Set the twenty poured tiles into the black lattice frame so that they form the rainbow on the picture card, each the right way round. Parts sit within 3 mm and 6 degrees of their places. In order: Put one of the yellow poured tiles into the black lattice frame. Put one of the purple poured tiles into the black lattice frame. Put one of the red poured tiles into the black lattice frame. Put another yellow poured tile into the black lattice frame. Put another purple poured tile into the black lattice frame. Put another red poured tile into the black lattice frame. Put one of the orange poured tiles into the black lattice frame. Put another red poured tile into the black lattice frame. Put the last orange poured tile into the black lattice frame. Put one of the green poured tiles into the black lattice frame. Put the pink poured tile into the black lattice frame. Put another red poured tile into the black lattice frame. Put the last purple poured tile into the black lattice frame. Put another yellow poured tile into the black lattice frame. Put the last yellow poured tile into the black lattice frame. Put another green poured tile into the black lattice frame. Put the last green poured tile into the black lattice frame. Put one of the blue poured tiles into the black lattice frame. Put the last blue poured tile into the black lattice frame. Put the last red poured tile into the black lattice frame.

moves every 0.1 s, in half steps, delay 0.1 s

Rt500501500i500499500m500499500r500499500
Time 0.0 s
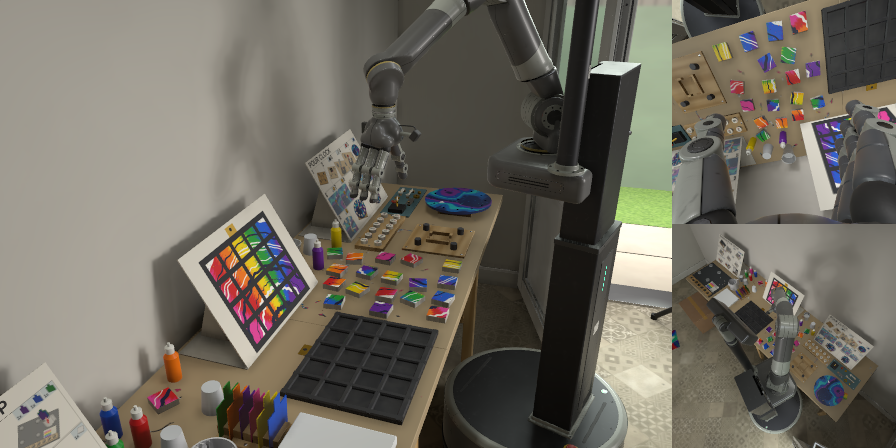C524 R527639619500600500438500421152t500408676i530590678m500590678r470590678e602522663

R504500509t500509500i500491500m500491500r500491500
R509500523t500512500i500488500m500488500r500488500
R519502545t500511499i500489499m500489499r500489499
R531504571t500508499i500490499m500490499r500490499
R538504588t500507500i500489500m500489500r500489500
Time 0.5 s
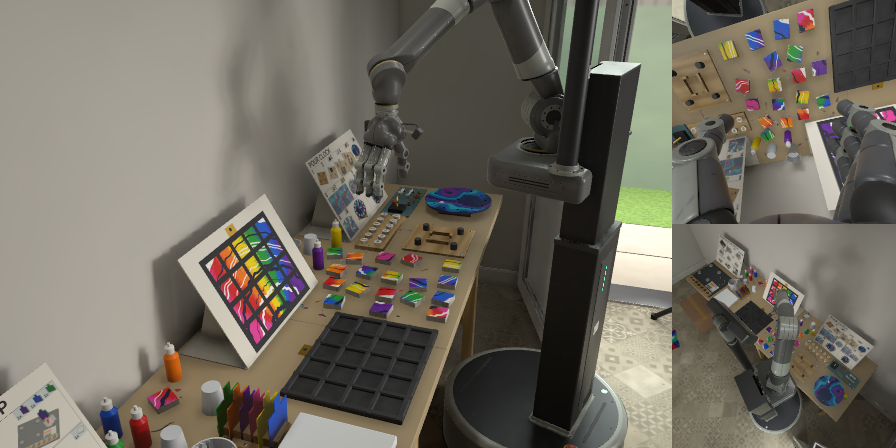C524 R531639628500600500438500421131t500421676i530575678m500575678r470575678e607519666

R543504600t500506500i500488500m500488500r500488500
R544504604t500507500i500488500m500488500r500488500
R544504604t500507499i500488500m500488500r500488500
R544504604t500508499i500488500m500488500r500488500
R544506604t500509499i500488500m500488500r500488500
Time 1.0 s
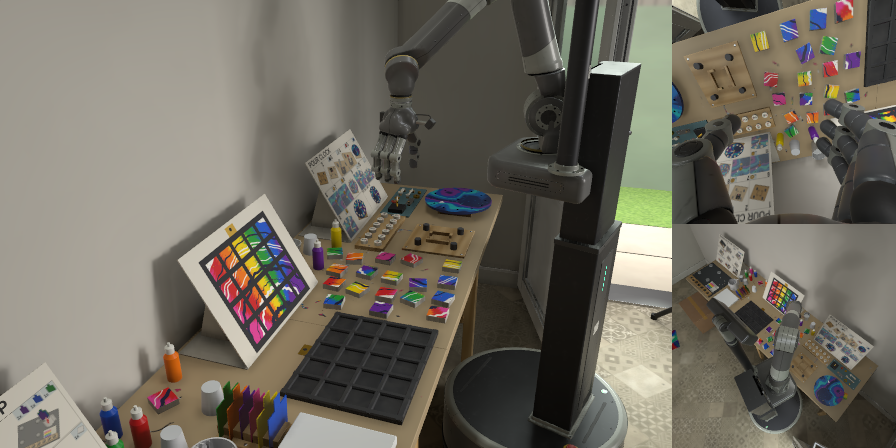C524 R544640656500600499438499421103t500431676i530557678m500557678r470557678e623514670

R544506604t500510500i500495500m500495500r500495500
R544504604t500510500i500495500m500495500r500495500
R544504606t500511500
R544506604t500511500
R544506604t500501500i500498500m500498500r500498500
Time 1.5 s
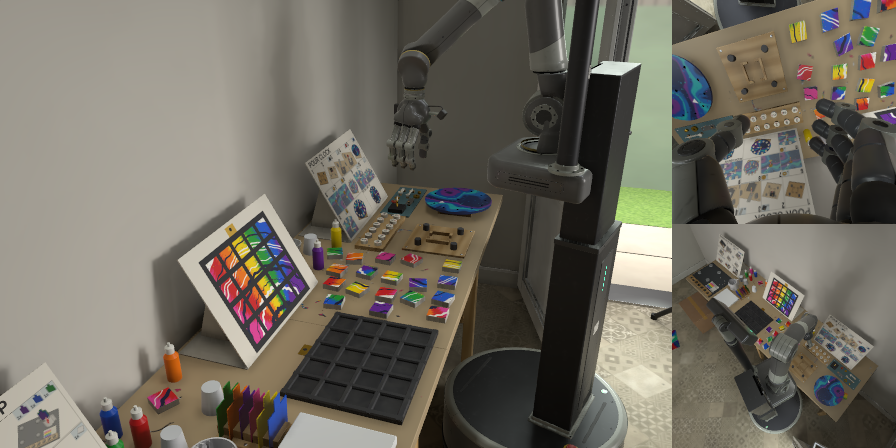C524 R556642685500600499439499421082t500445676i530549678m500549678r470549678e633512671

R544506604t500503500i500499500m500499500r500499500
R544504604i500499500m500499500r500499500
R544504606t500506500i500498500m500498500r500498500
R544506606t500501500i500499500m500499500r500499500
R542506604t500504500i500498500m500498500r500498500
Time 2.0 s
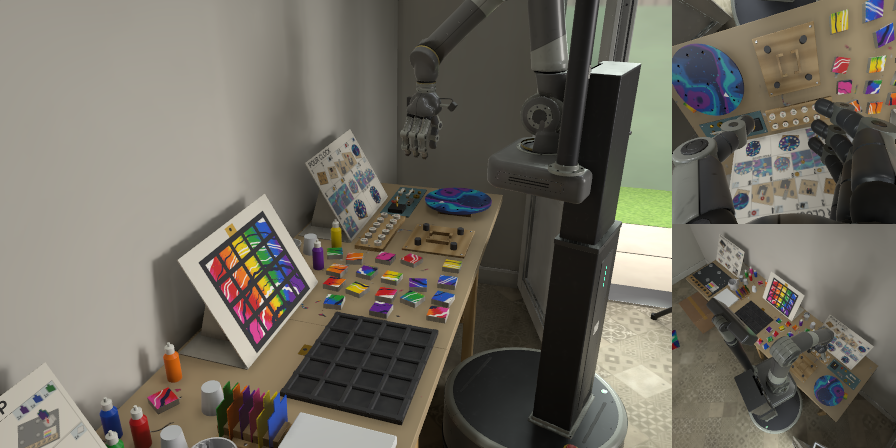C524 R568643714500600499438499421076t500449676i530548678m500548678r470548678e634512675

R542504604t500501500i500501500m500501500r500501500
R544506604
R544506606
R544506606
R544504606
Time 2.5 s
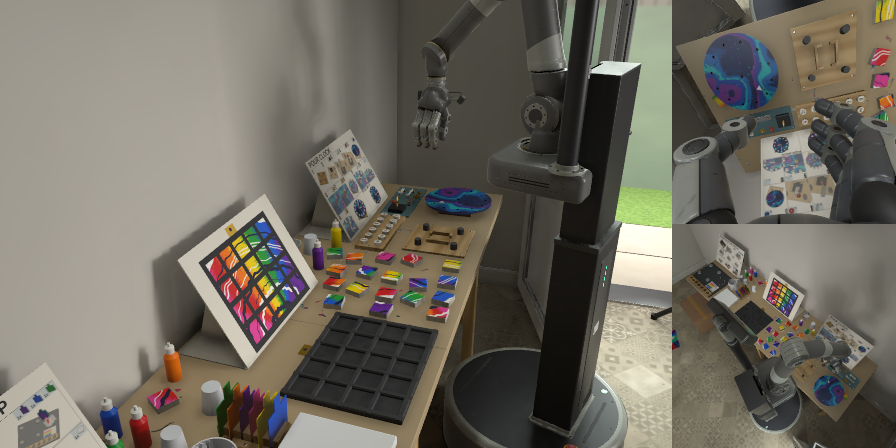C524 R581645743500600499438499421076t500449676i530548678m500548678r470548678e631514685

R544504604
R542506597
R537506590
R529504572
R520502548
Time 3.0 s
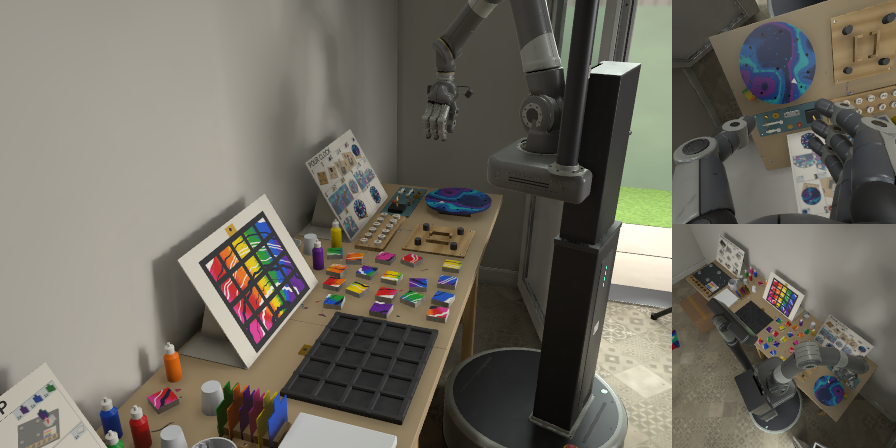C524 R591646768500600499439499421076t500449676i530548678m500548678r470548678e627518698

R513500525
hold
hold
hold
hold
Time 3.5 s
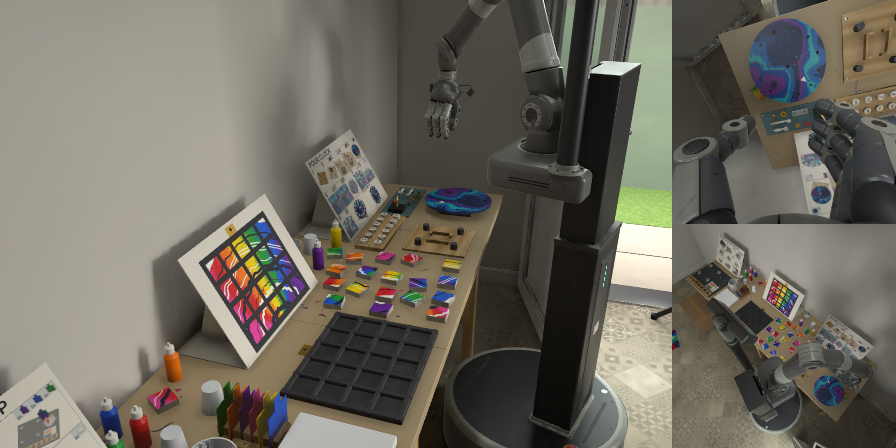C524 R593646771500600500438500421076t500449676i530548678m500548678r470548678e627518700

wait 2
Rt500499500i500501500r500501500
Rt500493502i500514502m500507502r500514502
Rt500478504i500536500m500516503r500536500
Rt500466502i500557490m500532502r500557490
Rt500467499i500558479m500531499r500558479
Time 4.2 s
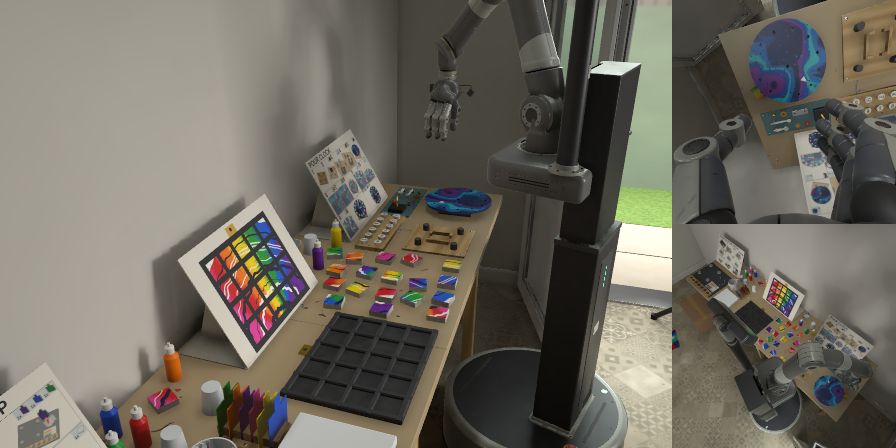C524 R593646771500600500438500421111t500431680i530583679m500565681r470583679e627518699

Rt500477497i500536484r500536484
Rt500488497i500521486m500513497r500521486
Ri500509493r500509493
Rt500497499
R500502502500502500500t500503499m500495499
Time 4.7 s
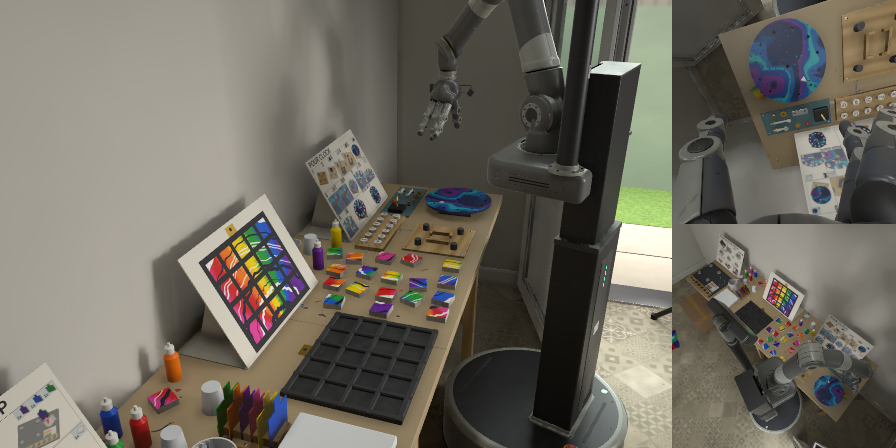C524 R593646771500600500438500421152t500408676i530622660m500590678r470622660e627518699

R502506502500512500500t500511500i500503497m500489500
R503512505500526500500m500489500
R504522509500546500500t500510499m500489500
R503532513500564500500t500508499m500489500r500502498
R505538515500576500500t500507499m500489499
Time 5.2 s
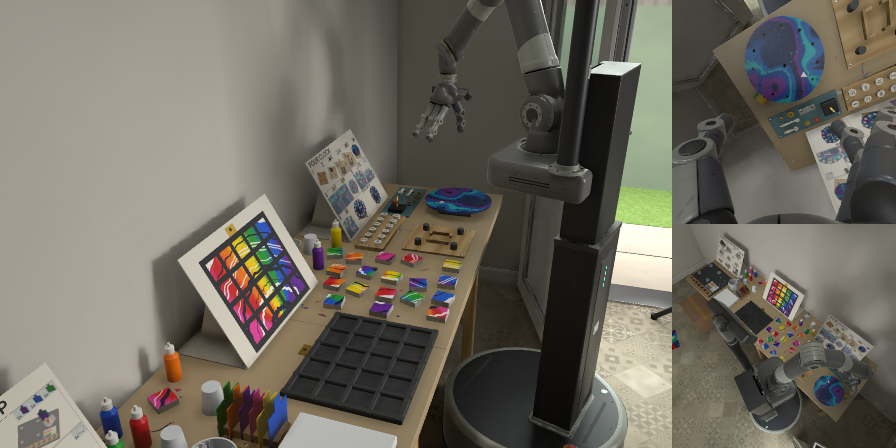C524 R594650773500600500419500441131t500421676i530621660m500575679r470623659e625519701

R507540516500582500500t500506500m500489500
R507540516502584500500t500507500m500489500
R506540518502584500500t500508500m500488500e463520518
R507542516500584502500t500508500m500488500e461522518
R504542517502584502500t500509500m500489500e463524518
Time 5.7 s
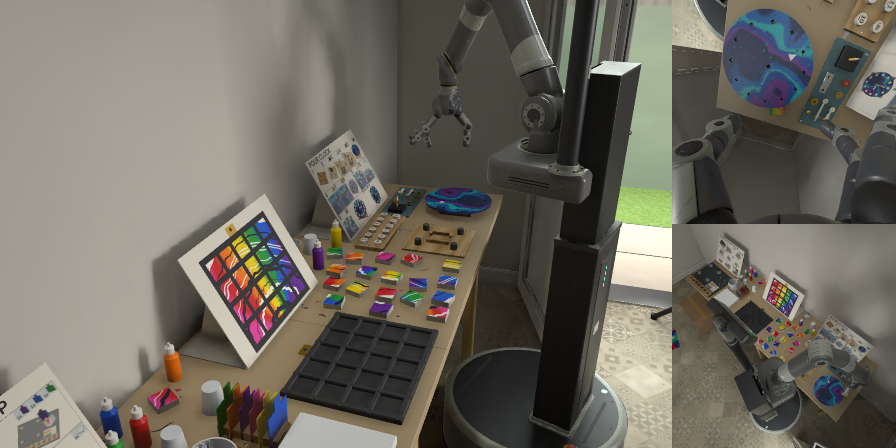C524 R595661777500600500401500517104t500431676i530621660m500558678r470622660e617524708

R506540518502584500500t500509500m500495500
R507540516500584500500t500509500m500496500
R505542515500586500500t500509500
R507542516502584500500t500510500
R507540516502584500500t500499500i500503497m500497500
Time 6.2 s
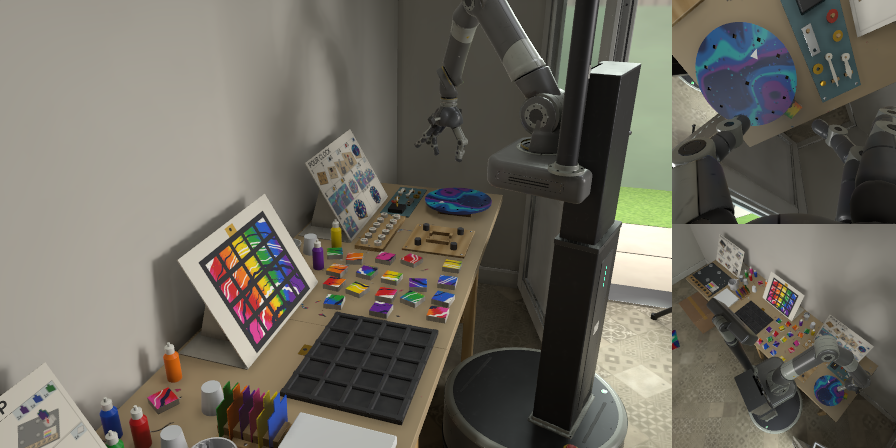C524 R597674783500600500452500588082t500444676i530621660m500549678r470622660e604534714

R507540516502584500500t500501500i500501499m500492500r500501499
R506540518502584500500i500504497m500499500r500503497
R505542515502584500500t500504500i500503497m500497500r500502498
R507540516502584500500t500503500i500504496m500504500r500504497
R507540516502584500500t500504500e453550510
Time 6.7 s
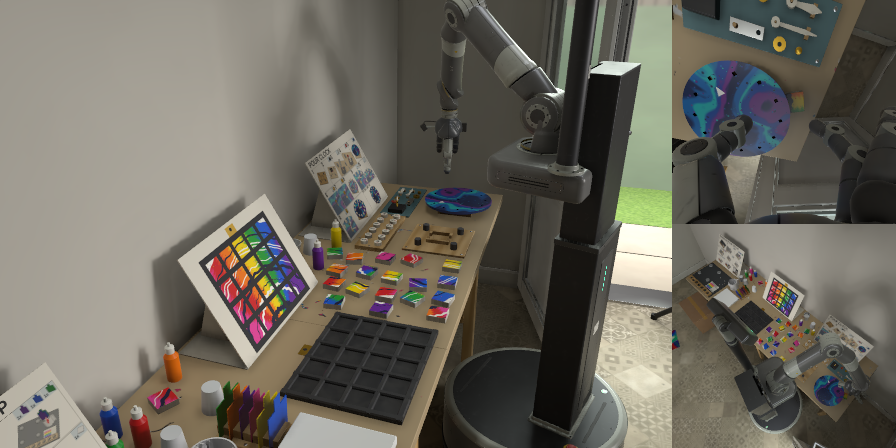C524 R599686787501600501532499595076t500446676i530623658m500545678r470621660e592545719

R506542518500584500500t500503500
R504542517500584500500
R506540518502584500500
R507540516502582500500
R505538513502576498500
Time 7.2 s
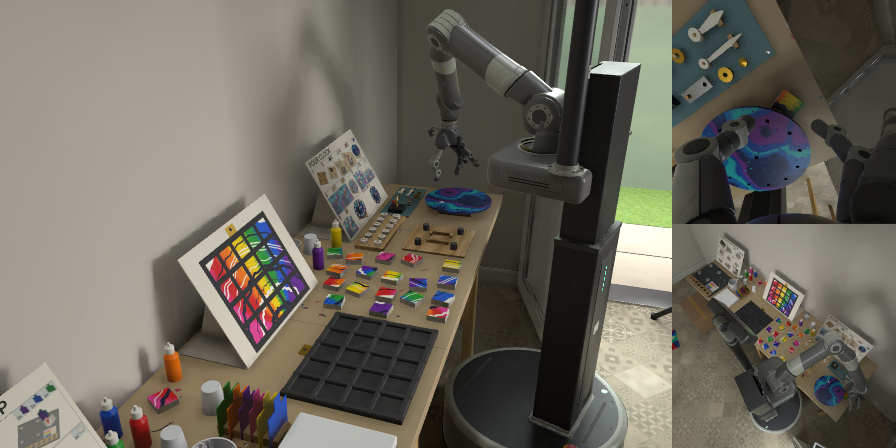C524 R601696791501600500587499548077t500448676i530624657m500548678r470624657e582557721

R503534513502566498500
R504524509500548500500
R505514507500530500500
R503506505502514500500
R500502500
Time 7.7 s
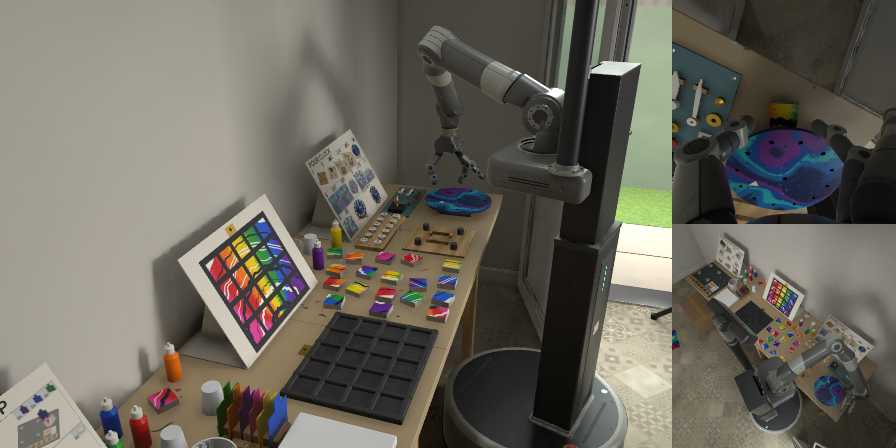C524 R602703794502600500600498502077t500448676i530624657m500548678r470625657e576569723

hold
hold
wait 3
R500508498t500505500m500495500
R500518498t500512500m500488500
R502528498m500488500
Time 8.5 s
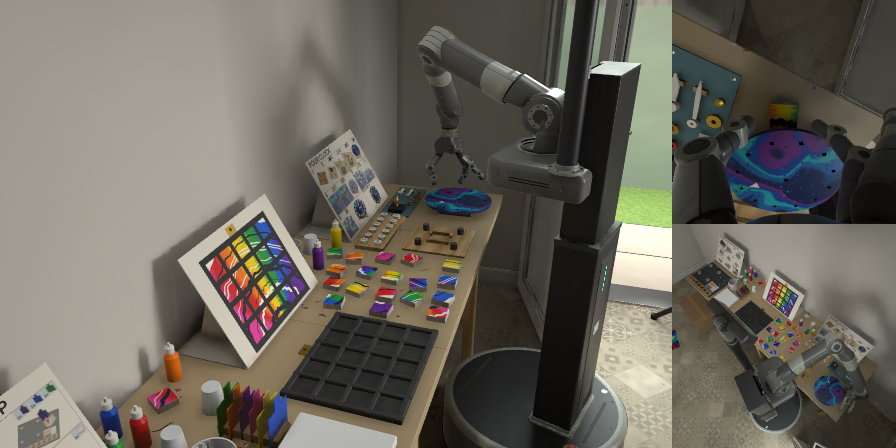C524 R602704794502600500600498502073t500450676i530624657m500546678r470625657e576570724

R502534500t500512500m500488500
R500536498t500502499m500498499
R500532498t500505499i500498502m500493499r500497502
R500522500t500504500i500501500m500497500r500501500
R500514500500500500500t500505500m500496501r500501499
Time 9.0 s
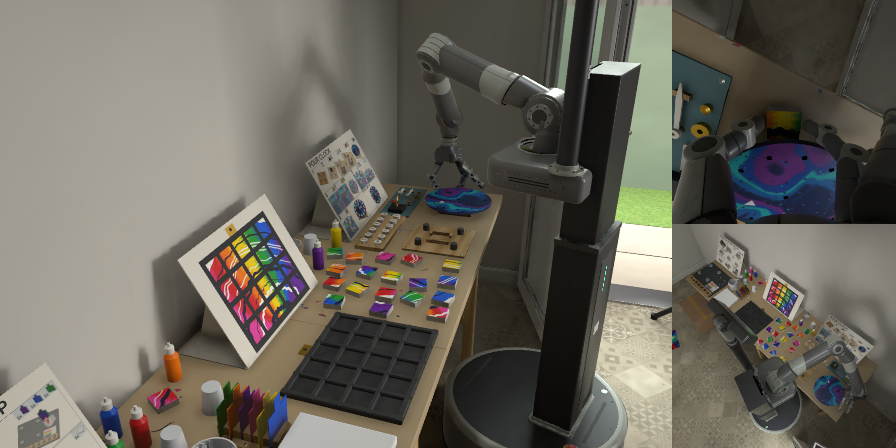C524 R602712794502600500600498502051t500461676i530624657m500535678r470624658e576575726

R500506500t500501500m500499500r500502499
Rt500503499i500498502m500493498r500498502
Rt500506499i500494505m500489497r500493506
Rt500507498i500491508m500488497r500493506
Rt500508498i500491507m500488497r500492506
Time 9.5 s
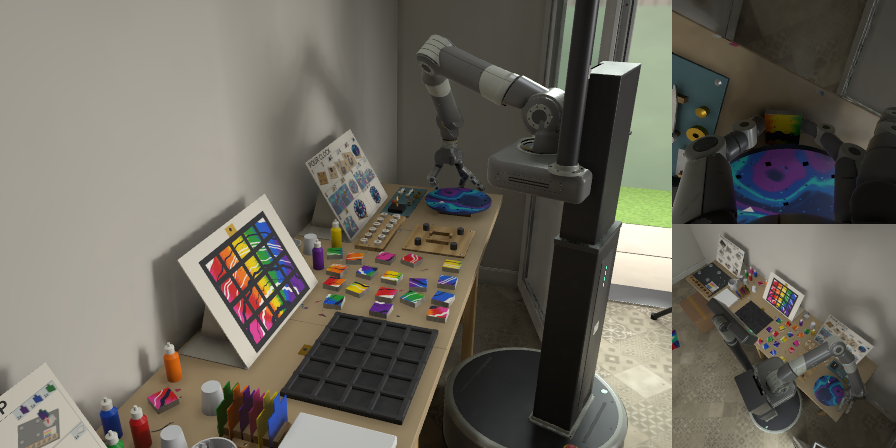C524 R602714794501600500600499502046t500463676i530621661m500532678r470621660e576576727

Rt500509498i500492506r500492506
Ri500492506r500492506
Ri500492505r500492505
Rt500509498i500493504m500487497r500492505
R501500504t500510498i500497502m500486496r500492505
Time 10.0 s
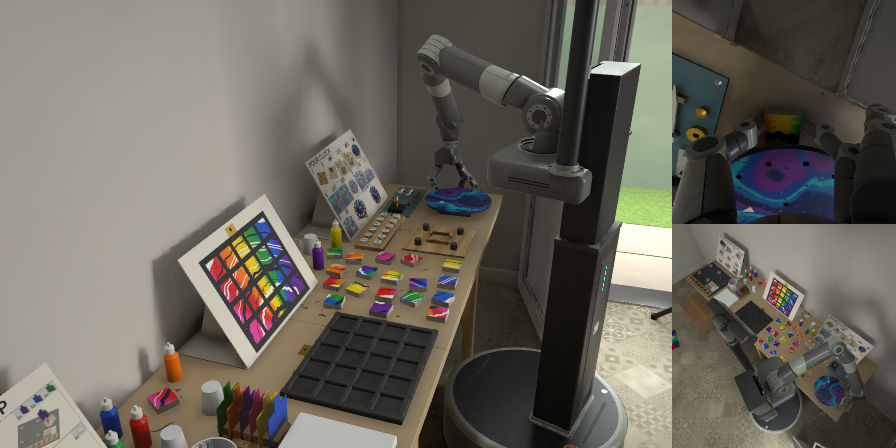C524 R602714794501600500600499502045t500463676i530608670m500532678r470609669e576576727

R502500511i500495503m500485496r500492505
R500496516i500494503r500492504
R500490520i500497502r500495502
R498482520i500498501r500497501
R499476514i500498501r500496501
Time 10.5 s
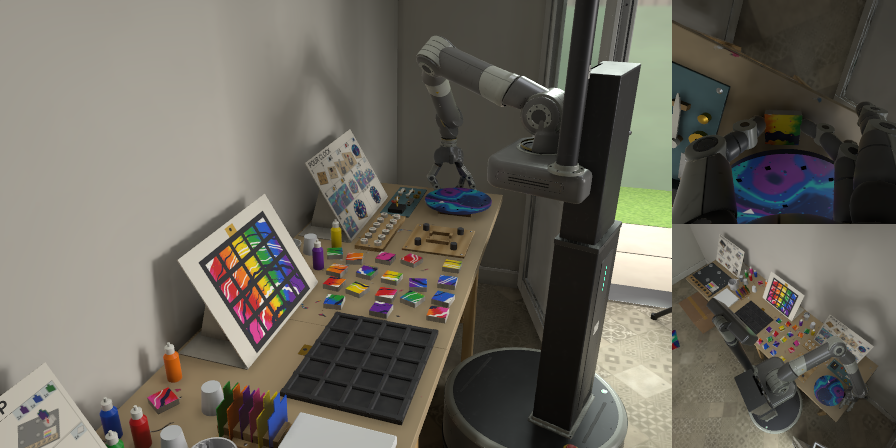C524 R602712798502600500600498502045t500463676i530602673m500532678r470598675e577577728

R500470508i500499500
R499466504i500499500
R498458498i500498501e496478483
R498452491
R492454472500496500500i500497501
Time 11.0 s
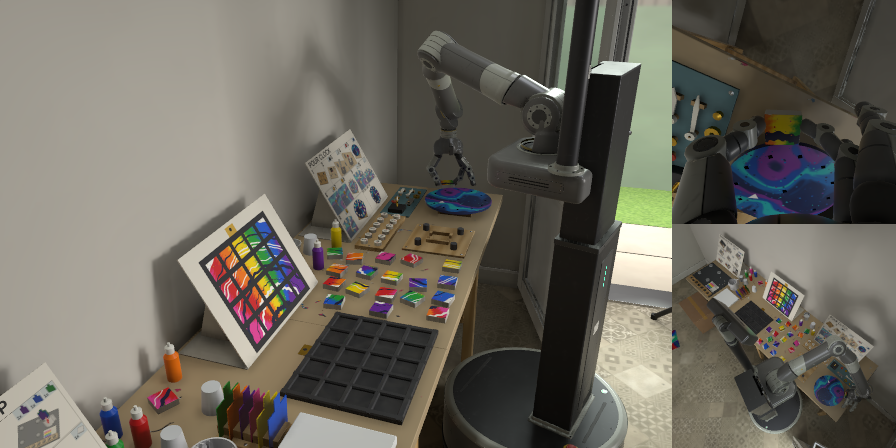C524 R602703799502600500600498502045t500463676i530599675m500532678r470594676e576571725

R487462446500492500500
R479476418498490500500
R472490393498488500500i500498501
R470500379498486500500
R469502374498484500500
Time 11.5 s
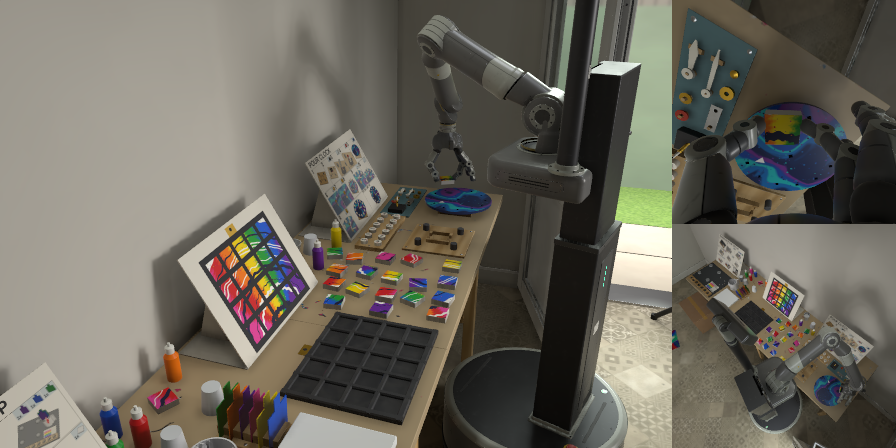C524 R596696778501600500599499511045t500463676i530596676m500532678r470594676e574556708

R468502376498484500500
R467504374498484500500
R469504374498486498500e496468417
R469504374498486500500e498472416
R468502376498484500500e506472419
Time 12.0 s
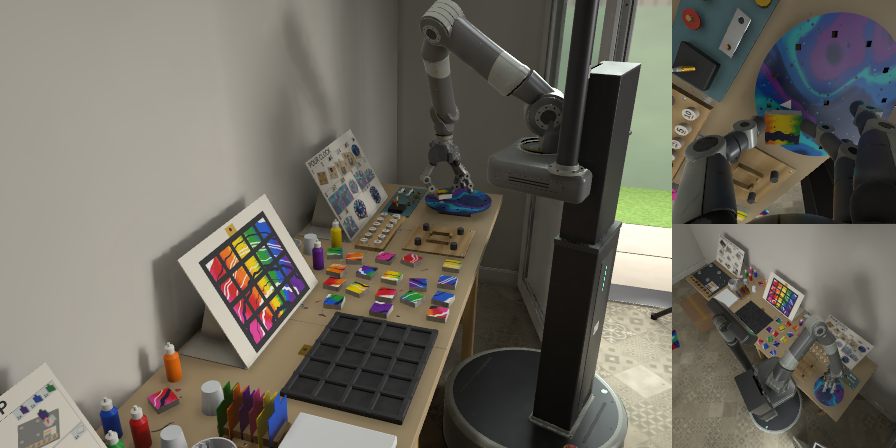C524 R587697743502600500597498526045t500463676i530595677m500532678r470594676e573546685

R468502376498484500500e512472421
R469504374498484500500
R469504374498484500500
R468504376498486500500
R469504374498484500500
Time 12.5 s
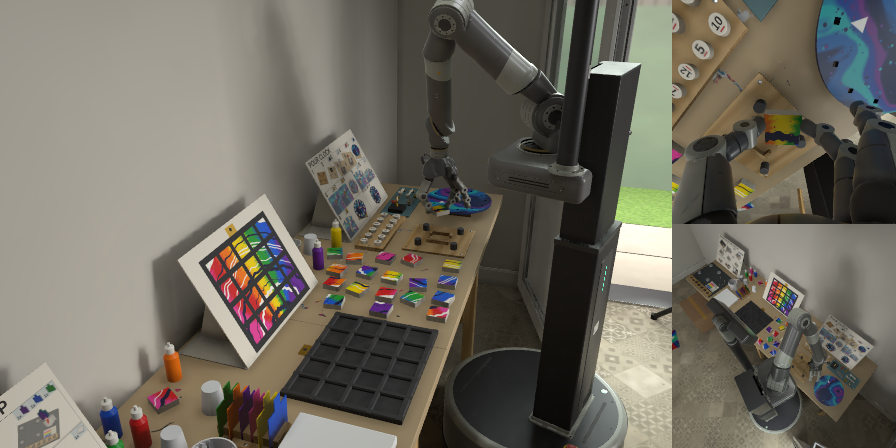C524 R579697712502600500592498539045t500463676i530595677m500532678r470594676e576540667

R469504374500484500500
R469502374500484502500
R469502374498484502500
R468502376498484500500
R466502376498486500500e537508408
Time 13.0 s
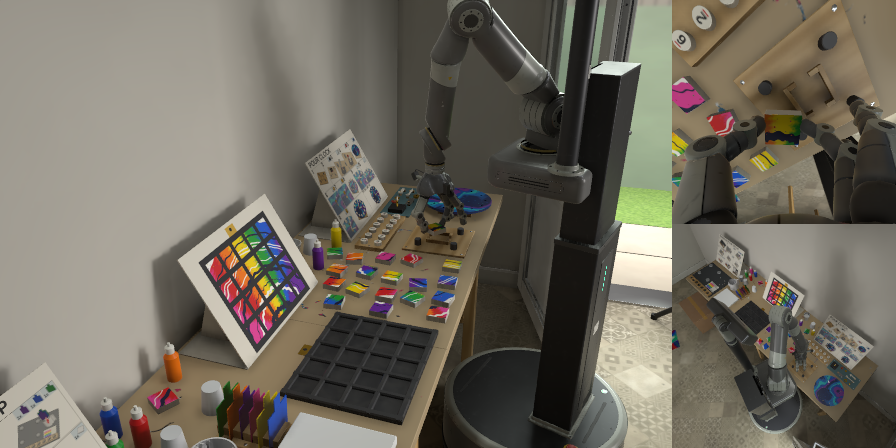C524 R570698674502600500585498553045t500463676i530595677m500532678r470594676e586537639

R469502374498486500500e541512409
R469504374498484500500e543514415
R469504374498484500500e544518422
R469502374498484502500e545520426
R469502374498484502500e544522432
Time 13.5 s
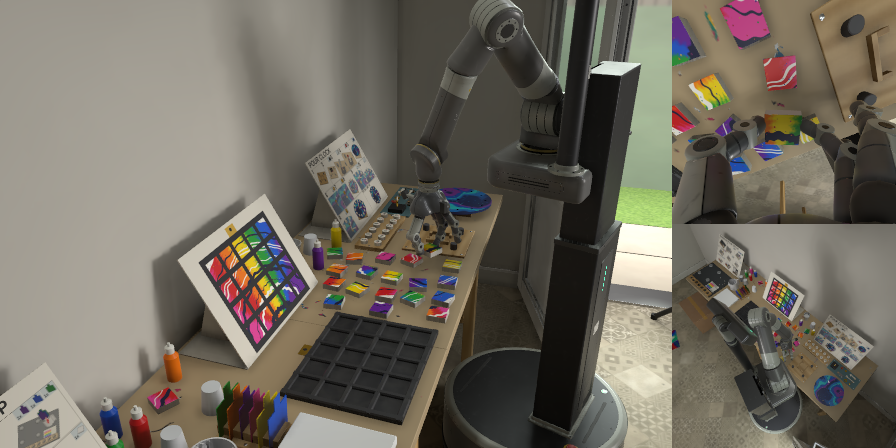C524 R560699640503600500576498565045t500463676i530595677m500532678r470594676e598542614

R468502376498484500500
R466502376498484500500e529526453
R468502376500484500500e515520471
R468504376500484502500e502520480
R468502376498486502500e496522483
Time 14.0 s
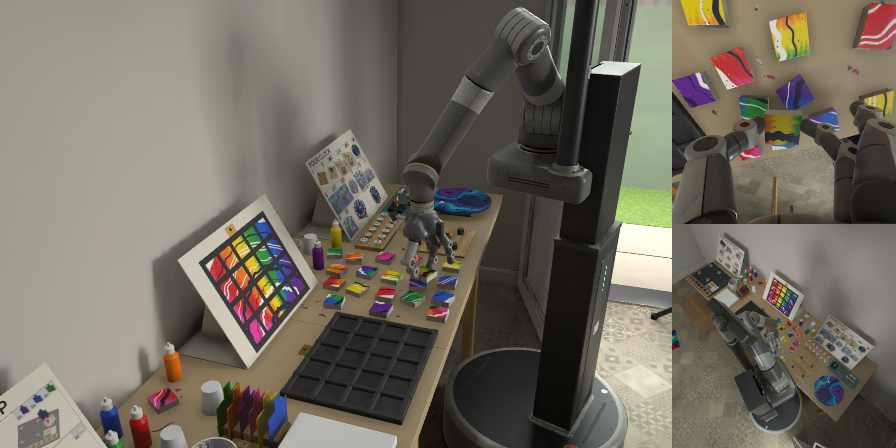C524 R551700605503600501565497576045t500463676i530595677m500532678r470594676e605550602

R468502376498486500500e492528480
R467502374498484502500e493536476
R469504374498484502500
R471504375498484500500e495552468
R468502376498484500500e480554477
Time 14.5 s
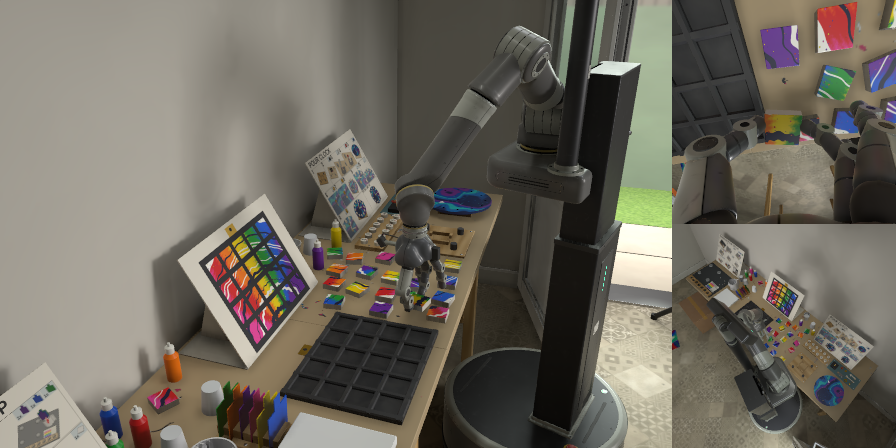C524 R543701570503600501553498584045t500463676i530595677m500532678r470594676e603562594

R466502378498484502500e479562477
R468504378498486502500
R474506388498486502500
R475508400496488501500
R480516424496490501500
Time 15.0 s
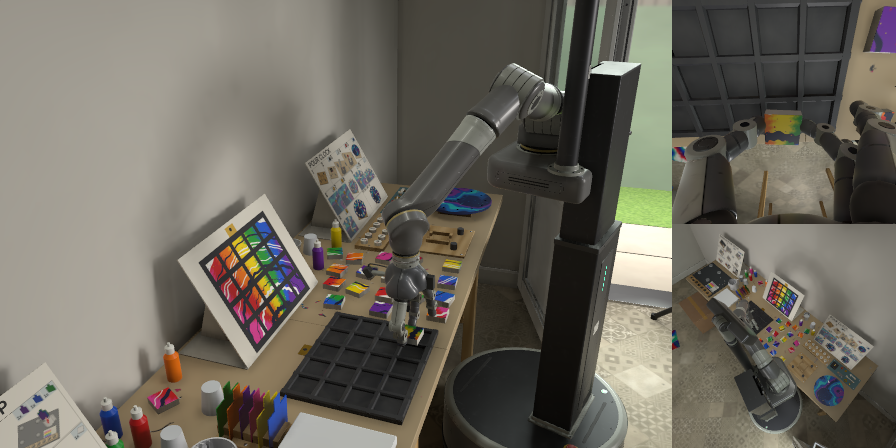C524 R534702538503600502541497591045t500463676i530595677m500532678r470594676e598583587

R485522446498492500500
R490522469
R496518491
R500510500
hold
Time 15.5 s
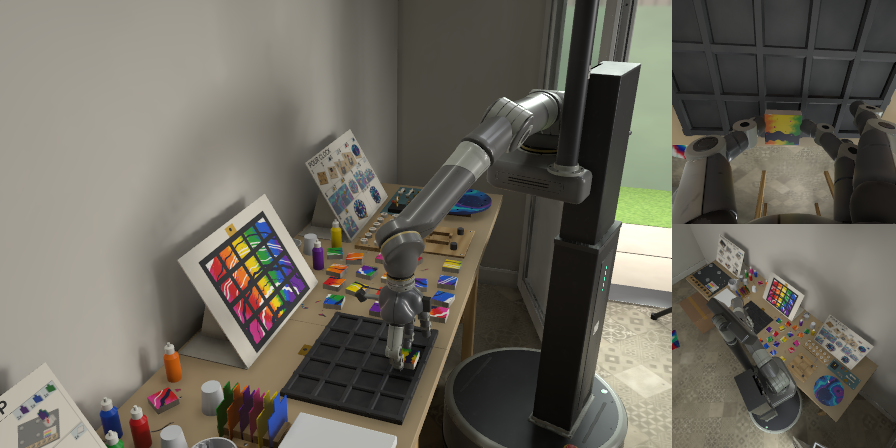C524 R531707528503600501537498593045t500463676i530595677m500532678r470594676e595594586

R500500500498500502500
hold
hold
hold
hold
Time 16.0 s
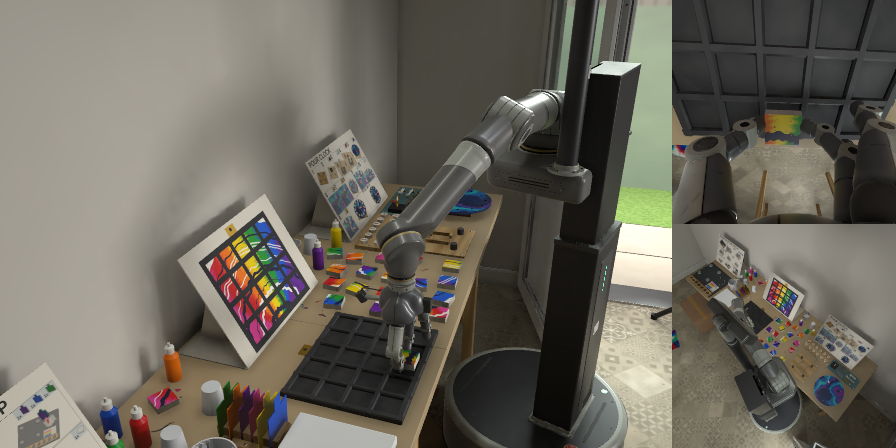C524 R531708528503600500537499593045t500463676i530595677m500532678r470594676e595593586

R500502500
R500506500
R500512502
R498514502
R498512500502500502500
R500508500
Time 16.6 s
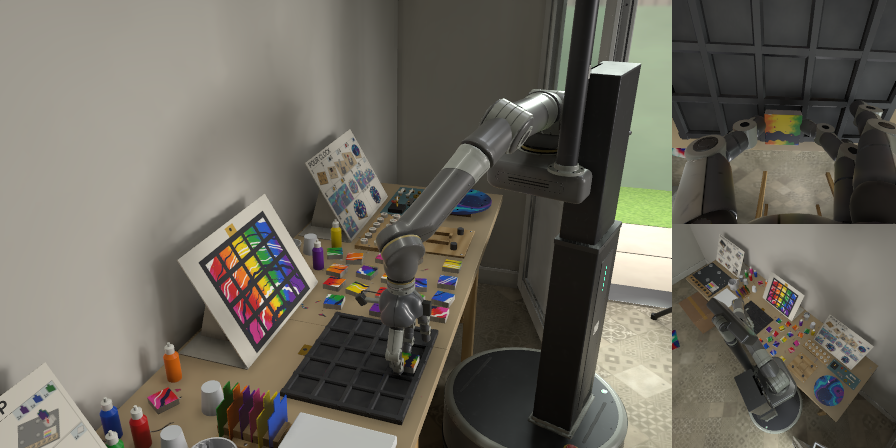C524 R531710528503600500537499593045t500463676i530595677m500532678r470594676e595595586

hold
hold
hold
Rt500505499m500492498
Rt500499500m500499500
Rt500498500m500501500
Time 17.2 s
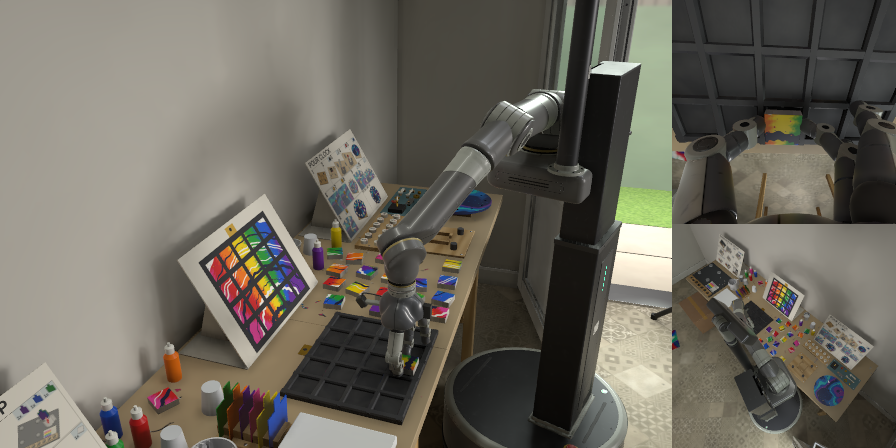C524 R531711528502600501537499593046t500463676i530595677m500532678r470594676e595596586

Rt500498500m500503500
Rt500497500m500505500
Rt500492500i500509496m500511500r500509496
Rt500491500i500517491m500514500r500519490
Rt500494500i500517490r500518490
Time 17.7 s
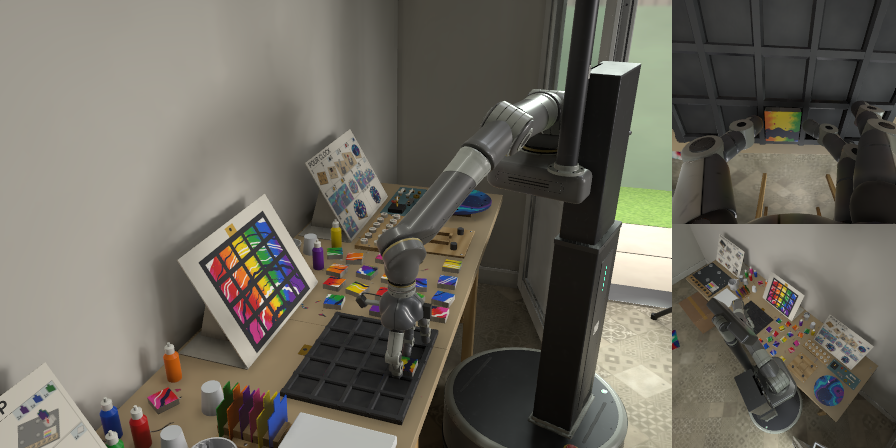C524 R531711528502600501537499593062t500456676i530603673m500541678r470602672e595596586

Ri500514490m500504500r500516490
Ri500512491r500513491
R500494500i500512491r500510492
R500486500r500506495
R500476500i500505496r500503497
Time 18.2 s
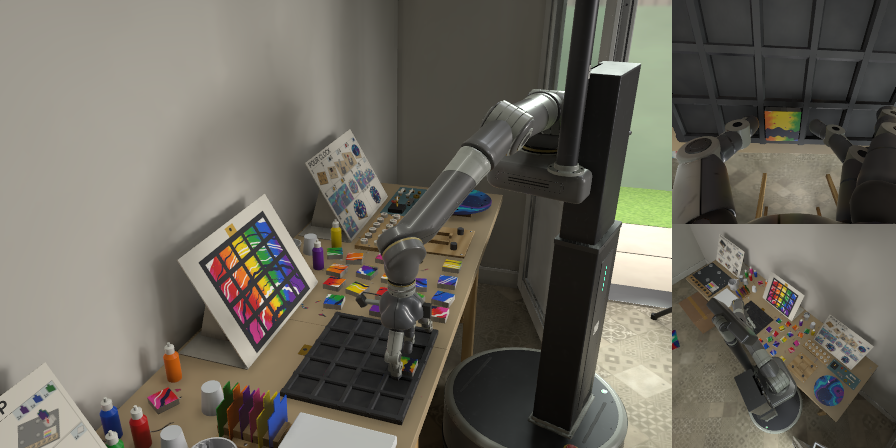C524 R531710528502600501537499593069t500453676i530622660m500545678r470622660e595596586

R500466500r500502498
R500466502
R502472502
R502484500
R500494500
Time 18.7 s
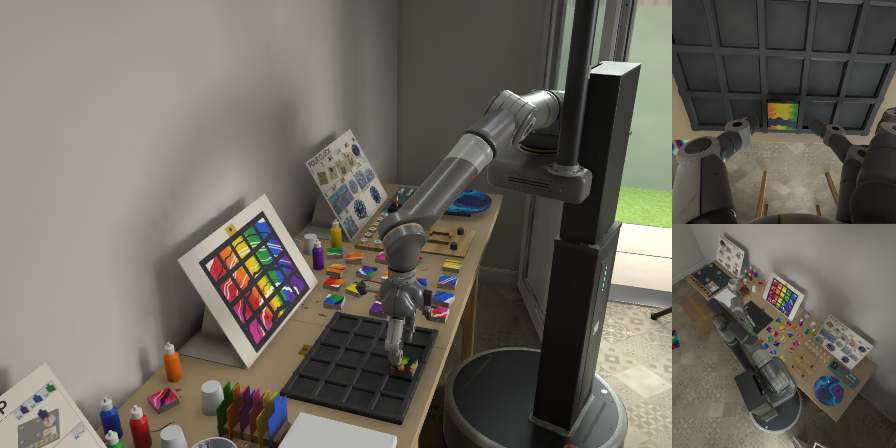C524 R531702528502600501537499593069t500453676i530625657m500545678r470624657e597590586

hold
hold
R500498500t500498501i500499501m500502501r500499501
Rt500486504i500491507m500513503r500491507
Rt500470504i500483513m500526504r500479515
Rt500459500i500473517m500538500r500471518
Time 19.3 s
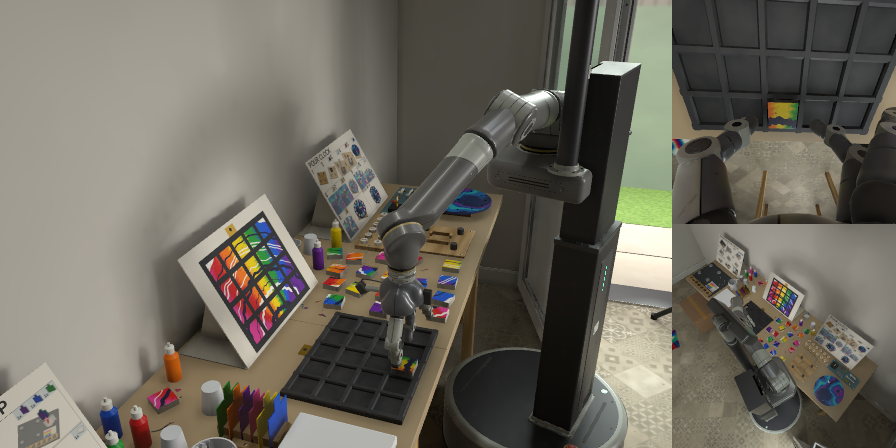C524 R531702528502600501537499593083t500446678i530619662m500553680r470620661e596590586

Rt500470498i500475514m500528498r500475514
Ri500482509m500517497
Rt500490497m500509498
hold
Rt500496498
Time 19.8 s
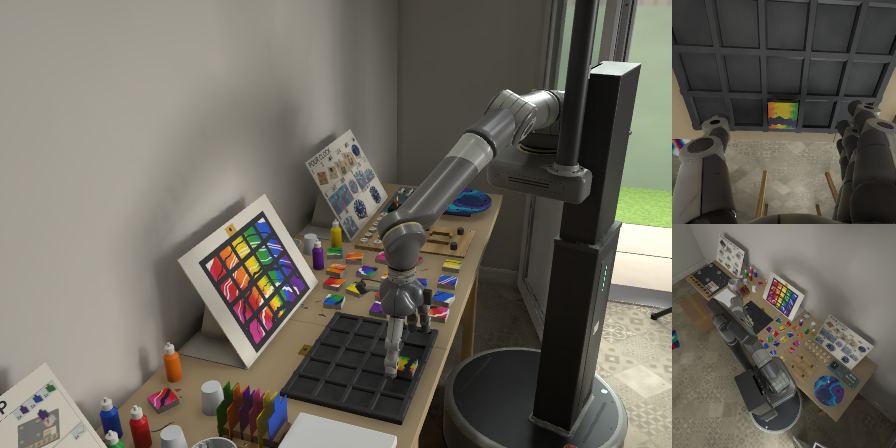C524 R531702528502600501537499593152t500409677i530592678m500589679r470592677e596590586

R499500504500498500500t500508499i500491500m500491500r500490501
R500500510500494500500t500512500i500487500m500488500r500487501
R498500518500488500500t500510499m500489499r500488500
R498500526500480500500t500508499i500490499m500490499r500490499
R497500534500476500500t500507499i500489499m500489499r500490499
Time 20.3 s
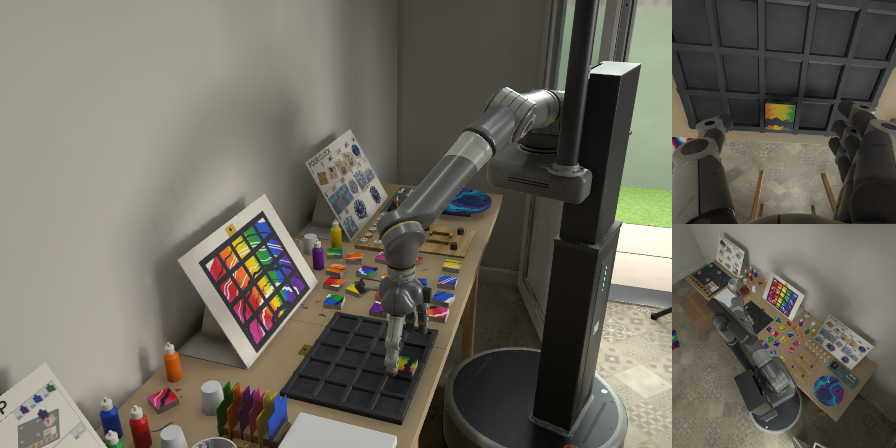C524 R530702530502600501531499595135t500419676i530578678m500577678r470577679e596587587

R495498540500472500500t500507500i500489500m500488500r500489500
R495498542500470500500t500507500i500488500m500488500r500488500
R495500542500472500500t500507500i500487500m500487500r500488500
R494500544502472500500t500508500i500488500m500487500r500488500
R495500542502470500500t500509499i500488500m500487500r500488500
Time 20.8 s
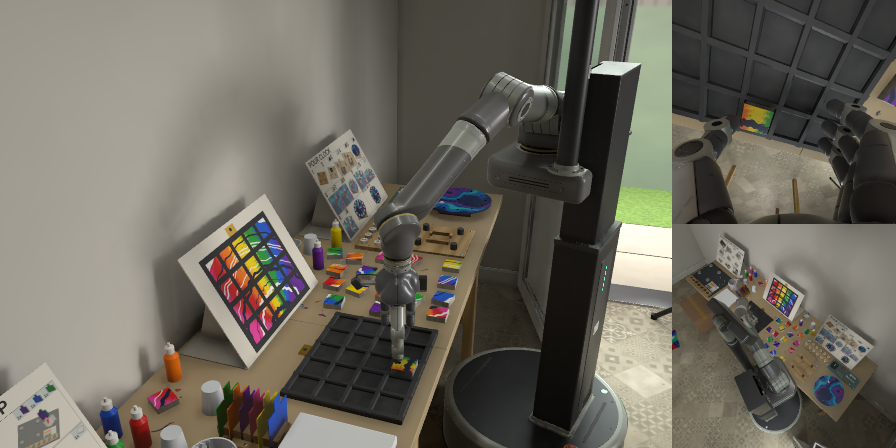C524 R529702541501600501504499600107t500429676i530560678m500559678r470560678e594578591

R495500542500470500500t500509499i500495500m500495500r500495500
R495500542500470500500t500510500i500495500m500495500r500495500
R494498544500472500500t500511500i500496500r500496500
R495500542500472500500t500512500
R495500542502470500500t500501500i500498500m500498500r500498500
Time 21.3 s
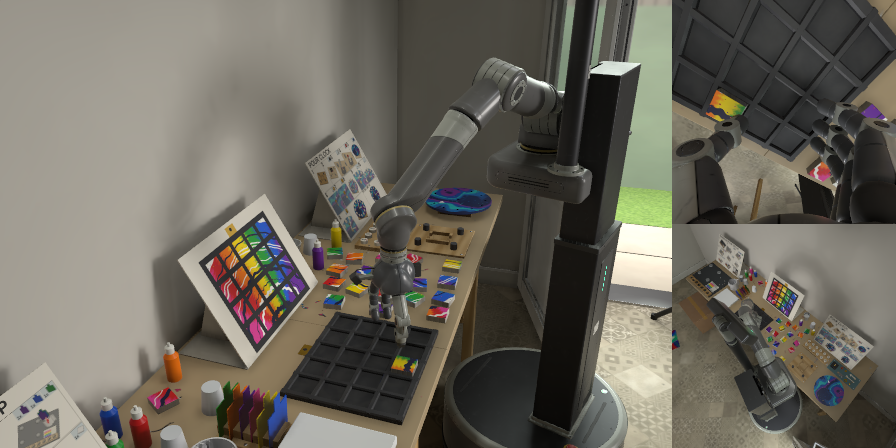C524 R528703553500600501475499597084t500442676i530550678m500549678r470550678e590571597

R495500542502470500500t500504500i500496500m500497500r500496500
R495500542500472500500t500501500i500499500m500499500r500499500
R494500544500472500500t500505500i500499500m500499500r500499500
R497500542500470500500t500503500i500501500m500501500r500501500
R495498542500470500500
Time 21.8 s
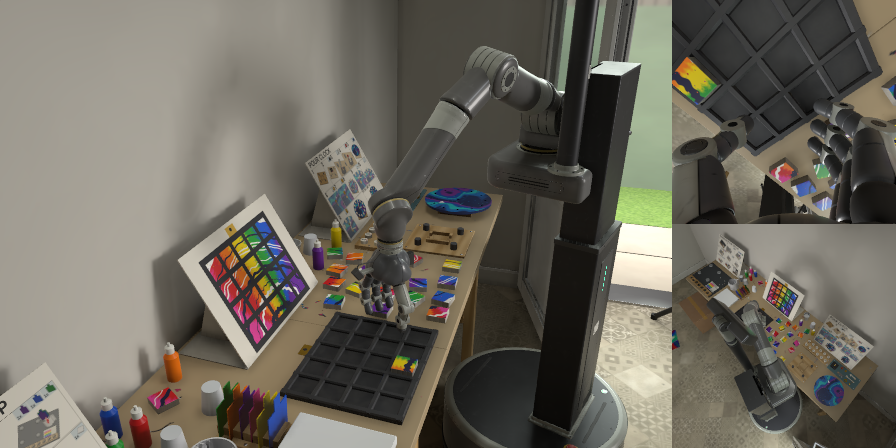C524 R526703565499600501449498586076t500447676i530547678m500547678r470547678e587565604

R495500542500472500500
R494500544500472500500t500501500
R495500542500470500500
R495500542500470500500
R495500542500472500500
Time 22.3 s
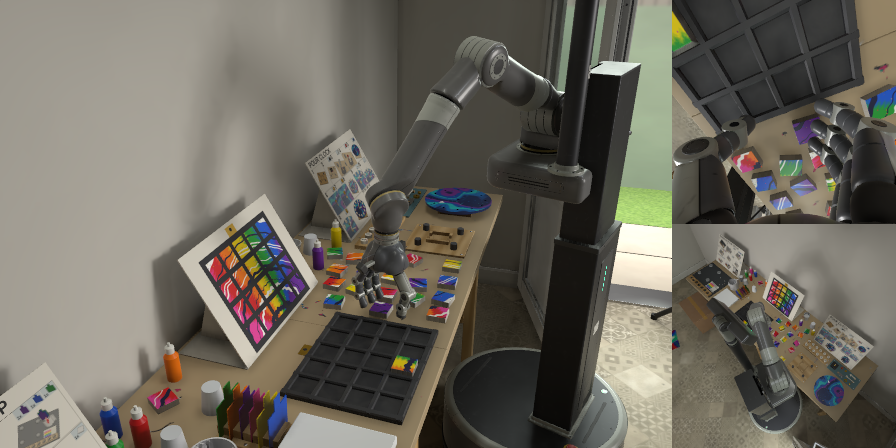C524 R525703576499600501426498568076t500449676i530548678m500548678r470548678e582561612

R494500544502472500500
R495498540500472500500
R496500536500474500500
R495500532500480498500
R497500522500486498500
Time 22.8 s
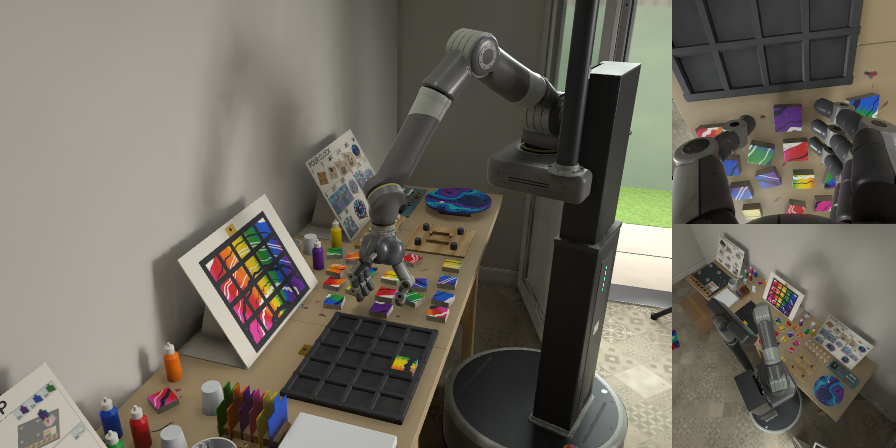C524 R523703587498600501411498546076t500449676i530548678m500548678r470548678e579558619

R499500512500492500500
hold
hold
hold
hold
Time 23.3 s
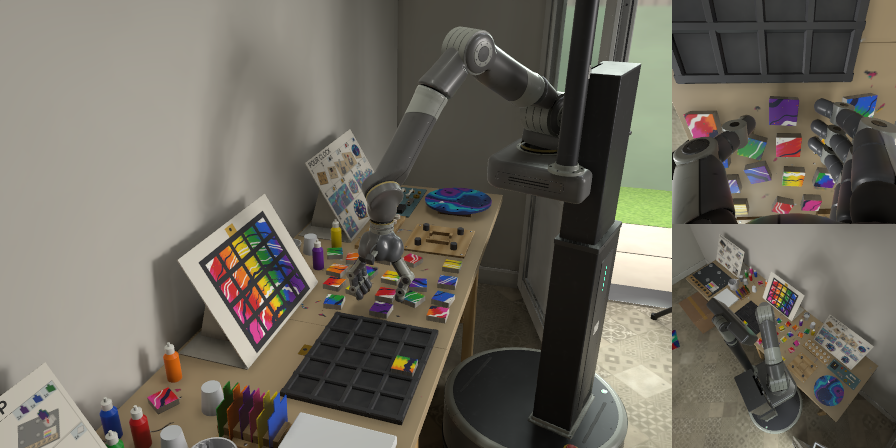C524 R523703589499600501409498542076t500449676i530548678m500548678r470548678e578557620

hold
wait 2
R500508500t500508500i500492500m500492500r500492500
R500516502t500512500i500488500m500488500r500488500
R500528502t500512500i500488500m500488500r500488500
R502534500t500512500i500488500m500488500r500488500
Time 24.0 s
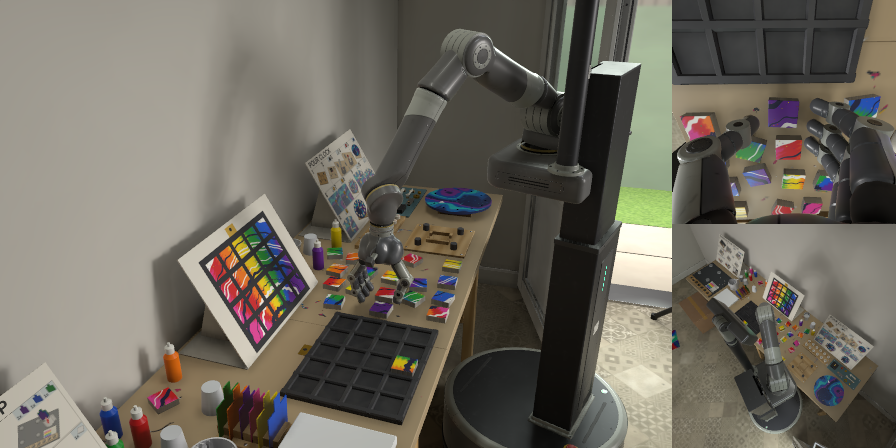C524 R523705589499600501409498542060t500456676i530540678m500540678r470540678e577558620

R502534500t500502500i500499500m500499500r500499500
R500532500t500505499i500498500m500498500r500497500
R500522502t500501500
R502512502t500504500i500497500m500497500r500497500
R500506500t500506499i500496499m500496499r500496499
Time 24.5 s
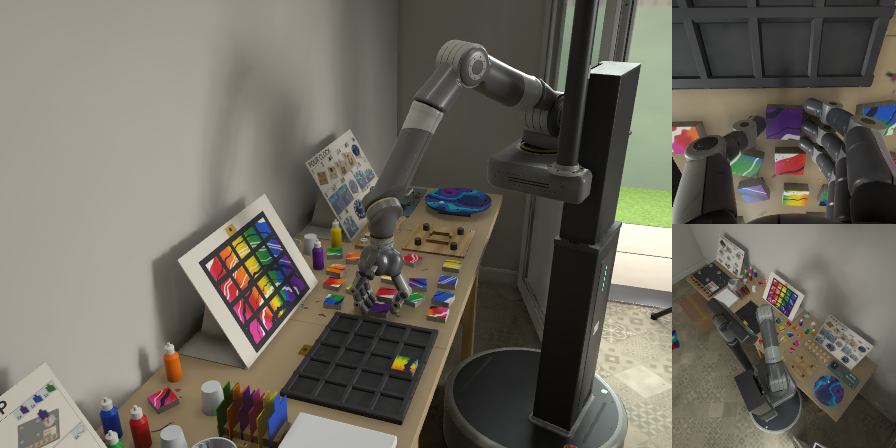C524 R523714589499600501409498542048t500463676i530534678m500534678r470533678e574564618

R500502500t500508498i500496499m500495499r500496499
hold
Rt500508498i500496499m500495499
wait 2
R500492500
R500482500
R502470500500498500500
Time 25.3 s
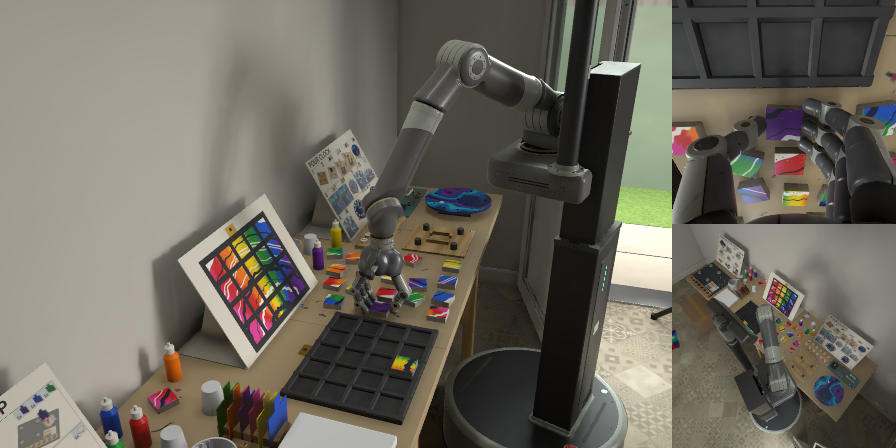C524 R523713589499600501409498542046t500465676i530532678m500534678r470532678e575564618

R502460498500494500500
R504460493500482500500t500506499i500497500
R509466488502464500500
R515478481502442500500
R518488473500424498500
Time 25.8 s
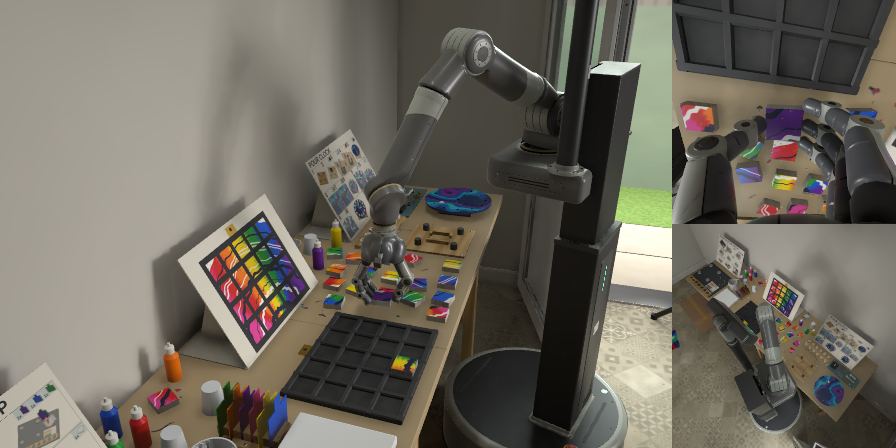C524 R525703586498600501401498515046t500464676i530532678m500534678r470532678e578557621

R519496471500414498500
R519498469500410500500
R521498468500408500500
R522498466500408500500
R520500467498408500500
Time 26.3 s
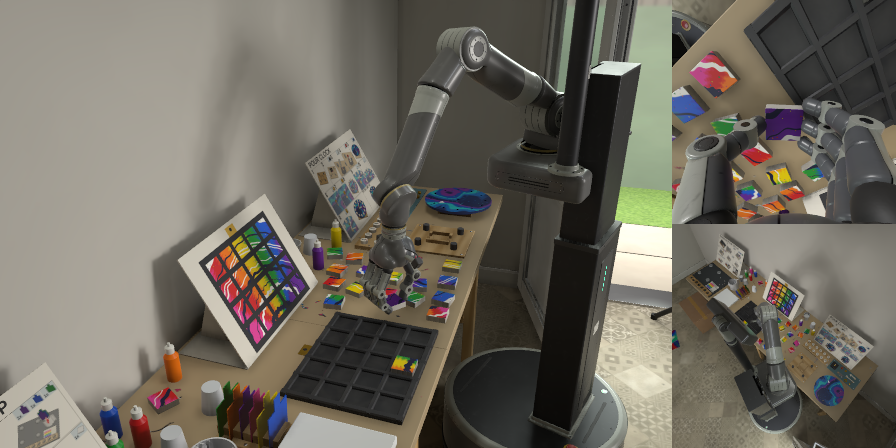C524 R530702578498600500419498441046t500464676i530532678m500534678r470532678e575557624

R521500468500408498500
R521498468500408498500
R522498466500408500500
R520498467500408500500
R521500468500408500500
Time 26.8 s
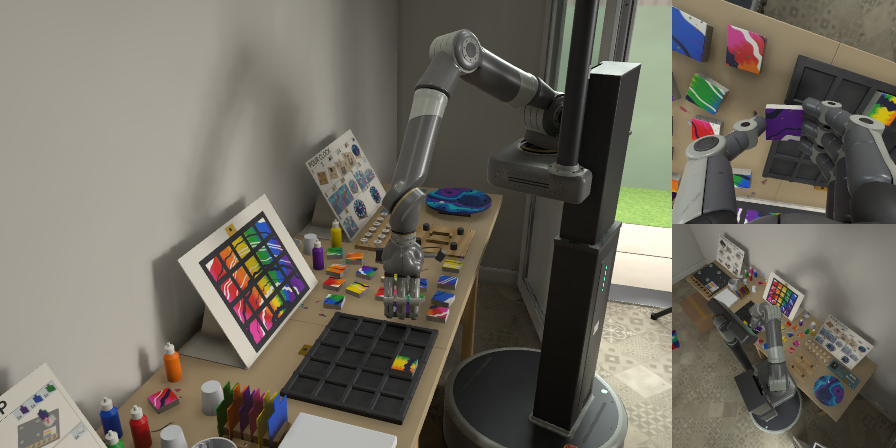C524 R536702569500600499495499400046t500464676i530532678m500534678r470532678e572560627

R521500468498408500500
R521498468498408500500
R521500468500408500500
R519502469500414500500
R516510475500428500500
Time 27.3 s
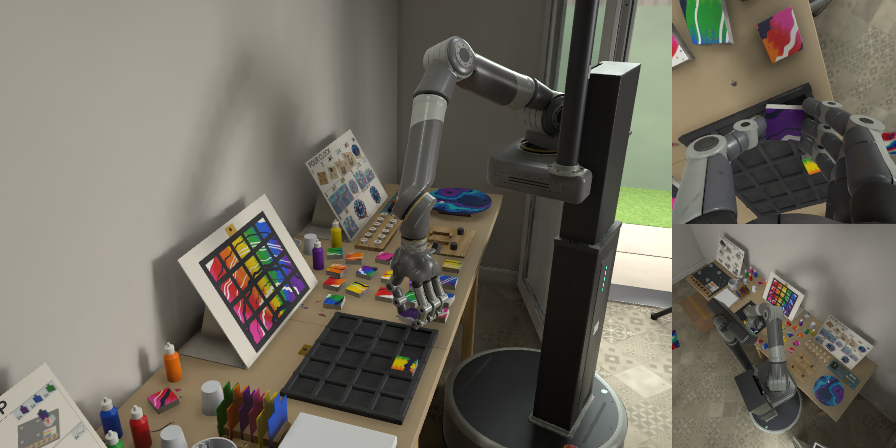C524 R542702559501600499579498439046t500464676i530532678m500534678r470532678e568566628

R512520482500446500500
R508530490500468500500
R503536495500486502500
R500530498
R500518500498500500500
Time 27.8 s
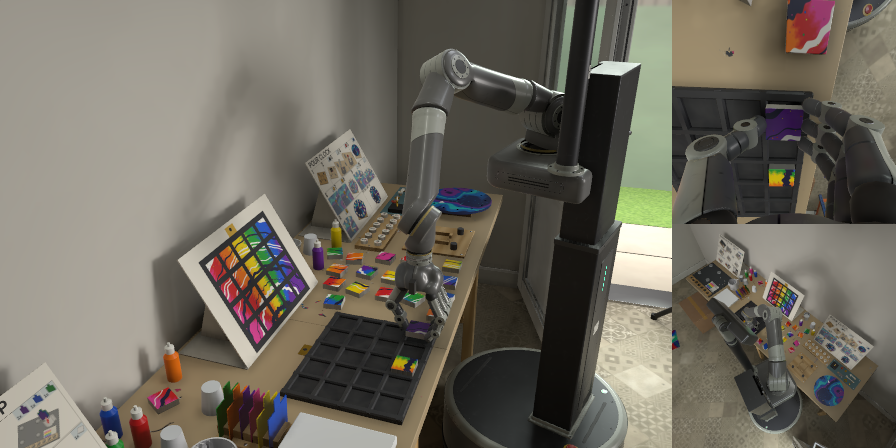C524 R544709557501600500593499463046t500464676i530532678m500534678r470532678e566572625

R500508500
hold
hold
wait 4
R500500500500498500500t500503500i500498500m500498500r500499500
Rt500501500i500500501m500499500r500499500
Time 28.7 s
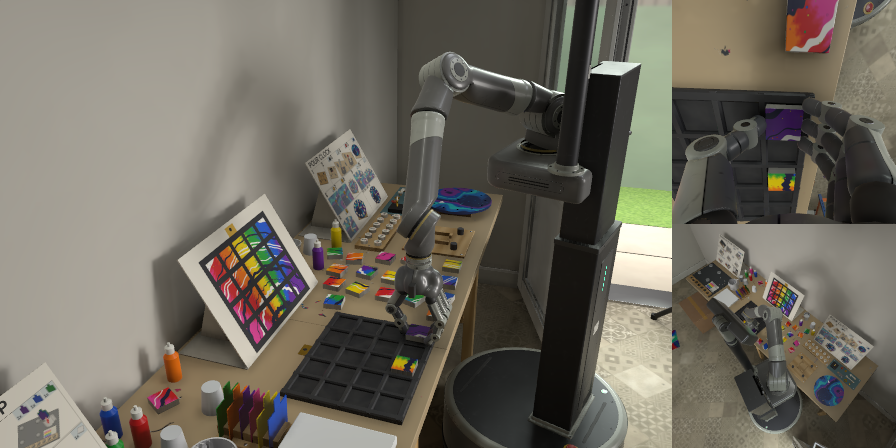C524 R544711557502600499593498463046t500464676i530532678m500534678r470532678e565574625

Rt500499500i500502500m500502500r500502500
Rt500497500i500503500m500503500r500503500
Rt500496500i500505500m500504500r500505500
R502500500t500492500i500510500m500508500r500509500
Rt500488500i500518500m500512500r500513500
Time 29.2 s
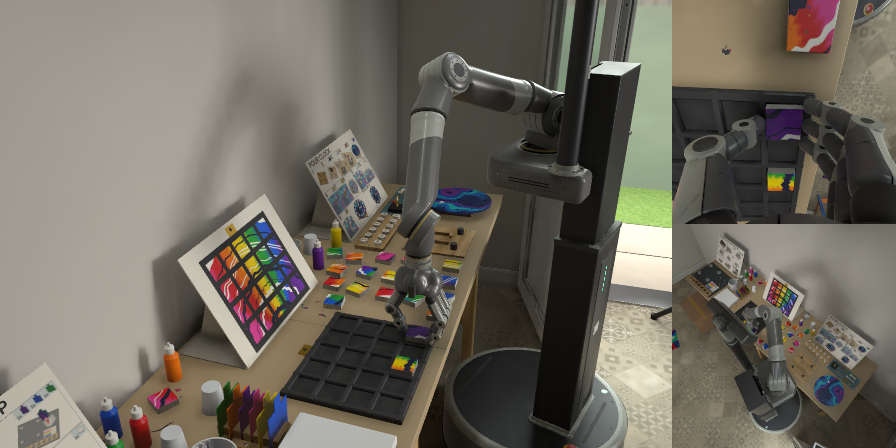C524 R544711557502600499593498464052t500461676i530534678m500536678r470535678e565574625

Ri500518500r500511500
hold
Ri500502500
Ri500497500
Ri500496500r500501500
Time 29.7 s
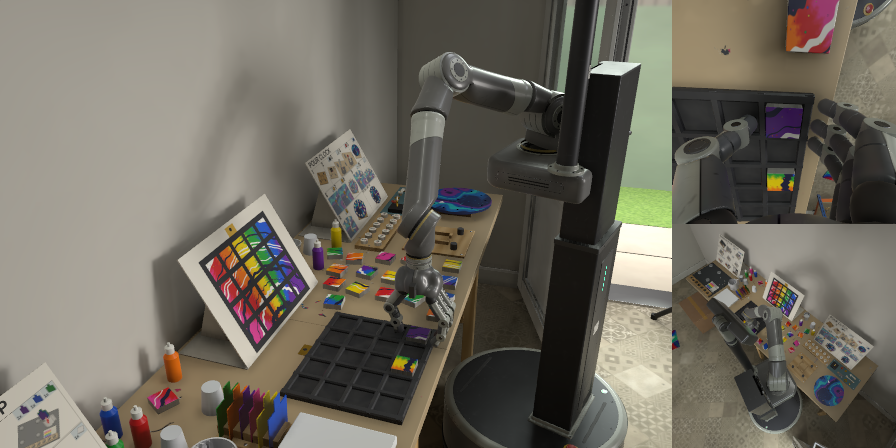C524 R544711557502600499593498464074t500450676i530552678m500548678r470548678e565574625

R500496500
R500488500
R503478505500504500500
R505470513500508500500
R513468532500520500500
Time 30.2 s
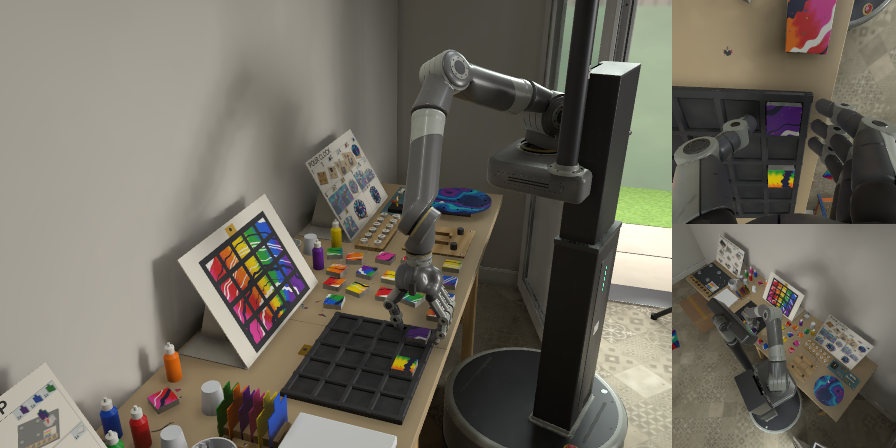C524 R544708557502600499592498462075t500450676i530549678m500548678r470548678e566570627

R527472555500536500500
R537480580502552500500
R545488602502566500500
R549492611500572500500
R552494614500574498500
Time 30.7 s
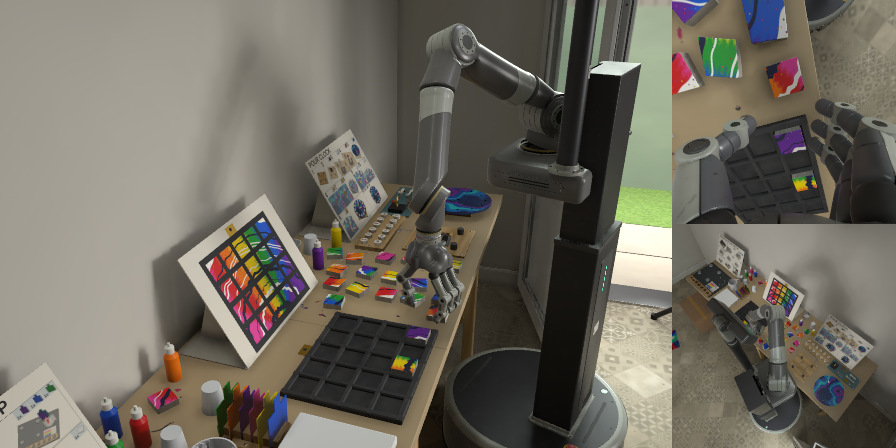C524 R553702577500600499566499425075t500450676i530549678m500548678r470548678e574552635

R552494614500576498500
R552494614500576498500
R552494614500574498500
R551496614502574498500
R551496614502574498500
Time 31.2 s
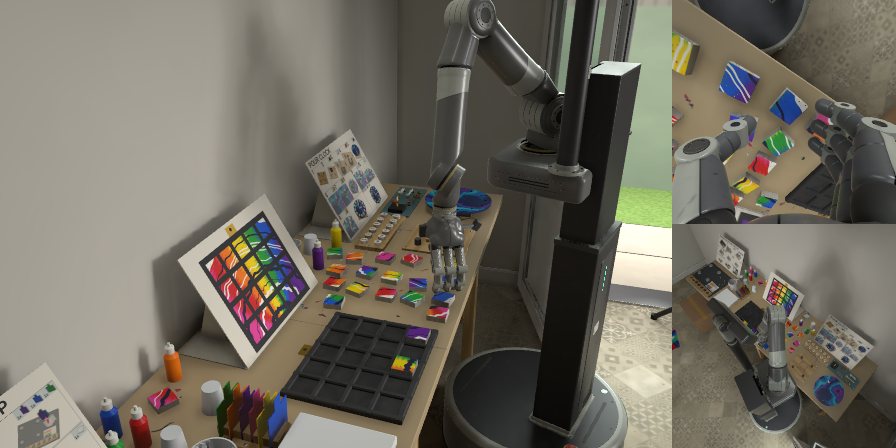C524 R566700606500600498507498400075t500450676i530549678m500548678r470548678e583539639

R551494612500574498500
R552494614500574498500
R542496595502562498500
R522500550502534498500
R504500511
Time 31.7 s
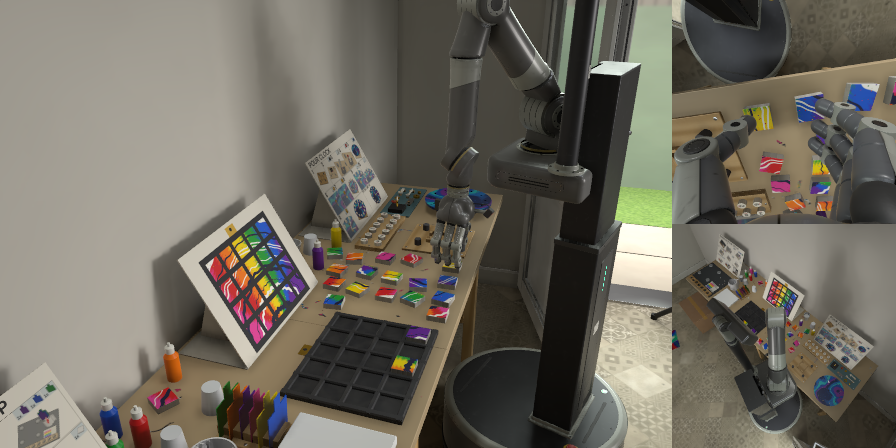C524 R580699637499600498440498420075t500450676i530549678m500548678r470548678e591532644

hold
hold
hold
R495502503500512500500
R490502506500526500500
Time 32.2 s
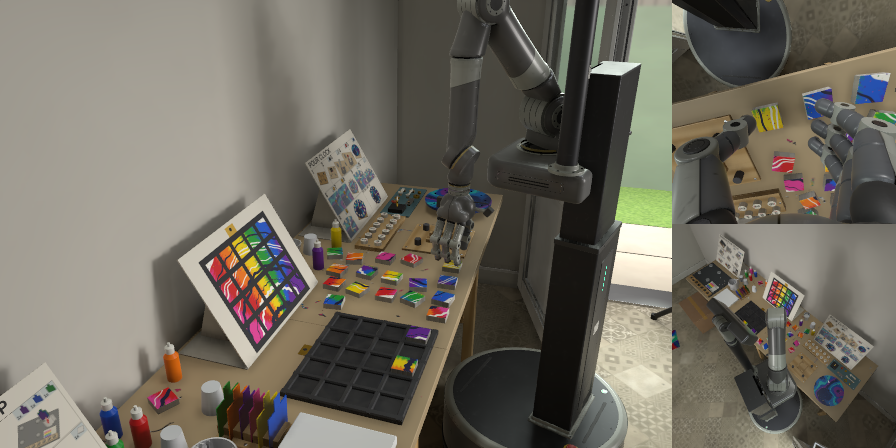C524 R580699637500600499438499421075t500450676i530549678m500548678r470548678e590532644

R485502511500546500500
R480502514500566500500
R476502517500580500500
R473504519500586500500
R471504520502590500500
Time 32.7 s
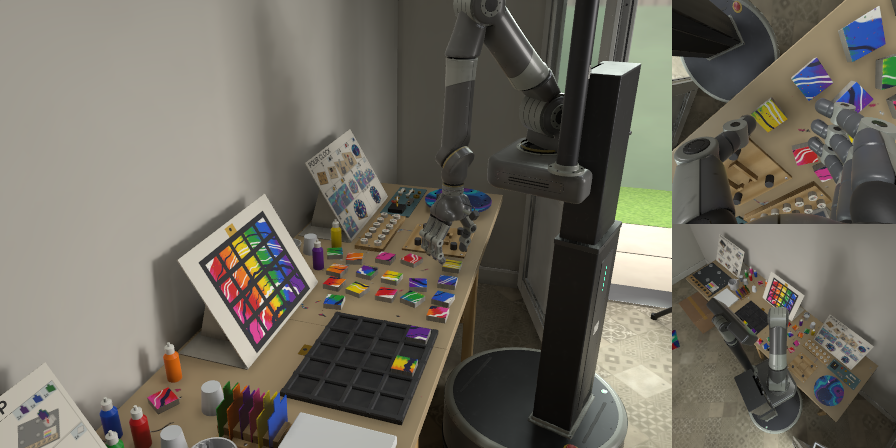C524 R576700640499600499408499461075t500450676i530549678m500548678r470548678e589533646

R473504521502590500500
R471502518500590502500
R473502521500590500500
R471504520500588500500
R471504520500588500500
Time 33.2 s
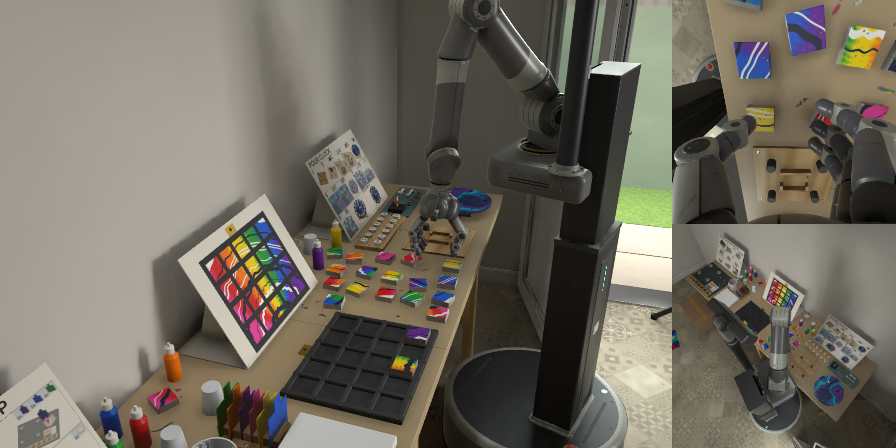C524 R567701646499600501415499553075t500450676i530549678m500548678r470548678e585535648

R471504518500590500500
R473502521500590500500
R471502520502588502500
R471504518502588500500
R471504518500588500500
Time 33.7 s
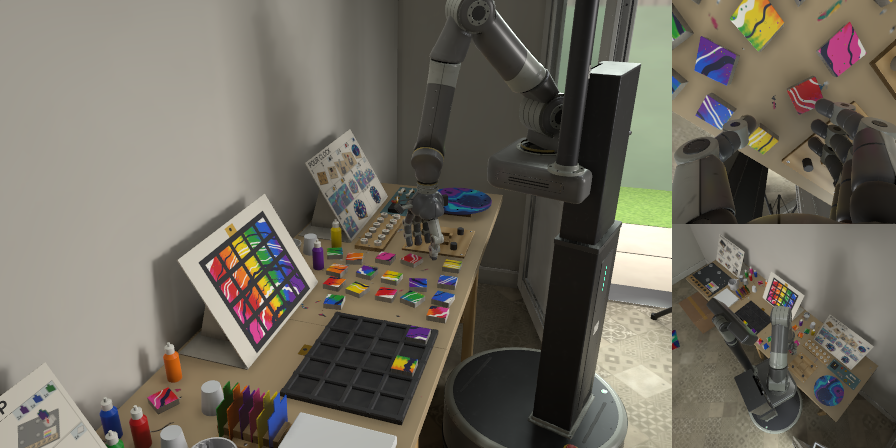C524 R560702651500600501477499597075t500450676i530549678m500548678r470548678e583537647

R473504521500588500500
R473502519502582500500
R478502516502572500500
R483502511500552502500
R490502510500532500500
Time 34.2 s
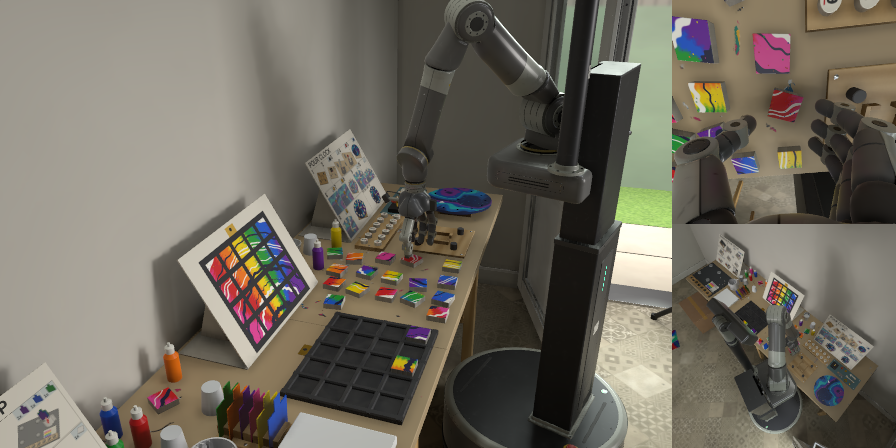C524 R553703656502600501555498584075t500450676i530549678m500548678r470548678e582541640

R494500507500516500500
hold
hold
hold
hold
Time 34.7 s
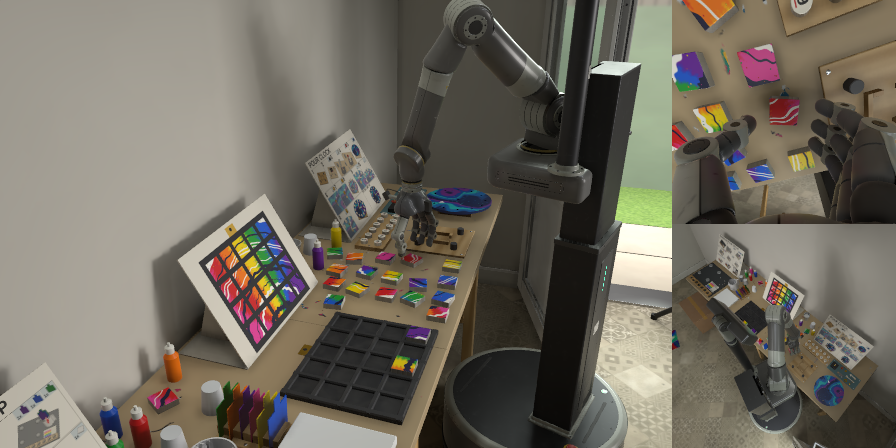C524 R551703657502600500567499574075t500450676i530549678m500548678r470548678e581541639

hold
hold
R500508500t500508500i500492500m500492500r500492500
R500516498t500512500i500488500m500488500r500488500
R500528498t500512500i500488500m500488500r500488500
R502536500502500500500t500512500i500488500m500488500r500488500
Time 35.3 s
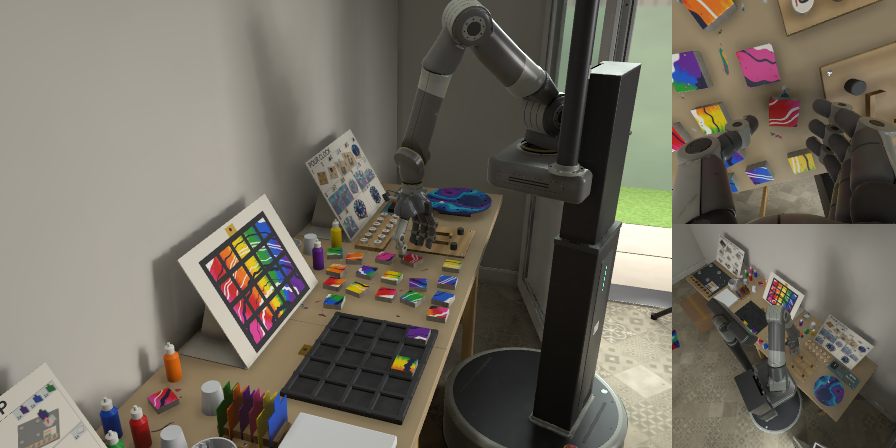C524 R551705657501600501567499574060t500457676i530541678m500540678r470540678e578544640

R502536502t500503500i500499500m500499500r500499500
R500530500t500506499i500497500m500497500r500497500
R500522500t500501500r500499500
R500512500t500504499i500497500m500497500r500497500
R500506500t500507498i500496499m500495499r500496499
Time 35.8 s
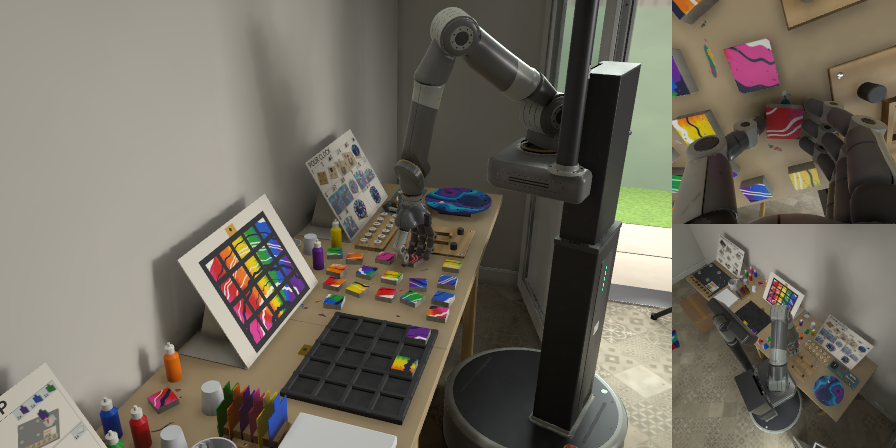C524 R551713657501600502567498574047t500464676i530534678m500535678r470534678e573549642

Rt500509498i500496499
Rm500494499
hold
R502500500
hold
hold
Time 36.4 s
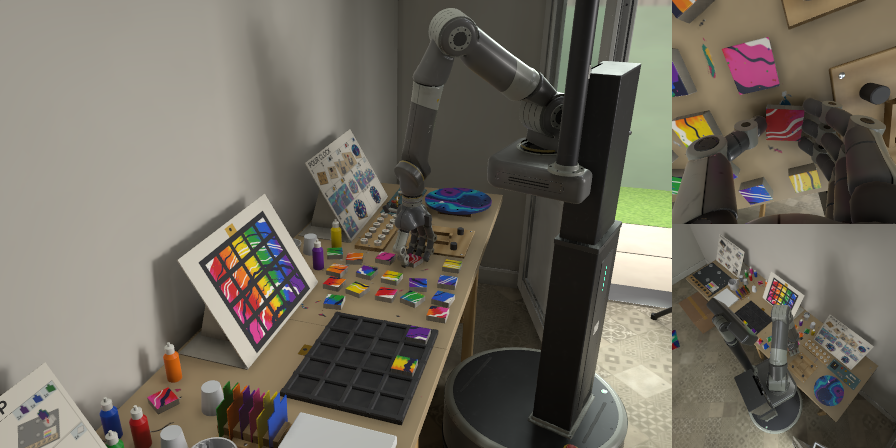C524 R551714657501600501567498574046t500465675i530533678m500534678r470533678e573549643

R500494500
R500484500
R500470502
R503460507500498500500t500506499
R505458524500494500500
R508462545500488500500
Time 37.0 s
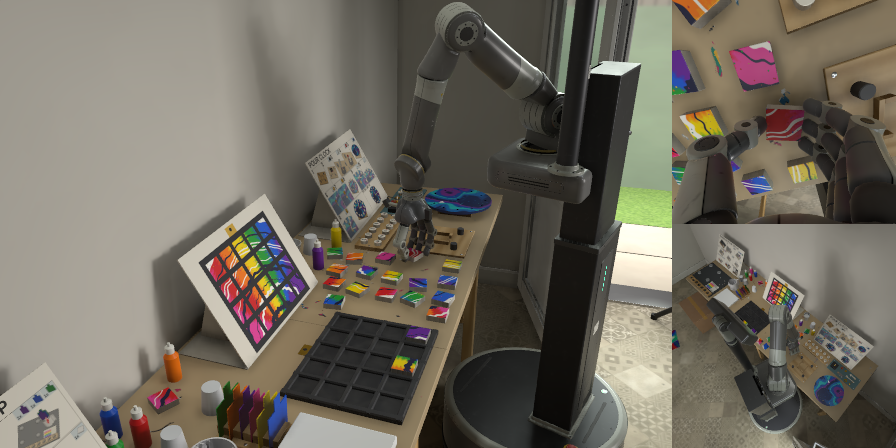C524 R552707658501600501566498575046t500465676i530533678m500534678r470533678e579543642

R510472576500478500500m500495499
R515482600500470498500
R517486616500466498500i500498500
R518488623500466500500
R520490623500466500500
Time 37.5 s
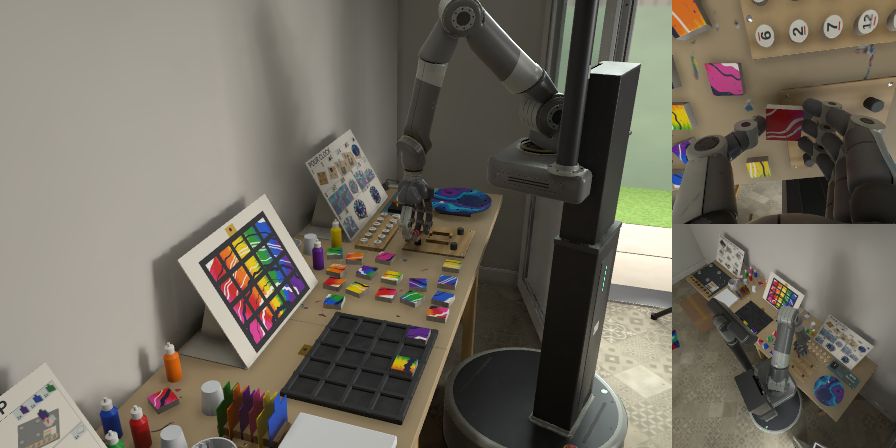C524 R555701680501600502548498588046t500465676i530533678m500534678r470533678e579538658

R520488623500464500500
R520488623500464500500
R520490623500466498500
R517490625502466498500
R518490623502464500500
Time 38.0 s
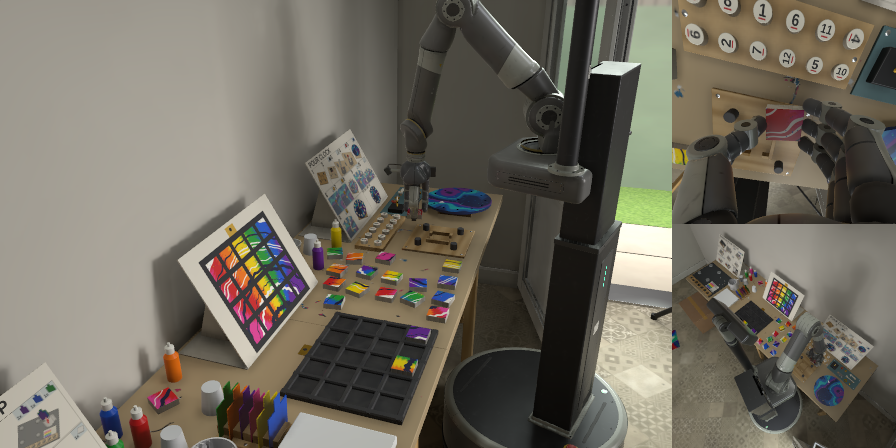C524 R560698714501600501516499599046t500465676i530533678m500534678r470533678e583536686

R520488623500464500500
R520488623500466500500
R518488623502466500500
R517488625502464500500
R518490623500464500500
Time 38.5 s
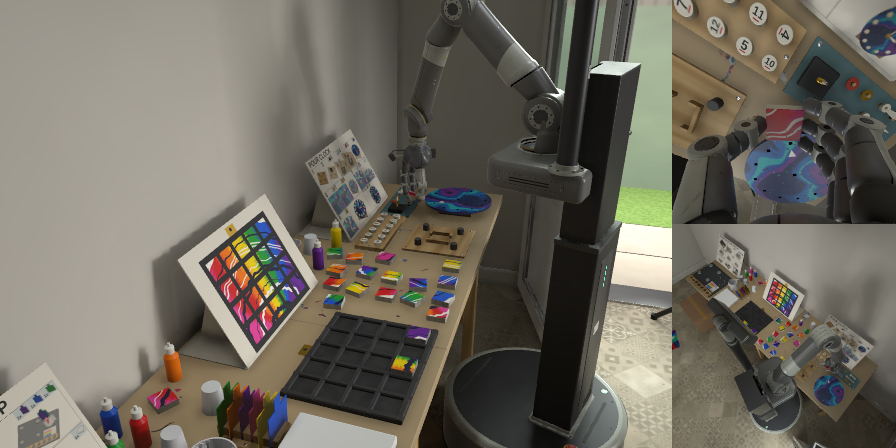C524 R566694751500600502478498598046t500465676i530533678m500534678r470533678e592539711

R520490623500464500500
R518488623502466500500
R520488623502466500500
R520488623500464500500
R518490623500464500500
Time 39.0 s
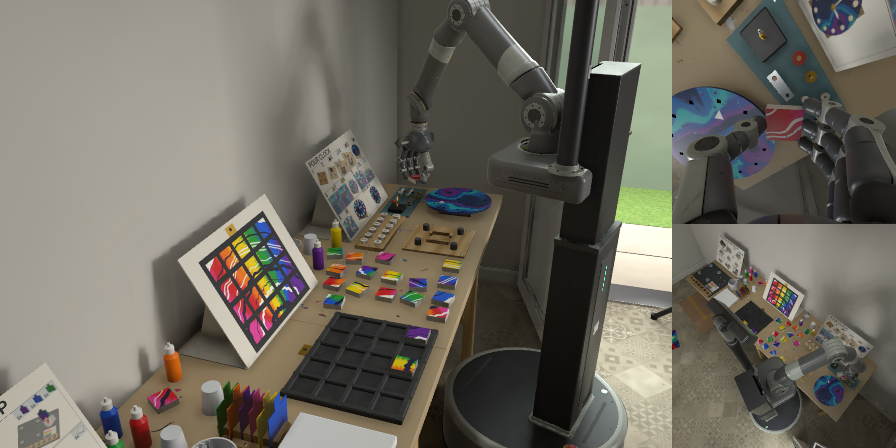C524 R571691785500600502446498584046t500465676i530533678m500534678r470533678e601548729

R516490612502468500500
R515490600502472500500
R510492574502478502500
R508496547502486502500
R503498521502494500500
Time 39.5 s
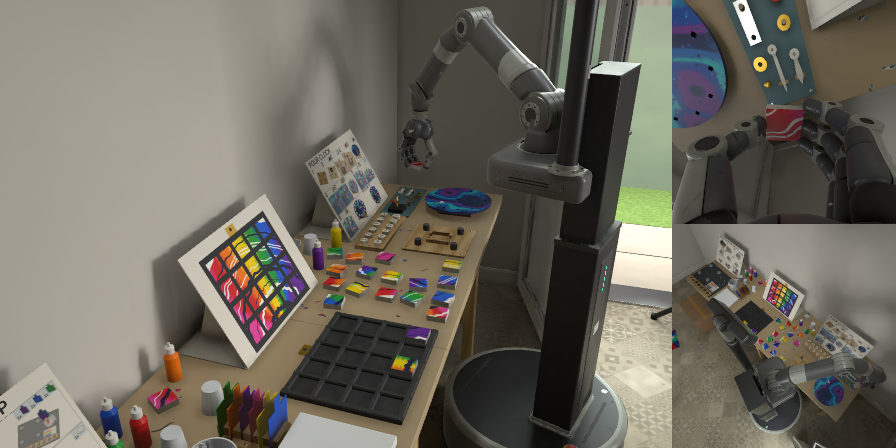C524 R575689811499600501426499567046t500465676i530533678m500534678r470533678e608557741

hold
R500500500
hold
hold
B498500505
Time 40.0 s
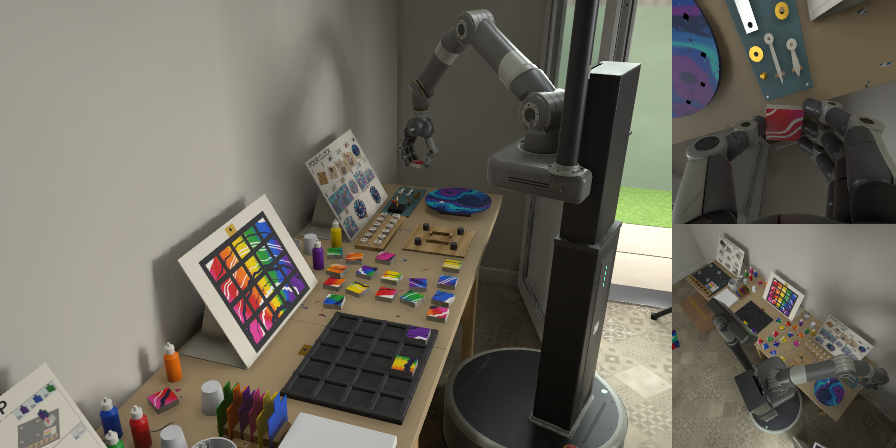C524 R576689813499600502425498566046t500465676i530533678m500534678r470533678e608558742

B495500512
B492500522
R498498498 B490500531
B486500539
R498500498 B483499546
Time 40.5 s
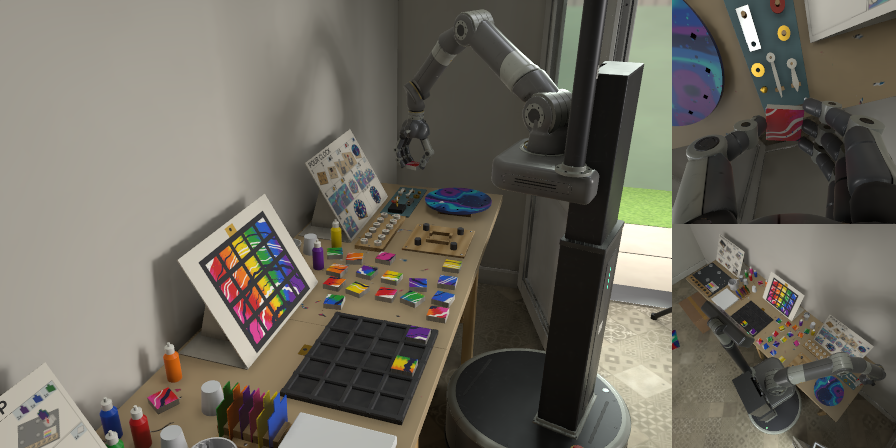C524 R567689804499600501420498560046t500465676i530533678m500534678r470533678e604558734

B481499554
R498498498500498500500 B479499560
R498500500 B476499565
B474498570
B473498575
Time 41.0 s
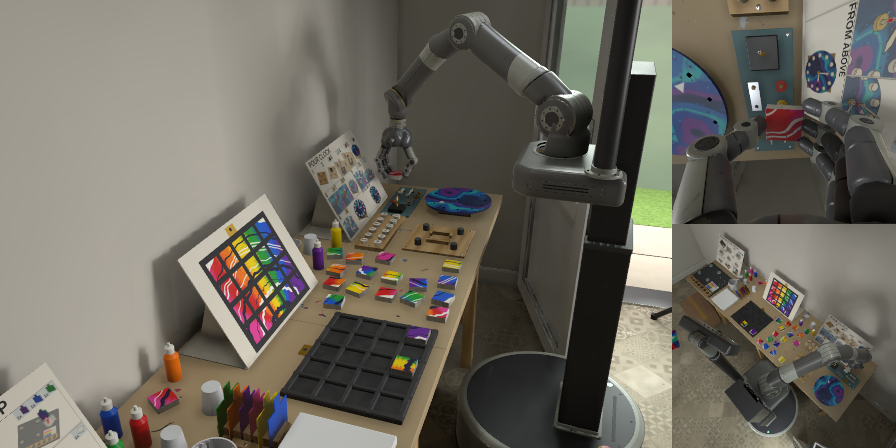C524 R547689774499600501409498541046t500465676i530533678m500534678r470533678e598558713

B472498577
R500500500 B471498579
B470498581
B470498581
B471498580
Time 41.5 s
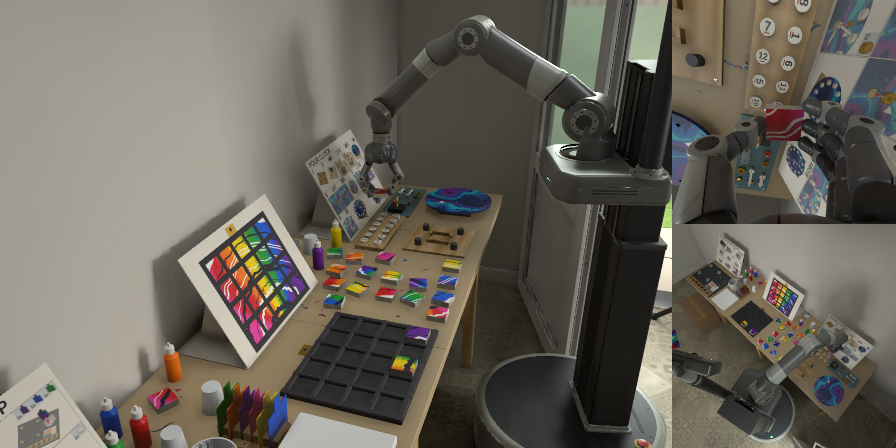C524 R531689728498600501401498511046t500465676i530533678m500534678r470533678e599558684

B472498578
B472498575
B473498572
B475498568
B478498561
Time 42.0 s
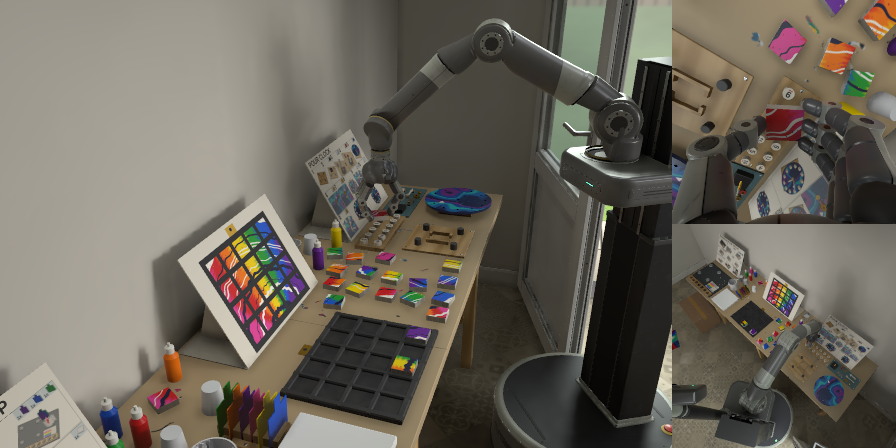C524 R530689680498600500402498482046t500465676i530533678m500534678r470533678e607558659

B480498554
R500500502 B482499548
B485499540
B488499533
R500500502 B491499525
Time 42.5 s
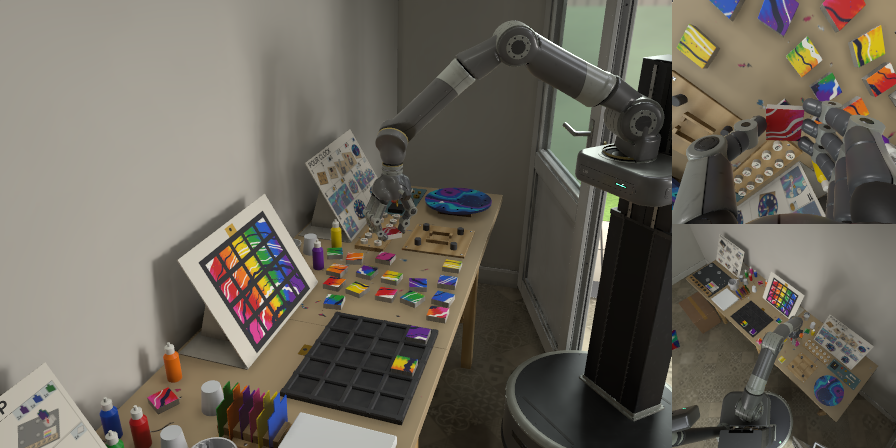C524 R536689653498600500406498465046t500465676i530533678m500534678r470533678e614558647

B494499516
R499500504 B498499507
B505499507
B515500518
R499502496 B528500534
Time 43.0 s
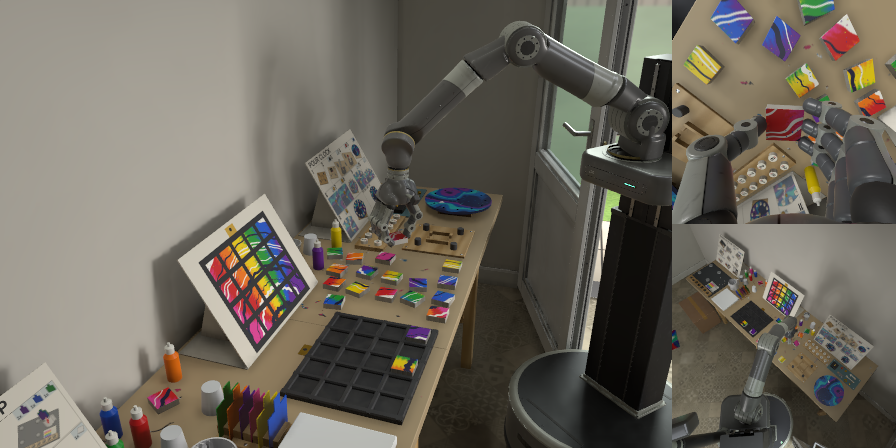C524 R537689644498600499409498460046t500465676i530533678m500534678r470533678e614558641

B539501548
R497502495 B549502560
R499500496 B556503568
B561504573
R501500496 B563505576
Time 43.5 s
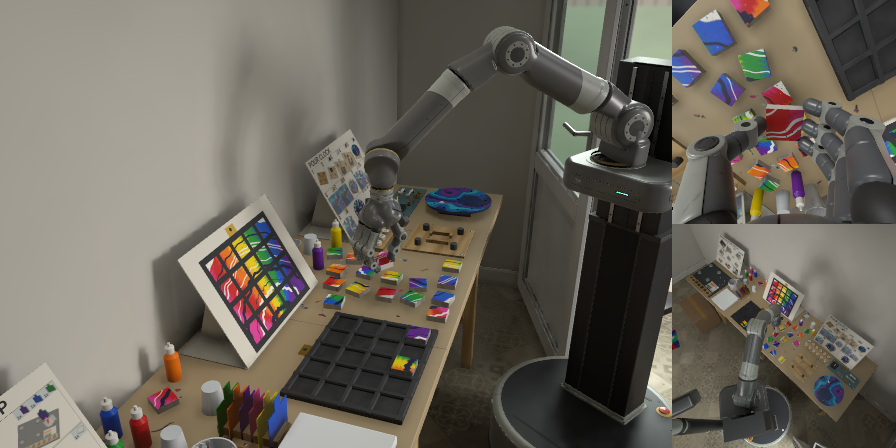C524 R521689595498600499418498442046t500465676i530533678m500534678r470533678e596558605

B563505574
B560504569
B554504562
B545503553
B535502540
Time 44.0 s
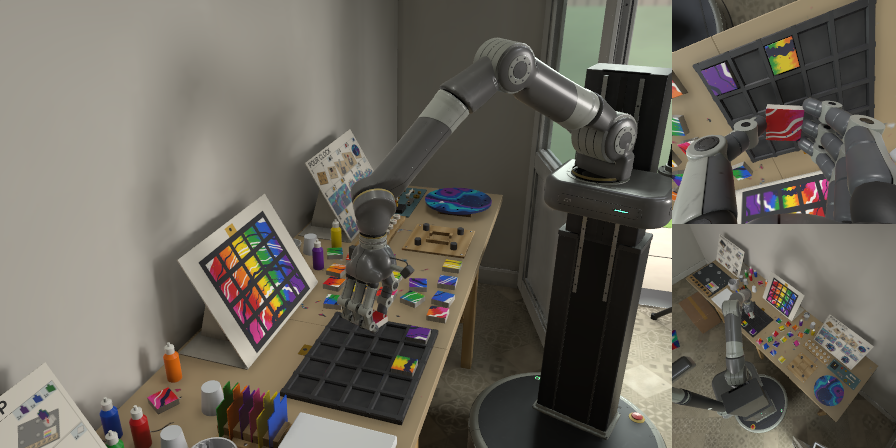C524 R516689529499600499436498423046t500465676i530533678m500534678r470533678e586558560

R501498506 B523502526
B511501512
R499498506
hold
hold
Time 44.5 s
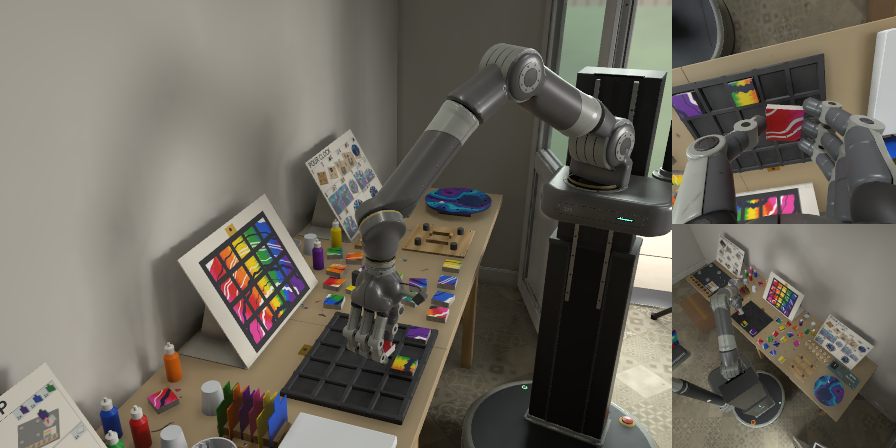C524 R517689513499600499441498419046t500465676i530533678m500534678r470533678e585558552

hold
hold
hold
R484508497500496500500 B500500500
R463518492500488500500
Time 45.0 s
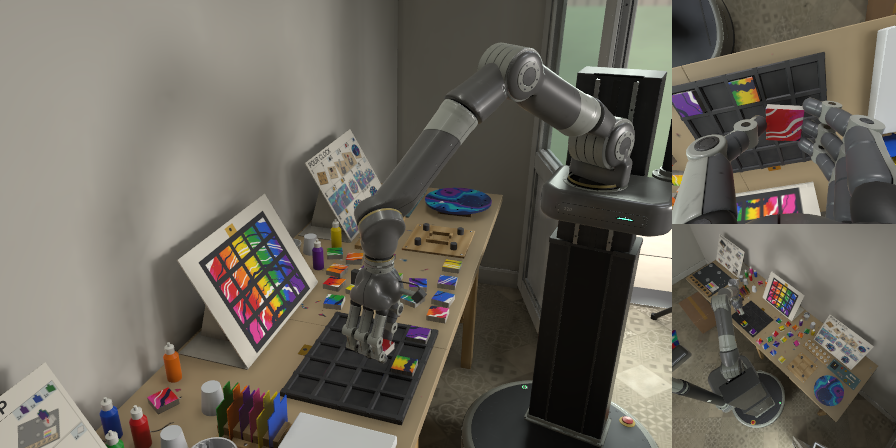C524 R516689513499600499442498419046t500465676i530533678m500534678r470533678e584559552

R433534487500480500500
R411546484500476500500
R413552485500476500500
R425554487498478502500i500497499m500494499r500498500
R447550490498484502500
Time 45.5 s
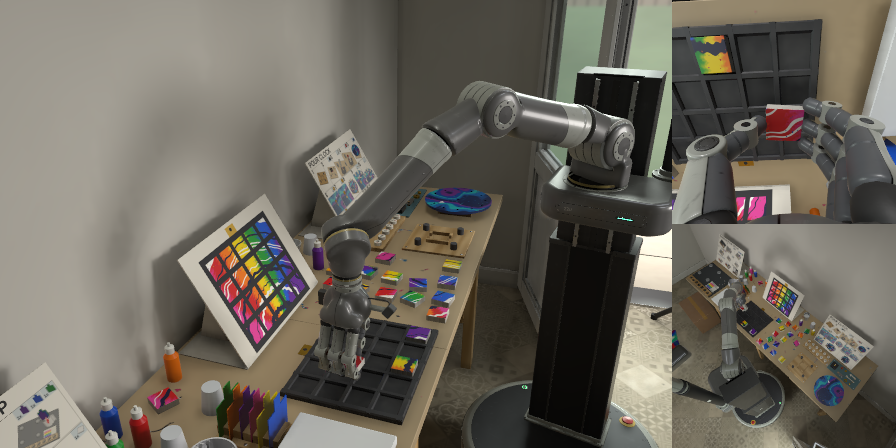C524 R499699510500600499457499410046t500465676i530533678m500534678r470533678e574579551

R468548495500492502500
R485540495499496504500
R497526497
R500512500
hold
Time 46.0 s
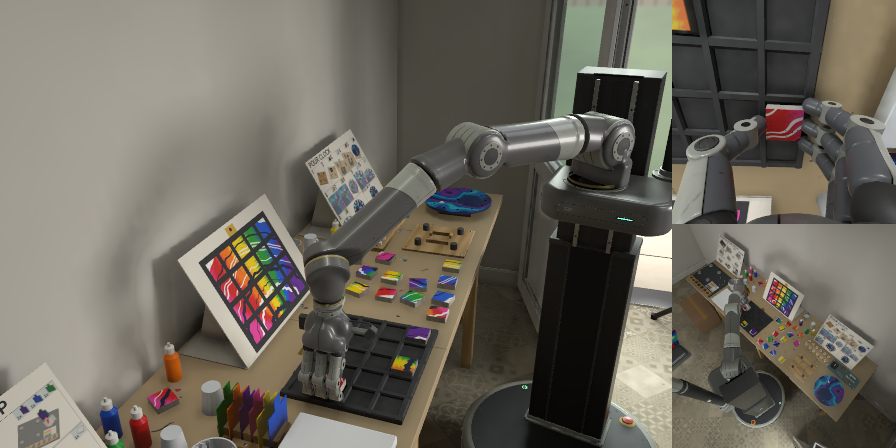C524 R491710509499600499465498407046t500465676i530533678m500534678r470533678e570597551

hold
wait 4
Rt500504499i500499500m500496499r500499500
Rt500501500m500499500
Rt500499500i500501500m500501500r500501500
Rt500498500i500503500m500503500r500503500
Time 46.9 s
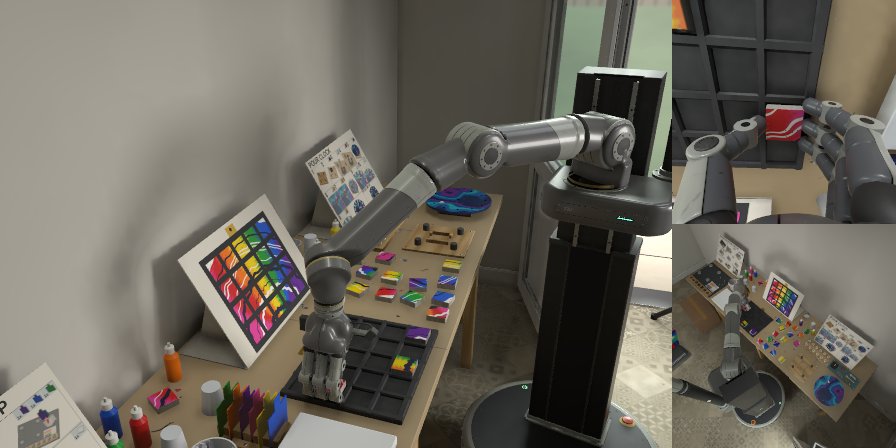C524 R491711509499600498464498407047t500464676i530533678m500534678r470533678e570597551

Rt500497500i500504500m500504500r500504500
Rt500495500i500506500m500505500r500506500
Rt500495500
hold
hold
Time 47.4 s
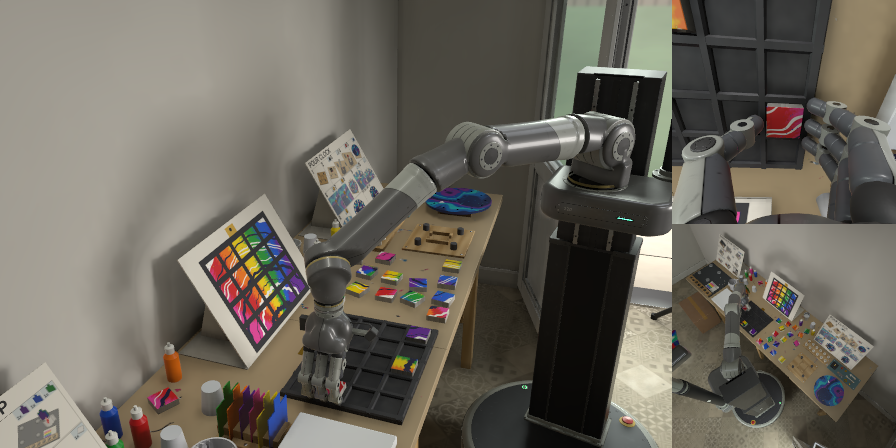C524 R491711509499600498464498407058t500458676i530539678m500540678r470540678e570597551

hold
R500498500
R500492500
R500482502
R502472511
R505468526500502498500
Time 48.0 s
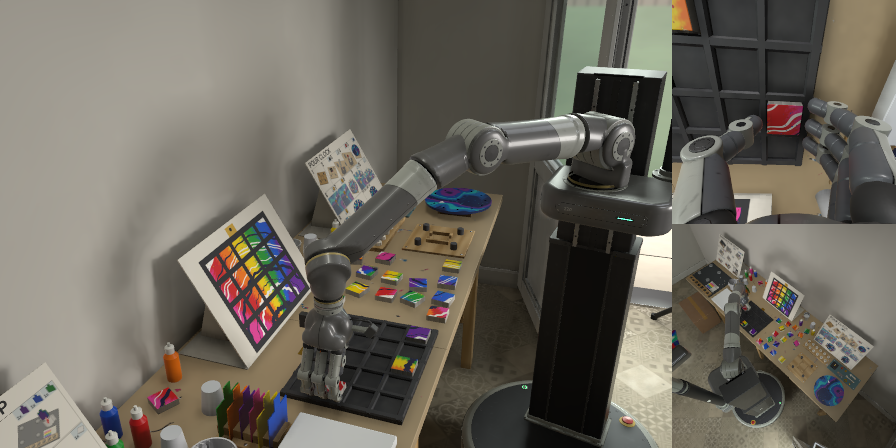C524 R491707510499600498464498407059t500458676i530540678m500540678r470540678e570593552

R509472551500504498500
R511480578500506500500
R516490604500510500500
R519496619500510498500
R520500623500510498500
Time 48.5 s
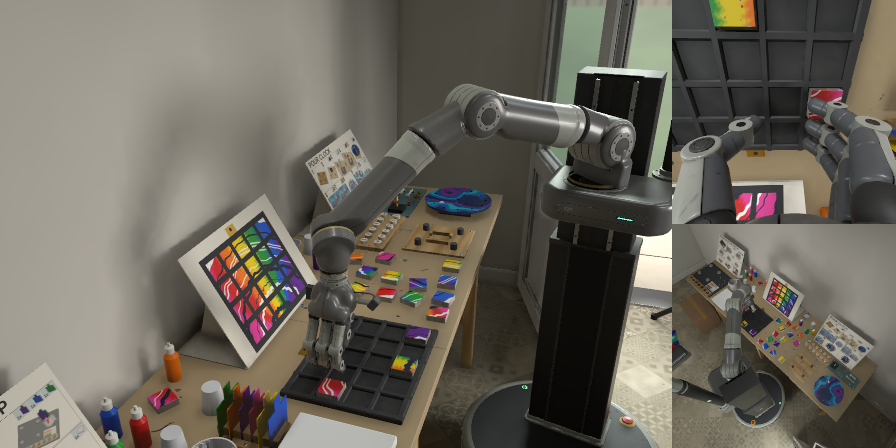C524 R494703529499600498459498409059t500458676i530540678m500540678r470540678e570579560

R520500621500510500500
R520500621500510500500
R520498623500510498500
R520500623500510498500
R520500623500510498500
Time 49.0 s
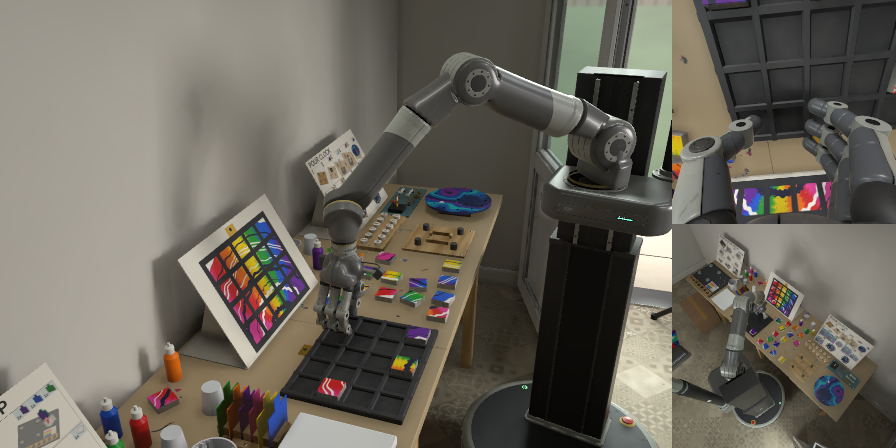C524 R500703566498600498450497414059t500458676i530540678m500540678r470540678e570564581

R520500623502510498500
R520500623502510498500
R520500621500512498500
R518500621500510500500
R518500611500510500500
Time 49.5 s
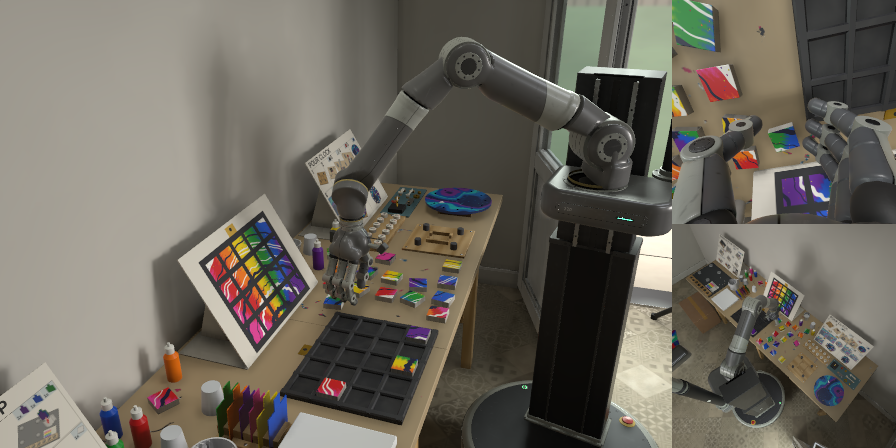C524 R505703597499600498442498419059t500458676i530540678m500540678r470540678e571560595

R516498594500508500500
R510498568500506500500
R507500543
hold
R502500502
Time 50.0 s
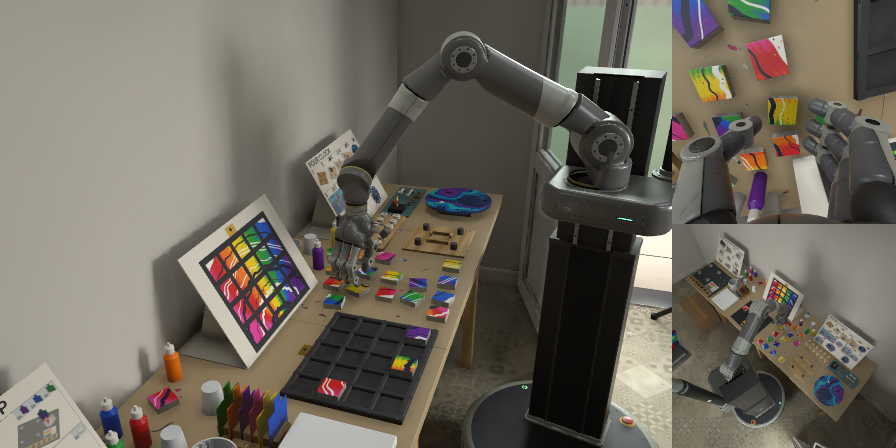C524 R508703616499600498438497422059t500458676i530540678m500540678r470540678e573558609

hold
hold
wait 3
R500508500
R500518500
R500528500
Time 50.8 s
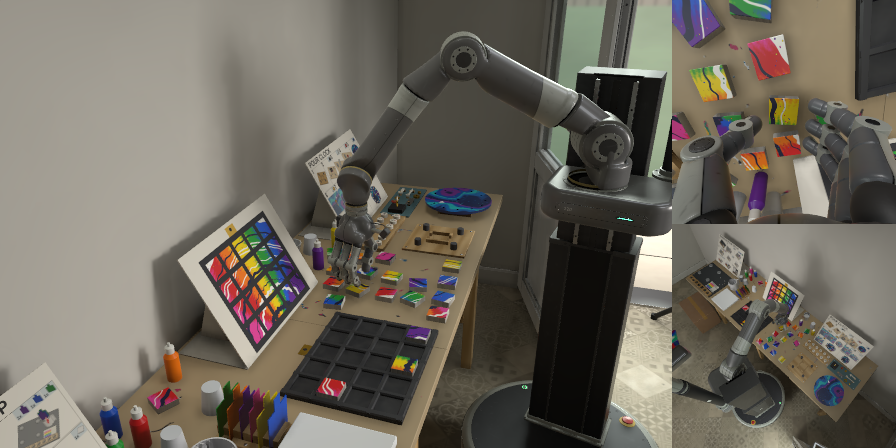C524 R509704616499600498438498422059t500458676i530540678m500540678r470540678e572560608

R500534500502500500500
R500536500
R500532498
R502522500
R500512500500500500500
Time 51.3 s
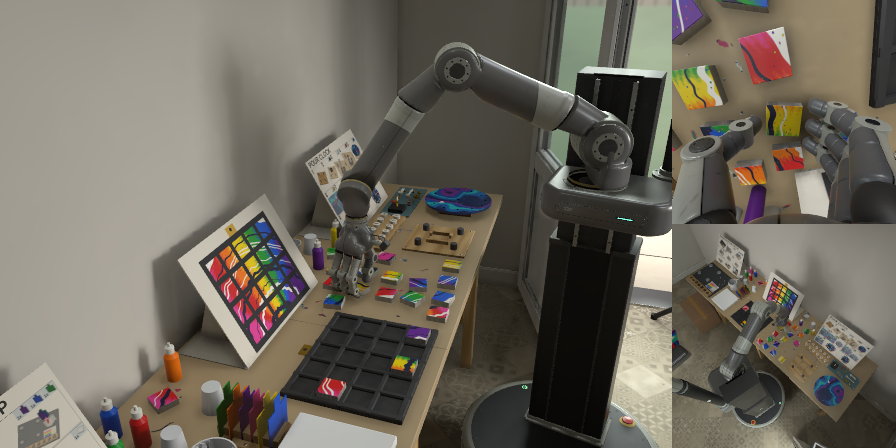C524 R508712616499600499438499422059t500458676i530540678m500540678r470540678e569565608

R500506500
hold
hold
Rt500505500i500495500m500495500r500495500
hold
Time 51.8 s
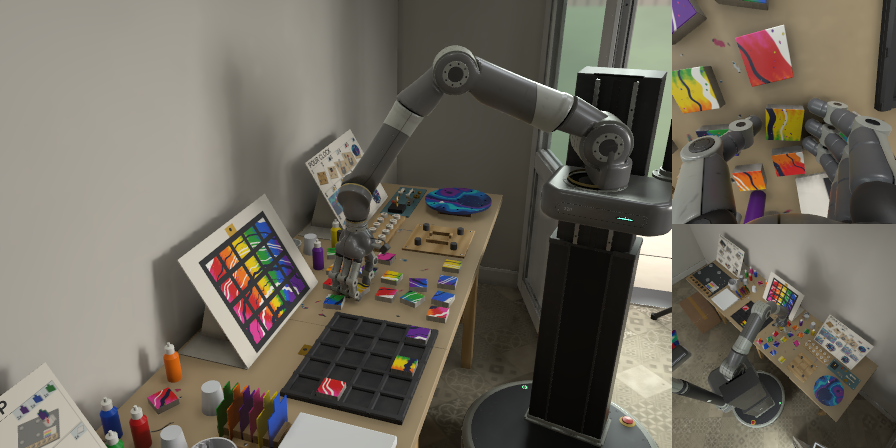C524 R508714616499600499438499422059t500458676i530540678m500540678r470540678e568566608

Ri500495500m500495500r500495500
Rt500505500i500495500m500495500r500495500
Rt500505500i500495500m500495500r500495500
Rt500505500
Rt500502500i500500499m500499500r500500499
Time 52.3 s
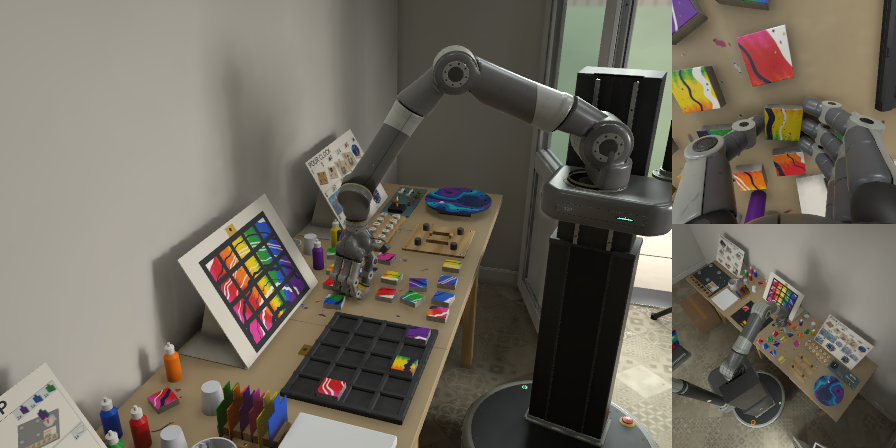C524 R509714616499600499438499422048t500462676i530532678m500533678r470532678e568566608

Rt500505499i500499500m500498500r500499500
Rt500508498i500498499m500497499r500498499
Ri500497500m500496499
Rt500509498i500496499m500495498r500496499
Rm500495499
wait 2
R500494500t500508499
R500484498
R500470498
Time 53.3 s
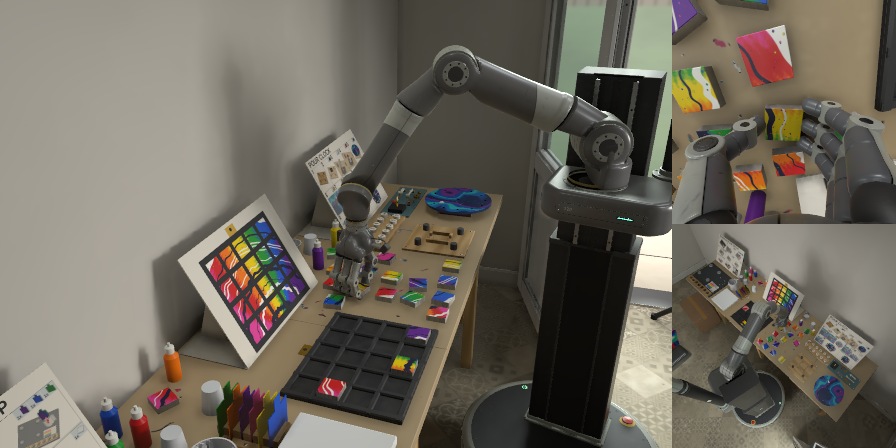C524 R509713616499600499438499422046t500464676i530532678m500533678r470531678e569565608

R501460496500502500500
R498460479500510500500t500507499r500497500
R497466458500520500500t500507498
R494476427500534500500
R493486402500546500500
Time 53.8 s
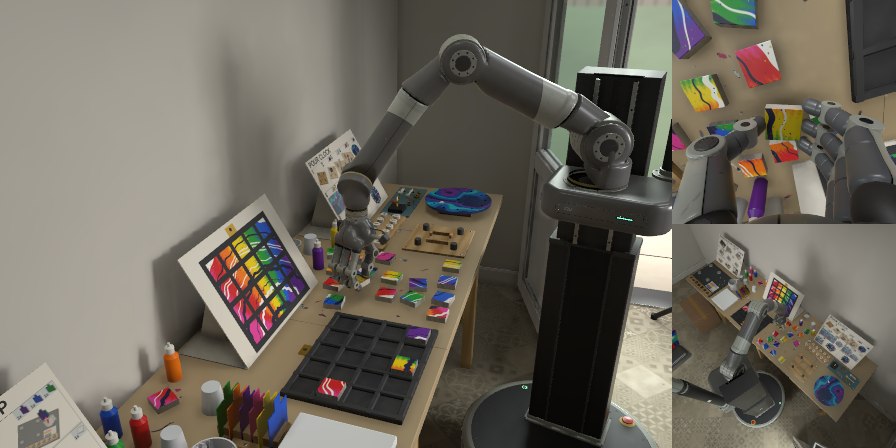C524 R508704610499600499429498429046t500464676i530532678m500533678r470531678e572558600

R492494388500552498500
R492498381500554498500
R491500377500556500500
R491498377500556500500
R492498377500556500500
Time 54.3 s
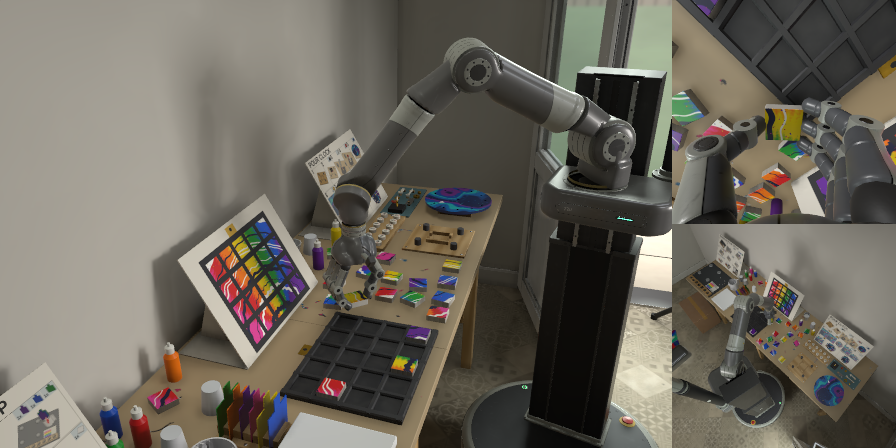C524 R505702578499600500404499473046t500464676i530532678m500533678r470531678e573561574

R492500379500556502500
R492500381500556502500
R492502388500552500500
R492510408500542500500
R494522433500532500500
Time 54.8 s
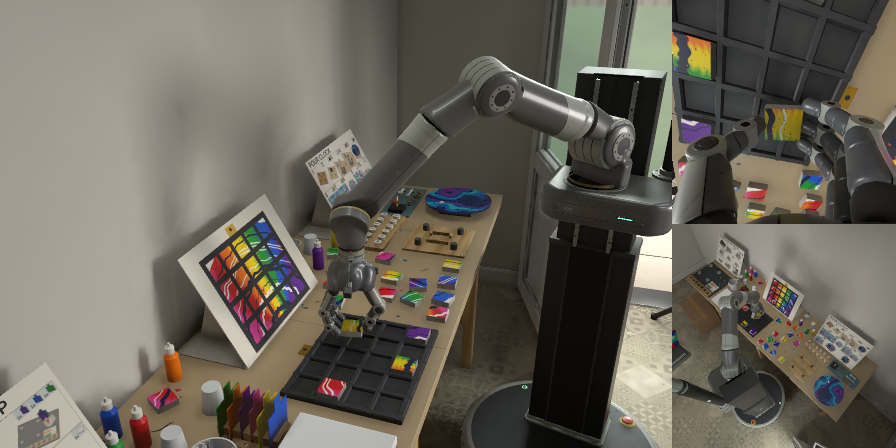C524 R503702549499600501402499521046t500464676i530532678m500533678r470531678e577567555

R498532463500518502500
R499534485500506502500
R499526494
R500518500
R500508500
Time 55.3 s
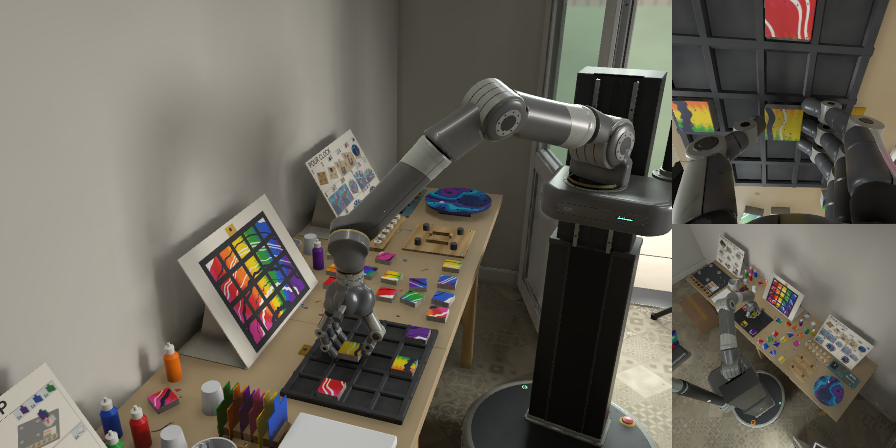C524 R502710538499600501407498536046t500464676i530532678m500533678r470531678e577576548

hold
hold
R500500500500502500500
hold
hold
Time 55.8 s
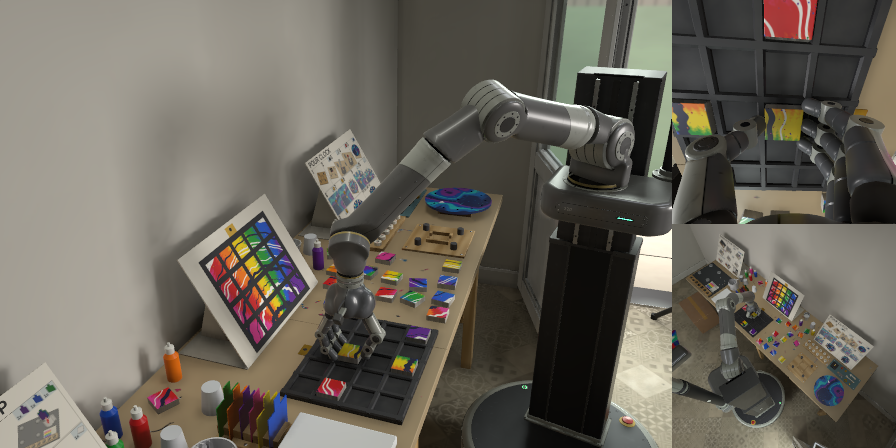C524 R502711538498600501407498536046t500464676i530532678m500533678r470531678e577577548

hold
Rt500503500i500499500m500498500r500498500
Rt500501500i500499500m500500501r500500501
Rt500498500i500502500m500502500r500502500
R500502502t500497500i500503500m500503500r500503500
R500502502t500496500i500504500m500504500r500505500
Rt500492500i500509500m500510500r500512500
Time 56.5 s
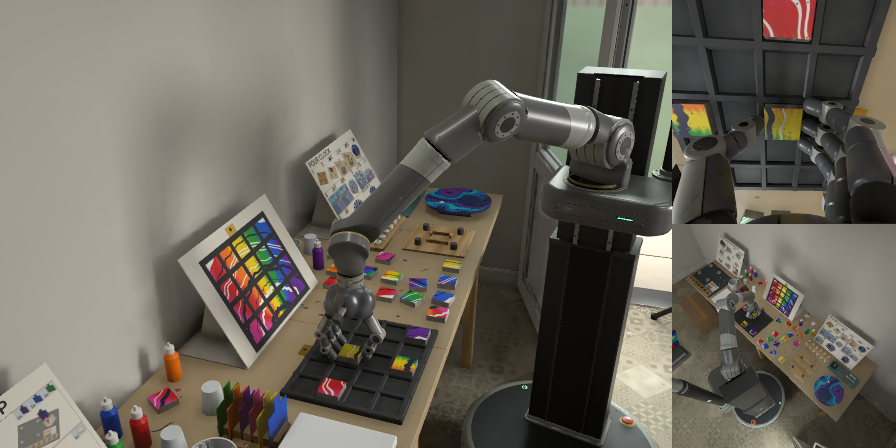C524 R502711538498600501407498536050t500461676i530534678m500534678r470532678e577577548

Rt500488500i500514500m500518500r500520500
Rt500490500m500515499r500520499
Rm500507500r500517499
Ri500504501r500506500
R500496500i500503500m500498500r500497500
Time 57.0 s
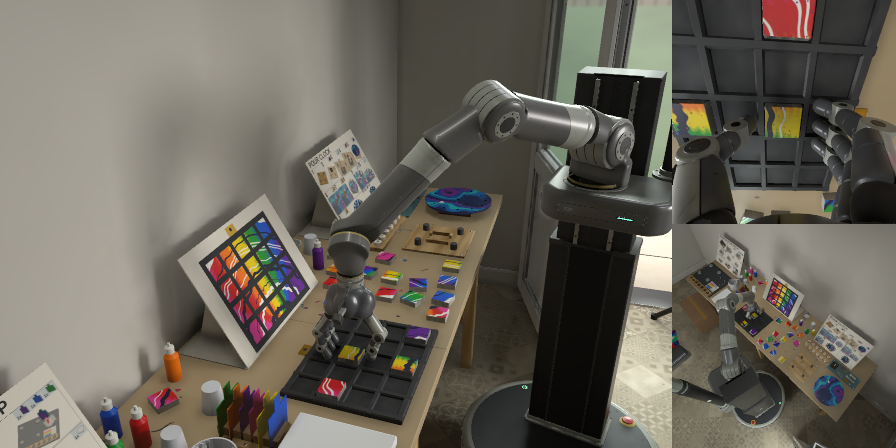C524 R502711539498600501407498536077t500450676i530547678m500550678r470555677e577577548

R500488500i500503501r500494501
R501478506500498500500i500501500
R502470517500494500500r500497500
R505468540500484500500
R510474568500472498500
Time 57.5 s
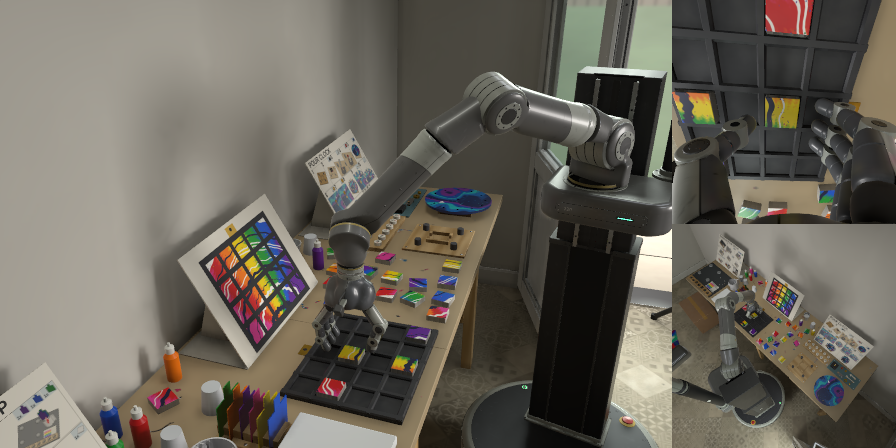C524 R503705543498600501405498531076t500449676i530549678m500549678r470549678e578570551

R511484597500462498500
R515494618498454500500
R518498631498450500500
R518498633500450500500
R518500631500450500500
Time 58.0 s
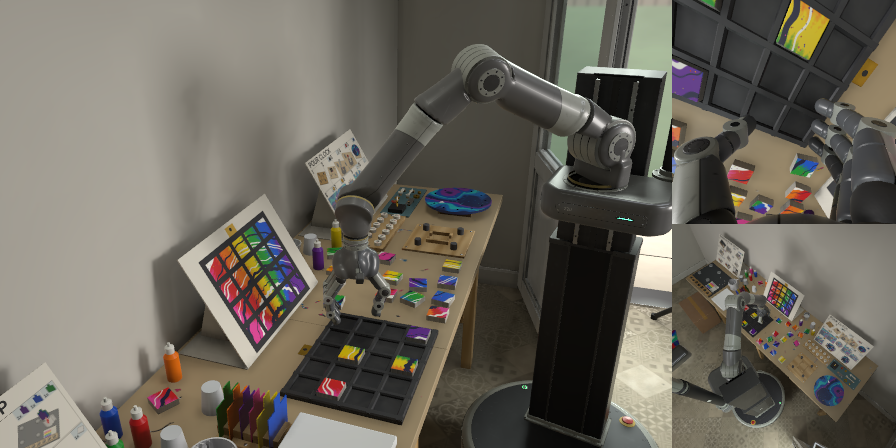C524 R507703575498600500401498488076t500449676i530549678m500549678r470549678e574560574

R518500631500450498500
R518500631500450498500
R518500631500448500500
R516498631500448500500
R518498633500450500500
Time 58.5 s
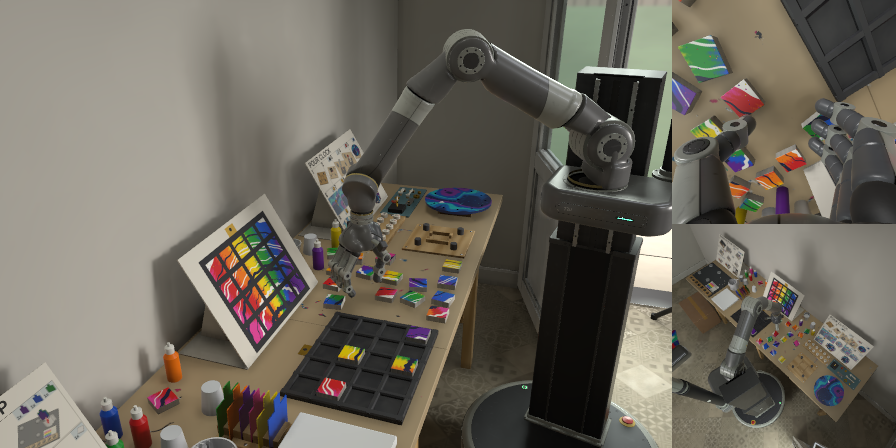C524 R512703611498600499419498442076t500449676i530549678m500549678r470549678e574556602

R517500627500452500500
R515500616500456500500
R512500593500464500500
R508500563502476500500
R504500536502486500500
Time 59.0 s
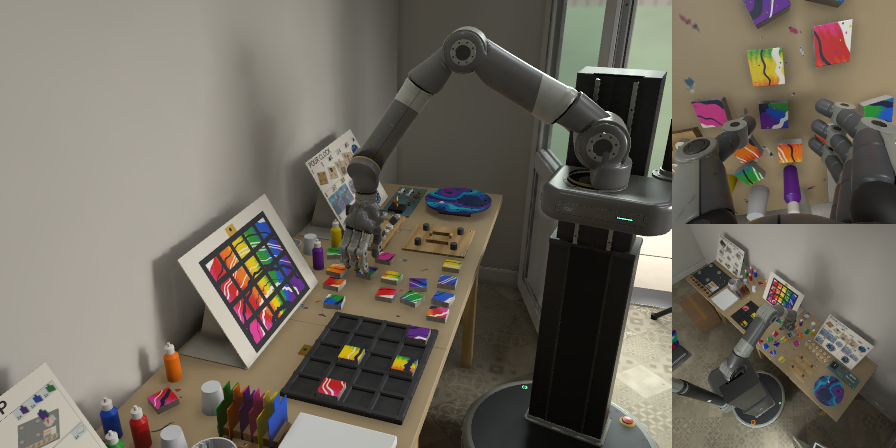C524 R516703639499600498446498416076t500449676i530549678m500549678r470549678e577557623

R501500513
hold
hold
hold
hold
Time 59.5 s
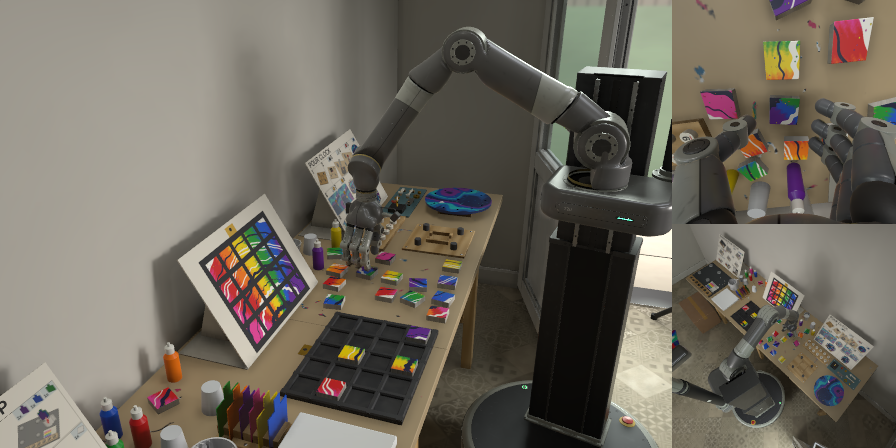C524 R516703640499600499448498415076t500449676i530549678m500549678r470549678e577557625

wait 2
R500508500t500508500i500492500m500492500r500492500
R500516498t500512500i500488500m500488500r500488500
R502528498t500512500i500488500m500488500r500488500
R502536498t500512500i500488500m500488500r500488500
R500536500t500503500i500498500m500499500r500499500
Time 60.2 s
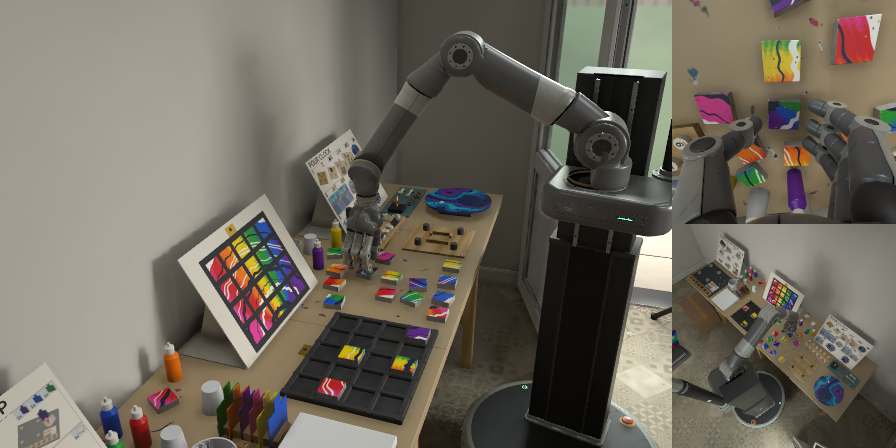C524 R517709640499600499448498415052t500461676i530536678m500536678r470536678e575561625

R500532500500500500500t500506498i500497499m500497499r500497499
R500522500t500501500i500499500m500499500r500500501
R502512498t500504499i500497499m500497500r500497500
R500504500t500506499i500496500m500495500r500497500
R500502500t500508498i500495499m500495499r500496499
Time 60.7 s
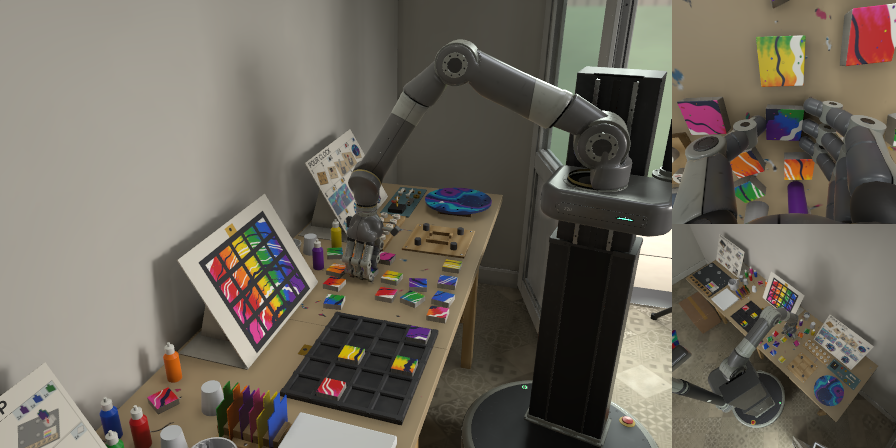C524 R516714640499600499448498415046t500465676i530533678m500534678r470533678e573565626

Rm500495499
hold
Rm500495499
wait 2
R500494500
R500484500
R500468498
R504458493500502500500
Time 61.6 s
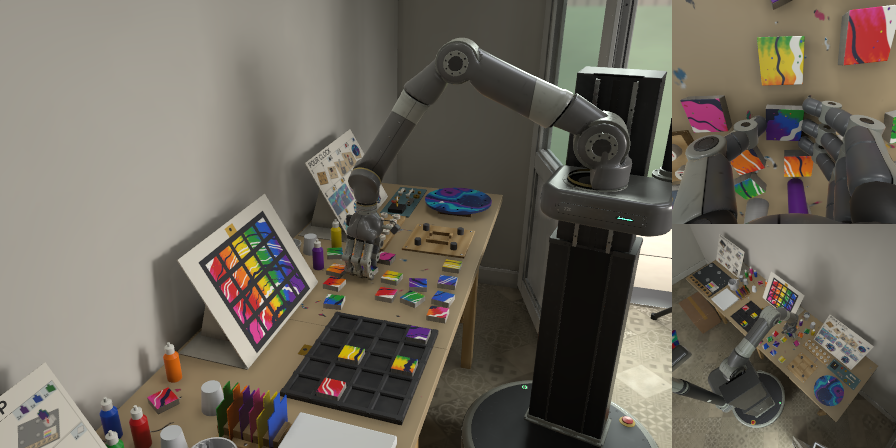C524 R516710640499600499448498415046t500465675i530532678m500534678r470533678e575562625

R506460473500512500500t500507499i500497500
R512466447500522500500
R517478416500532498500
R524488393500542498500i500497499
R527496379500548500500
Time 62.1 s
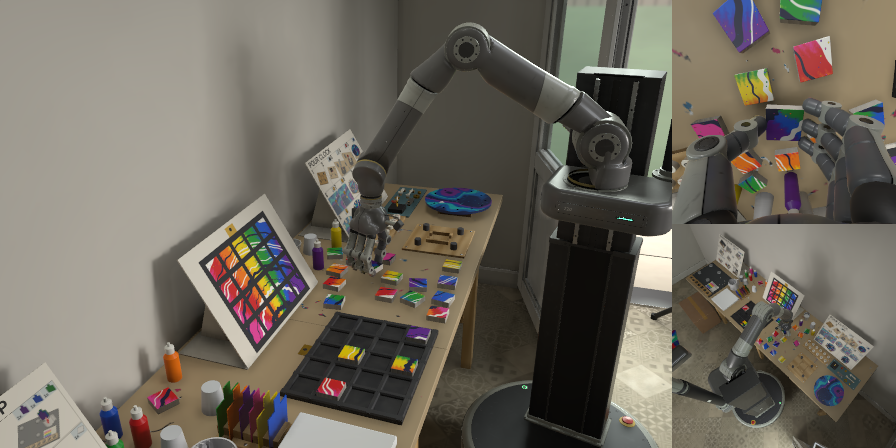C524 R520703623499600499428498430046t500465676i530532678m500534678r470533678e577553611

R530498374500552500500
R531498372500552498500
R529498371500550498500
R529500371500550500500
R531500372500552500500
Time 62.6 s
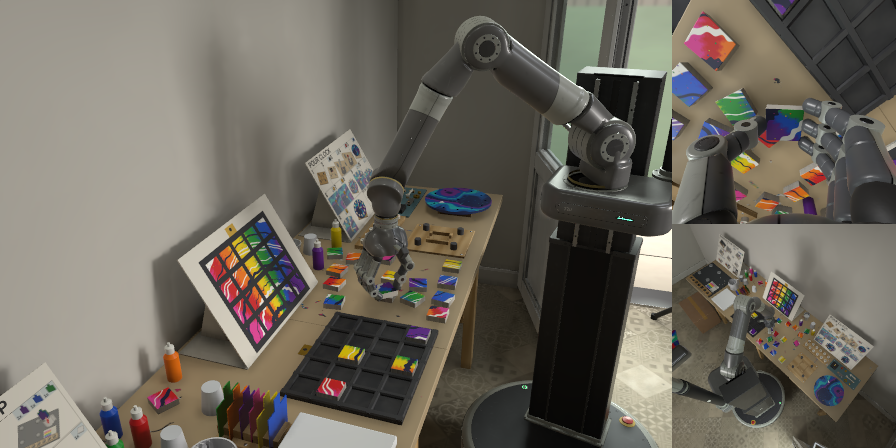C524 R528702587498600500404498473046t500465676i530532678m500534678r470533678e580548583

R531498372500552500500
R529498371500550500500e537504389
R528500375500550500500e542510393
R528502381500548500500e542514403
R524510401498540500500e534518421
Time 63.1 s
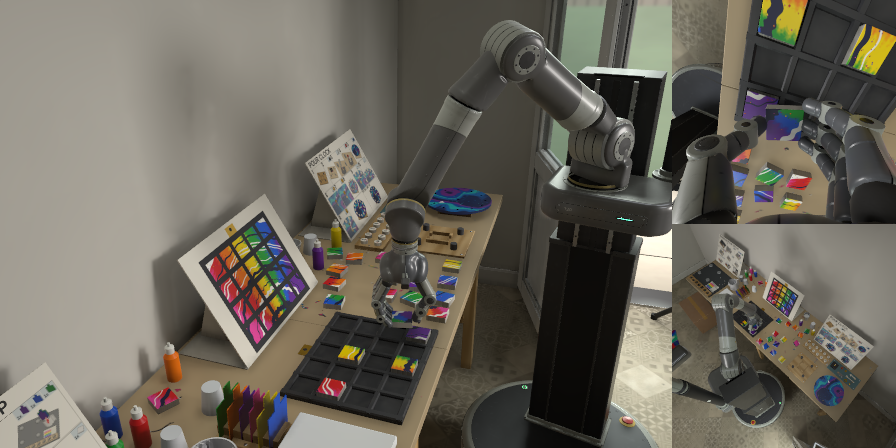C524 R535702556498600501401498517046t500465676i530532678m500534678r470533678e588549559

R517522424498530500500e519524441
R508532457500518500500e504528464
R504534480500508500500e491526484
R501528494
R500520500
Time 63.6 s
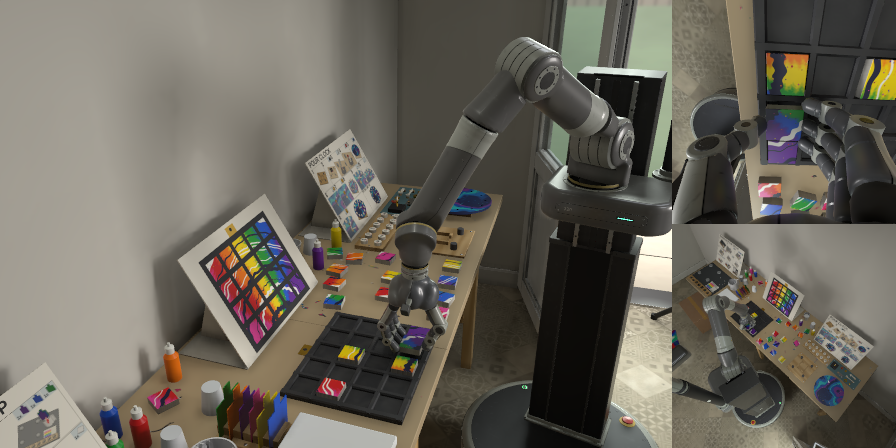C524 R538709541499600501407499536046t500465676i530532678m500534678r470533678e592556545

hold
R500502500
hold
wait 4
R500502500500502500500t500503499i500499500m500498499r500499500
Rt500501500i500499500m500499500r500500501
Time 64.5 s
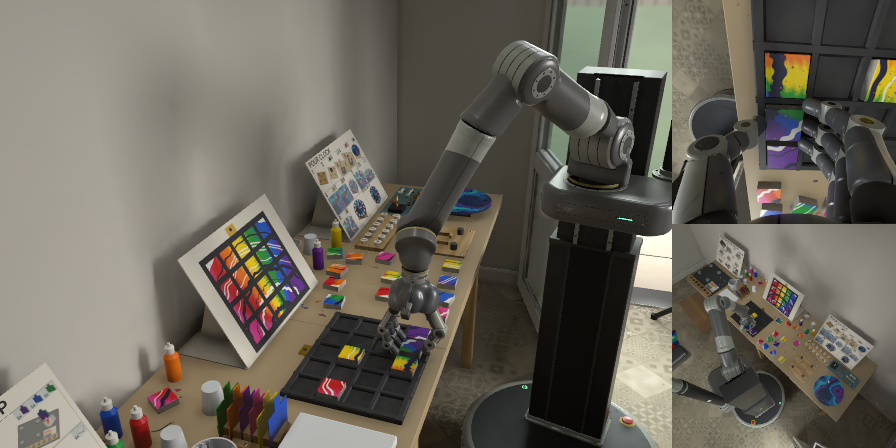C524 R538711541498600501407498537046t500465676i530532678m500534678r470533678e591557544

Rt500498500i500502500m500502500r500502500
Rt500497500i500503500m500503500r500503500
Rt500496500i500505500m500504500r500505500
Rt500492500i500510500m500509500r500510500
Rt500487500i500518500m500516500r500518500
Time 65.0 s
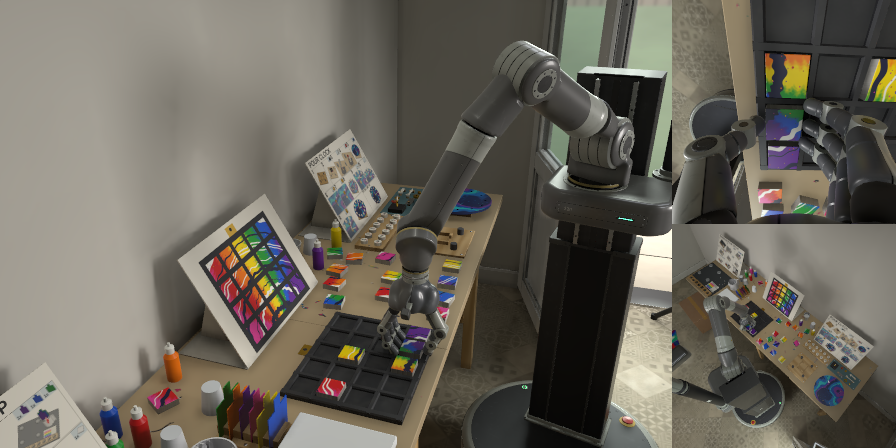C524 R538711541498600501407498537052t500461676i530535678m500537678r470535678e591557544

Rt500489500i500518500r500518500
Ri500516500m500507500r500516500
Ri500510500m500501500r500510500
R500496500m500498500
R500488500i500502500r500502500
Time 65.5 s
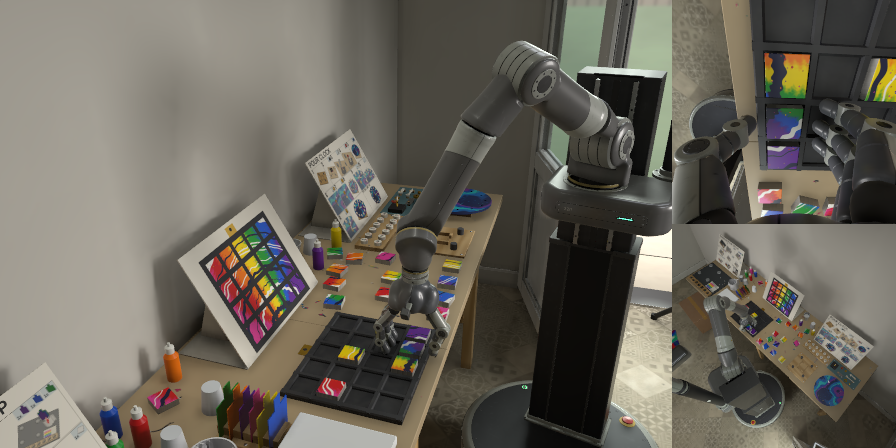C524 R538711541498600501407498537077t500450676i530556678m500550678r470555678e591557544

R503478507i500495500r500495500
R511468517i500493500r500493500
R520468537i500493500r500493500
R533476565
R547486590
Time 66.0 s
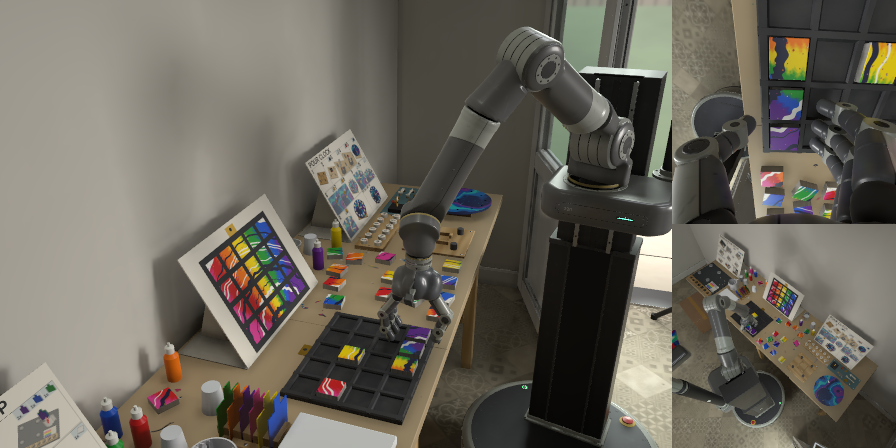C524 R541704548498600501407498537076t500449676i530550678m500549678r470550678e593551548

R558494607
R559498612
R557498605
R545500584
R532500558
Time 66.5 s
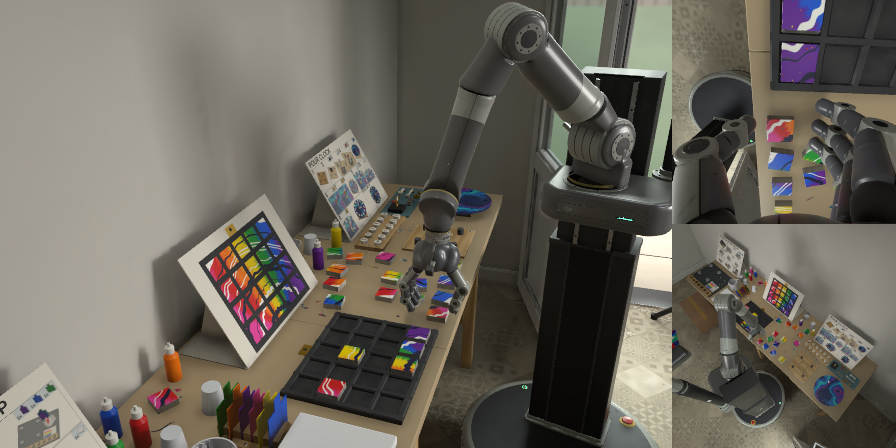C524 R558703577498600500407498537076t500449676i530549678m500549678r470549678e590540572

R517500533
R507500514
hold
hold
hold
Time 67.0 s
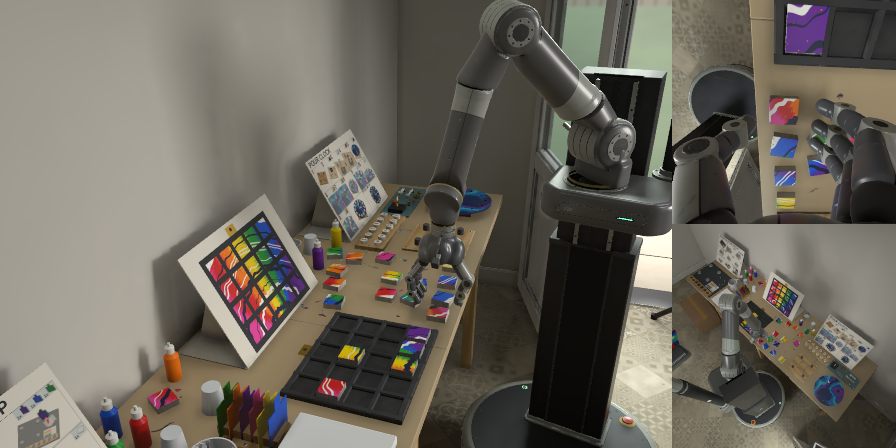C524 R560703582498600500407498537076t500449676i530549678m500549678r470549678e590539576

hold
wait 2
R500508500500498500500t500508500i500492500m500492500r500491500
R500516500t500512500i500488500m500488500r500488500
R498528498t500512500i500488500m500488500r500488500
R498536498t500512500i500488500m500488500r500488500
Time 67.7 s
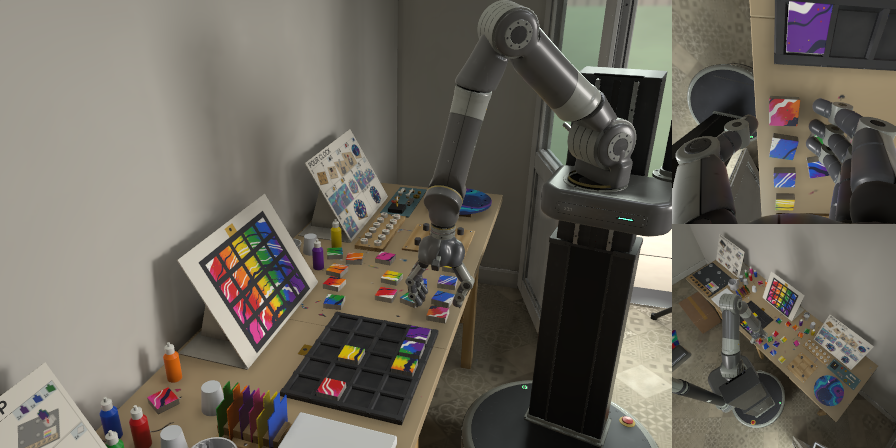C524 R560705582499600501407498536061t500457676i530541678m500541678r470541678e587542576

R500536500t500502500i500499500m500499500r500499500
R502530500t500505499i500498500m500498500r500498500
R500520500t500501500
R500512500t500504499i500498500m500497500r500498500
R500506500t500506499i500497500m500496500r500497500
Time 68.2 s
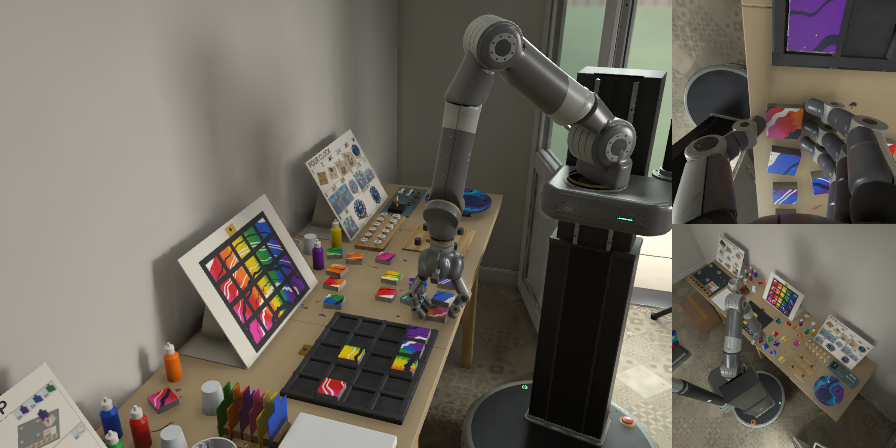C524 R560713581499600501407499536048t500464676i530535678m500535678r470535678e582547578

Rt500508498i500496499m500495499r500496499
hold
Rm500494499r500496500
Rt500507499
hold
Rr500497499
hold
R500500500
R500492500
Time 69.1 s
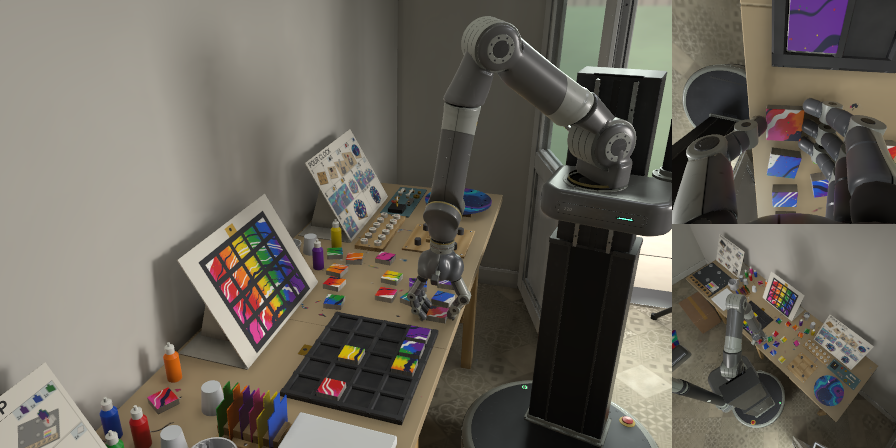C524 R560714581499600501407499536046t500465676i530533677m500534678r470533678e581548578

R500482500
R498470498
R496460491500504502500
R488460471502518502500t500506499i500498500m500495499
R476466450502532502500
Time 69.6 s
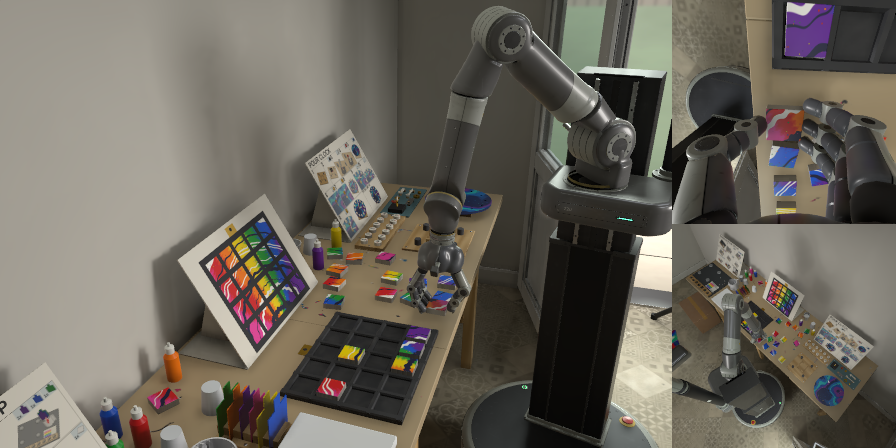C524 R559705579497600501409497542046t500465676i530533677m500534678r470533678e588542573

R465478427502544502500e538504410
R459490415503554503500e533518407
R459498409505558503500e531528405
R457500406505558503500e534536403
R456500404505560503500
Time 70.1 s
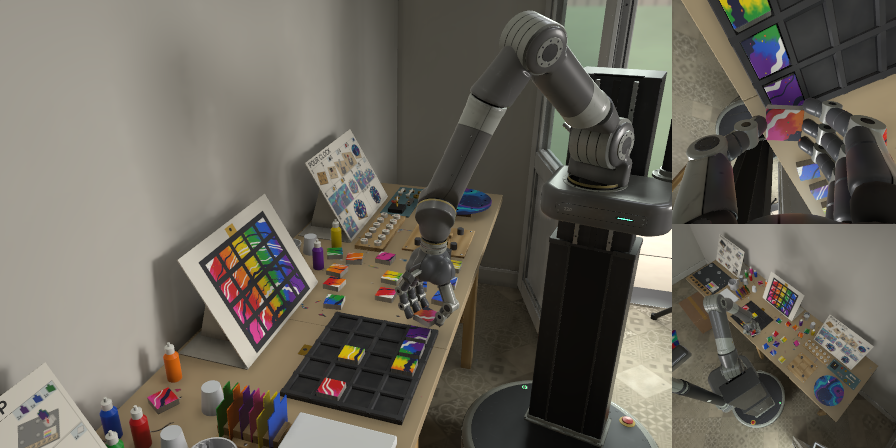C524 R548702556497600505440494580046t500465676i530533678m500534678r470533678e598547548

R452498395505566503500
R446498383505574503500
R443500377506576501500
R443502379506574501500
R450508395506566501500
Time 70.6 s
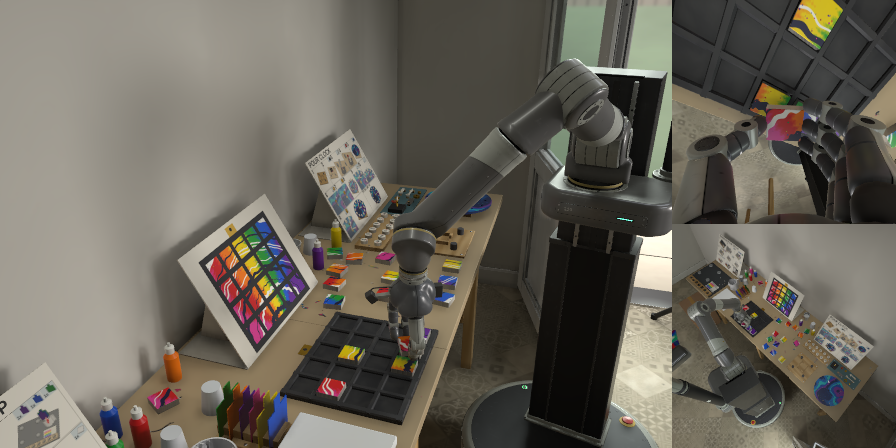C524 R533702525502599513505487599046t500465676i530533678m500534678r470533678e607570521

R459516415504556501500
R471526444502538500500
R482532469500520500500
R492528488498508502500
R498520498498502502500
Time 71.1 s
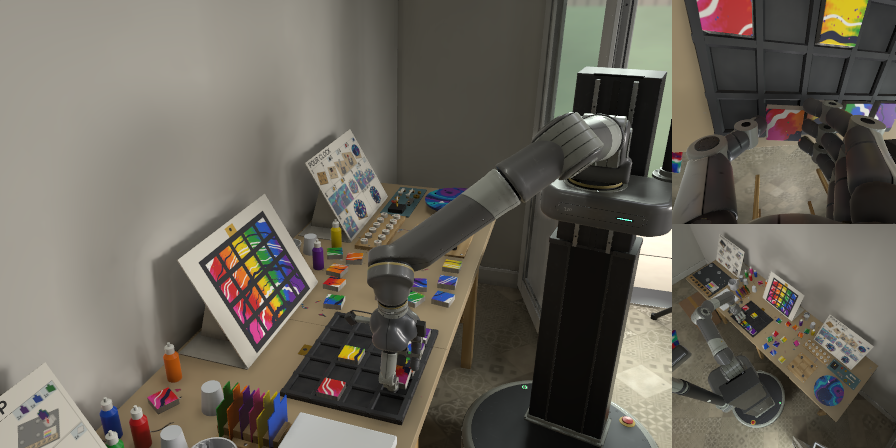C524 R526708511506599515535484592046t500465676i530533678m500534678r470533678e604586517

R500510502
hold
hold
hold
hold
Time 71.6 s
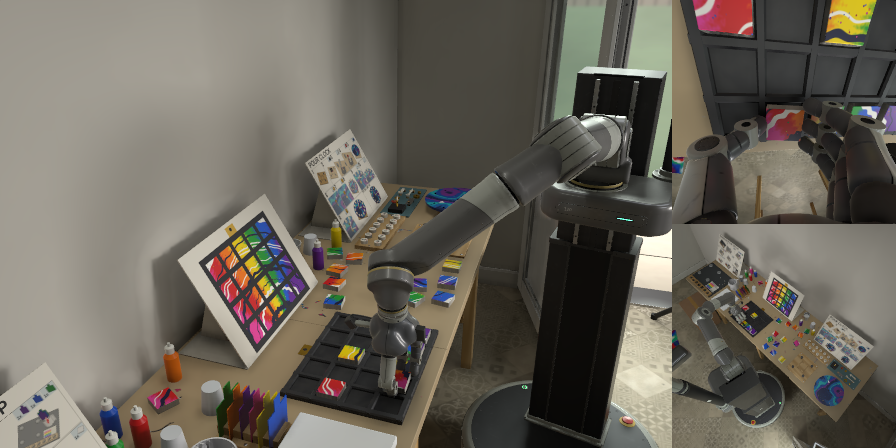C524 R526710511506599514535485592046t500465676i530533678m500534678r470533678e604588517

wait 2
Rt500504499i500499500m500497499r500499500
Rt500501500i500499500m500499500r500499500
Rt500499500i500501500m500501500r500501500
Rt500497500i500503500m500503500r500503500
Rt500496500i500505500m500504500r500504500
Rt500492500i500508500m500507500r500507500
Rt500487500i500513500m500512500r500513500
Rm500510500
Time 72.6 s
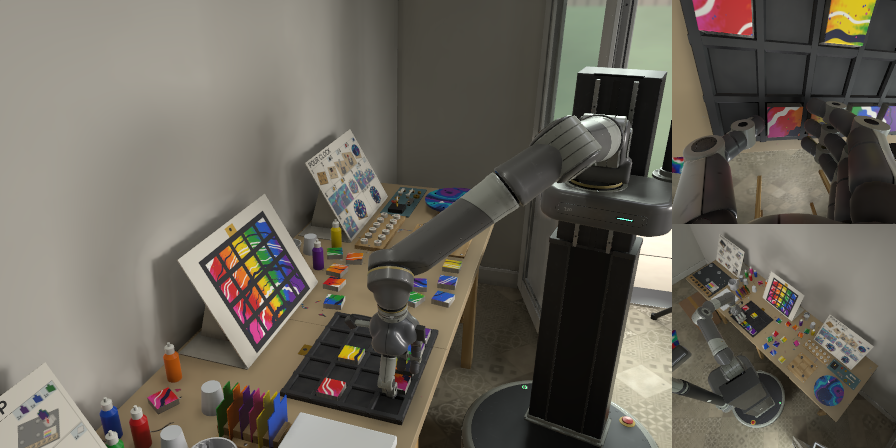C524 R526710511506599514535485592057t500459676i530539678m500540678r470539678e604588517

hold
hold
hold
hold
R500496500
R500490500
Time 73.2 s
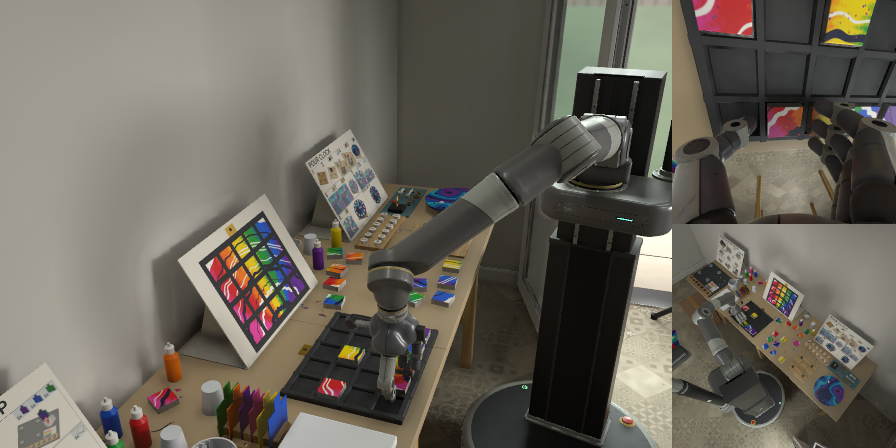C524 R526710511506599514535485592075t500450676i530548678m500548678r470548678e604587517

R501480504
R499472514
R497468532
R493474560498498500500
R489484588498496500500
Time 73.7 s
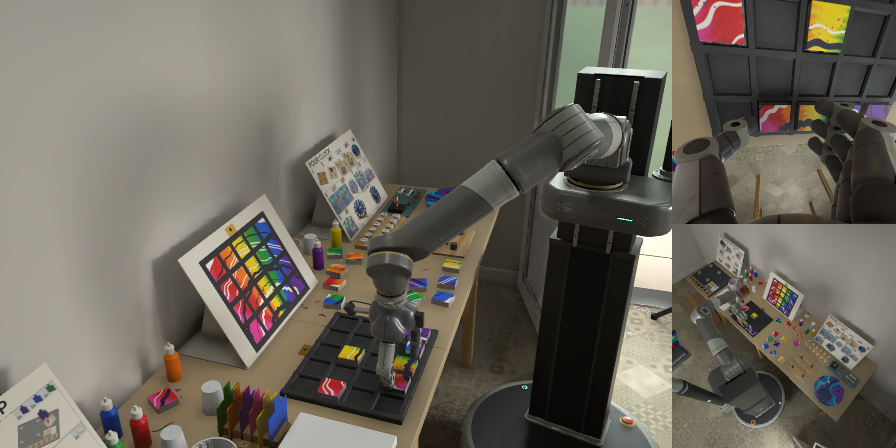C524 R526703516505599514535485593075t500450676i530548678m500548678r470548678e604582518

R486494610498494502500
R483498621498494502500
R484500626498496502500
R484500626498496502500
R484500626498496500500
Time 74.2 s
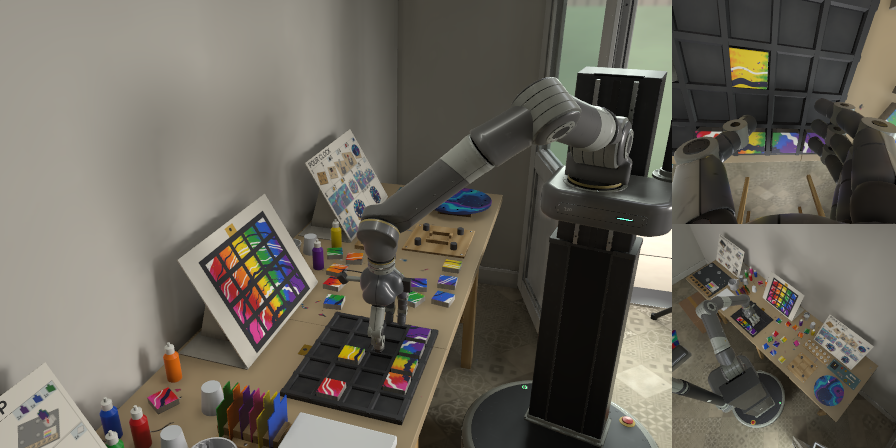C524 R521702551503599511530489595075t500450676i530548678m500548678r470548678e594571531

R484500626498494500500
R484500628498494502500
R484500626498496502500
R484500626498496502500
R486500626498496502500
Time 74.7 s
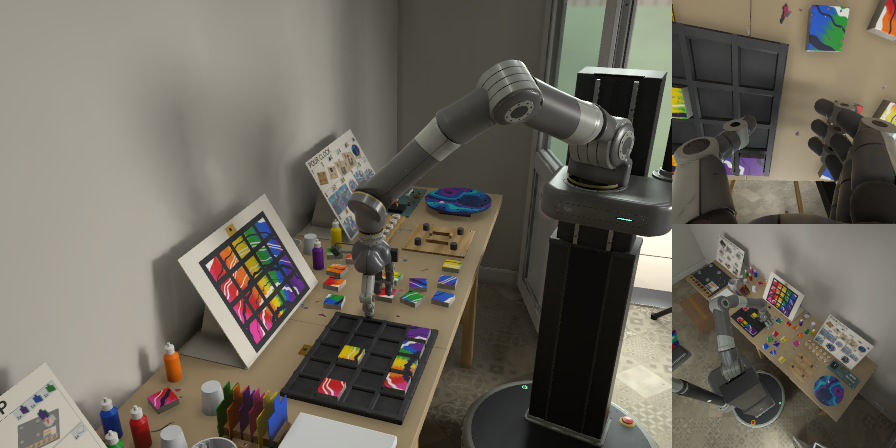C524 R517702586502600508525492596075t500450676i530548678m500548678r470548678e581566550

R486500626498496502500
R484498626498494502500
R484500626498494502500
R484500626498496502500
R484500628498496502500
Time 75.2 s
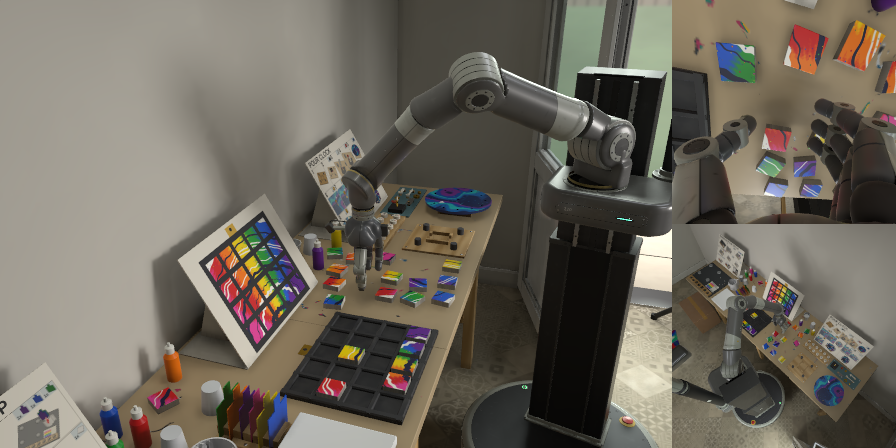C524 R513703617501600506521494598075t500450676i530548678m500548678r470548678e572566568

R484500626498494502500
R485500624496494501500
R485500622
R487500614498496502500
R488500592
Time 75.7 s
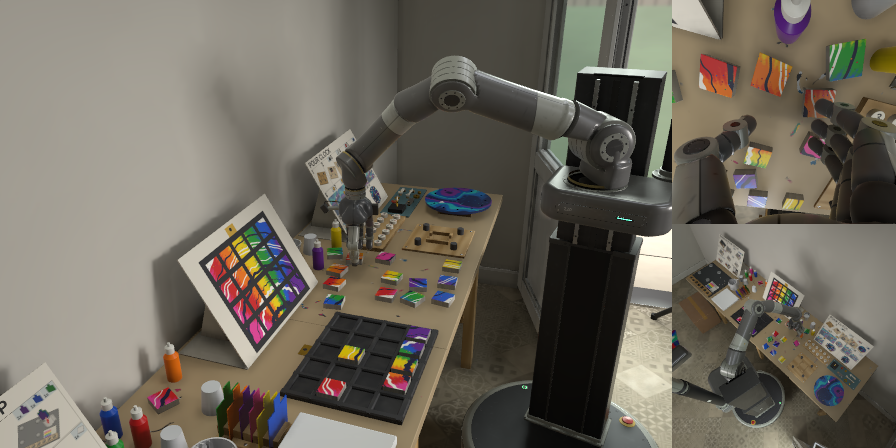C524 R509703654501600502516498599075t500450676i530548678m500548678r470548678e565573598

R492498564500498502500
R496500536
R499500514
hold
hold
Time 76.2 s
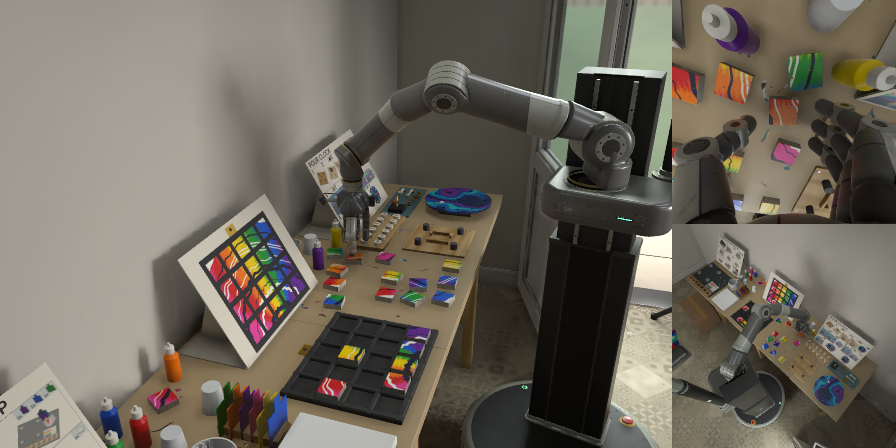C524 R508703663500600502515498599075t500450676i530548678m500548678r470548678e564576605

R500500498500500500500
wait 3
R500506500t500508500i500493500m500492500r500492500
R500516500t500512500i500488500m500488500r500488500
R500528500t500512500i500488500m500488500r500488500
R500534500t500512500i500488500m500488500r500488500
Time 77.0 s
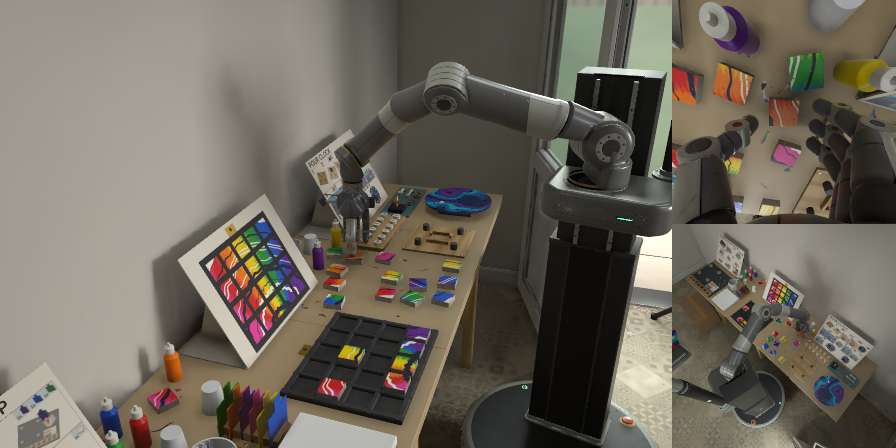C524 R508705663500600502515498599064t500455676i530543678m500543678r470543678e564577605

R502536500t500502500i500499500m500499500r500499500
R502532500t500506499i500498500m500497500r500497500
R500522500t500501500r500499500
R500512500t500504499i500497500m500496499r500497500
R500506500t500506499i500496500m500495499r500497500
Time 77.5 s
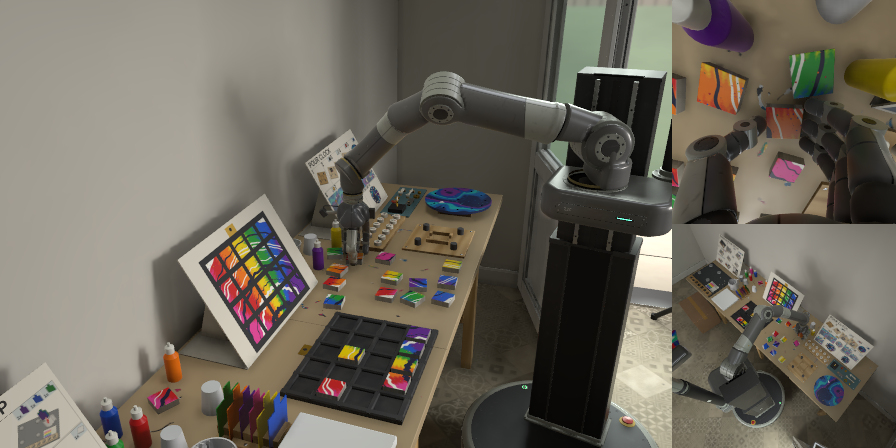C524 R508713663500600502515498599047t500464676i530535678m500535678r470534678e562583607

Rt500508498i500496499m500494499r500496499
Rm500495499
Rt500508498m500494499
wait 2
R500492500
R500484500
R500470498
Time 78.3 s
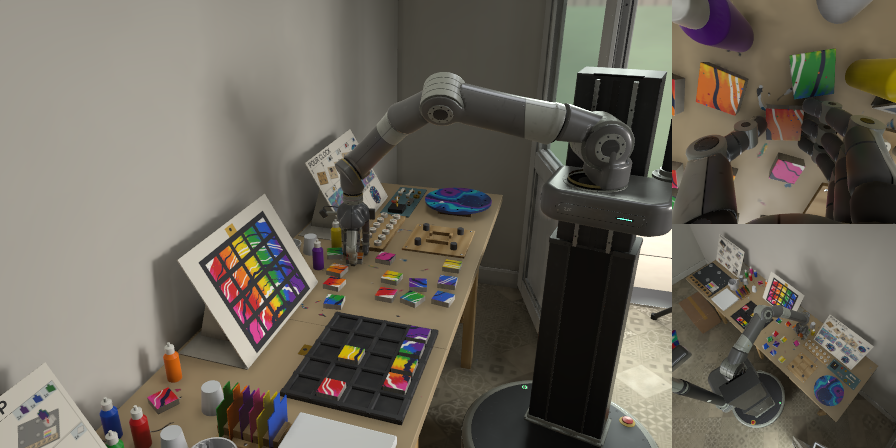C524 R508713663500600502515498599046t500465675i530533678m500534678r470533678e562583607

R500460492500498500500
R498458473500492500500t500507499i500498500m500495499
R497466450500486500500
R493478421500478498500
R492488396500470498500
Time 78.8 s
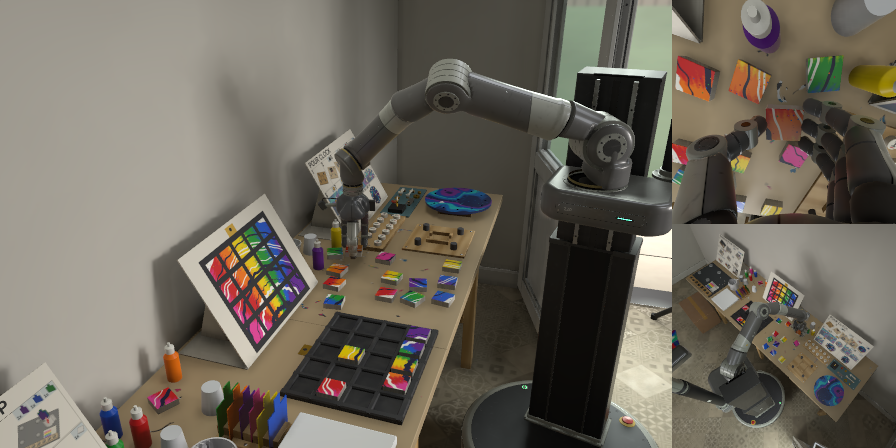C524 R507703653500600502504498600046t500465676i530533678m500534678r470533678e565573599

R492496379500468500500
R492498371498466500500
R492498371498464498500
R489498373500464498500
R491500373500466498500
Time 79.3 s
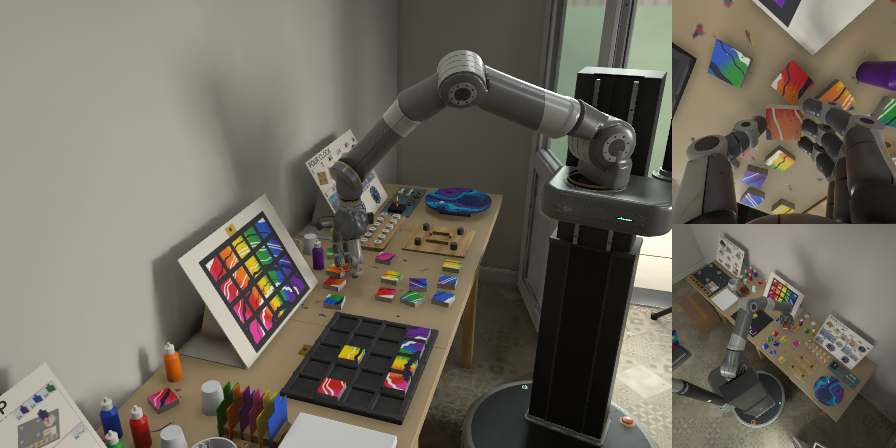C524 R504702622500600502474498597046t500465676i530533678m500534678r470533678e568567585

R492498371498466500500
R489498373498464500500
R489498373500464500500
R491500373500466500500
R491500373500466500500
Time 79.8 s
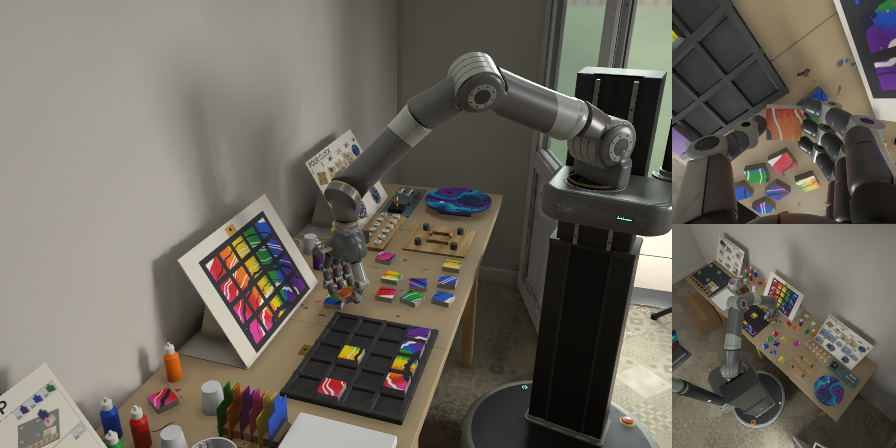C524 R502702586500600502444498583046t500465676i530533678m500534678r470533678e572566569

R491498373500464500500
R491498373500464500500
R492500371498466500500
R492500371498466500500
R489500377500466500500
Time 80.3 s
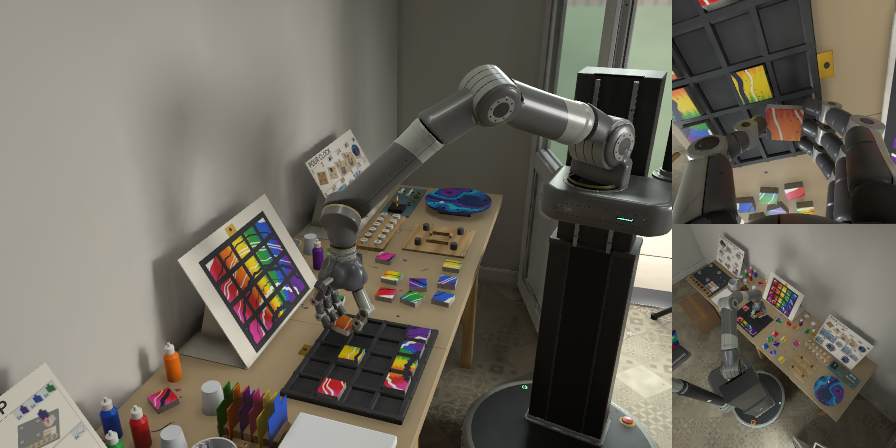C524 R499702548499600501418499557046t500465676i530533678m500534678r470533678e577572552

R492502381500468500500
R493512402498472502500
R496522427498480502500
R497530458500488500500
R498534481
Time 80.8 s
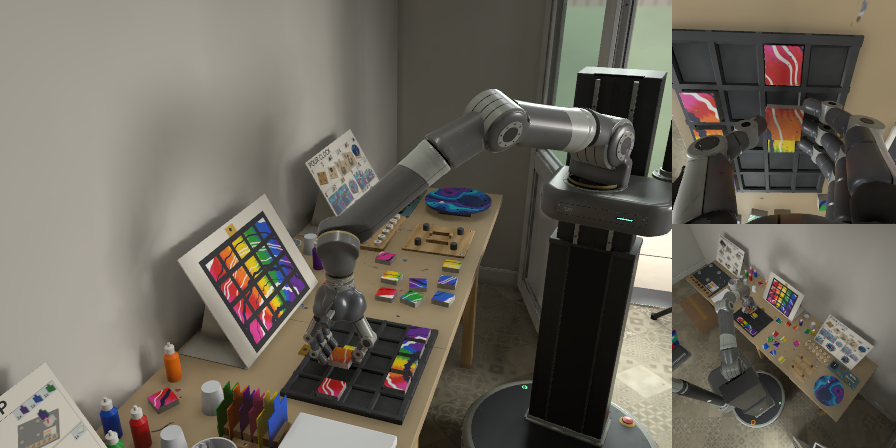C524 R497705525499600501407499537046t500465676i530533678m500534678r470533678e578581545

R499530496
R500518502498500502500
R500508502
hold
hold
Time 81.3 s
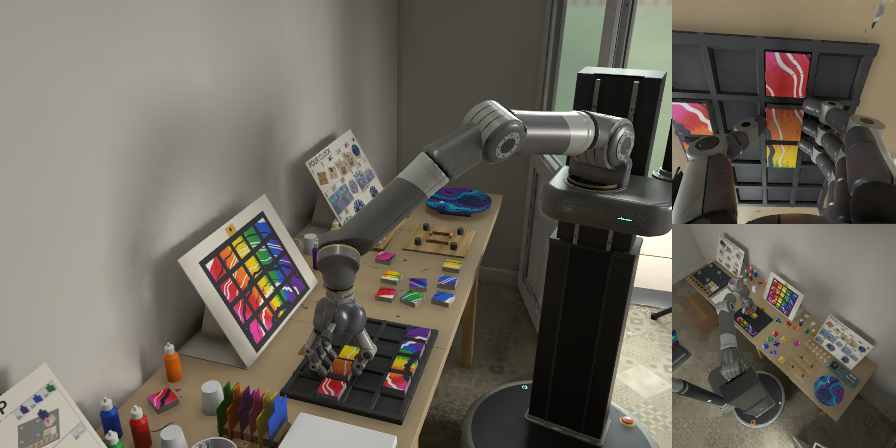C524 R497711523499600501407499536046t500465676i530533678m500534678r470533678e576586544

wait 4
Rt500503499i500499500m500498500r500499500
Rt500499500i500499500m500499500r500499500
Rt500498500i500502500m500501500r500502500
Rt500497500i500503500m500503500r500503500
Rt500497500i500505500m500504500r500505500
Rt500495500i500505500m500505500r500505500
Ri500504500r500504500
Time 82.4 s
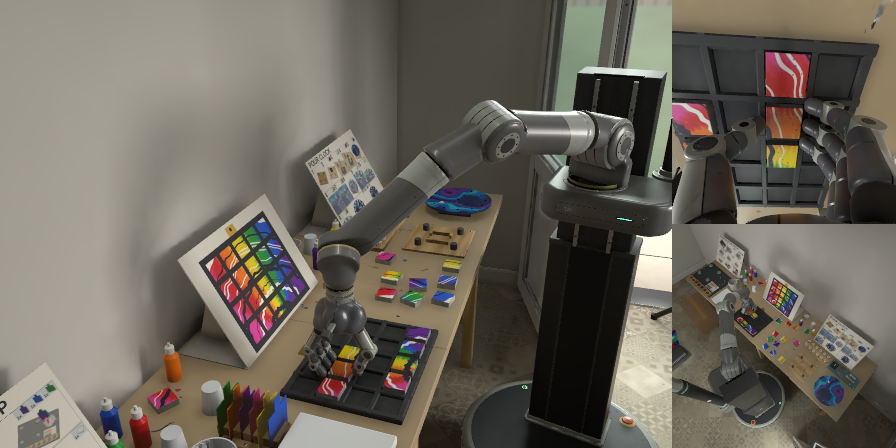C524 R497711523499600501407499536053t500461676i530536678m500537678r470536678e576586544

hold
hold
Ri500501500r500501500
R500496500
R500488500
R501478506
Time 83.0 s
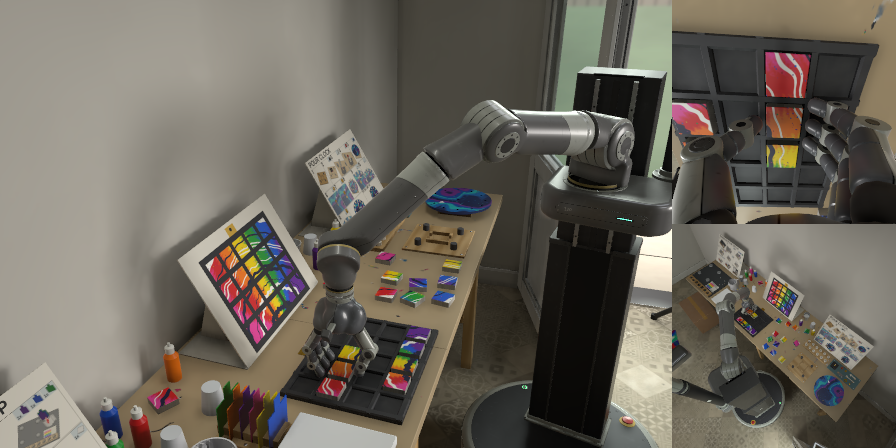C524 R497710523499600501407499536059t500458676i530540678m500540678r470540678e577585544

R500470516
R497468540
R497476569
R495484597502502500500
R494492618502502502500
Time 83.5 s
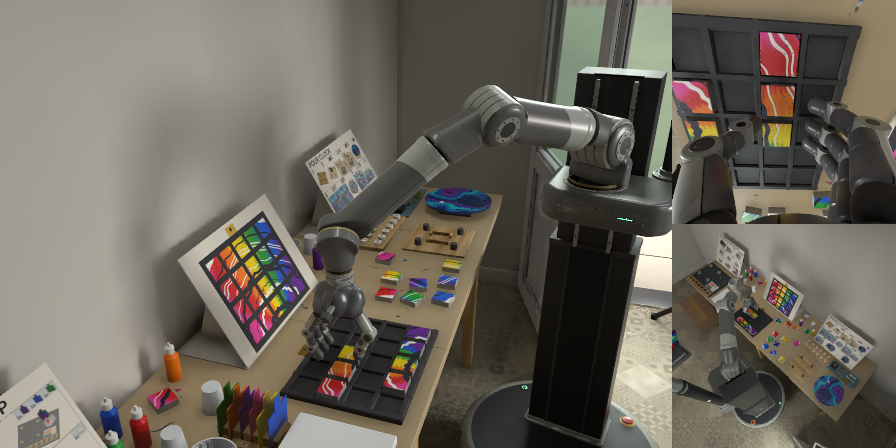C524 R496703535499600501407498536059t500458676i530540678m500540678r470540678e576576550

R494498628
R493500632
R493500632502502500500
R495500632502502502500
R496498630
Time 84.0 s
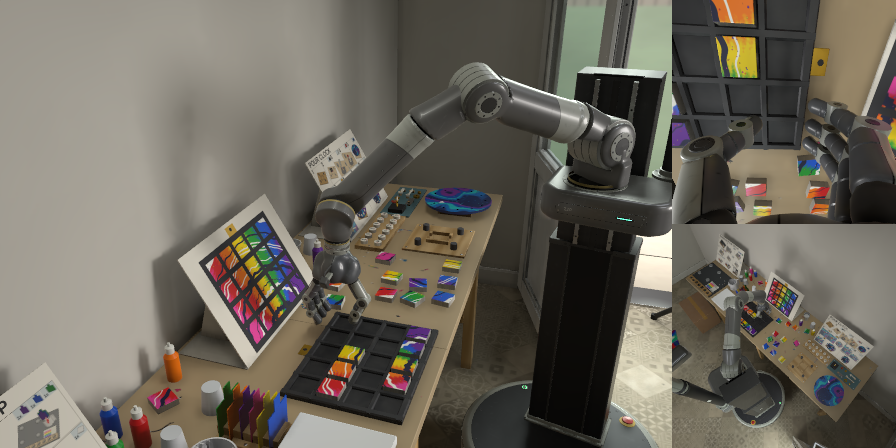C524 R495703567497600502407497537059t500458676i530540678m500540678r470540678e572570564

R493498632
R493500632502502502500
R493500632
R495498624
R495498616502502500500
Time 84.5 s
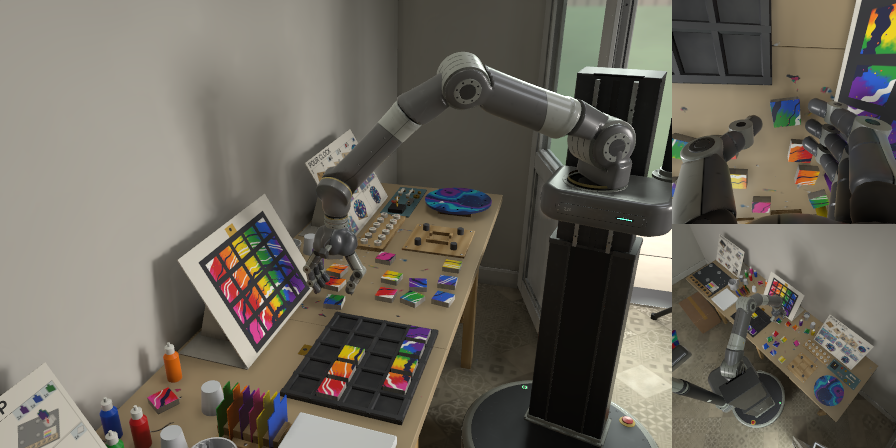C524 R493703606495600502408495538059t500458676i530540678m500540678r470540678e567568588

R496500593502502502500
R498500563
R500500535
R499500512
hold
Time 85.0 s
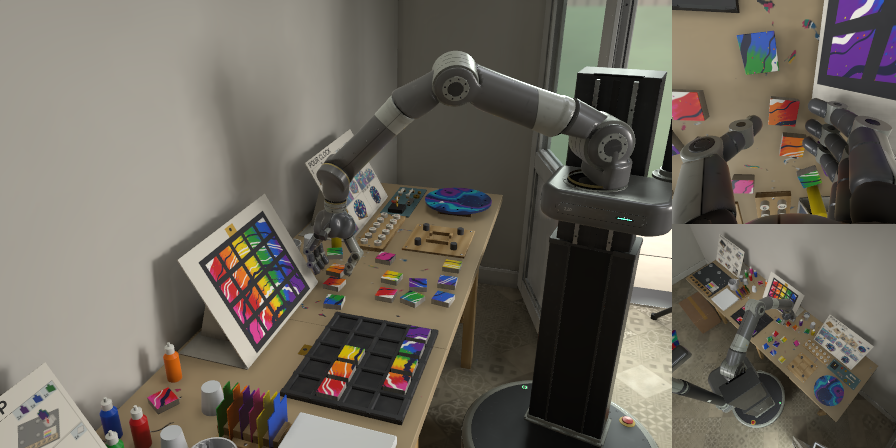C524 R492703625494600502408494539059t500458676i530540678m500540678r470540678e566569597

hold
hold
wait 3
R500506500
R500516500
R500528500
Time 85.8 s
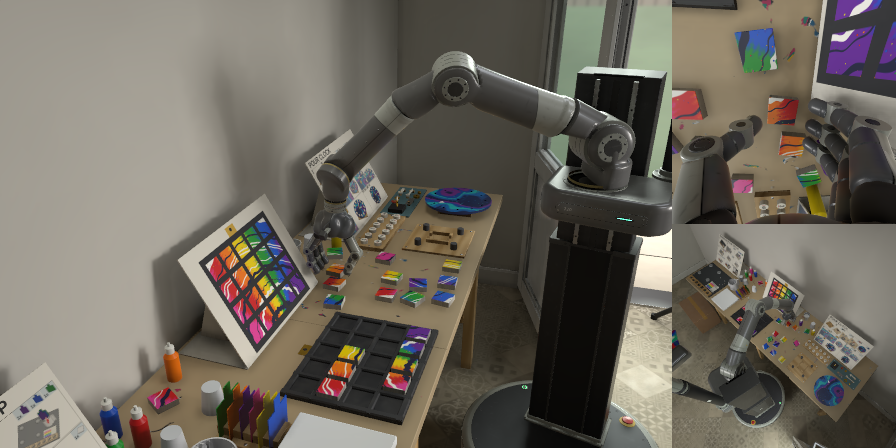C524 R492704625494600503408494539059t500458676i530540678m500540678r470540678e566570597

R500534500
R500536500
R500532500
R500522500
R500512500
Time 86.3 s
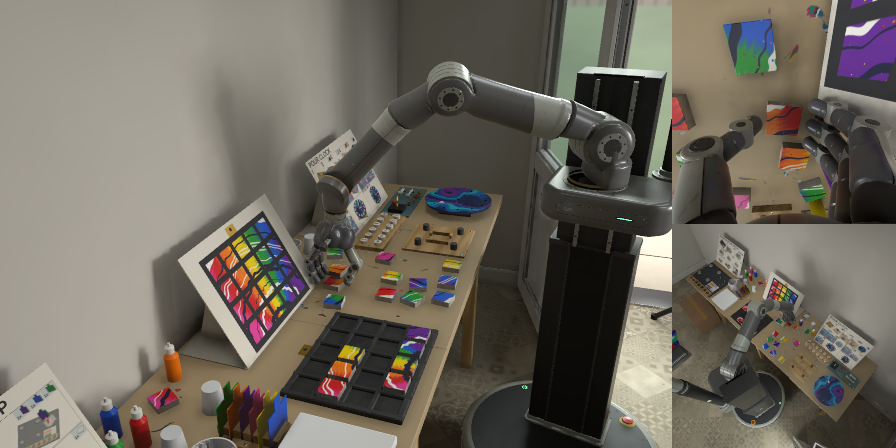C524 R492712625495600503408494539059t500458676i530540678m500540678r470540678e564576598

R500504500
hold
hold
Rt500504500i500496500m500495500r500496500
Rt500505500i500495500r500495500
Ri500495500m500495500
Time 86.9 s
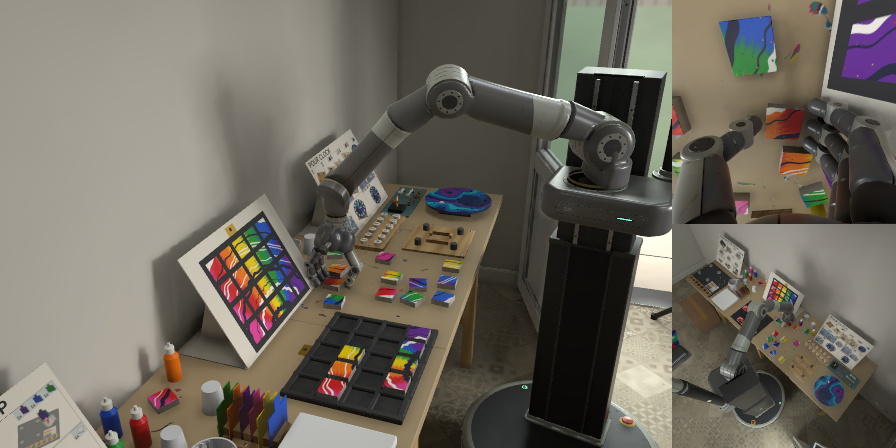C524 R492713625494600503408494539058t500458676i530539678m500539678r470539678e563576598

Rt500505500i500495500m500494500r500495500
Rt500505500i500495500m500495500r500495500
Rt500505500
Rt500503499i500500499m500499499r500501500
Rt500505499i500499500m500497499r500500499
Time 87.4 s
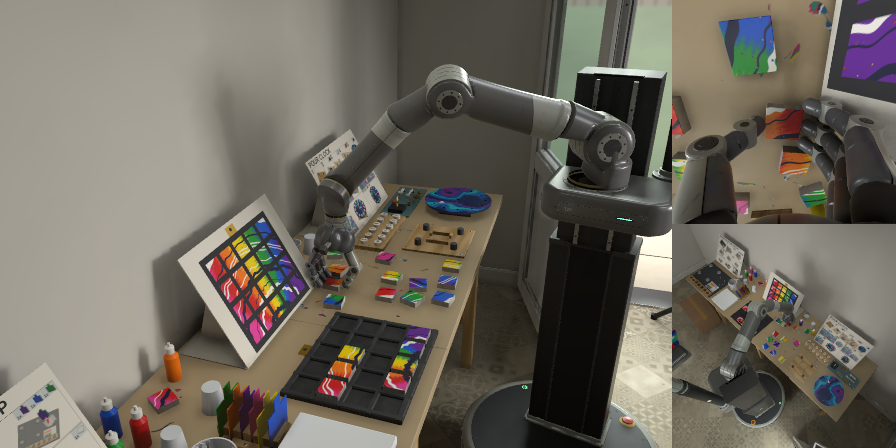C524 R492713625494600503408494539047t500464676i530533678m500534678r470533678e563577598

R500502500t500508498i500498499m500496499r500499499
Rt500507498i500497499m500495499
Rt500508498i500496499m500494499r500497500
hold
Rm500493499
R500498500
R500492500
R500484500
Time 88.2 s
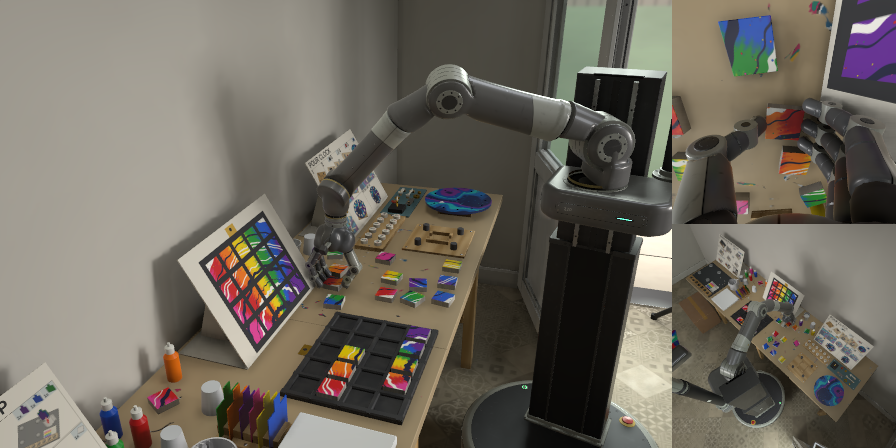C524 R492713625494600503408494539046t500465675i530532678m500534678r470532678e564576598

R500470498
R502460492500498500500
R506460475500490500500t500506499m500494499
R508466453500478500500
R515476423500466498500i500497500
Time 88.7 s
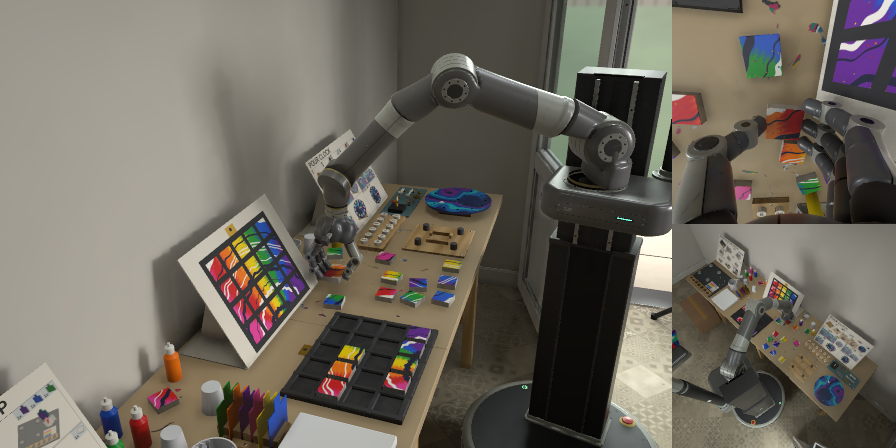C524 R493704620493600502405493531046t500465676i530532678m500534678r470532678e567568595

R520488400500456498500
R522496384500448500500
R523498378500446500500
R523498376500446498500
R522498376500446498500
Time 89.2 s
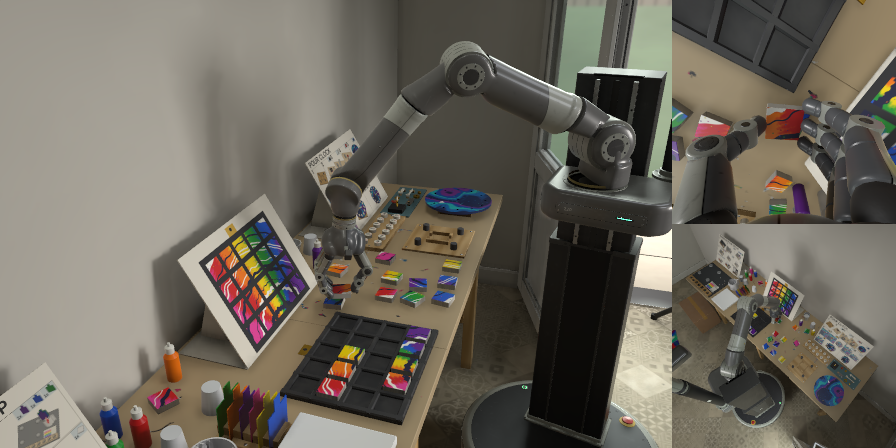C524 R499702589494600500402494483046t500464676i530532678m500534678r470532678e571561584

R522498374498444500500
R524498374498444500500
R523498376500446500500
R523498376500446500500
R523500376500444500500
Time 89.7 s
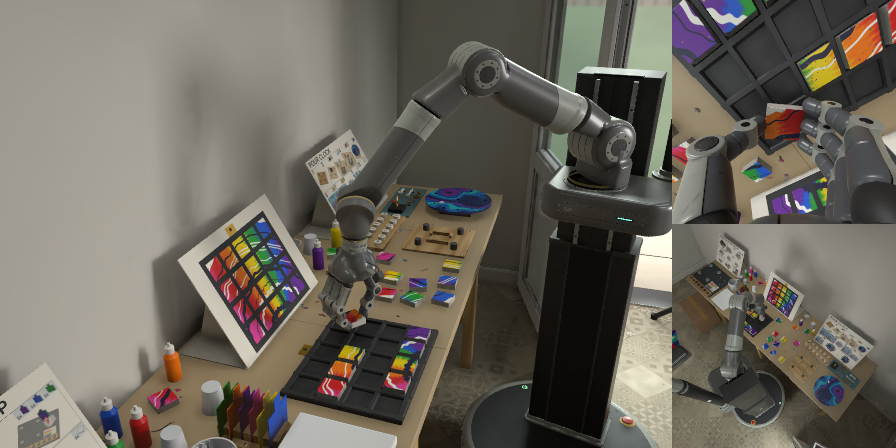C524 R505701554495600496424494436046t500464676i530532678m500534678r470532678e574560572

R523500376498444500500
R521500380498448500500
R521502388500452500500
R517512407500460500500
R513524431500470500500
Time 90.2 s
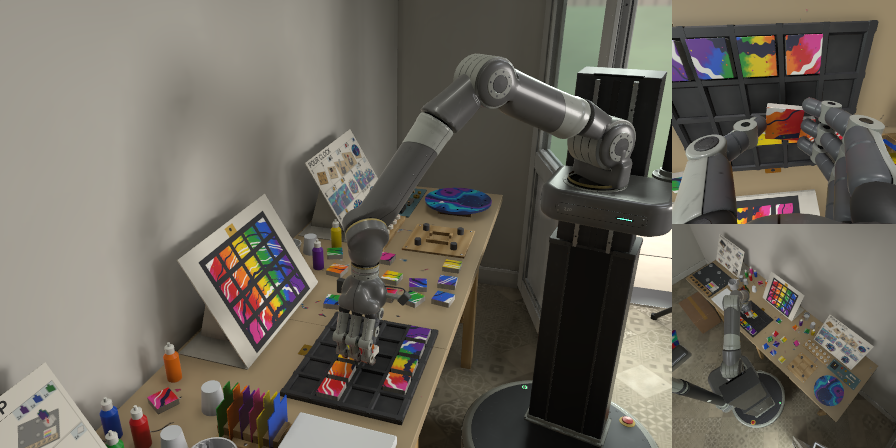C524 R511703523498600495462494408046t500464676i530532678m500534678r470532678e575566561

R506532464498484500500
R503534484498492500500
R501528496
R500518498
R500510502
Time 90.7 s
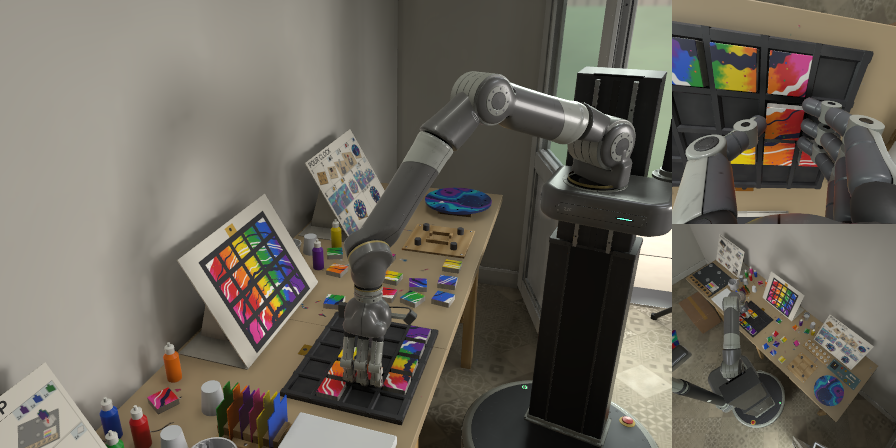C524 R512710518499600494470494405046t500464676i530532678m500534678r470532678e574572558

R500502502
R500500500500500502500
hold
hold
hold
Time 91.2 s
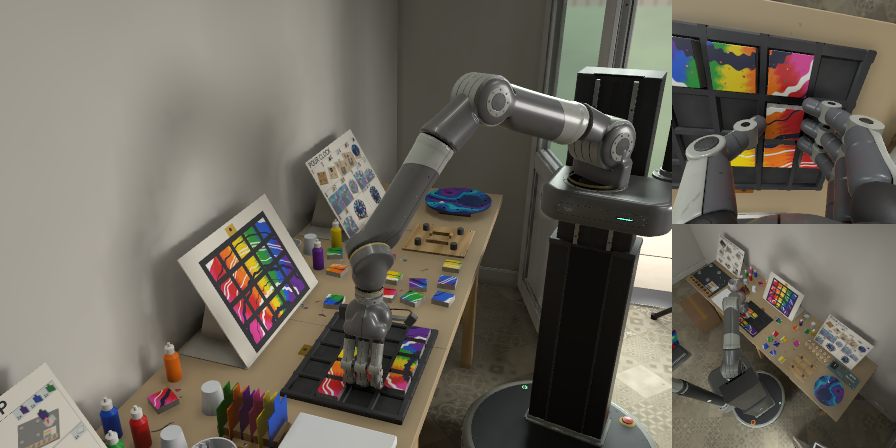C524 R512711518498600494470494405047t500464676i530532678m500534679r470532678e574572558

hold
Rt500503500i500499500m500497500r500499500
Rt500499500i500499500m500499500r500499500
Rt500498500i500502500m500501500r500502500
Rt500497500i500503500m500503500r500503500
Rt500496500i500505500m500504500r500505500
Rt500492500i500509500m500508500r500509500
Rt500484500i500513500m500513500r500514500
Rt500485500i500511500m500511499
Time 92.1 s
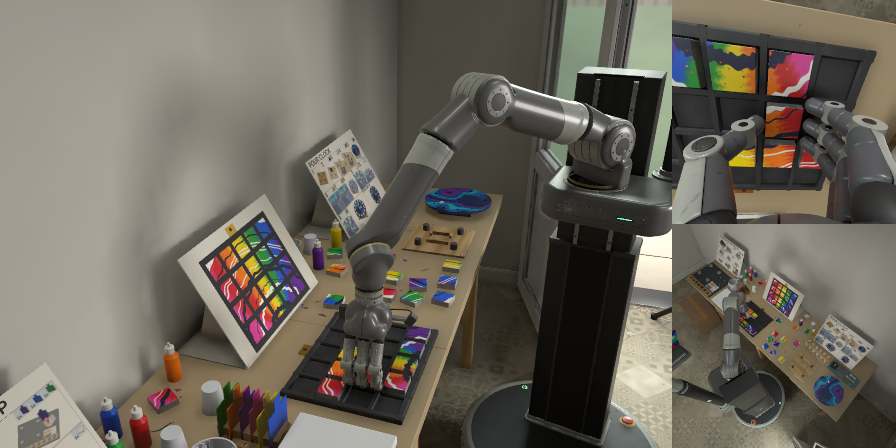C524 R512711518498600494470494405055t500460676i530537678m500538679r470537678e574572558

Rt500492500
Rt500498500m500502499
R500496500t500501500
R500488500
R499478506
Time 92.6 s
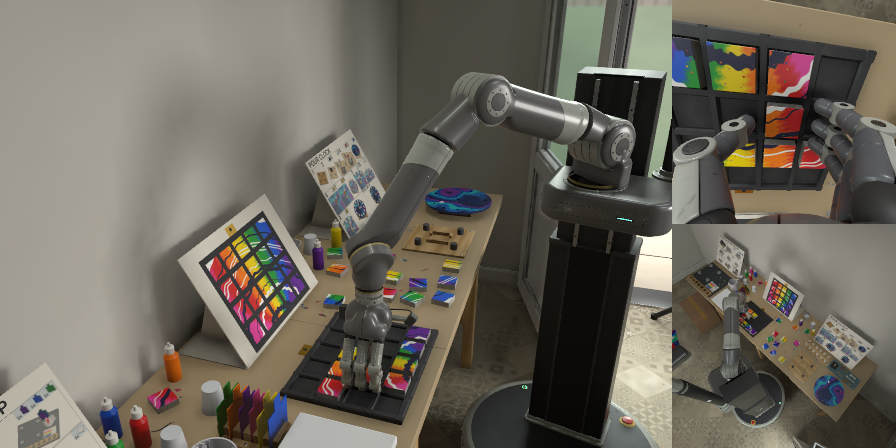C524 R512710518498600494470493405077t500448676i530548678m500548678r470548678e574572558

R498470516
R494468538500502500500
R490474565502504498500
R485484595502504498500
R485494615500504498500
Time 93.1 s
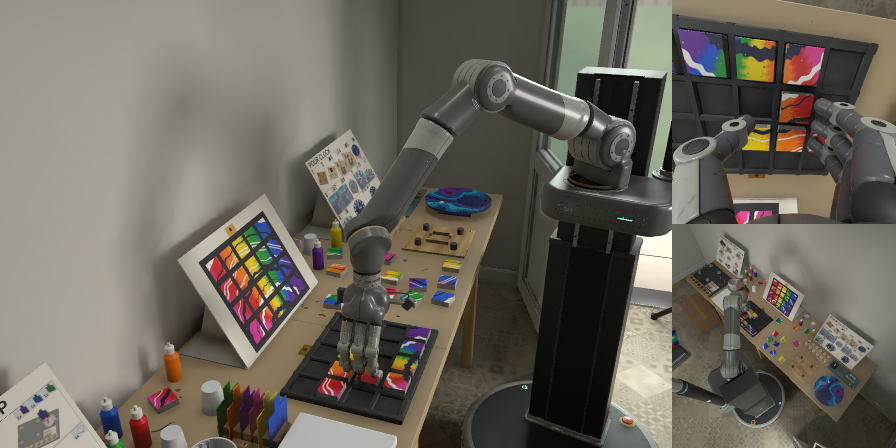C524 R510703529498600495468494405077t500449676i530548678m500548678r470548678e574564566

R482498625500506500500
R482500629502506498500
R482500629502506498500
R482500627502506498500
R482500629502506500500
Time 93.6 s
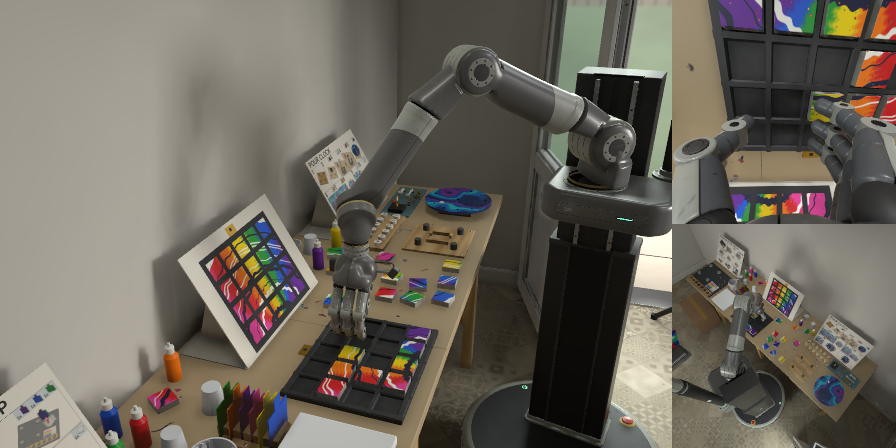C524 R505703563498600496463495407077t500449676i530548678m500548678r470548678e571561585

R484500628500506500500
R484500628500506498500
R482500629502506498500
R480500629502506498500
R482498627502506500500
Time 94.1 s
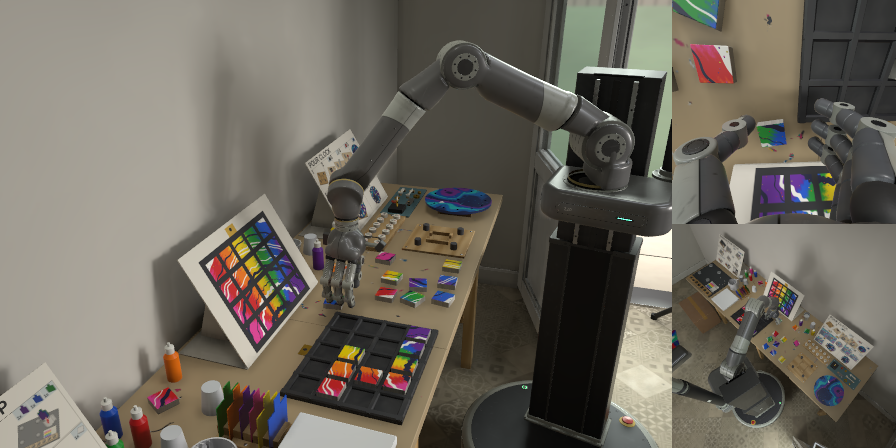C524 R500703599499600497458497409077t500449676i530548678m500548678r470548678e570563605

R482498627502506500500
R482500627502506498500
R483500623502506498500
R485500613502506500500
R488500590
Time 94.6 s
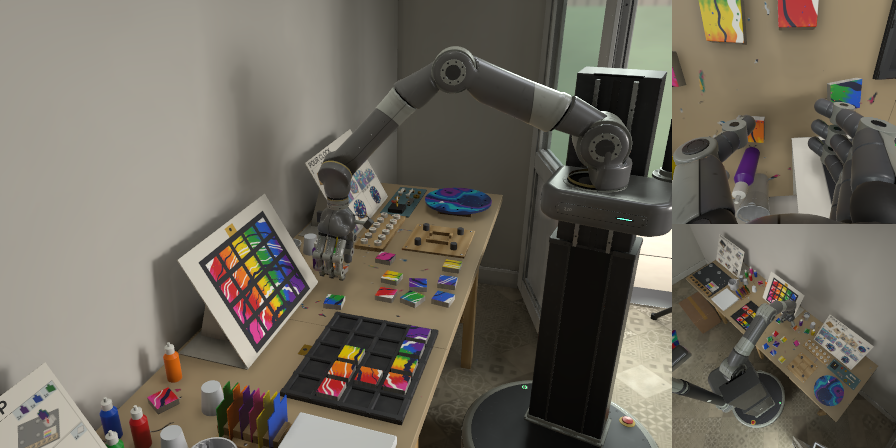C524 R496703633500600498453498412077t500449676i530548678m500548678r470548678e570570621

R492500562500504500500
R494500536
hold
hold
hold
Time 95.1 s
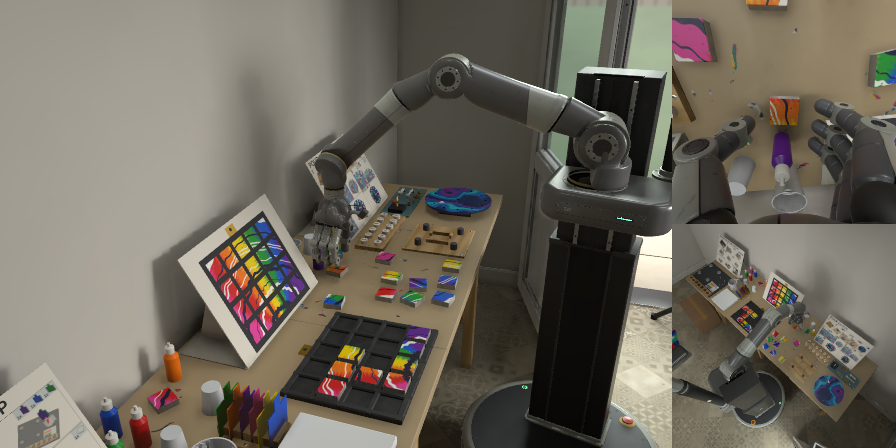C524 R494703646500600498451498413077t500449676i530548678m500548678r470548678e570573626

hold
hold
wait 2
R500506500t500508500i500492500m500492500r500492500
R500516500t500512500i500488500m500488500r500488500
R500528500t500512500i500488500m500488500r500488500
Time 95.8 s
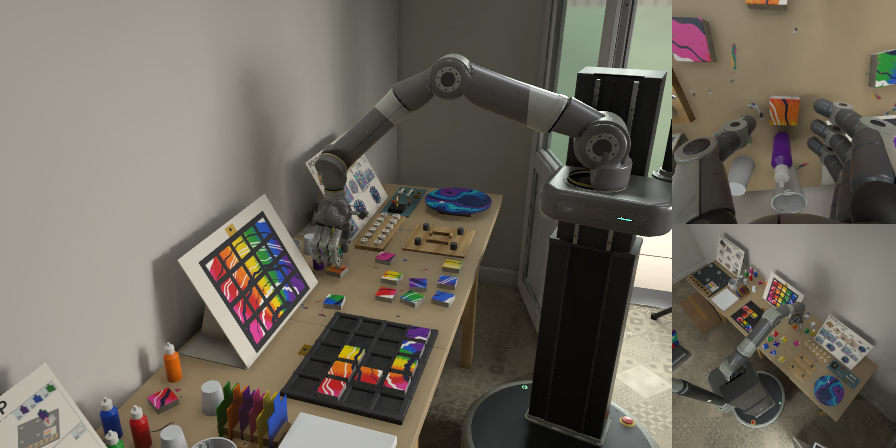C524 R494704645500600498451498413066t500454676i530542678m500543678r470542678e569574626

R500536500502498500500t500512500i500488500m500488500r500488500
R500538498t500505500i500495500m500495500r500495500
R500532498t500505500i500495500m500495500r500495500
R500522500t500502500i500499500m500500501r500499500
R500512500t500505499i500497500m500498500r500498500
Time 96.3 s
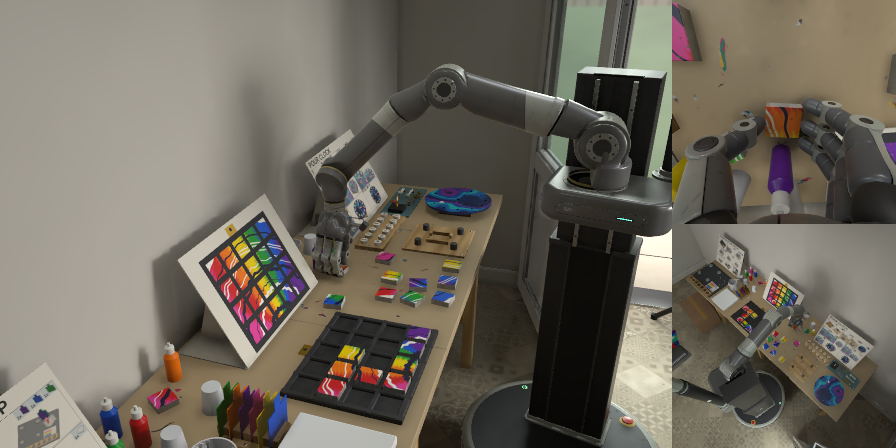C524 R494713645500600499452499412047t500463676i530532678m500533678r470532678e567580626

Rt500506498i500497499m500496499r500498499
Rt500508498i500496499m500495499r500497499
Rt500508498i500496499m500495499r500496499
R500502500t500508498i500496499m500495499
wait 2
R500494500
R500484498
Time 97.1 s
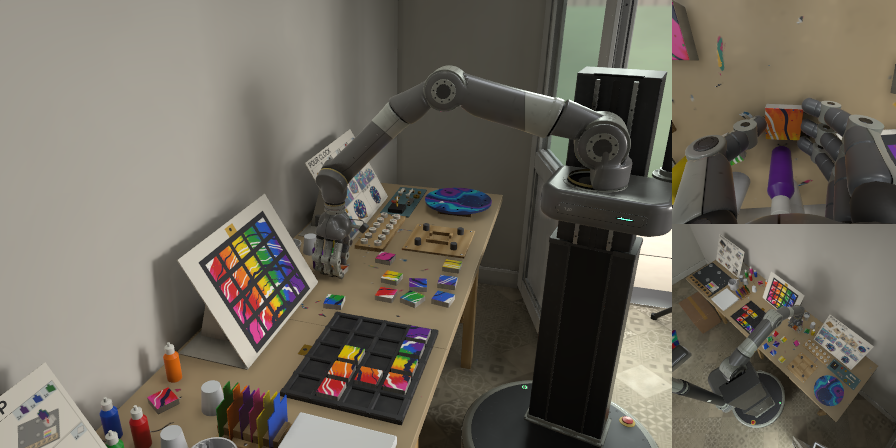C524 R494714645499600499452499412046t500464676i530532678m500533678r470531678e567580626

R500470498
R499458494500504500500
R498458473500510500500t500507499r500497500
R495466448500518500500
R490478416502530498500
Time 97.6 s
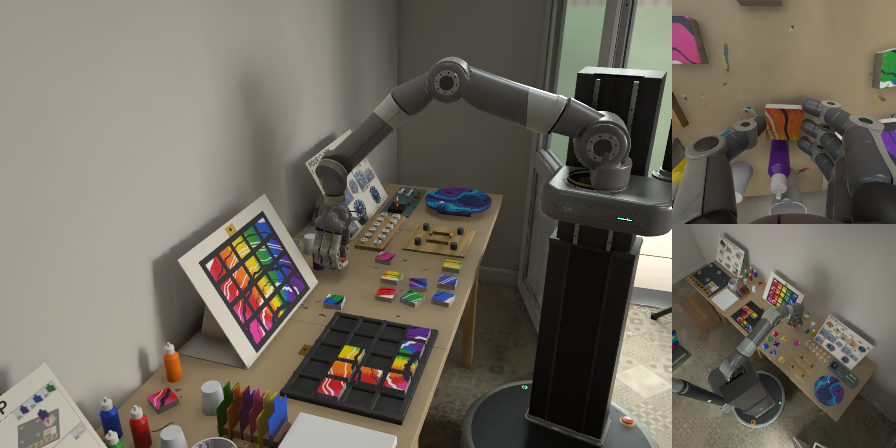C524 R494706643499600499449499414046t500464676i530532678m500533678r470531678e569574624

R487488391503538497500
R487496376503542497500
R486496372502544498500
R486496370502546498500
R486498370501546496500
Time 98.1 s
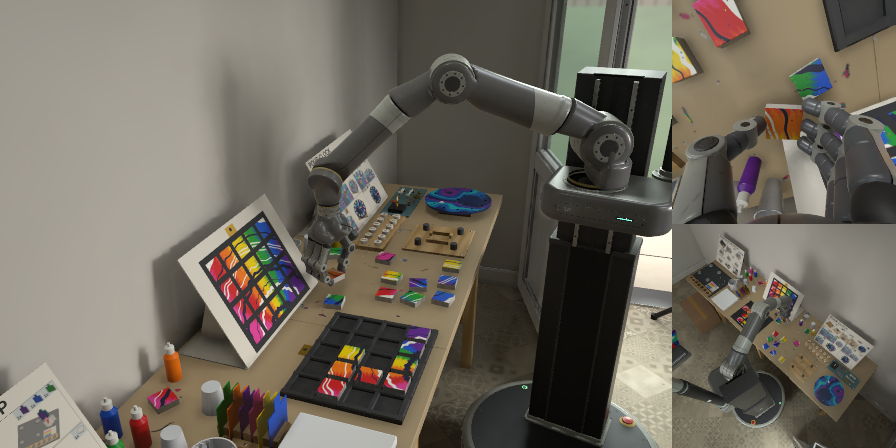C524 R490702614501600501422501437046t500464676i530532678m500533678r470531678e566571603

R486500370501546496500
R487500372501546496500
R488498370500546498500
R488498370500546498500
R486498370500546498500
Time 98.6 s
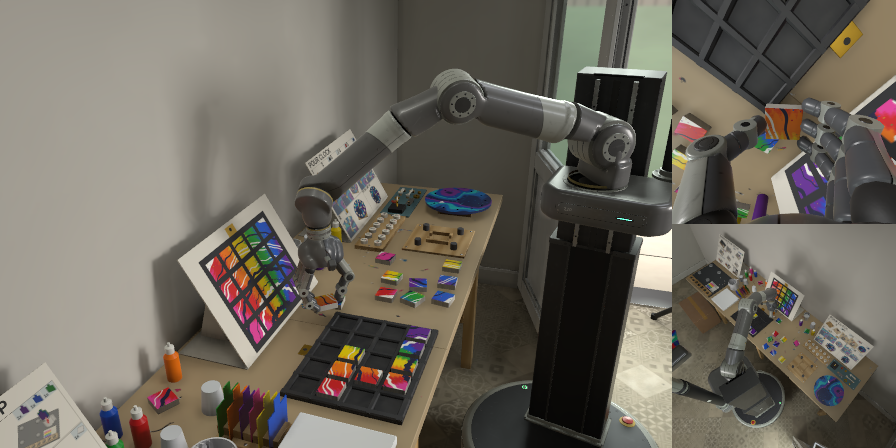C524 R487702578504600501403504477046t500464676i530532678m500533678r470531678e565577579

R486500370498546498500
R485500374498544498500
R486500378498544498500
R489508395498538498500
R490518418498530498500
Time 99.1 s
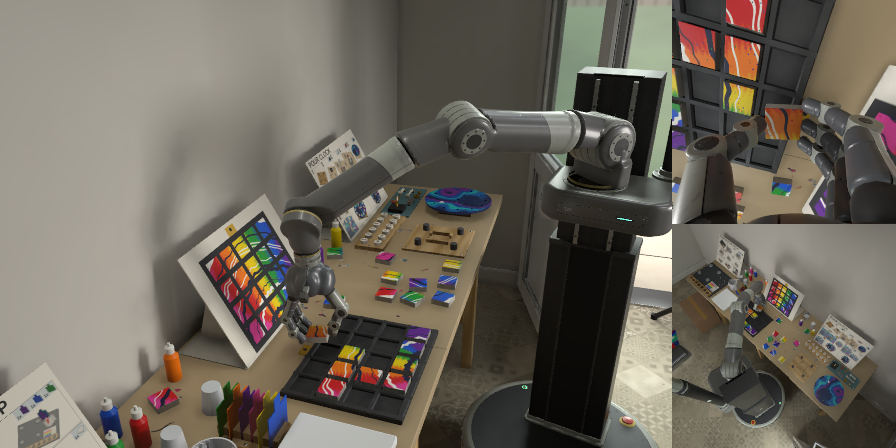C524 R482702540507600498403508525046t500464676i530532678m500533678r470531678e566596560

R493528449498518500500
R497534475500508500500
R500528490
R498520498498500502500
hold
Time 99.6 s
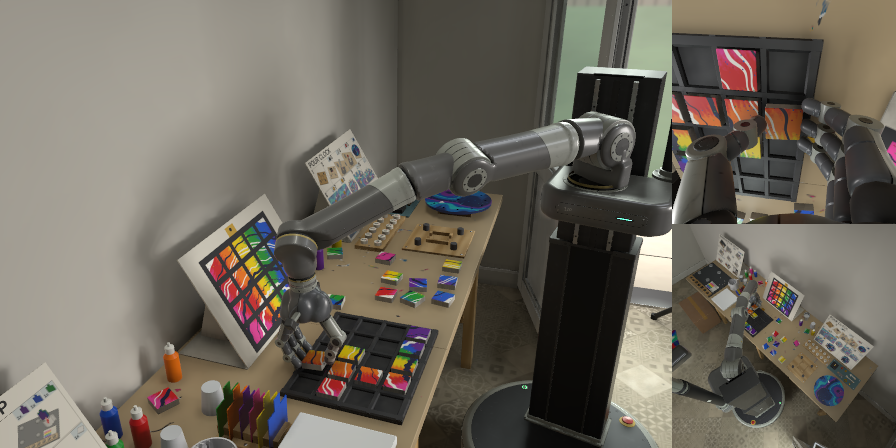C524 R481708530509600498407509536046t500464676i530532678m500533678r470531678e566610559

R500504502
hold
hold
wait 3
R500502500502502500500t500504500i500498500m500497500r500498500
Rt500499500i500499500m500499500r500499500
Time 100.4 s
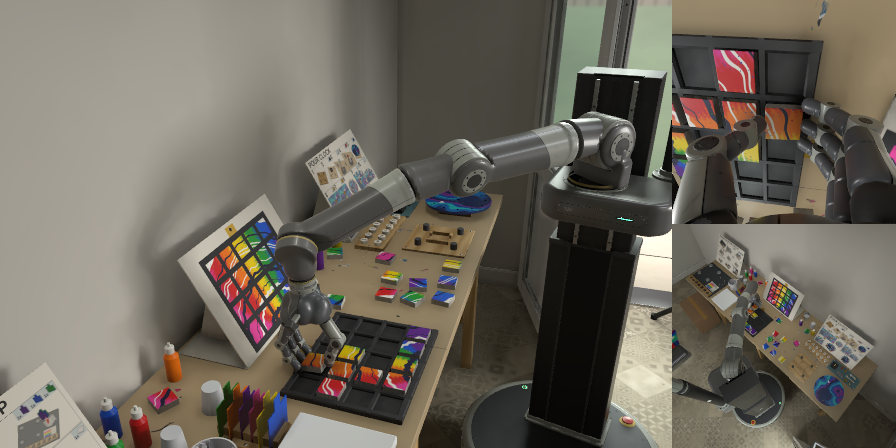C524 R481709530508600497407509536046t500464676i530532678m500533678r470531678e565610559

R500502500500500500500t500498500i500502500m500502500r500502500
Rt500497500i500503500m500503500r500503500
Rt500496500i500504500m500504500r500505500
Rt500492500i500509500m500508500r500509500
Rt500484500i500514500m500513500r500514500
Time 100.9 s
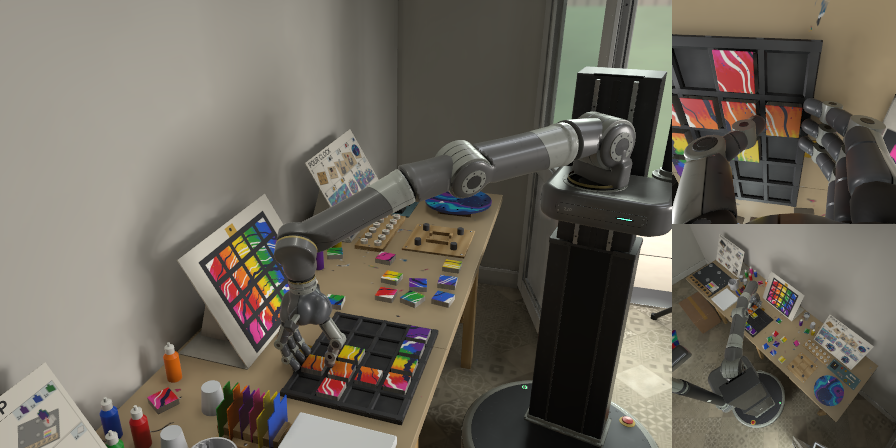C524 R481709530508600497407509537051t500462676i530534678m500536678r470534678e565611559

Rt500483500
Rt500486500
Rt500497500
R500494500t500503500
R500488500
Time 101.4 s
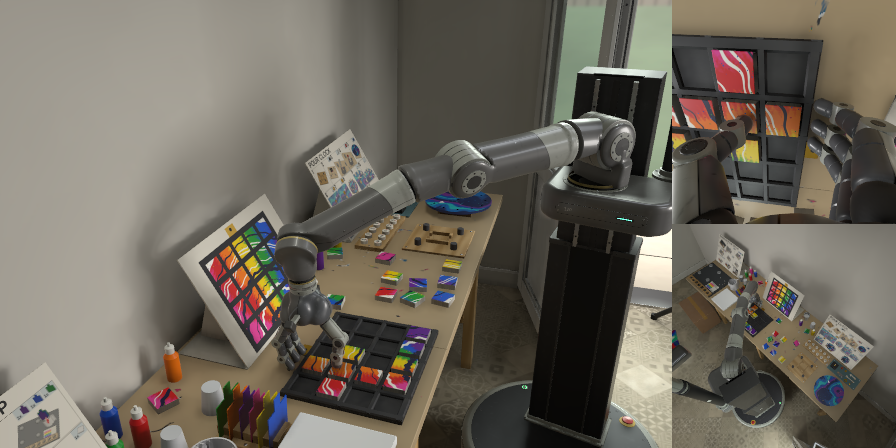C524 R481710530508600497407509537080t500445676i530548678m500548678r470548678e565610559

R501478506500504500500
R504470517500510500500
R507468541500522502500
R515474571502538502500
R519484598502554500500
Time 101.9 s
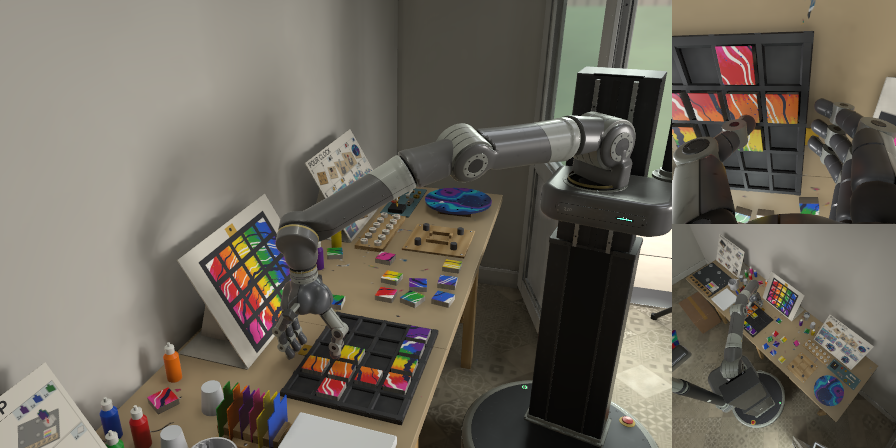C524 R482703536507600496413508548077t500448676i530548678m500548678r470548678e567593560

R523494618502564500500
R526500631502570500500
R528500633504572501500
R528500631504572501500
R526500631504572501500
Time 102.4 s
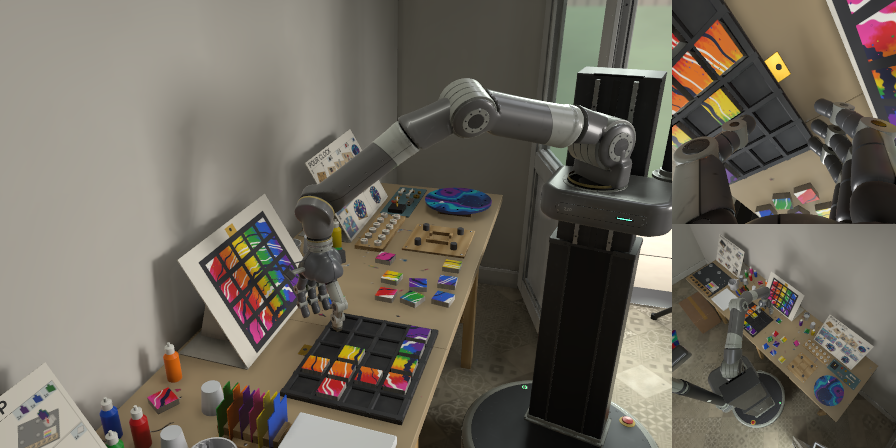C524 R489702570502600495459506591077t500449676i530548678m500549678r470548678e568575568

R526500631504572501500
R526500631504572499500
R525500628502572498500
R524502630502572498500
R526502633504572499500
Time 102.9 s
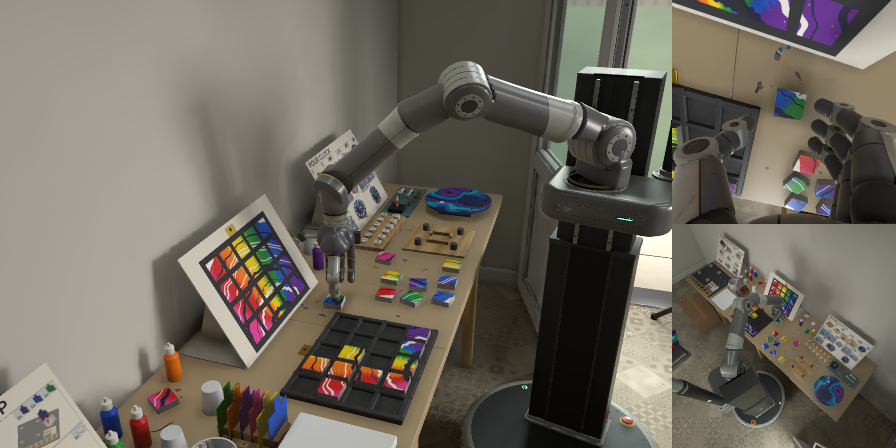C524 R496702602500600497521503598077t500449676i530548678m500549678r470548678e568571576

R526502631504572499500
R525500628502572498500
R526502631503572497500
R524502630503570497500
R521500628502568498500
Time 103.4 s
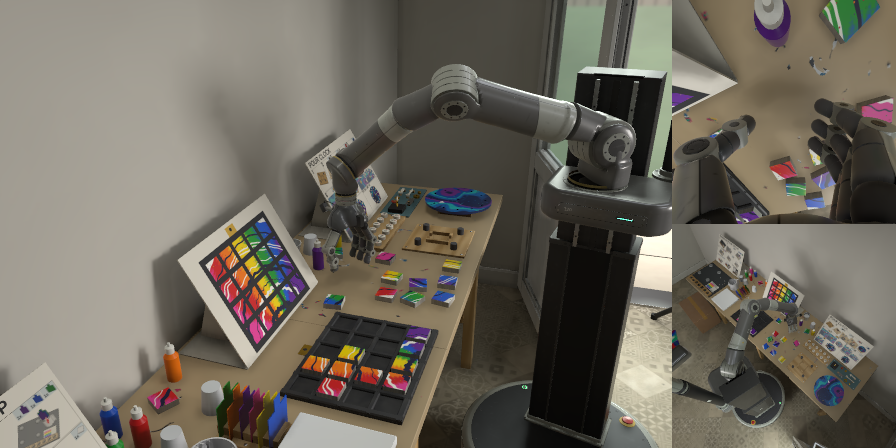C524 R504703642501600499583500556077t500449676i530548678m500549678r470548678e563578590

R509500617502562498500
R490500602500550498500
R464502578500532498500
R445502555502516500500
R444500533502506500500
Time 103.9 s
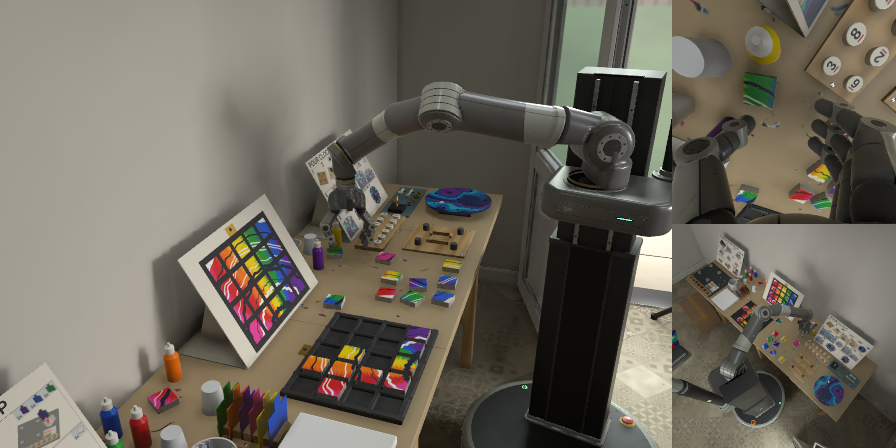C524 R500703669503600499599497512077t500449676i530548678m500549678r470548678e560592607

R457498517
R474500508
hold
hold
R500500500500500502500
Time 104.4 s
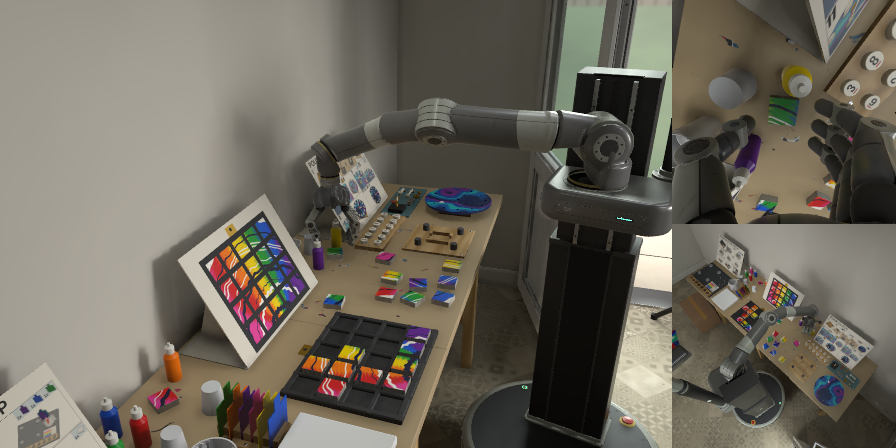C524 R492703673503600500599497511077t500449676i530548678m500549678r470548678e560598613

R500500500
hold
hold
hold
R500506500t500508500i500492500m500492500r500492500
R500516500t500512500i500488500m500488500r500488500
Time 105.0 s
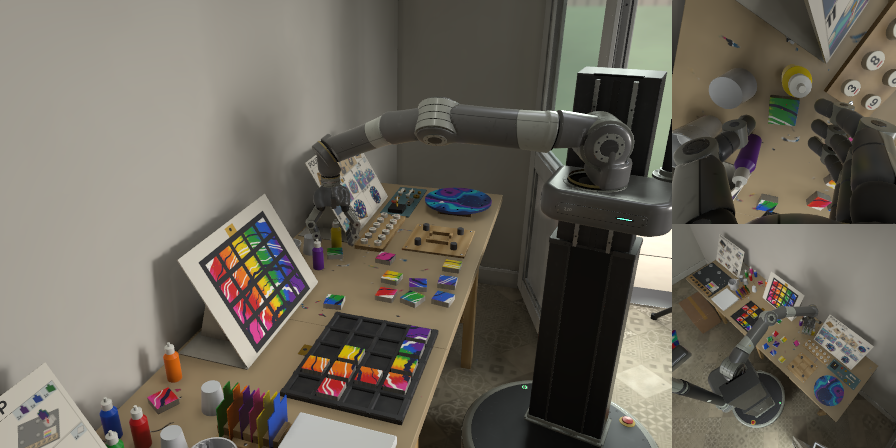C524 R492703673502600500599498511076t500449676i530548678m500548678r470548678e560598613

R500528502t500512500i500488500m500488500r500488500
R500536502t500512500i500488500m500488500r500488500
R500536500t500505500i500494500m500494500r500494500
R500532498t500506500i500495500m500495500r500495500
R500520500t500502499i500499499r500498499
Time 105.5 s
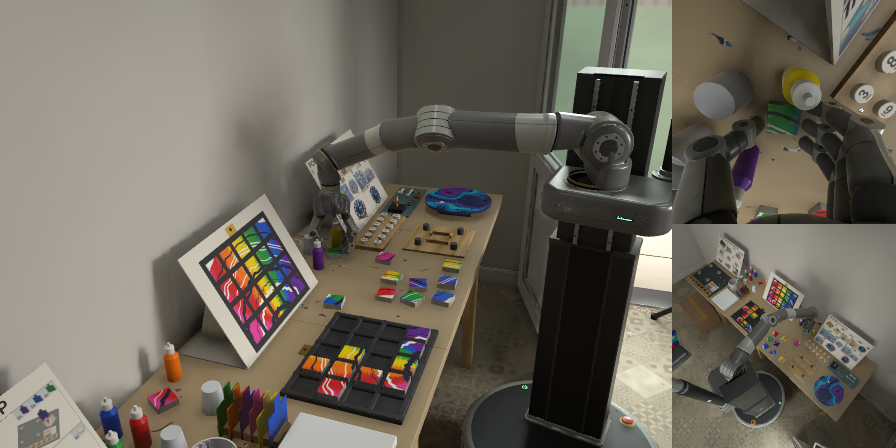C524 R492712673502600500599498511047t500463676i530532678m500533678r470532678e560604615

R500512502t500505498i500497499m500497499r500497499
R500508500t500507498m500495498r500497499
Ri500497500
Rt500508499m500494499r500496500
Rr500496499
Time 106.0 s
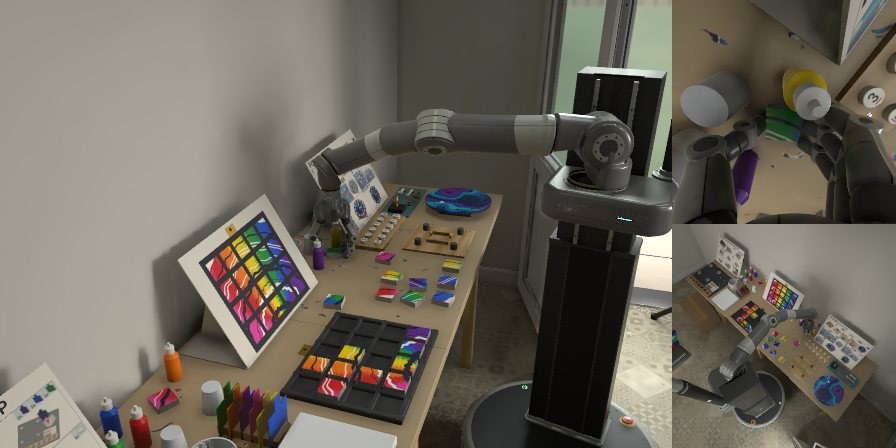C524 R492714674502600500599498511046t500464676i530531678m500533678r470531678e560605615

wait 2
R502494500
R502484500
R500470498
R501456494502498500500
R509446477502492500500t500507498
R518444457500486500500
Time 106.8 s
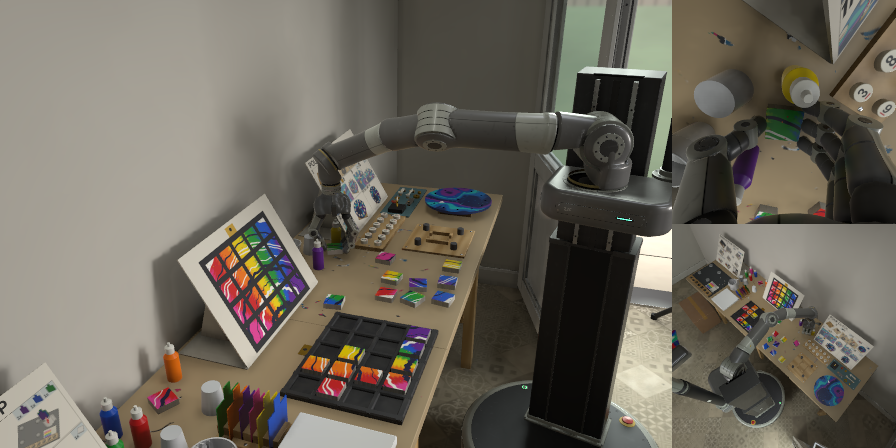C524 R493706673502600501599498512046t500464676i530531678m500533678r470531678e560597610

R528442430498480500500
R536442412500472498500
R543442399500468498500
R545444391500466498500
R539450390498466498500
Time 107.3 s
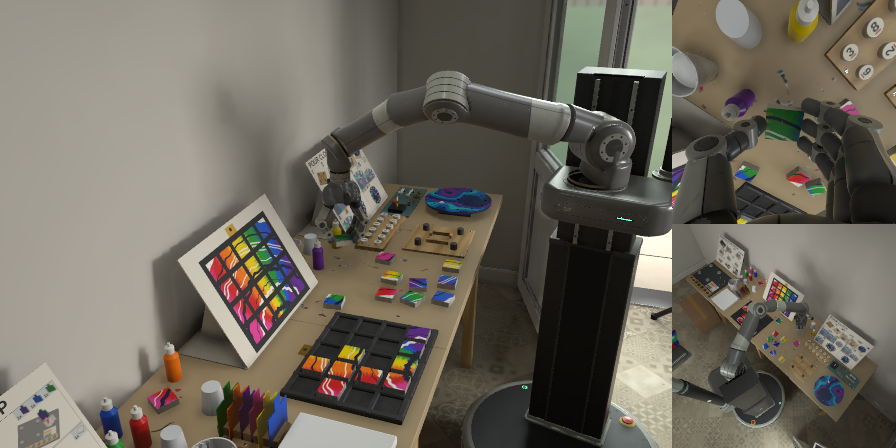C524 R500692654500600501595499532046t500464676i530531678m500533678r470531678e563577593

R531462388499466496500
R515482385501466496500
R500502381500466498500
R486520378498466498500
R478530376498466498500
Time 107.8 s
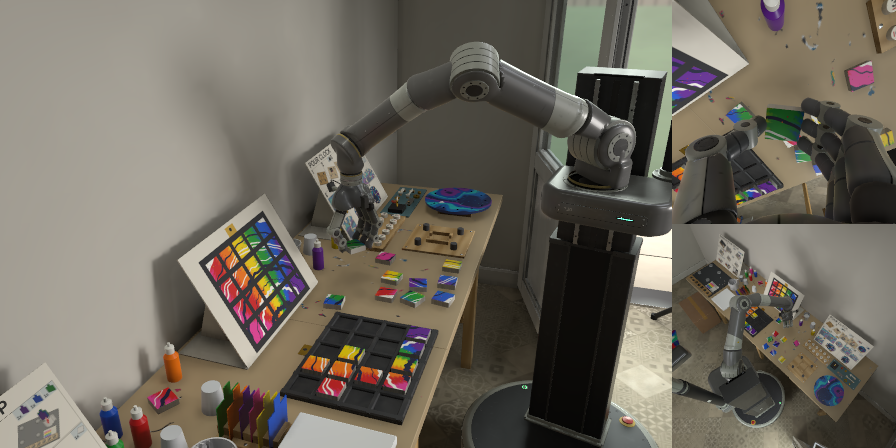C524 R506685623501600501579499561046t500464676i530531678m500533678r470531678e573561574

R474534377498466498500
R474532375500466500500
R476532378500466500500
R476532378500466500500
R475536382498468500500
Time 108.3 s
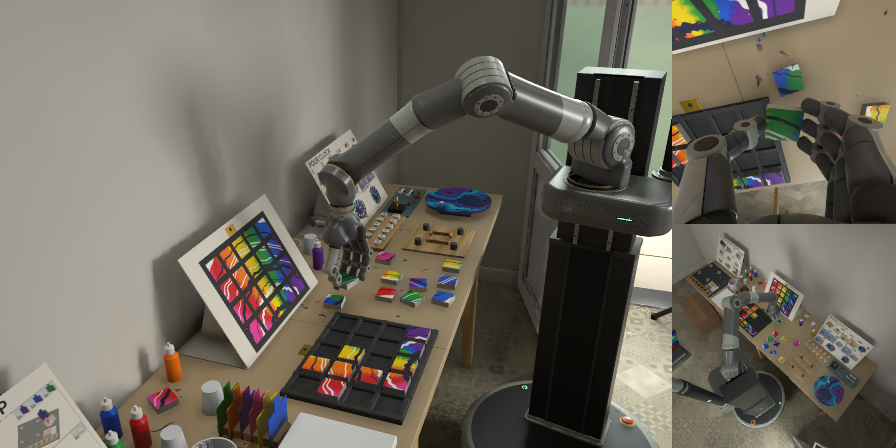C524 R499694586502600502553498585046t500464676i530531678m500533678r470531678e575570557

R476536388498470500500
R482538406500474502500
R487540431500480502500
R493540459498490502500
R495540485498496502500
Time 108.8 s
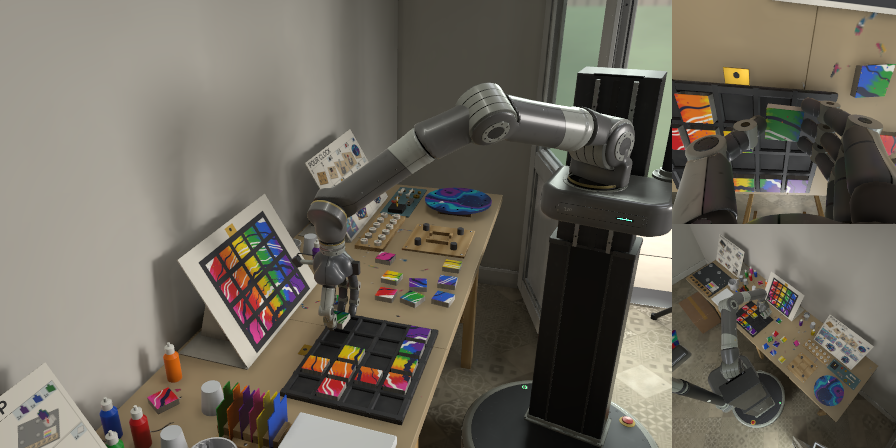C524 R494704561502600502532497595046t500464676i530531678m500533678r470531678e574580551

R498530498
R500520500
hold
hold
hold
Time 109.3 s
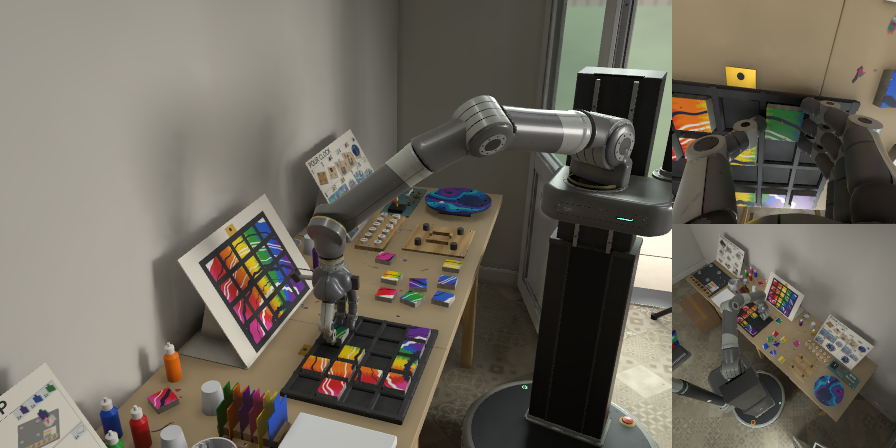C524 R493711559501600501530498595046t500464676i530531678m500533678r470531678e573585551

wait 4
Rt500503500i500499500m500497500r500498500
Rt500501500i500499500m500499500r500499500
Rt500498500i500502500m500502500r500502500
Rt500497500i500503500m500503500r500503500
Rt500496500i500505500m500505500r500504500
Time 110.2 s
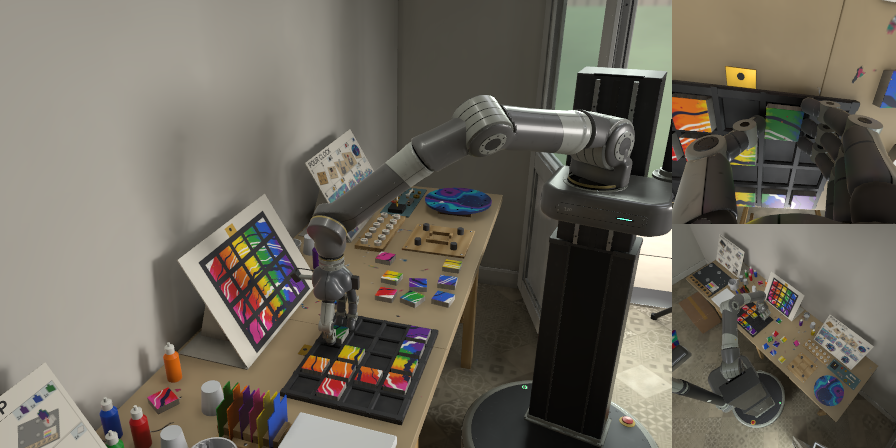C524 R493711559501600501530499595048t500462676i530531678m500534678r470532678e573585551

Rt500493500i500512500m500509500r500509500
Rt500488500i500520500m500516500r500514500
Ri500520500m500513500
Ri500511500m500507500r500508500
Ri500501500m500501500
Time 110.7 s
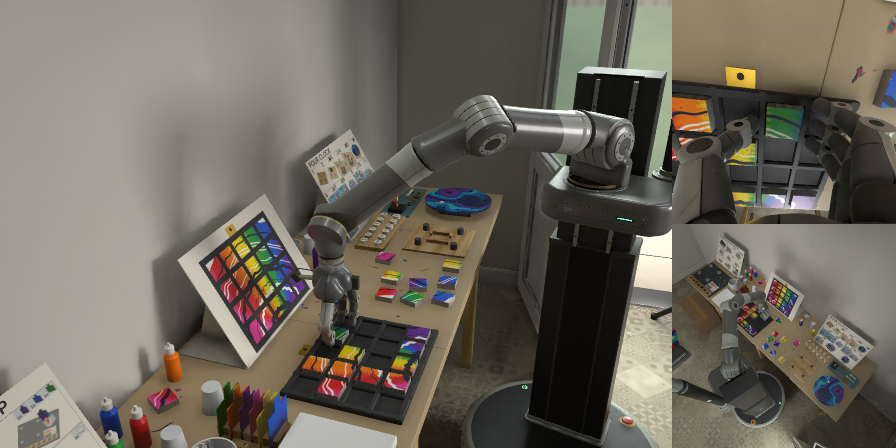C524 R493711559501600501530498595072t500453676i530549678m500548678r470545678e573585551

Ri500497500
Ri500496500
R500496500
R500488500
R503478505500494500500
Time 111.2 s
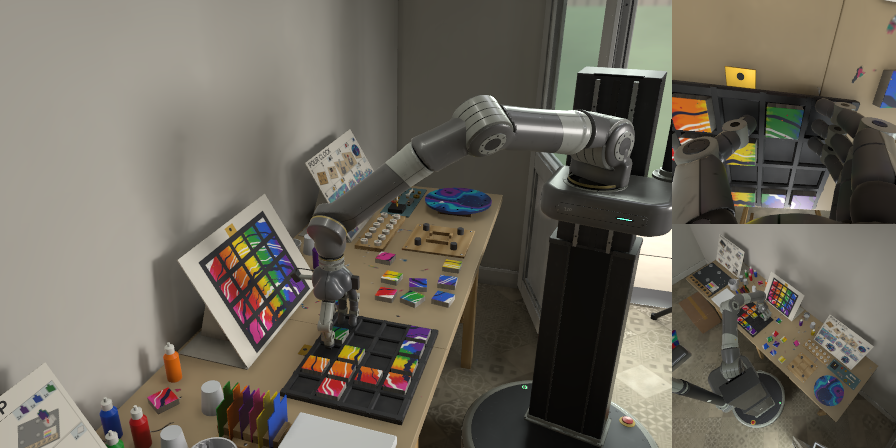C524 R493711559501600501530499595076t500450676i530549678m500549678r470548678e573584551

R507470516500486500500
R513468536500472500500
R523474562502450500500
R530484585500432500500
R537494600500418500500
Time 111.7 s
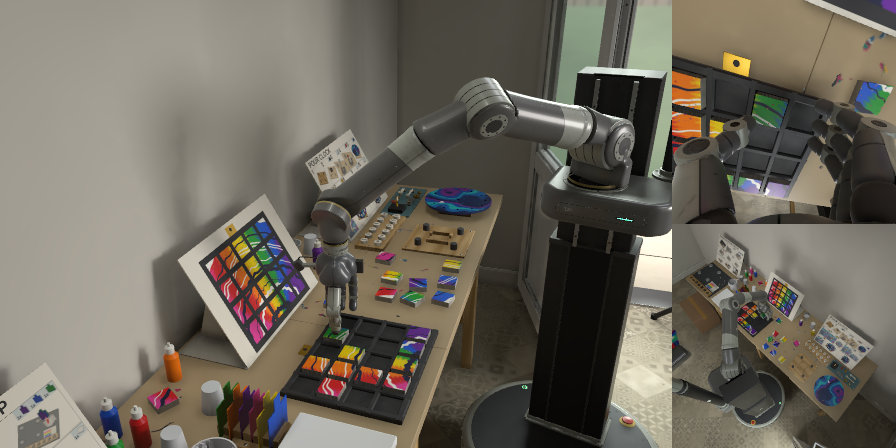C524 R496704567500600502507498600076t500449676i530549678m500549678r470548678e574575555

R541498612500410500500
R544498614500406498500
R544498616500404498500
R542500616500404500500
R543500618500404500500
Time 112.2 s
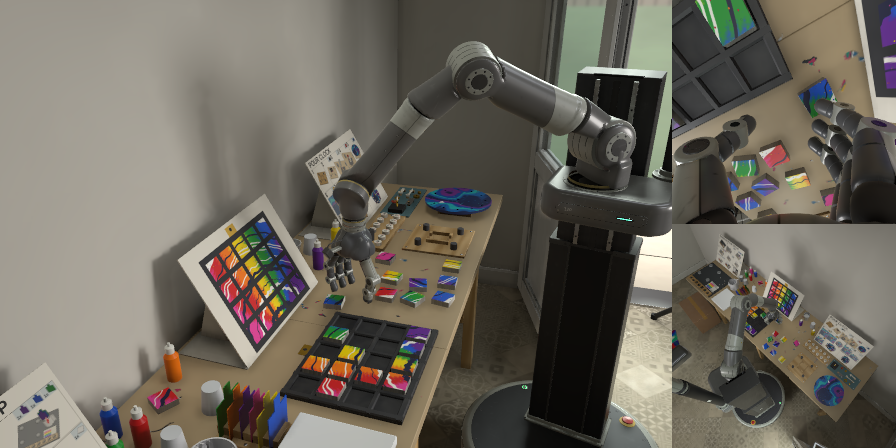C524 R509703600498600502423498564076t500449676i530549678m500549678r470548678e573558586

R544498616500404498500
R544498616500404498500
R543500618500404500500
R543500618498406500500
R542500614498408498500
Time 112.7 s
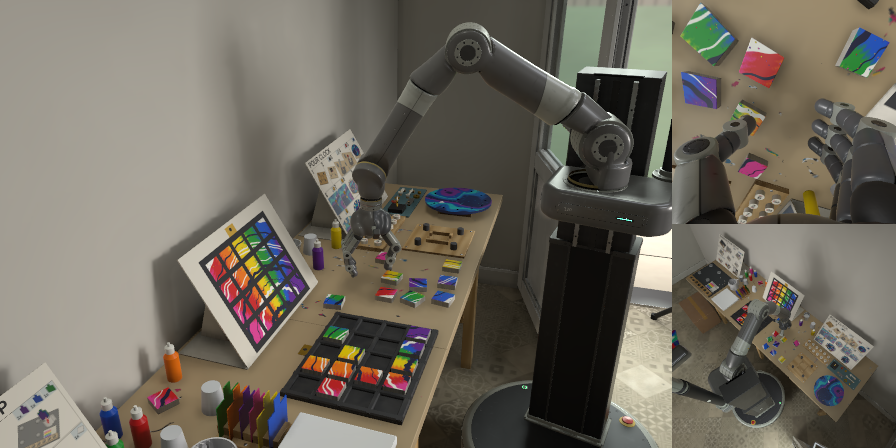C524 R521703632498600500403498476076t500449676i530549678m500549678r470548678e578553619

R539500609500410500500
R537500600500416500500
R534498587500428500500
R523500562500450500500
R513500536500470500500
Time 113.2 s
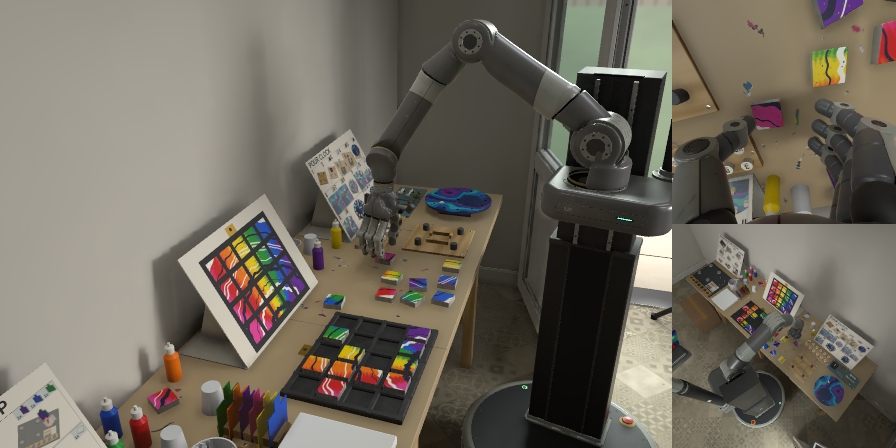C524 R531703659499600498447498415076t500449676i530549678m500549678r470548678e588555642

R505500513
R501500504502498498500
R500500500
R500500498500500500500
hold
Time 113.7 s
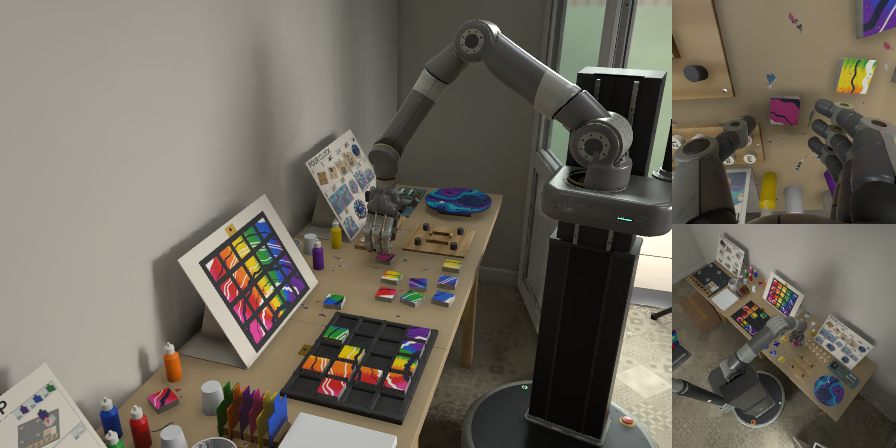C524 R532703662500600498455498411076t500449676i530549678m500549678r470548678e589555643

hold
hold
R498508500t500503500i500498500m500498500r500497500
R500516500t500511500i500489500m500489500r500489500
R500528498t500512500i500488500m500488500r500488500
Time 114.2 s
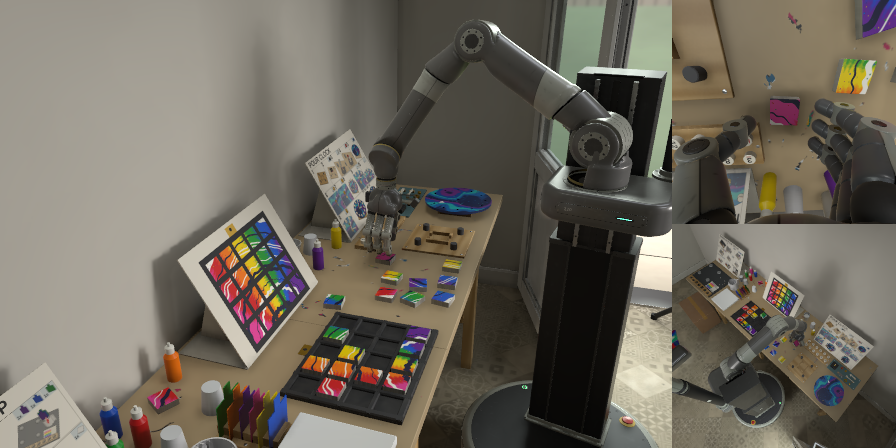C524 R532704662499600498455498411075t500450676i530548678m500548678r470547678e588556644

R500536498t500512500i500488500m500488500r500488500
R500536498t500503500i500499500m500498500r500499500
R500532498t500504499i500498499m500497499r500498499
R500522500t500504500i500496500m500496500r500496500
R500514500t500505500m500494500
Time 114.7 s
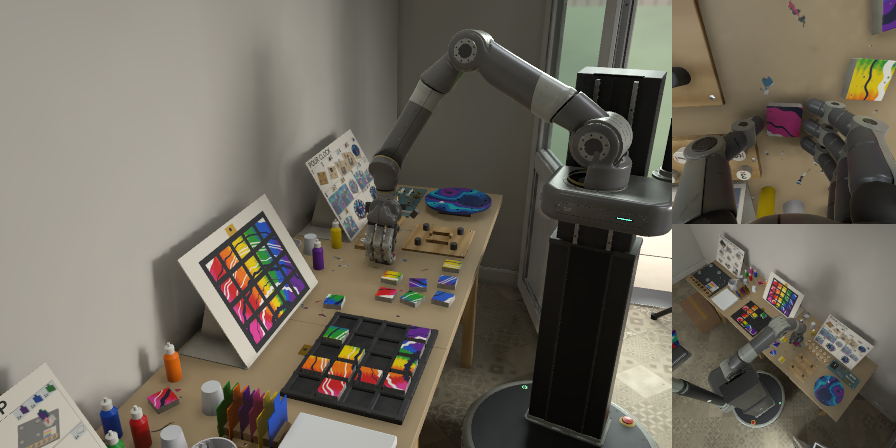C524 R532713662500600498455498411052t500462676i530537678m500537678r470536678e585562645

R500504500t500505500i500495500m500495500r500496500
Rt500501500i500500499m500499500r500501500
Rt500504499i500500499m500498499r500499499
Rt500507498i500498499m500497499r500497499
Rt500508498m500496499
Rt500508498i500496500m500495499r500496499
hold
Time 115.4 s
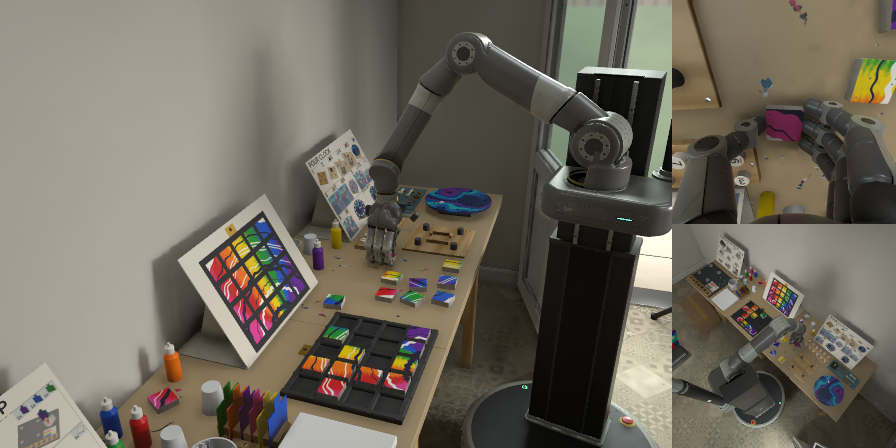C524 R532714662499600498455498411046t500465675i530533678m500534678r470533678e585563645

hold
R500492500i500497500
R500484500t500507499
R500470498
R499460494500502500500
R499460475500506500500i500498499r500497500
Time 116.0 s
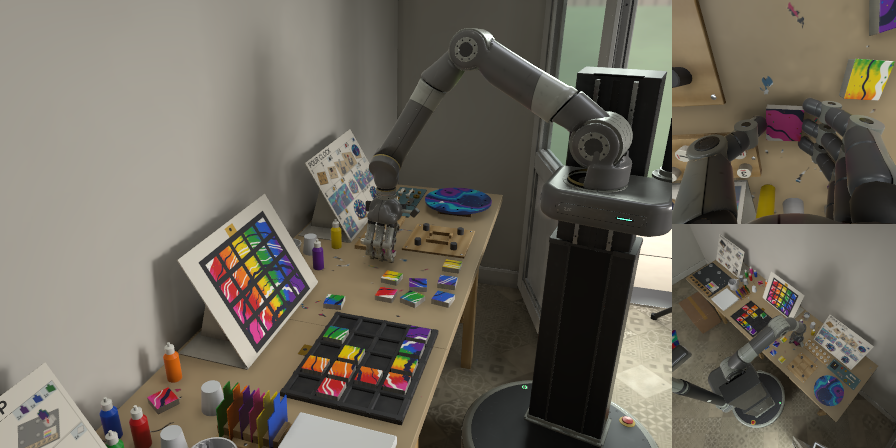C524 R532709662499600498455498411046t500465676i530533678m500534678r470533677e586560645

R498466452500512500500
R495478423500520500500
R492488396500526500500
R494494382500530500500
R493498375498532500500
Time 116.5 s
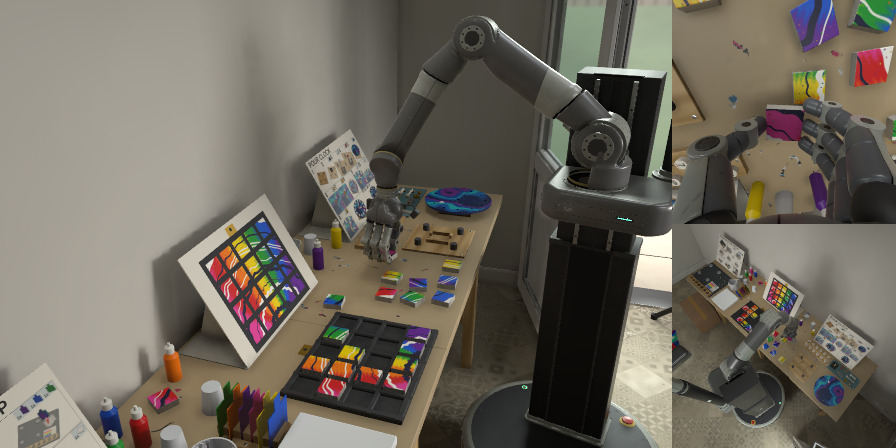C524 R530702639498600499437498422046t500465676i530533678m500534678r470533678e584550628

R493500374498532500500
R493500375500530500500
R491498373500530500500
R494498372498532500500
R493498375498532502500
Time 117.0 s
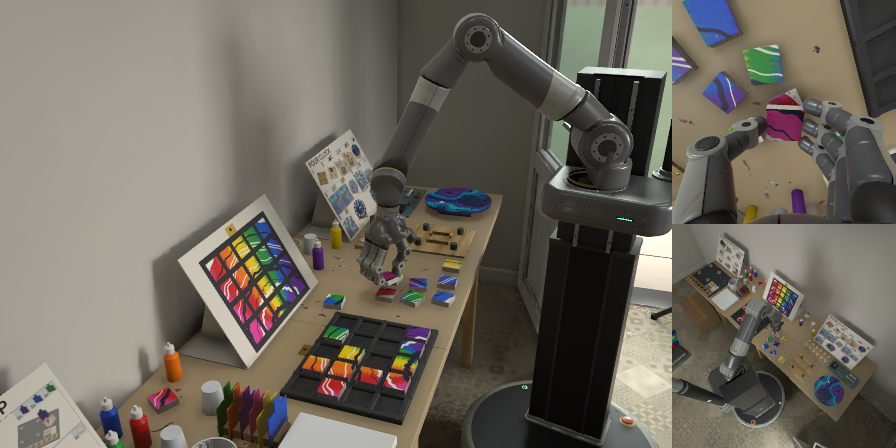C524 R528702604498600498417497445046t500465676i530533678m500534678r470533678e580548604

R493498375500532502500
R493498374500532500500
R494500372500530500500
R493500374500530502500
R493498374500532502500
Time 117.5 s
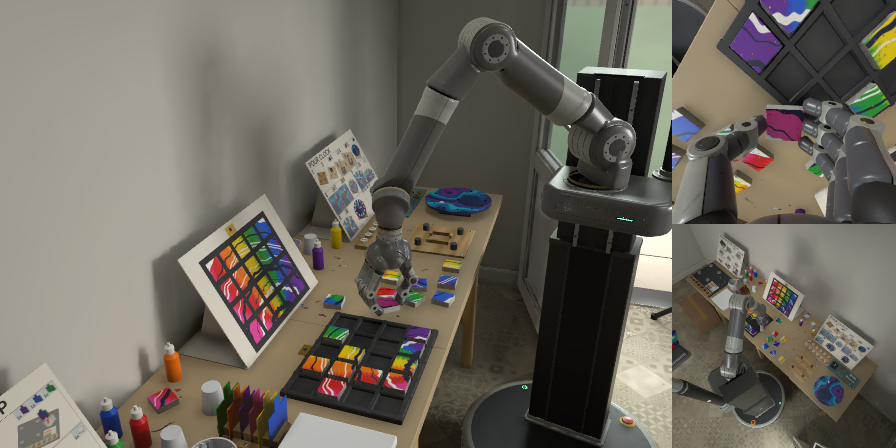C524 R526702573497600499405496469046t500465676i530533678m500534678r470533678e580549582

R491498373500532502500
R491500373500532502500
R493500374500532502500
R493498374500532502500
R493498374500532502500
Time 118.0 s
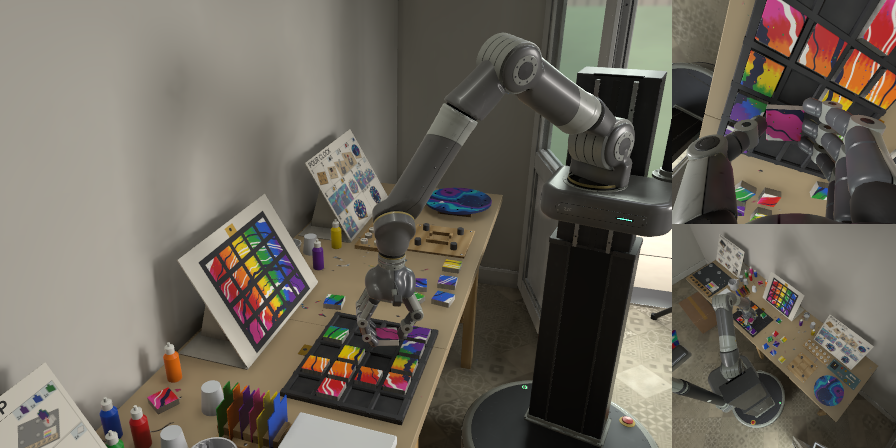C524 R524702538495600500400495501046t500465676i530533678m500534678r470533678e586554556

R493498375500530502500
R492500377500530502500
R493504384500530502500
R495512403500524502500
R495522429500516502500
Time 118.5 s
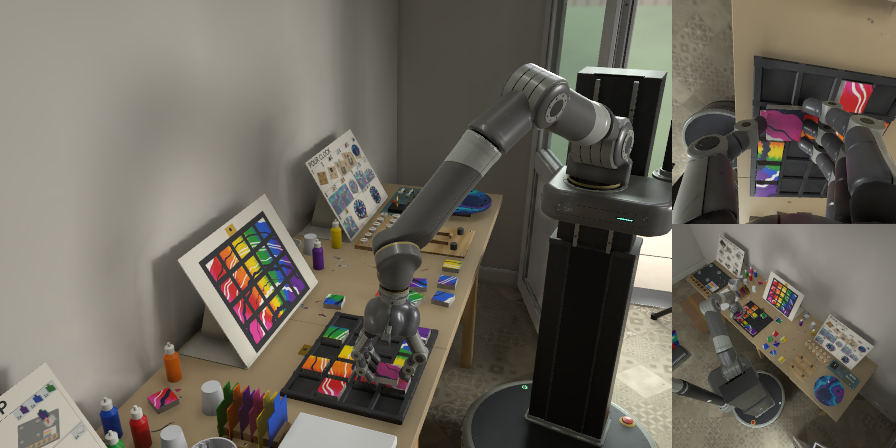C524 R521703503495600502405494531046t500465676i530533678m500534678r470533678e594570532

R497530460498510502500
R498534483
R499528496
R500518500
R500508500
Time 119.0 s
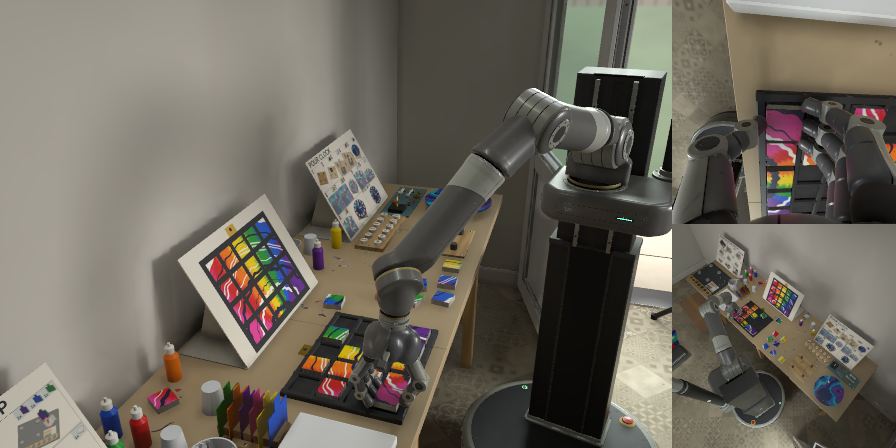C524 R521710497494600502407494536046t500465676i530533678m500534678r470533678e593577528

hold
hold
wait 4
R500502500502502500500t500503499i500499500m500497499r500498499
Rt500501500i500500501m500499500r500500501
Rt500498500i500502500m500502500r500502500
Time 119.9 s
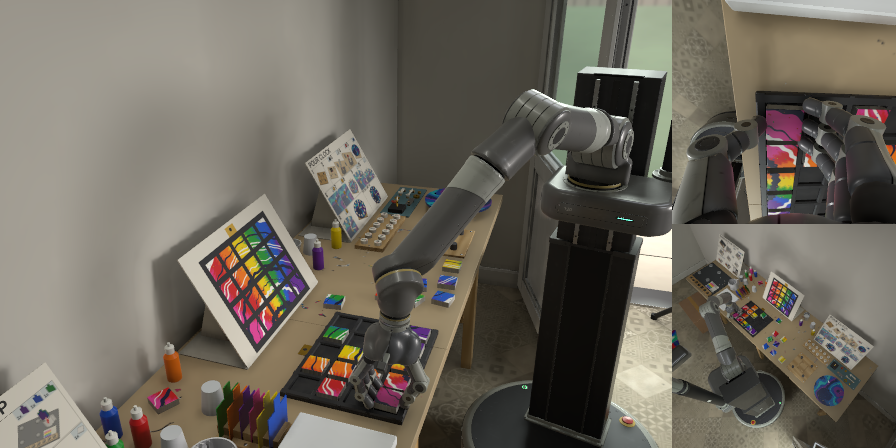C524 R521711497494600502407494536046t500465676i530533678m500534678r470533678e593578528

Rt500497500i500503500m500503500r500503500
Rt500496500i500504500m500504500r500504500
Rt500494500i500505500m500505500r500505500
Rt500494500m500503500
Rt500494500i500503500r500503500
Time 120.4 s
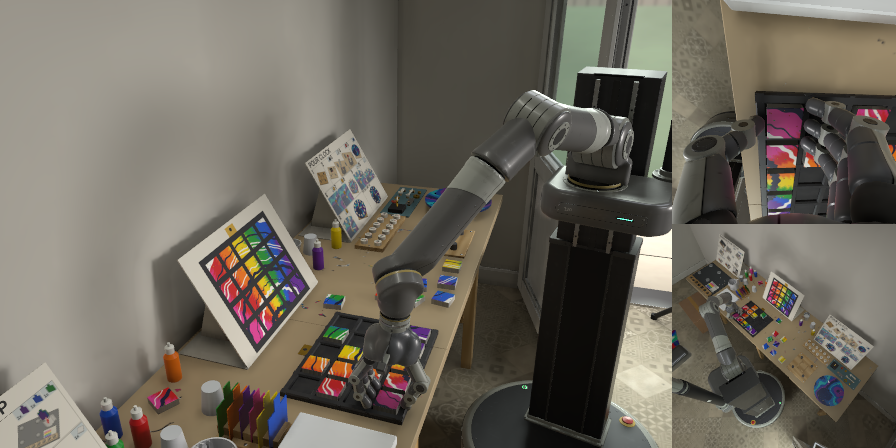C524 R521711497494600502407494536057t500459676i530538678m500540678r470538678e593578528

Rt500498500
hold
R500496500
R500488500
R502474498500502500500
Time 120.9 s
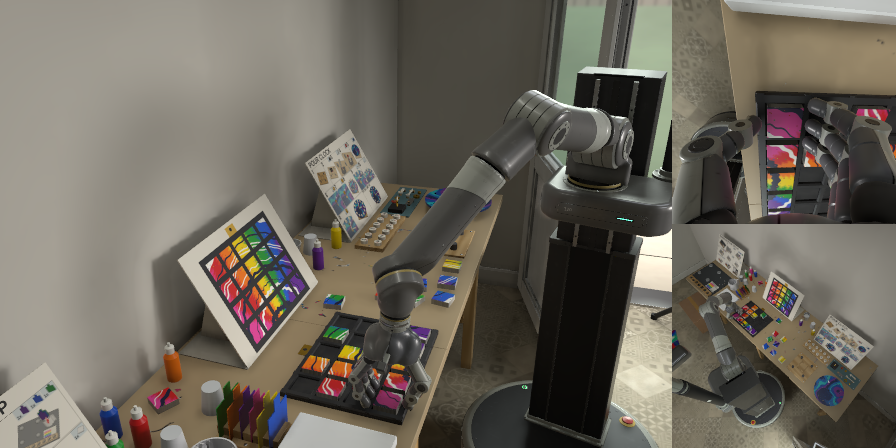C524 R521710497494600502407494536060t500457676i530540678m500540678r470540678e593578528

R510462494498506500500
R524450483498514500500
R543438471500524500500
R563432457500534498500
R576428445498544498500
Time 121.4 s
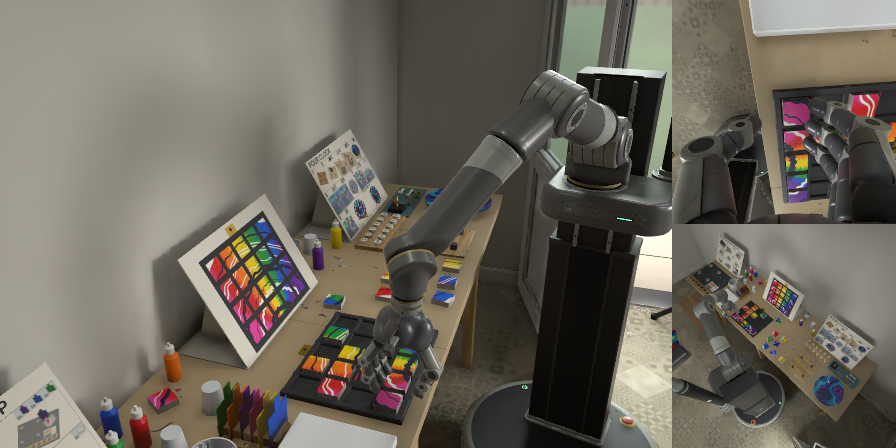C524 R530695490495600502415494553059t500457676i530540678m500540678r470540678e604566526

R581430442498548500500
R578436446498544500500
R563450457498536498500
R541466470500524498500
R522480484500514500500
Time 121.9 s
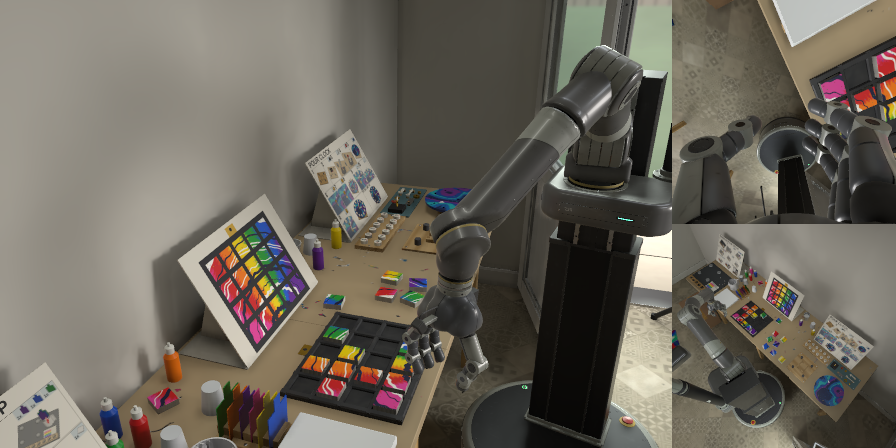C524 R548680478495600502440496580059t500457676i530540678m500540678r470540678e621557521

R508492493
hold
hold
hold
hold
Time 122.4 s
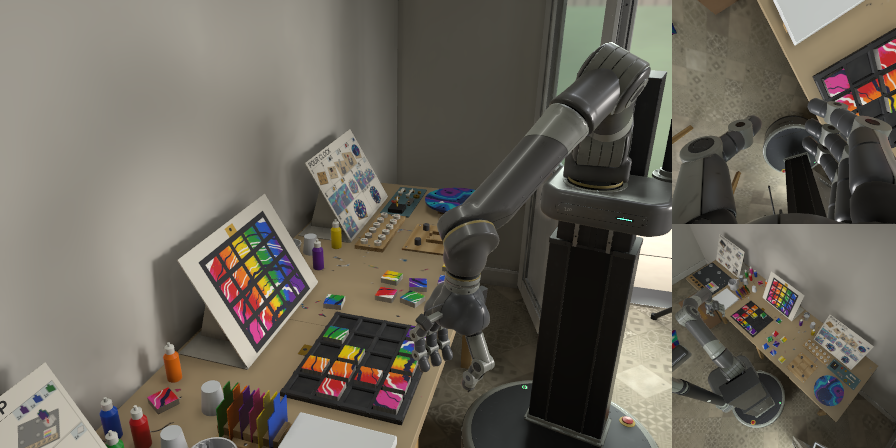C524 R549679477495600502442496581059t500457676i530540678m500540678r470540678e622557521

B503500503
B513500514
B526501528
R502504492 B539501542
B549502552
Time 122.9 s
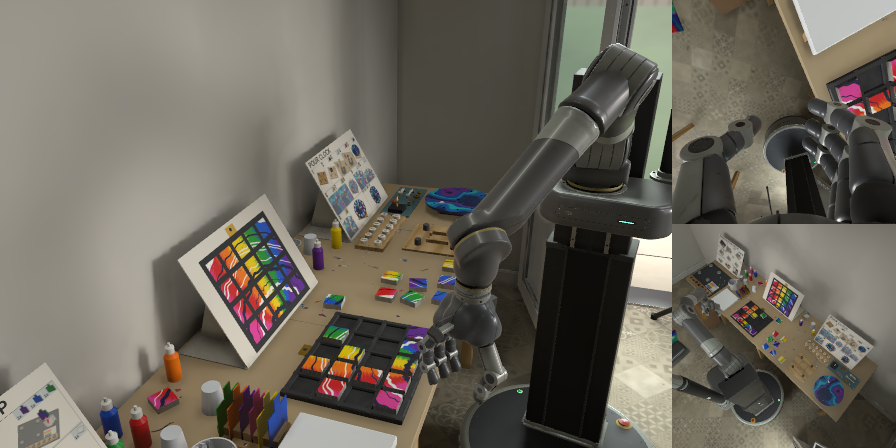C524 R553678464495600501437497577059t500457676i530540678m500540678r470540678e623556515

R500500498 B556503560
R502500498 B560504565
R502500498 B561504564
B558503561
B552503554
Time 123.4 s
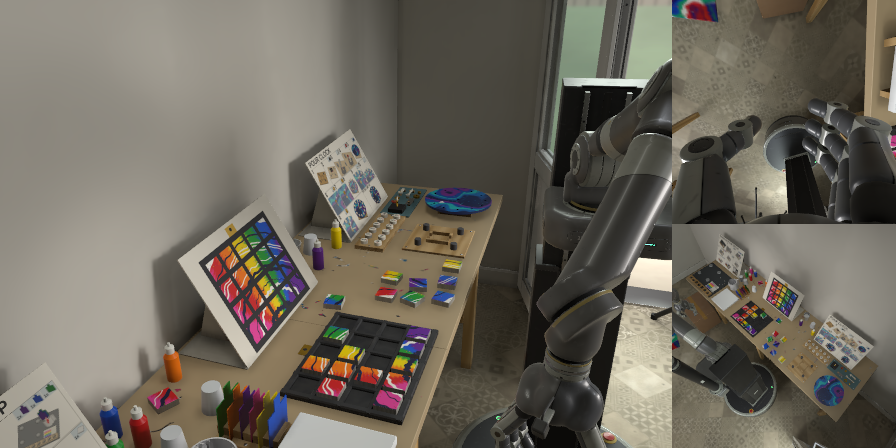C524 R576679413495600500420496561059t500457676i530540678m500540678r470540678e632557480

B543502546
B532501533
R497498503 B519501519
B508501506
R497498505 B506501494
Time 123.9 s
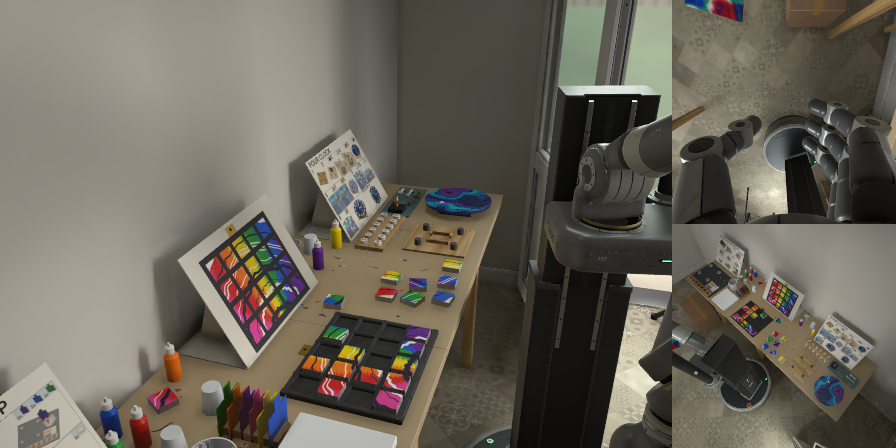C524 R594679387495600500413496550059t500457676i530540678m500540678r470540678e642557459

R497498503 B512500486
B521500477
R497504497 B530500469
B537499461
B543499454
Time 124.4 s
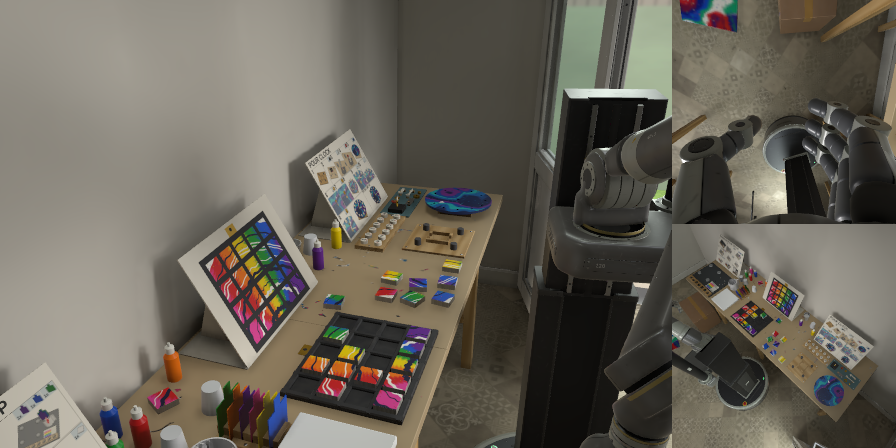C524 R579679382495600500417496556059t500457676i530540678m500540678r470540678e635557450

R496500499 B549498449
B555497442
B560497437
R498502500500502498500 B564496436
B567496432
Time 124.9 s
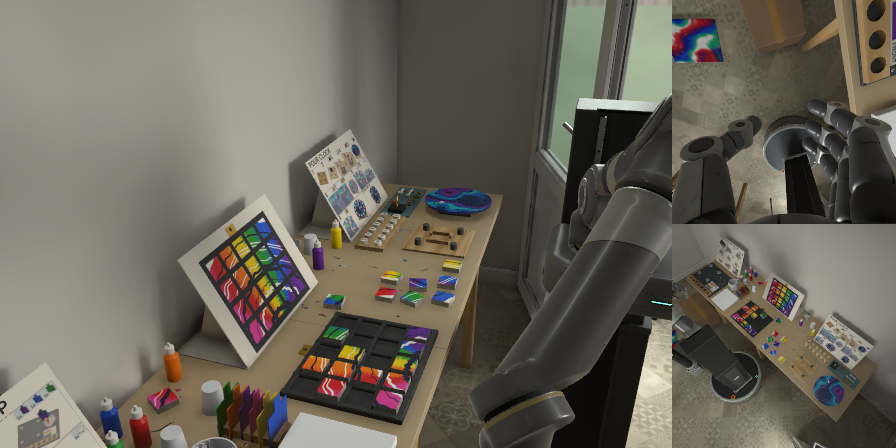C524 R531679370495600501433496574059t500457676i530540678m500540678r470540678e599557422

R498500502500500500500 B568495430
R498500502 B570495428
B570495430
B570495431
B568495432
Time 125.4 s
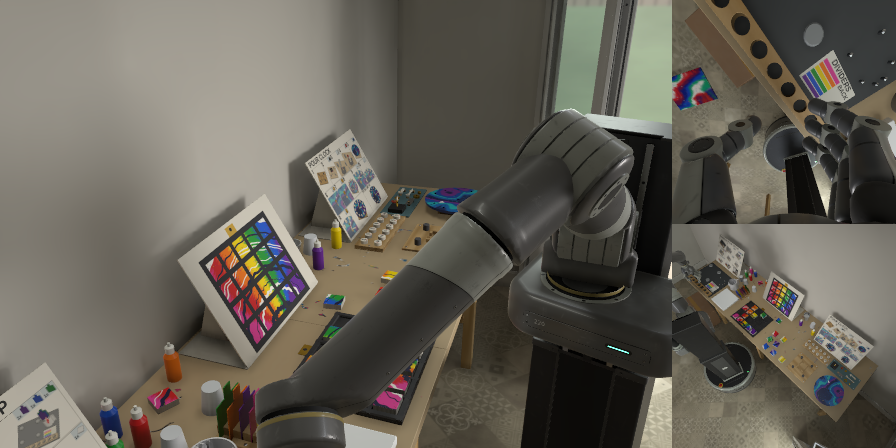C524 R474679371496600502456496590059t500457676i530540678m500540678r470540678e554557402

B566496435
B562496440
B557496443
B552497448
R502500500 B546497456
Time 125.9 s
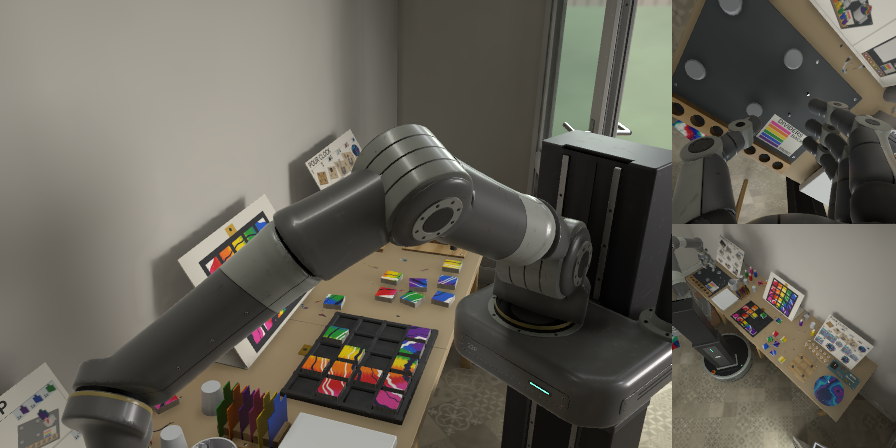C524 R430679382497600503476496597059t500457676i530540678m500540678r470540678e519557396

B540498461
B533498468
B526498475
R502498500 B518499484
R503498497 B509499493
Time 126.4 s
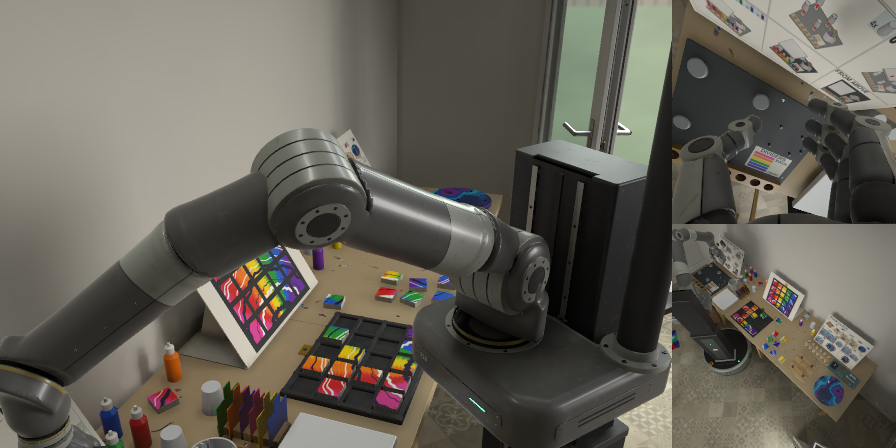C524 R404679393497600503489496599059t500457676i530540678m500540678r470540678e490557395

B501499494
R504496501 B495499485
B488499470
R499500506 B482500455
B478500442
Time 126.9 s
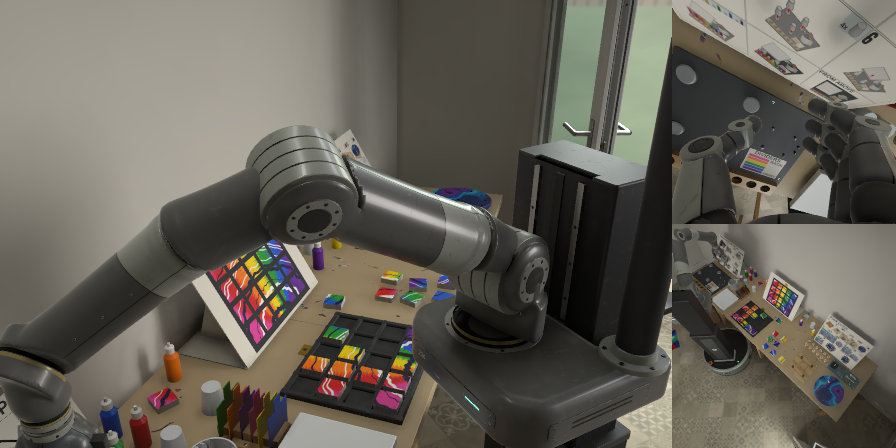C524 R404679401497600504494496600059t500457676i530540678m500540678r470540678e490557398

R499498506 B474501433
B470501426
B469502422
B469502420
R500500502 B470502424
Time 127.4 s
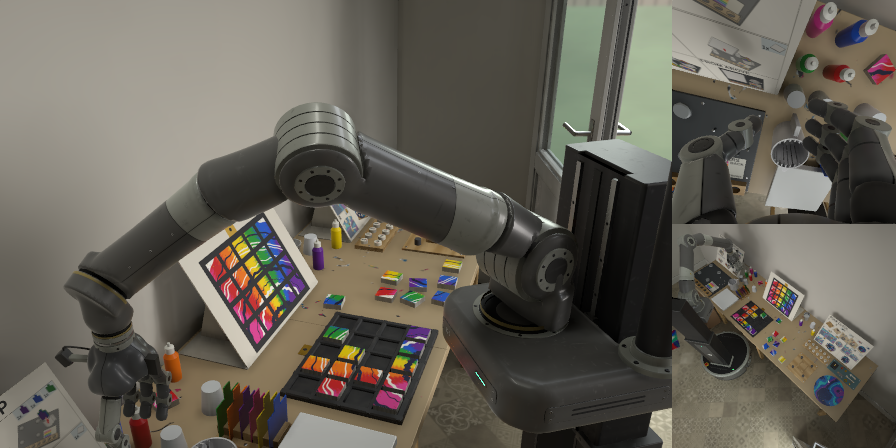C524 R411678450498600505519496598059t500457676i530540678m500540678r470540678e493557424

B473502431
B477502441
R498500498 B482501453
R499502496 B487501468
B493501484
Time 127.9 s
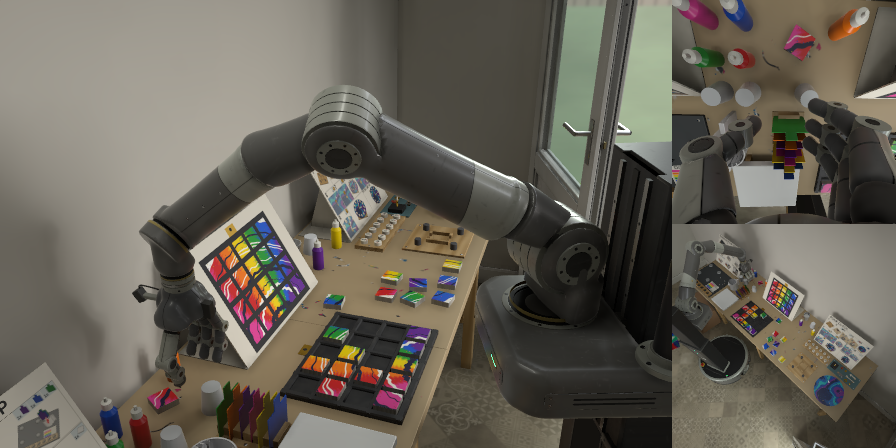C524 R427679490499600504540496592059t500457676i530540678m500540678r470540678e502557449

R499500494
hold
hold
hold
hold
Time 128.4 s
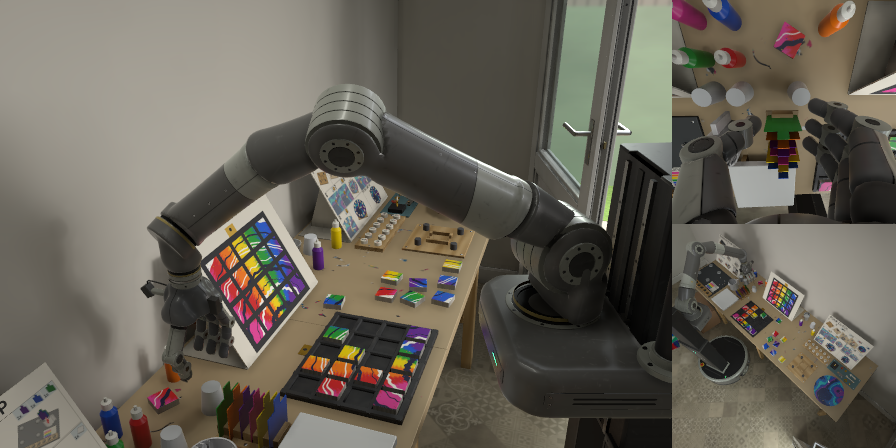C524 R428679490499600505541496591059t500457676i530540678m500540678r470540678e503557449

hold
R489508506500506500500 B500500500
R477520513500512500500
R458536523500522502500
R442548530500530502500
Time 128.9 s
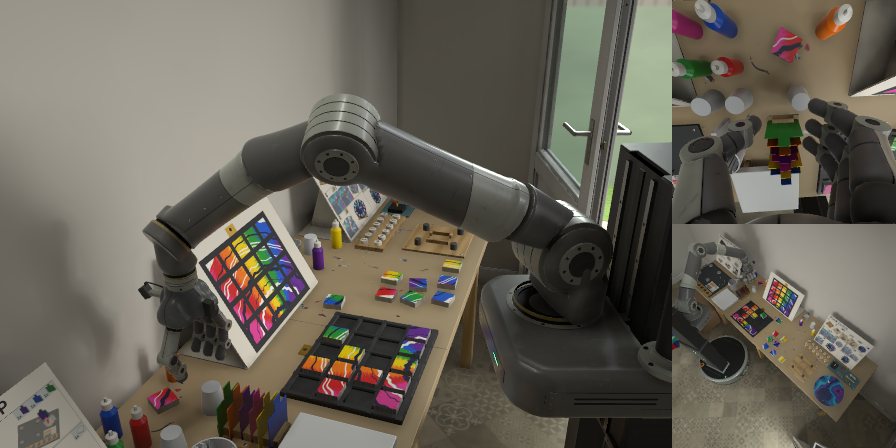C524 R422683493499600505549496587059t500457676i530540678m500540678r470540678e499564451

R430558538499538504500
R425564541499540504500
R430560538501538504500
R437554533501534504500
R452540524501524504500
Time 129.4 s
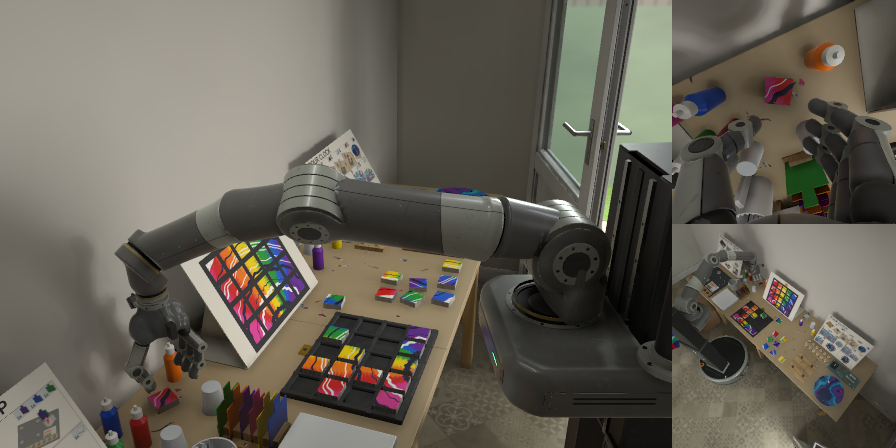C524 R406697502500600505574497567059t500457676i530540678m500540678r470540678e490588459

R469526518499516504500
R484512509499508504500
hold
R498500500
hold
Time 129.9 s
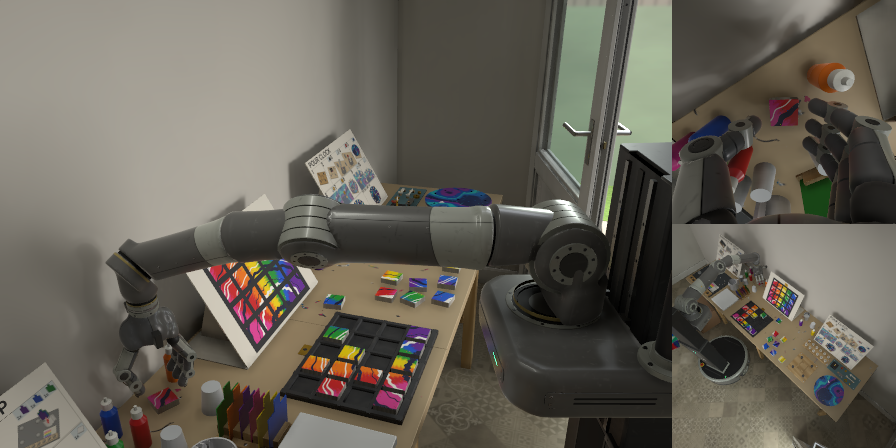C524 R400702505499600505581498559059t500457676i530540678m500540678r470540678e488603467

hold
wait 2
R500506500
R500516500
R500528500
R502536502
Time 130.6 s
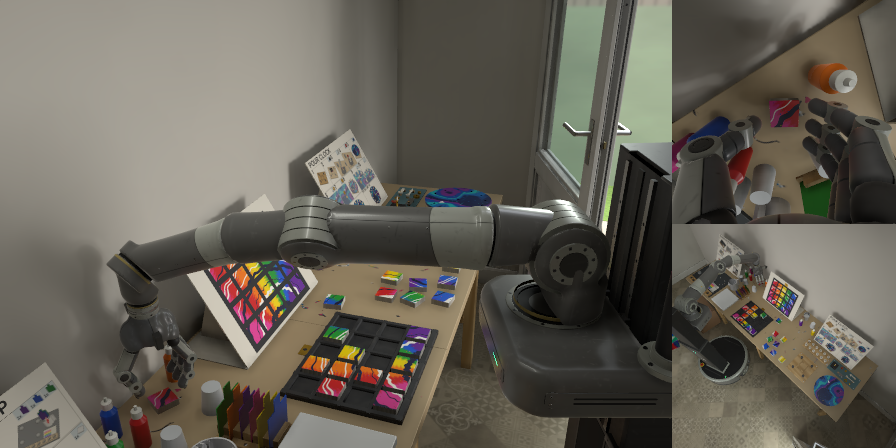C524 R400705505499600505581498559059t500457676i530540678m500540678r470540678e488605468

R502538502
R502532502
R500522502
R500514500
hold
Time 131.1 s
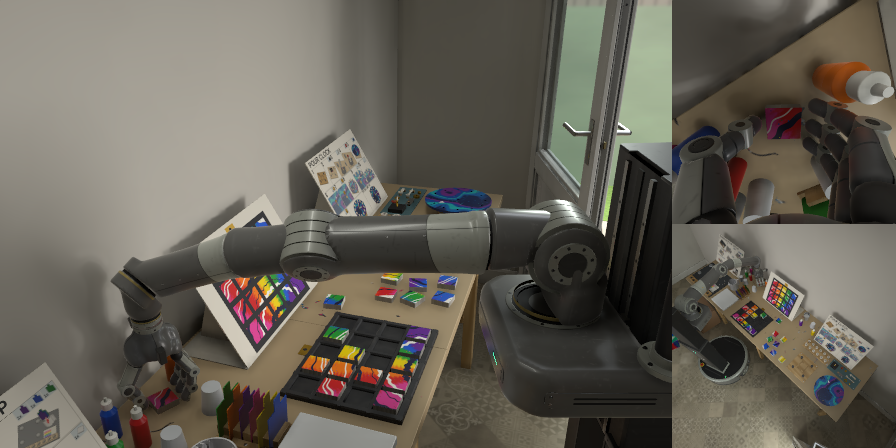C524 R400713505499600505581498559059t500457676i530540678m500540678r470540678e488611469

hold
hold
Rt500508500i500495500m500495500r500495500
Rt500510500
Rt500505500i500495500m500495500r500495500
Rt500505500i500495500m500495500r500495500
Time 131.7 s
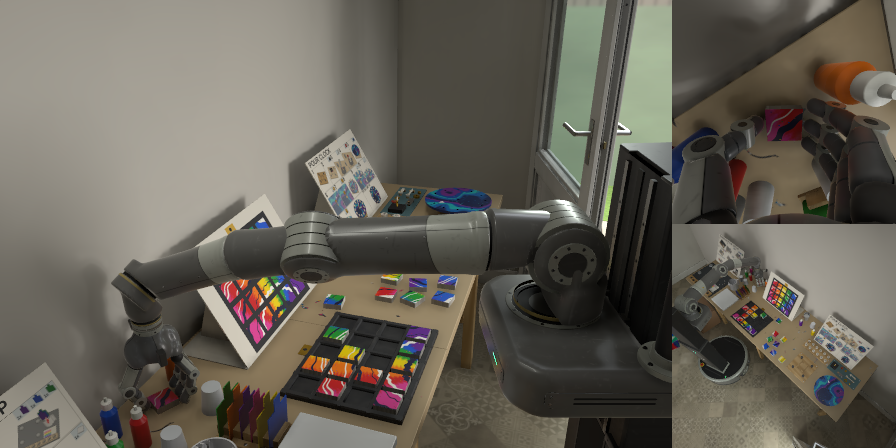C524 R400714505499600505581498559052t500462676i530537678m500537678r470537678e488611469

Rt500501500i500499500m500499500r500499500
R500500500t500504499m500499499r500499499
Rt500507498i500499499m500497499r500498499
Rt500509498i500497499m500496499r500497499
hold
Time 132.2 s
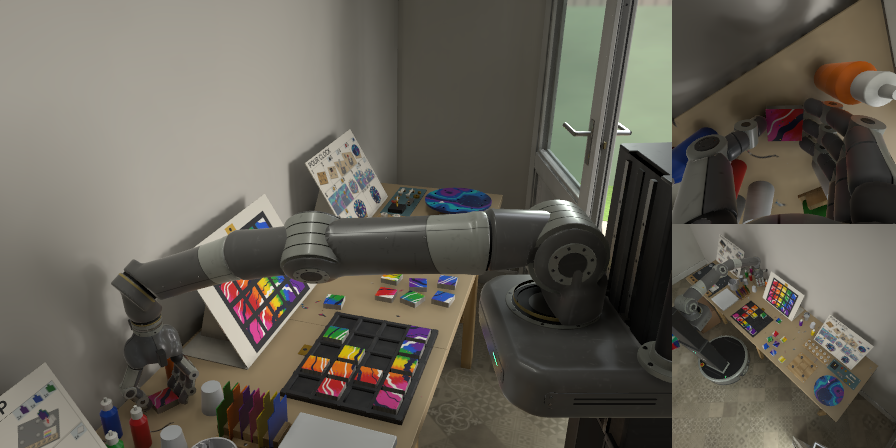C524 R400714505499600505581498559046t500466675i530533678m500535678r470535678e488611469

Rm500495499r500495499
Rm500494499
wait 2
R500492500
R500482500
R502468500
R506456499
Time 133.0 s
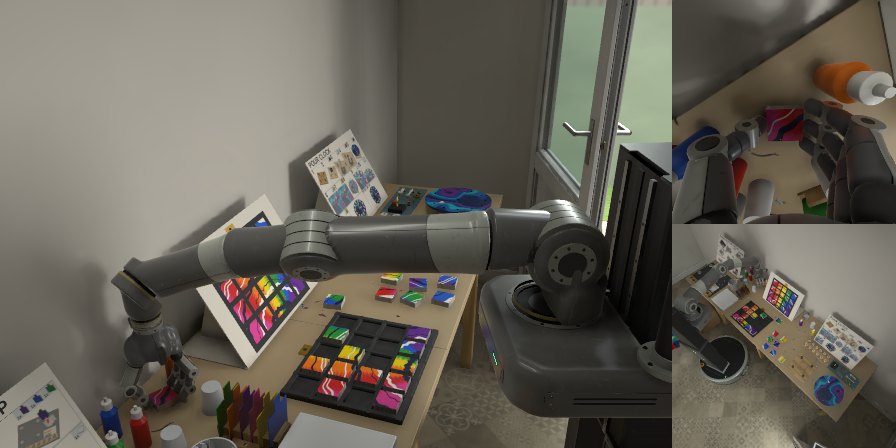C524 R400711505499600505581498559046t500466676i530533678m500535678r470534678e488607468

R521444498502498500500t500506499m500495499r500496500
R539438498502494500500
R560438497500492498500
R574442498501490496500
R584442498503486497500
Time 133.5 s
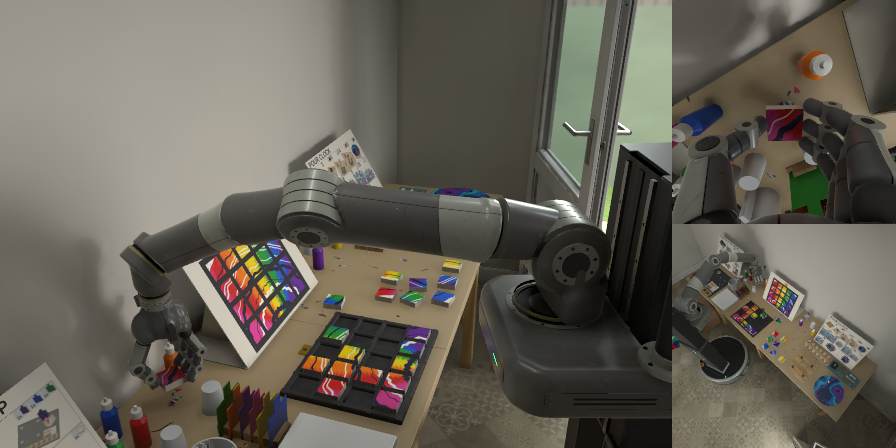C524 R410696505498600506578498563046t500466676i530533678m500535678r470534678e491581458

R599440495503484495500
R610450496503484495500
R615472497503484495500
R619498498503484495500
R622518496503484495500
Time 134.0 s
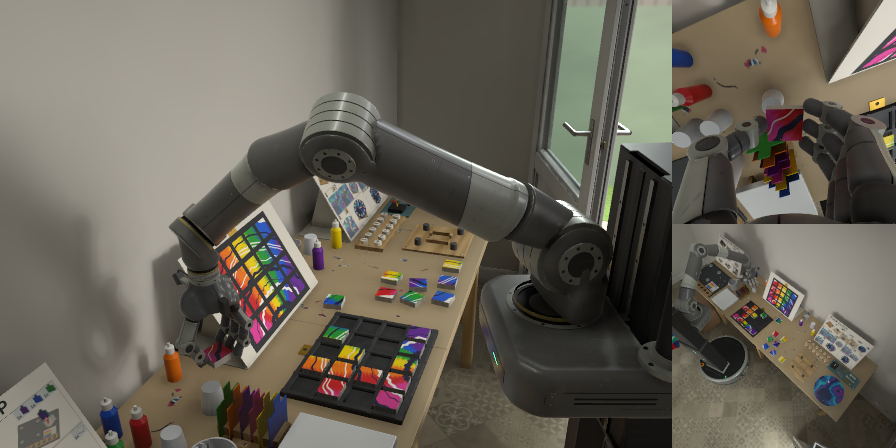C524 R436684504498600508568495573046t500466676i530533678m500535678r470534678e502558452

R624530495503484495500
R626534497503484495500
R626534497503484497500
R626534497503484497500
R624534497503486497500
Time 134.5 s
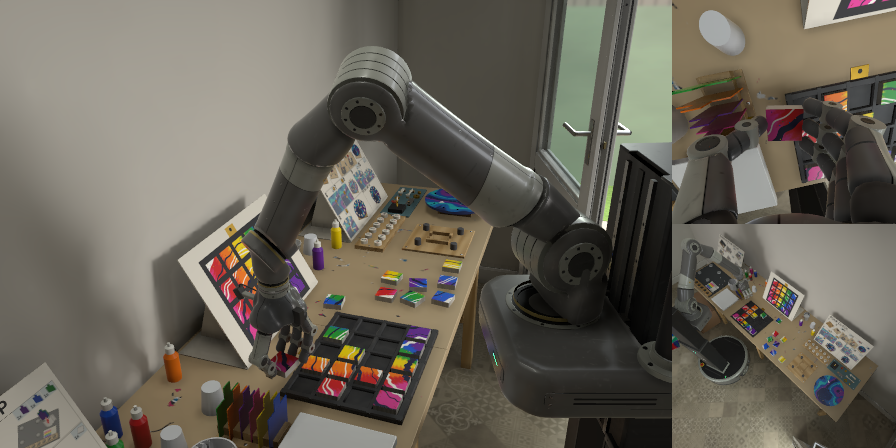C524 R470692503499599511556491582046t500466676i530533678m500535678r470534678e512544453

R622534496503486497500
R610536496503486497500
R591538498502488498500
R564542498500492498500
R535542500
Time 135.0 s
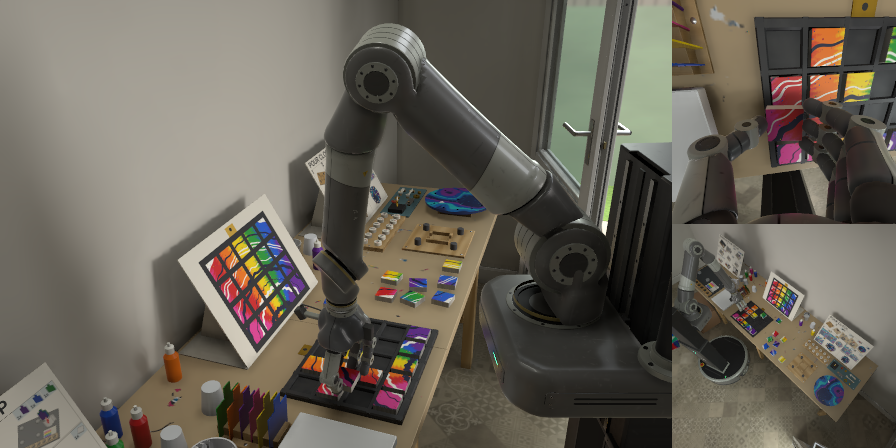C524 R502703502500599514543488589046t500466676i530533678m500535678r470534678e517540471

R515536499
R504524499500500500500
R500512500
R500504500
hold
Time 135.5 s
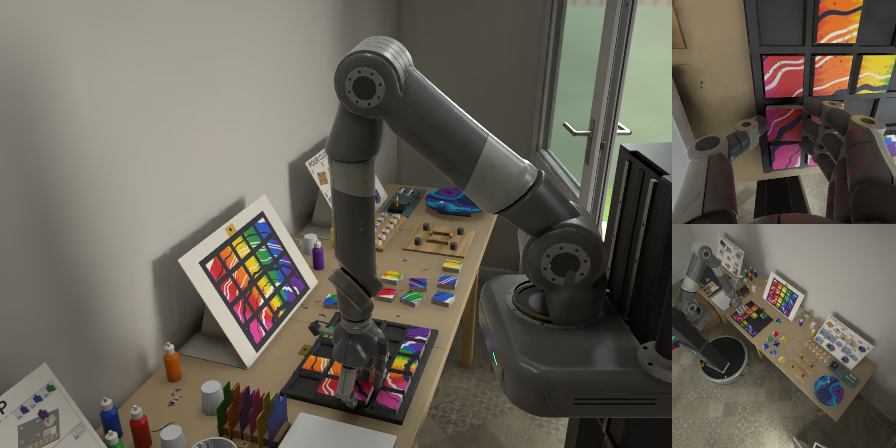C524 R505710502500599514542487590046t500466676i530533678m500535678r470534678e514544476

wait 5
Rt500503500i500499500m500498500r500498500
Rt500501500i500499500m500499500r500499500
Rt500499500i500502500m500502500r500502500
Rt500497500i500503500m500503500r500503500
Rt500496500i500505500m500504500r500504500
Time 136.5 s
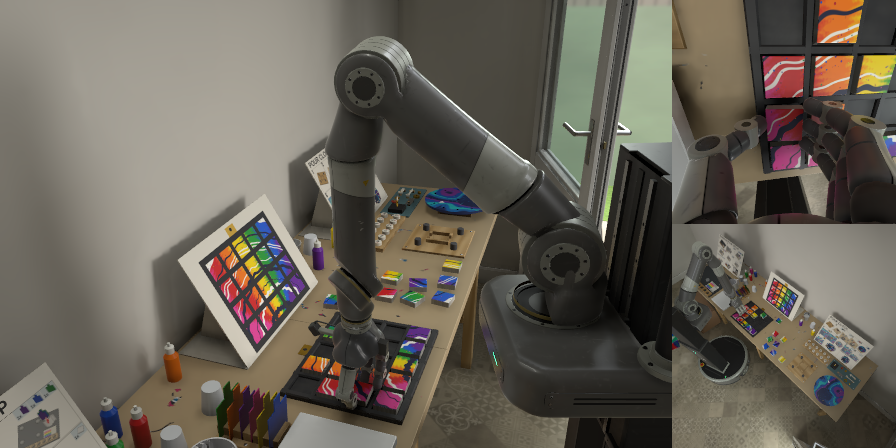C524 R505710502500599514542488590049t500464676i530534678m500536678r470535678e514544477

Rt500494500i500505500m500505500r500505500
Rm500502500
Rr500502500
hold
hold
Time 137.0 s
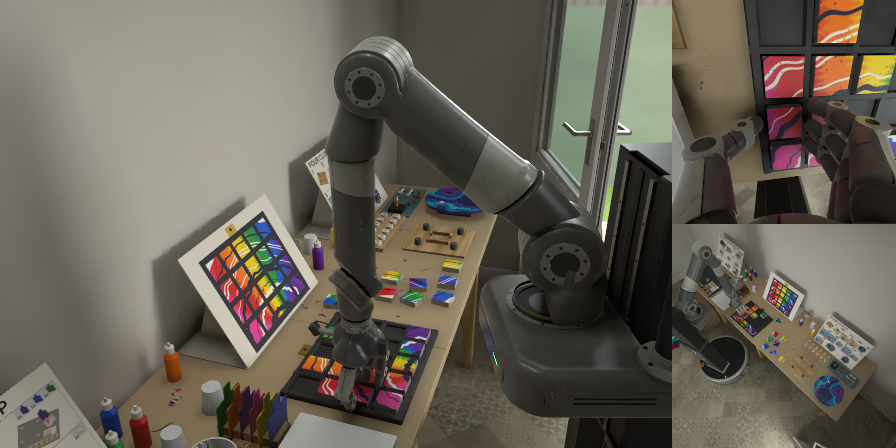C524 R505710502500599514542488590058t500459676i530539678m500540678r470540678e514544477

R500496500
R500490500
R503480505
R507470514500498500500
R513470536500496500500
R523476561498496500500
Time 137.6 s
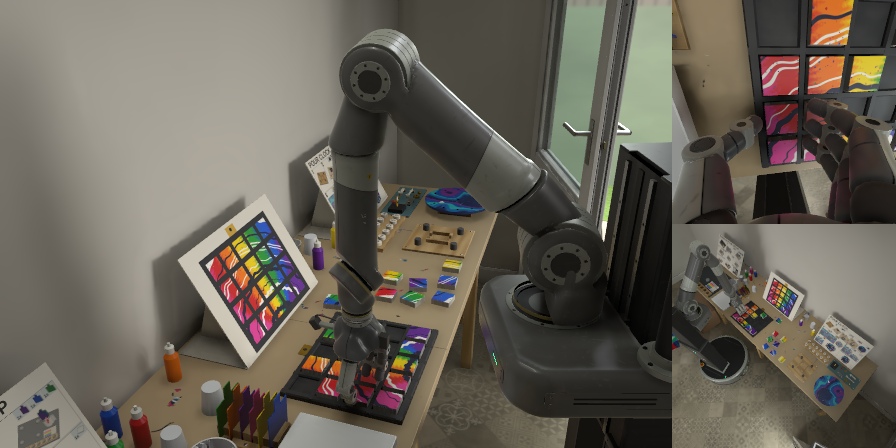C524 R506705504500599514541488590058t500458676i530539678m500540678r470540678e518539476

R532486585496494499500
R541494603496492499500
R544498614496492499500
R545500619496492499500
R545500621498490500500
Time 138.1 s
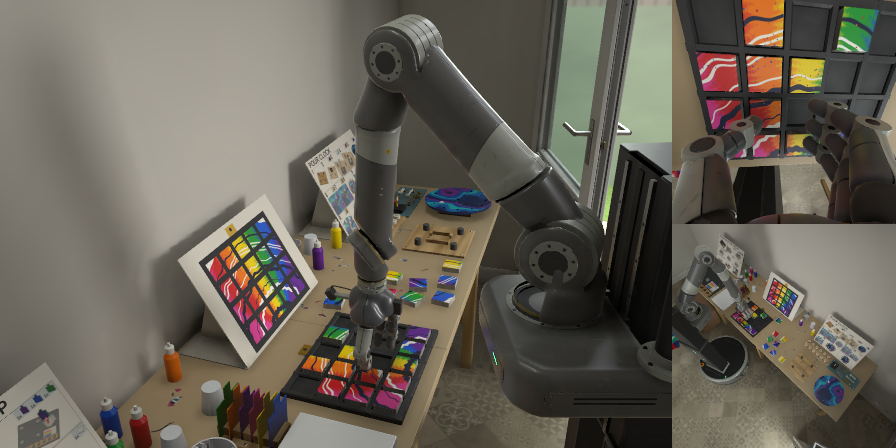C524 R515702527500599511536490593058t500458676i530539678m500540678r470540678e527538495

R547502619498490500500
R547502619498492500500e542520569
R545500621498492500500e539524564
R545500619496492499500e539526562
R547500619496492499500
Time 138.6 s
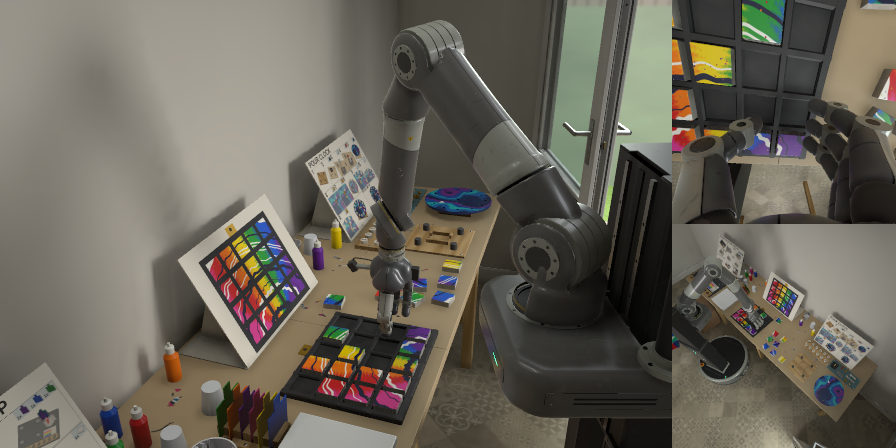C524 R529702563499600507527493596058t500458676i530539678m500540678r470540678e542545519

R547500619498492500500
R545500619498490500500
R545500619498490500500
R545500619498492500500
R544500614498492500500
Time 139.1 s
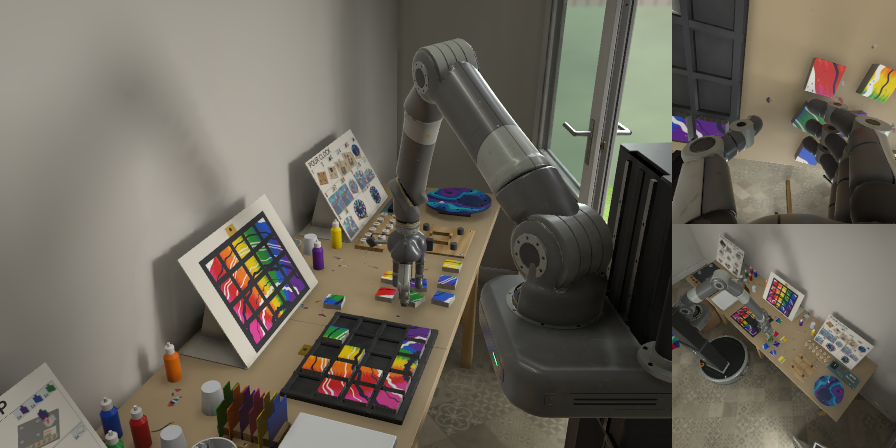C524 R542703596500600503518497598058t500458676i530539678m500540678r470540678e552557535

R540500605500492500500
R534500587500494500500
R523500561500496500500
R513500536
hold
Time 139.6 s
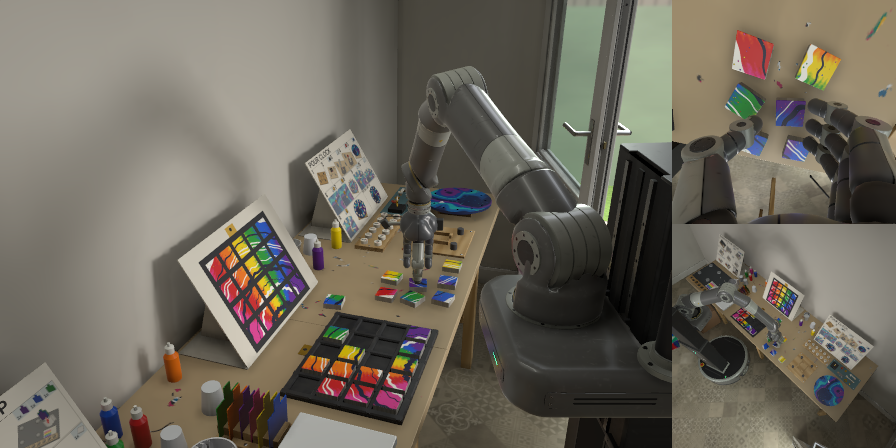C524 R551703619500600501512499599058t500458676i530539678m500540678r470540678e558569544

R502500502
hold
hold
hold
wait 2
R498508500
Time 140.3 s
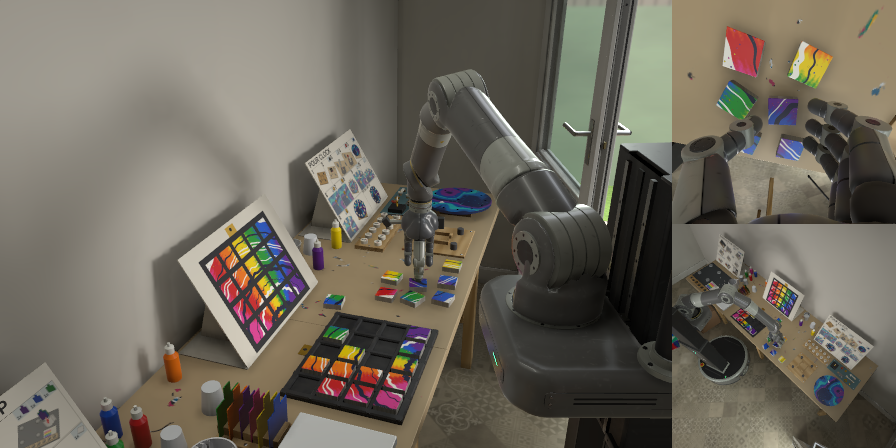C524 R552703620500600502512498599058t500458676i530539678m500540678r470540678e559569544

R498516498
R498528498
R500534500
R500536500
R500532498
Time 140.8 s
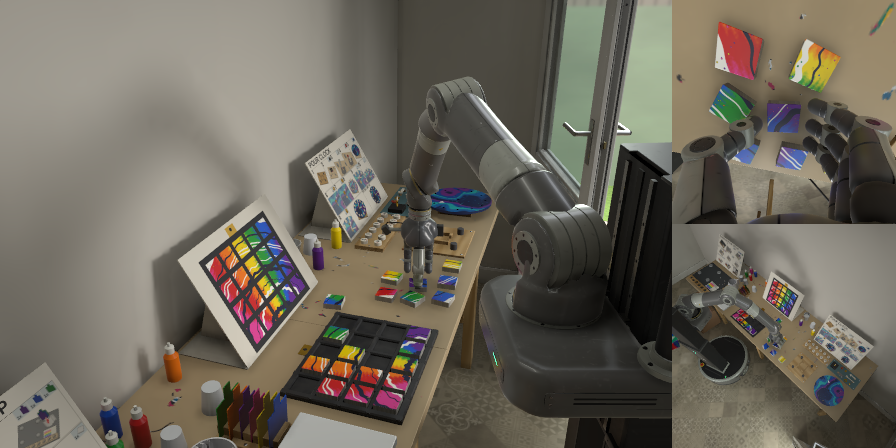C524 R551709620500600502512498599058t500458676i530539678m500540678r470540678e558573546

R500522498
R500512500
R500504502
R500502500
hold
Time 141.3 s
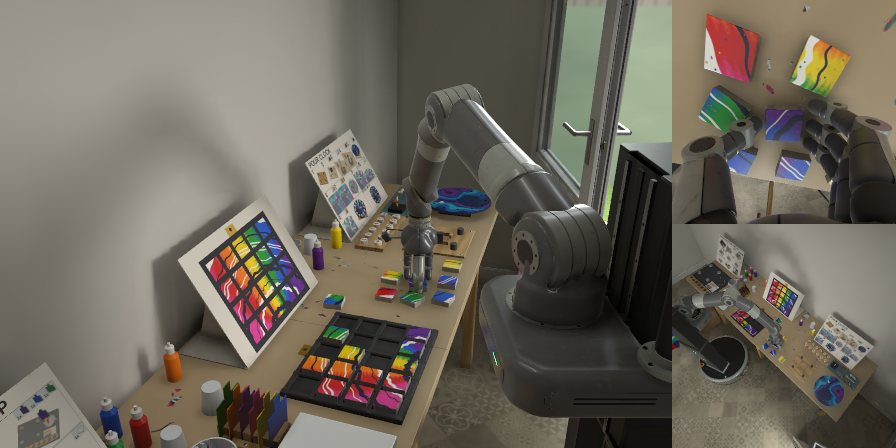C524 R551714620500600502512498599058t500458676i530539678m500540678r470540678e558577547

hold
Rt500505500i500496501m500495500r500494500
hold
Rt500505500i500495500m500495500r500494500
Rt500505500i500494500m500495500r500494500
Rt500506500m500495500
Rt500503499i500499499m500499499r500498499
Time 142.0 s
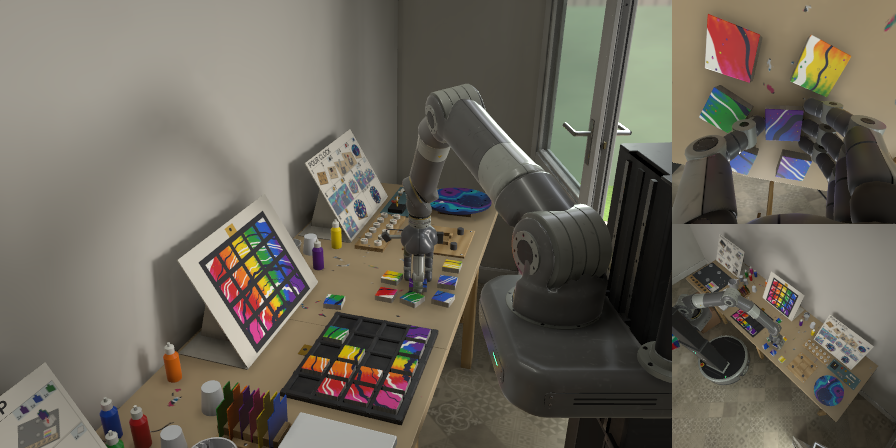C524 R551714620500600502512498599048t500463676i530533678m500534678r470533679e558577547

Rt500506498i500499499m500498499r500498499
Rt500508498i500498499m500497499r500497499
hold
Ri500497499m500495499r500495499
Rt500507498
hold
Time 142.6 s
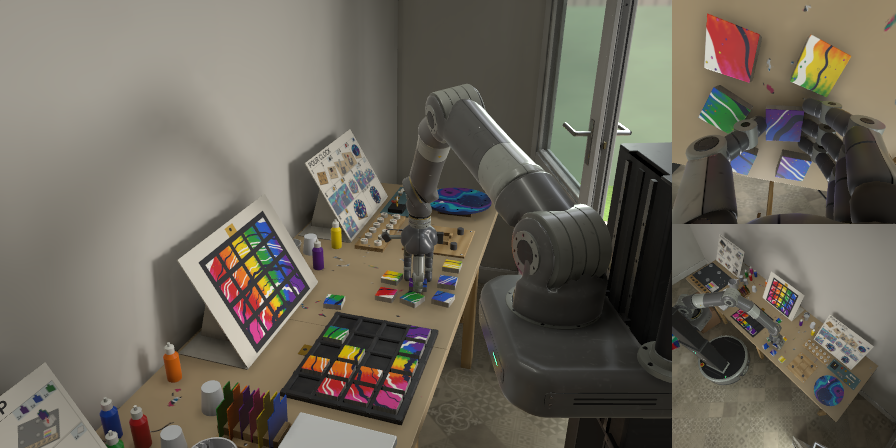C524 R551714620500600502512498599046t500464676i530532677m500534678r470532678e558577547

Ri500497500
R500496500
R500488500
R500476498
R498464498
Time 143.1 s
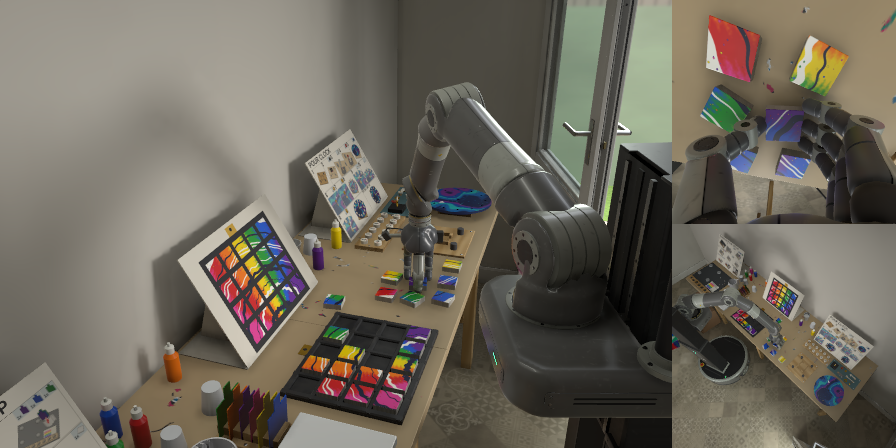C524 R551712620500600502512498599046t500465675i530532678m500534678r470532678e558576547

R495458487500510498500t500506499
R488460471500526498500r500496499
R479470448502546498500
R471484426504566499500
R463492410505580497500
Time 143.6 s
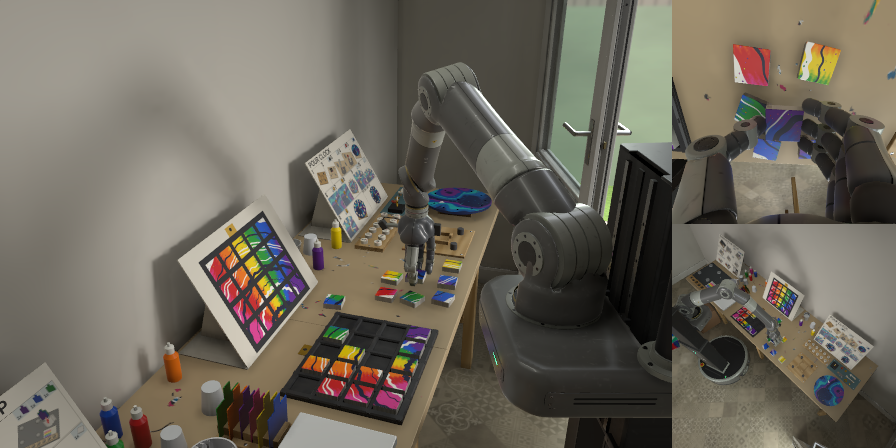C524 R547703609501600504545496589046t500464676i530532678m500534678r470532678e550562538

R459496401503588495500
R457498398503592495500
R459498399501592494500
R459500399499592494500
R459500399500592492500
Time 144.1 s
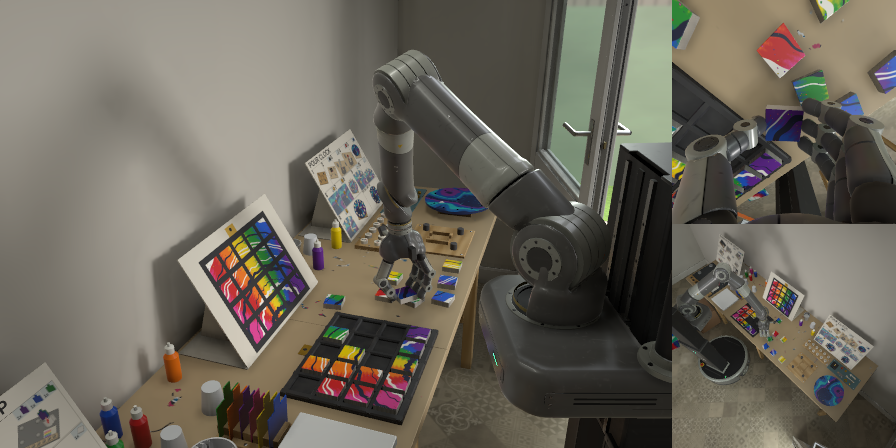C524 R536702581509600502597491523046t500464676i530532678m500534678r470532678e526557517

R463504408500584492500e432508428
R468512423499568494500e449514446
R479522446498550498500
R486530470498530498500
R495530485498514498500
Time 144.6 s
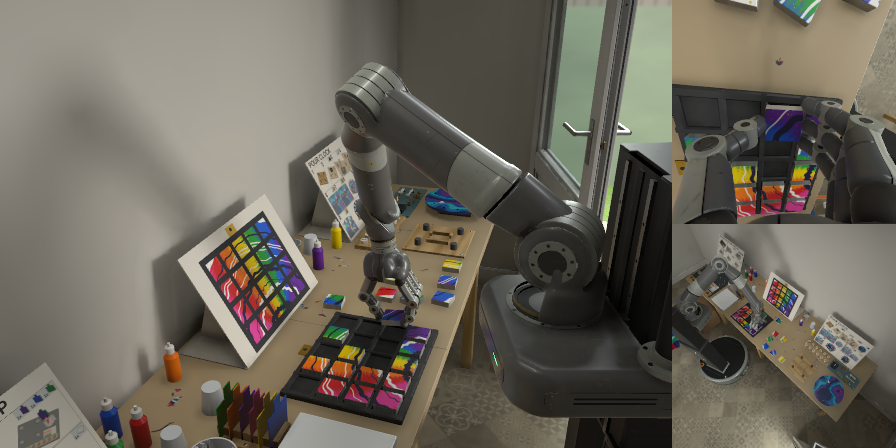C524 R529706563513599496593487466046t500464676i530532678m500534678r470532678e513561504

R497524495498504500500
R498514500
hold
R500500500
hold
hold
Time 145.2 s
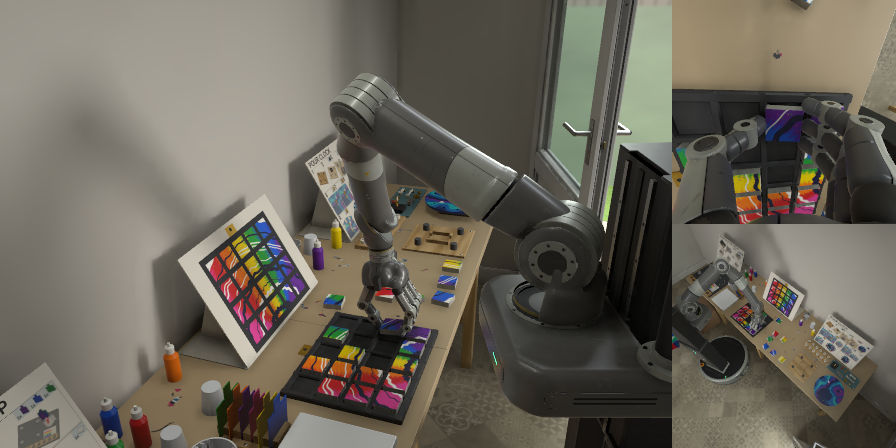C524 R528710563513599495593486465046t500464676i530532678m500534678r470532678e512563505

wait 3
Rt500503500i500499500m500498500r500498500
Rt500499500i500499500m500499500r500499500
Rt500499500i500502500m500502500r500502500
Rt500497500i500503500m500503500r500503500
Rt500497500i500505500m500504500r500505500
Rt500492500i500509500m500508500r500509500
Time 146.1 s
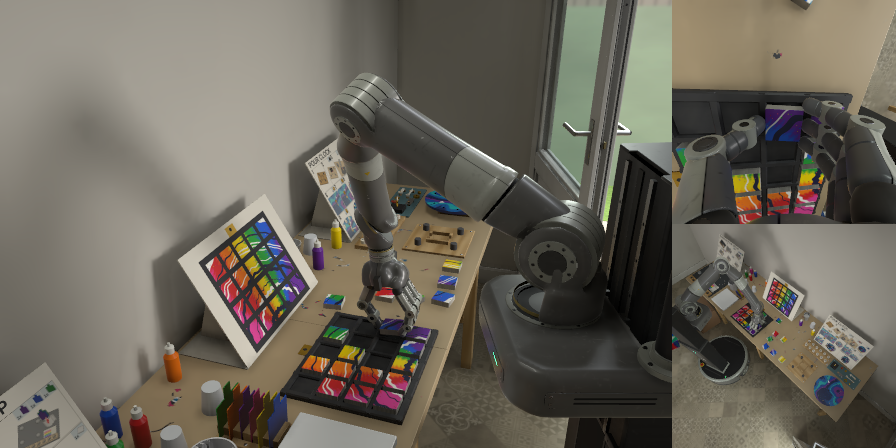C524 R528710563513599495593486465050t500462676i530533678m500535678r470534678e512563505

Rt500488500i500514500m500512500r500513500
Rr500511500
hold
hold
hold
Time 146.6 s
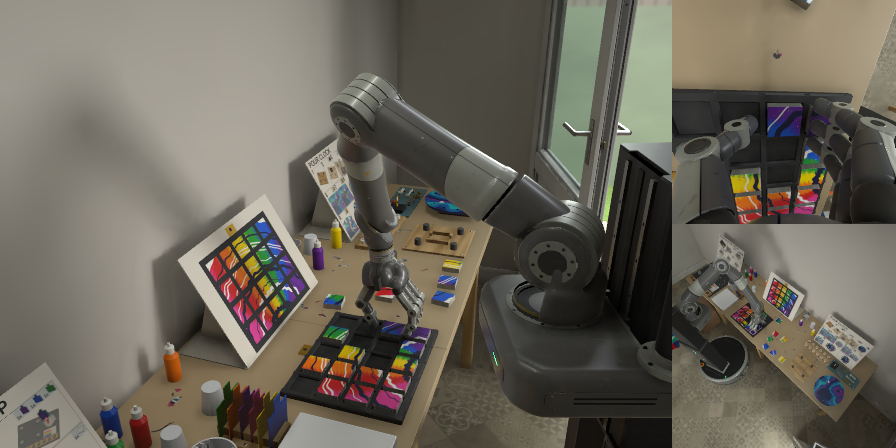C524 R528710563513599495593486465073t500451676i530547678m500547678r470547678e512563505

hold
R500496500
R500488500
R501478504
R501470513
R503472533500500502500
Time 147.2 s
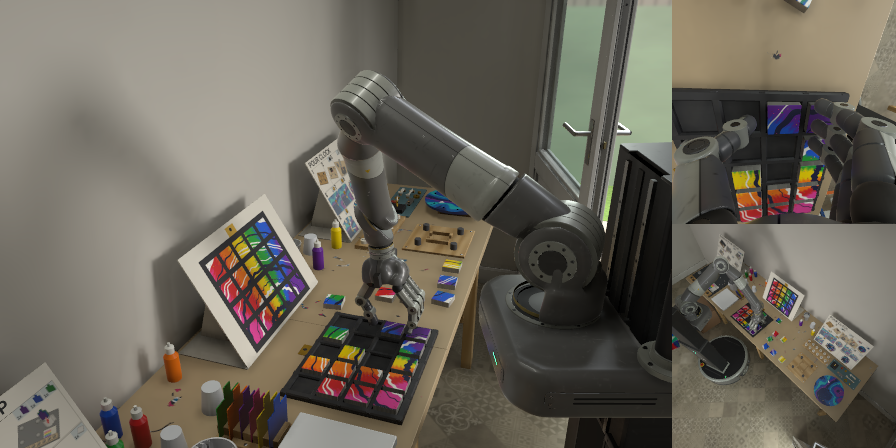C524 R529706563513599495593486465075t500450676i530548678m500548678r470548678e513561504

R505478561501502504500
R509486590501504504500
R510494611501506504500
R512500621503506505500
R511502623505506507500
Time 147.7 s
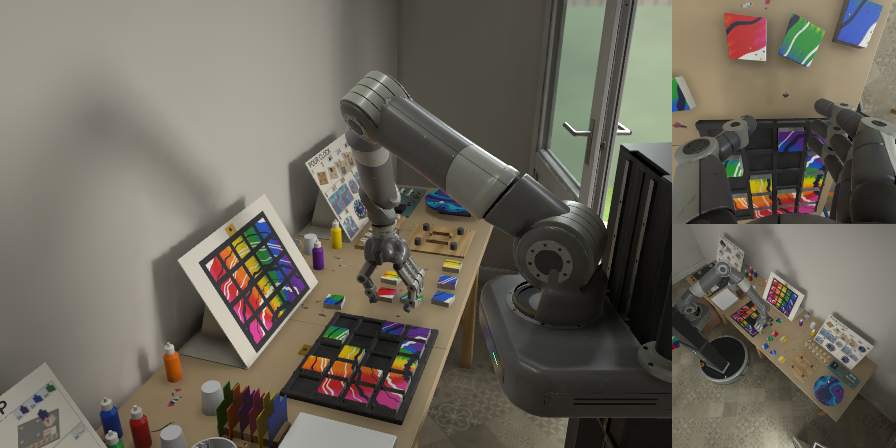C524 R530702582510599495592489462075t500450676i530548678m500548678r470548678e517565514

R511502625505506507500
R511502625505506507500
R510502619505506507500
R510502611505506507500
R509502588
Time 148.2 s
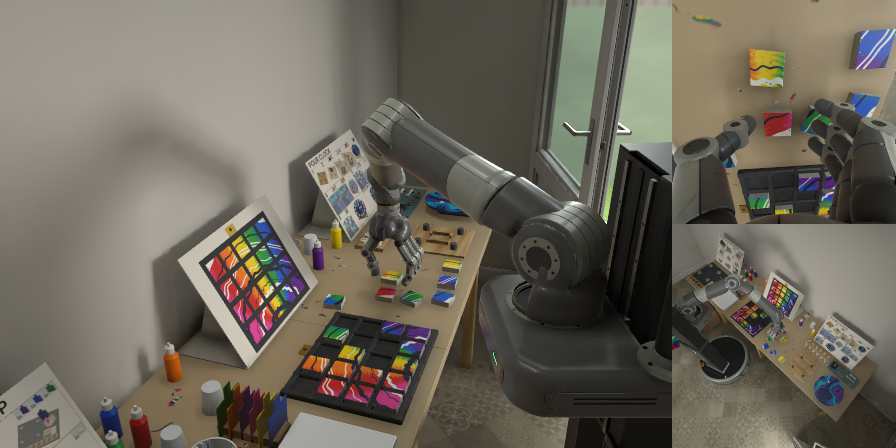C524 R533702616505600497590495457075t500450676i530548678m500548678r470548678e527582533

R505500561503502505500
R500500535503502505500
hold
R500500502
hold
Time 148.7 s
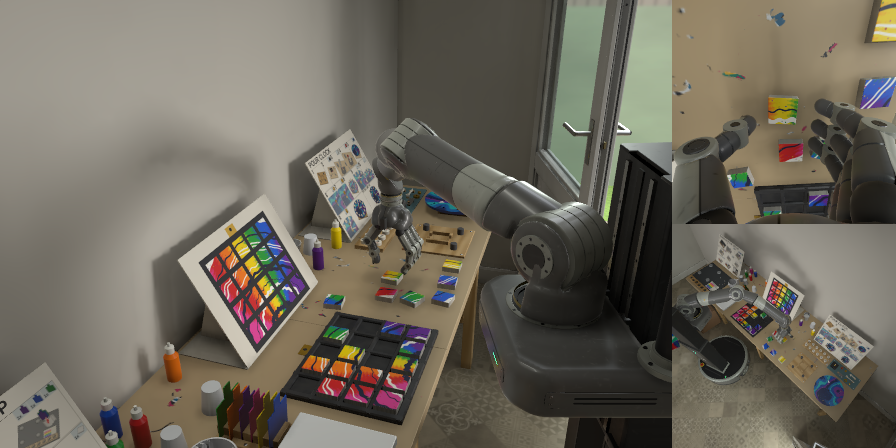C524 R534703631501600498589498455075t500450676i530548678m500548678r470548678e536593542

hold
hold
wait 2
R500508500t500508500i500492500m500492500r500492500
R500516500t500512500i500488500m500488500r500488500
R500528502t500512500i500488500m500488500r500488500
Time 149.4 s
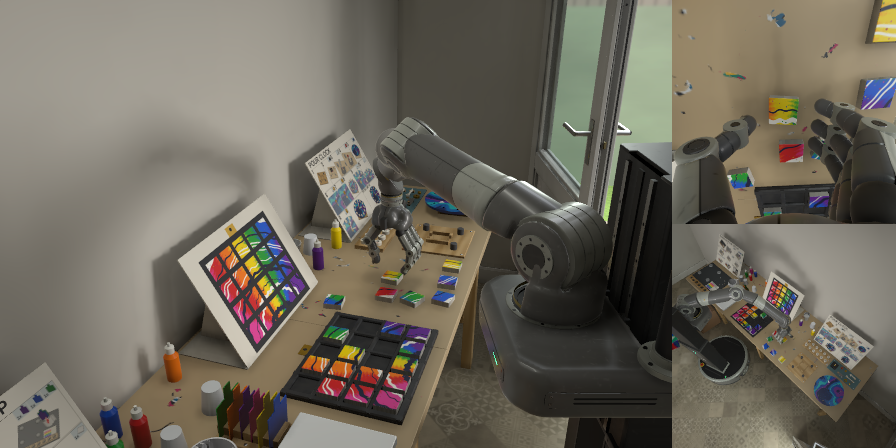C524 R534704631501600499589498455069t500453676i530545678m500545678r470545678e536594542

R500536502t500512500i500488500m500488500r500488500
R500538500t500503500i500499500m500499500r500498500
R500532500t500506499i500497500m500497500r500497500
R498520500502500500500t500501500i500499500
R500514500t500504500i500497500m500497500r500497500
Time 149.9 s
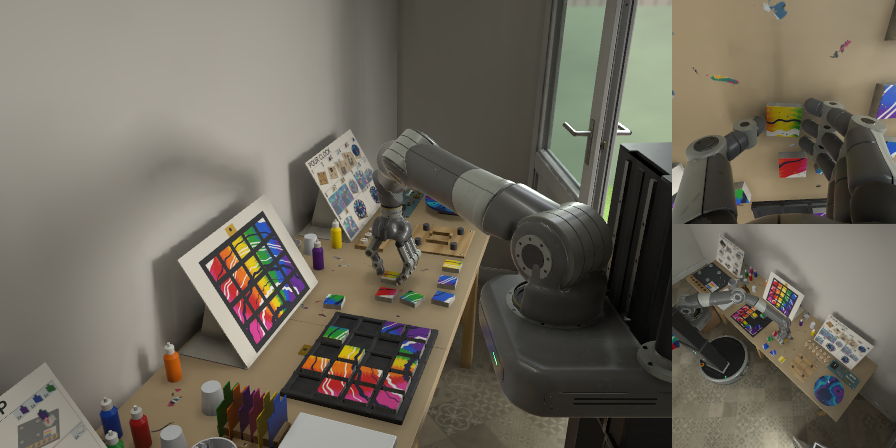C524 R534712631501600499589498455048t500464676i530535678m500534678r470534678e537599543

Rt500506499i500497499m500495499r500496499
R500504500t500508498i500496499r500495499
Rm500495499
Rt500508498m500494499
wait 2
R500494498
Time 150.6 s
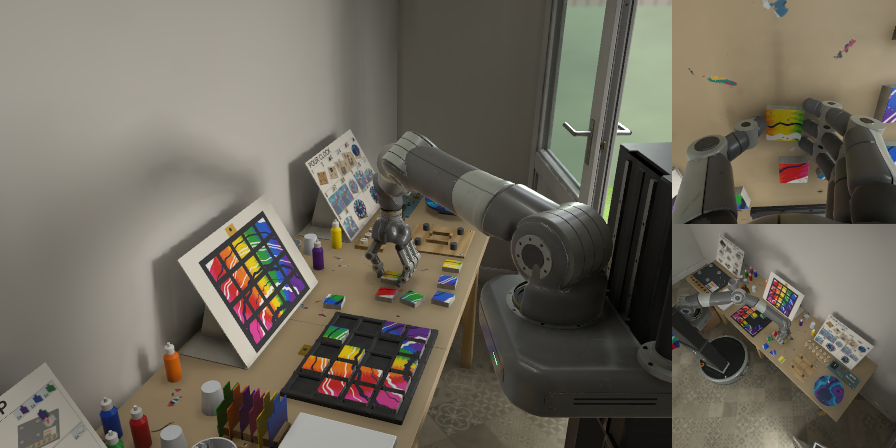C524 R534714631501600499589498455046t500465676i530532678m500534678r470533678e537600543

R500484498
R498468500
R499458494500498500500
R497458477500488500500t500507498m500495499
R492466453500476500500
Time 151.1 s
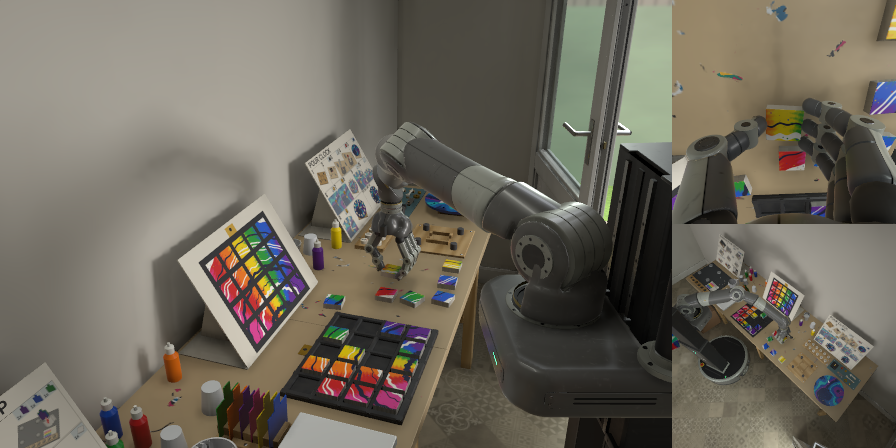C524 R534706629501600500591499458046t500465676i530532678m500534678r470533678e535592541

R486476423500464502500
R483486400500454502500
R482494385500446502500
R480498379500440502500
R481498375500438502500e508416455
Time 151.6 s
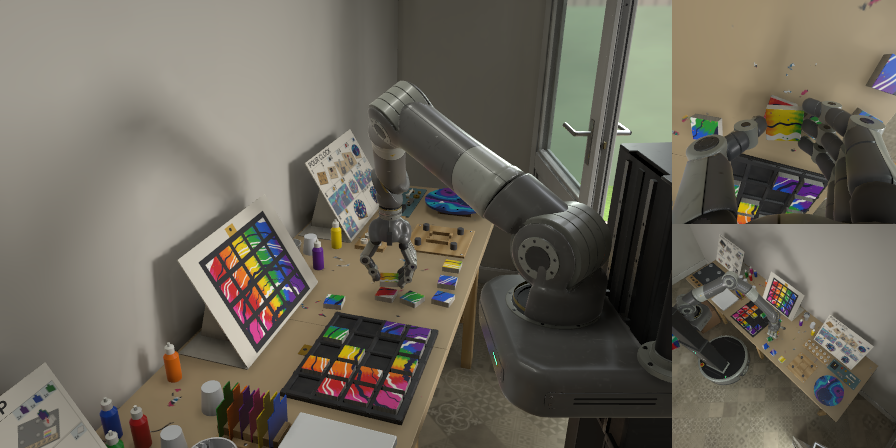C524 R529702602498600501600501503046t500465675i530532678m500534678r470533678e529567528

R481498373498438502500e517422461
R481498373497440503500e518434463
R479498374495440503500e518442465
R479498374496440501500
R480498377496440501500
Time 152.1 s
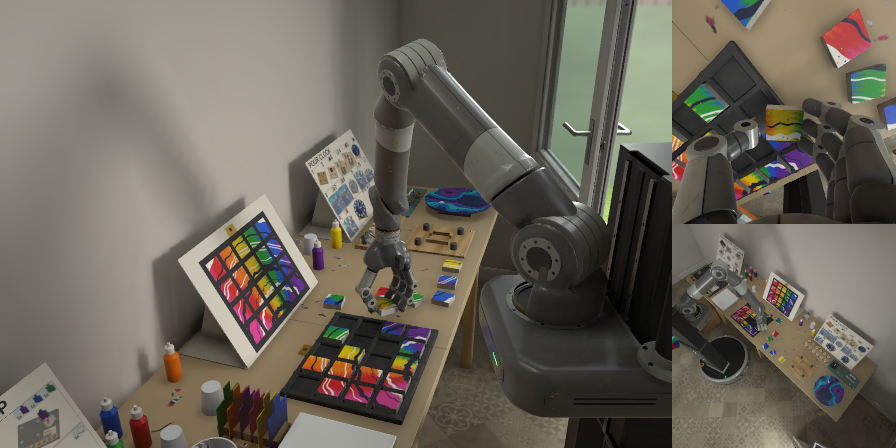C524 R523702567496600498581504558046t500465675i530532678m500534678r470533678e534548517

R480500377496440501500
R480500379495440503500
R483506394496448501500
R486516415496460501500
R490526444496474501500
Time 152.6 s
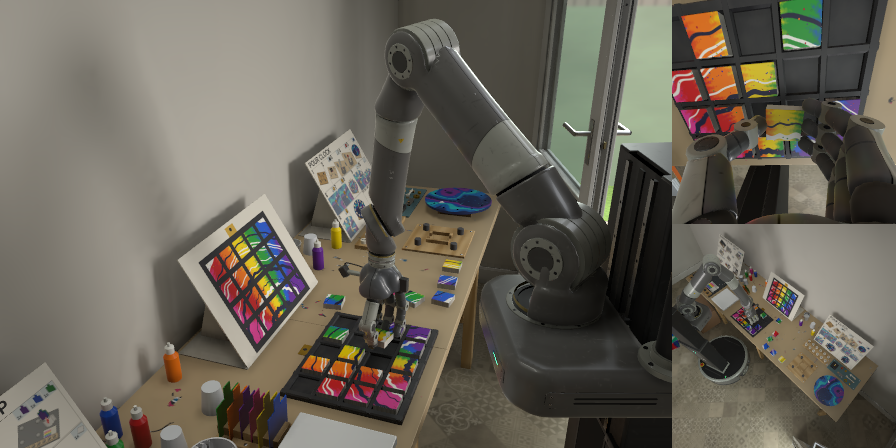C524 R518703537497600494542507590046t500465675i530532678m500534678r470533678e535542510

R496532470498486500500
R498526489498494500500
R499518496
R500510500
hold
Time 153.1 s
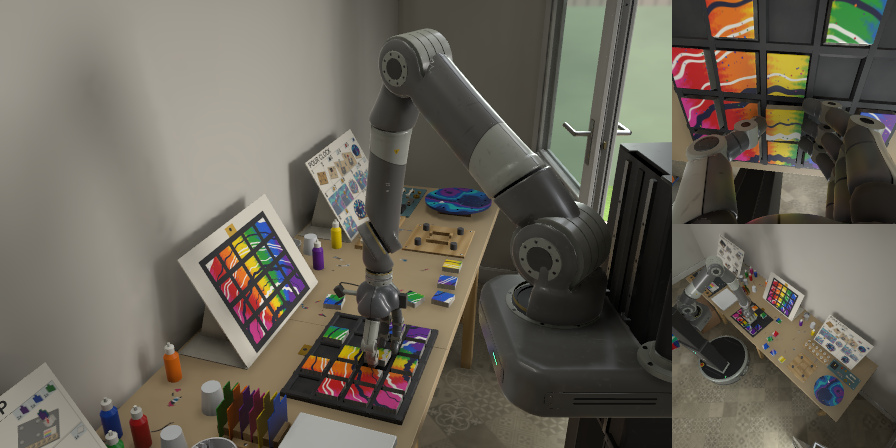C524 R518709533497600493536508593046t500465675i530532678m500534678r470533678e534546513

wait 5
Rt500504499i500499500m500497499r500498499
Rt500501500i500499500m500499500r500499500
Rt500499500i500501500m500501500r500501500
Rt500497500i500503500m500503500r500503500
Rt500496500i500504500m500504500r500504500
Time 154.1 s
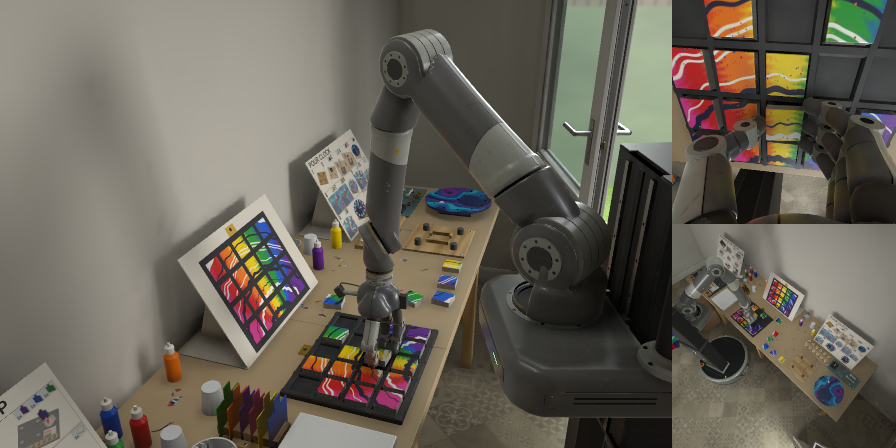C524 R518709533497600492536508593049t500463675i530533678m500535678r470534678e534546513

Rt500492500i500508500m500507500r500509500
Rt500484500i500514500m500512500r500513500
Rt500486500
Rt500492500
Rt500498500
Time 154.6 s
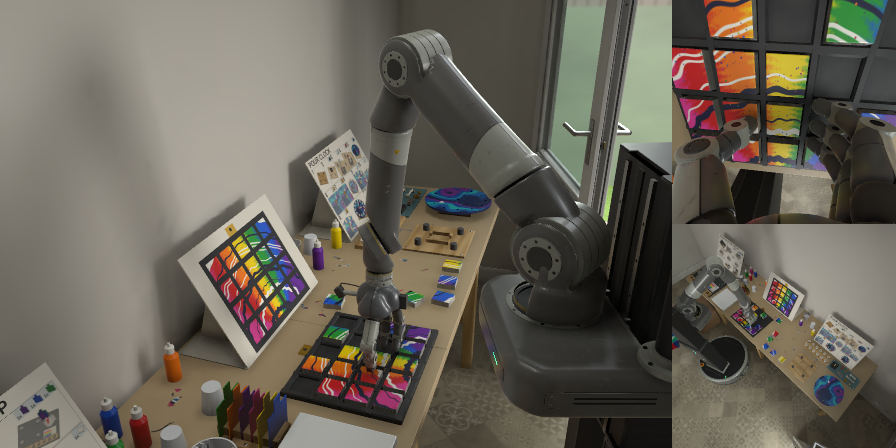C524 R518709533497600493536508593075t500449676i530547678m500548678r470547678e534546513

R500496500
R500488500
R503480505
R507472514
R516468530
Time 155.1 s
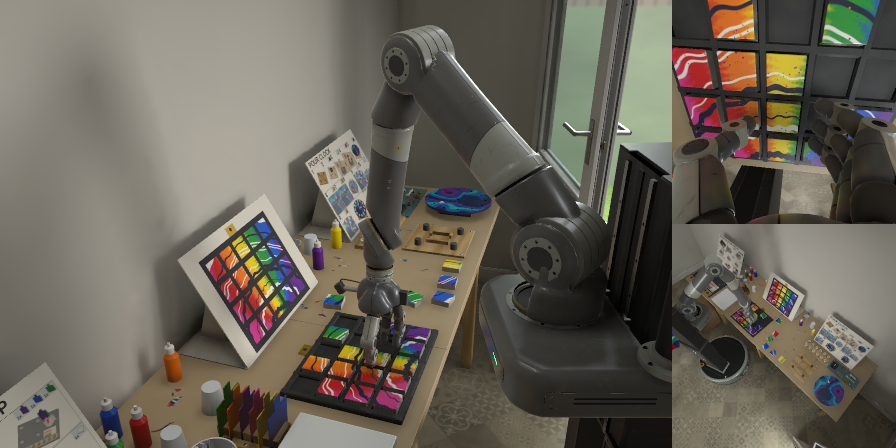C524 R518705534497600493536508593076t500449676i530548678m500548678r470548678e535543511

R531474556502500500500
R543484581
R557496601502500498500
R563502612
R563500614502502498500
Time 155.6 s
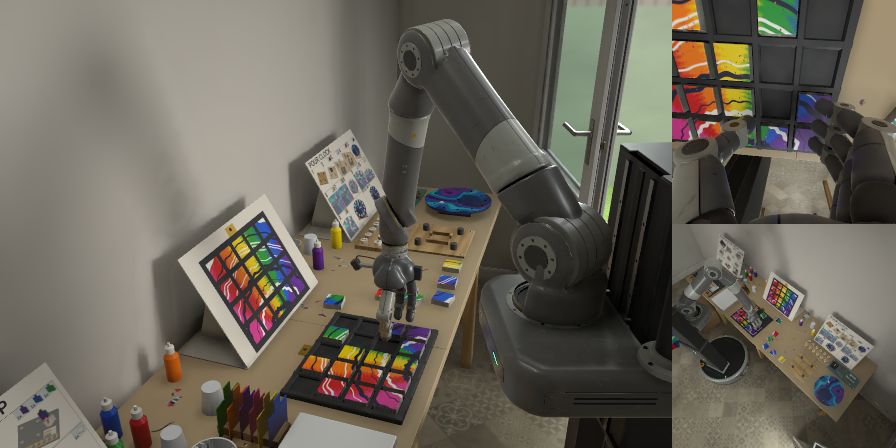C524 R529702554497600494536506593076t500449676i530548678m500548678r470548678e542542516

R563500612504502499500
R561500612
R563502614502500498500
R563502614504500499500e538538549
R563502612504500499500e539542548
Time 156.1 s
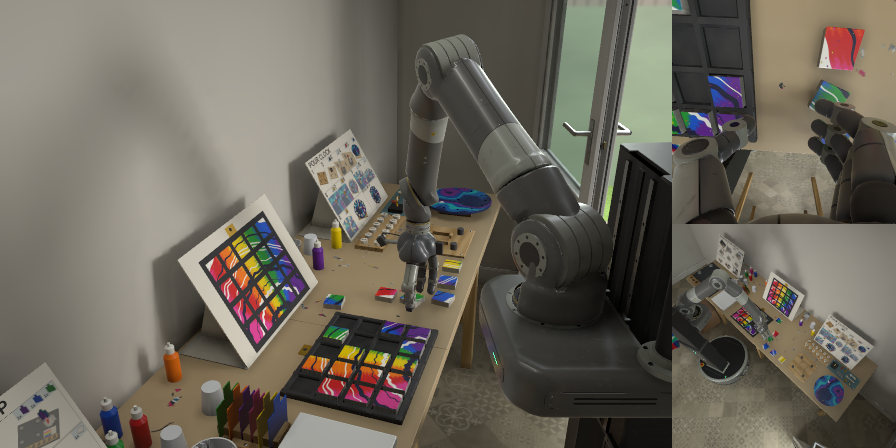C524 R547702585498600496536504593076t500449676i530548678m500548678r470548678e551551530

R563500612504502499500e537546545
R563500614504502499500
R563500614504500499500
R563502612504500499500
R563502612504500499500
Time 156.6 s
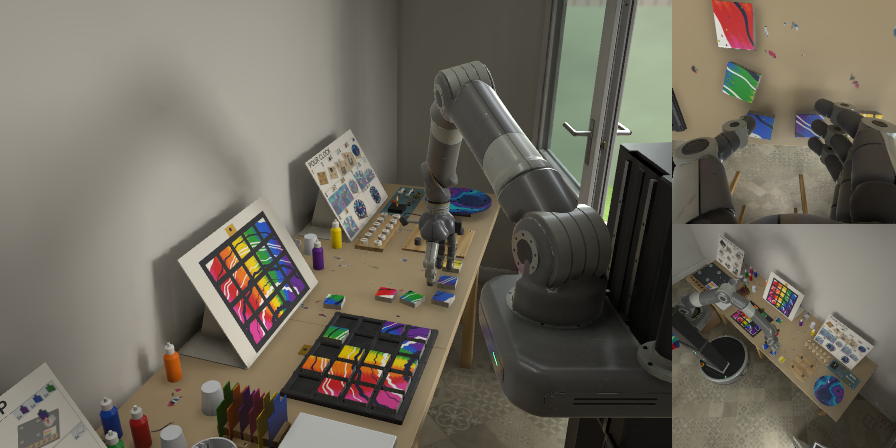C524 R566702620500600499537502593076t500449676i530548678m500548678r470548678e563569546

R560500610506500499500
R555500600
R545500582504502499500
R532502558
R515500534
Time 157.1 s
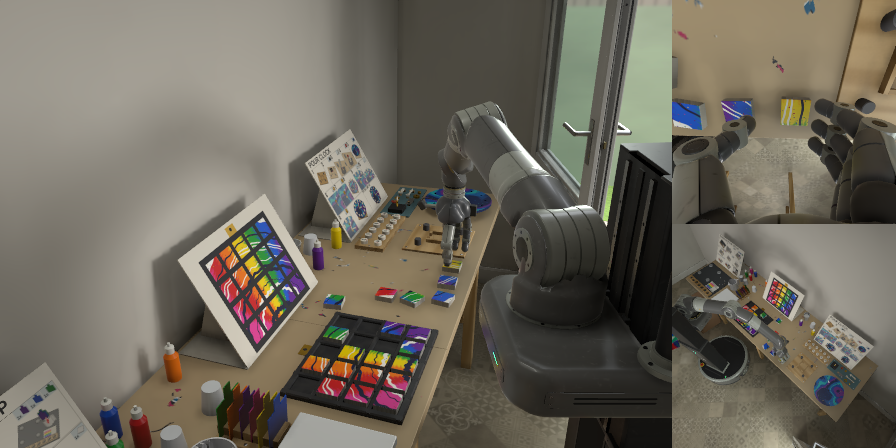C524 R580703644500600500538499593076t500449676i530548678m500548678r470548678e574591554

R507500514
hold
hold
hold
hold
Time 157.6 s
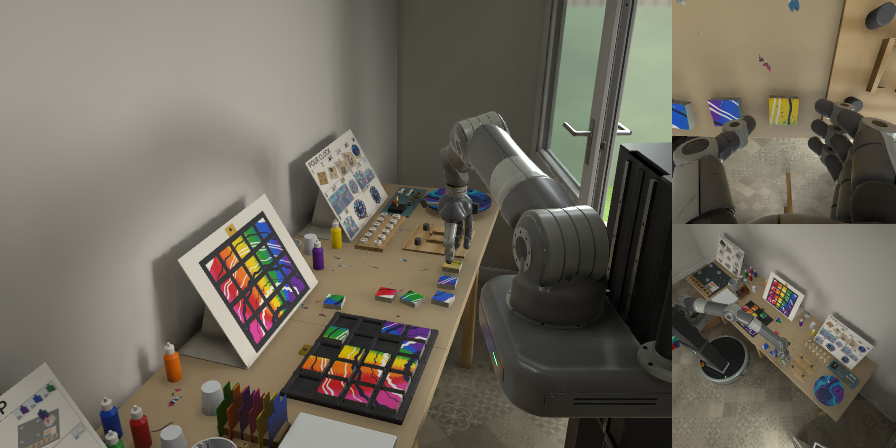C524 R581703646500600501538499593076t500449676i530548678m500548678r470548678e575593555

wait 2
R498506500t500508500i500493500m500492500r500492500
R498516500t500512500i500488500m500488500r500488500
R500528500t500512500i500488500m500488500r500488500
R500536500500498500500t500512500i500488500m500488500r500488500
R500538500t500502500i500499500m500499500r500499500
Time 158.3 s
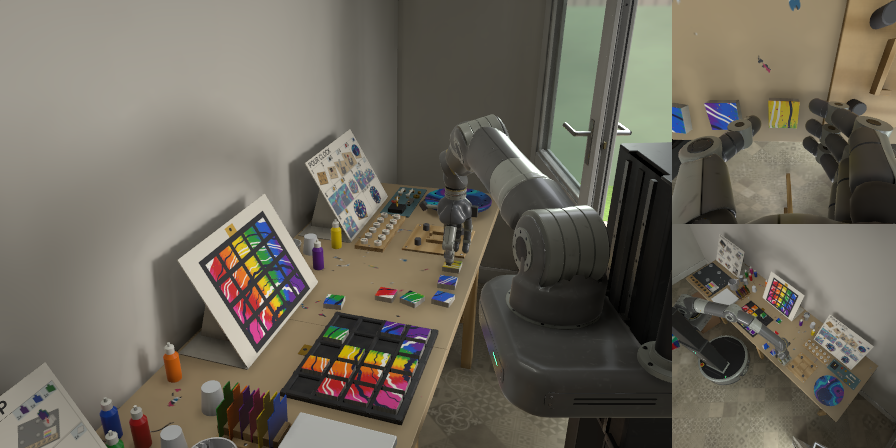C524 R580707646501600501537499593055t500459676i530538678m500537678r470537678e575598555

R500532500t500505499i500498499m500497499r500497499
R500524500t500501500i500501500m500499500r500499500
R500512500t500503500i500497500m500497500r500497500
R500506500t500506499i500496500m500496500r500496500
R500502500t500508498m500495499r500496499
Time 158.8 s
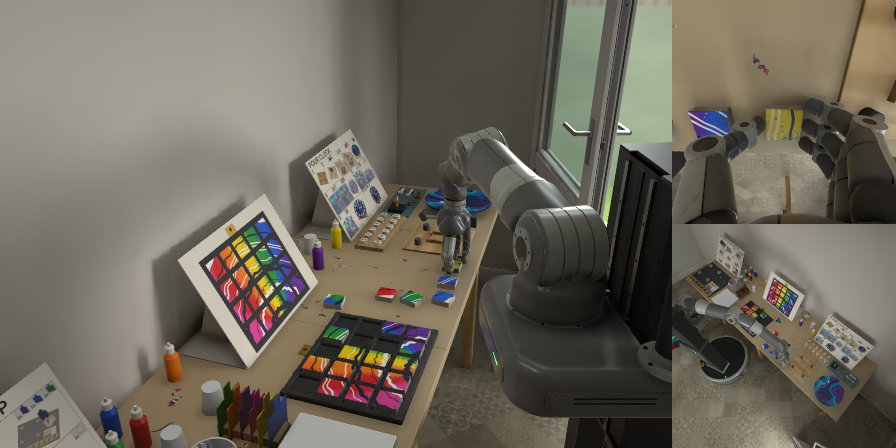C524 R580713646500600501537499593048t500463676i530535678m500534678r470533678e575602556

Ri500497500r500496499
Ri500497500m500495499r500496499
Rt500507499
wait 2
R500494500
R500484500
R498470498
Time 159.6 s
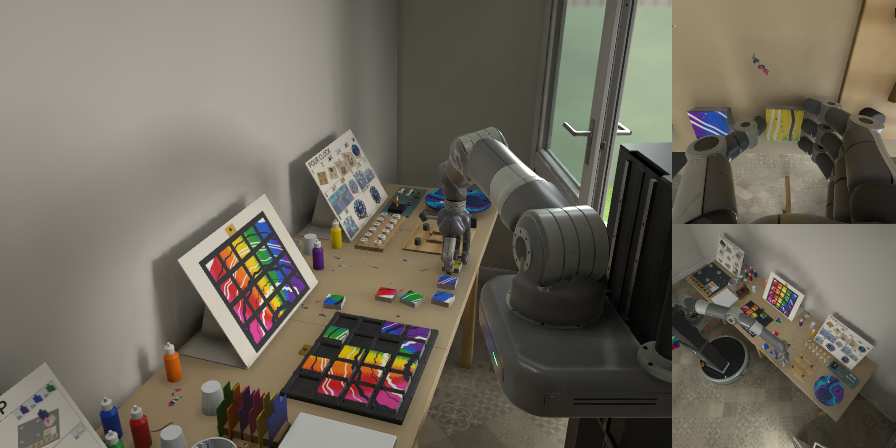C524 R580713646500600501537498593046t500464676i530532678m500534678r470532678e575601556

R495460495500498500500
R485458482500492500500t500506499i500498499
R469464464500486500500
R447476443498476500500
R433486426496466499500
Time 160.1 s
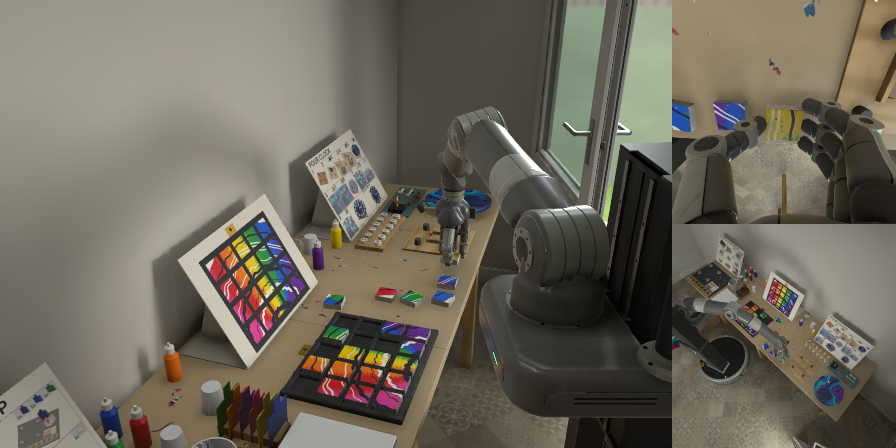C524 R575703641500600502529498596046t500464676i530532678m500533678r470532678e570584552

R423494415496462499500
R418496410496460499500
R416498408496458499500
R416498408496458499500
R416498408496460499500
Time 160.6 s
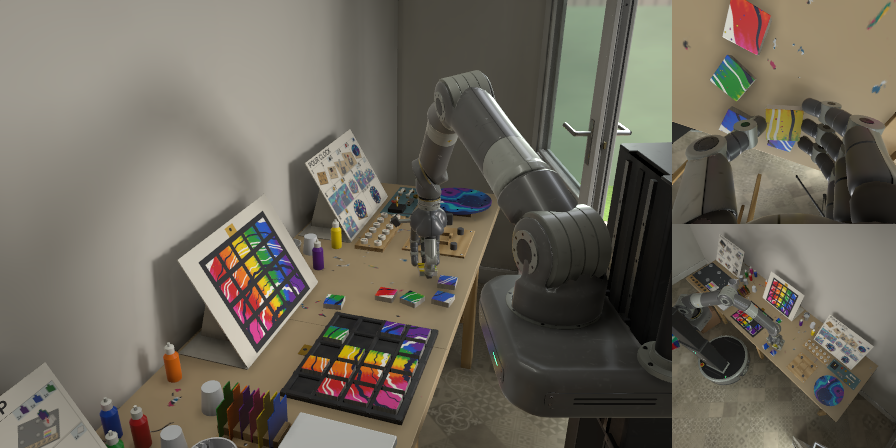C524 R553702617500600500491500600046t500464676i530532678m500533678r470532678e559565542

R416498408496460499500
R414500407494460499500
R416500408494460499500
R416498408496458499500
R416498408497458497500
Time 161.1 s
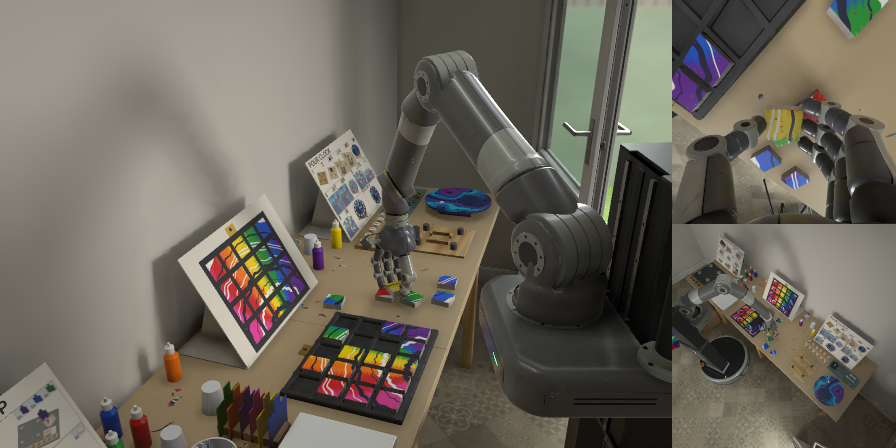C524 R530702591502600497454503589046t500464676i530532678m500533678r470532678e548556532

R415498405497460497500
R416498408497460497500e461484463
R416498408497460497500
R416500408498460498500
R416500408498460498500
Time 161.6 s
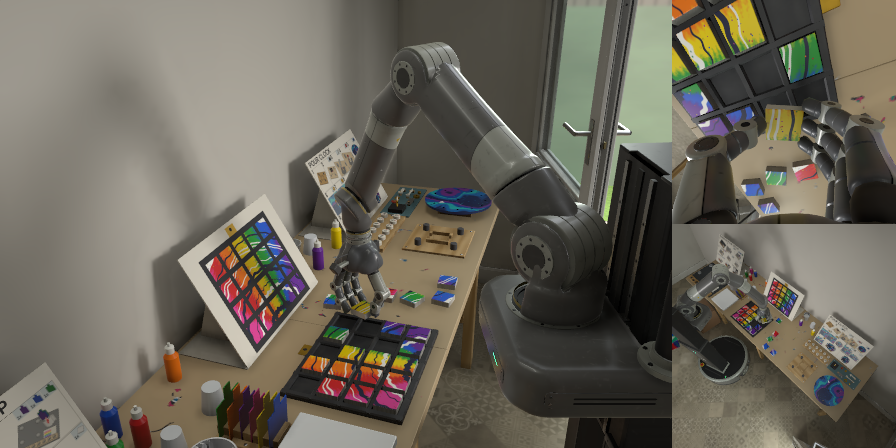C524 R507702566506600497423506564046t500464676i530532678m500533678r470532678e535552521

R419500412498460498500
R433508424496466499500
R448518439498474500500
R467526464500484500500
R482530482500492500500
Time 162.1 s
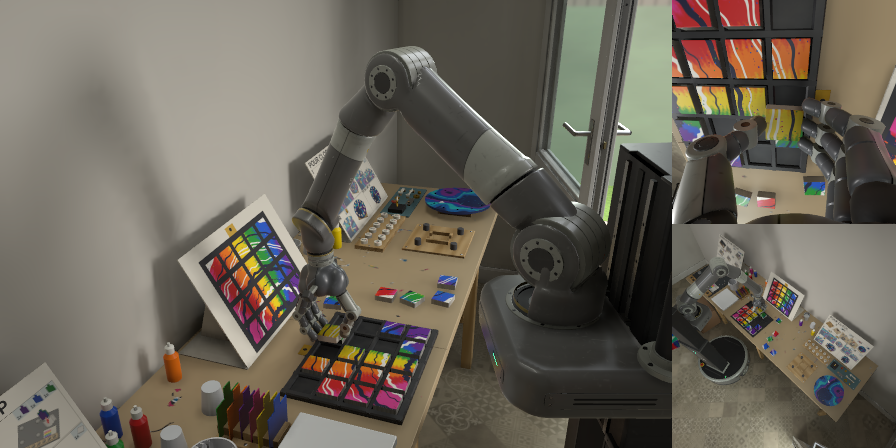C524 R488704545508600498407508537046t500464676i530532678m500533678r470532678e525553513

R495528495
R498518500
R500508500
hold
hold
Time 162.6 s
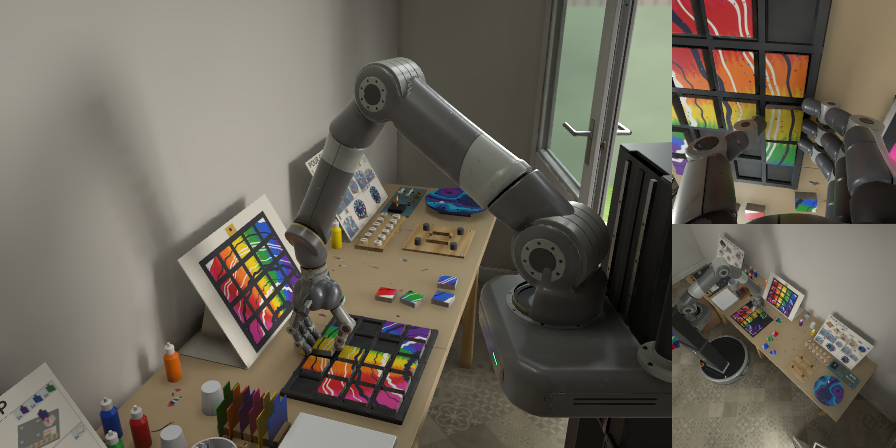C524 R487709544508600498407508535046t500464676i530532678m500533678r470532678e523557513

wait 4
Rt500503500i500499500m500498500r500498500
Rt500501500i500499500m500499500r500499500
Rt500499500i500502500m500502500r500502500
Rt500497500i500503500m500503500r500503500
Rt500496500i500504500m500504500r500504500
Rt500491500i500509500m500507500r500509500
Rt500483500i500514500m500512500r500513500
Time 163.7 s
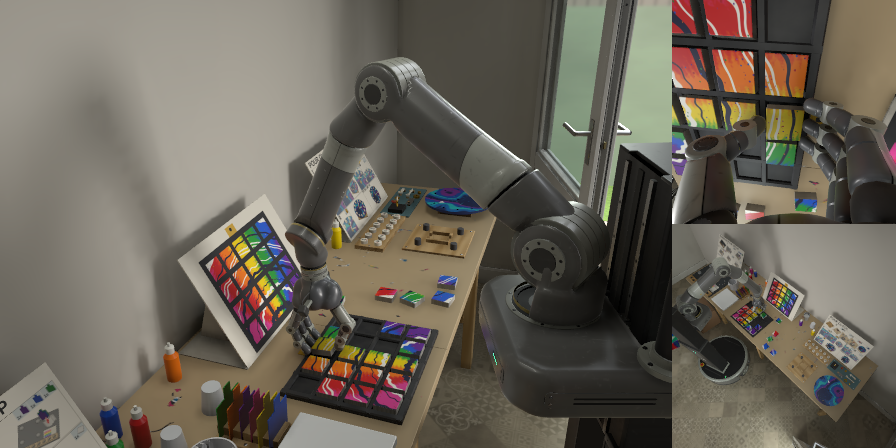C524 R487709544508600498407508535050t500463676i530535678m500537678r470535678e523557513

Rt500480500
R504502499t500479500
Rt500493500
Rt500502500
Rt500505500
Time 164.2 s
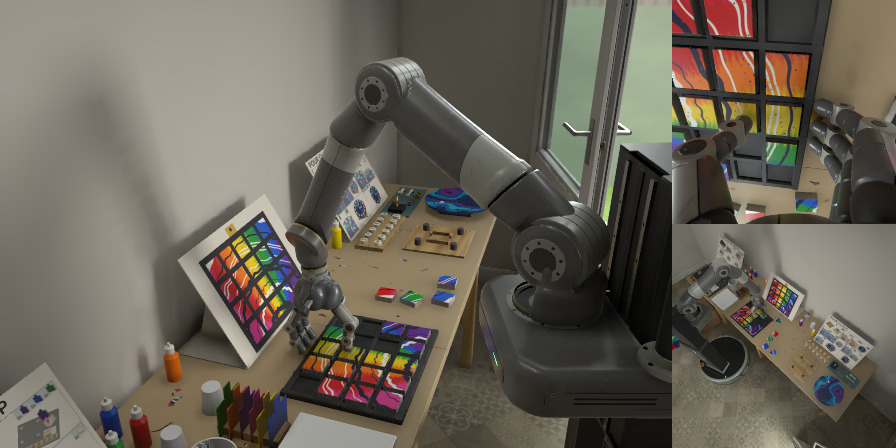C524 R487710544508600498407508535081t500444676i530548678m500548678r470548678e523557514

hold
Rt500503500
R500496500
R500488500t500501500
R501478504
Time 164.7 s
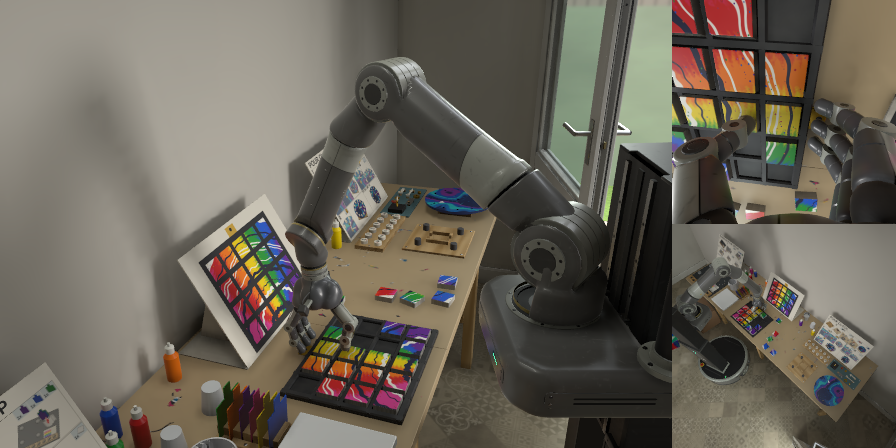C524 R487709544508600498407508535076t500449676i530548678m500548678r470548678e523556513

R501470515
R504470538500498502500
R506476565502494502500
R510488592501494504500
R510498613501494506500
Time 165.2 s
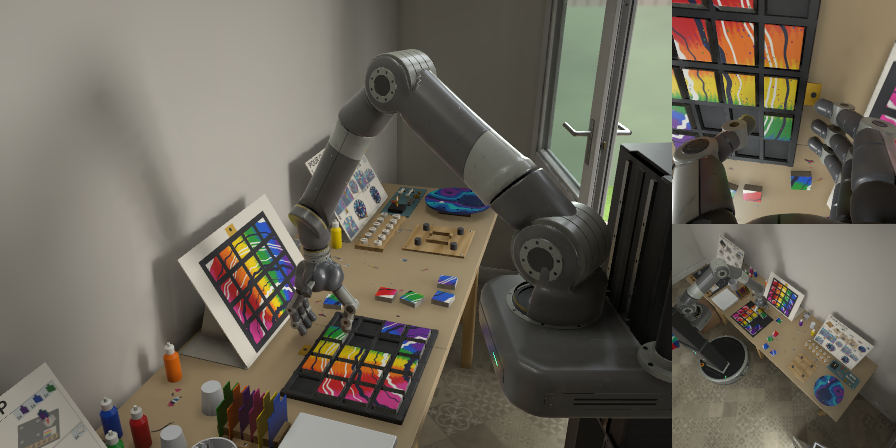C524 R488702558506600499406506532076t500449676i530548678m500548678r470548678e529555518

R511502625501492506500
R512502630503492507500
R511502623503492507500
R512502611503492507500
R511502590503494507500
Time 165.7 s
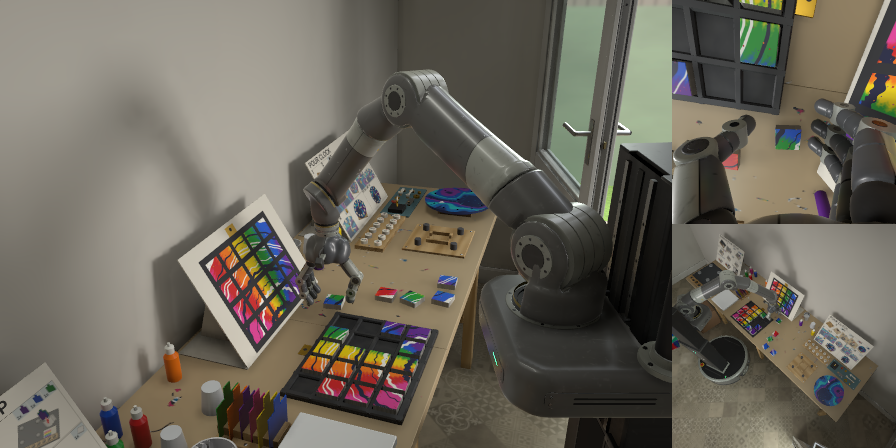C524 R491702591501600500403501525076t500449676i530548678m500548678r470548678e537568534

R506502563
R503500533502498502500
R499500512
hold
hold
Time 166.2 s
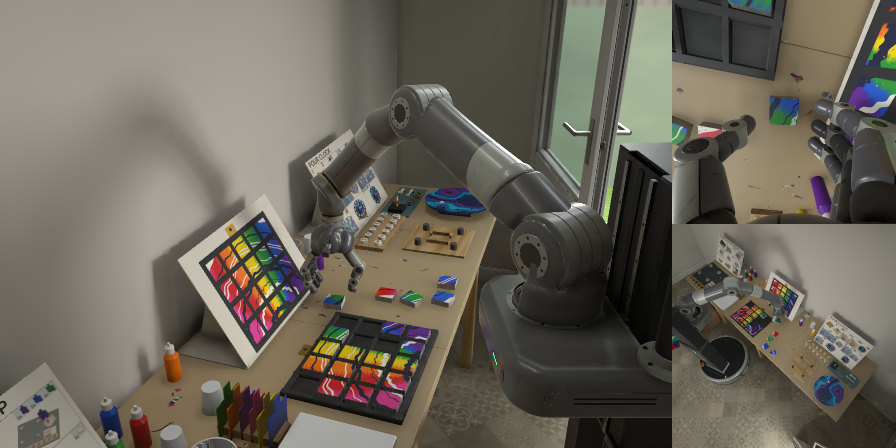C524 R492703601498600500403498523076t500449676i530548678m500548678r470548678e540573538

hold
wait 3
R500506500t500508500i500492500m500492500r500492500
R500516500t500512500i500488500m500488500r500488500
R500528500t500512500i500488500m500488500r500488500
R500536500t500512500i500488500m500488500r500488500
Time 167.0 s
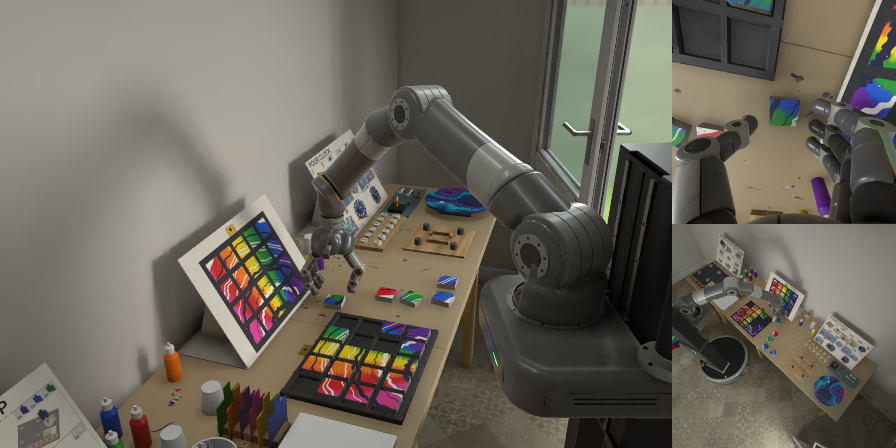C524 R492704601498600500403498523065t500454676i530542678m500542678r470542678e539574538

R500538498t500505500i500495500m500494500r500495500
R500532498t500505500i500495500m500495500r500495500
R500522500t500501500i500500501m500499500r500499500
R500512500t500504499i500498500m500497499r500497499
R498508500t500506499m500496499r500497499
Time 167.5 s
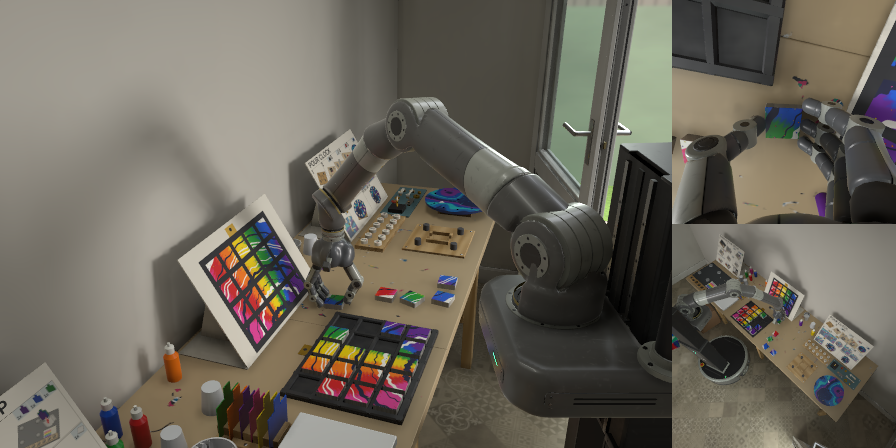C524 R492713601498600500403498523047t500463676i530533678m500533679r470532678e538580540

Rt500508498i500497499m500495499
Ri500497499m500495499
R500502498t500509498r500497499
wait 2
R500494498
R500484498
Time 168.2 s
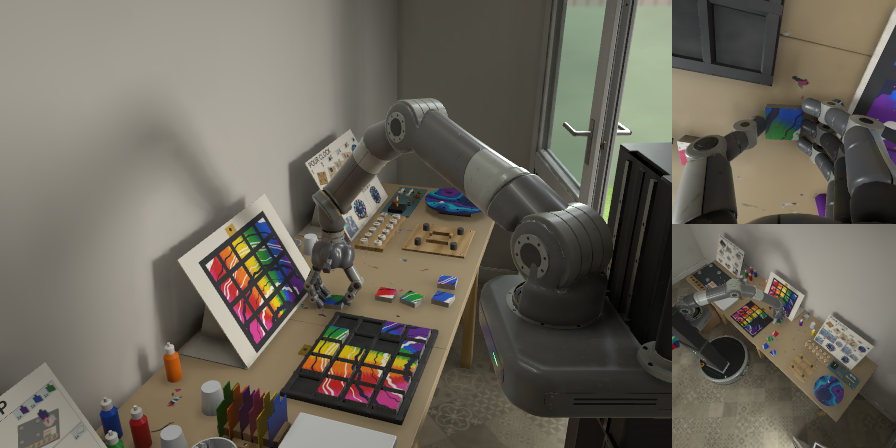C524 R492714601498600501403498523046t500464676i530532678m500533678r470531678e538580540

R500470500500502500500
R500458498500506500500
R507458489500518500500t500507499r500497500
R513466478500536502500
R520478466502558502500
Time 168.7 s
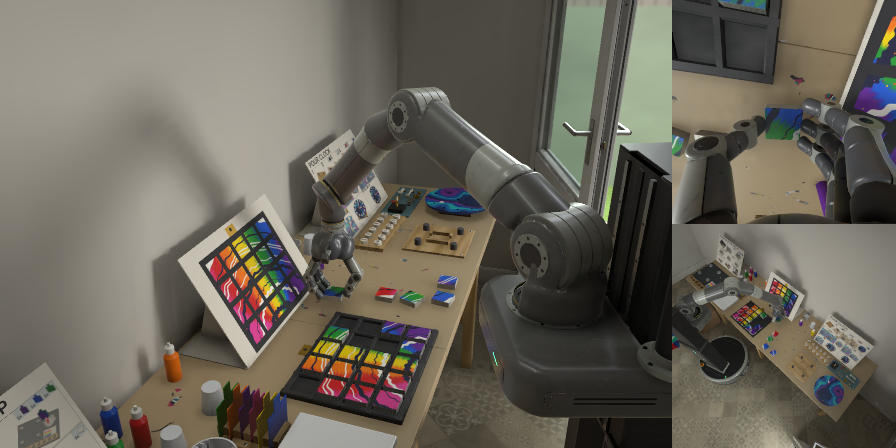C524 R493705599498600501406498533046t500464676i530532678m500533678r470531678e539570536

R526488457502576502500
R528494449502588502500
R530498447502592502500
R531498445502592500500
R531498445502594500500
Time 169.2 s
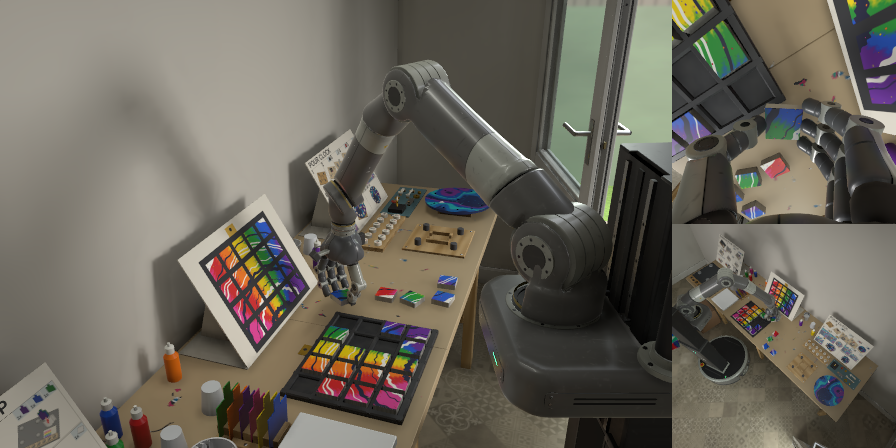C524 R501702586497600505456494590046t500464676i530532678m500533678r470531678e534558525

R530498447502594498500
R530500447502592498500
R528500447504592499500
R528498447505594497500e460490442
R529498445503594497500e459496444
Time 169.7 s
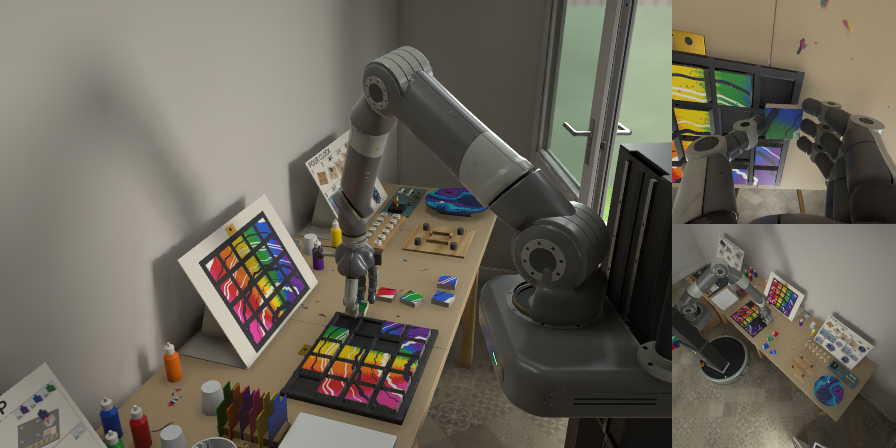C524 R509702572503600508543491590046t500464676i530532678m500533678r470531678e523552509

R530500447501594496500
R530500449501594496500
R530500447501592494500
R530500447501592494500
R527502451499590496500
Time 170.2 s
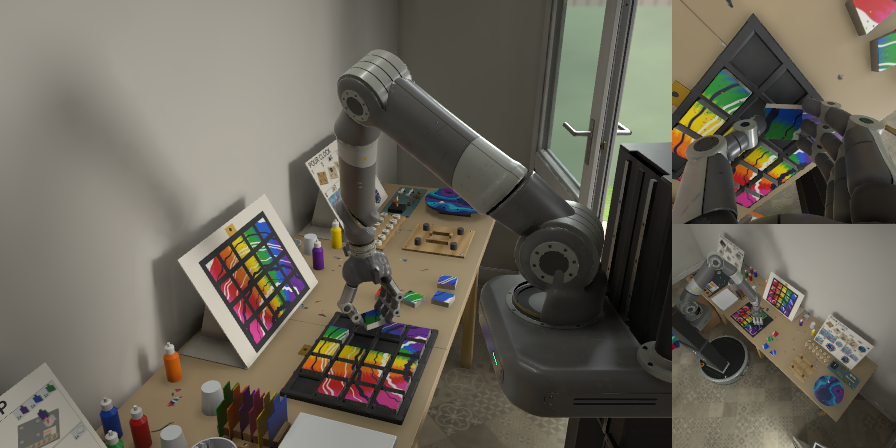C524 R517702557512599503597488522046t500464676i530532678m500533678r470531678e512554495

R524510458499576496500
R521518468499558496500
R513526480498536498500
R507532489498520498500
R503528497
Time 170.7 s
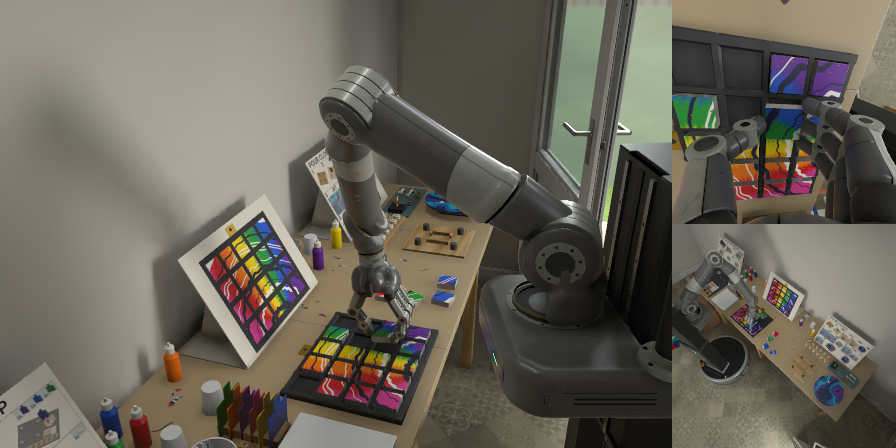C524 R523706548514599495593485466046t500464676i530532678m500533678r470531678e507560492

R500520498
hold
R500502500
R500500500502500502500
hold
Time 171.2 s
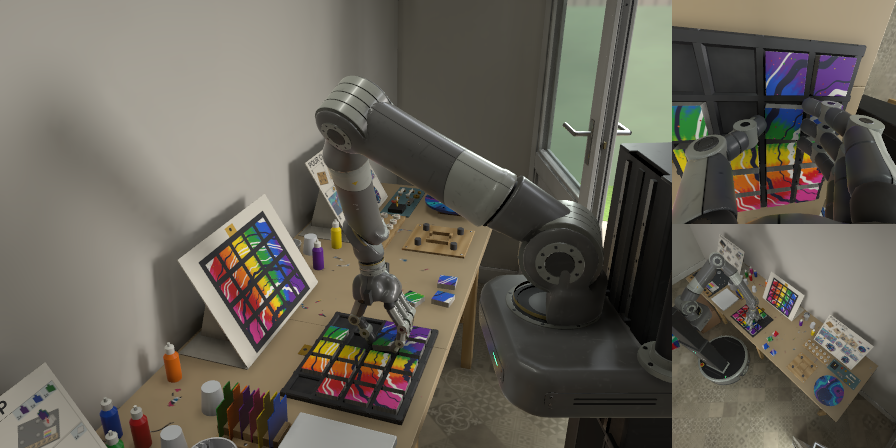C524 R523710547514599494592485465046t500464676i530532678m500533678r470531678e506562493

hold
hold
hold
Rt500504499i500499500m500497500r500499500
Rt500501500i500499500m500499500r500499500
Rt500498500i500502500m500501500r500502500
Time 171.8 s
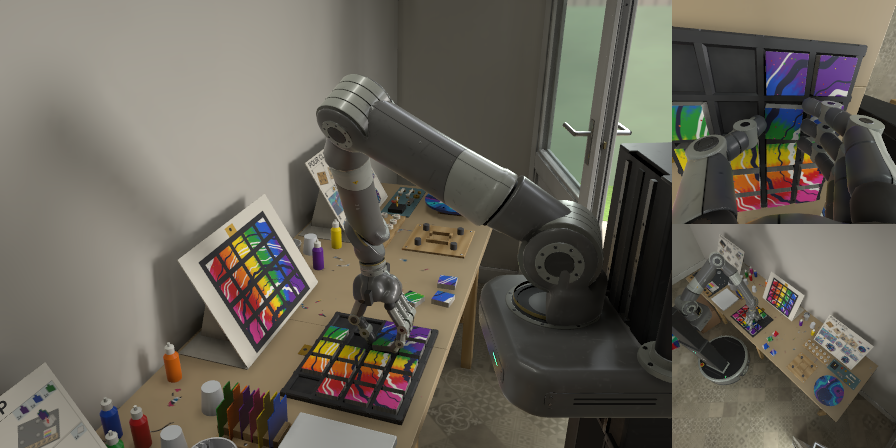C524 R523710547514599495592485465046t500464676i530532678m500533678r470531678e507562493

Rt500497500i500503500m500503500r500503500
Rt500496500i500504500m500504500r500504500
Rt500495500i500506500m500506500r500507500
Rt500497500i500505500r500506500
hold
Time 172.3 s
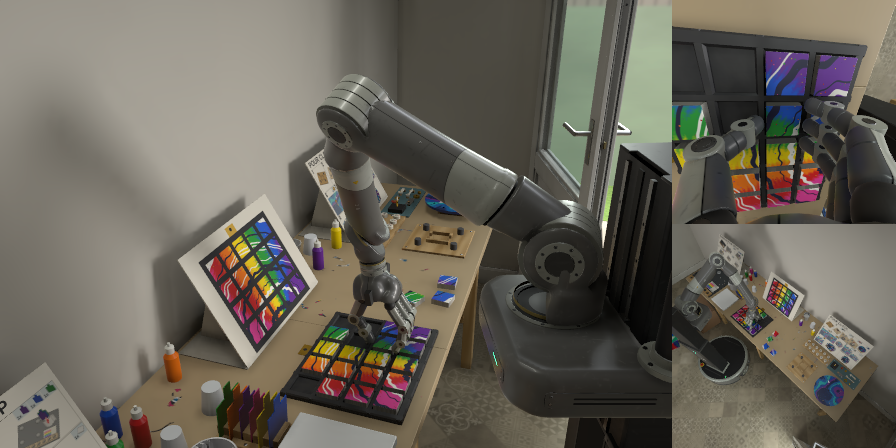C524 R523710547514599495592485465056t500459676i530537678m500538679r470537678e507562493

Ri500502500
hold
R500496500
R500488500
R503478505500496500500
R507470516500490500500
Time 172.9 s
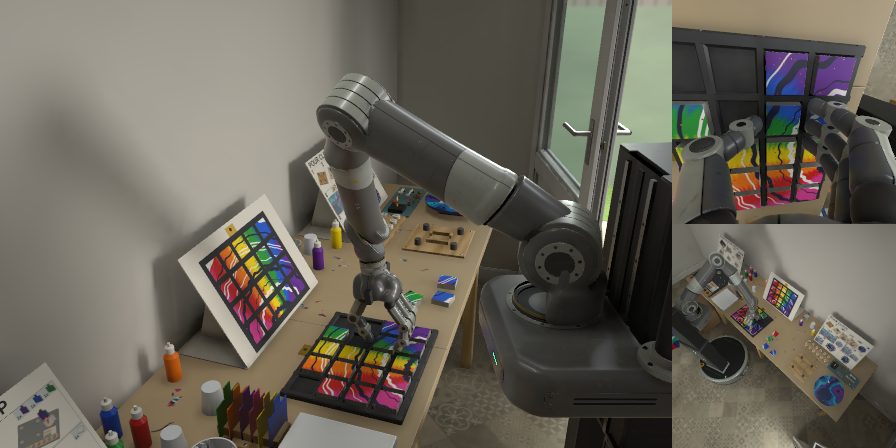C524 R523709547514599495592485465058t500458676i530540678m500540678r470539678e507561492

R515470536502478502500
R525478563501460504500
R538486588501444506500
R546496605498432508500e569488595
R549500613498428508500e579494604
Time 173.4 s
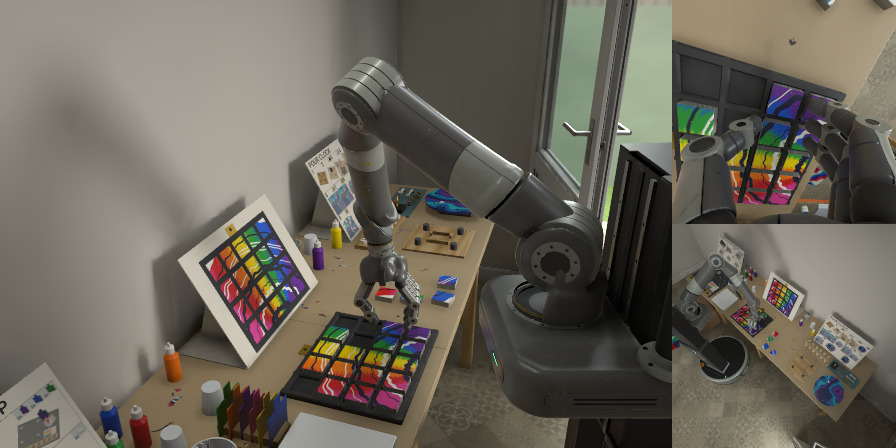C524 R530702564511599500599489500058t500458676i530540678m500540678r470540678e519555507

R550500616500426508500
R547500613498428508500
R544500606498432508500
R539502591498442508500
R529502564499458506500
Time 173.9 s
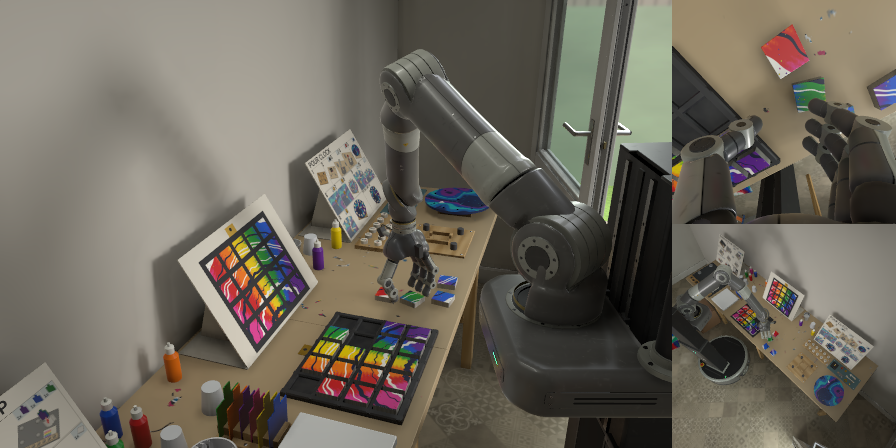C524 R541703591504600502581495559058t500458676i530540678m500540678r470540678e536557527

R516500538500474502500
R505498515
hold
hold
hold
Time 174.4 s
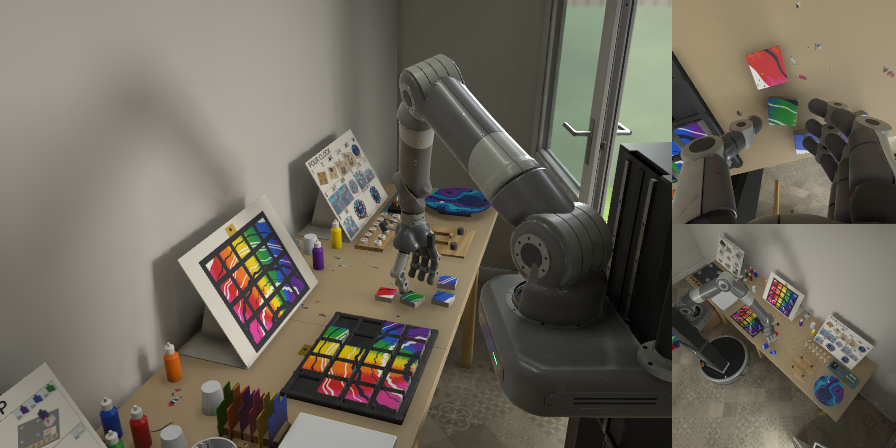C524 R545703601502600502566498575058t500458676i530540678m500540678r470540678e544560533

R500500500
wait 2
R500508500
R500518498
R500528498498498502500
R500534500
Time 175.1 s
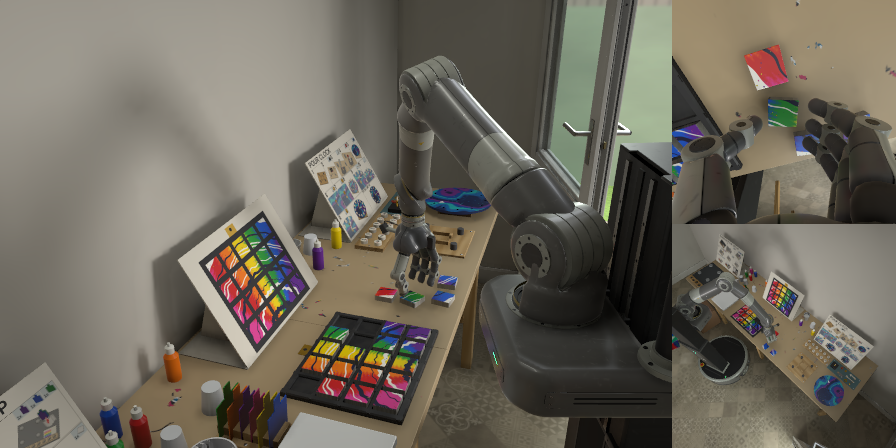C524 R545705601501600502566498575058t500458676i530540678m500540678r470540678e544563535

R500536500500500500500
R498532498
R498522500
R500514500
hold
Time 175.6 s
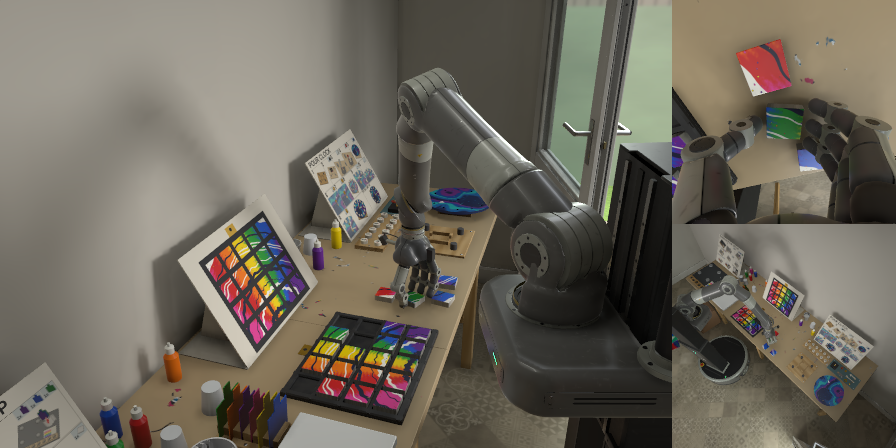C524 R545713601501600501566498575058t500458676i530540678m500540678r470540678e544568538

hold
Rt500504500i500496500m500495500r500495500
Rt500505500i500495500m500494500
Rt500505500i500495500r500495500
Rt500505500i500495500m500494500r500494500
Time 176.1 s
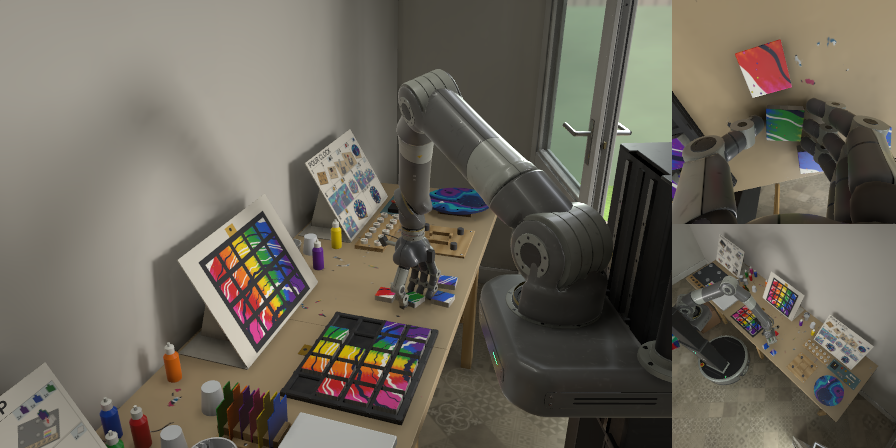C524 R545714601501600501566499575052t500461676i530536678m500536679r470536678e544568538

Rt500505500i500495500
Rt500502500i500499500m500499500r500499500
Rt500503499m500498499r500500499
Rt500506498i500499499m500497498r500498499
Rt500508498i500498499m500495499r500497499
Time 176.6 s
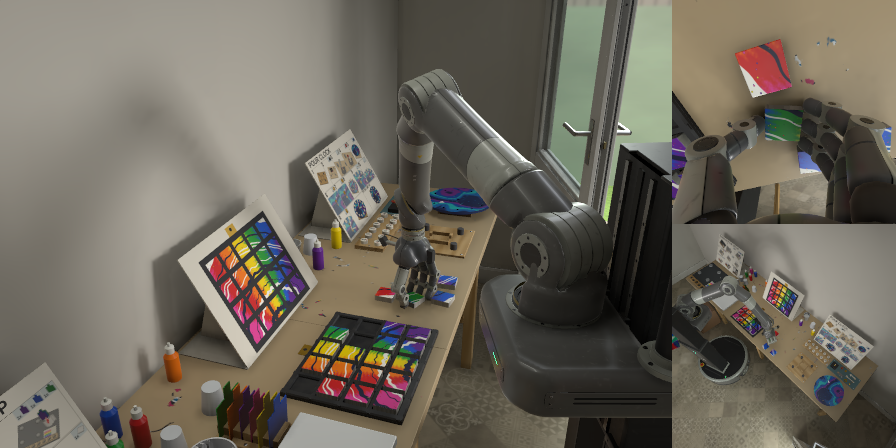C524 R545714601501600501566499575047t500463676i530533678m500533678r470533678e544568538

hold
Rt500507499i500497500r500496499
Rm500494499
Rt500507499
hold
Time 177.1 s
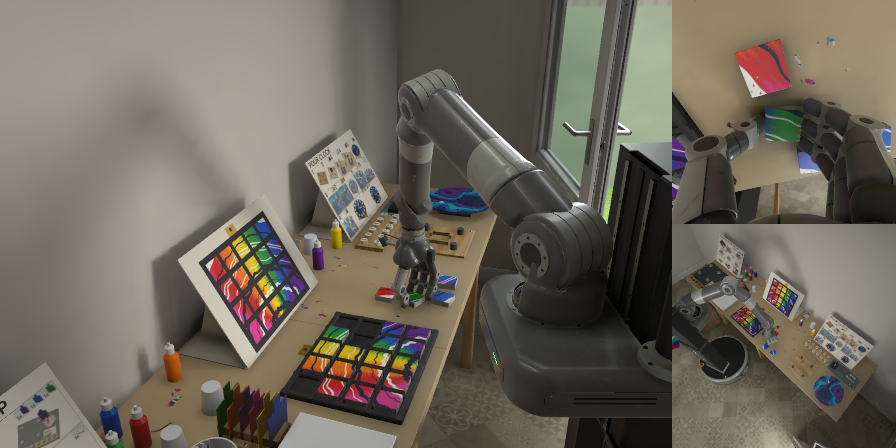C524 R545714601501600501566499575046t500464676i530532678m500533678r470532678e544568538

R500492500
R500482500
R498468500500498500500
R497460497500494500500
R492460488500478500500
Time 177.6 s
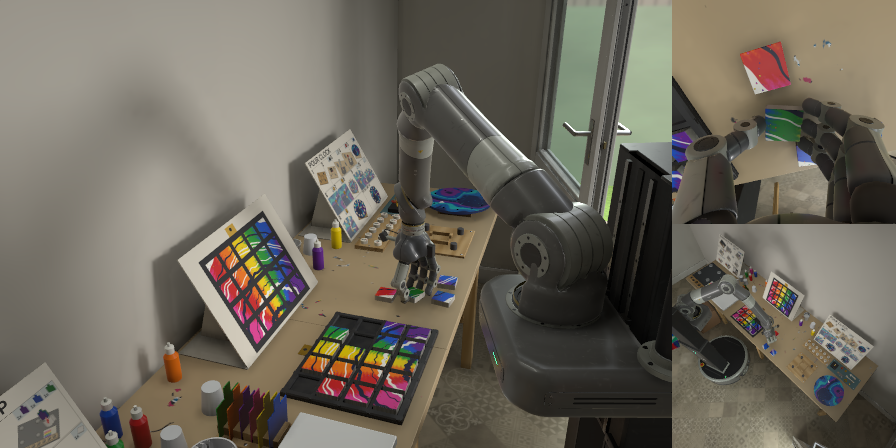C524 R545708601501600501564498577046t500464676i530532678m500533678r470532678e544563535

R486466479500458498500
R476478470502436498500m500495499
R470490461502418498500
R467496456502408498500
R465498453502404500500
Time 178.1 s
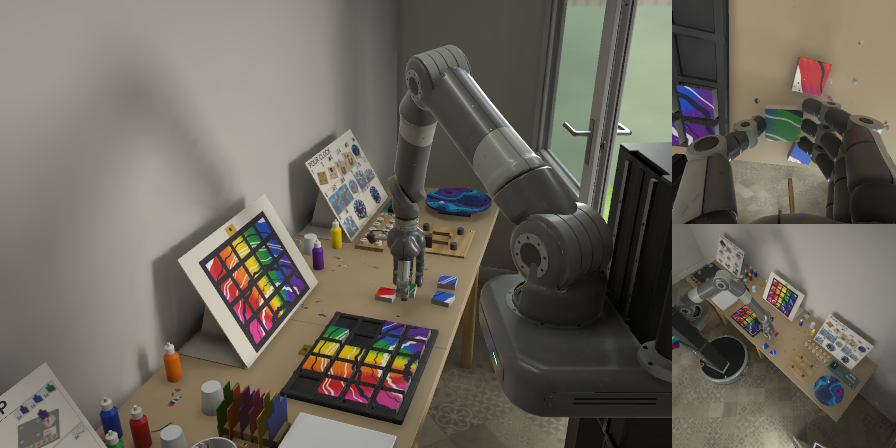C524 R538703592500600504505496600046t500464676i530532678m500533678r470532678e548554531

R465500453502404500500
R465500453502404502500
R465498453502404502500
R467498454503404503500
R465498453501402504500
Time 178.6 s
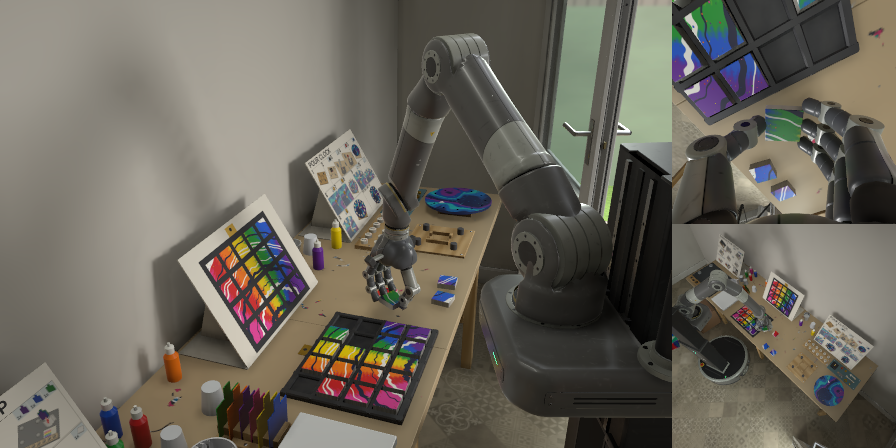C524 R529702579495600505423493563046t500464676i530532678m500533678r470532678e556549530

R465498453499402504500
R467500456499404504500
R465500455499404504500
R465500455499402504500
R465498455499404504500
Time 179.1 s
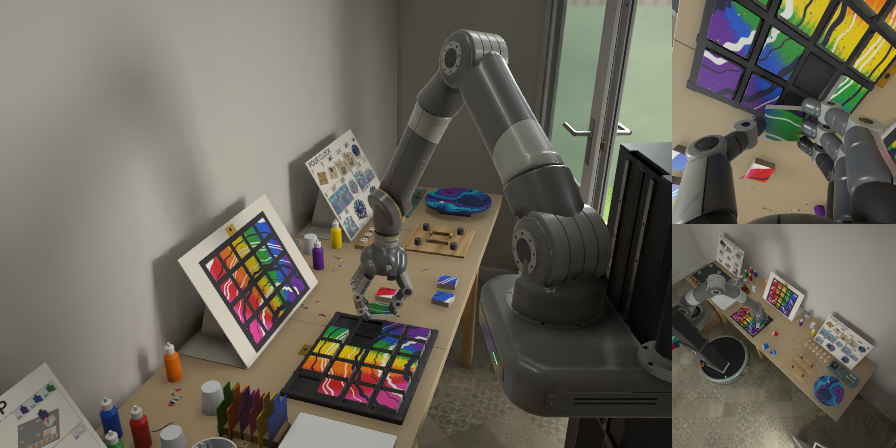C524 R519702566490599497404490474046t500464676i530532678m500533678r470532678e564549534

R465498455497404503500
R464500457497406503500
R467508462497416503500
R474516468496432501500e502532521
R484526478496456501500
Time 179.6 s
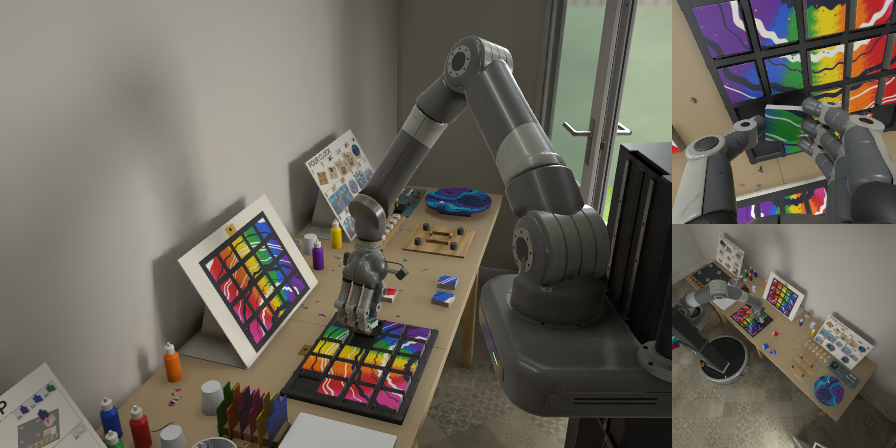C524 R510704555494599488454486412046t500464676i530532678m500533678r470532678e566555538

R490530490500476502500
R497526495500490500500
R499520496500498500500
R500510500
hold
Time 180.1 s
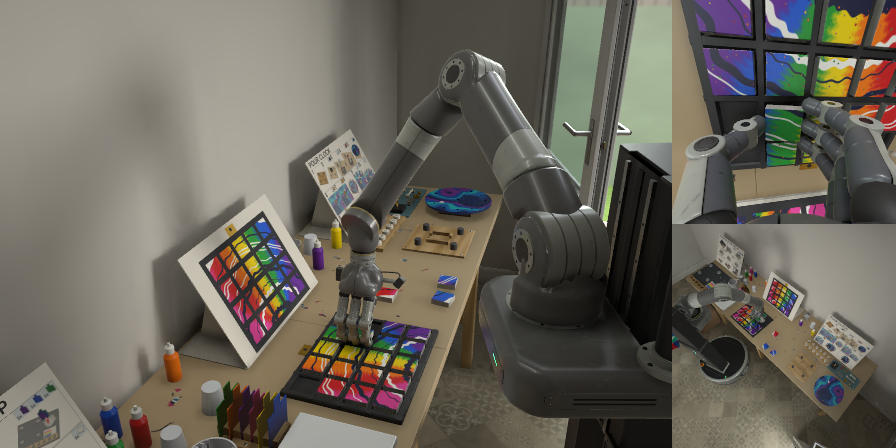C524 R509710554495599486464485408046t500464676i530532678m500533678r470532678e564560541

hold
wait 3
R500500500500498500500
hold
hold
Rt500505499i500498499m500496499r500498500
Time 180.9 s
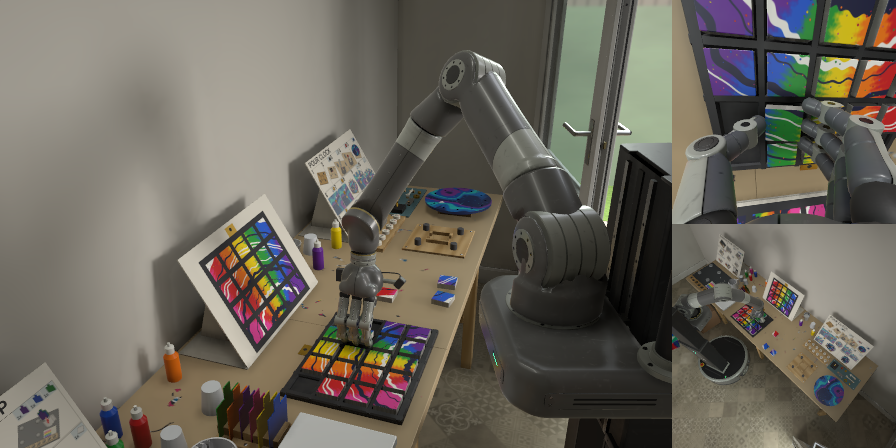C524 R509710554495599486465486407046t500464676i530532678m500533678r470532678e564560541

Rt500502500i500499500m500499500r500499500
Rt500499500i500501500m500501500r500501500
Rt500498500i500502500m500502500r500502500
Rt500497500i500504500m500503500r500504500
Rt500496500i500505500m500504500r500505500
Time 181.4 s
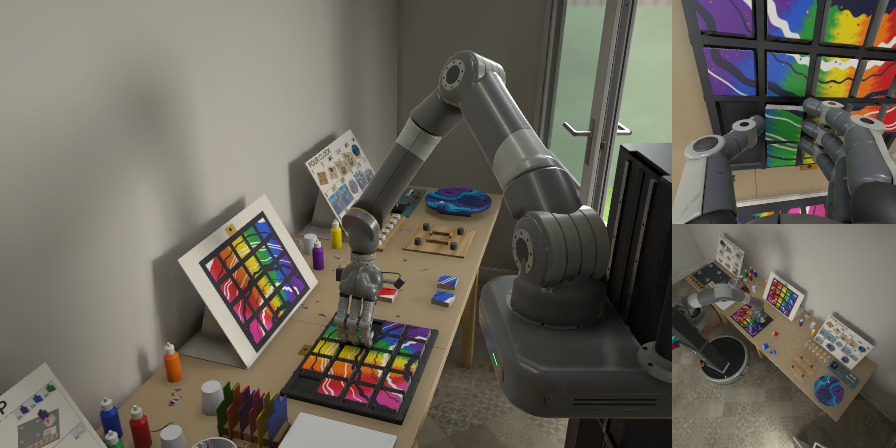C524 R509710554495599486465486407049t500462676i530533678m500535678r470534678e564560541

Rt500488500i500513500m500512500r500512500
Rt500488500i500513500m500512500r500512500
Rr500510500
hold
hold
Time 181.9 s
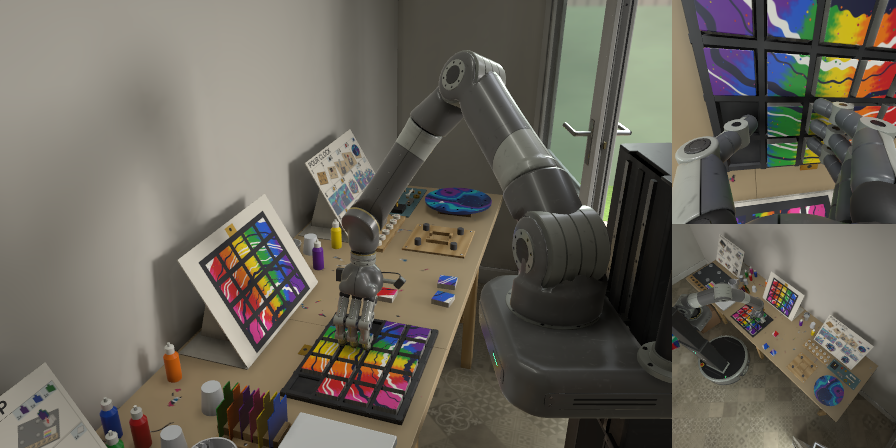C524 R509710554495599486465486407073t500451676i530547678m500547679r470547678e564560541

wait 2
R500492500
R502484500
R505474505500504500500
R513468513500510500500
R532472532502522498500
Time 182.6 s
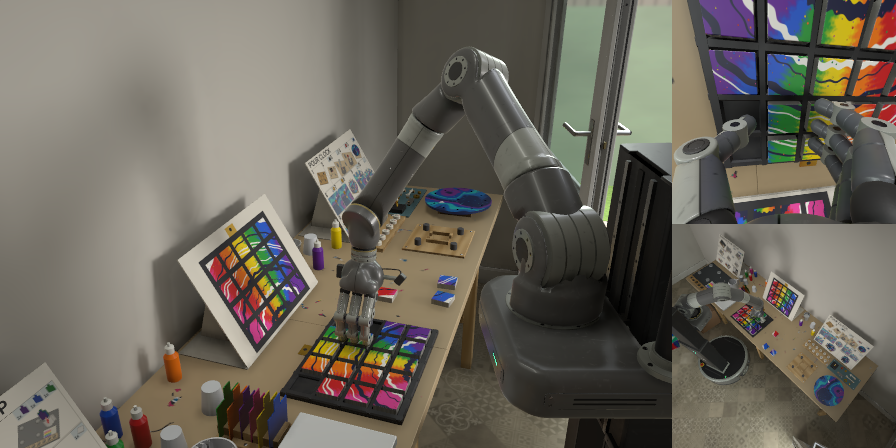C524 R509705555494599487463486408075t500449676i530548678m500548678r470548678e567556539

R550480552502534498500
R566490572502546498500
R580498583503554497500
R585502589503556497500
R582500590503558497500
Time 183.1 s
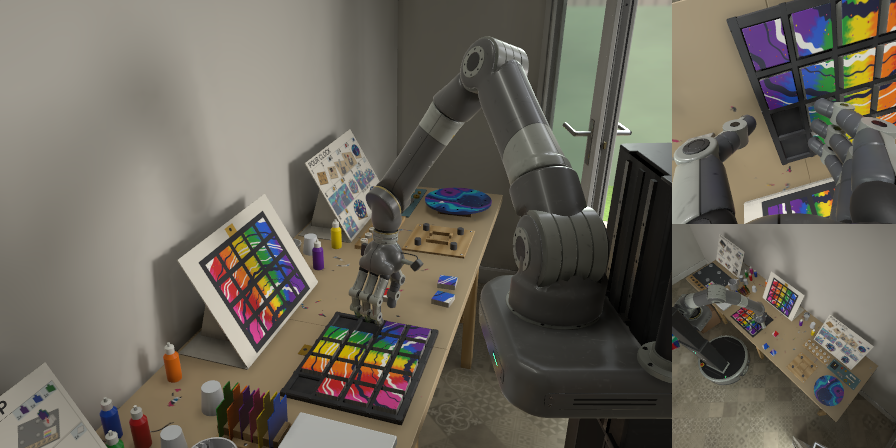C524 R526702572493599492430489430075t500449676i530548678m500548678r470548678e577554540

R583500588503558497500
R583502588503556495500
R583502588503556495500
R583502588503558495500
R585500589501558494500
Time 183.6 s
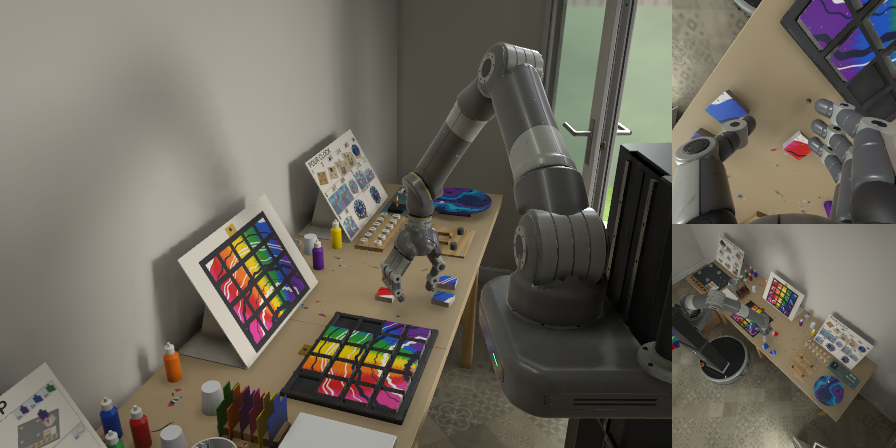C524 R549702597494600498403493477075t500449676i530548678m500548678r470548678e584558543

R581500588501556494500
R574500582501552496500
R566502572501546496500
R549502554501534496500
R531500534500520498500
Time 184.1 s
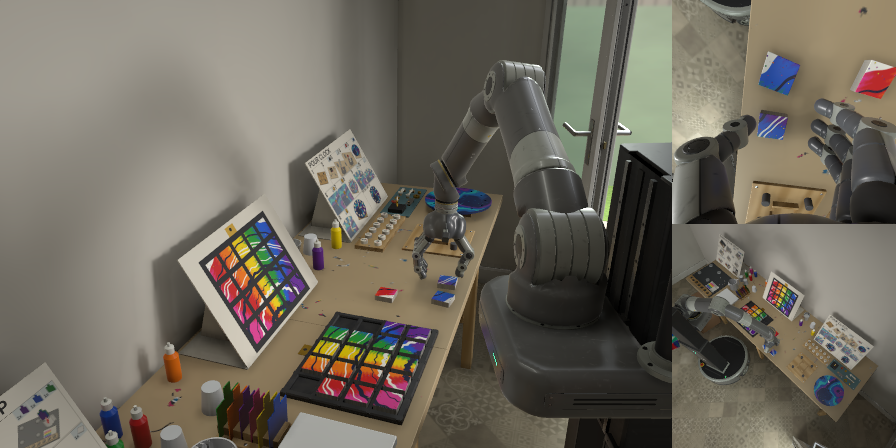C524 R569703617497600500403497523075t500449676i530548678m500548678r470548678e587566547

R515500516502510498500
hold
hold
hold
hold
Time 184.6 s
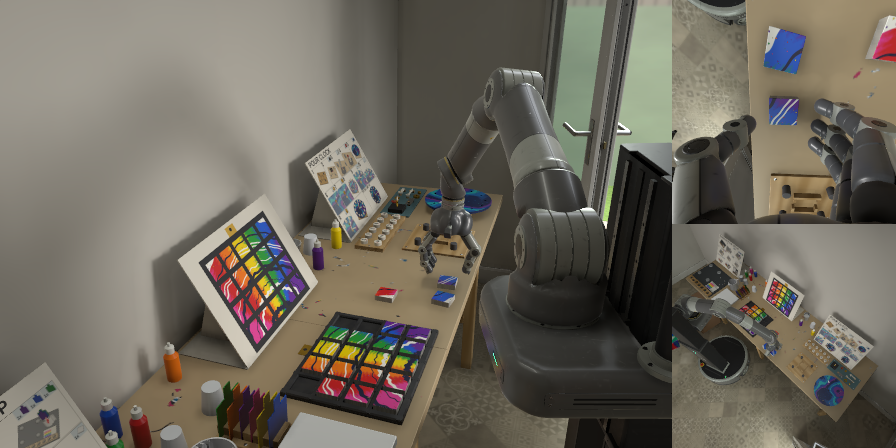C524 R573703622498600501406498533075t500449676i530548678m500548678r470548678e587569548

hold
hold
R500506500t500508500i500492500m500492500r500492500
R500516500t500512500i500488500m500488500r500488500
R500528498t500512500i500488500m500488500r500488500
R500536500500498500500t500512500i500488500m500488500r500488500
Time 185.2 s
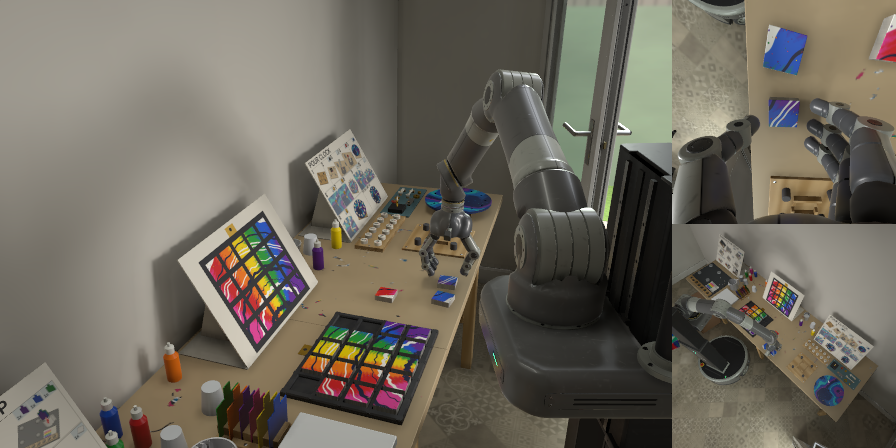C524 R573705622498600500406498533060t500457676i530540678m500540679r470540678e587570549

R500536500t500502499i500499500m500498499r500499500
R500532498t500506499i500497500m500496499r500497500
R500522500t500501500i500499500m500499500r500499500
R500512500t500504500i500497500m500497500r500497500
R500506500t500506499i500497499m500495499r500497499
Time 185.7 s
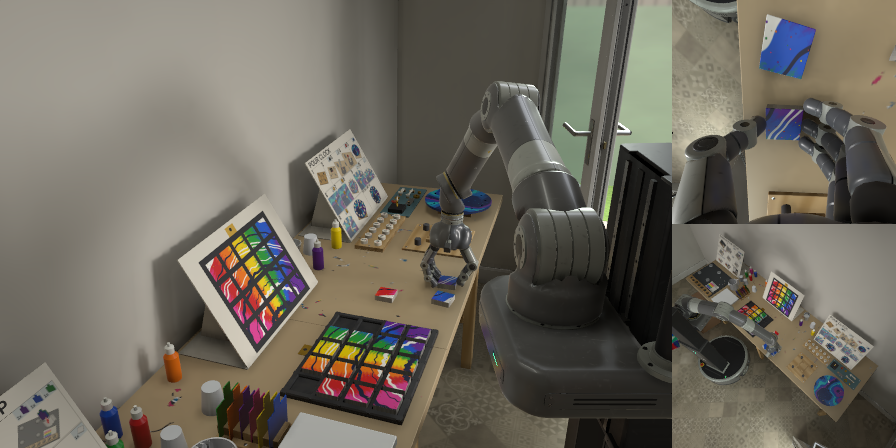C524 R573714622498600500405498532047t500463676i530533678m500534678r470533678e587576551

Rt500508498i500496499m500494499r500496499
Rt500508498
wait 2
R500492500
R498484500
R498470500500502500500
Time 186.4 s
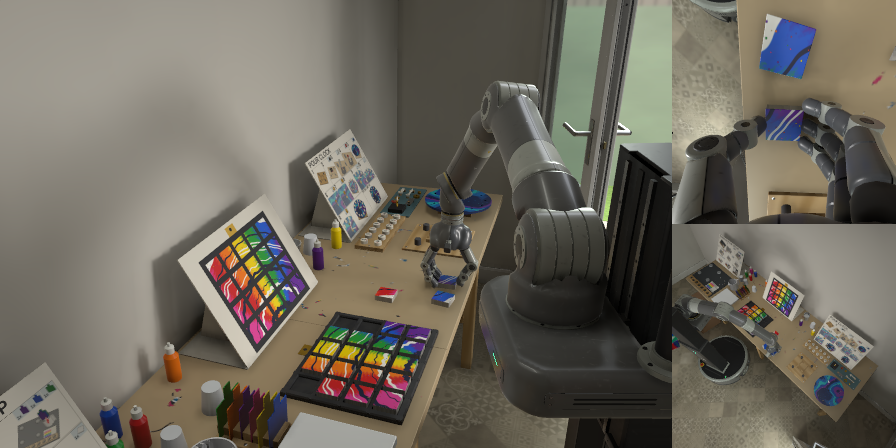C524 R573712622498600501405498532046t500464675i530532678m500533678r470532678e587575551

R497460497500504500500e505470489
R490460490500518500500t500507499i500498500e497466487
R480466479500534500500
R463478465500554502500
R450486456502574502500
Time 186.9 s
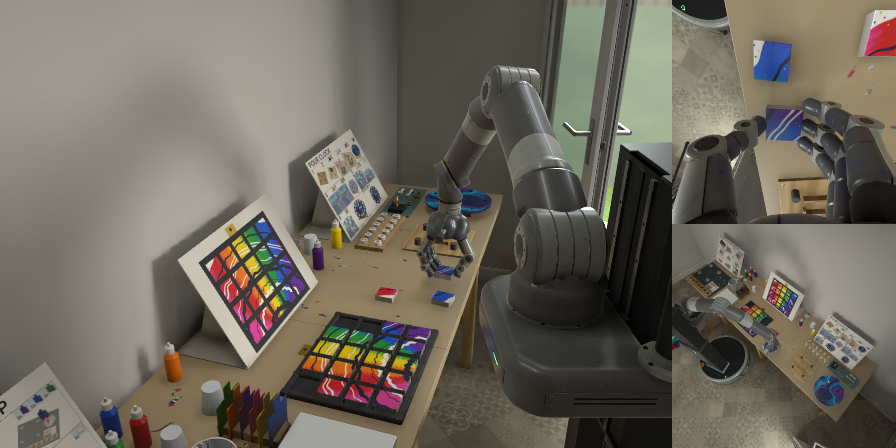C524 R569704619498600501413497550046t500464676i530532678m500533678r470532678e585568548

R446494449502584502500
R440496446502588502500
R439498443502592500500
R441498444504592501500
R441500444504592501500
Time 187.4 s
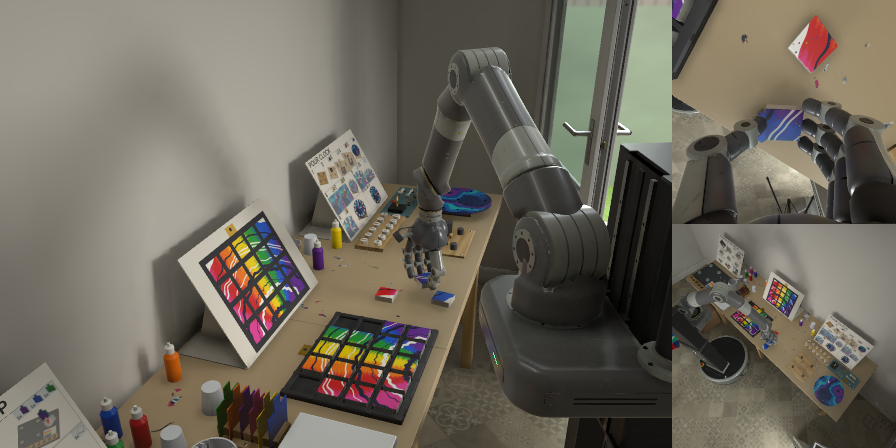C524 R552702603499600506487494599046t500464676i530532678m500533678r470532678e563556538

R440498446502592498500
R438498445502590498500
R436498445503590497500
R440500446503590497500
R438500445503592497500
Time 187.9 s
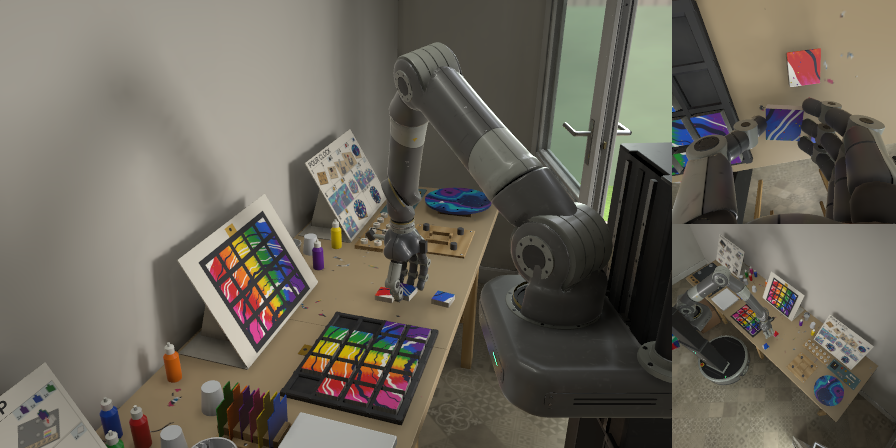C524 R536702588506600507567491573046t500464676i530532678m500533678r470532678e535555523

R440500446503592497500
R440500446501590494500
R440500448499590494500e426530436
R441502450499586496500
R452508459501574496500
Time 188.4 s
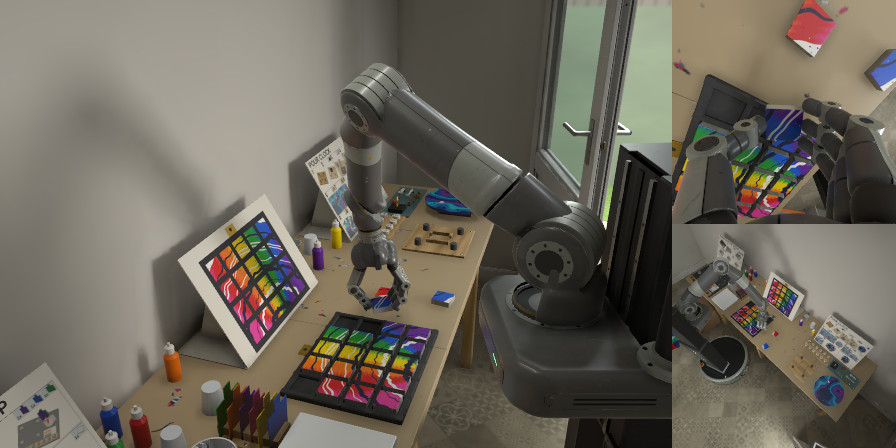C524 R519702574513599499599487496046t500464676i530532678m500533678r470532678e514562506

R463518465501558496500
R476528478498536498500
R488532491498518500500
R497528497
R500518498
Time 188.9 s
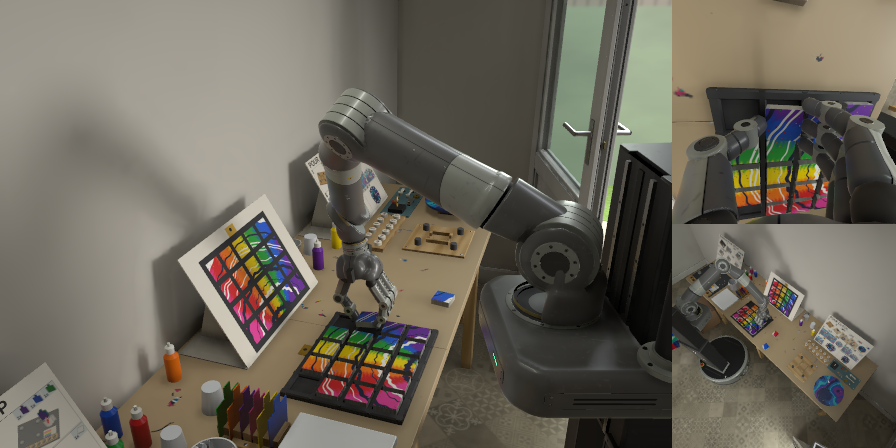C524 R513709568515599494593484465046t500464676i530532678m500533678r470532678e507570502

R500508498
hold
R502500502502502500500r500498500
hold
R500500500
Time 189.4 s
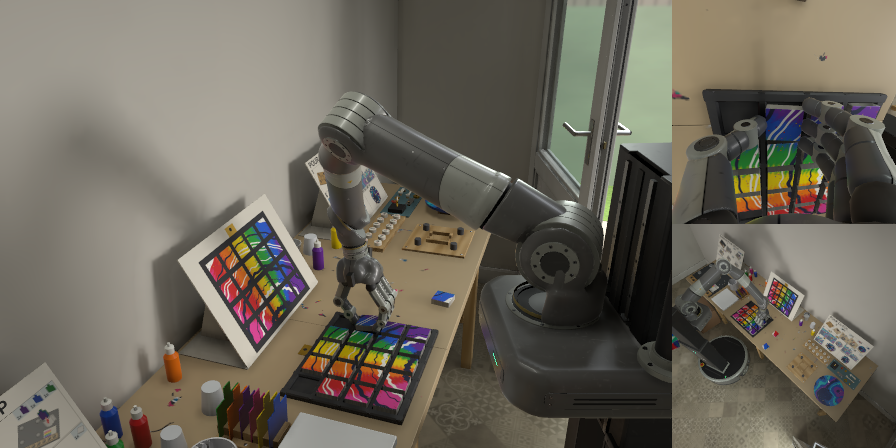C524 R513710568514599495592485465046t500465676i530532678m500534678r470533678e506571503

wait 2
Rt500503499i500499500m500497499r500499500
Rt500499500i500499500m500499500r500499500
Rt500498500i500502500m500502500r500502500
Rt500497500i500503500m500503500r500503500
Rt500497500i500505500m500504500r500505500
Rt500493500i500509500m500508500r500508500
Rt500488500i500513500m500512500r500513500
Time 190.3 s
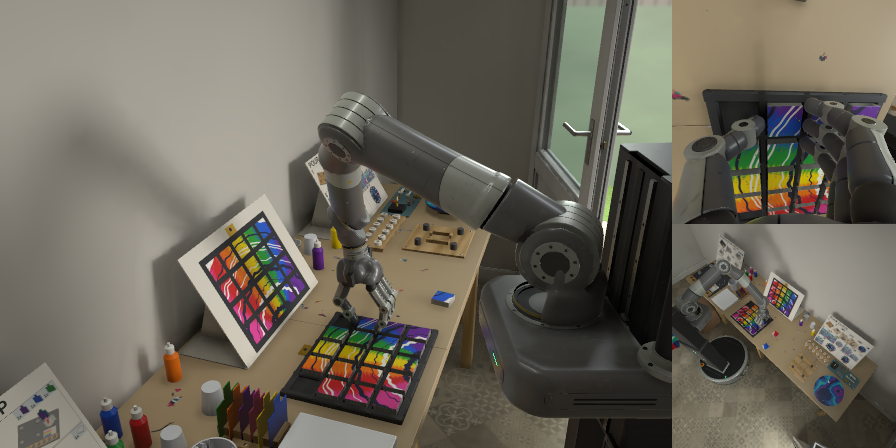C524 R513710568514599495592485465053t500461676i530536678m500537678r470536678e506571503

Rt500489500i500511500
hold
hold
hold
hold
R500496500
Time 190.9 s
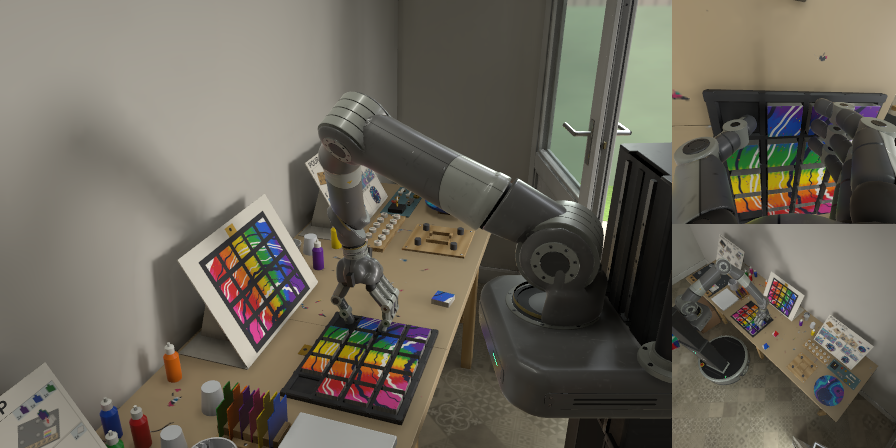C524 R513710568514599495592485465075t500450676i530548678m500548678r470548678e506571503

R500488500
R505478503
R517470508500502502500
R538470521499504504500
R565476539501506504500
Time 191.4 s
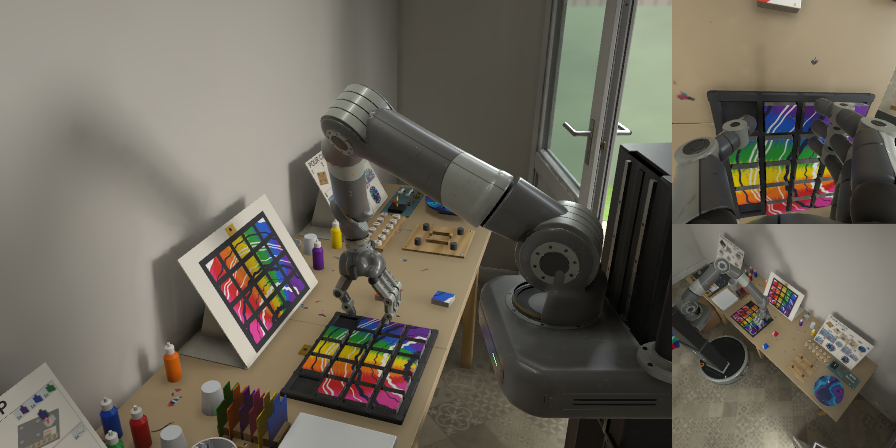C524 R516704570513599495592486464075t500450676i530548678m500548678r470548678e508567502

R588486554503506507500
R606496565503508507500
R618500569503510507500
R617502571504510509500
R612502568505510507500
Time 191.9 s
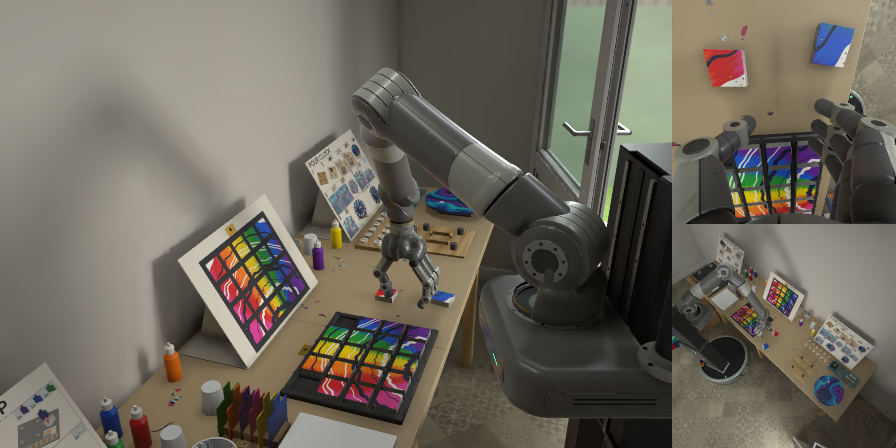C524 R546702588506600497590493456075t500450676i530548678m500548678r470548678e526564522

R603500562505508507500
R583500549503506505500
R558500533503506503500
R531500519
R510500508
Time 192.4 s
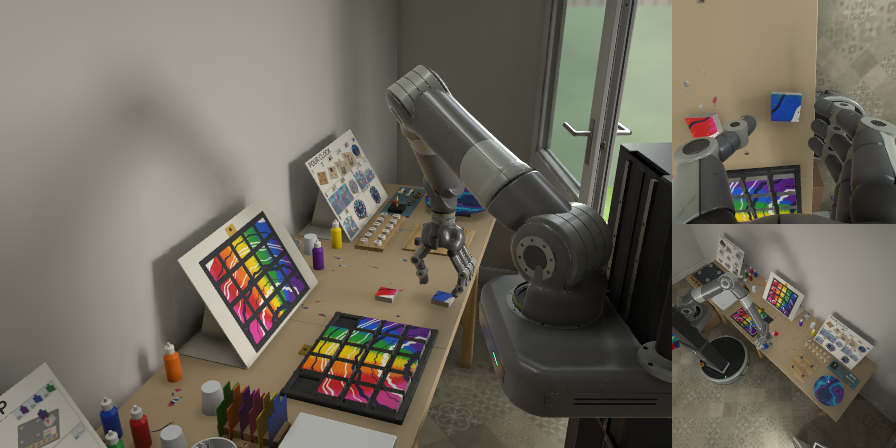C524 R566703600501600499587498451075t500450676i530548678m500548678r470548678e538566533

R502500500500500500500
hold
hold
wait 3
R500506500t500508500i500492500m500492500r500492500
R500516500t500512500i500488500m500488500r500488500
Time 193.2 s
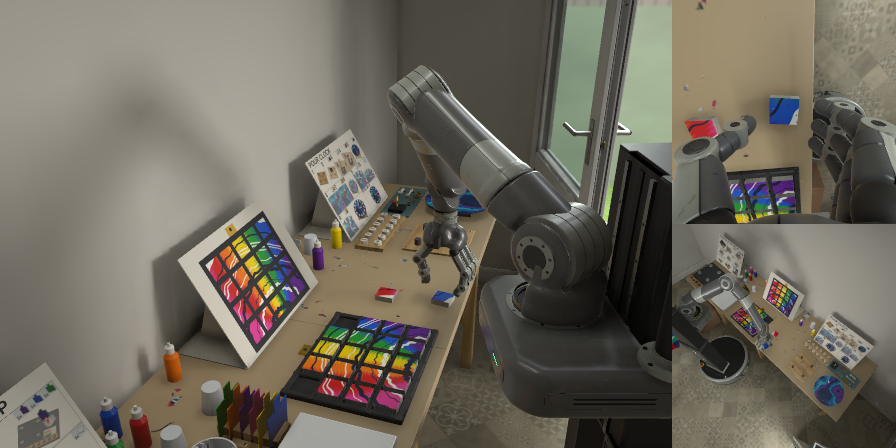C524 R566703600501600499587498451075t500450676i530548678m500548678r470548678e539566534

R502528500t500512500i500488500m500488500r500488500
R502536500t500512500i500488500m500488500r500488500e507520516
R500536500t500503500i500499500m500498500r500498500
R500532500t500506499i500497499m500497499r500497499
R500524498t500501500i500499500m500499500r500499500
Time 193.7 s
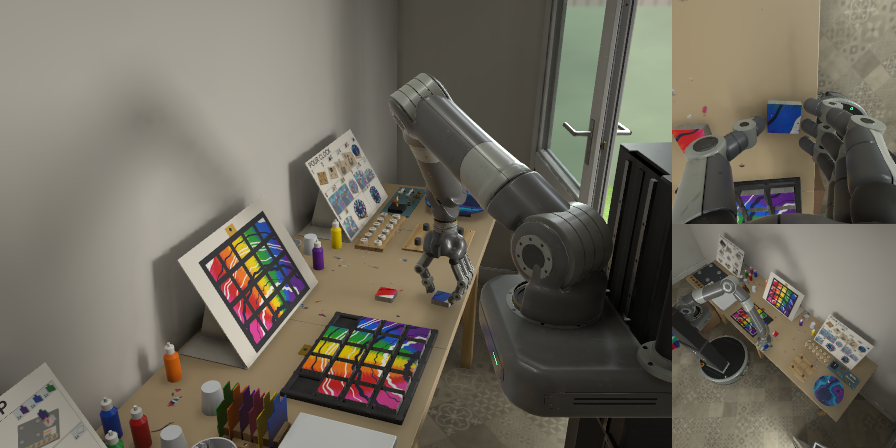C524 R566710600501600499587498451047t500463676i530534678m500533678r470534678e539570537

R500512500t500504500i500497500m500497500r500497500
R500506500t500506499i500496500m500495500r500496500
Rt500508498i500496499m500494499r500496499
hold
Rt500508498i500496499m500493498r500496499
hold
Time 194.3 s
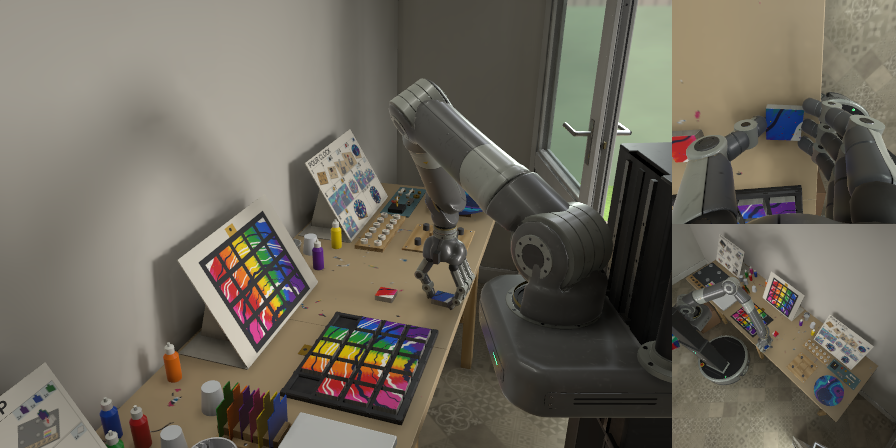C524 R566714600501600499587498451045t500465676i530532678m500534678r470532678e540573538

hold
R500494500
R500484500
R500468500
R497458497500494500500
R487458495502480500500t500507498m500494499
R474466490502464500500
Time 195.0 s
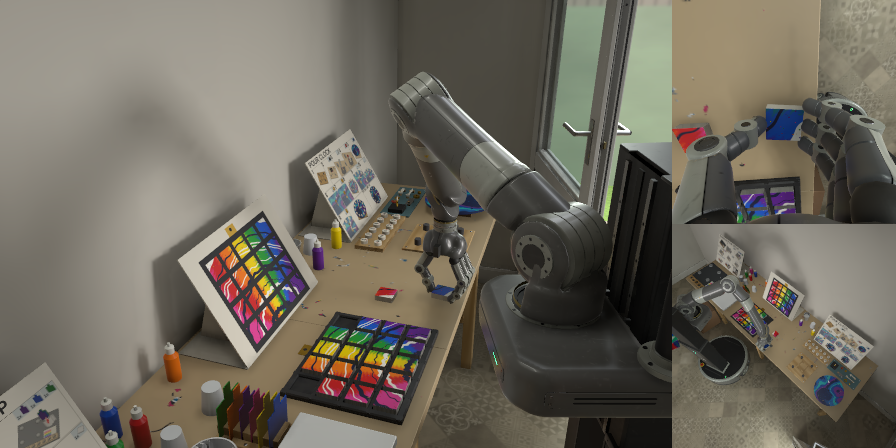C524 R566708600501600499588498452045t500465676i530532678m500534678r470532678e539568535

R457478482500442502500t500507499
R446490478500424502500
R438496476500412502500
R434498475497408503500
R434498473497408503500
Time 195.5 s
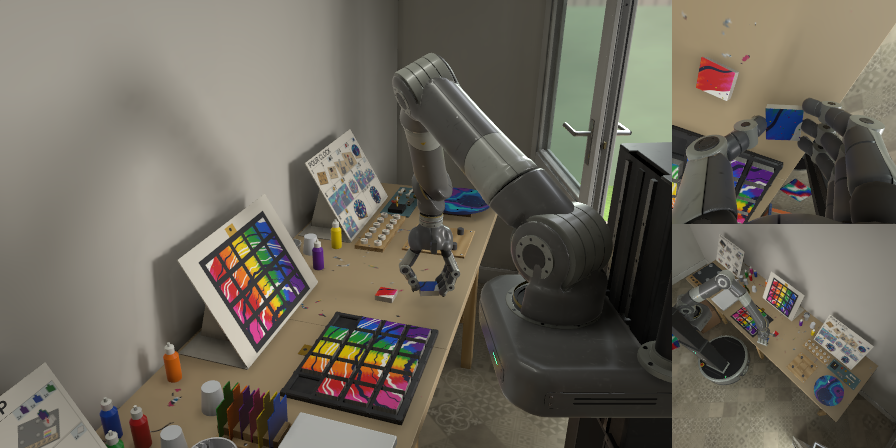C524 R552702594500600500598500519046t500464676i530532678m500533678r470532678e541558530

R434498475499408504500
R434498473497408503500
R432498475497406503500
R432498475497406503500e506496499
R434498475496408501500e502500500
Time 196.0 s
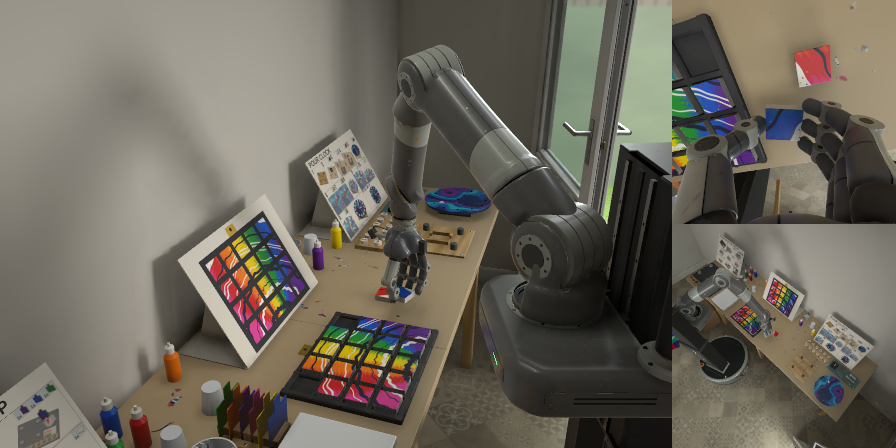C524 R535702588498600497554503584046t500464676i530532678m500533678r470532678e543555529

R434498475496408501500e496502499
R432500475496408501500e490504498
R432500473496408499500e486506497
R432498473498408500500e483508494
R432500473498408500500e481508494
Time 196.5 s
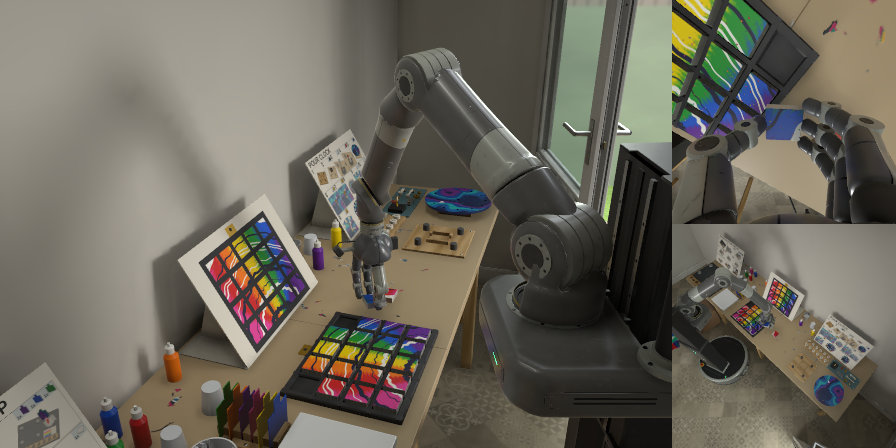C524 R515702580503600493459507591046t500464676i530532678m500533678r470532678e540556528

R434500475498410498500e479512495
R444508477498422498500
R457518482498440498500
R474526488500462500500
R485530495500480500500
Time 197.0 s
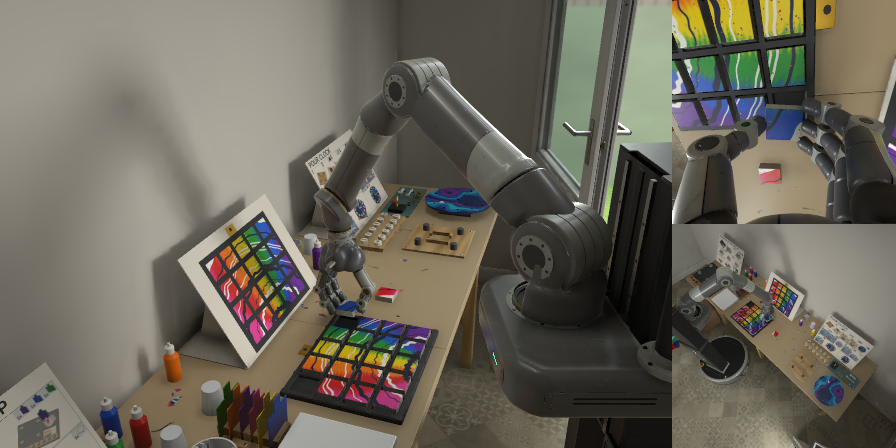C524 R500704575508600496409509541046t500464676i530532678m500533678r470532678e535561528

R495528497
R498518500
R500508500
hold
hold
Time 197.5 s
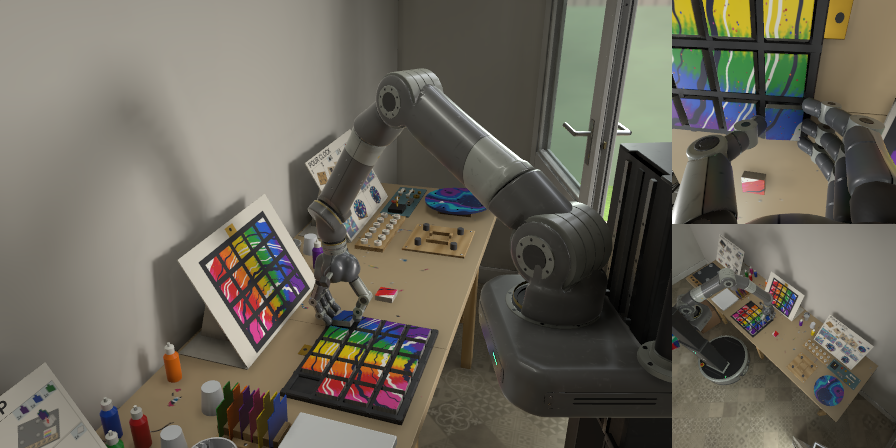C524 R499710574509600496407510536046t500464676i530532678m500533678r470532678e533564529

hold
R502500500500498500500
hold
R500500500
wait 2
Rt500504499i500499500m500497500r500498500
Rt500501500i500499500m500499500r500499500
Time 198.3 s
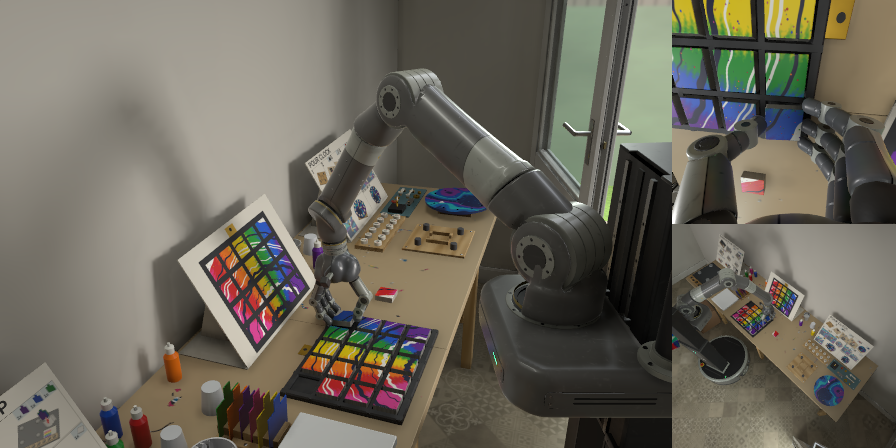C524 R499710574509600496407510536046t500464676i530532678m500533678r470532678e533564529

Rt500498500i500502500m500501500r500502500
Rt500497500i500503500m500503500r500503500
Rt500496500i500504500m500504500r500504500
Rt500491500i500508500m500508500r500508500
Rt500482500i500513500m500512500r500513500
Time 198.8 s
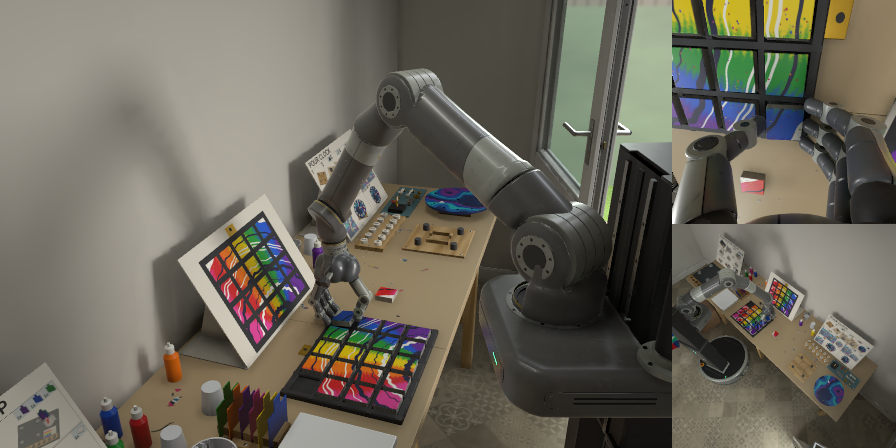C524 R499710574509600496407509536050t500463676i530535678m500537679r470535678e533564529

Rt500480500
hold
Rt500496500
Rt500502500
Rt500504500i500501500r500501500
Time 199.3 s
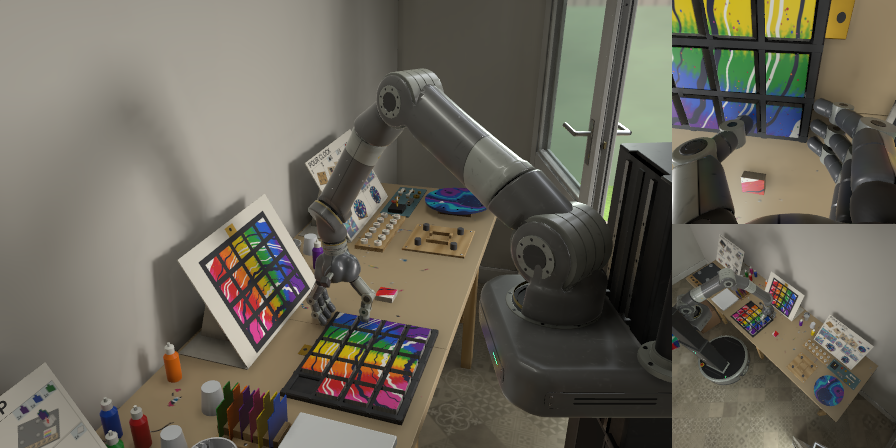C524 R499710574509600496407510536079t500445676i530548678m500548679r470548678e533564529

R500496500
R500488500
R505478505
R511470513
R528470531502502502500
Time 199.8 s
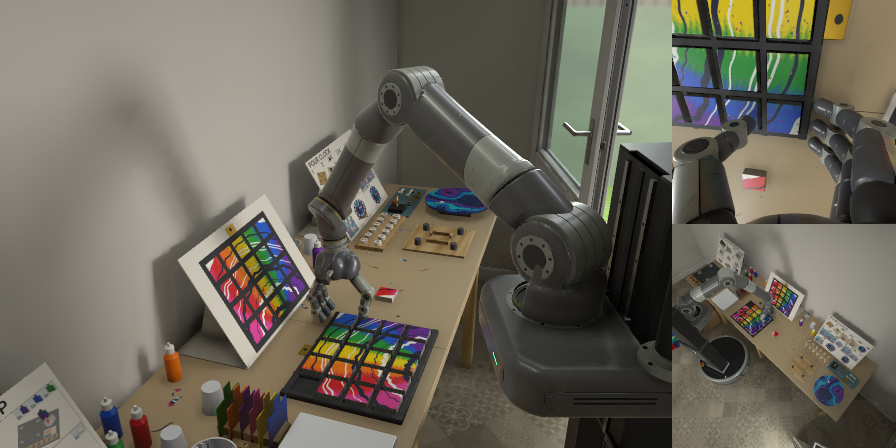C524 R499706575509600497407509536076t500449676i530548678m500548679r470548678e535561528

R547476554503502505500
R566488572503502507500
R578496589502502509500
R583502594502504509500
R578502589504504509500
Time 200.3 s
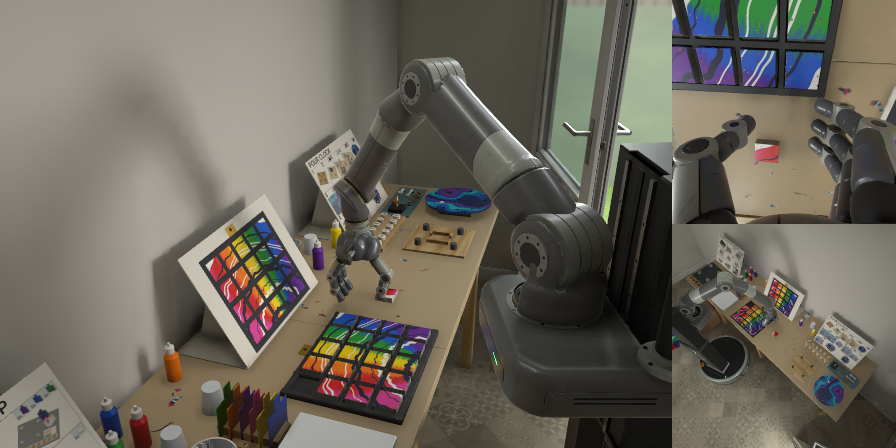C524 R516702593503600499407503538076t500449676i530548678m500548679r470548678e550562537

R564502572505502507500
R544500549503500505500
R525502526
hold
hold
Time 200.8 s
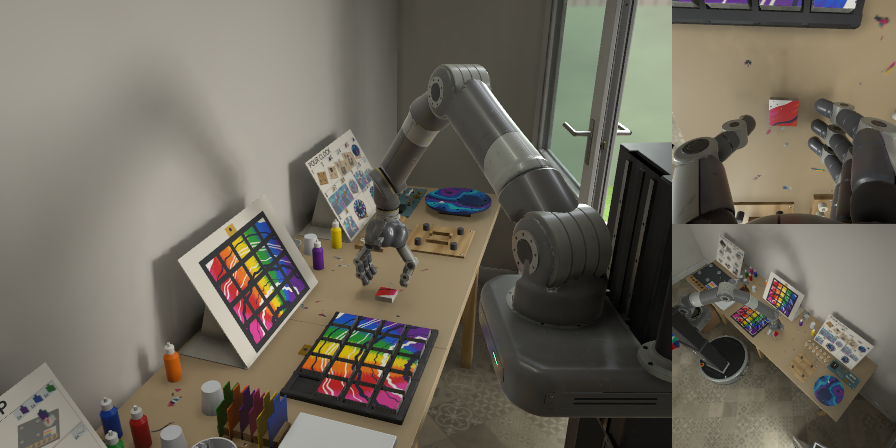C524 R528703607498600500408498539076t500449676i530548678m500548679r470548678e559565542

R498498500
hold
hold
R500500500
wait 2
R500508500t500508500i500492500m500492500r500492500
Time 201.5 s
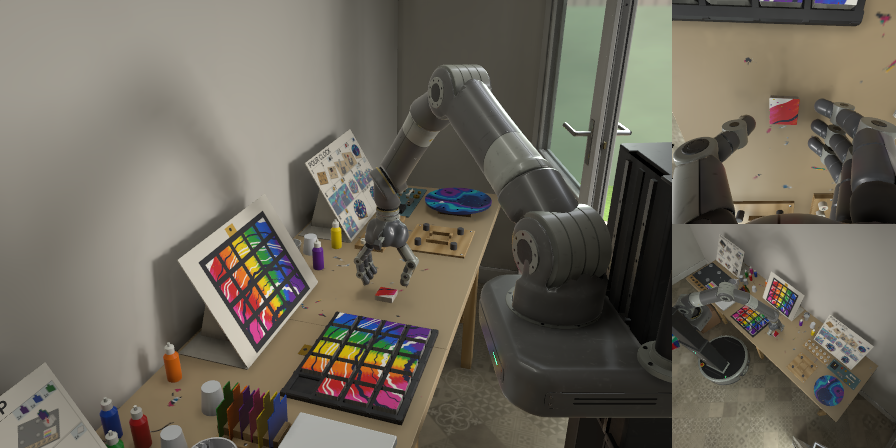C524 R528703608499600501408498539076t500449676i530548678m500548679r470548678e559565542

R500516500t500512500i500488500m500488500r500488500
R500528500t500512500i500488500m500488500r500488500
R498536498t500512500i500488500m500488499r500488500
R498538498t500505500i500495500m500494499r500495500
R500532500t500505500i500495500m500495500r500495500
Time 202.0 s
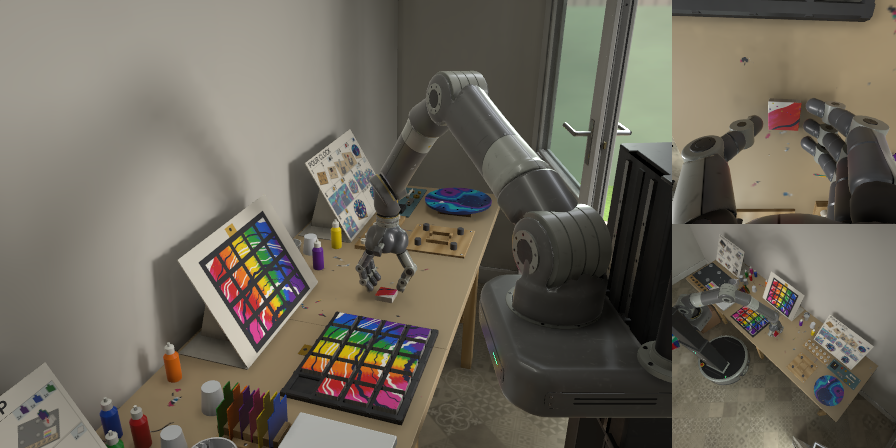C524 R528709608499600501408499539049t500462676i530534678m500534678r470534678e558570545

R500522500t500501500i500499500m500499500r500499500
R500512500t500504499i500498500m500498500r500498500
R500508498t500506498i500498499m500496499r500498499
Rt500508498i500497499r500497499
R500502500m500495499
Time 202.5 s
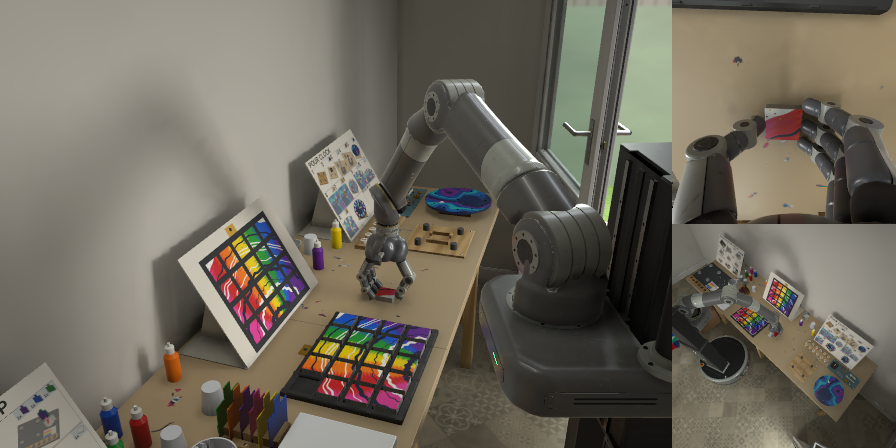C524 R528714608499600501408498539046t500464676i530532678m500533678r470532678e557572545

Rt500508499i500496500r500496500
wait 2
R500494500
R500484500
R498468498500502500500
R496458491500504502500
R486458472500512502500i500497499r500497499
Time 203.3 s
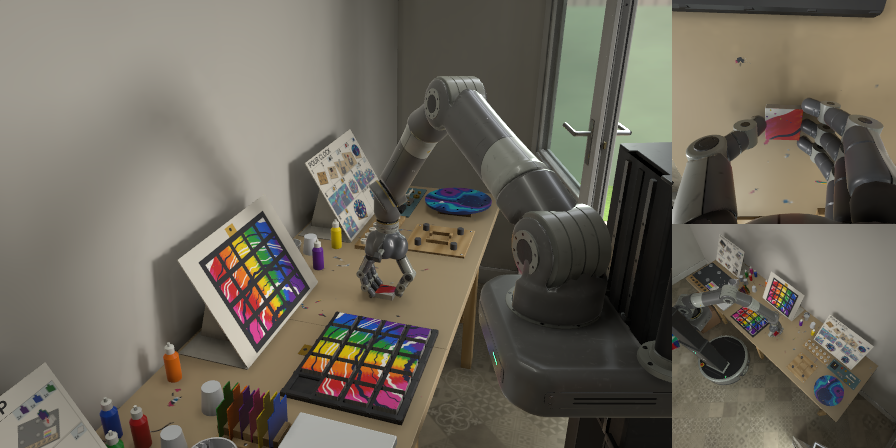C524 R528709607498600501408498540046t500464676i530531678m500533678r470531678e558568543

R474466449500524500500
R456478421502536502500t500507499
R445490400503546503500
R439496386502552502500
R436496383502554502500
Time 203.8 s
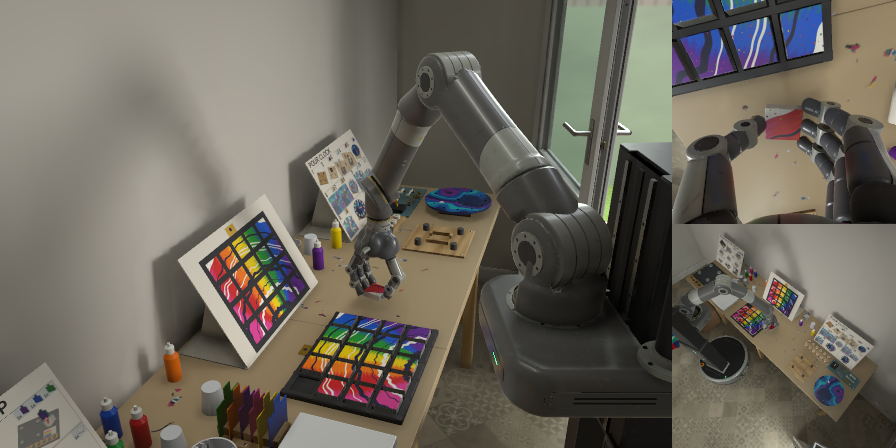C524 R519703591496600503422495563046t500464676i530531678m500533678r470531678e550556534

R436498381502554502500
R436498381504554501500
R439500386504552501500
R442498393502548500500
R445500398502546500500e438490408
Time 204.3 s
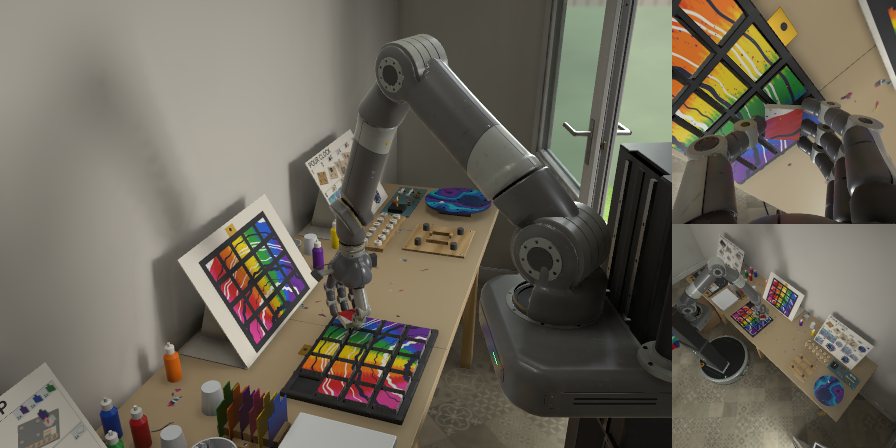C524 R500702556497600508468491594046t500464676i530531678m500533678r470531678e526547507

R444498401504546501500e448494413
R445498400504546499500e456496414
R445500398504548499500e458500415
R446502400504548499500e461506416
R449508407502542498500e461514418
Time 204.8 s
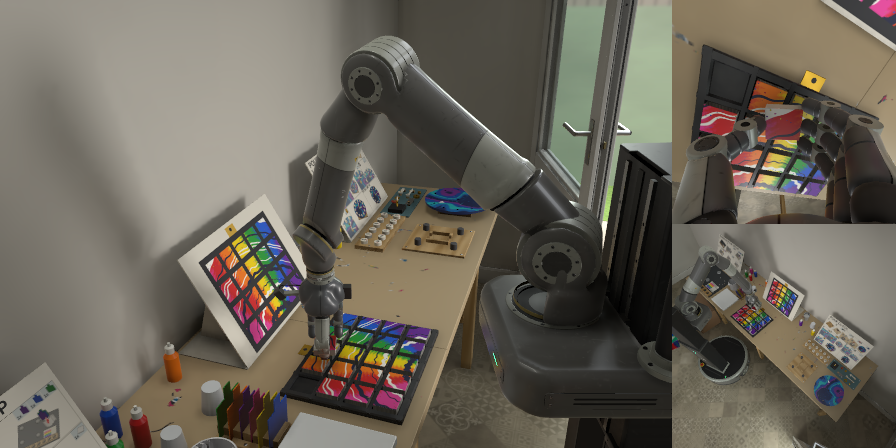C524 R486702531501599512507488599046t500464676i530531678m500533678r470531678e516546488

R458516423502536498500e462522424
R471526448502524500500
R484532472502512500500
R494528489500506500500
R498520498
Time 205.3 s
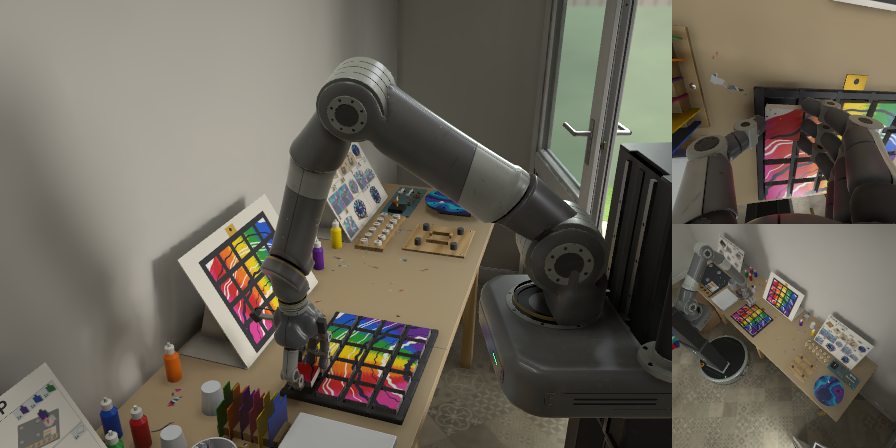C524 R477707514506599514535485593046t500464676i530531678m500533678r470531678e507552471

hold
hold
hold
R500500500
hold
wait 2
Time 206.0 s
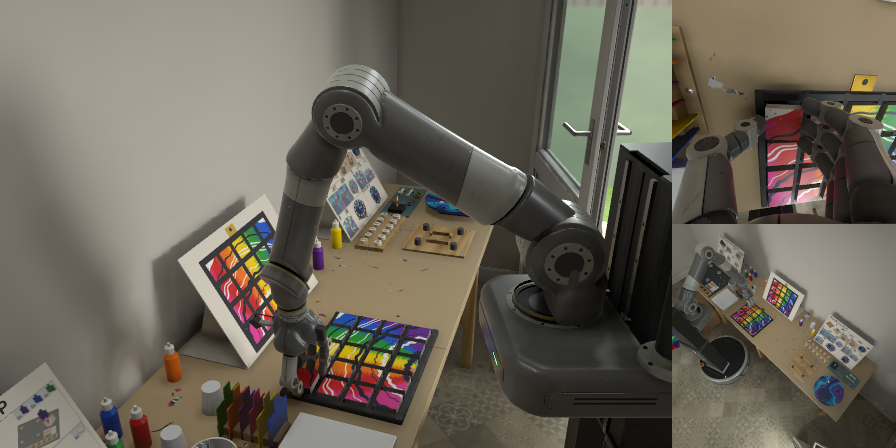C524 R476710513506599514536485592047t500463676i530532678m500533678r470532678e505554472

Rt500504499i500499499m500497499r500499499
Rt500499500i500499500m500499500r500499500
Rt500498500i500502500m500502500r500501500
Rt500497500i500503500m500503500r500503500
Rt500497500i500504500m500504500r500505500
Rt500493500i500509500m500508500r500510500
Rt500485500i500516500m500515500r500516500
Rt500485500i500517500m500516500r500516500
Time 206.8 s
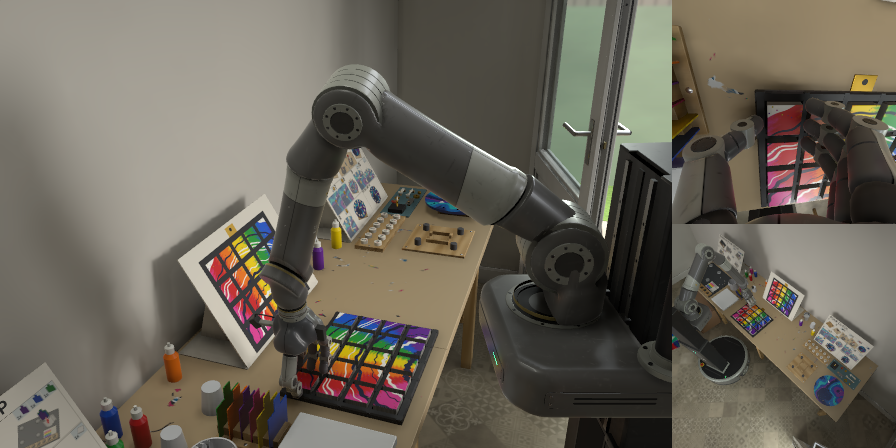C524 R476710513506599514536485592058t500458676i530538678m500539678r470539678e505554472

hold
Rr500506500
hold
hold
R500494500
R500484500
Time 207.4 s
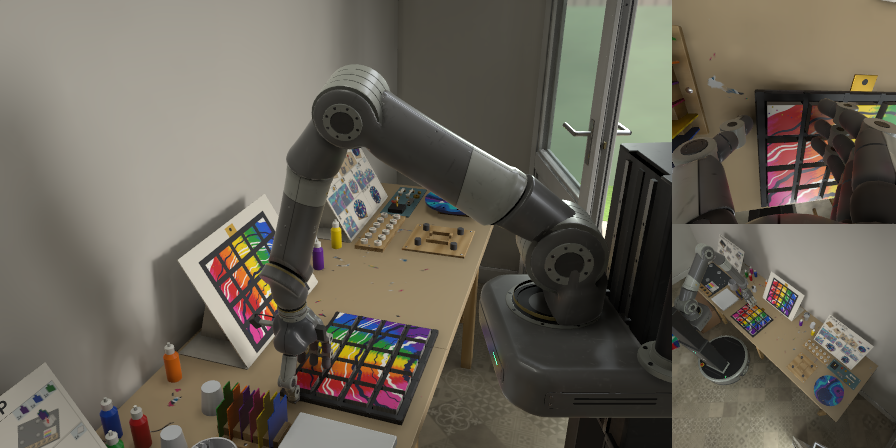C524 R476710513506599514536485592085t500445676i530553678m500553678r470553678e505554472

R500466500
R500446500
R500428500
R500420500
R500416500
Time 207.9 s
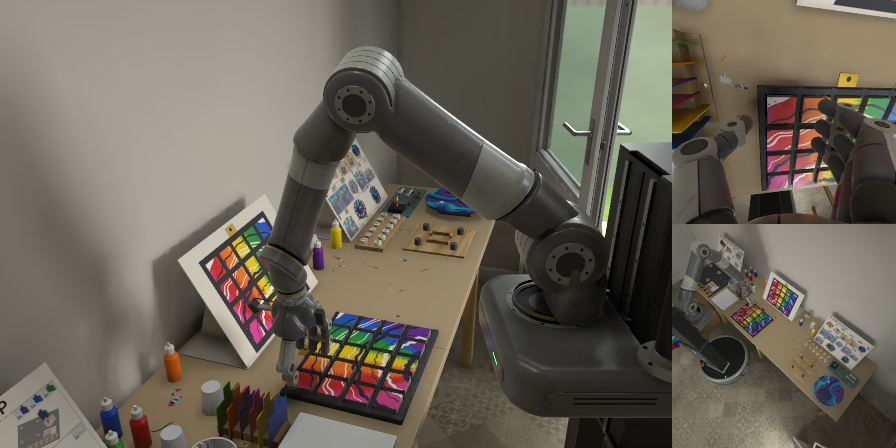C524 R476698513505599514536485592085t500445676i530553678m500553678r470553678e511545469

R500416500
R500420500
R500426500
R500440502
R500460502
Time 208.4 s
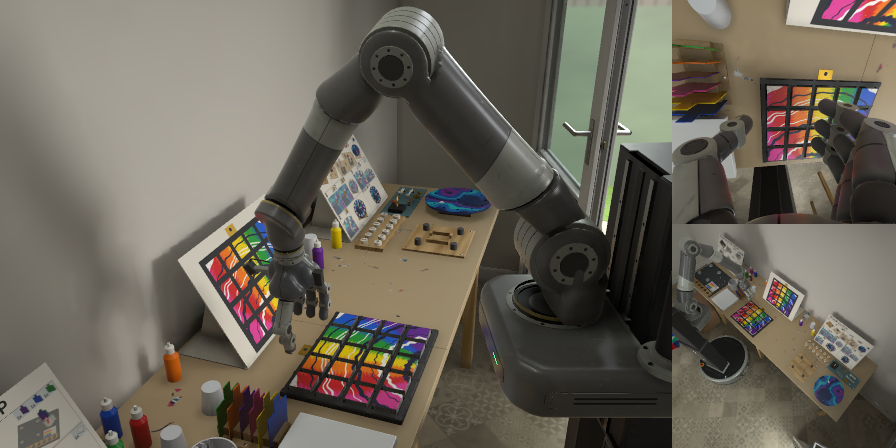C524 R476676513505599514536485592085t500445676i530553678m500553678r470553678e524533464

R500478502
R500492500
hold
hold
hold
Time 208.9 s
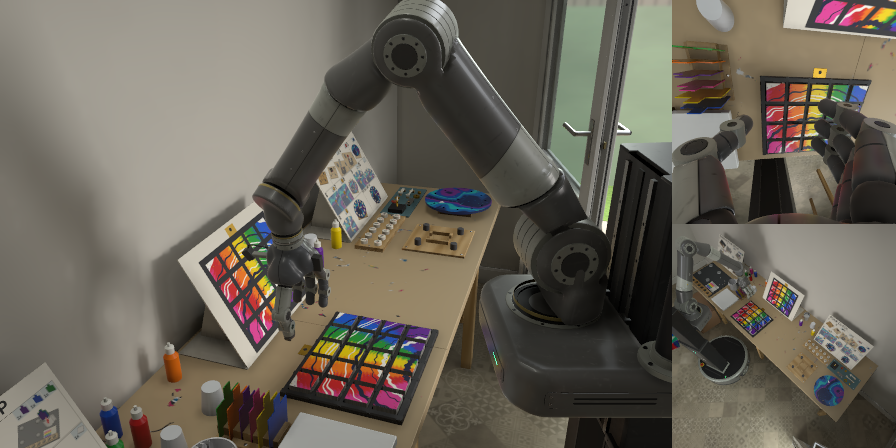C524 R476670513506599514536485592085t500445676i530553678m500553678r470553678e527530463

hold
hold
hold
hold
hold
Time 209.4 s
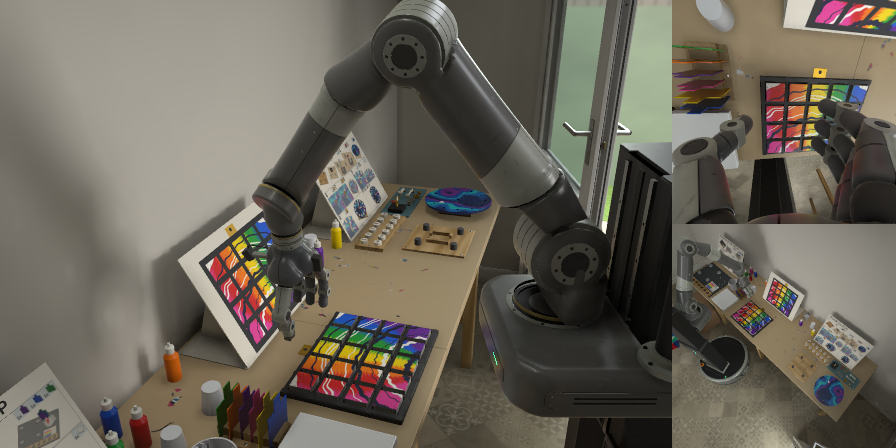C524 R476670513506599514536485592085t500445676i530553678m500553678r470553678e527530463

hold
hold
hold
hold
hold
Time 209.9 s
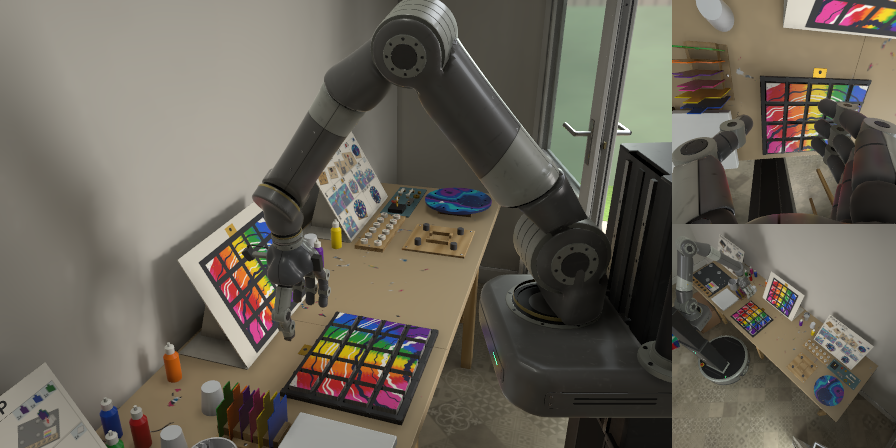C524 R476670513506599514536485592085t500445676i530553678m500553678r470553678e527530463

done
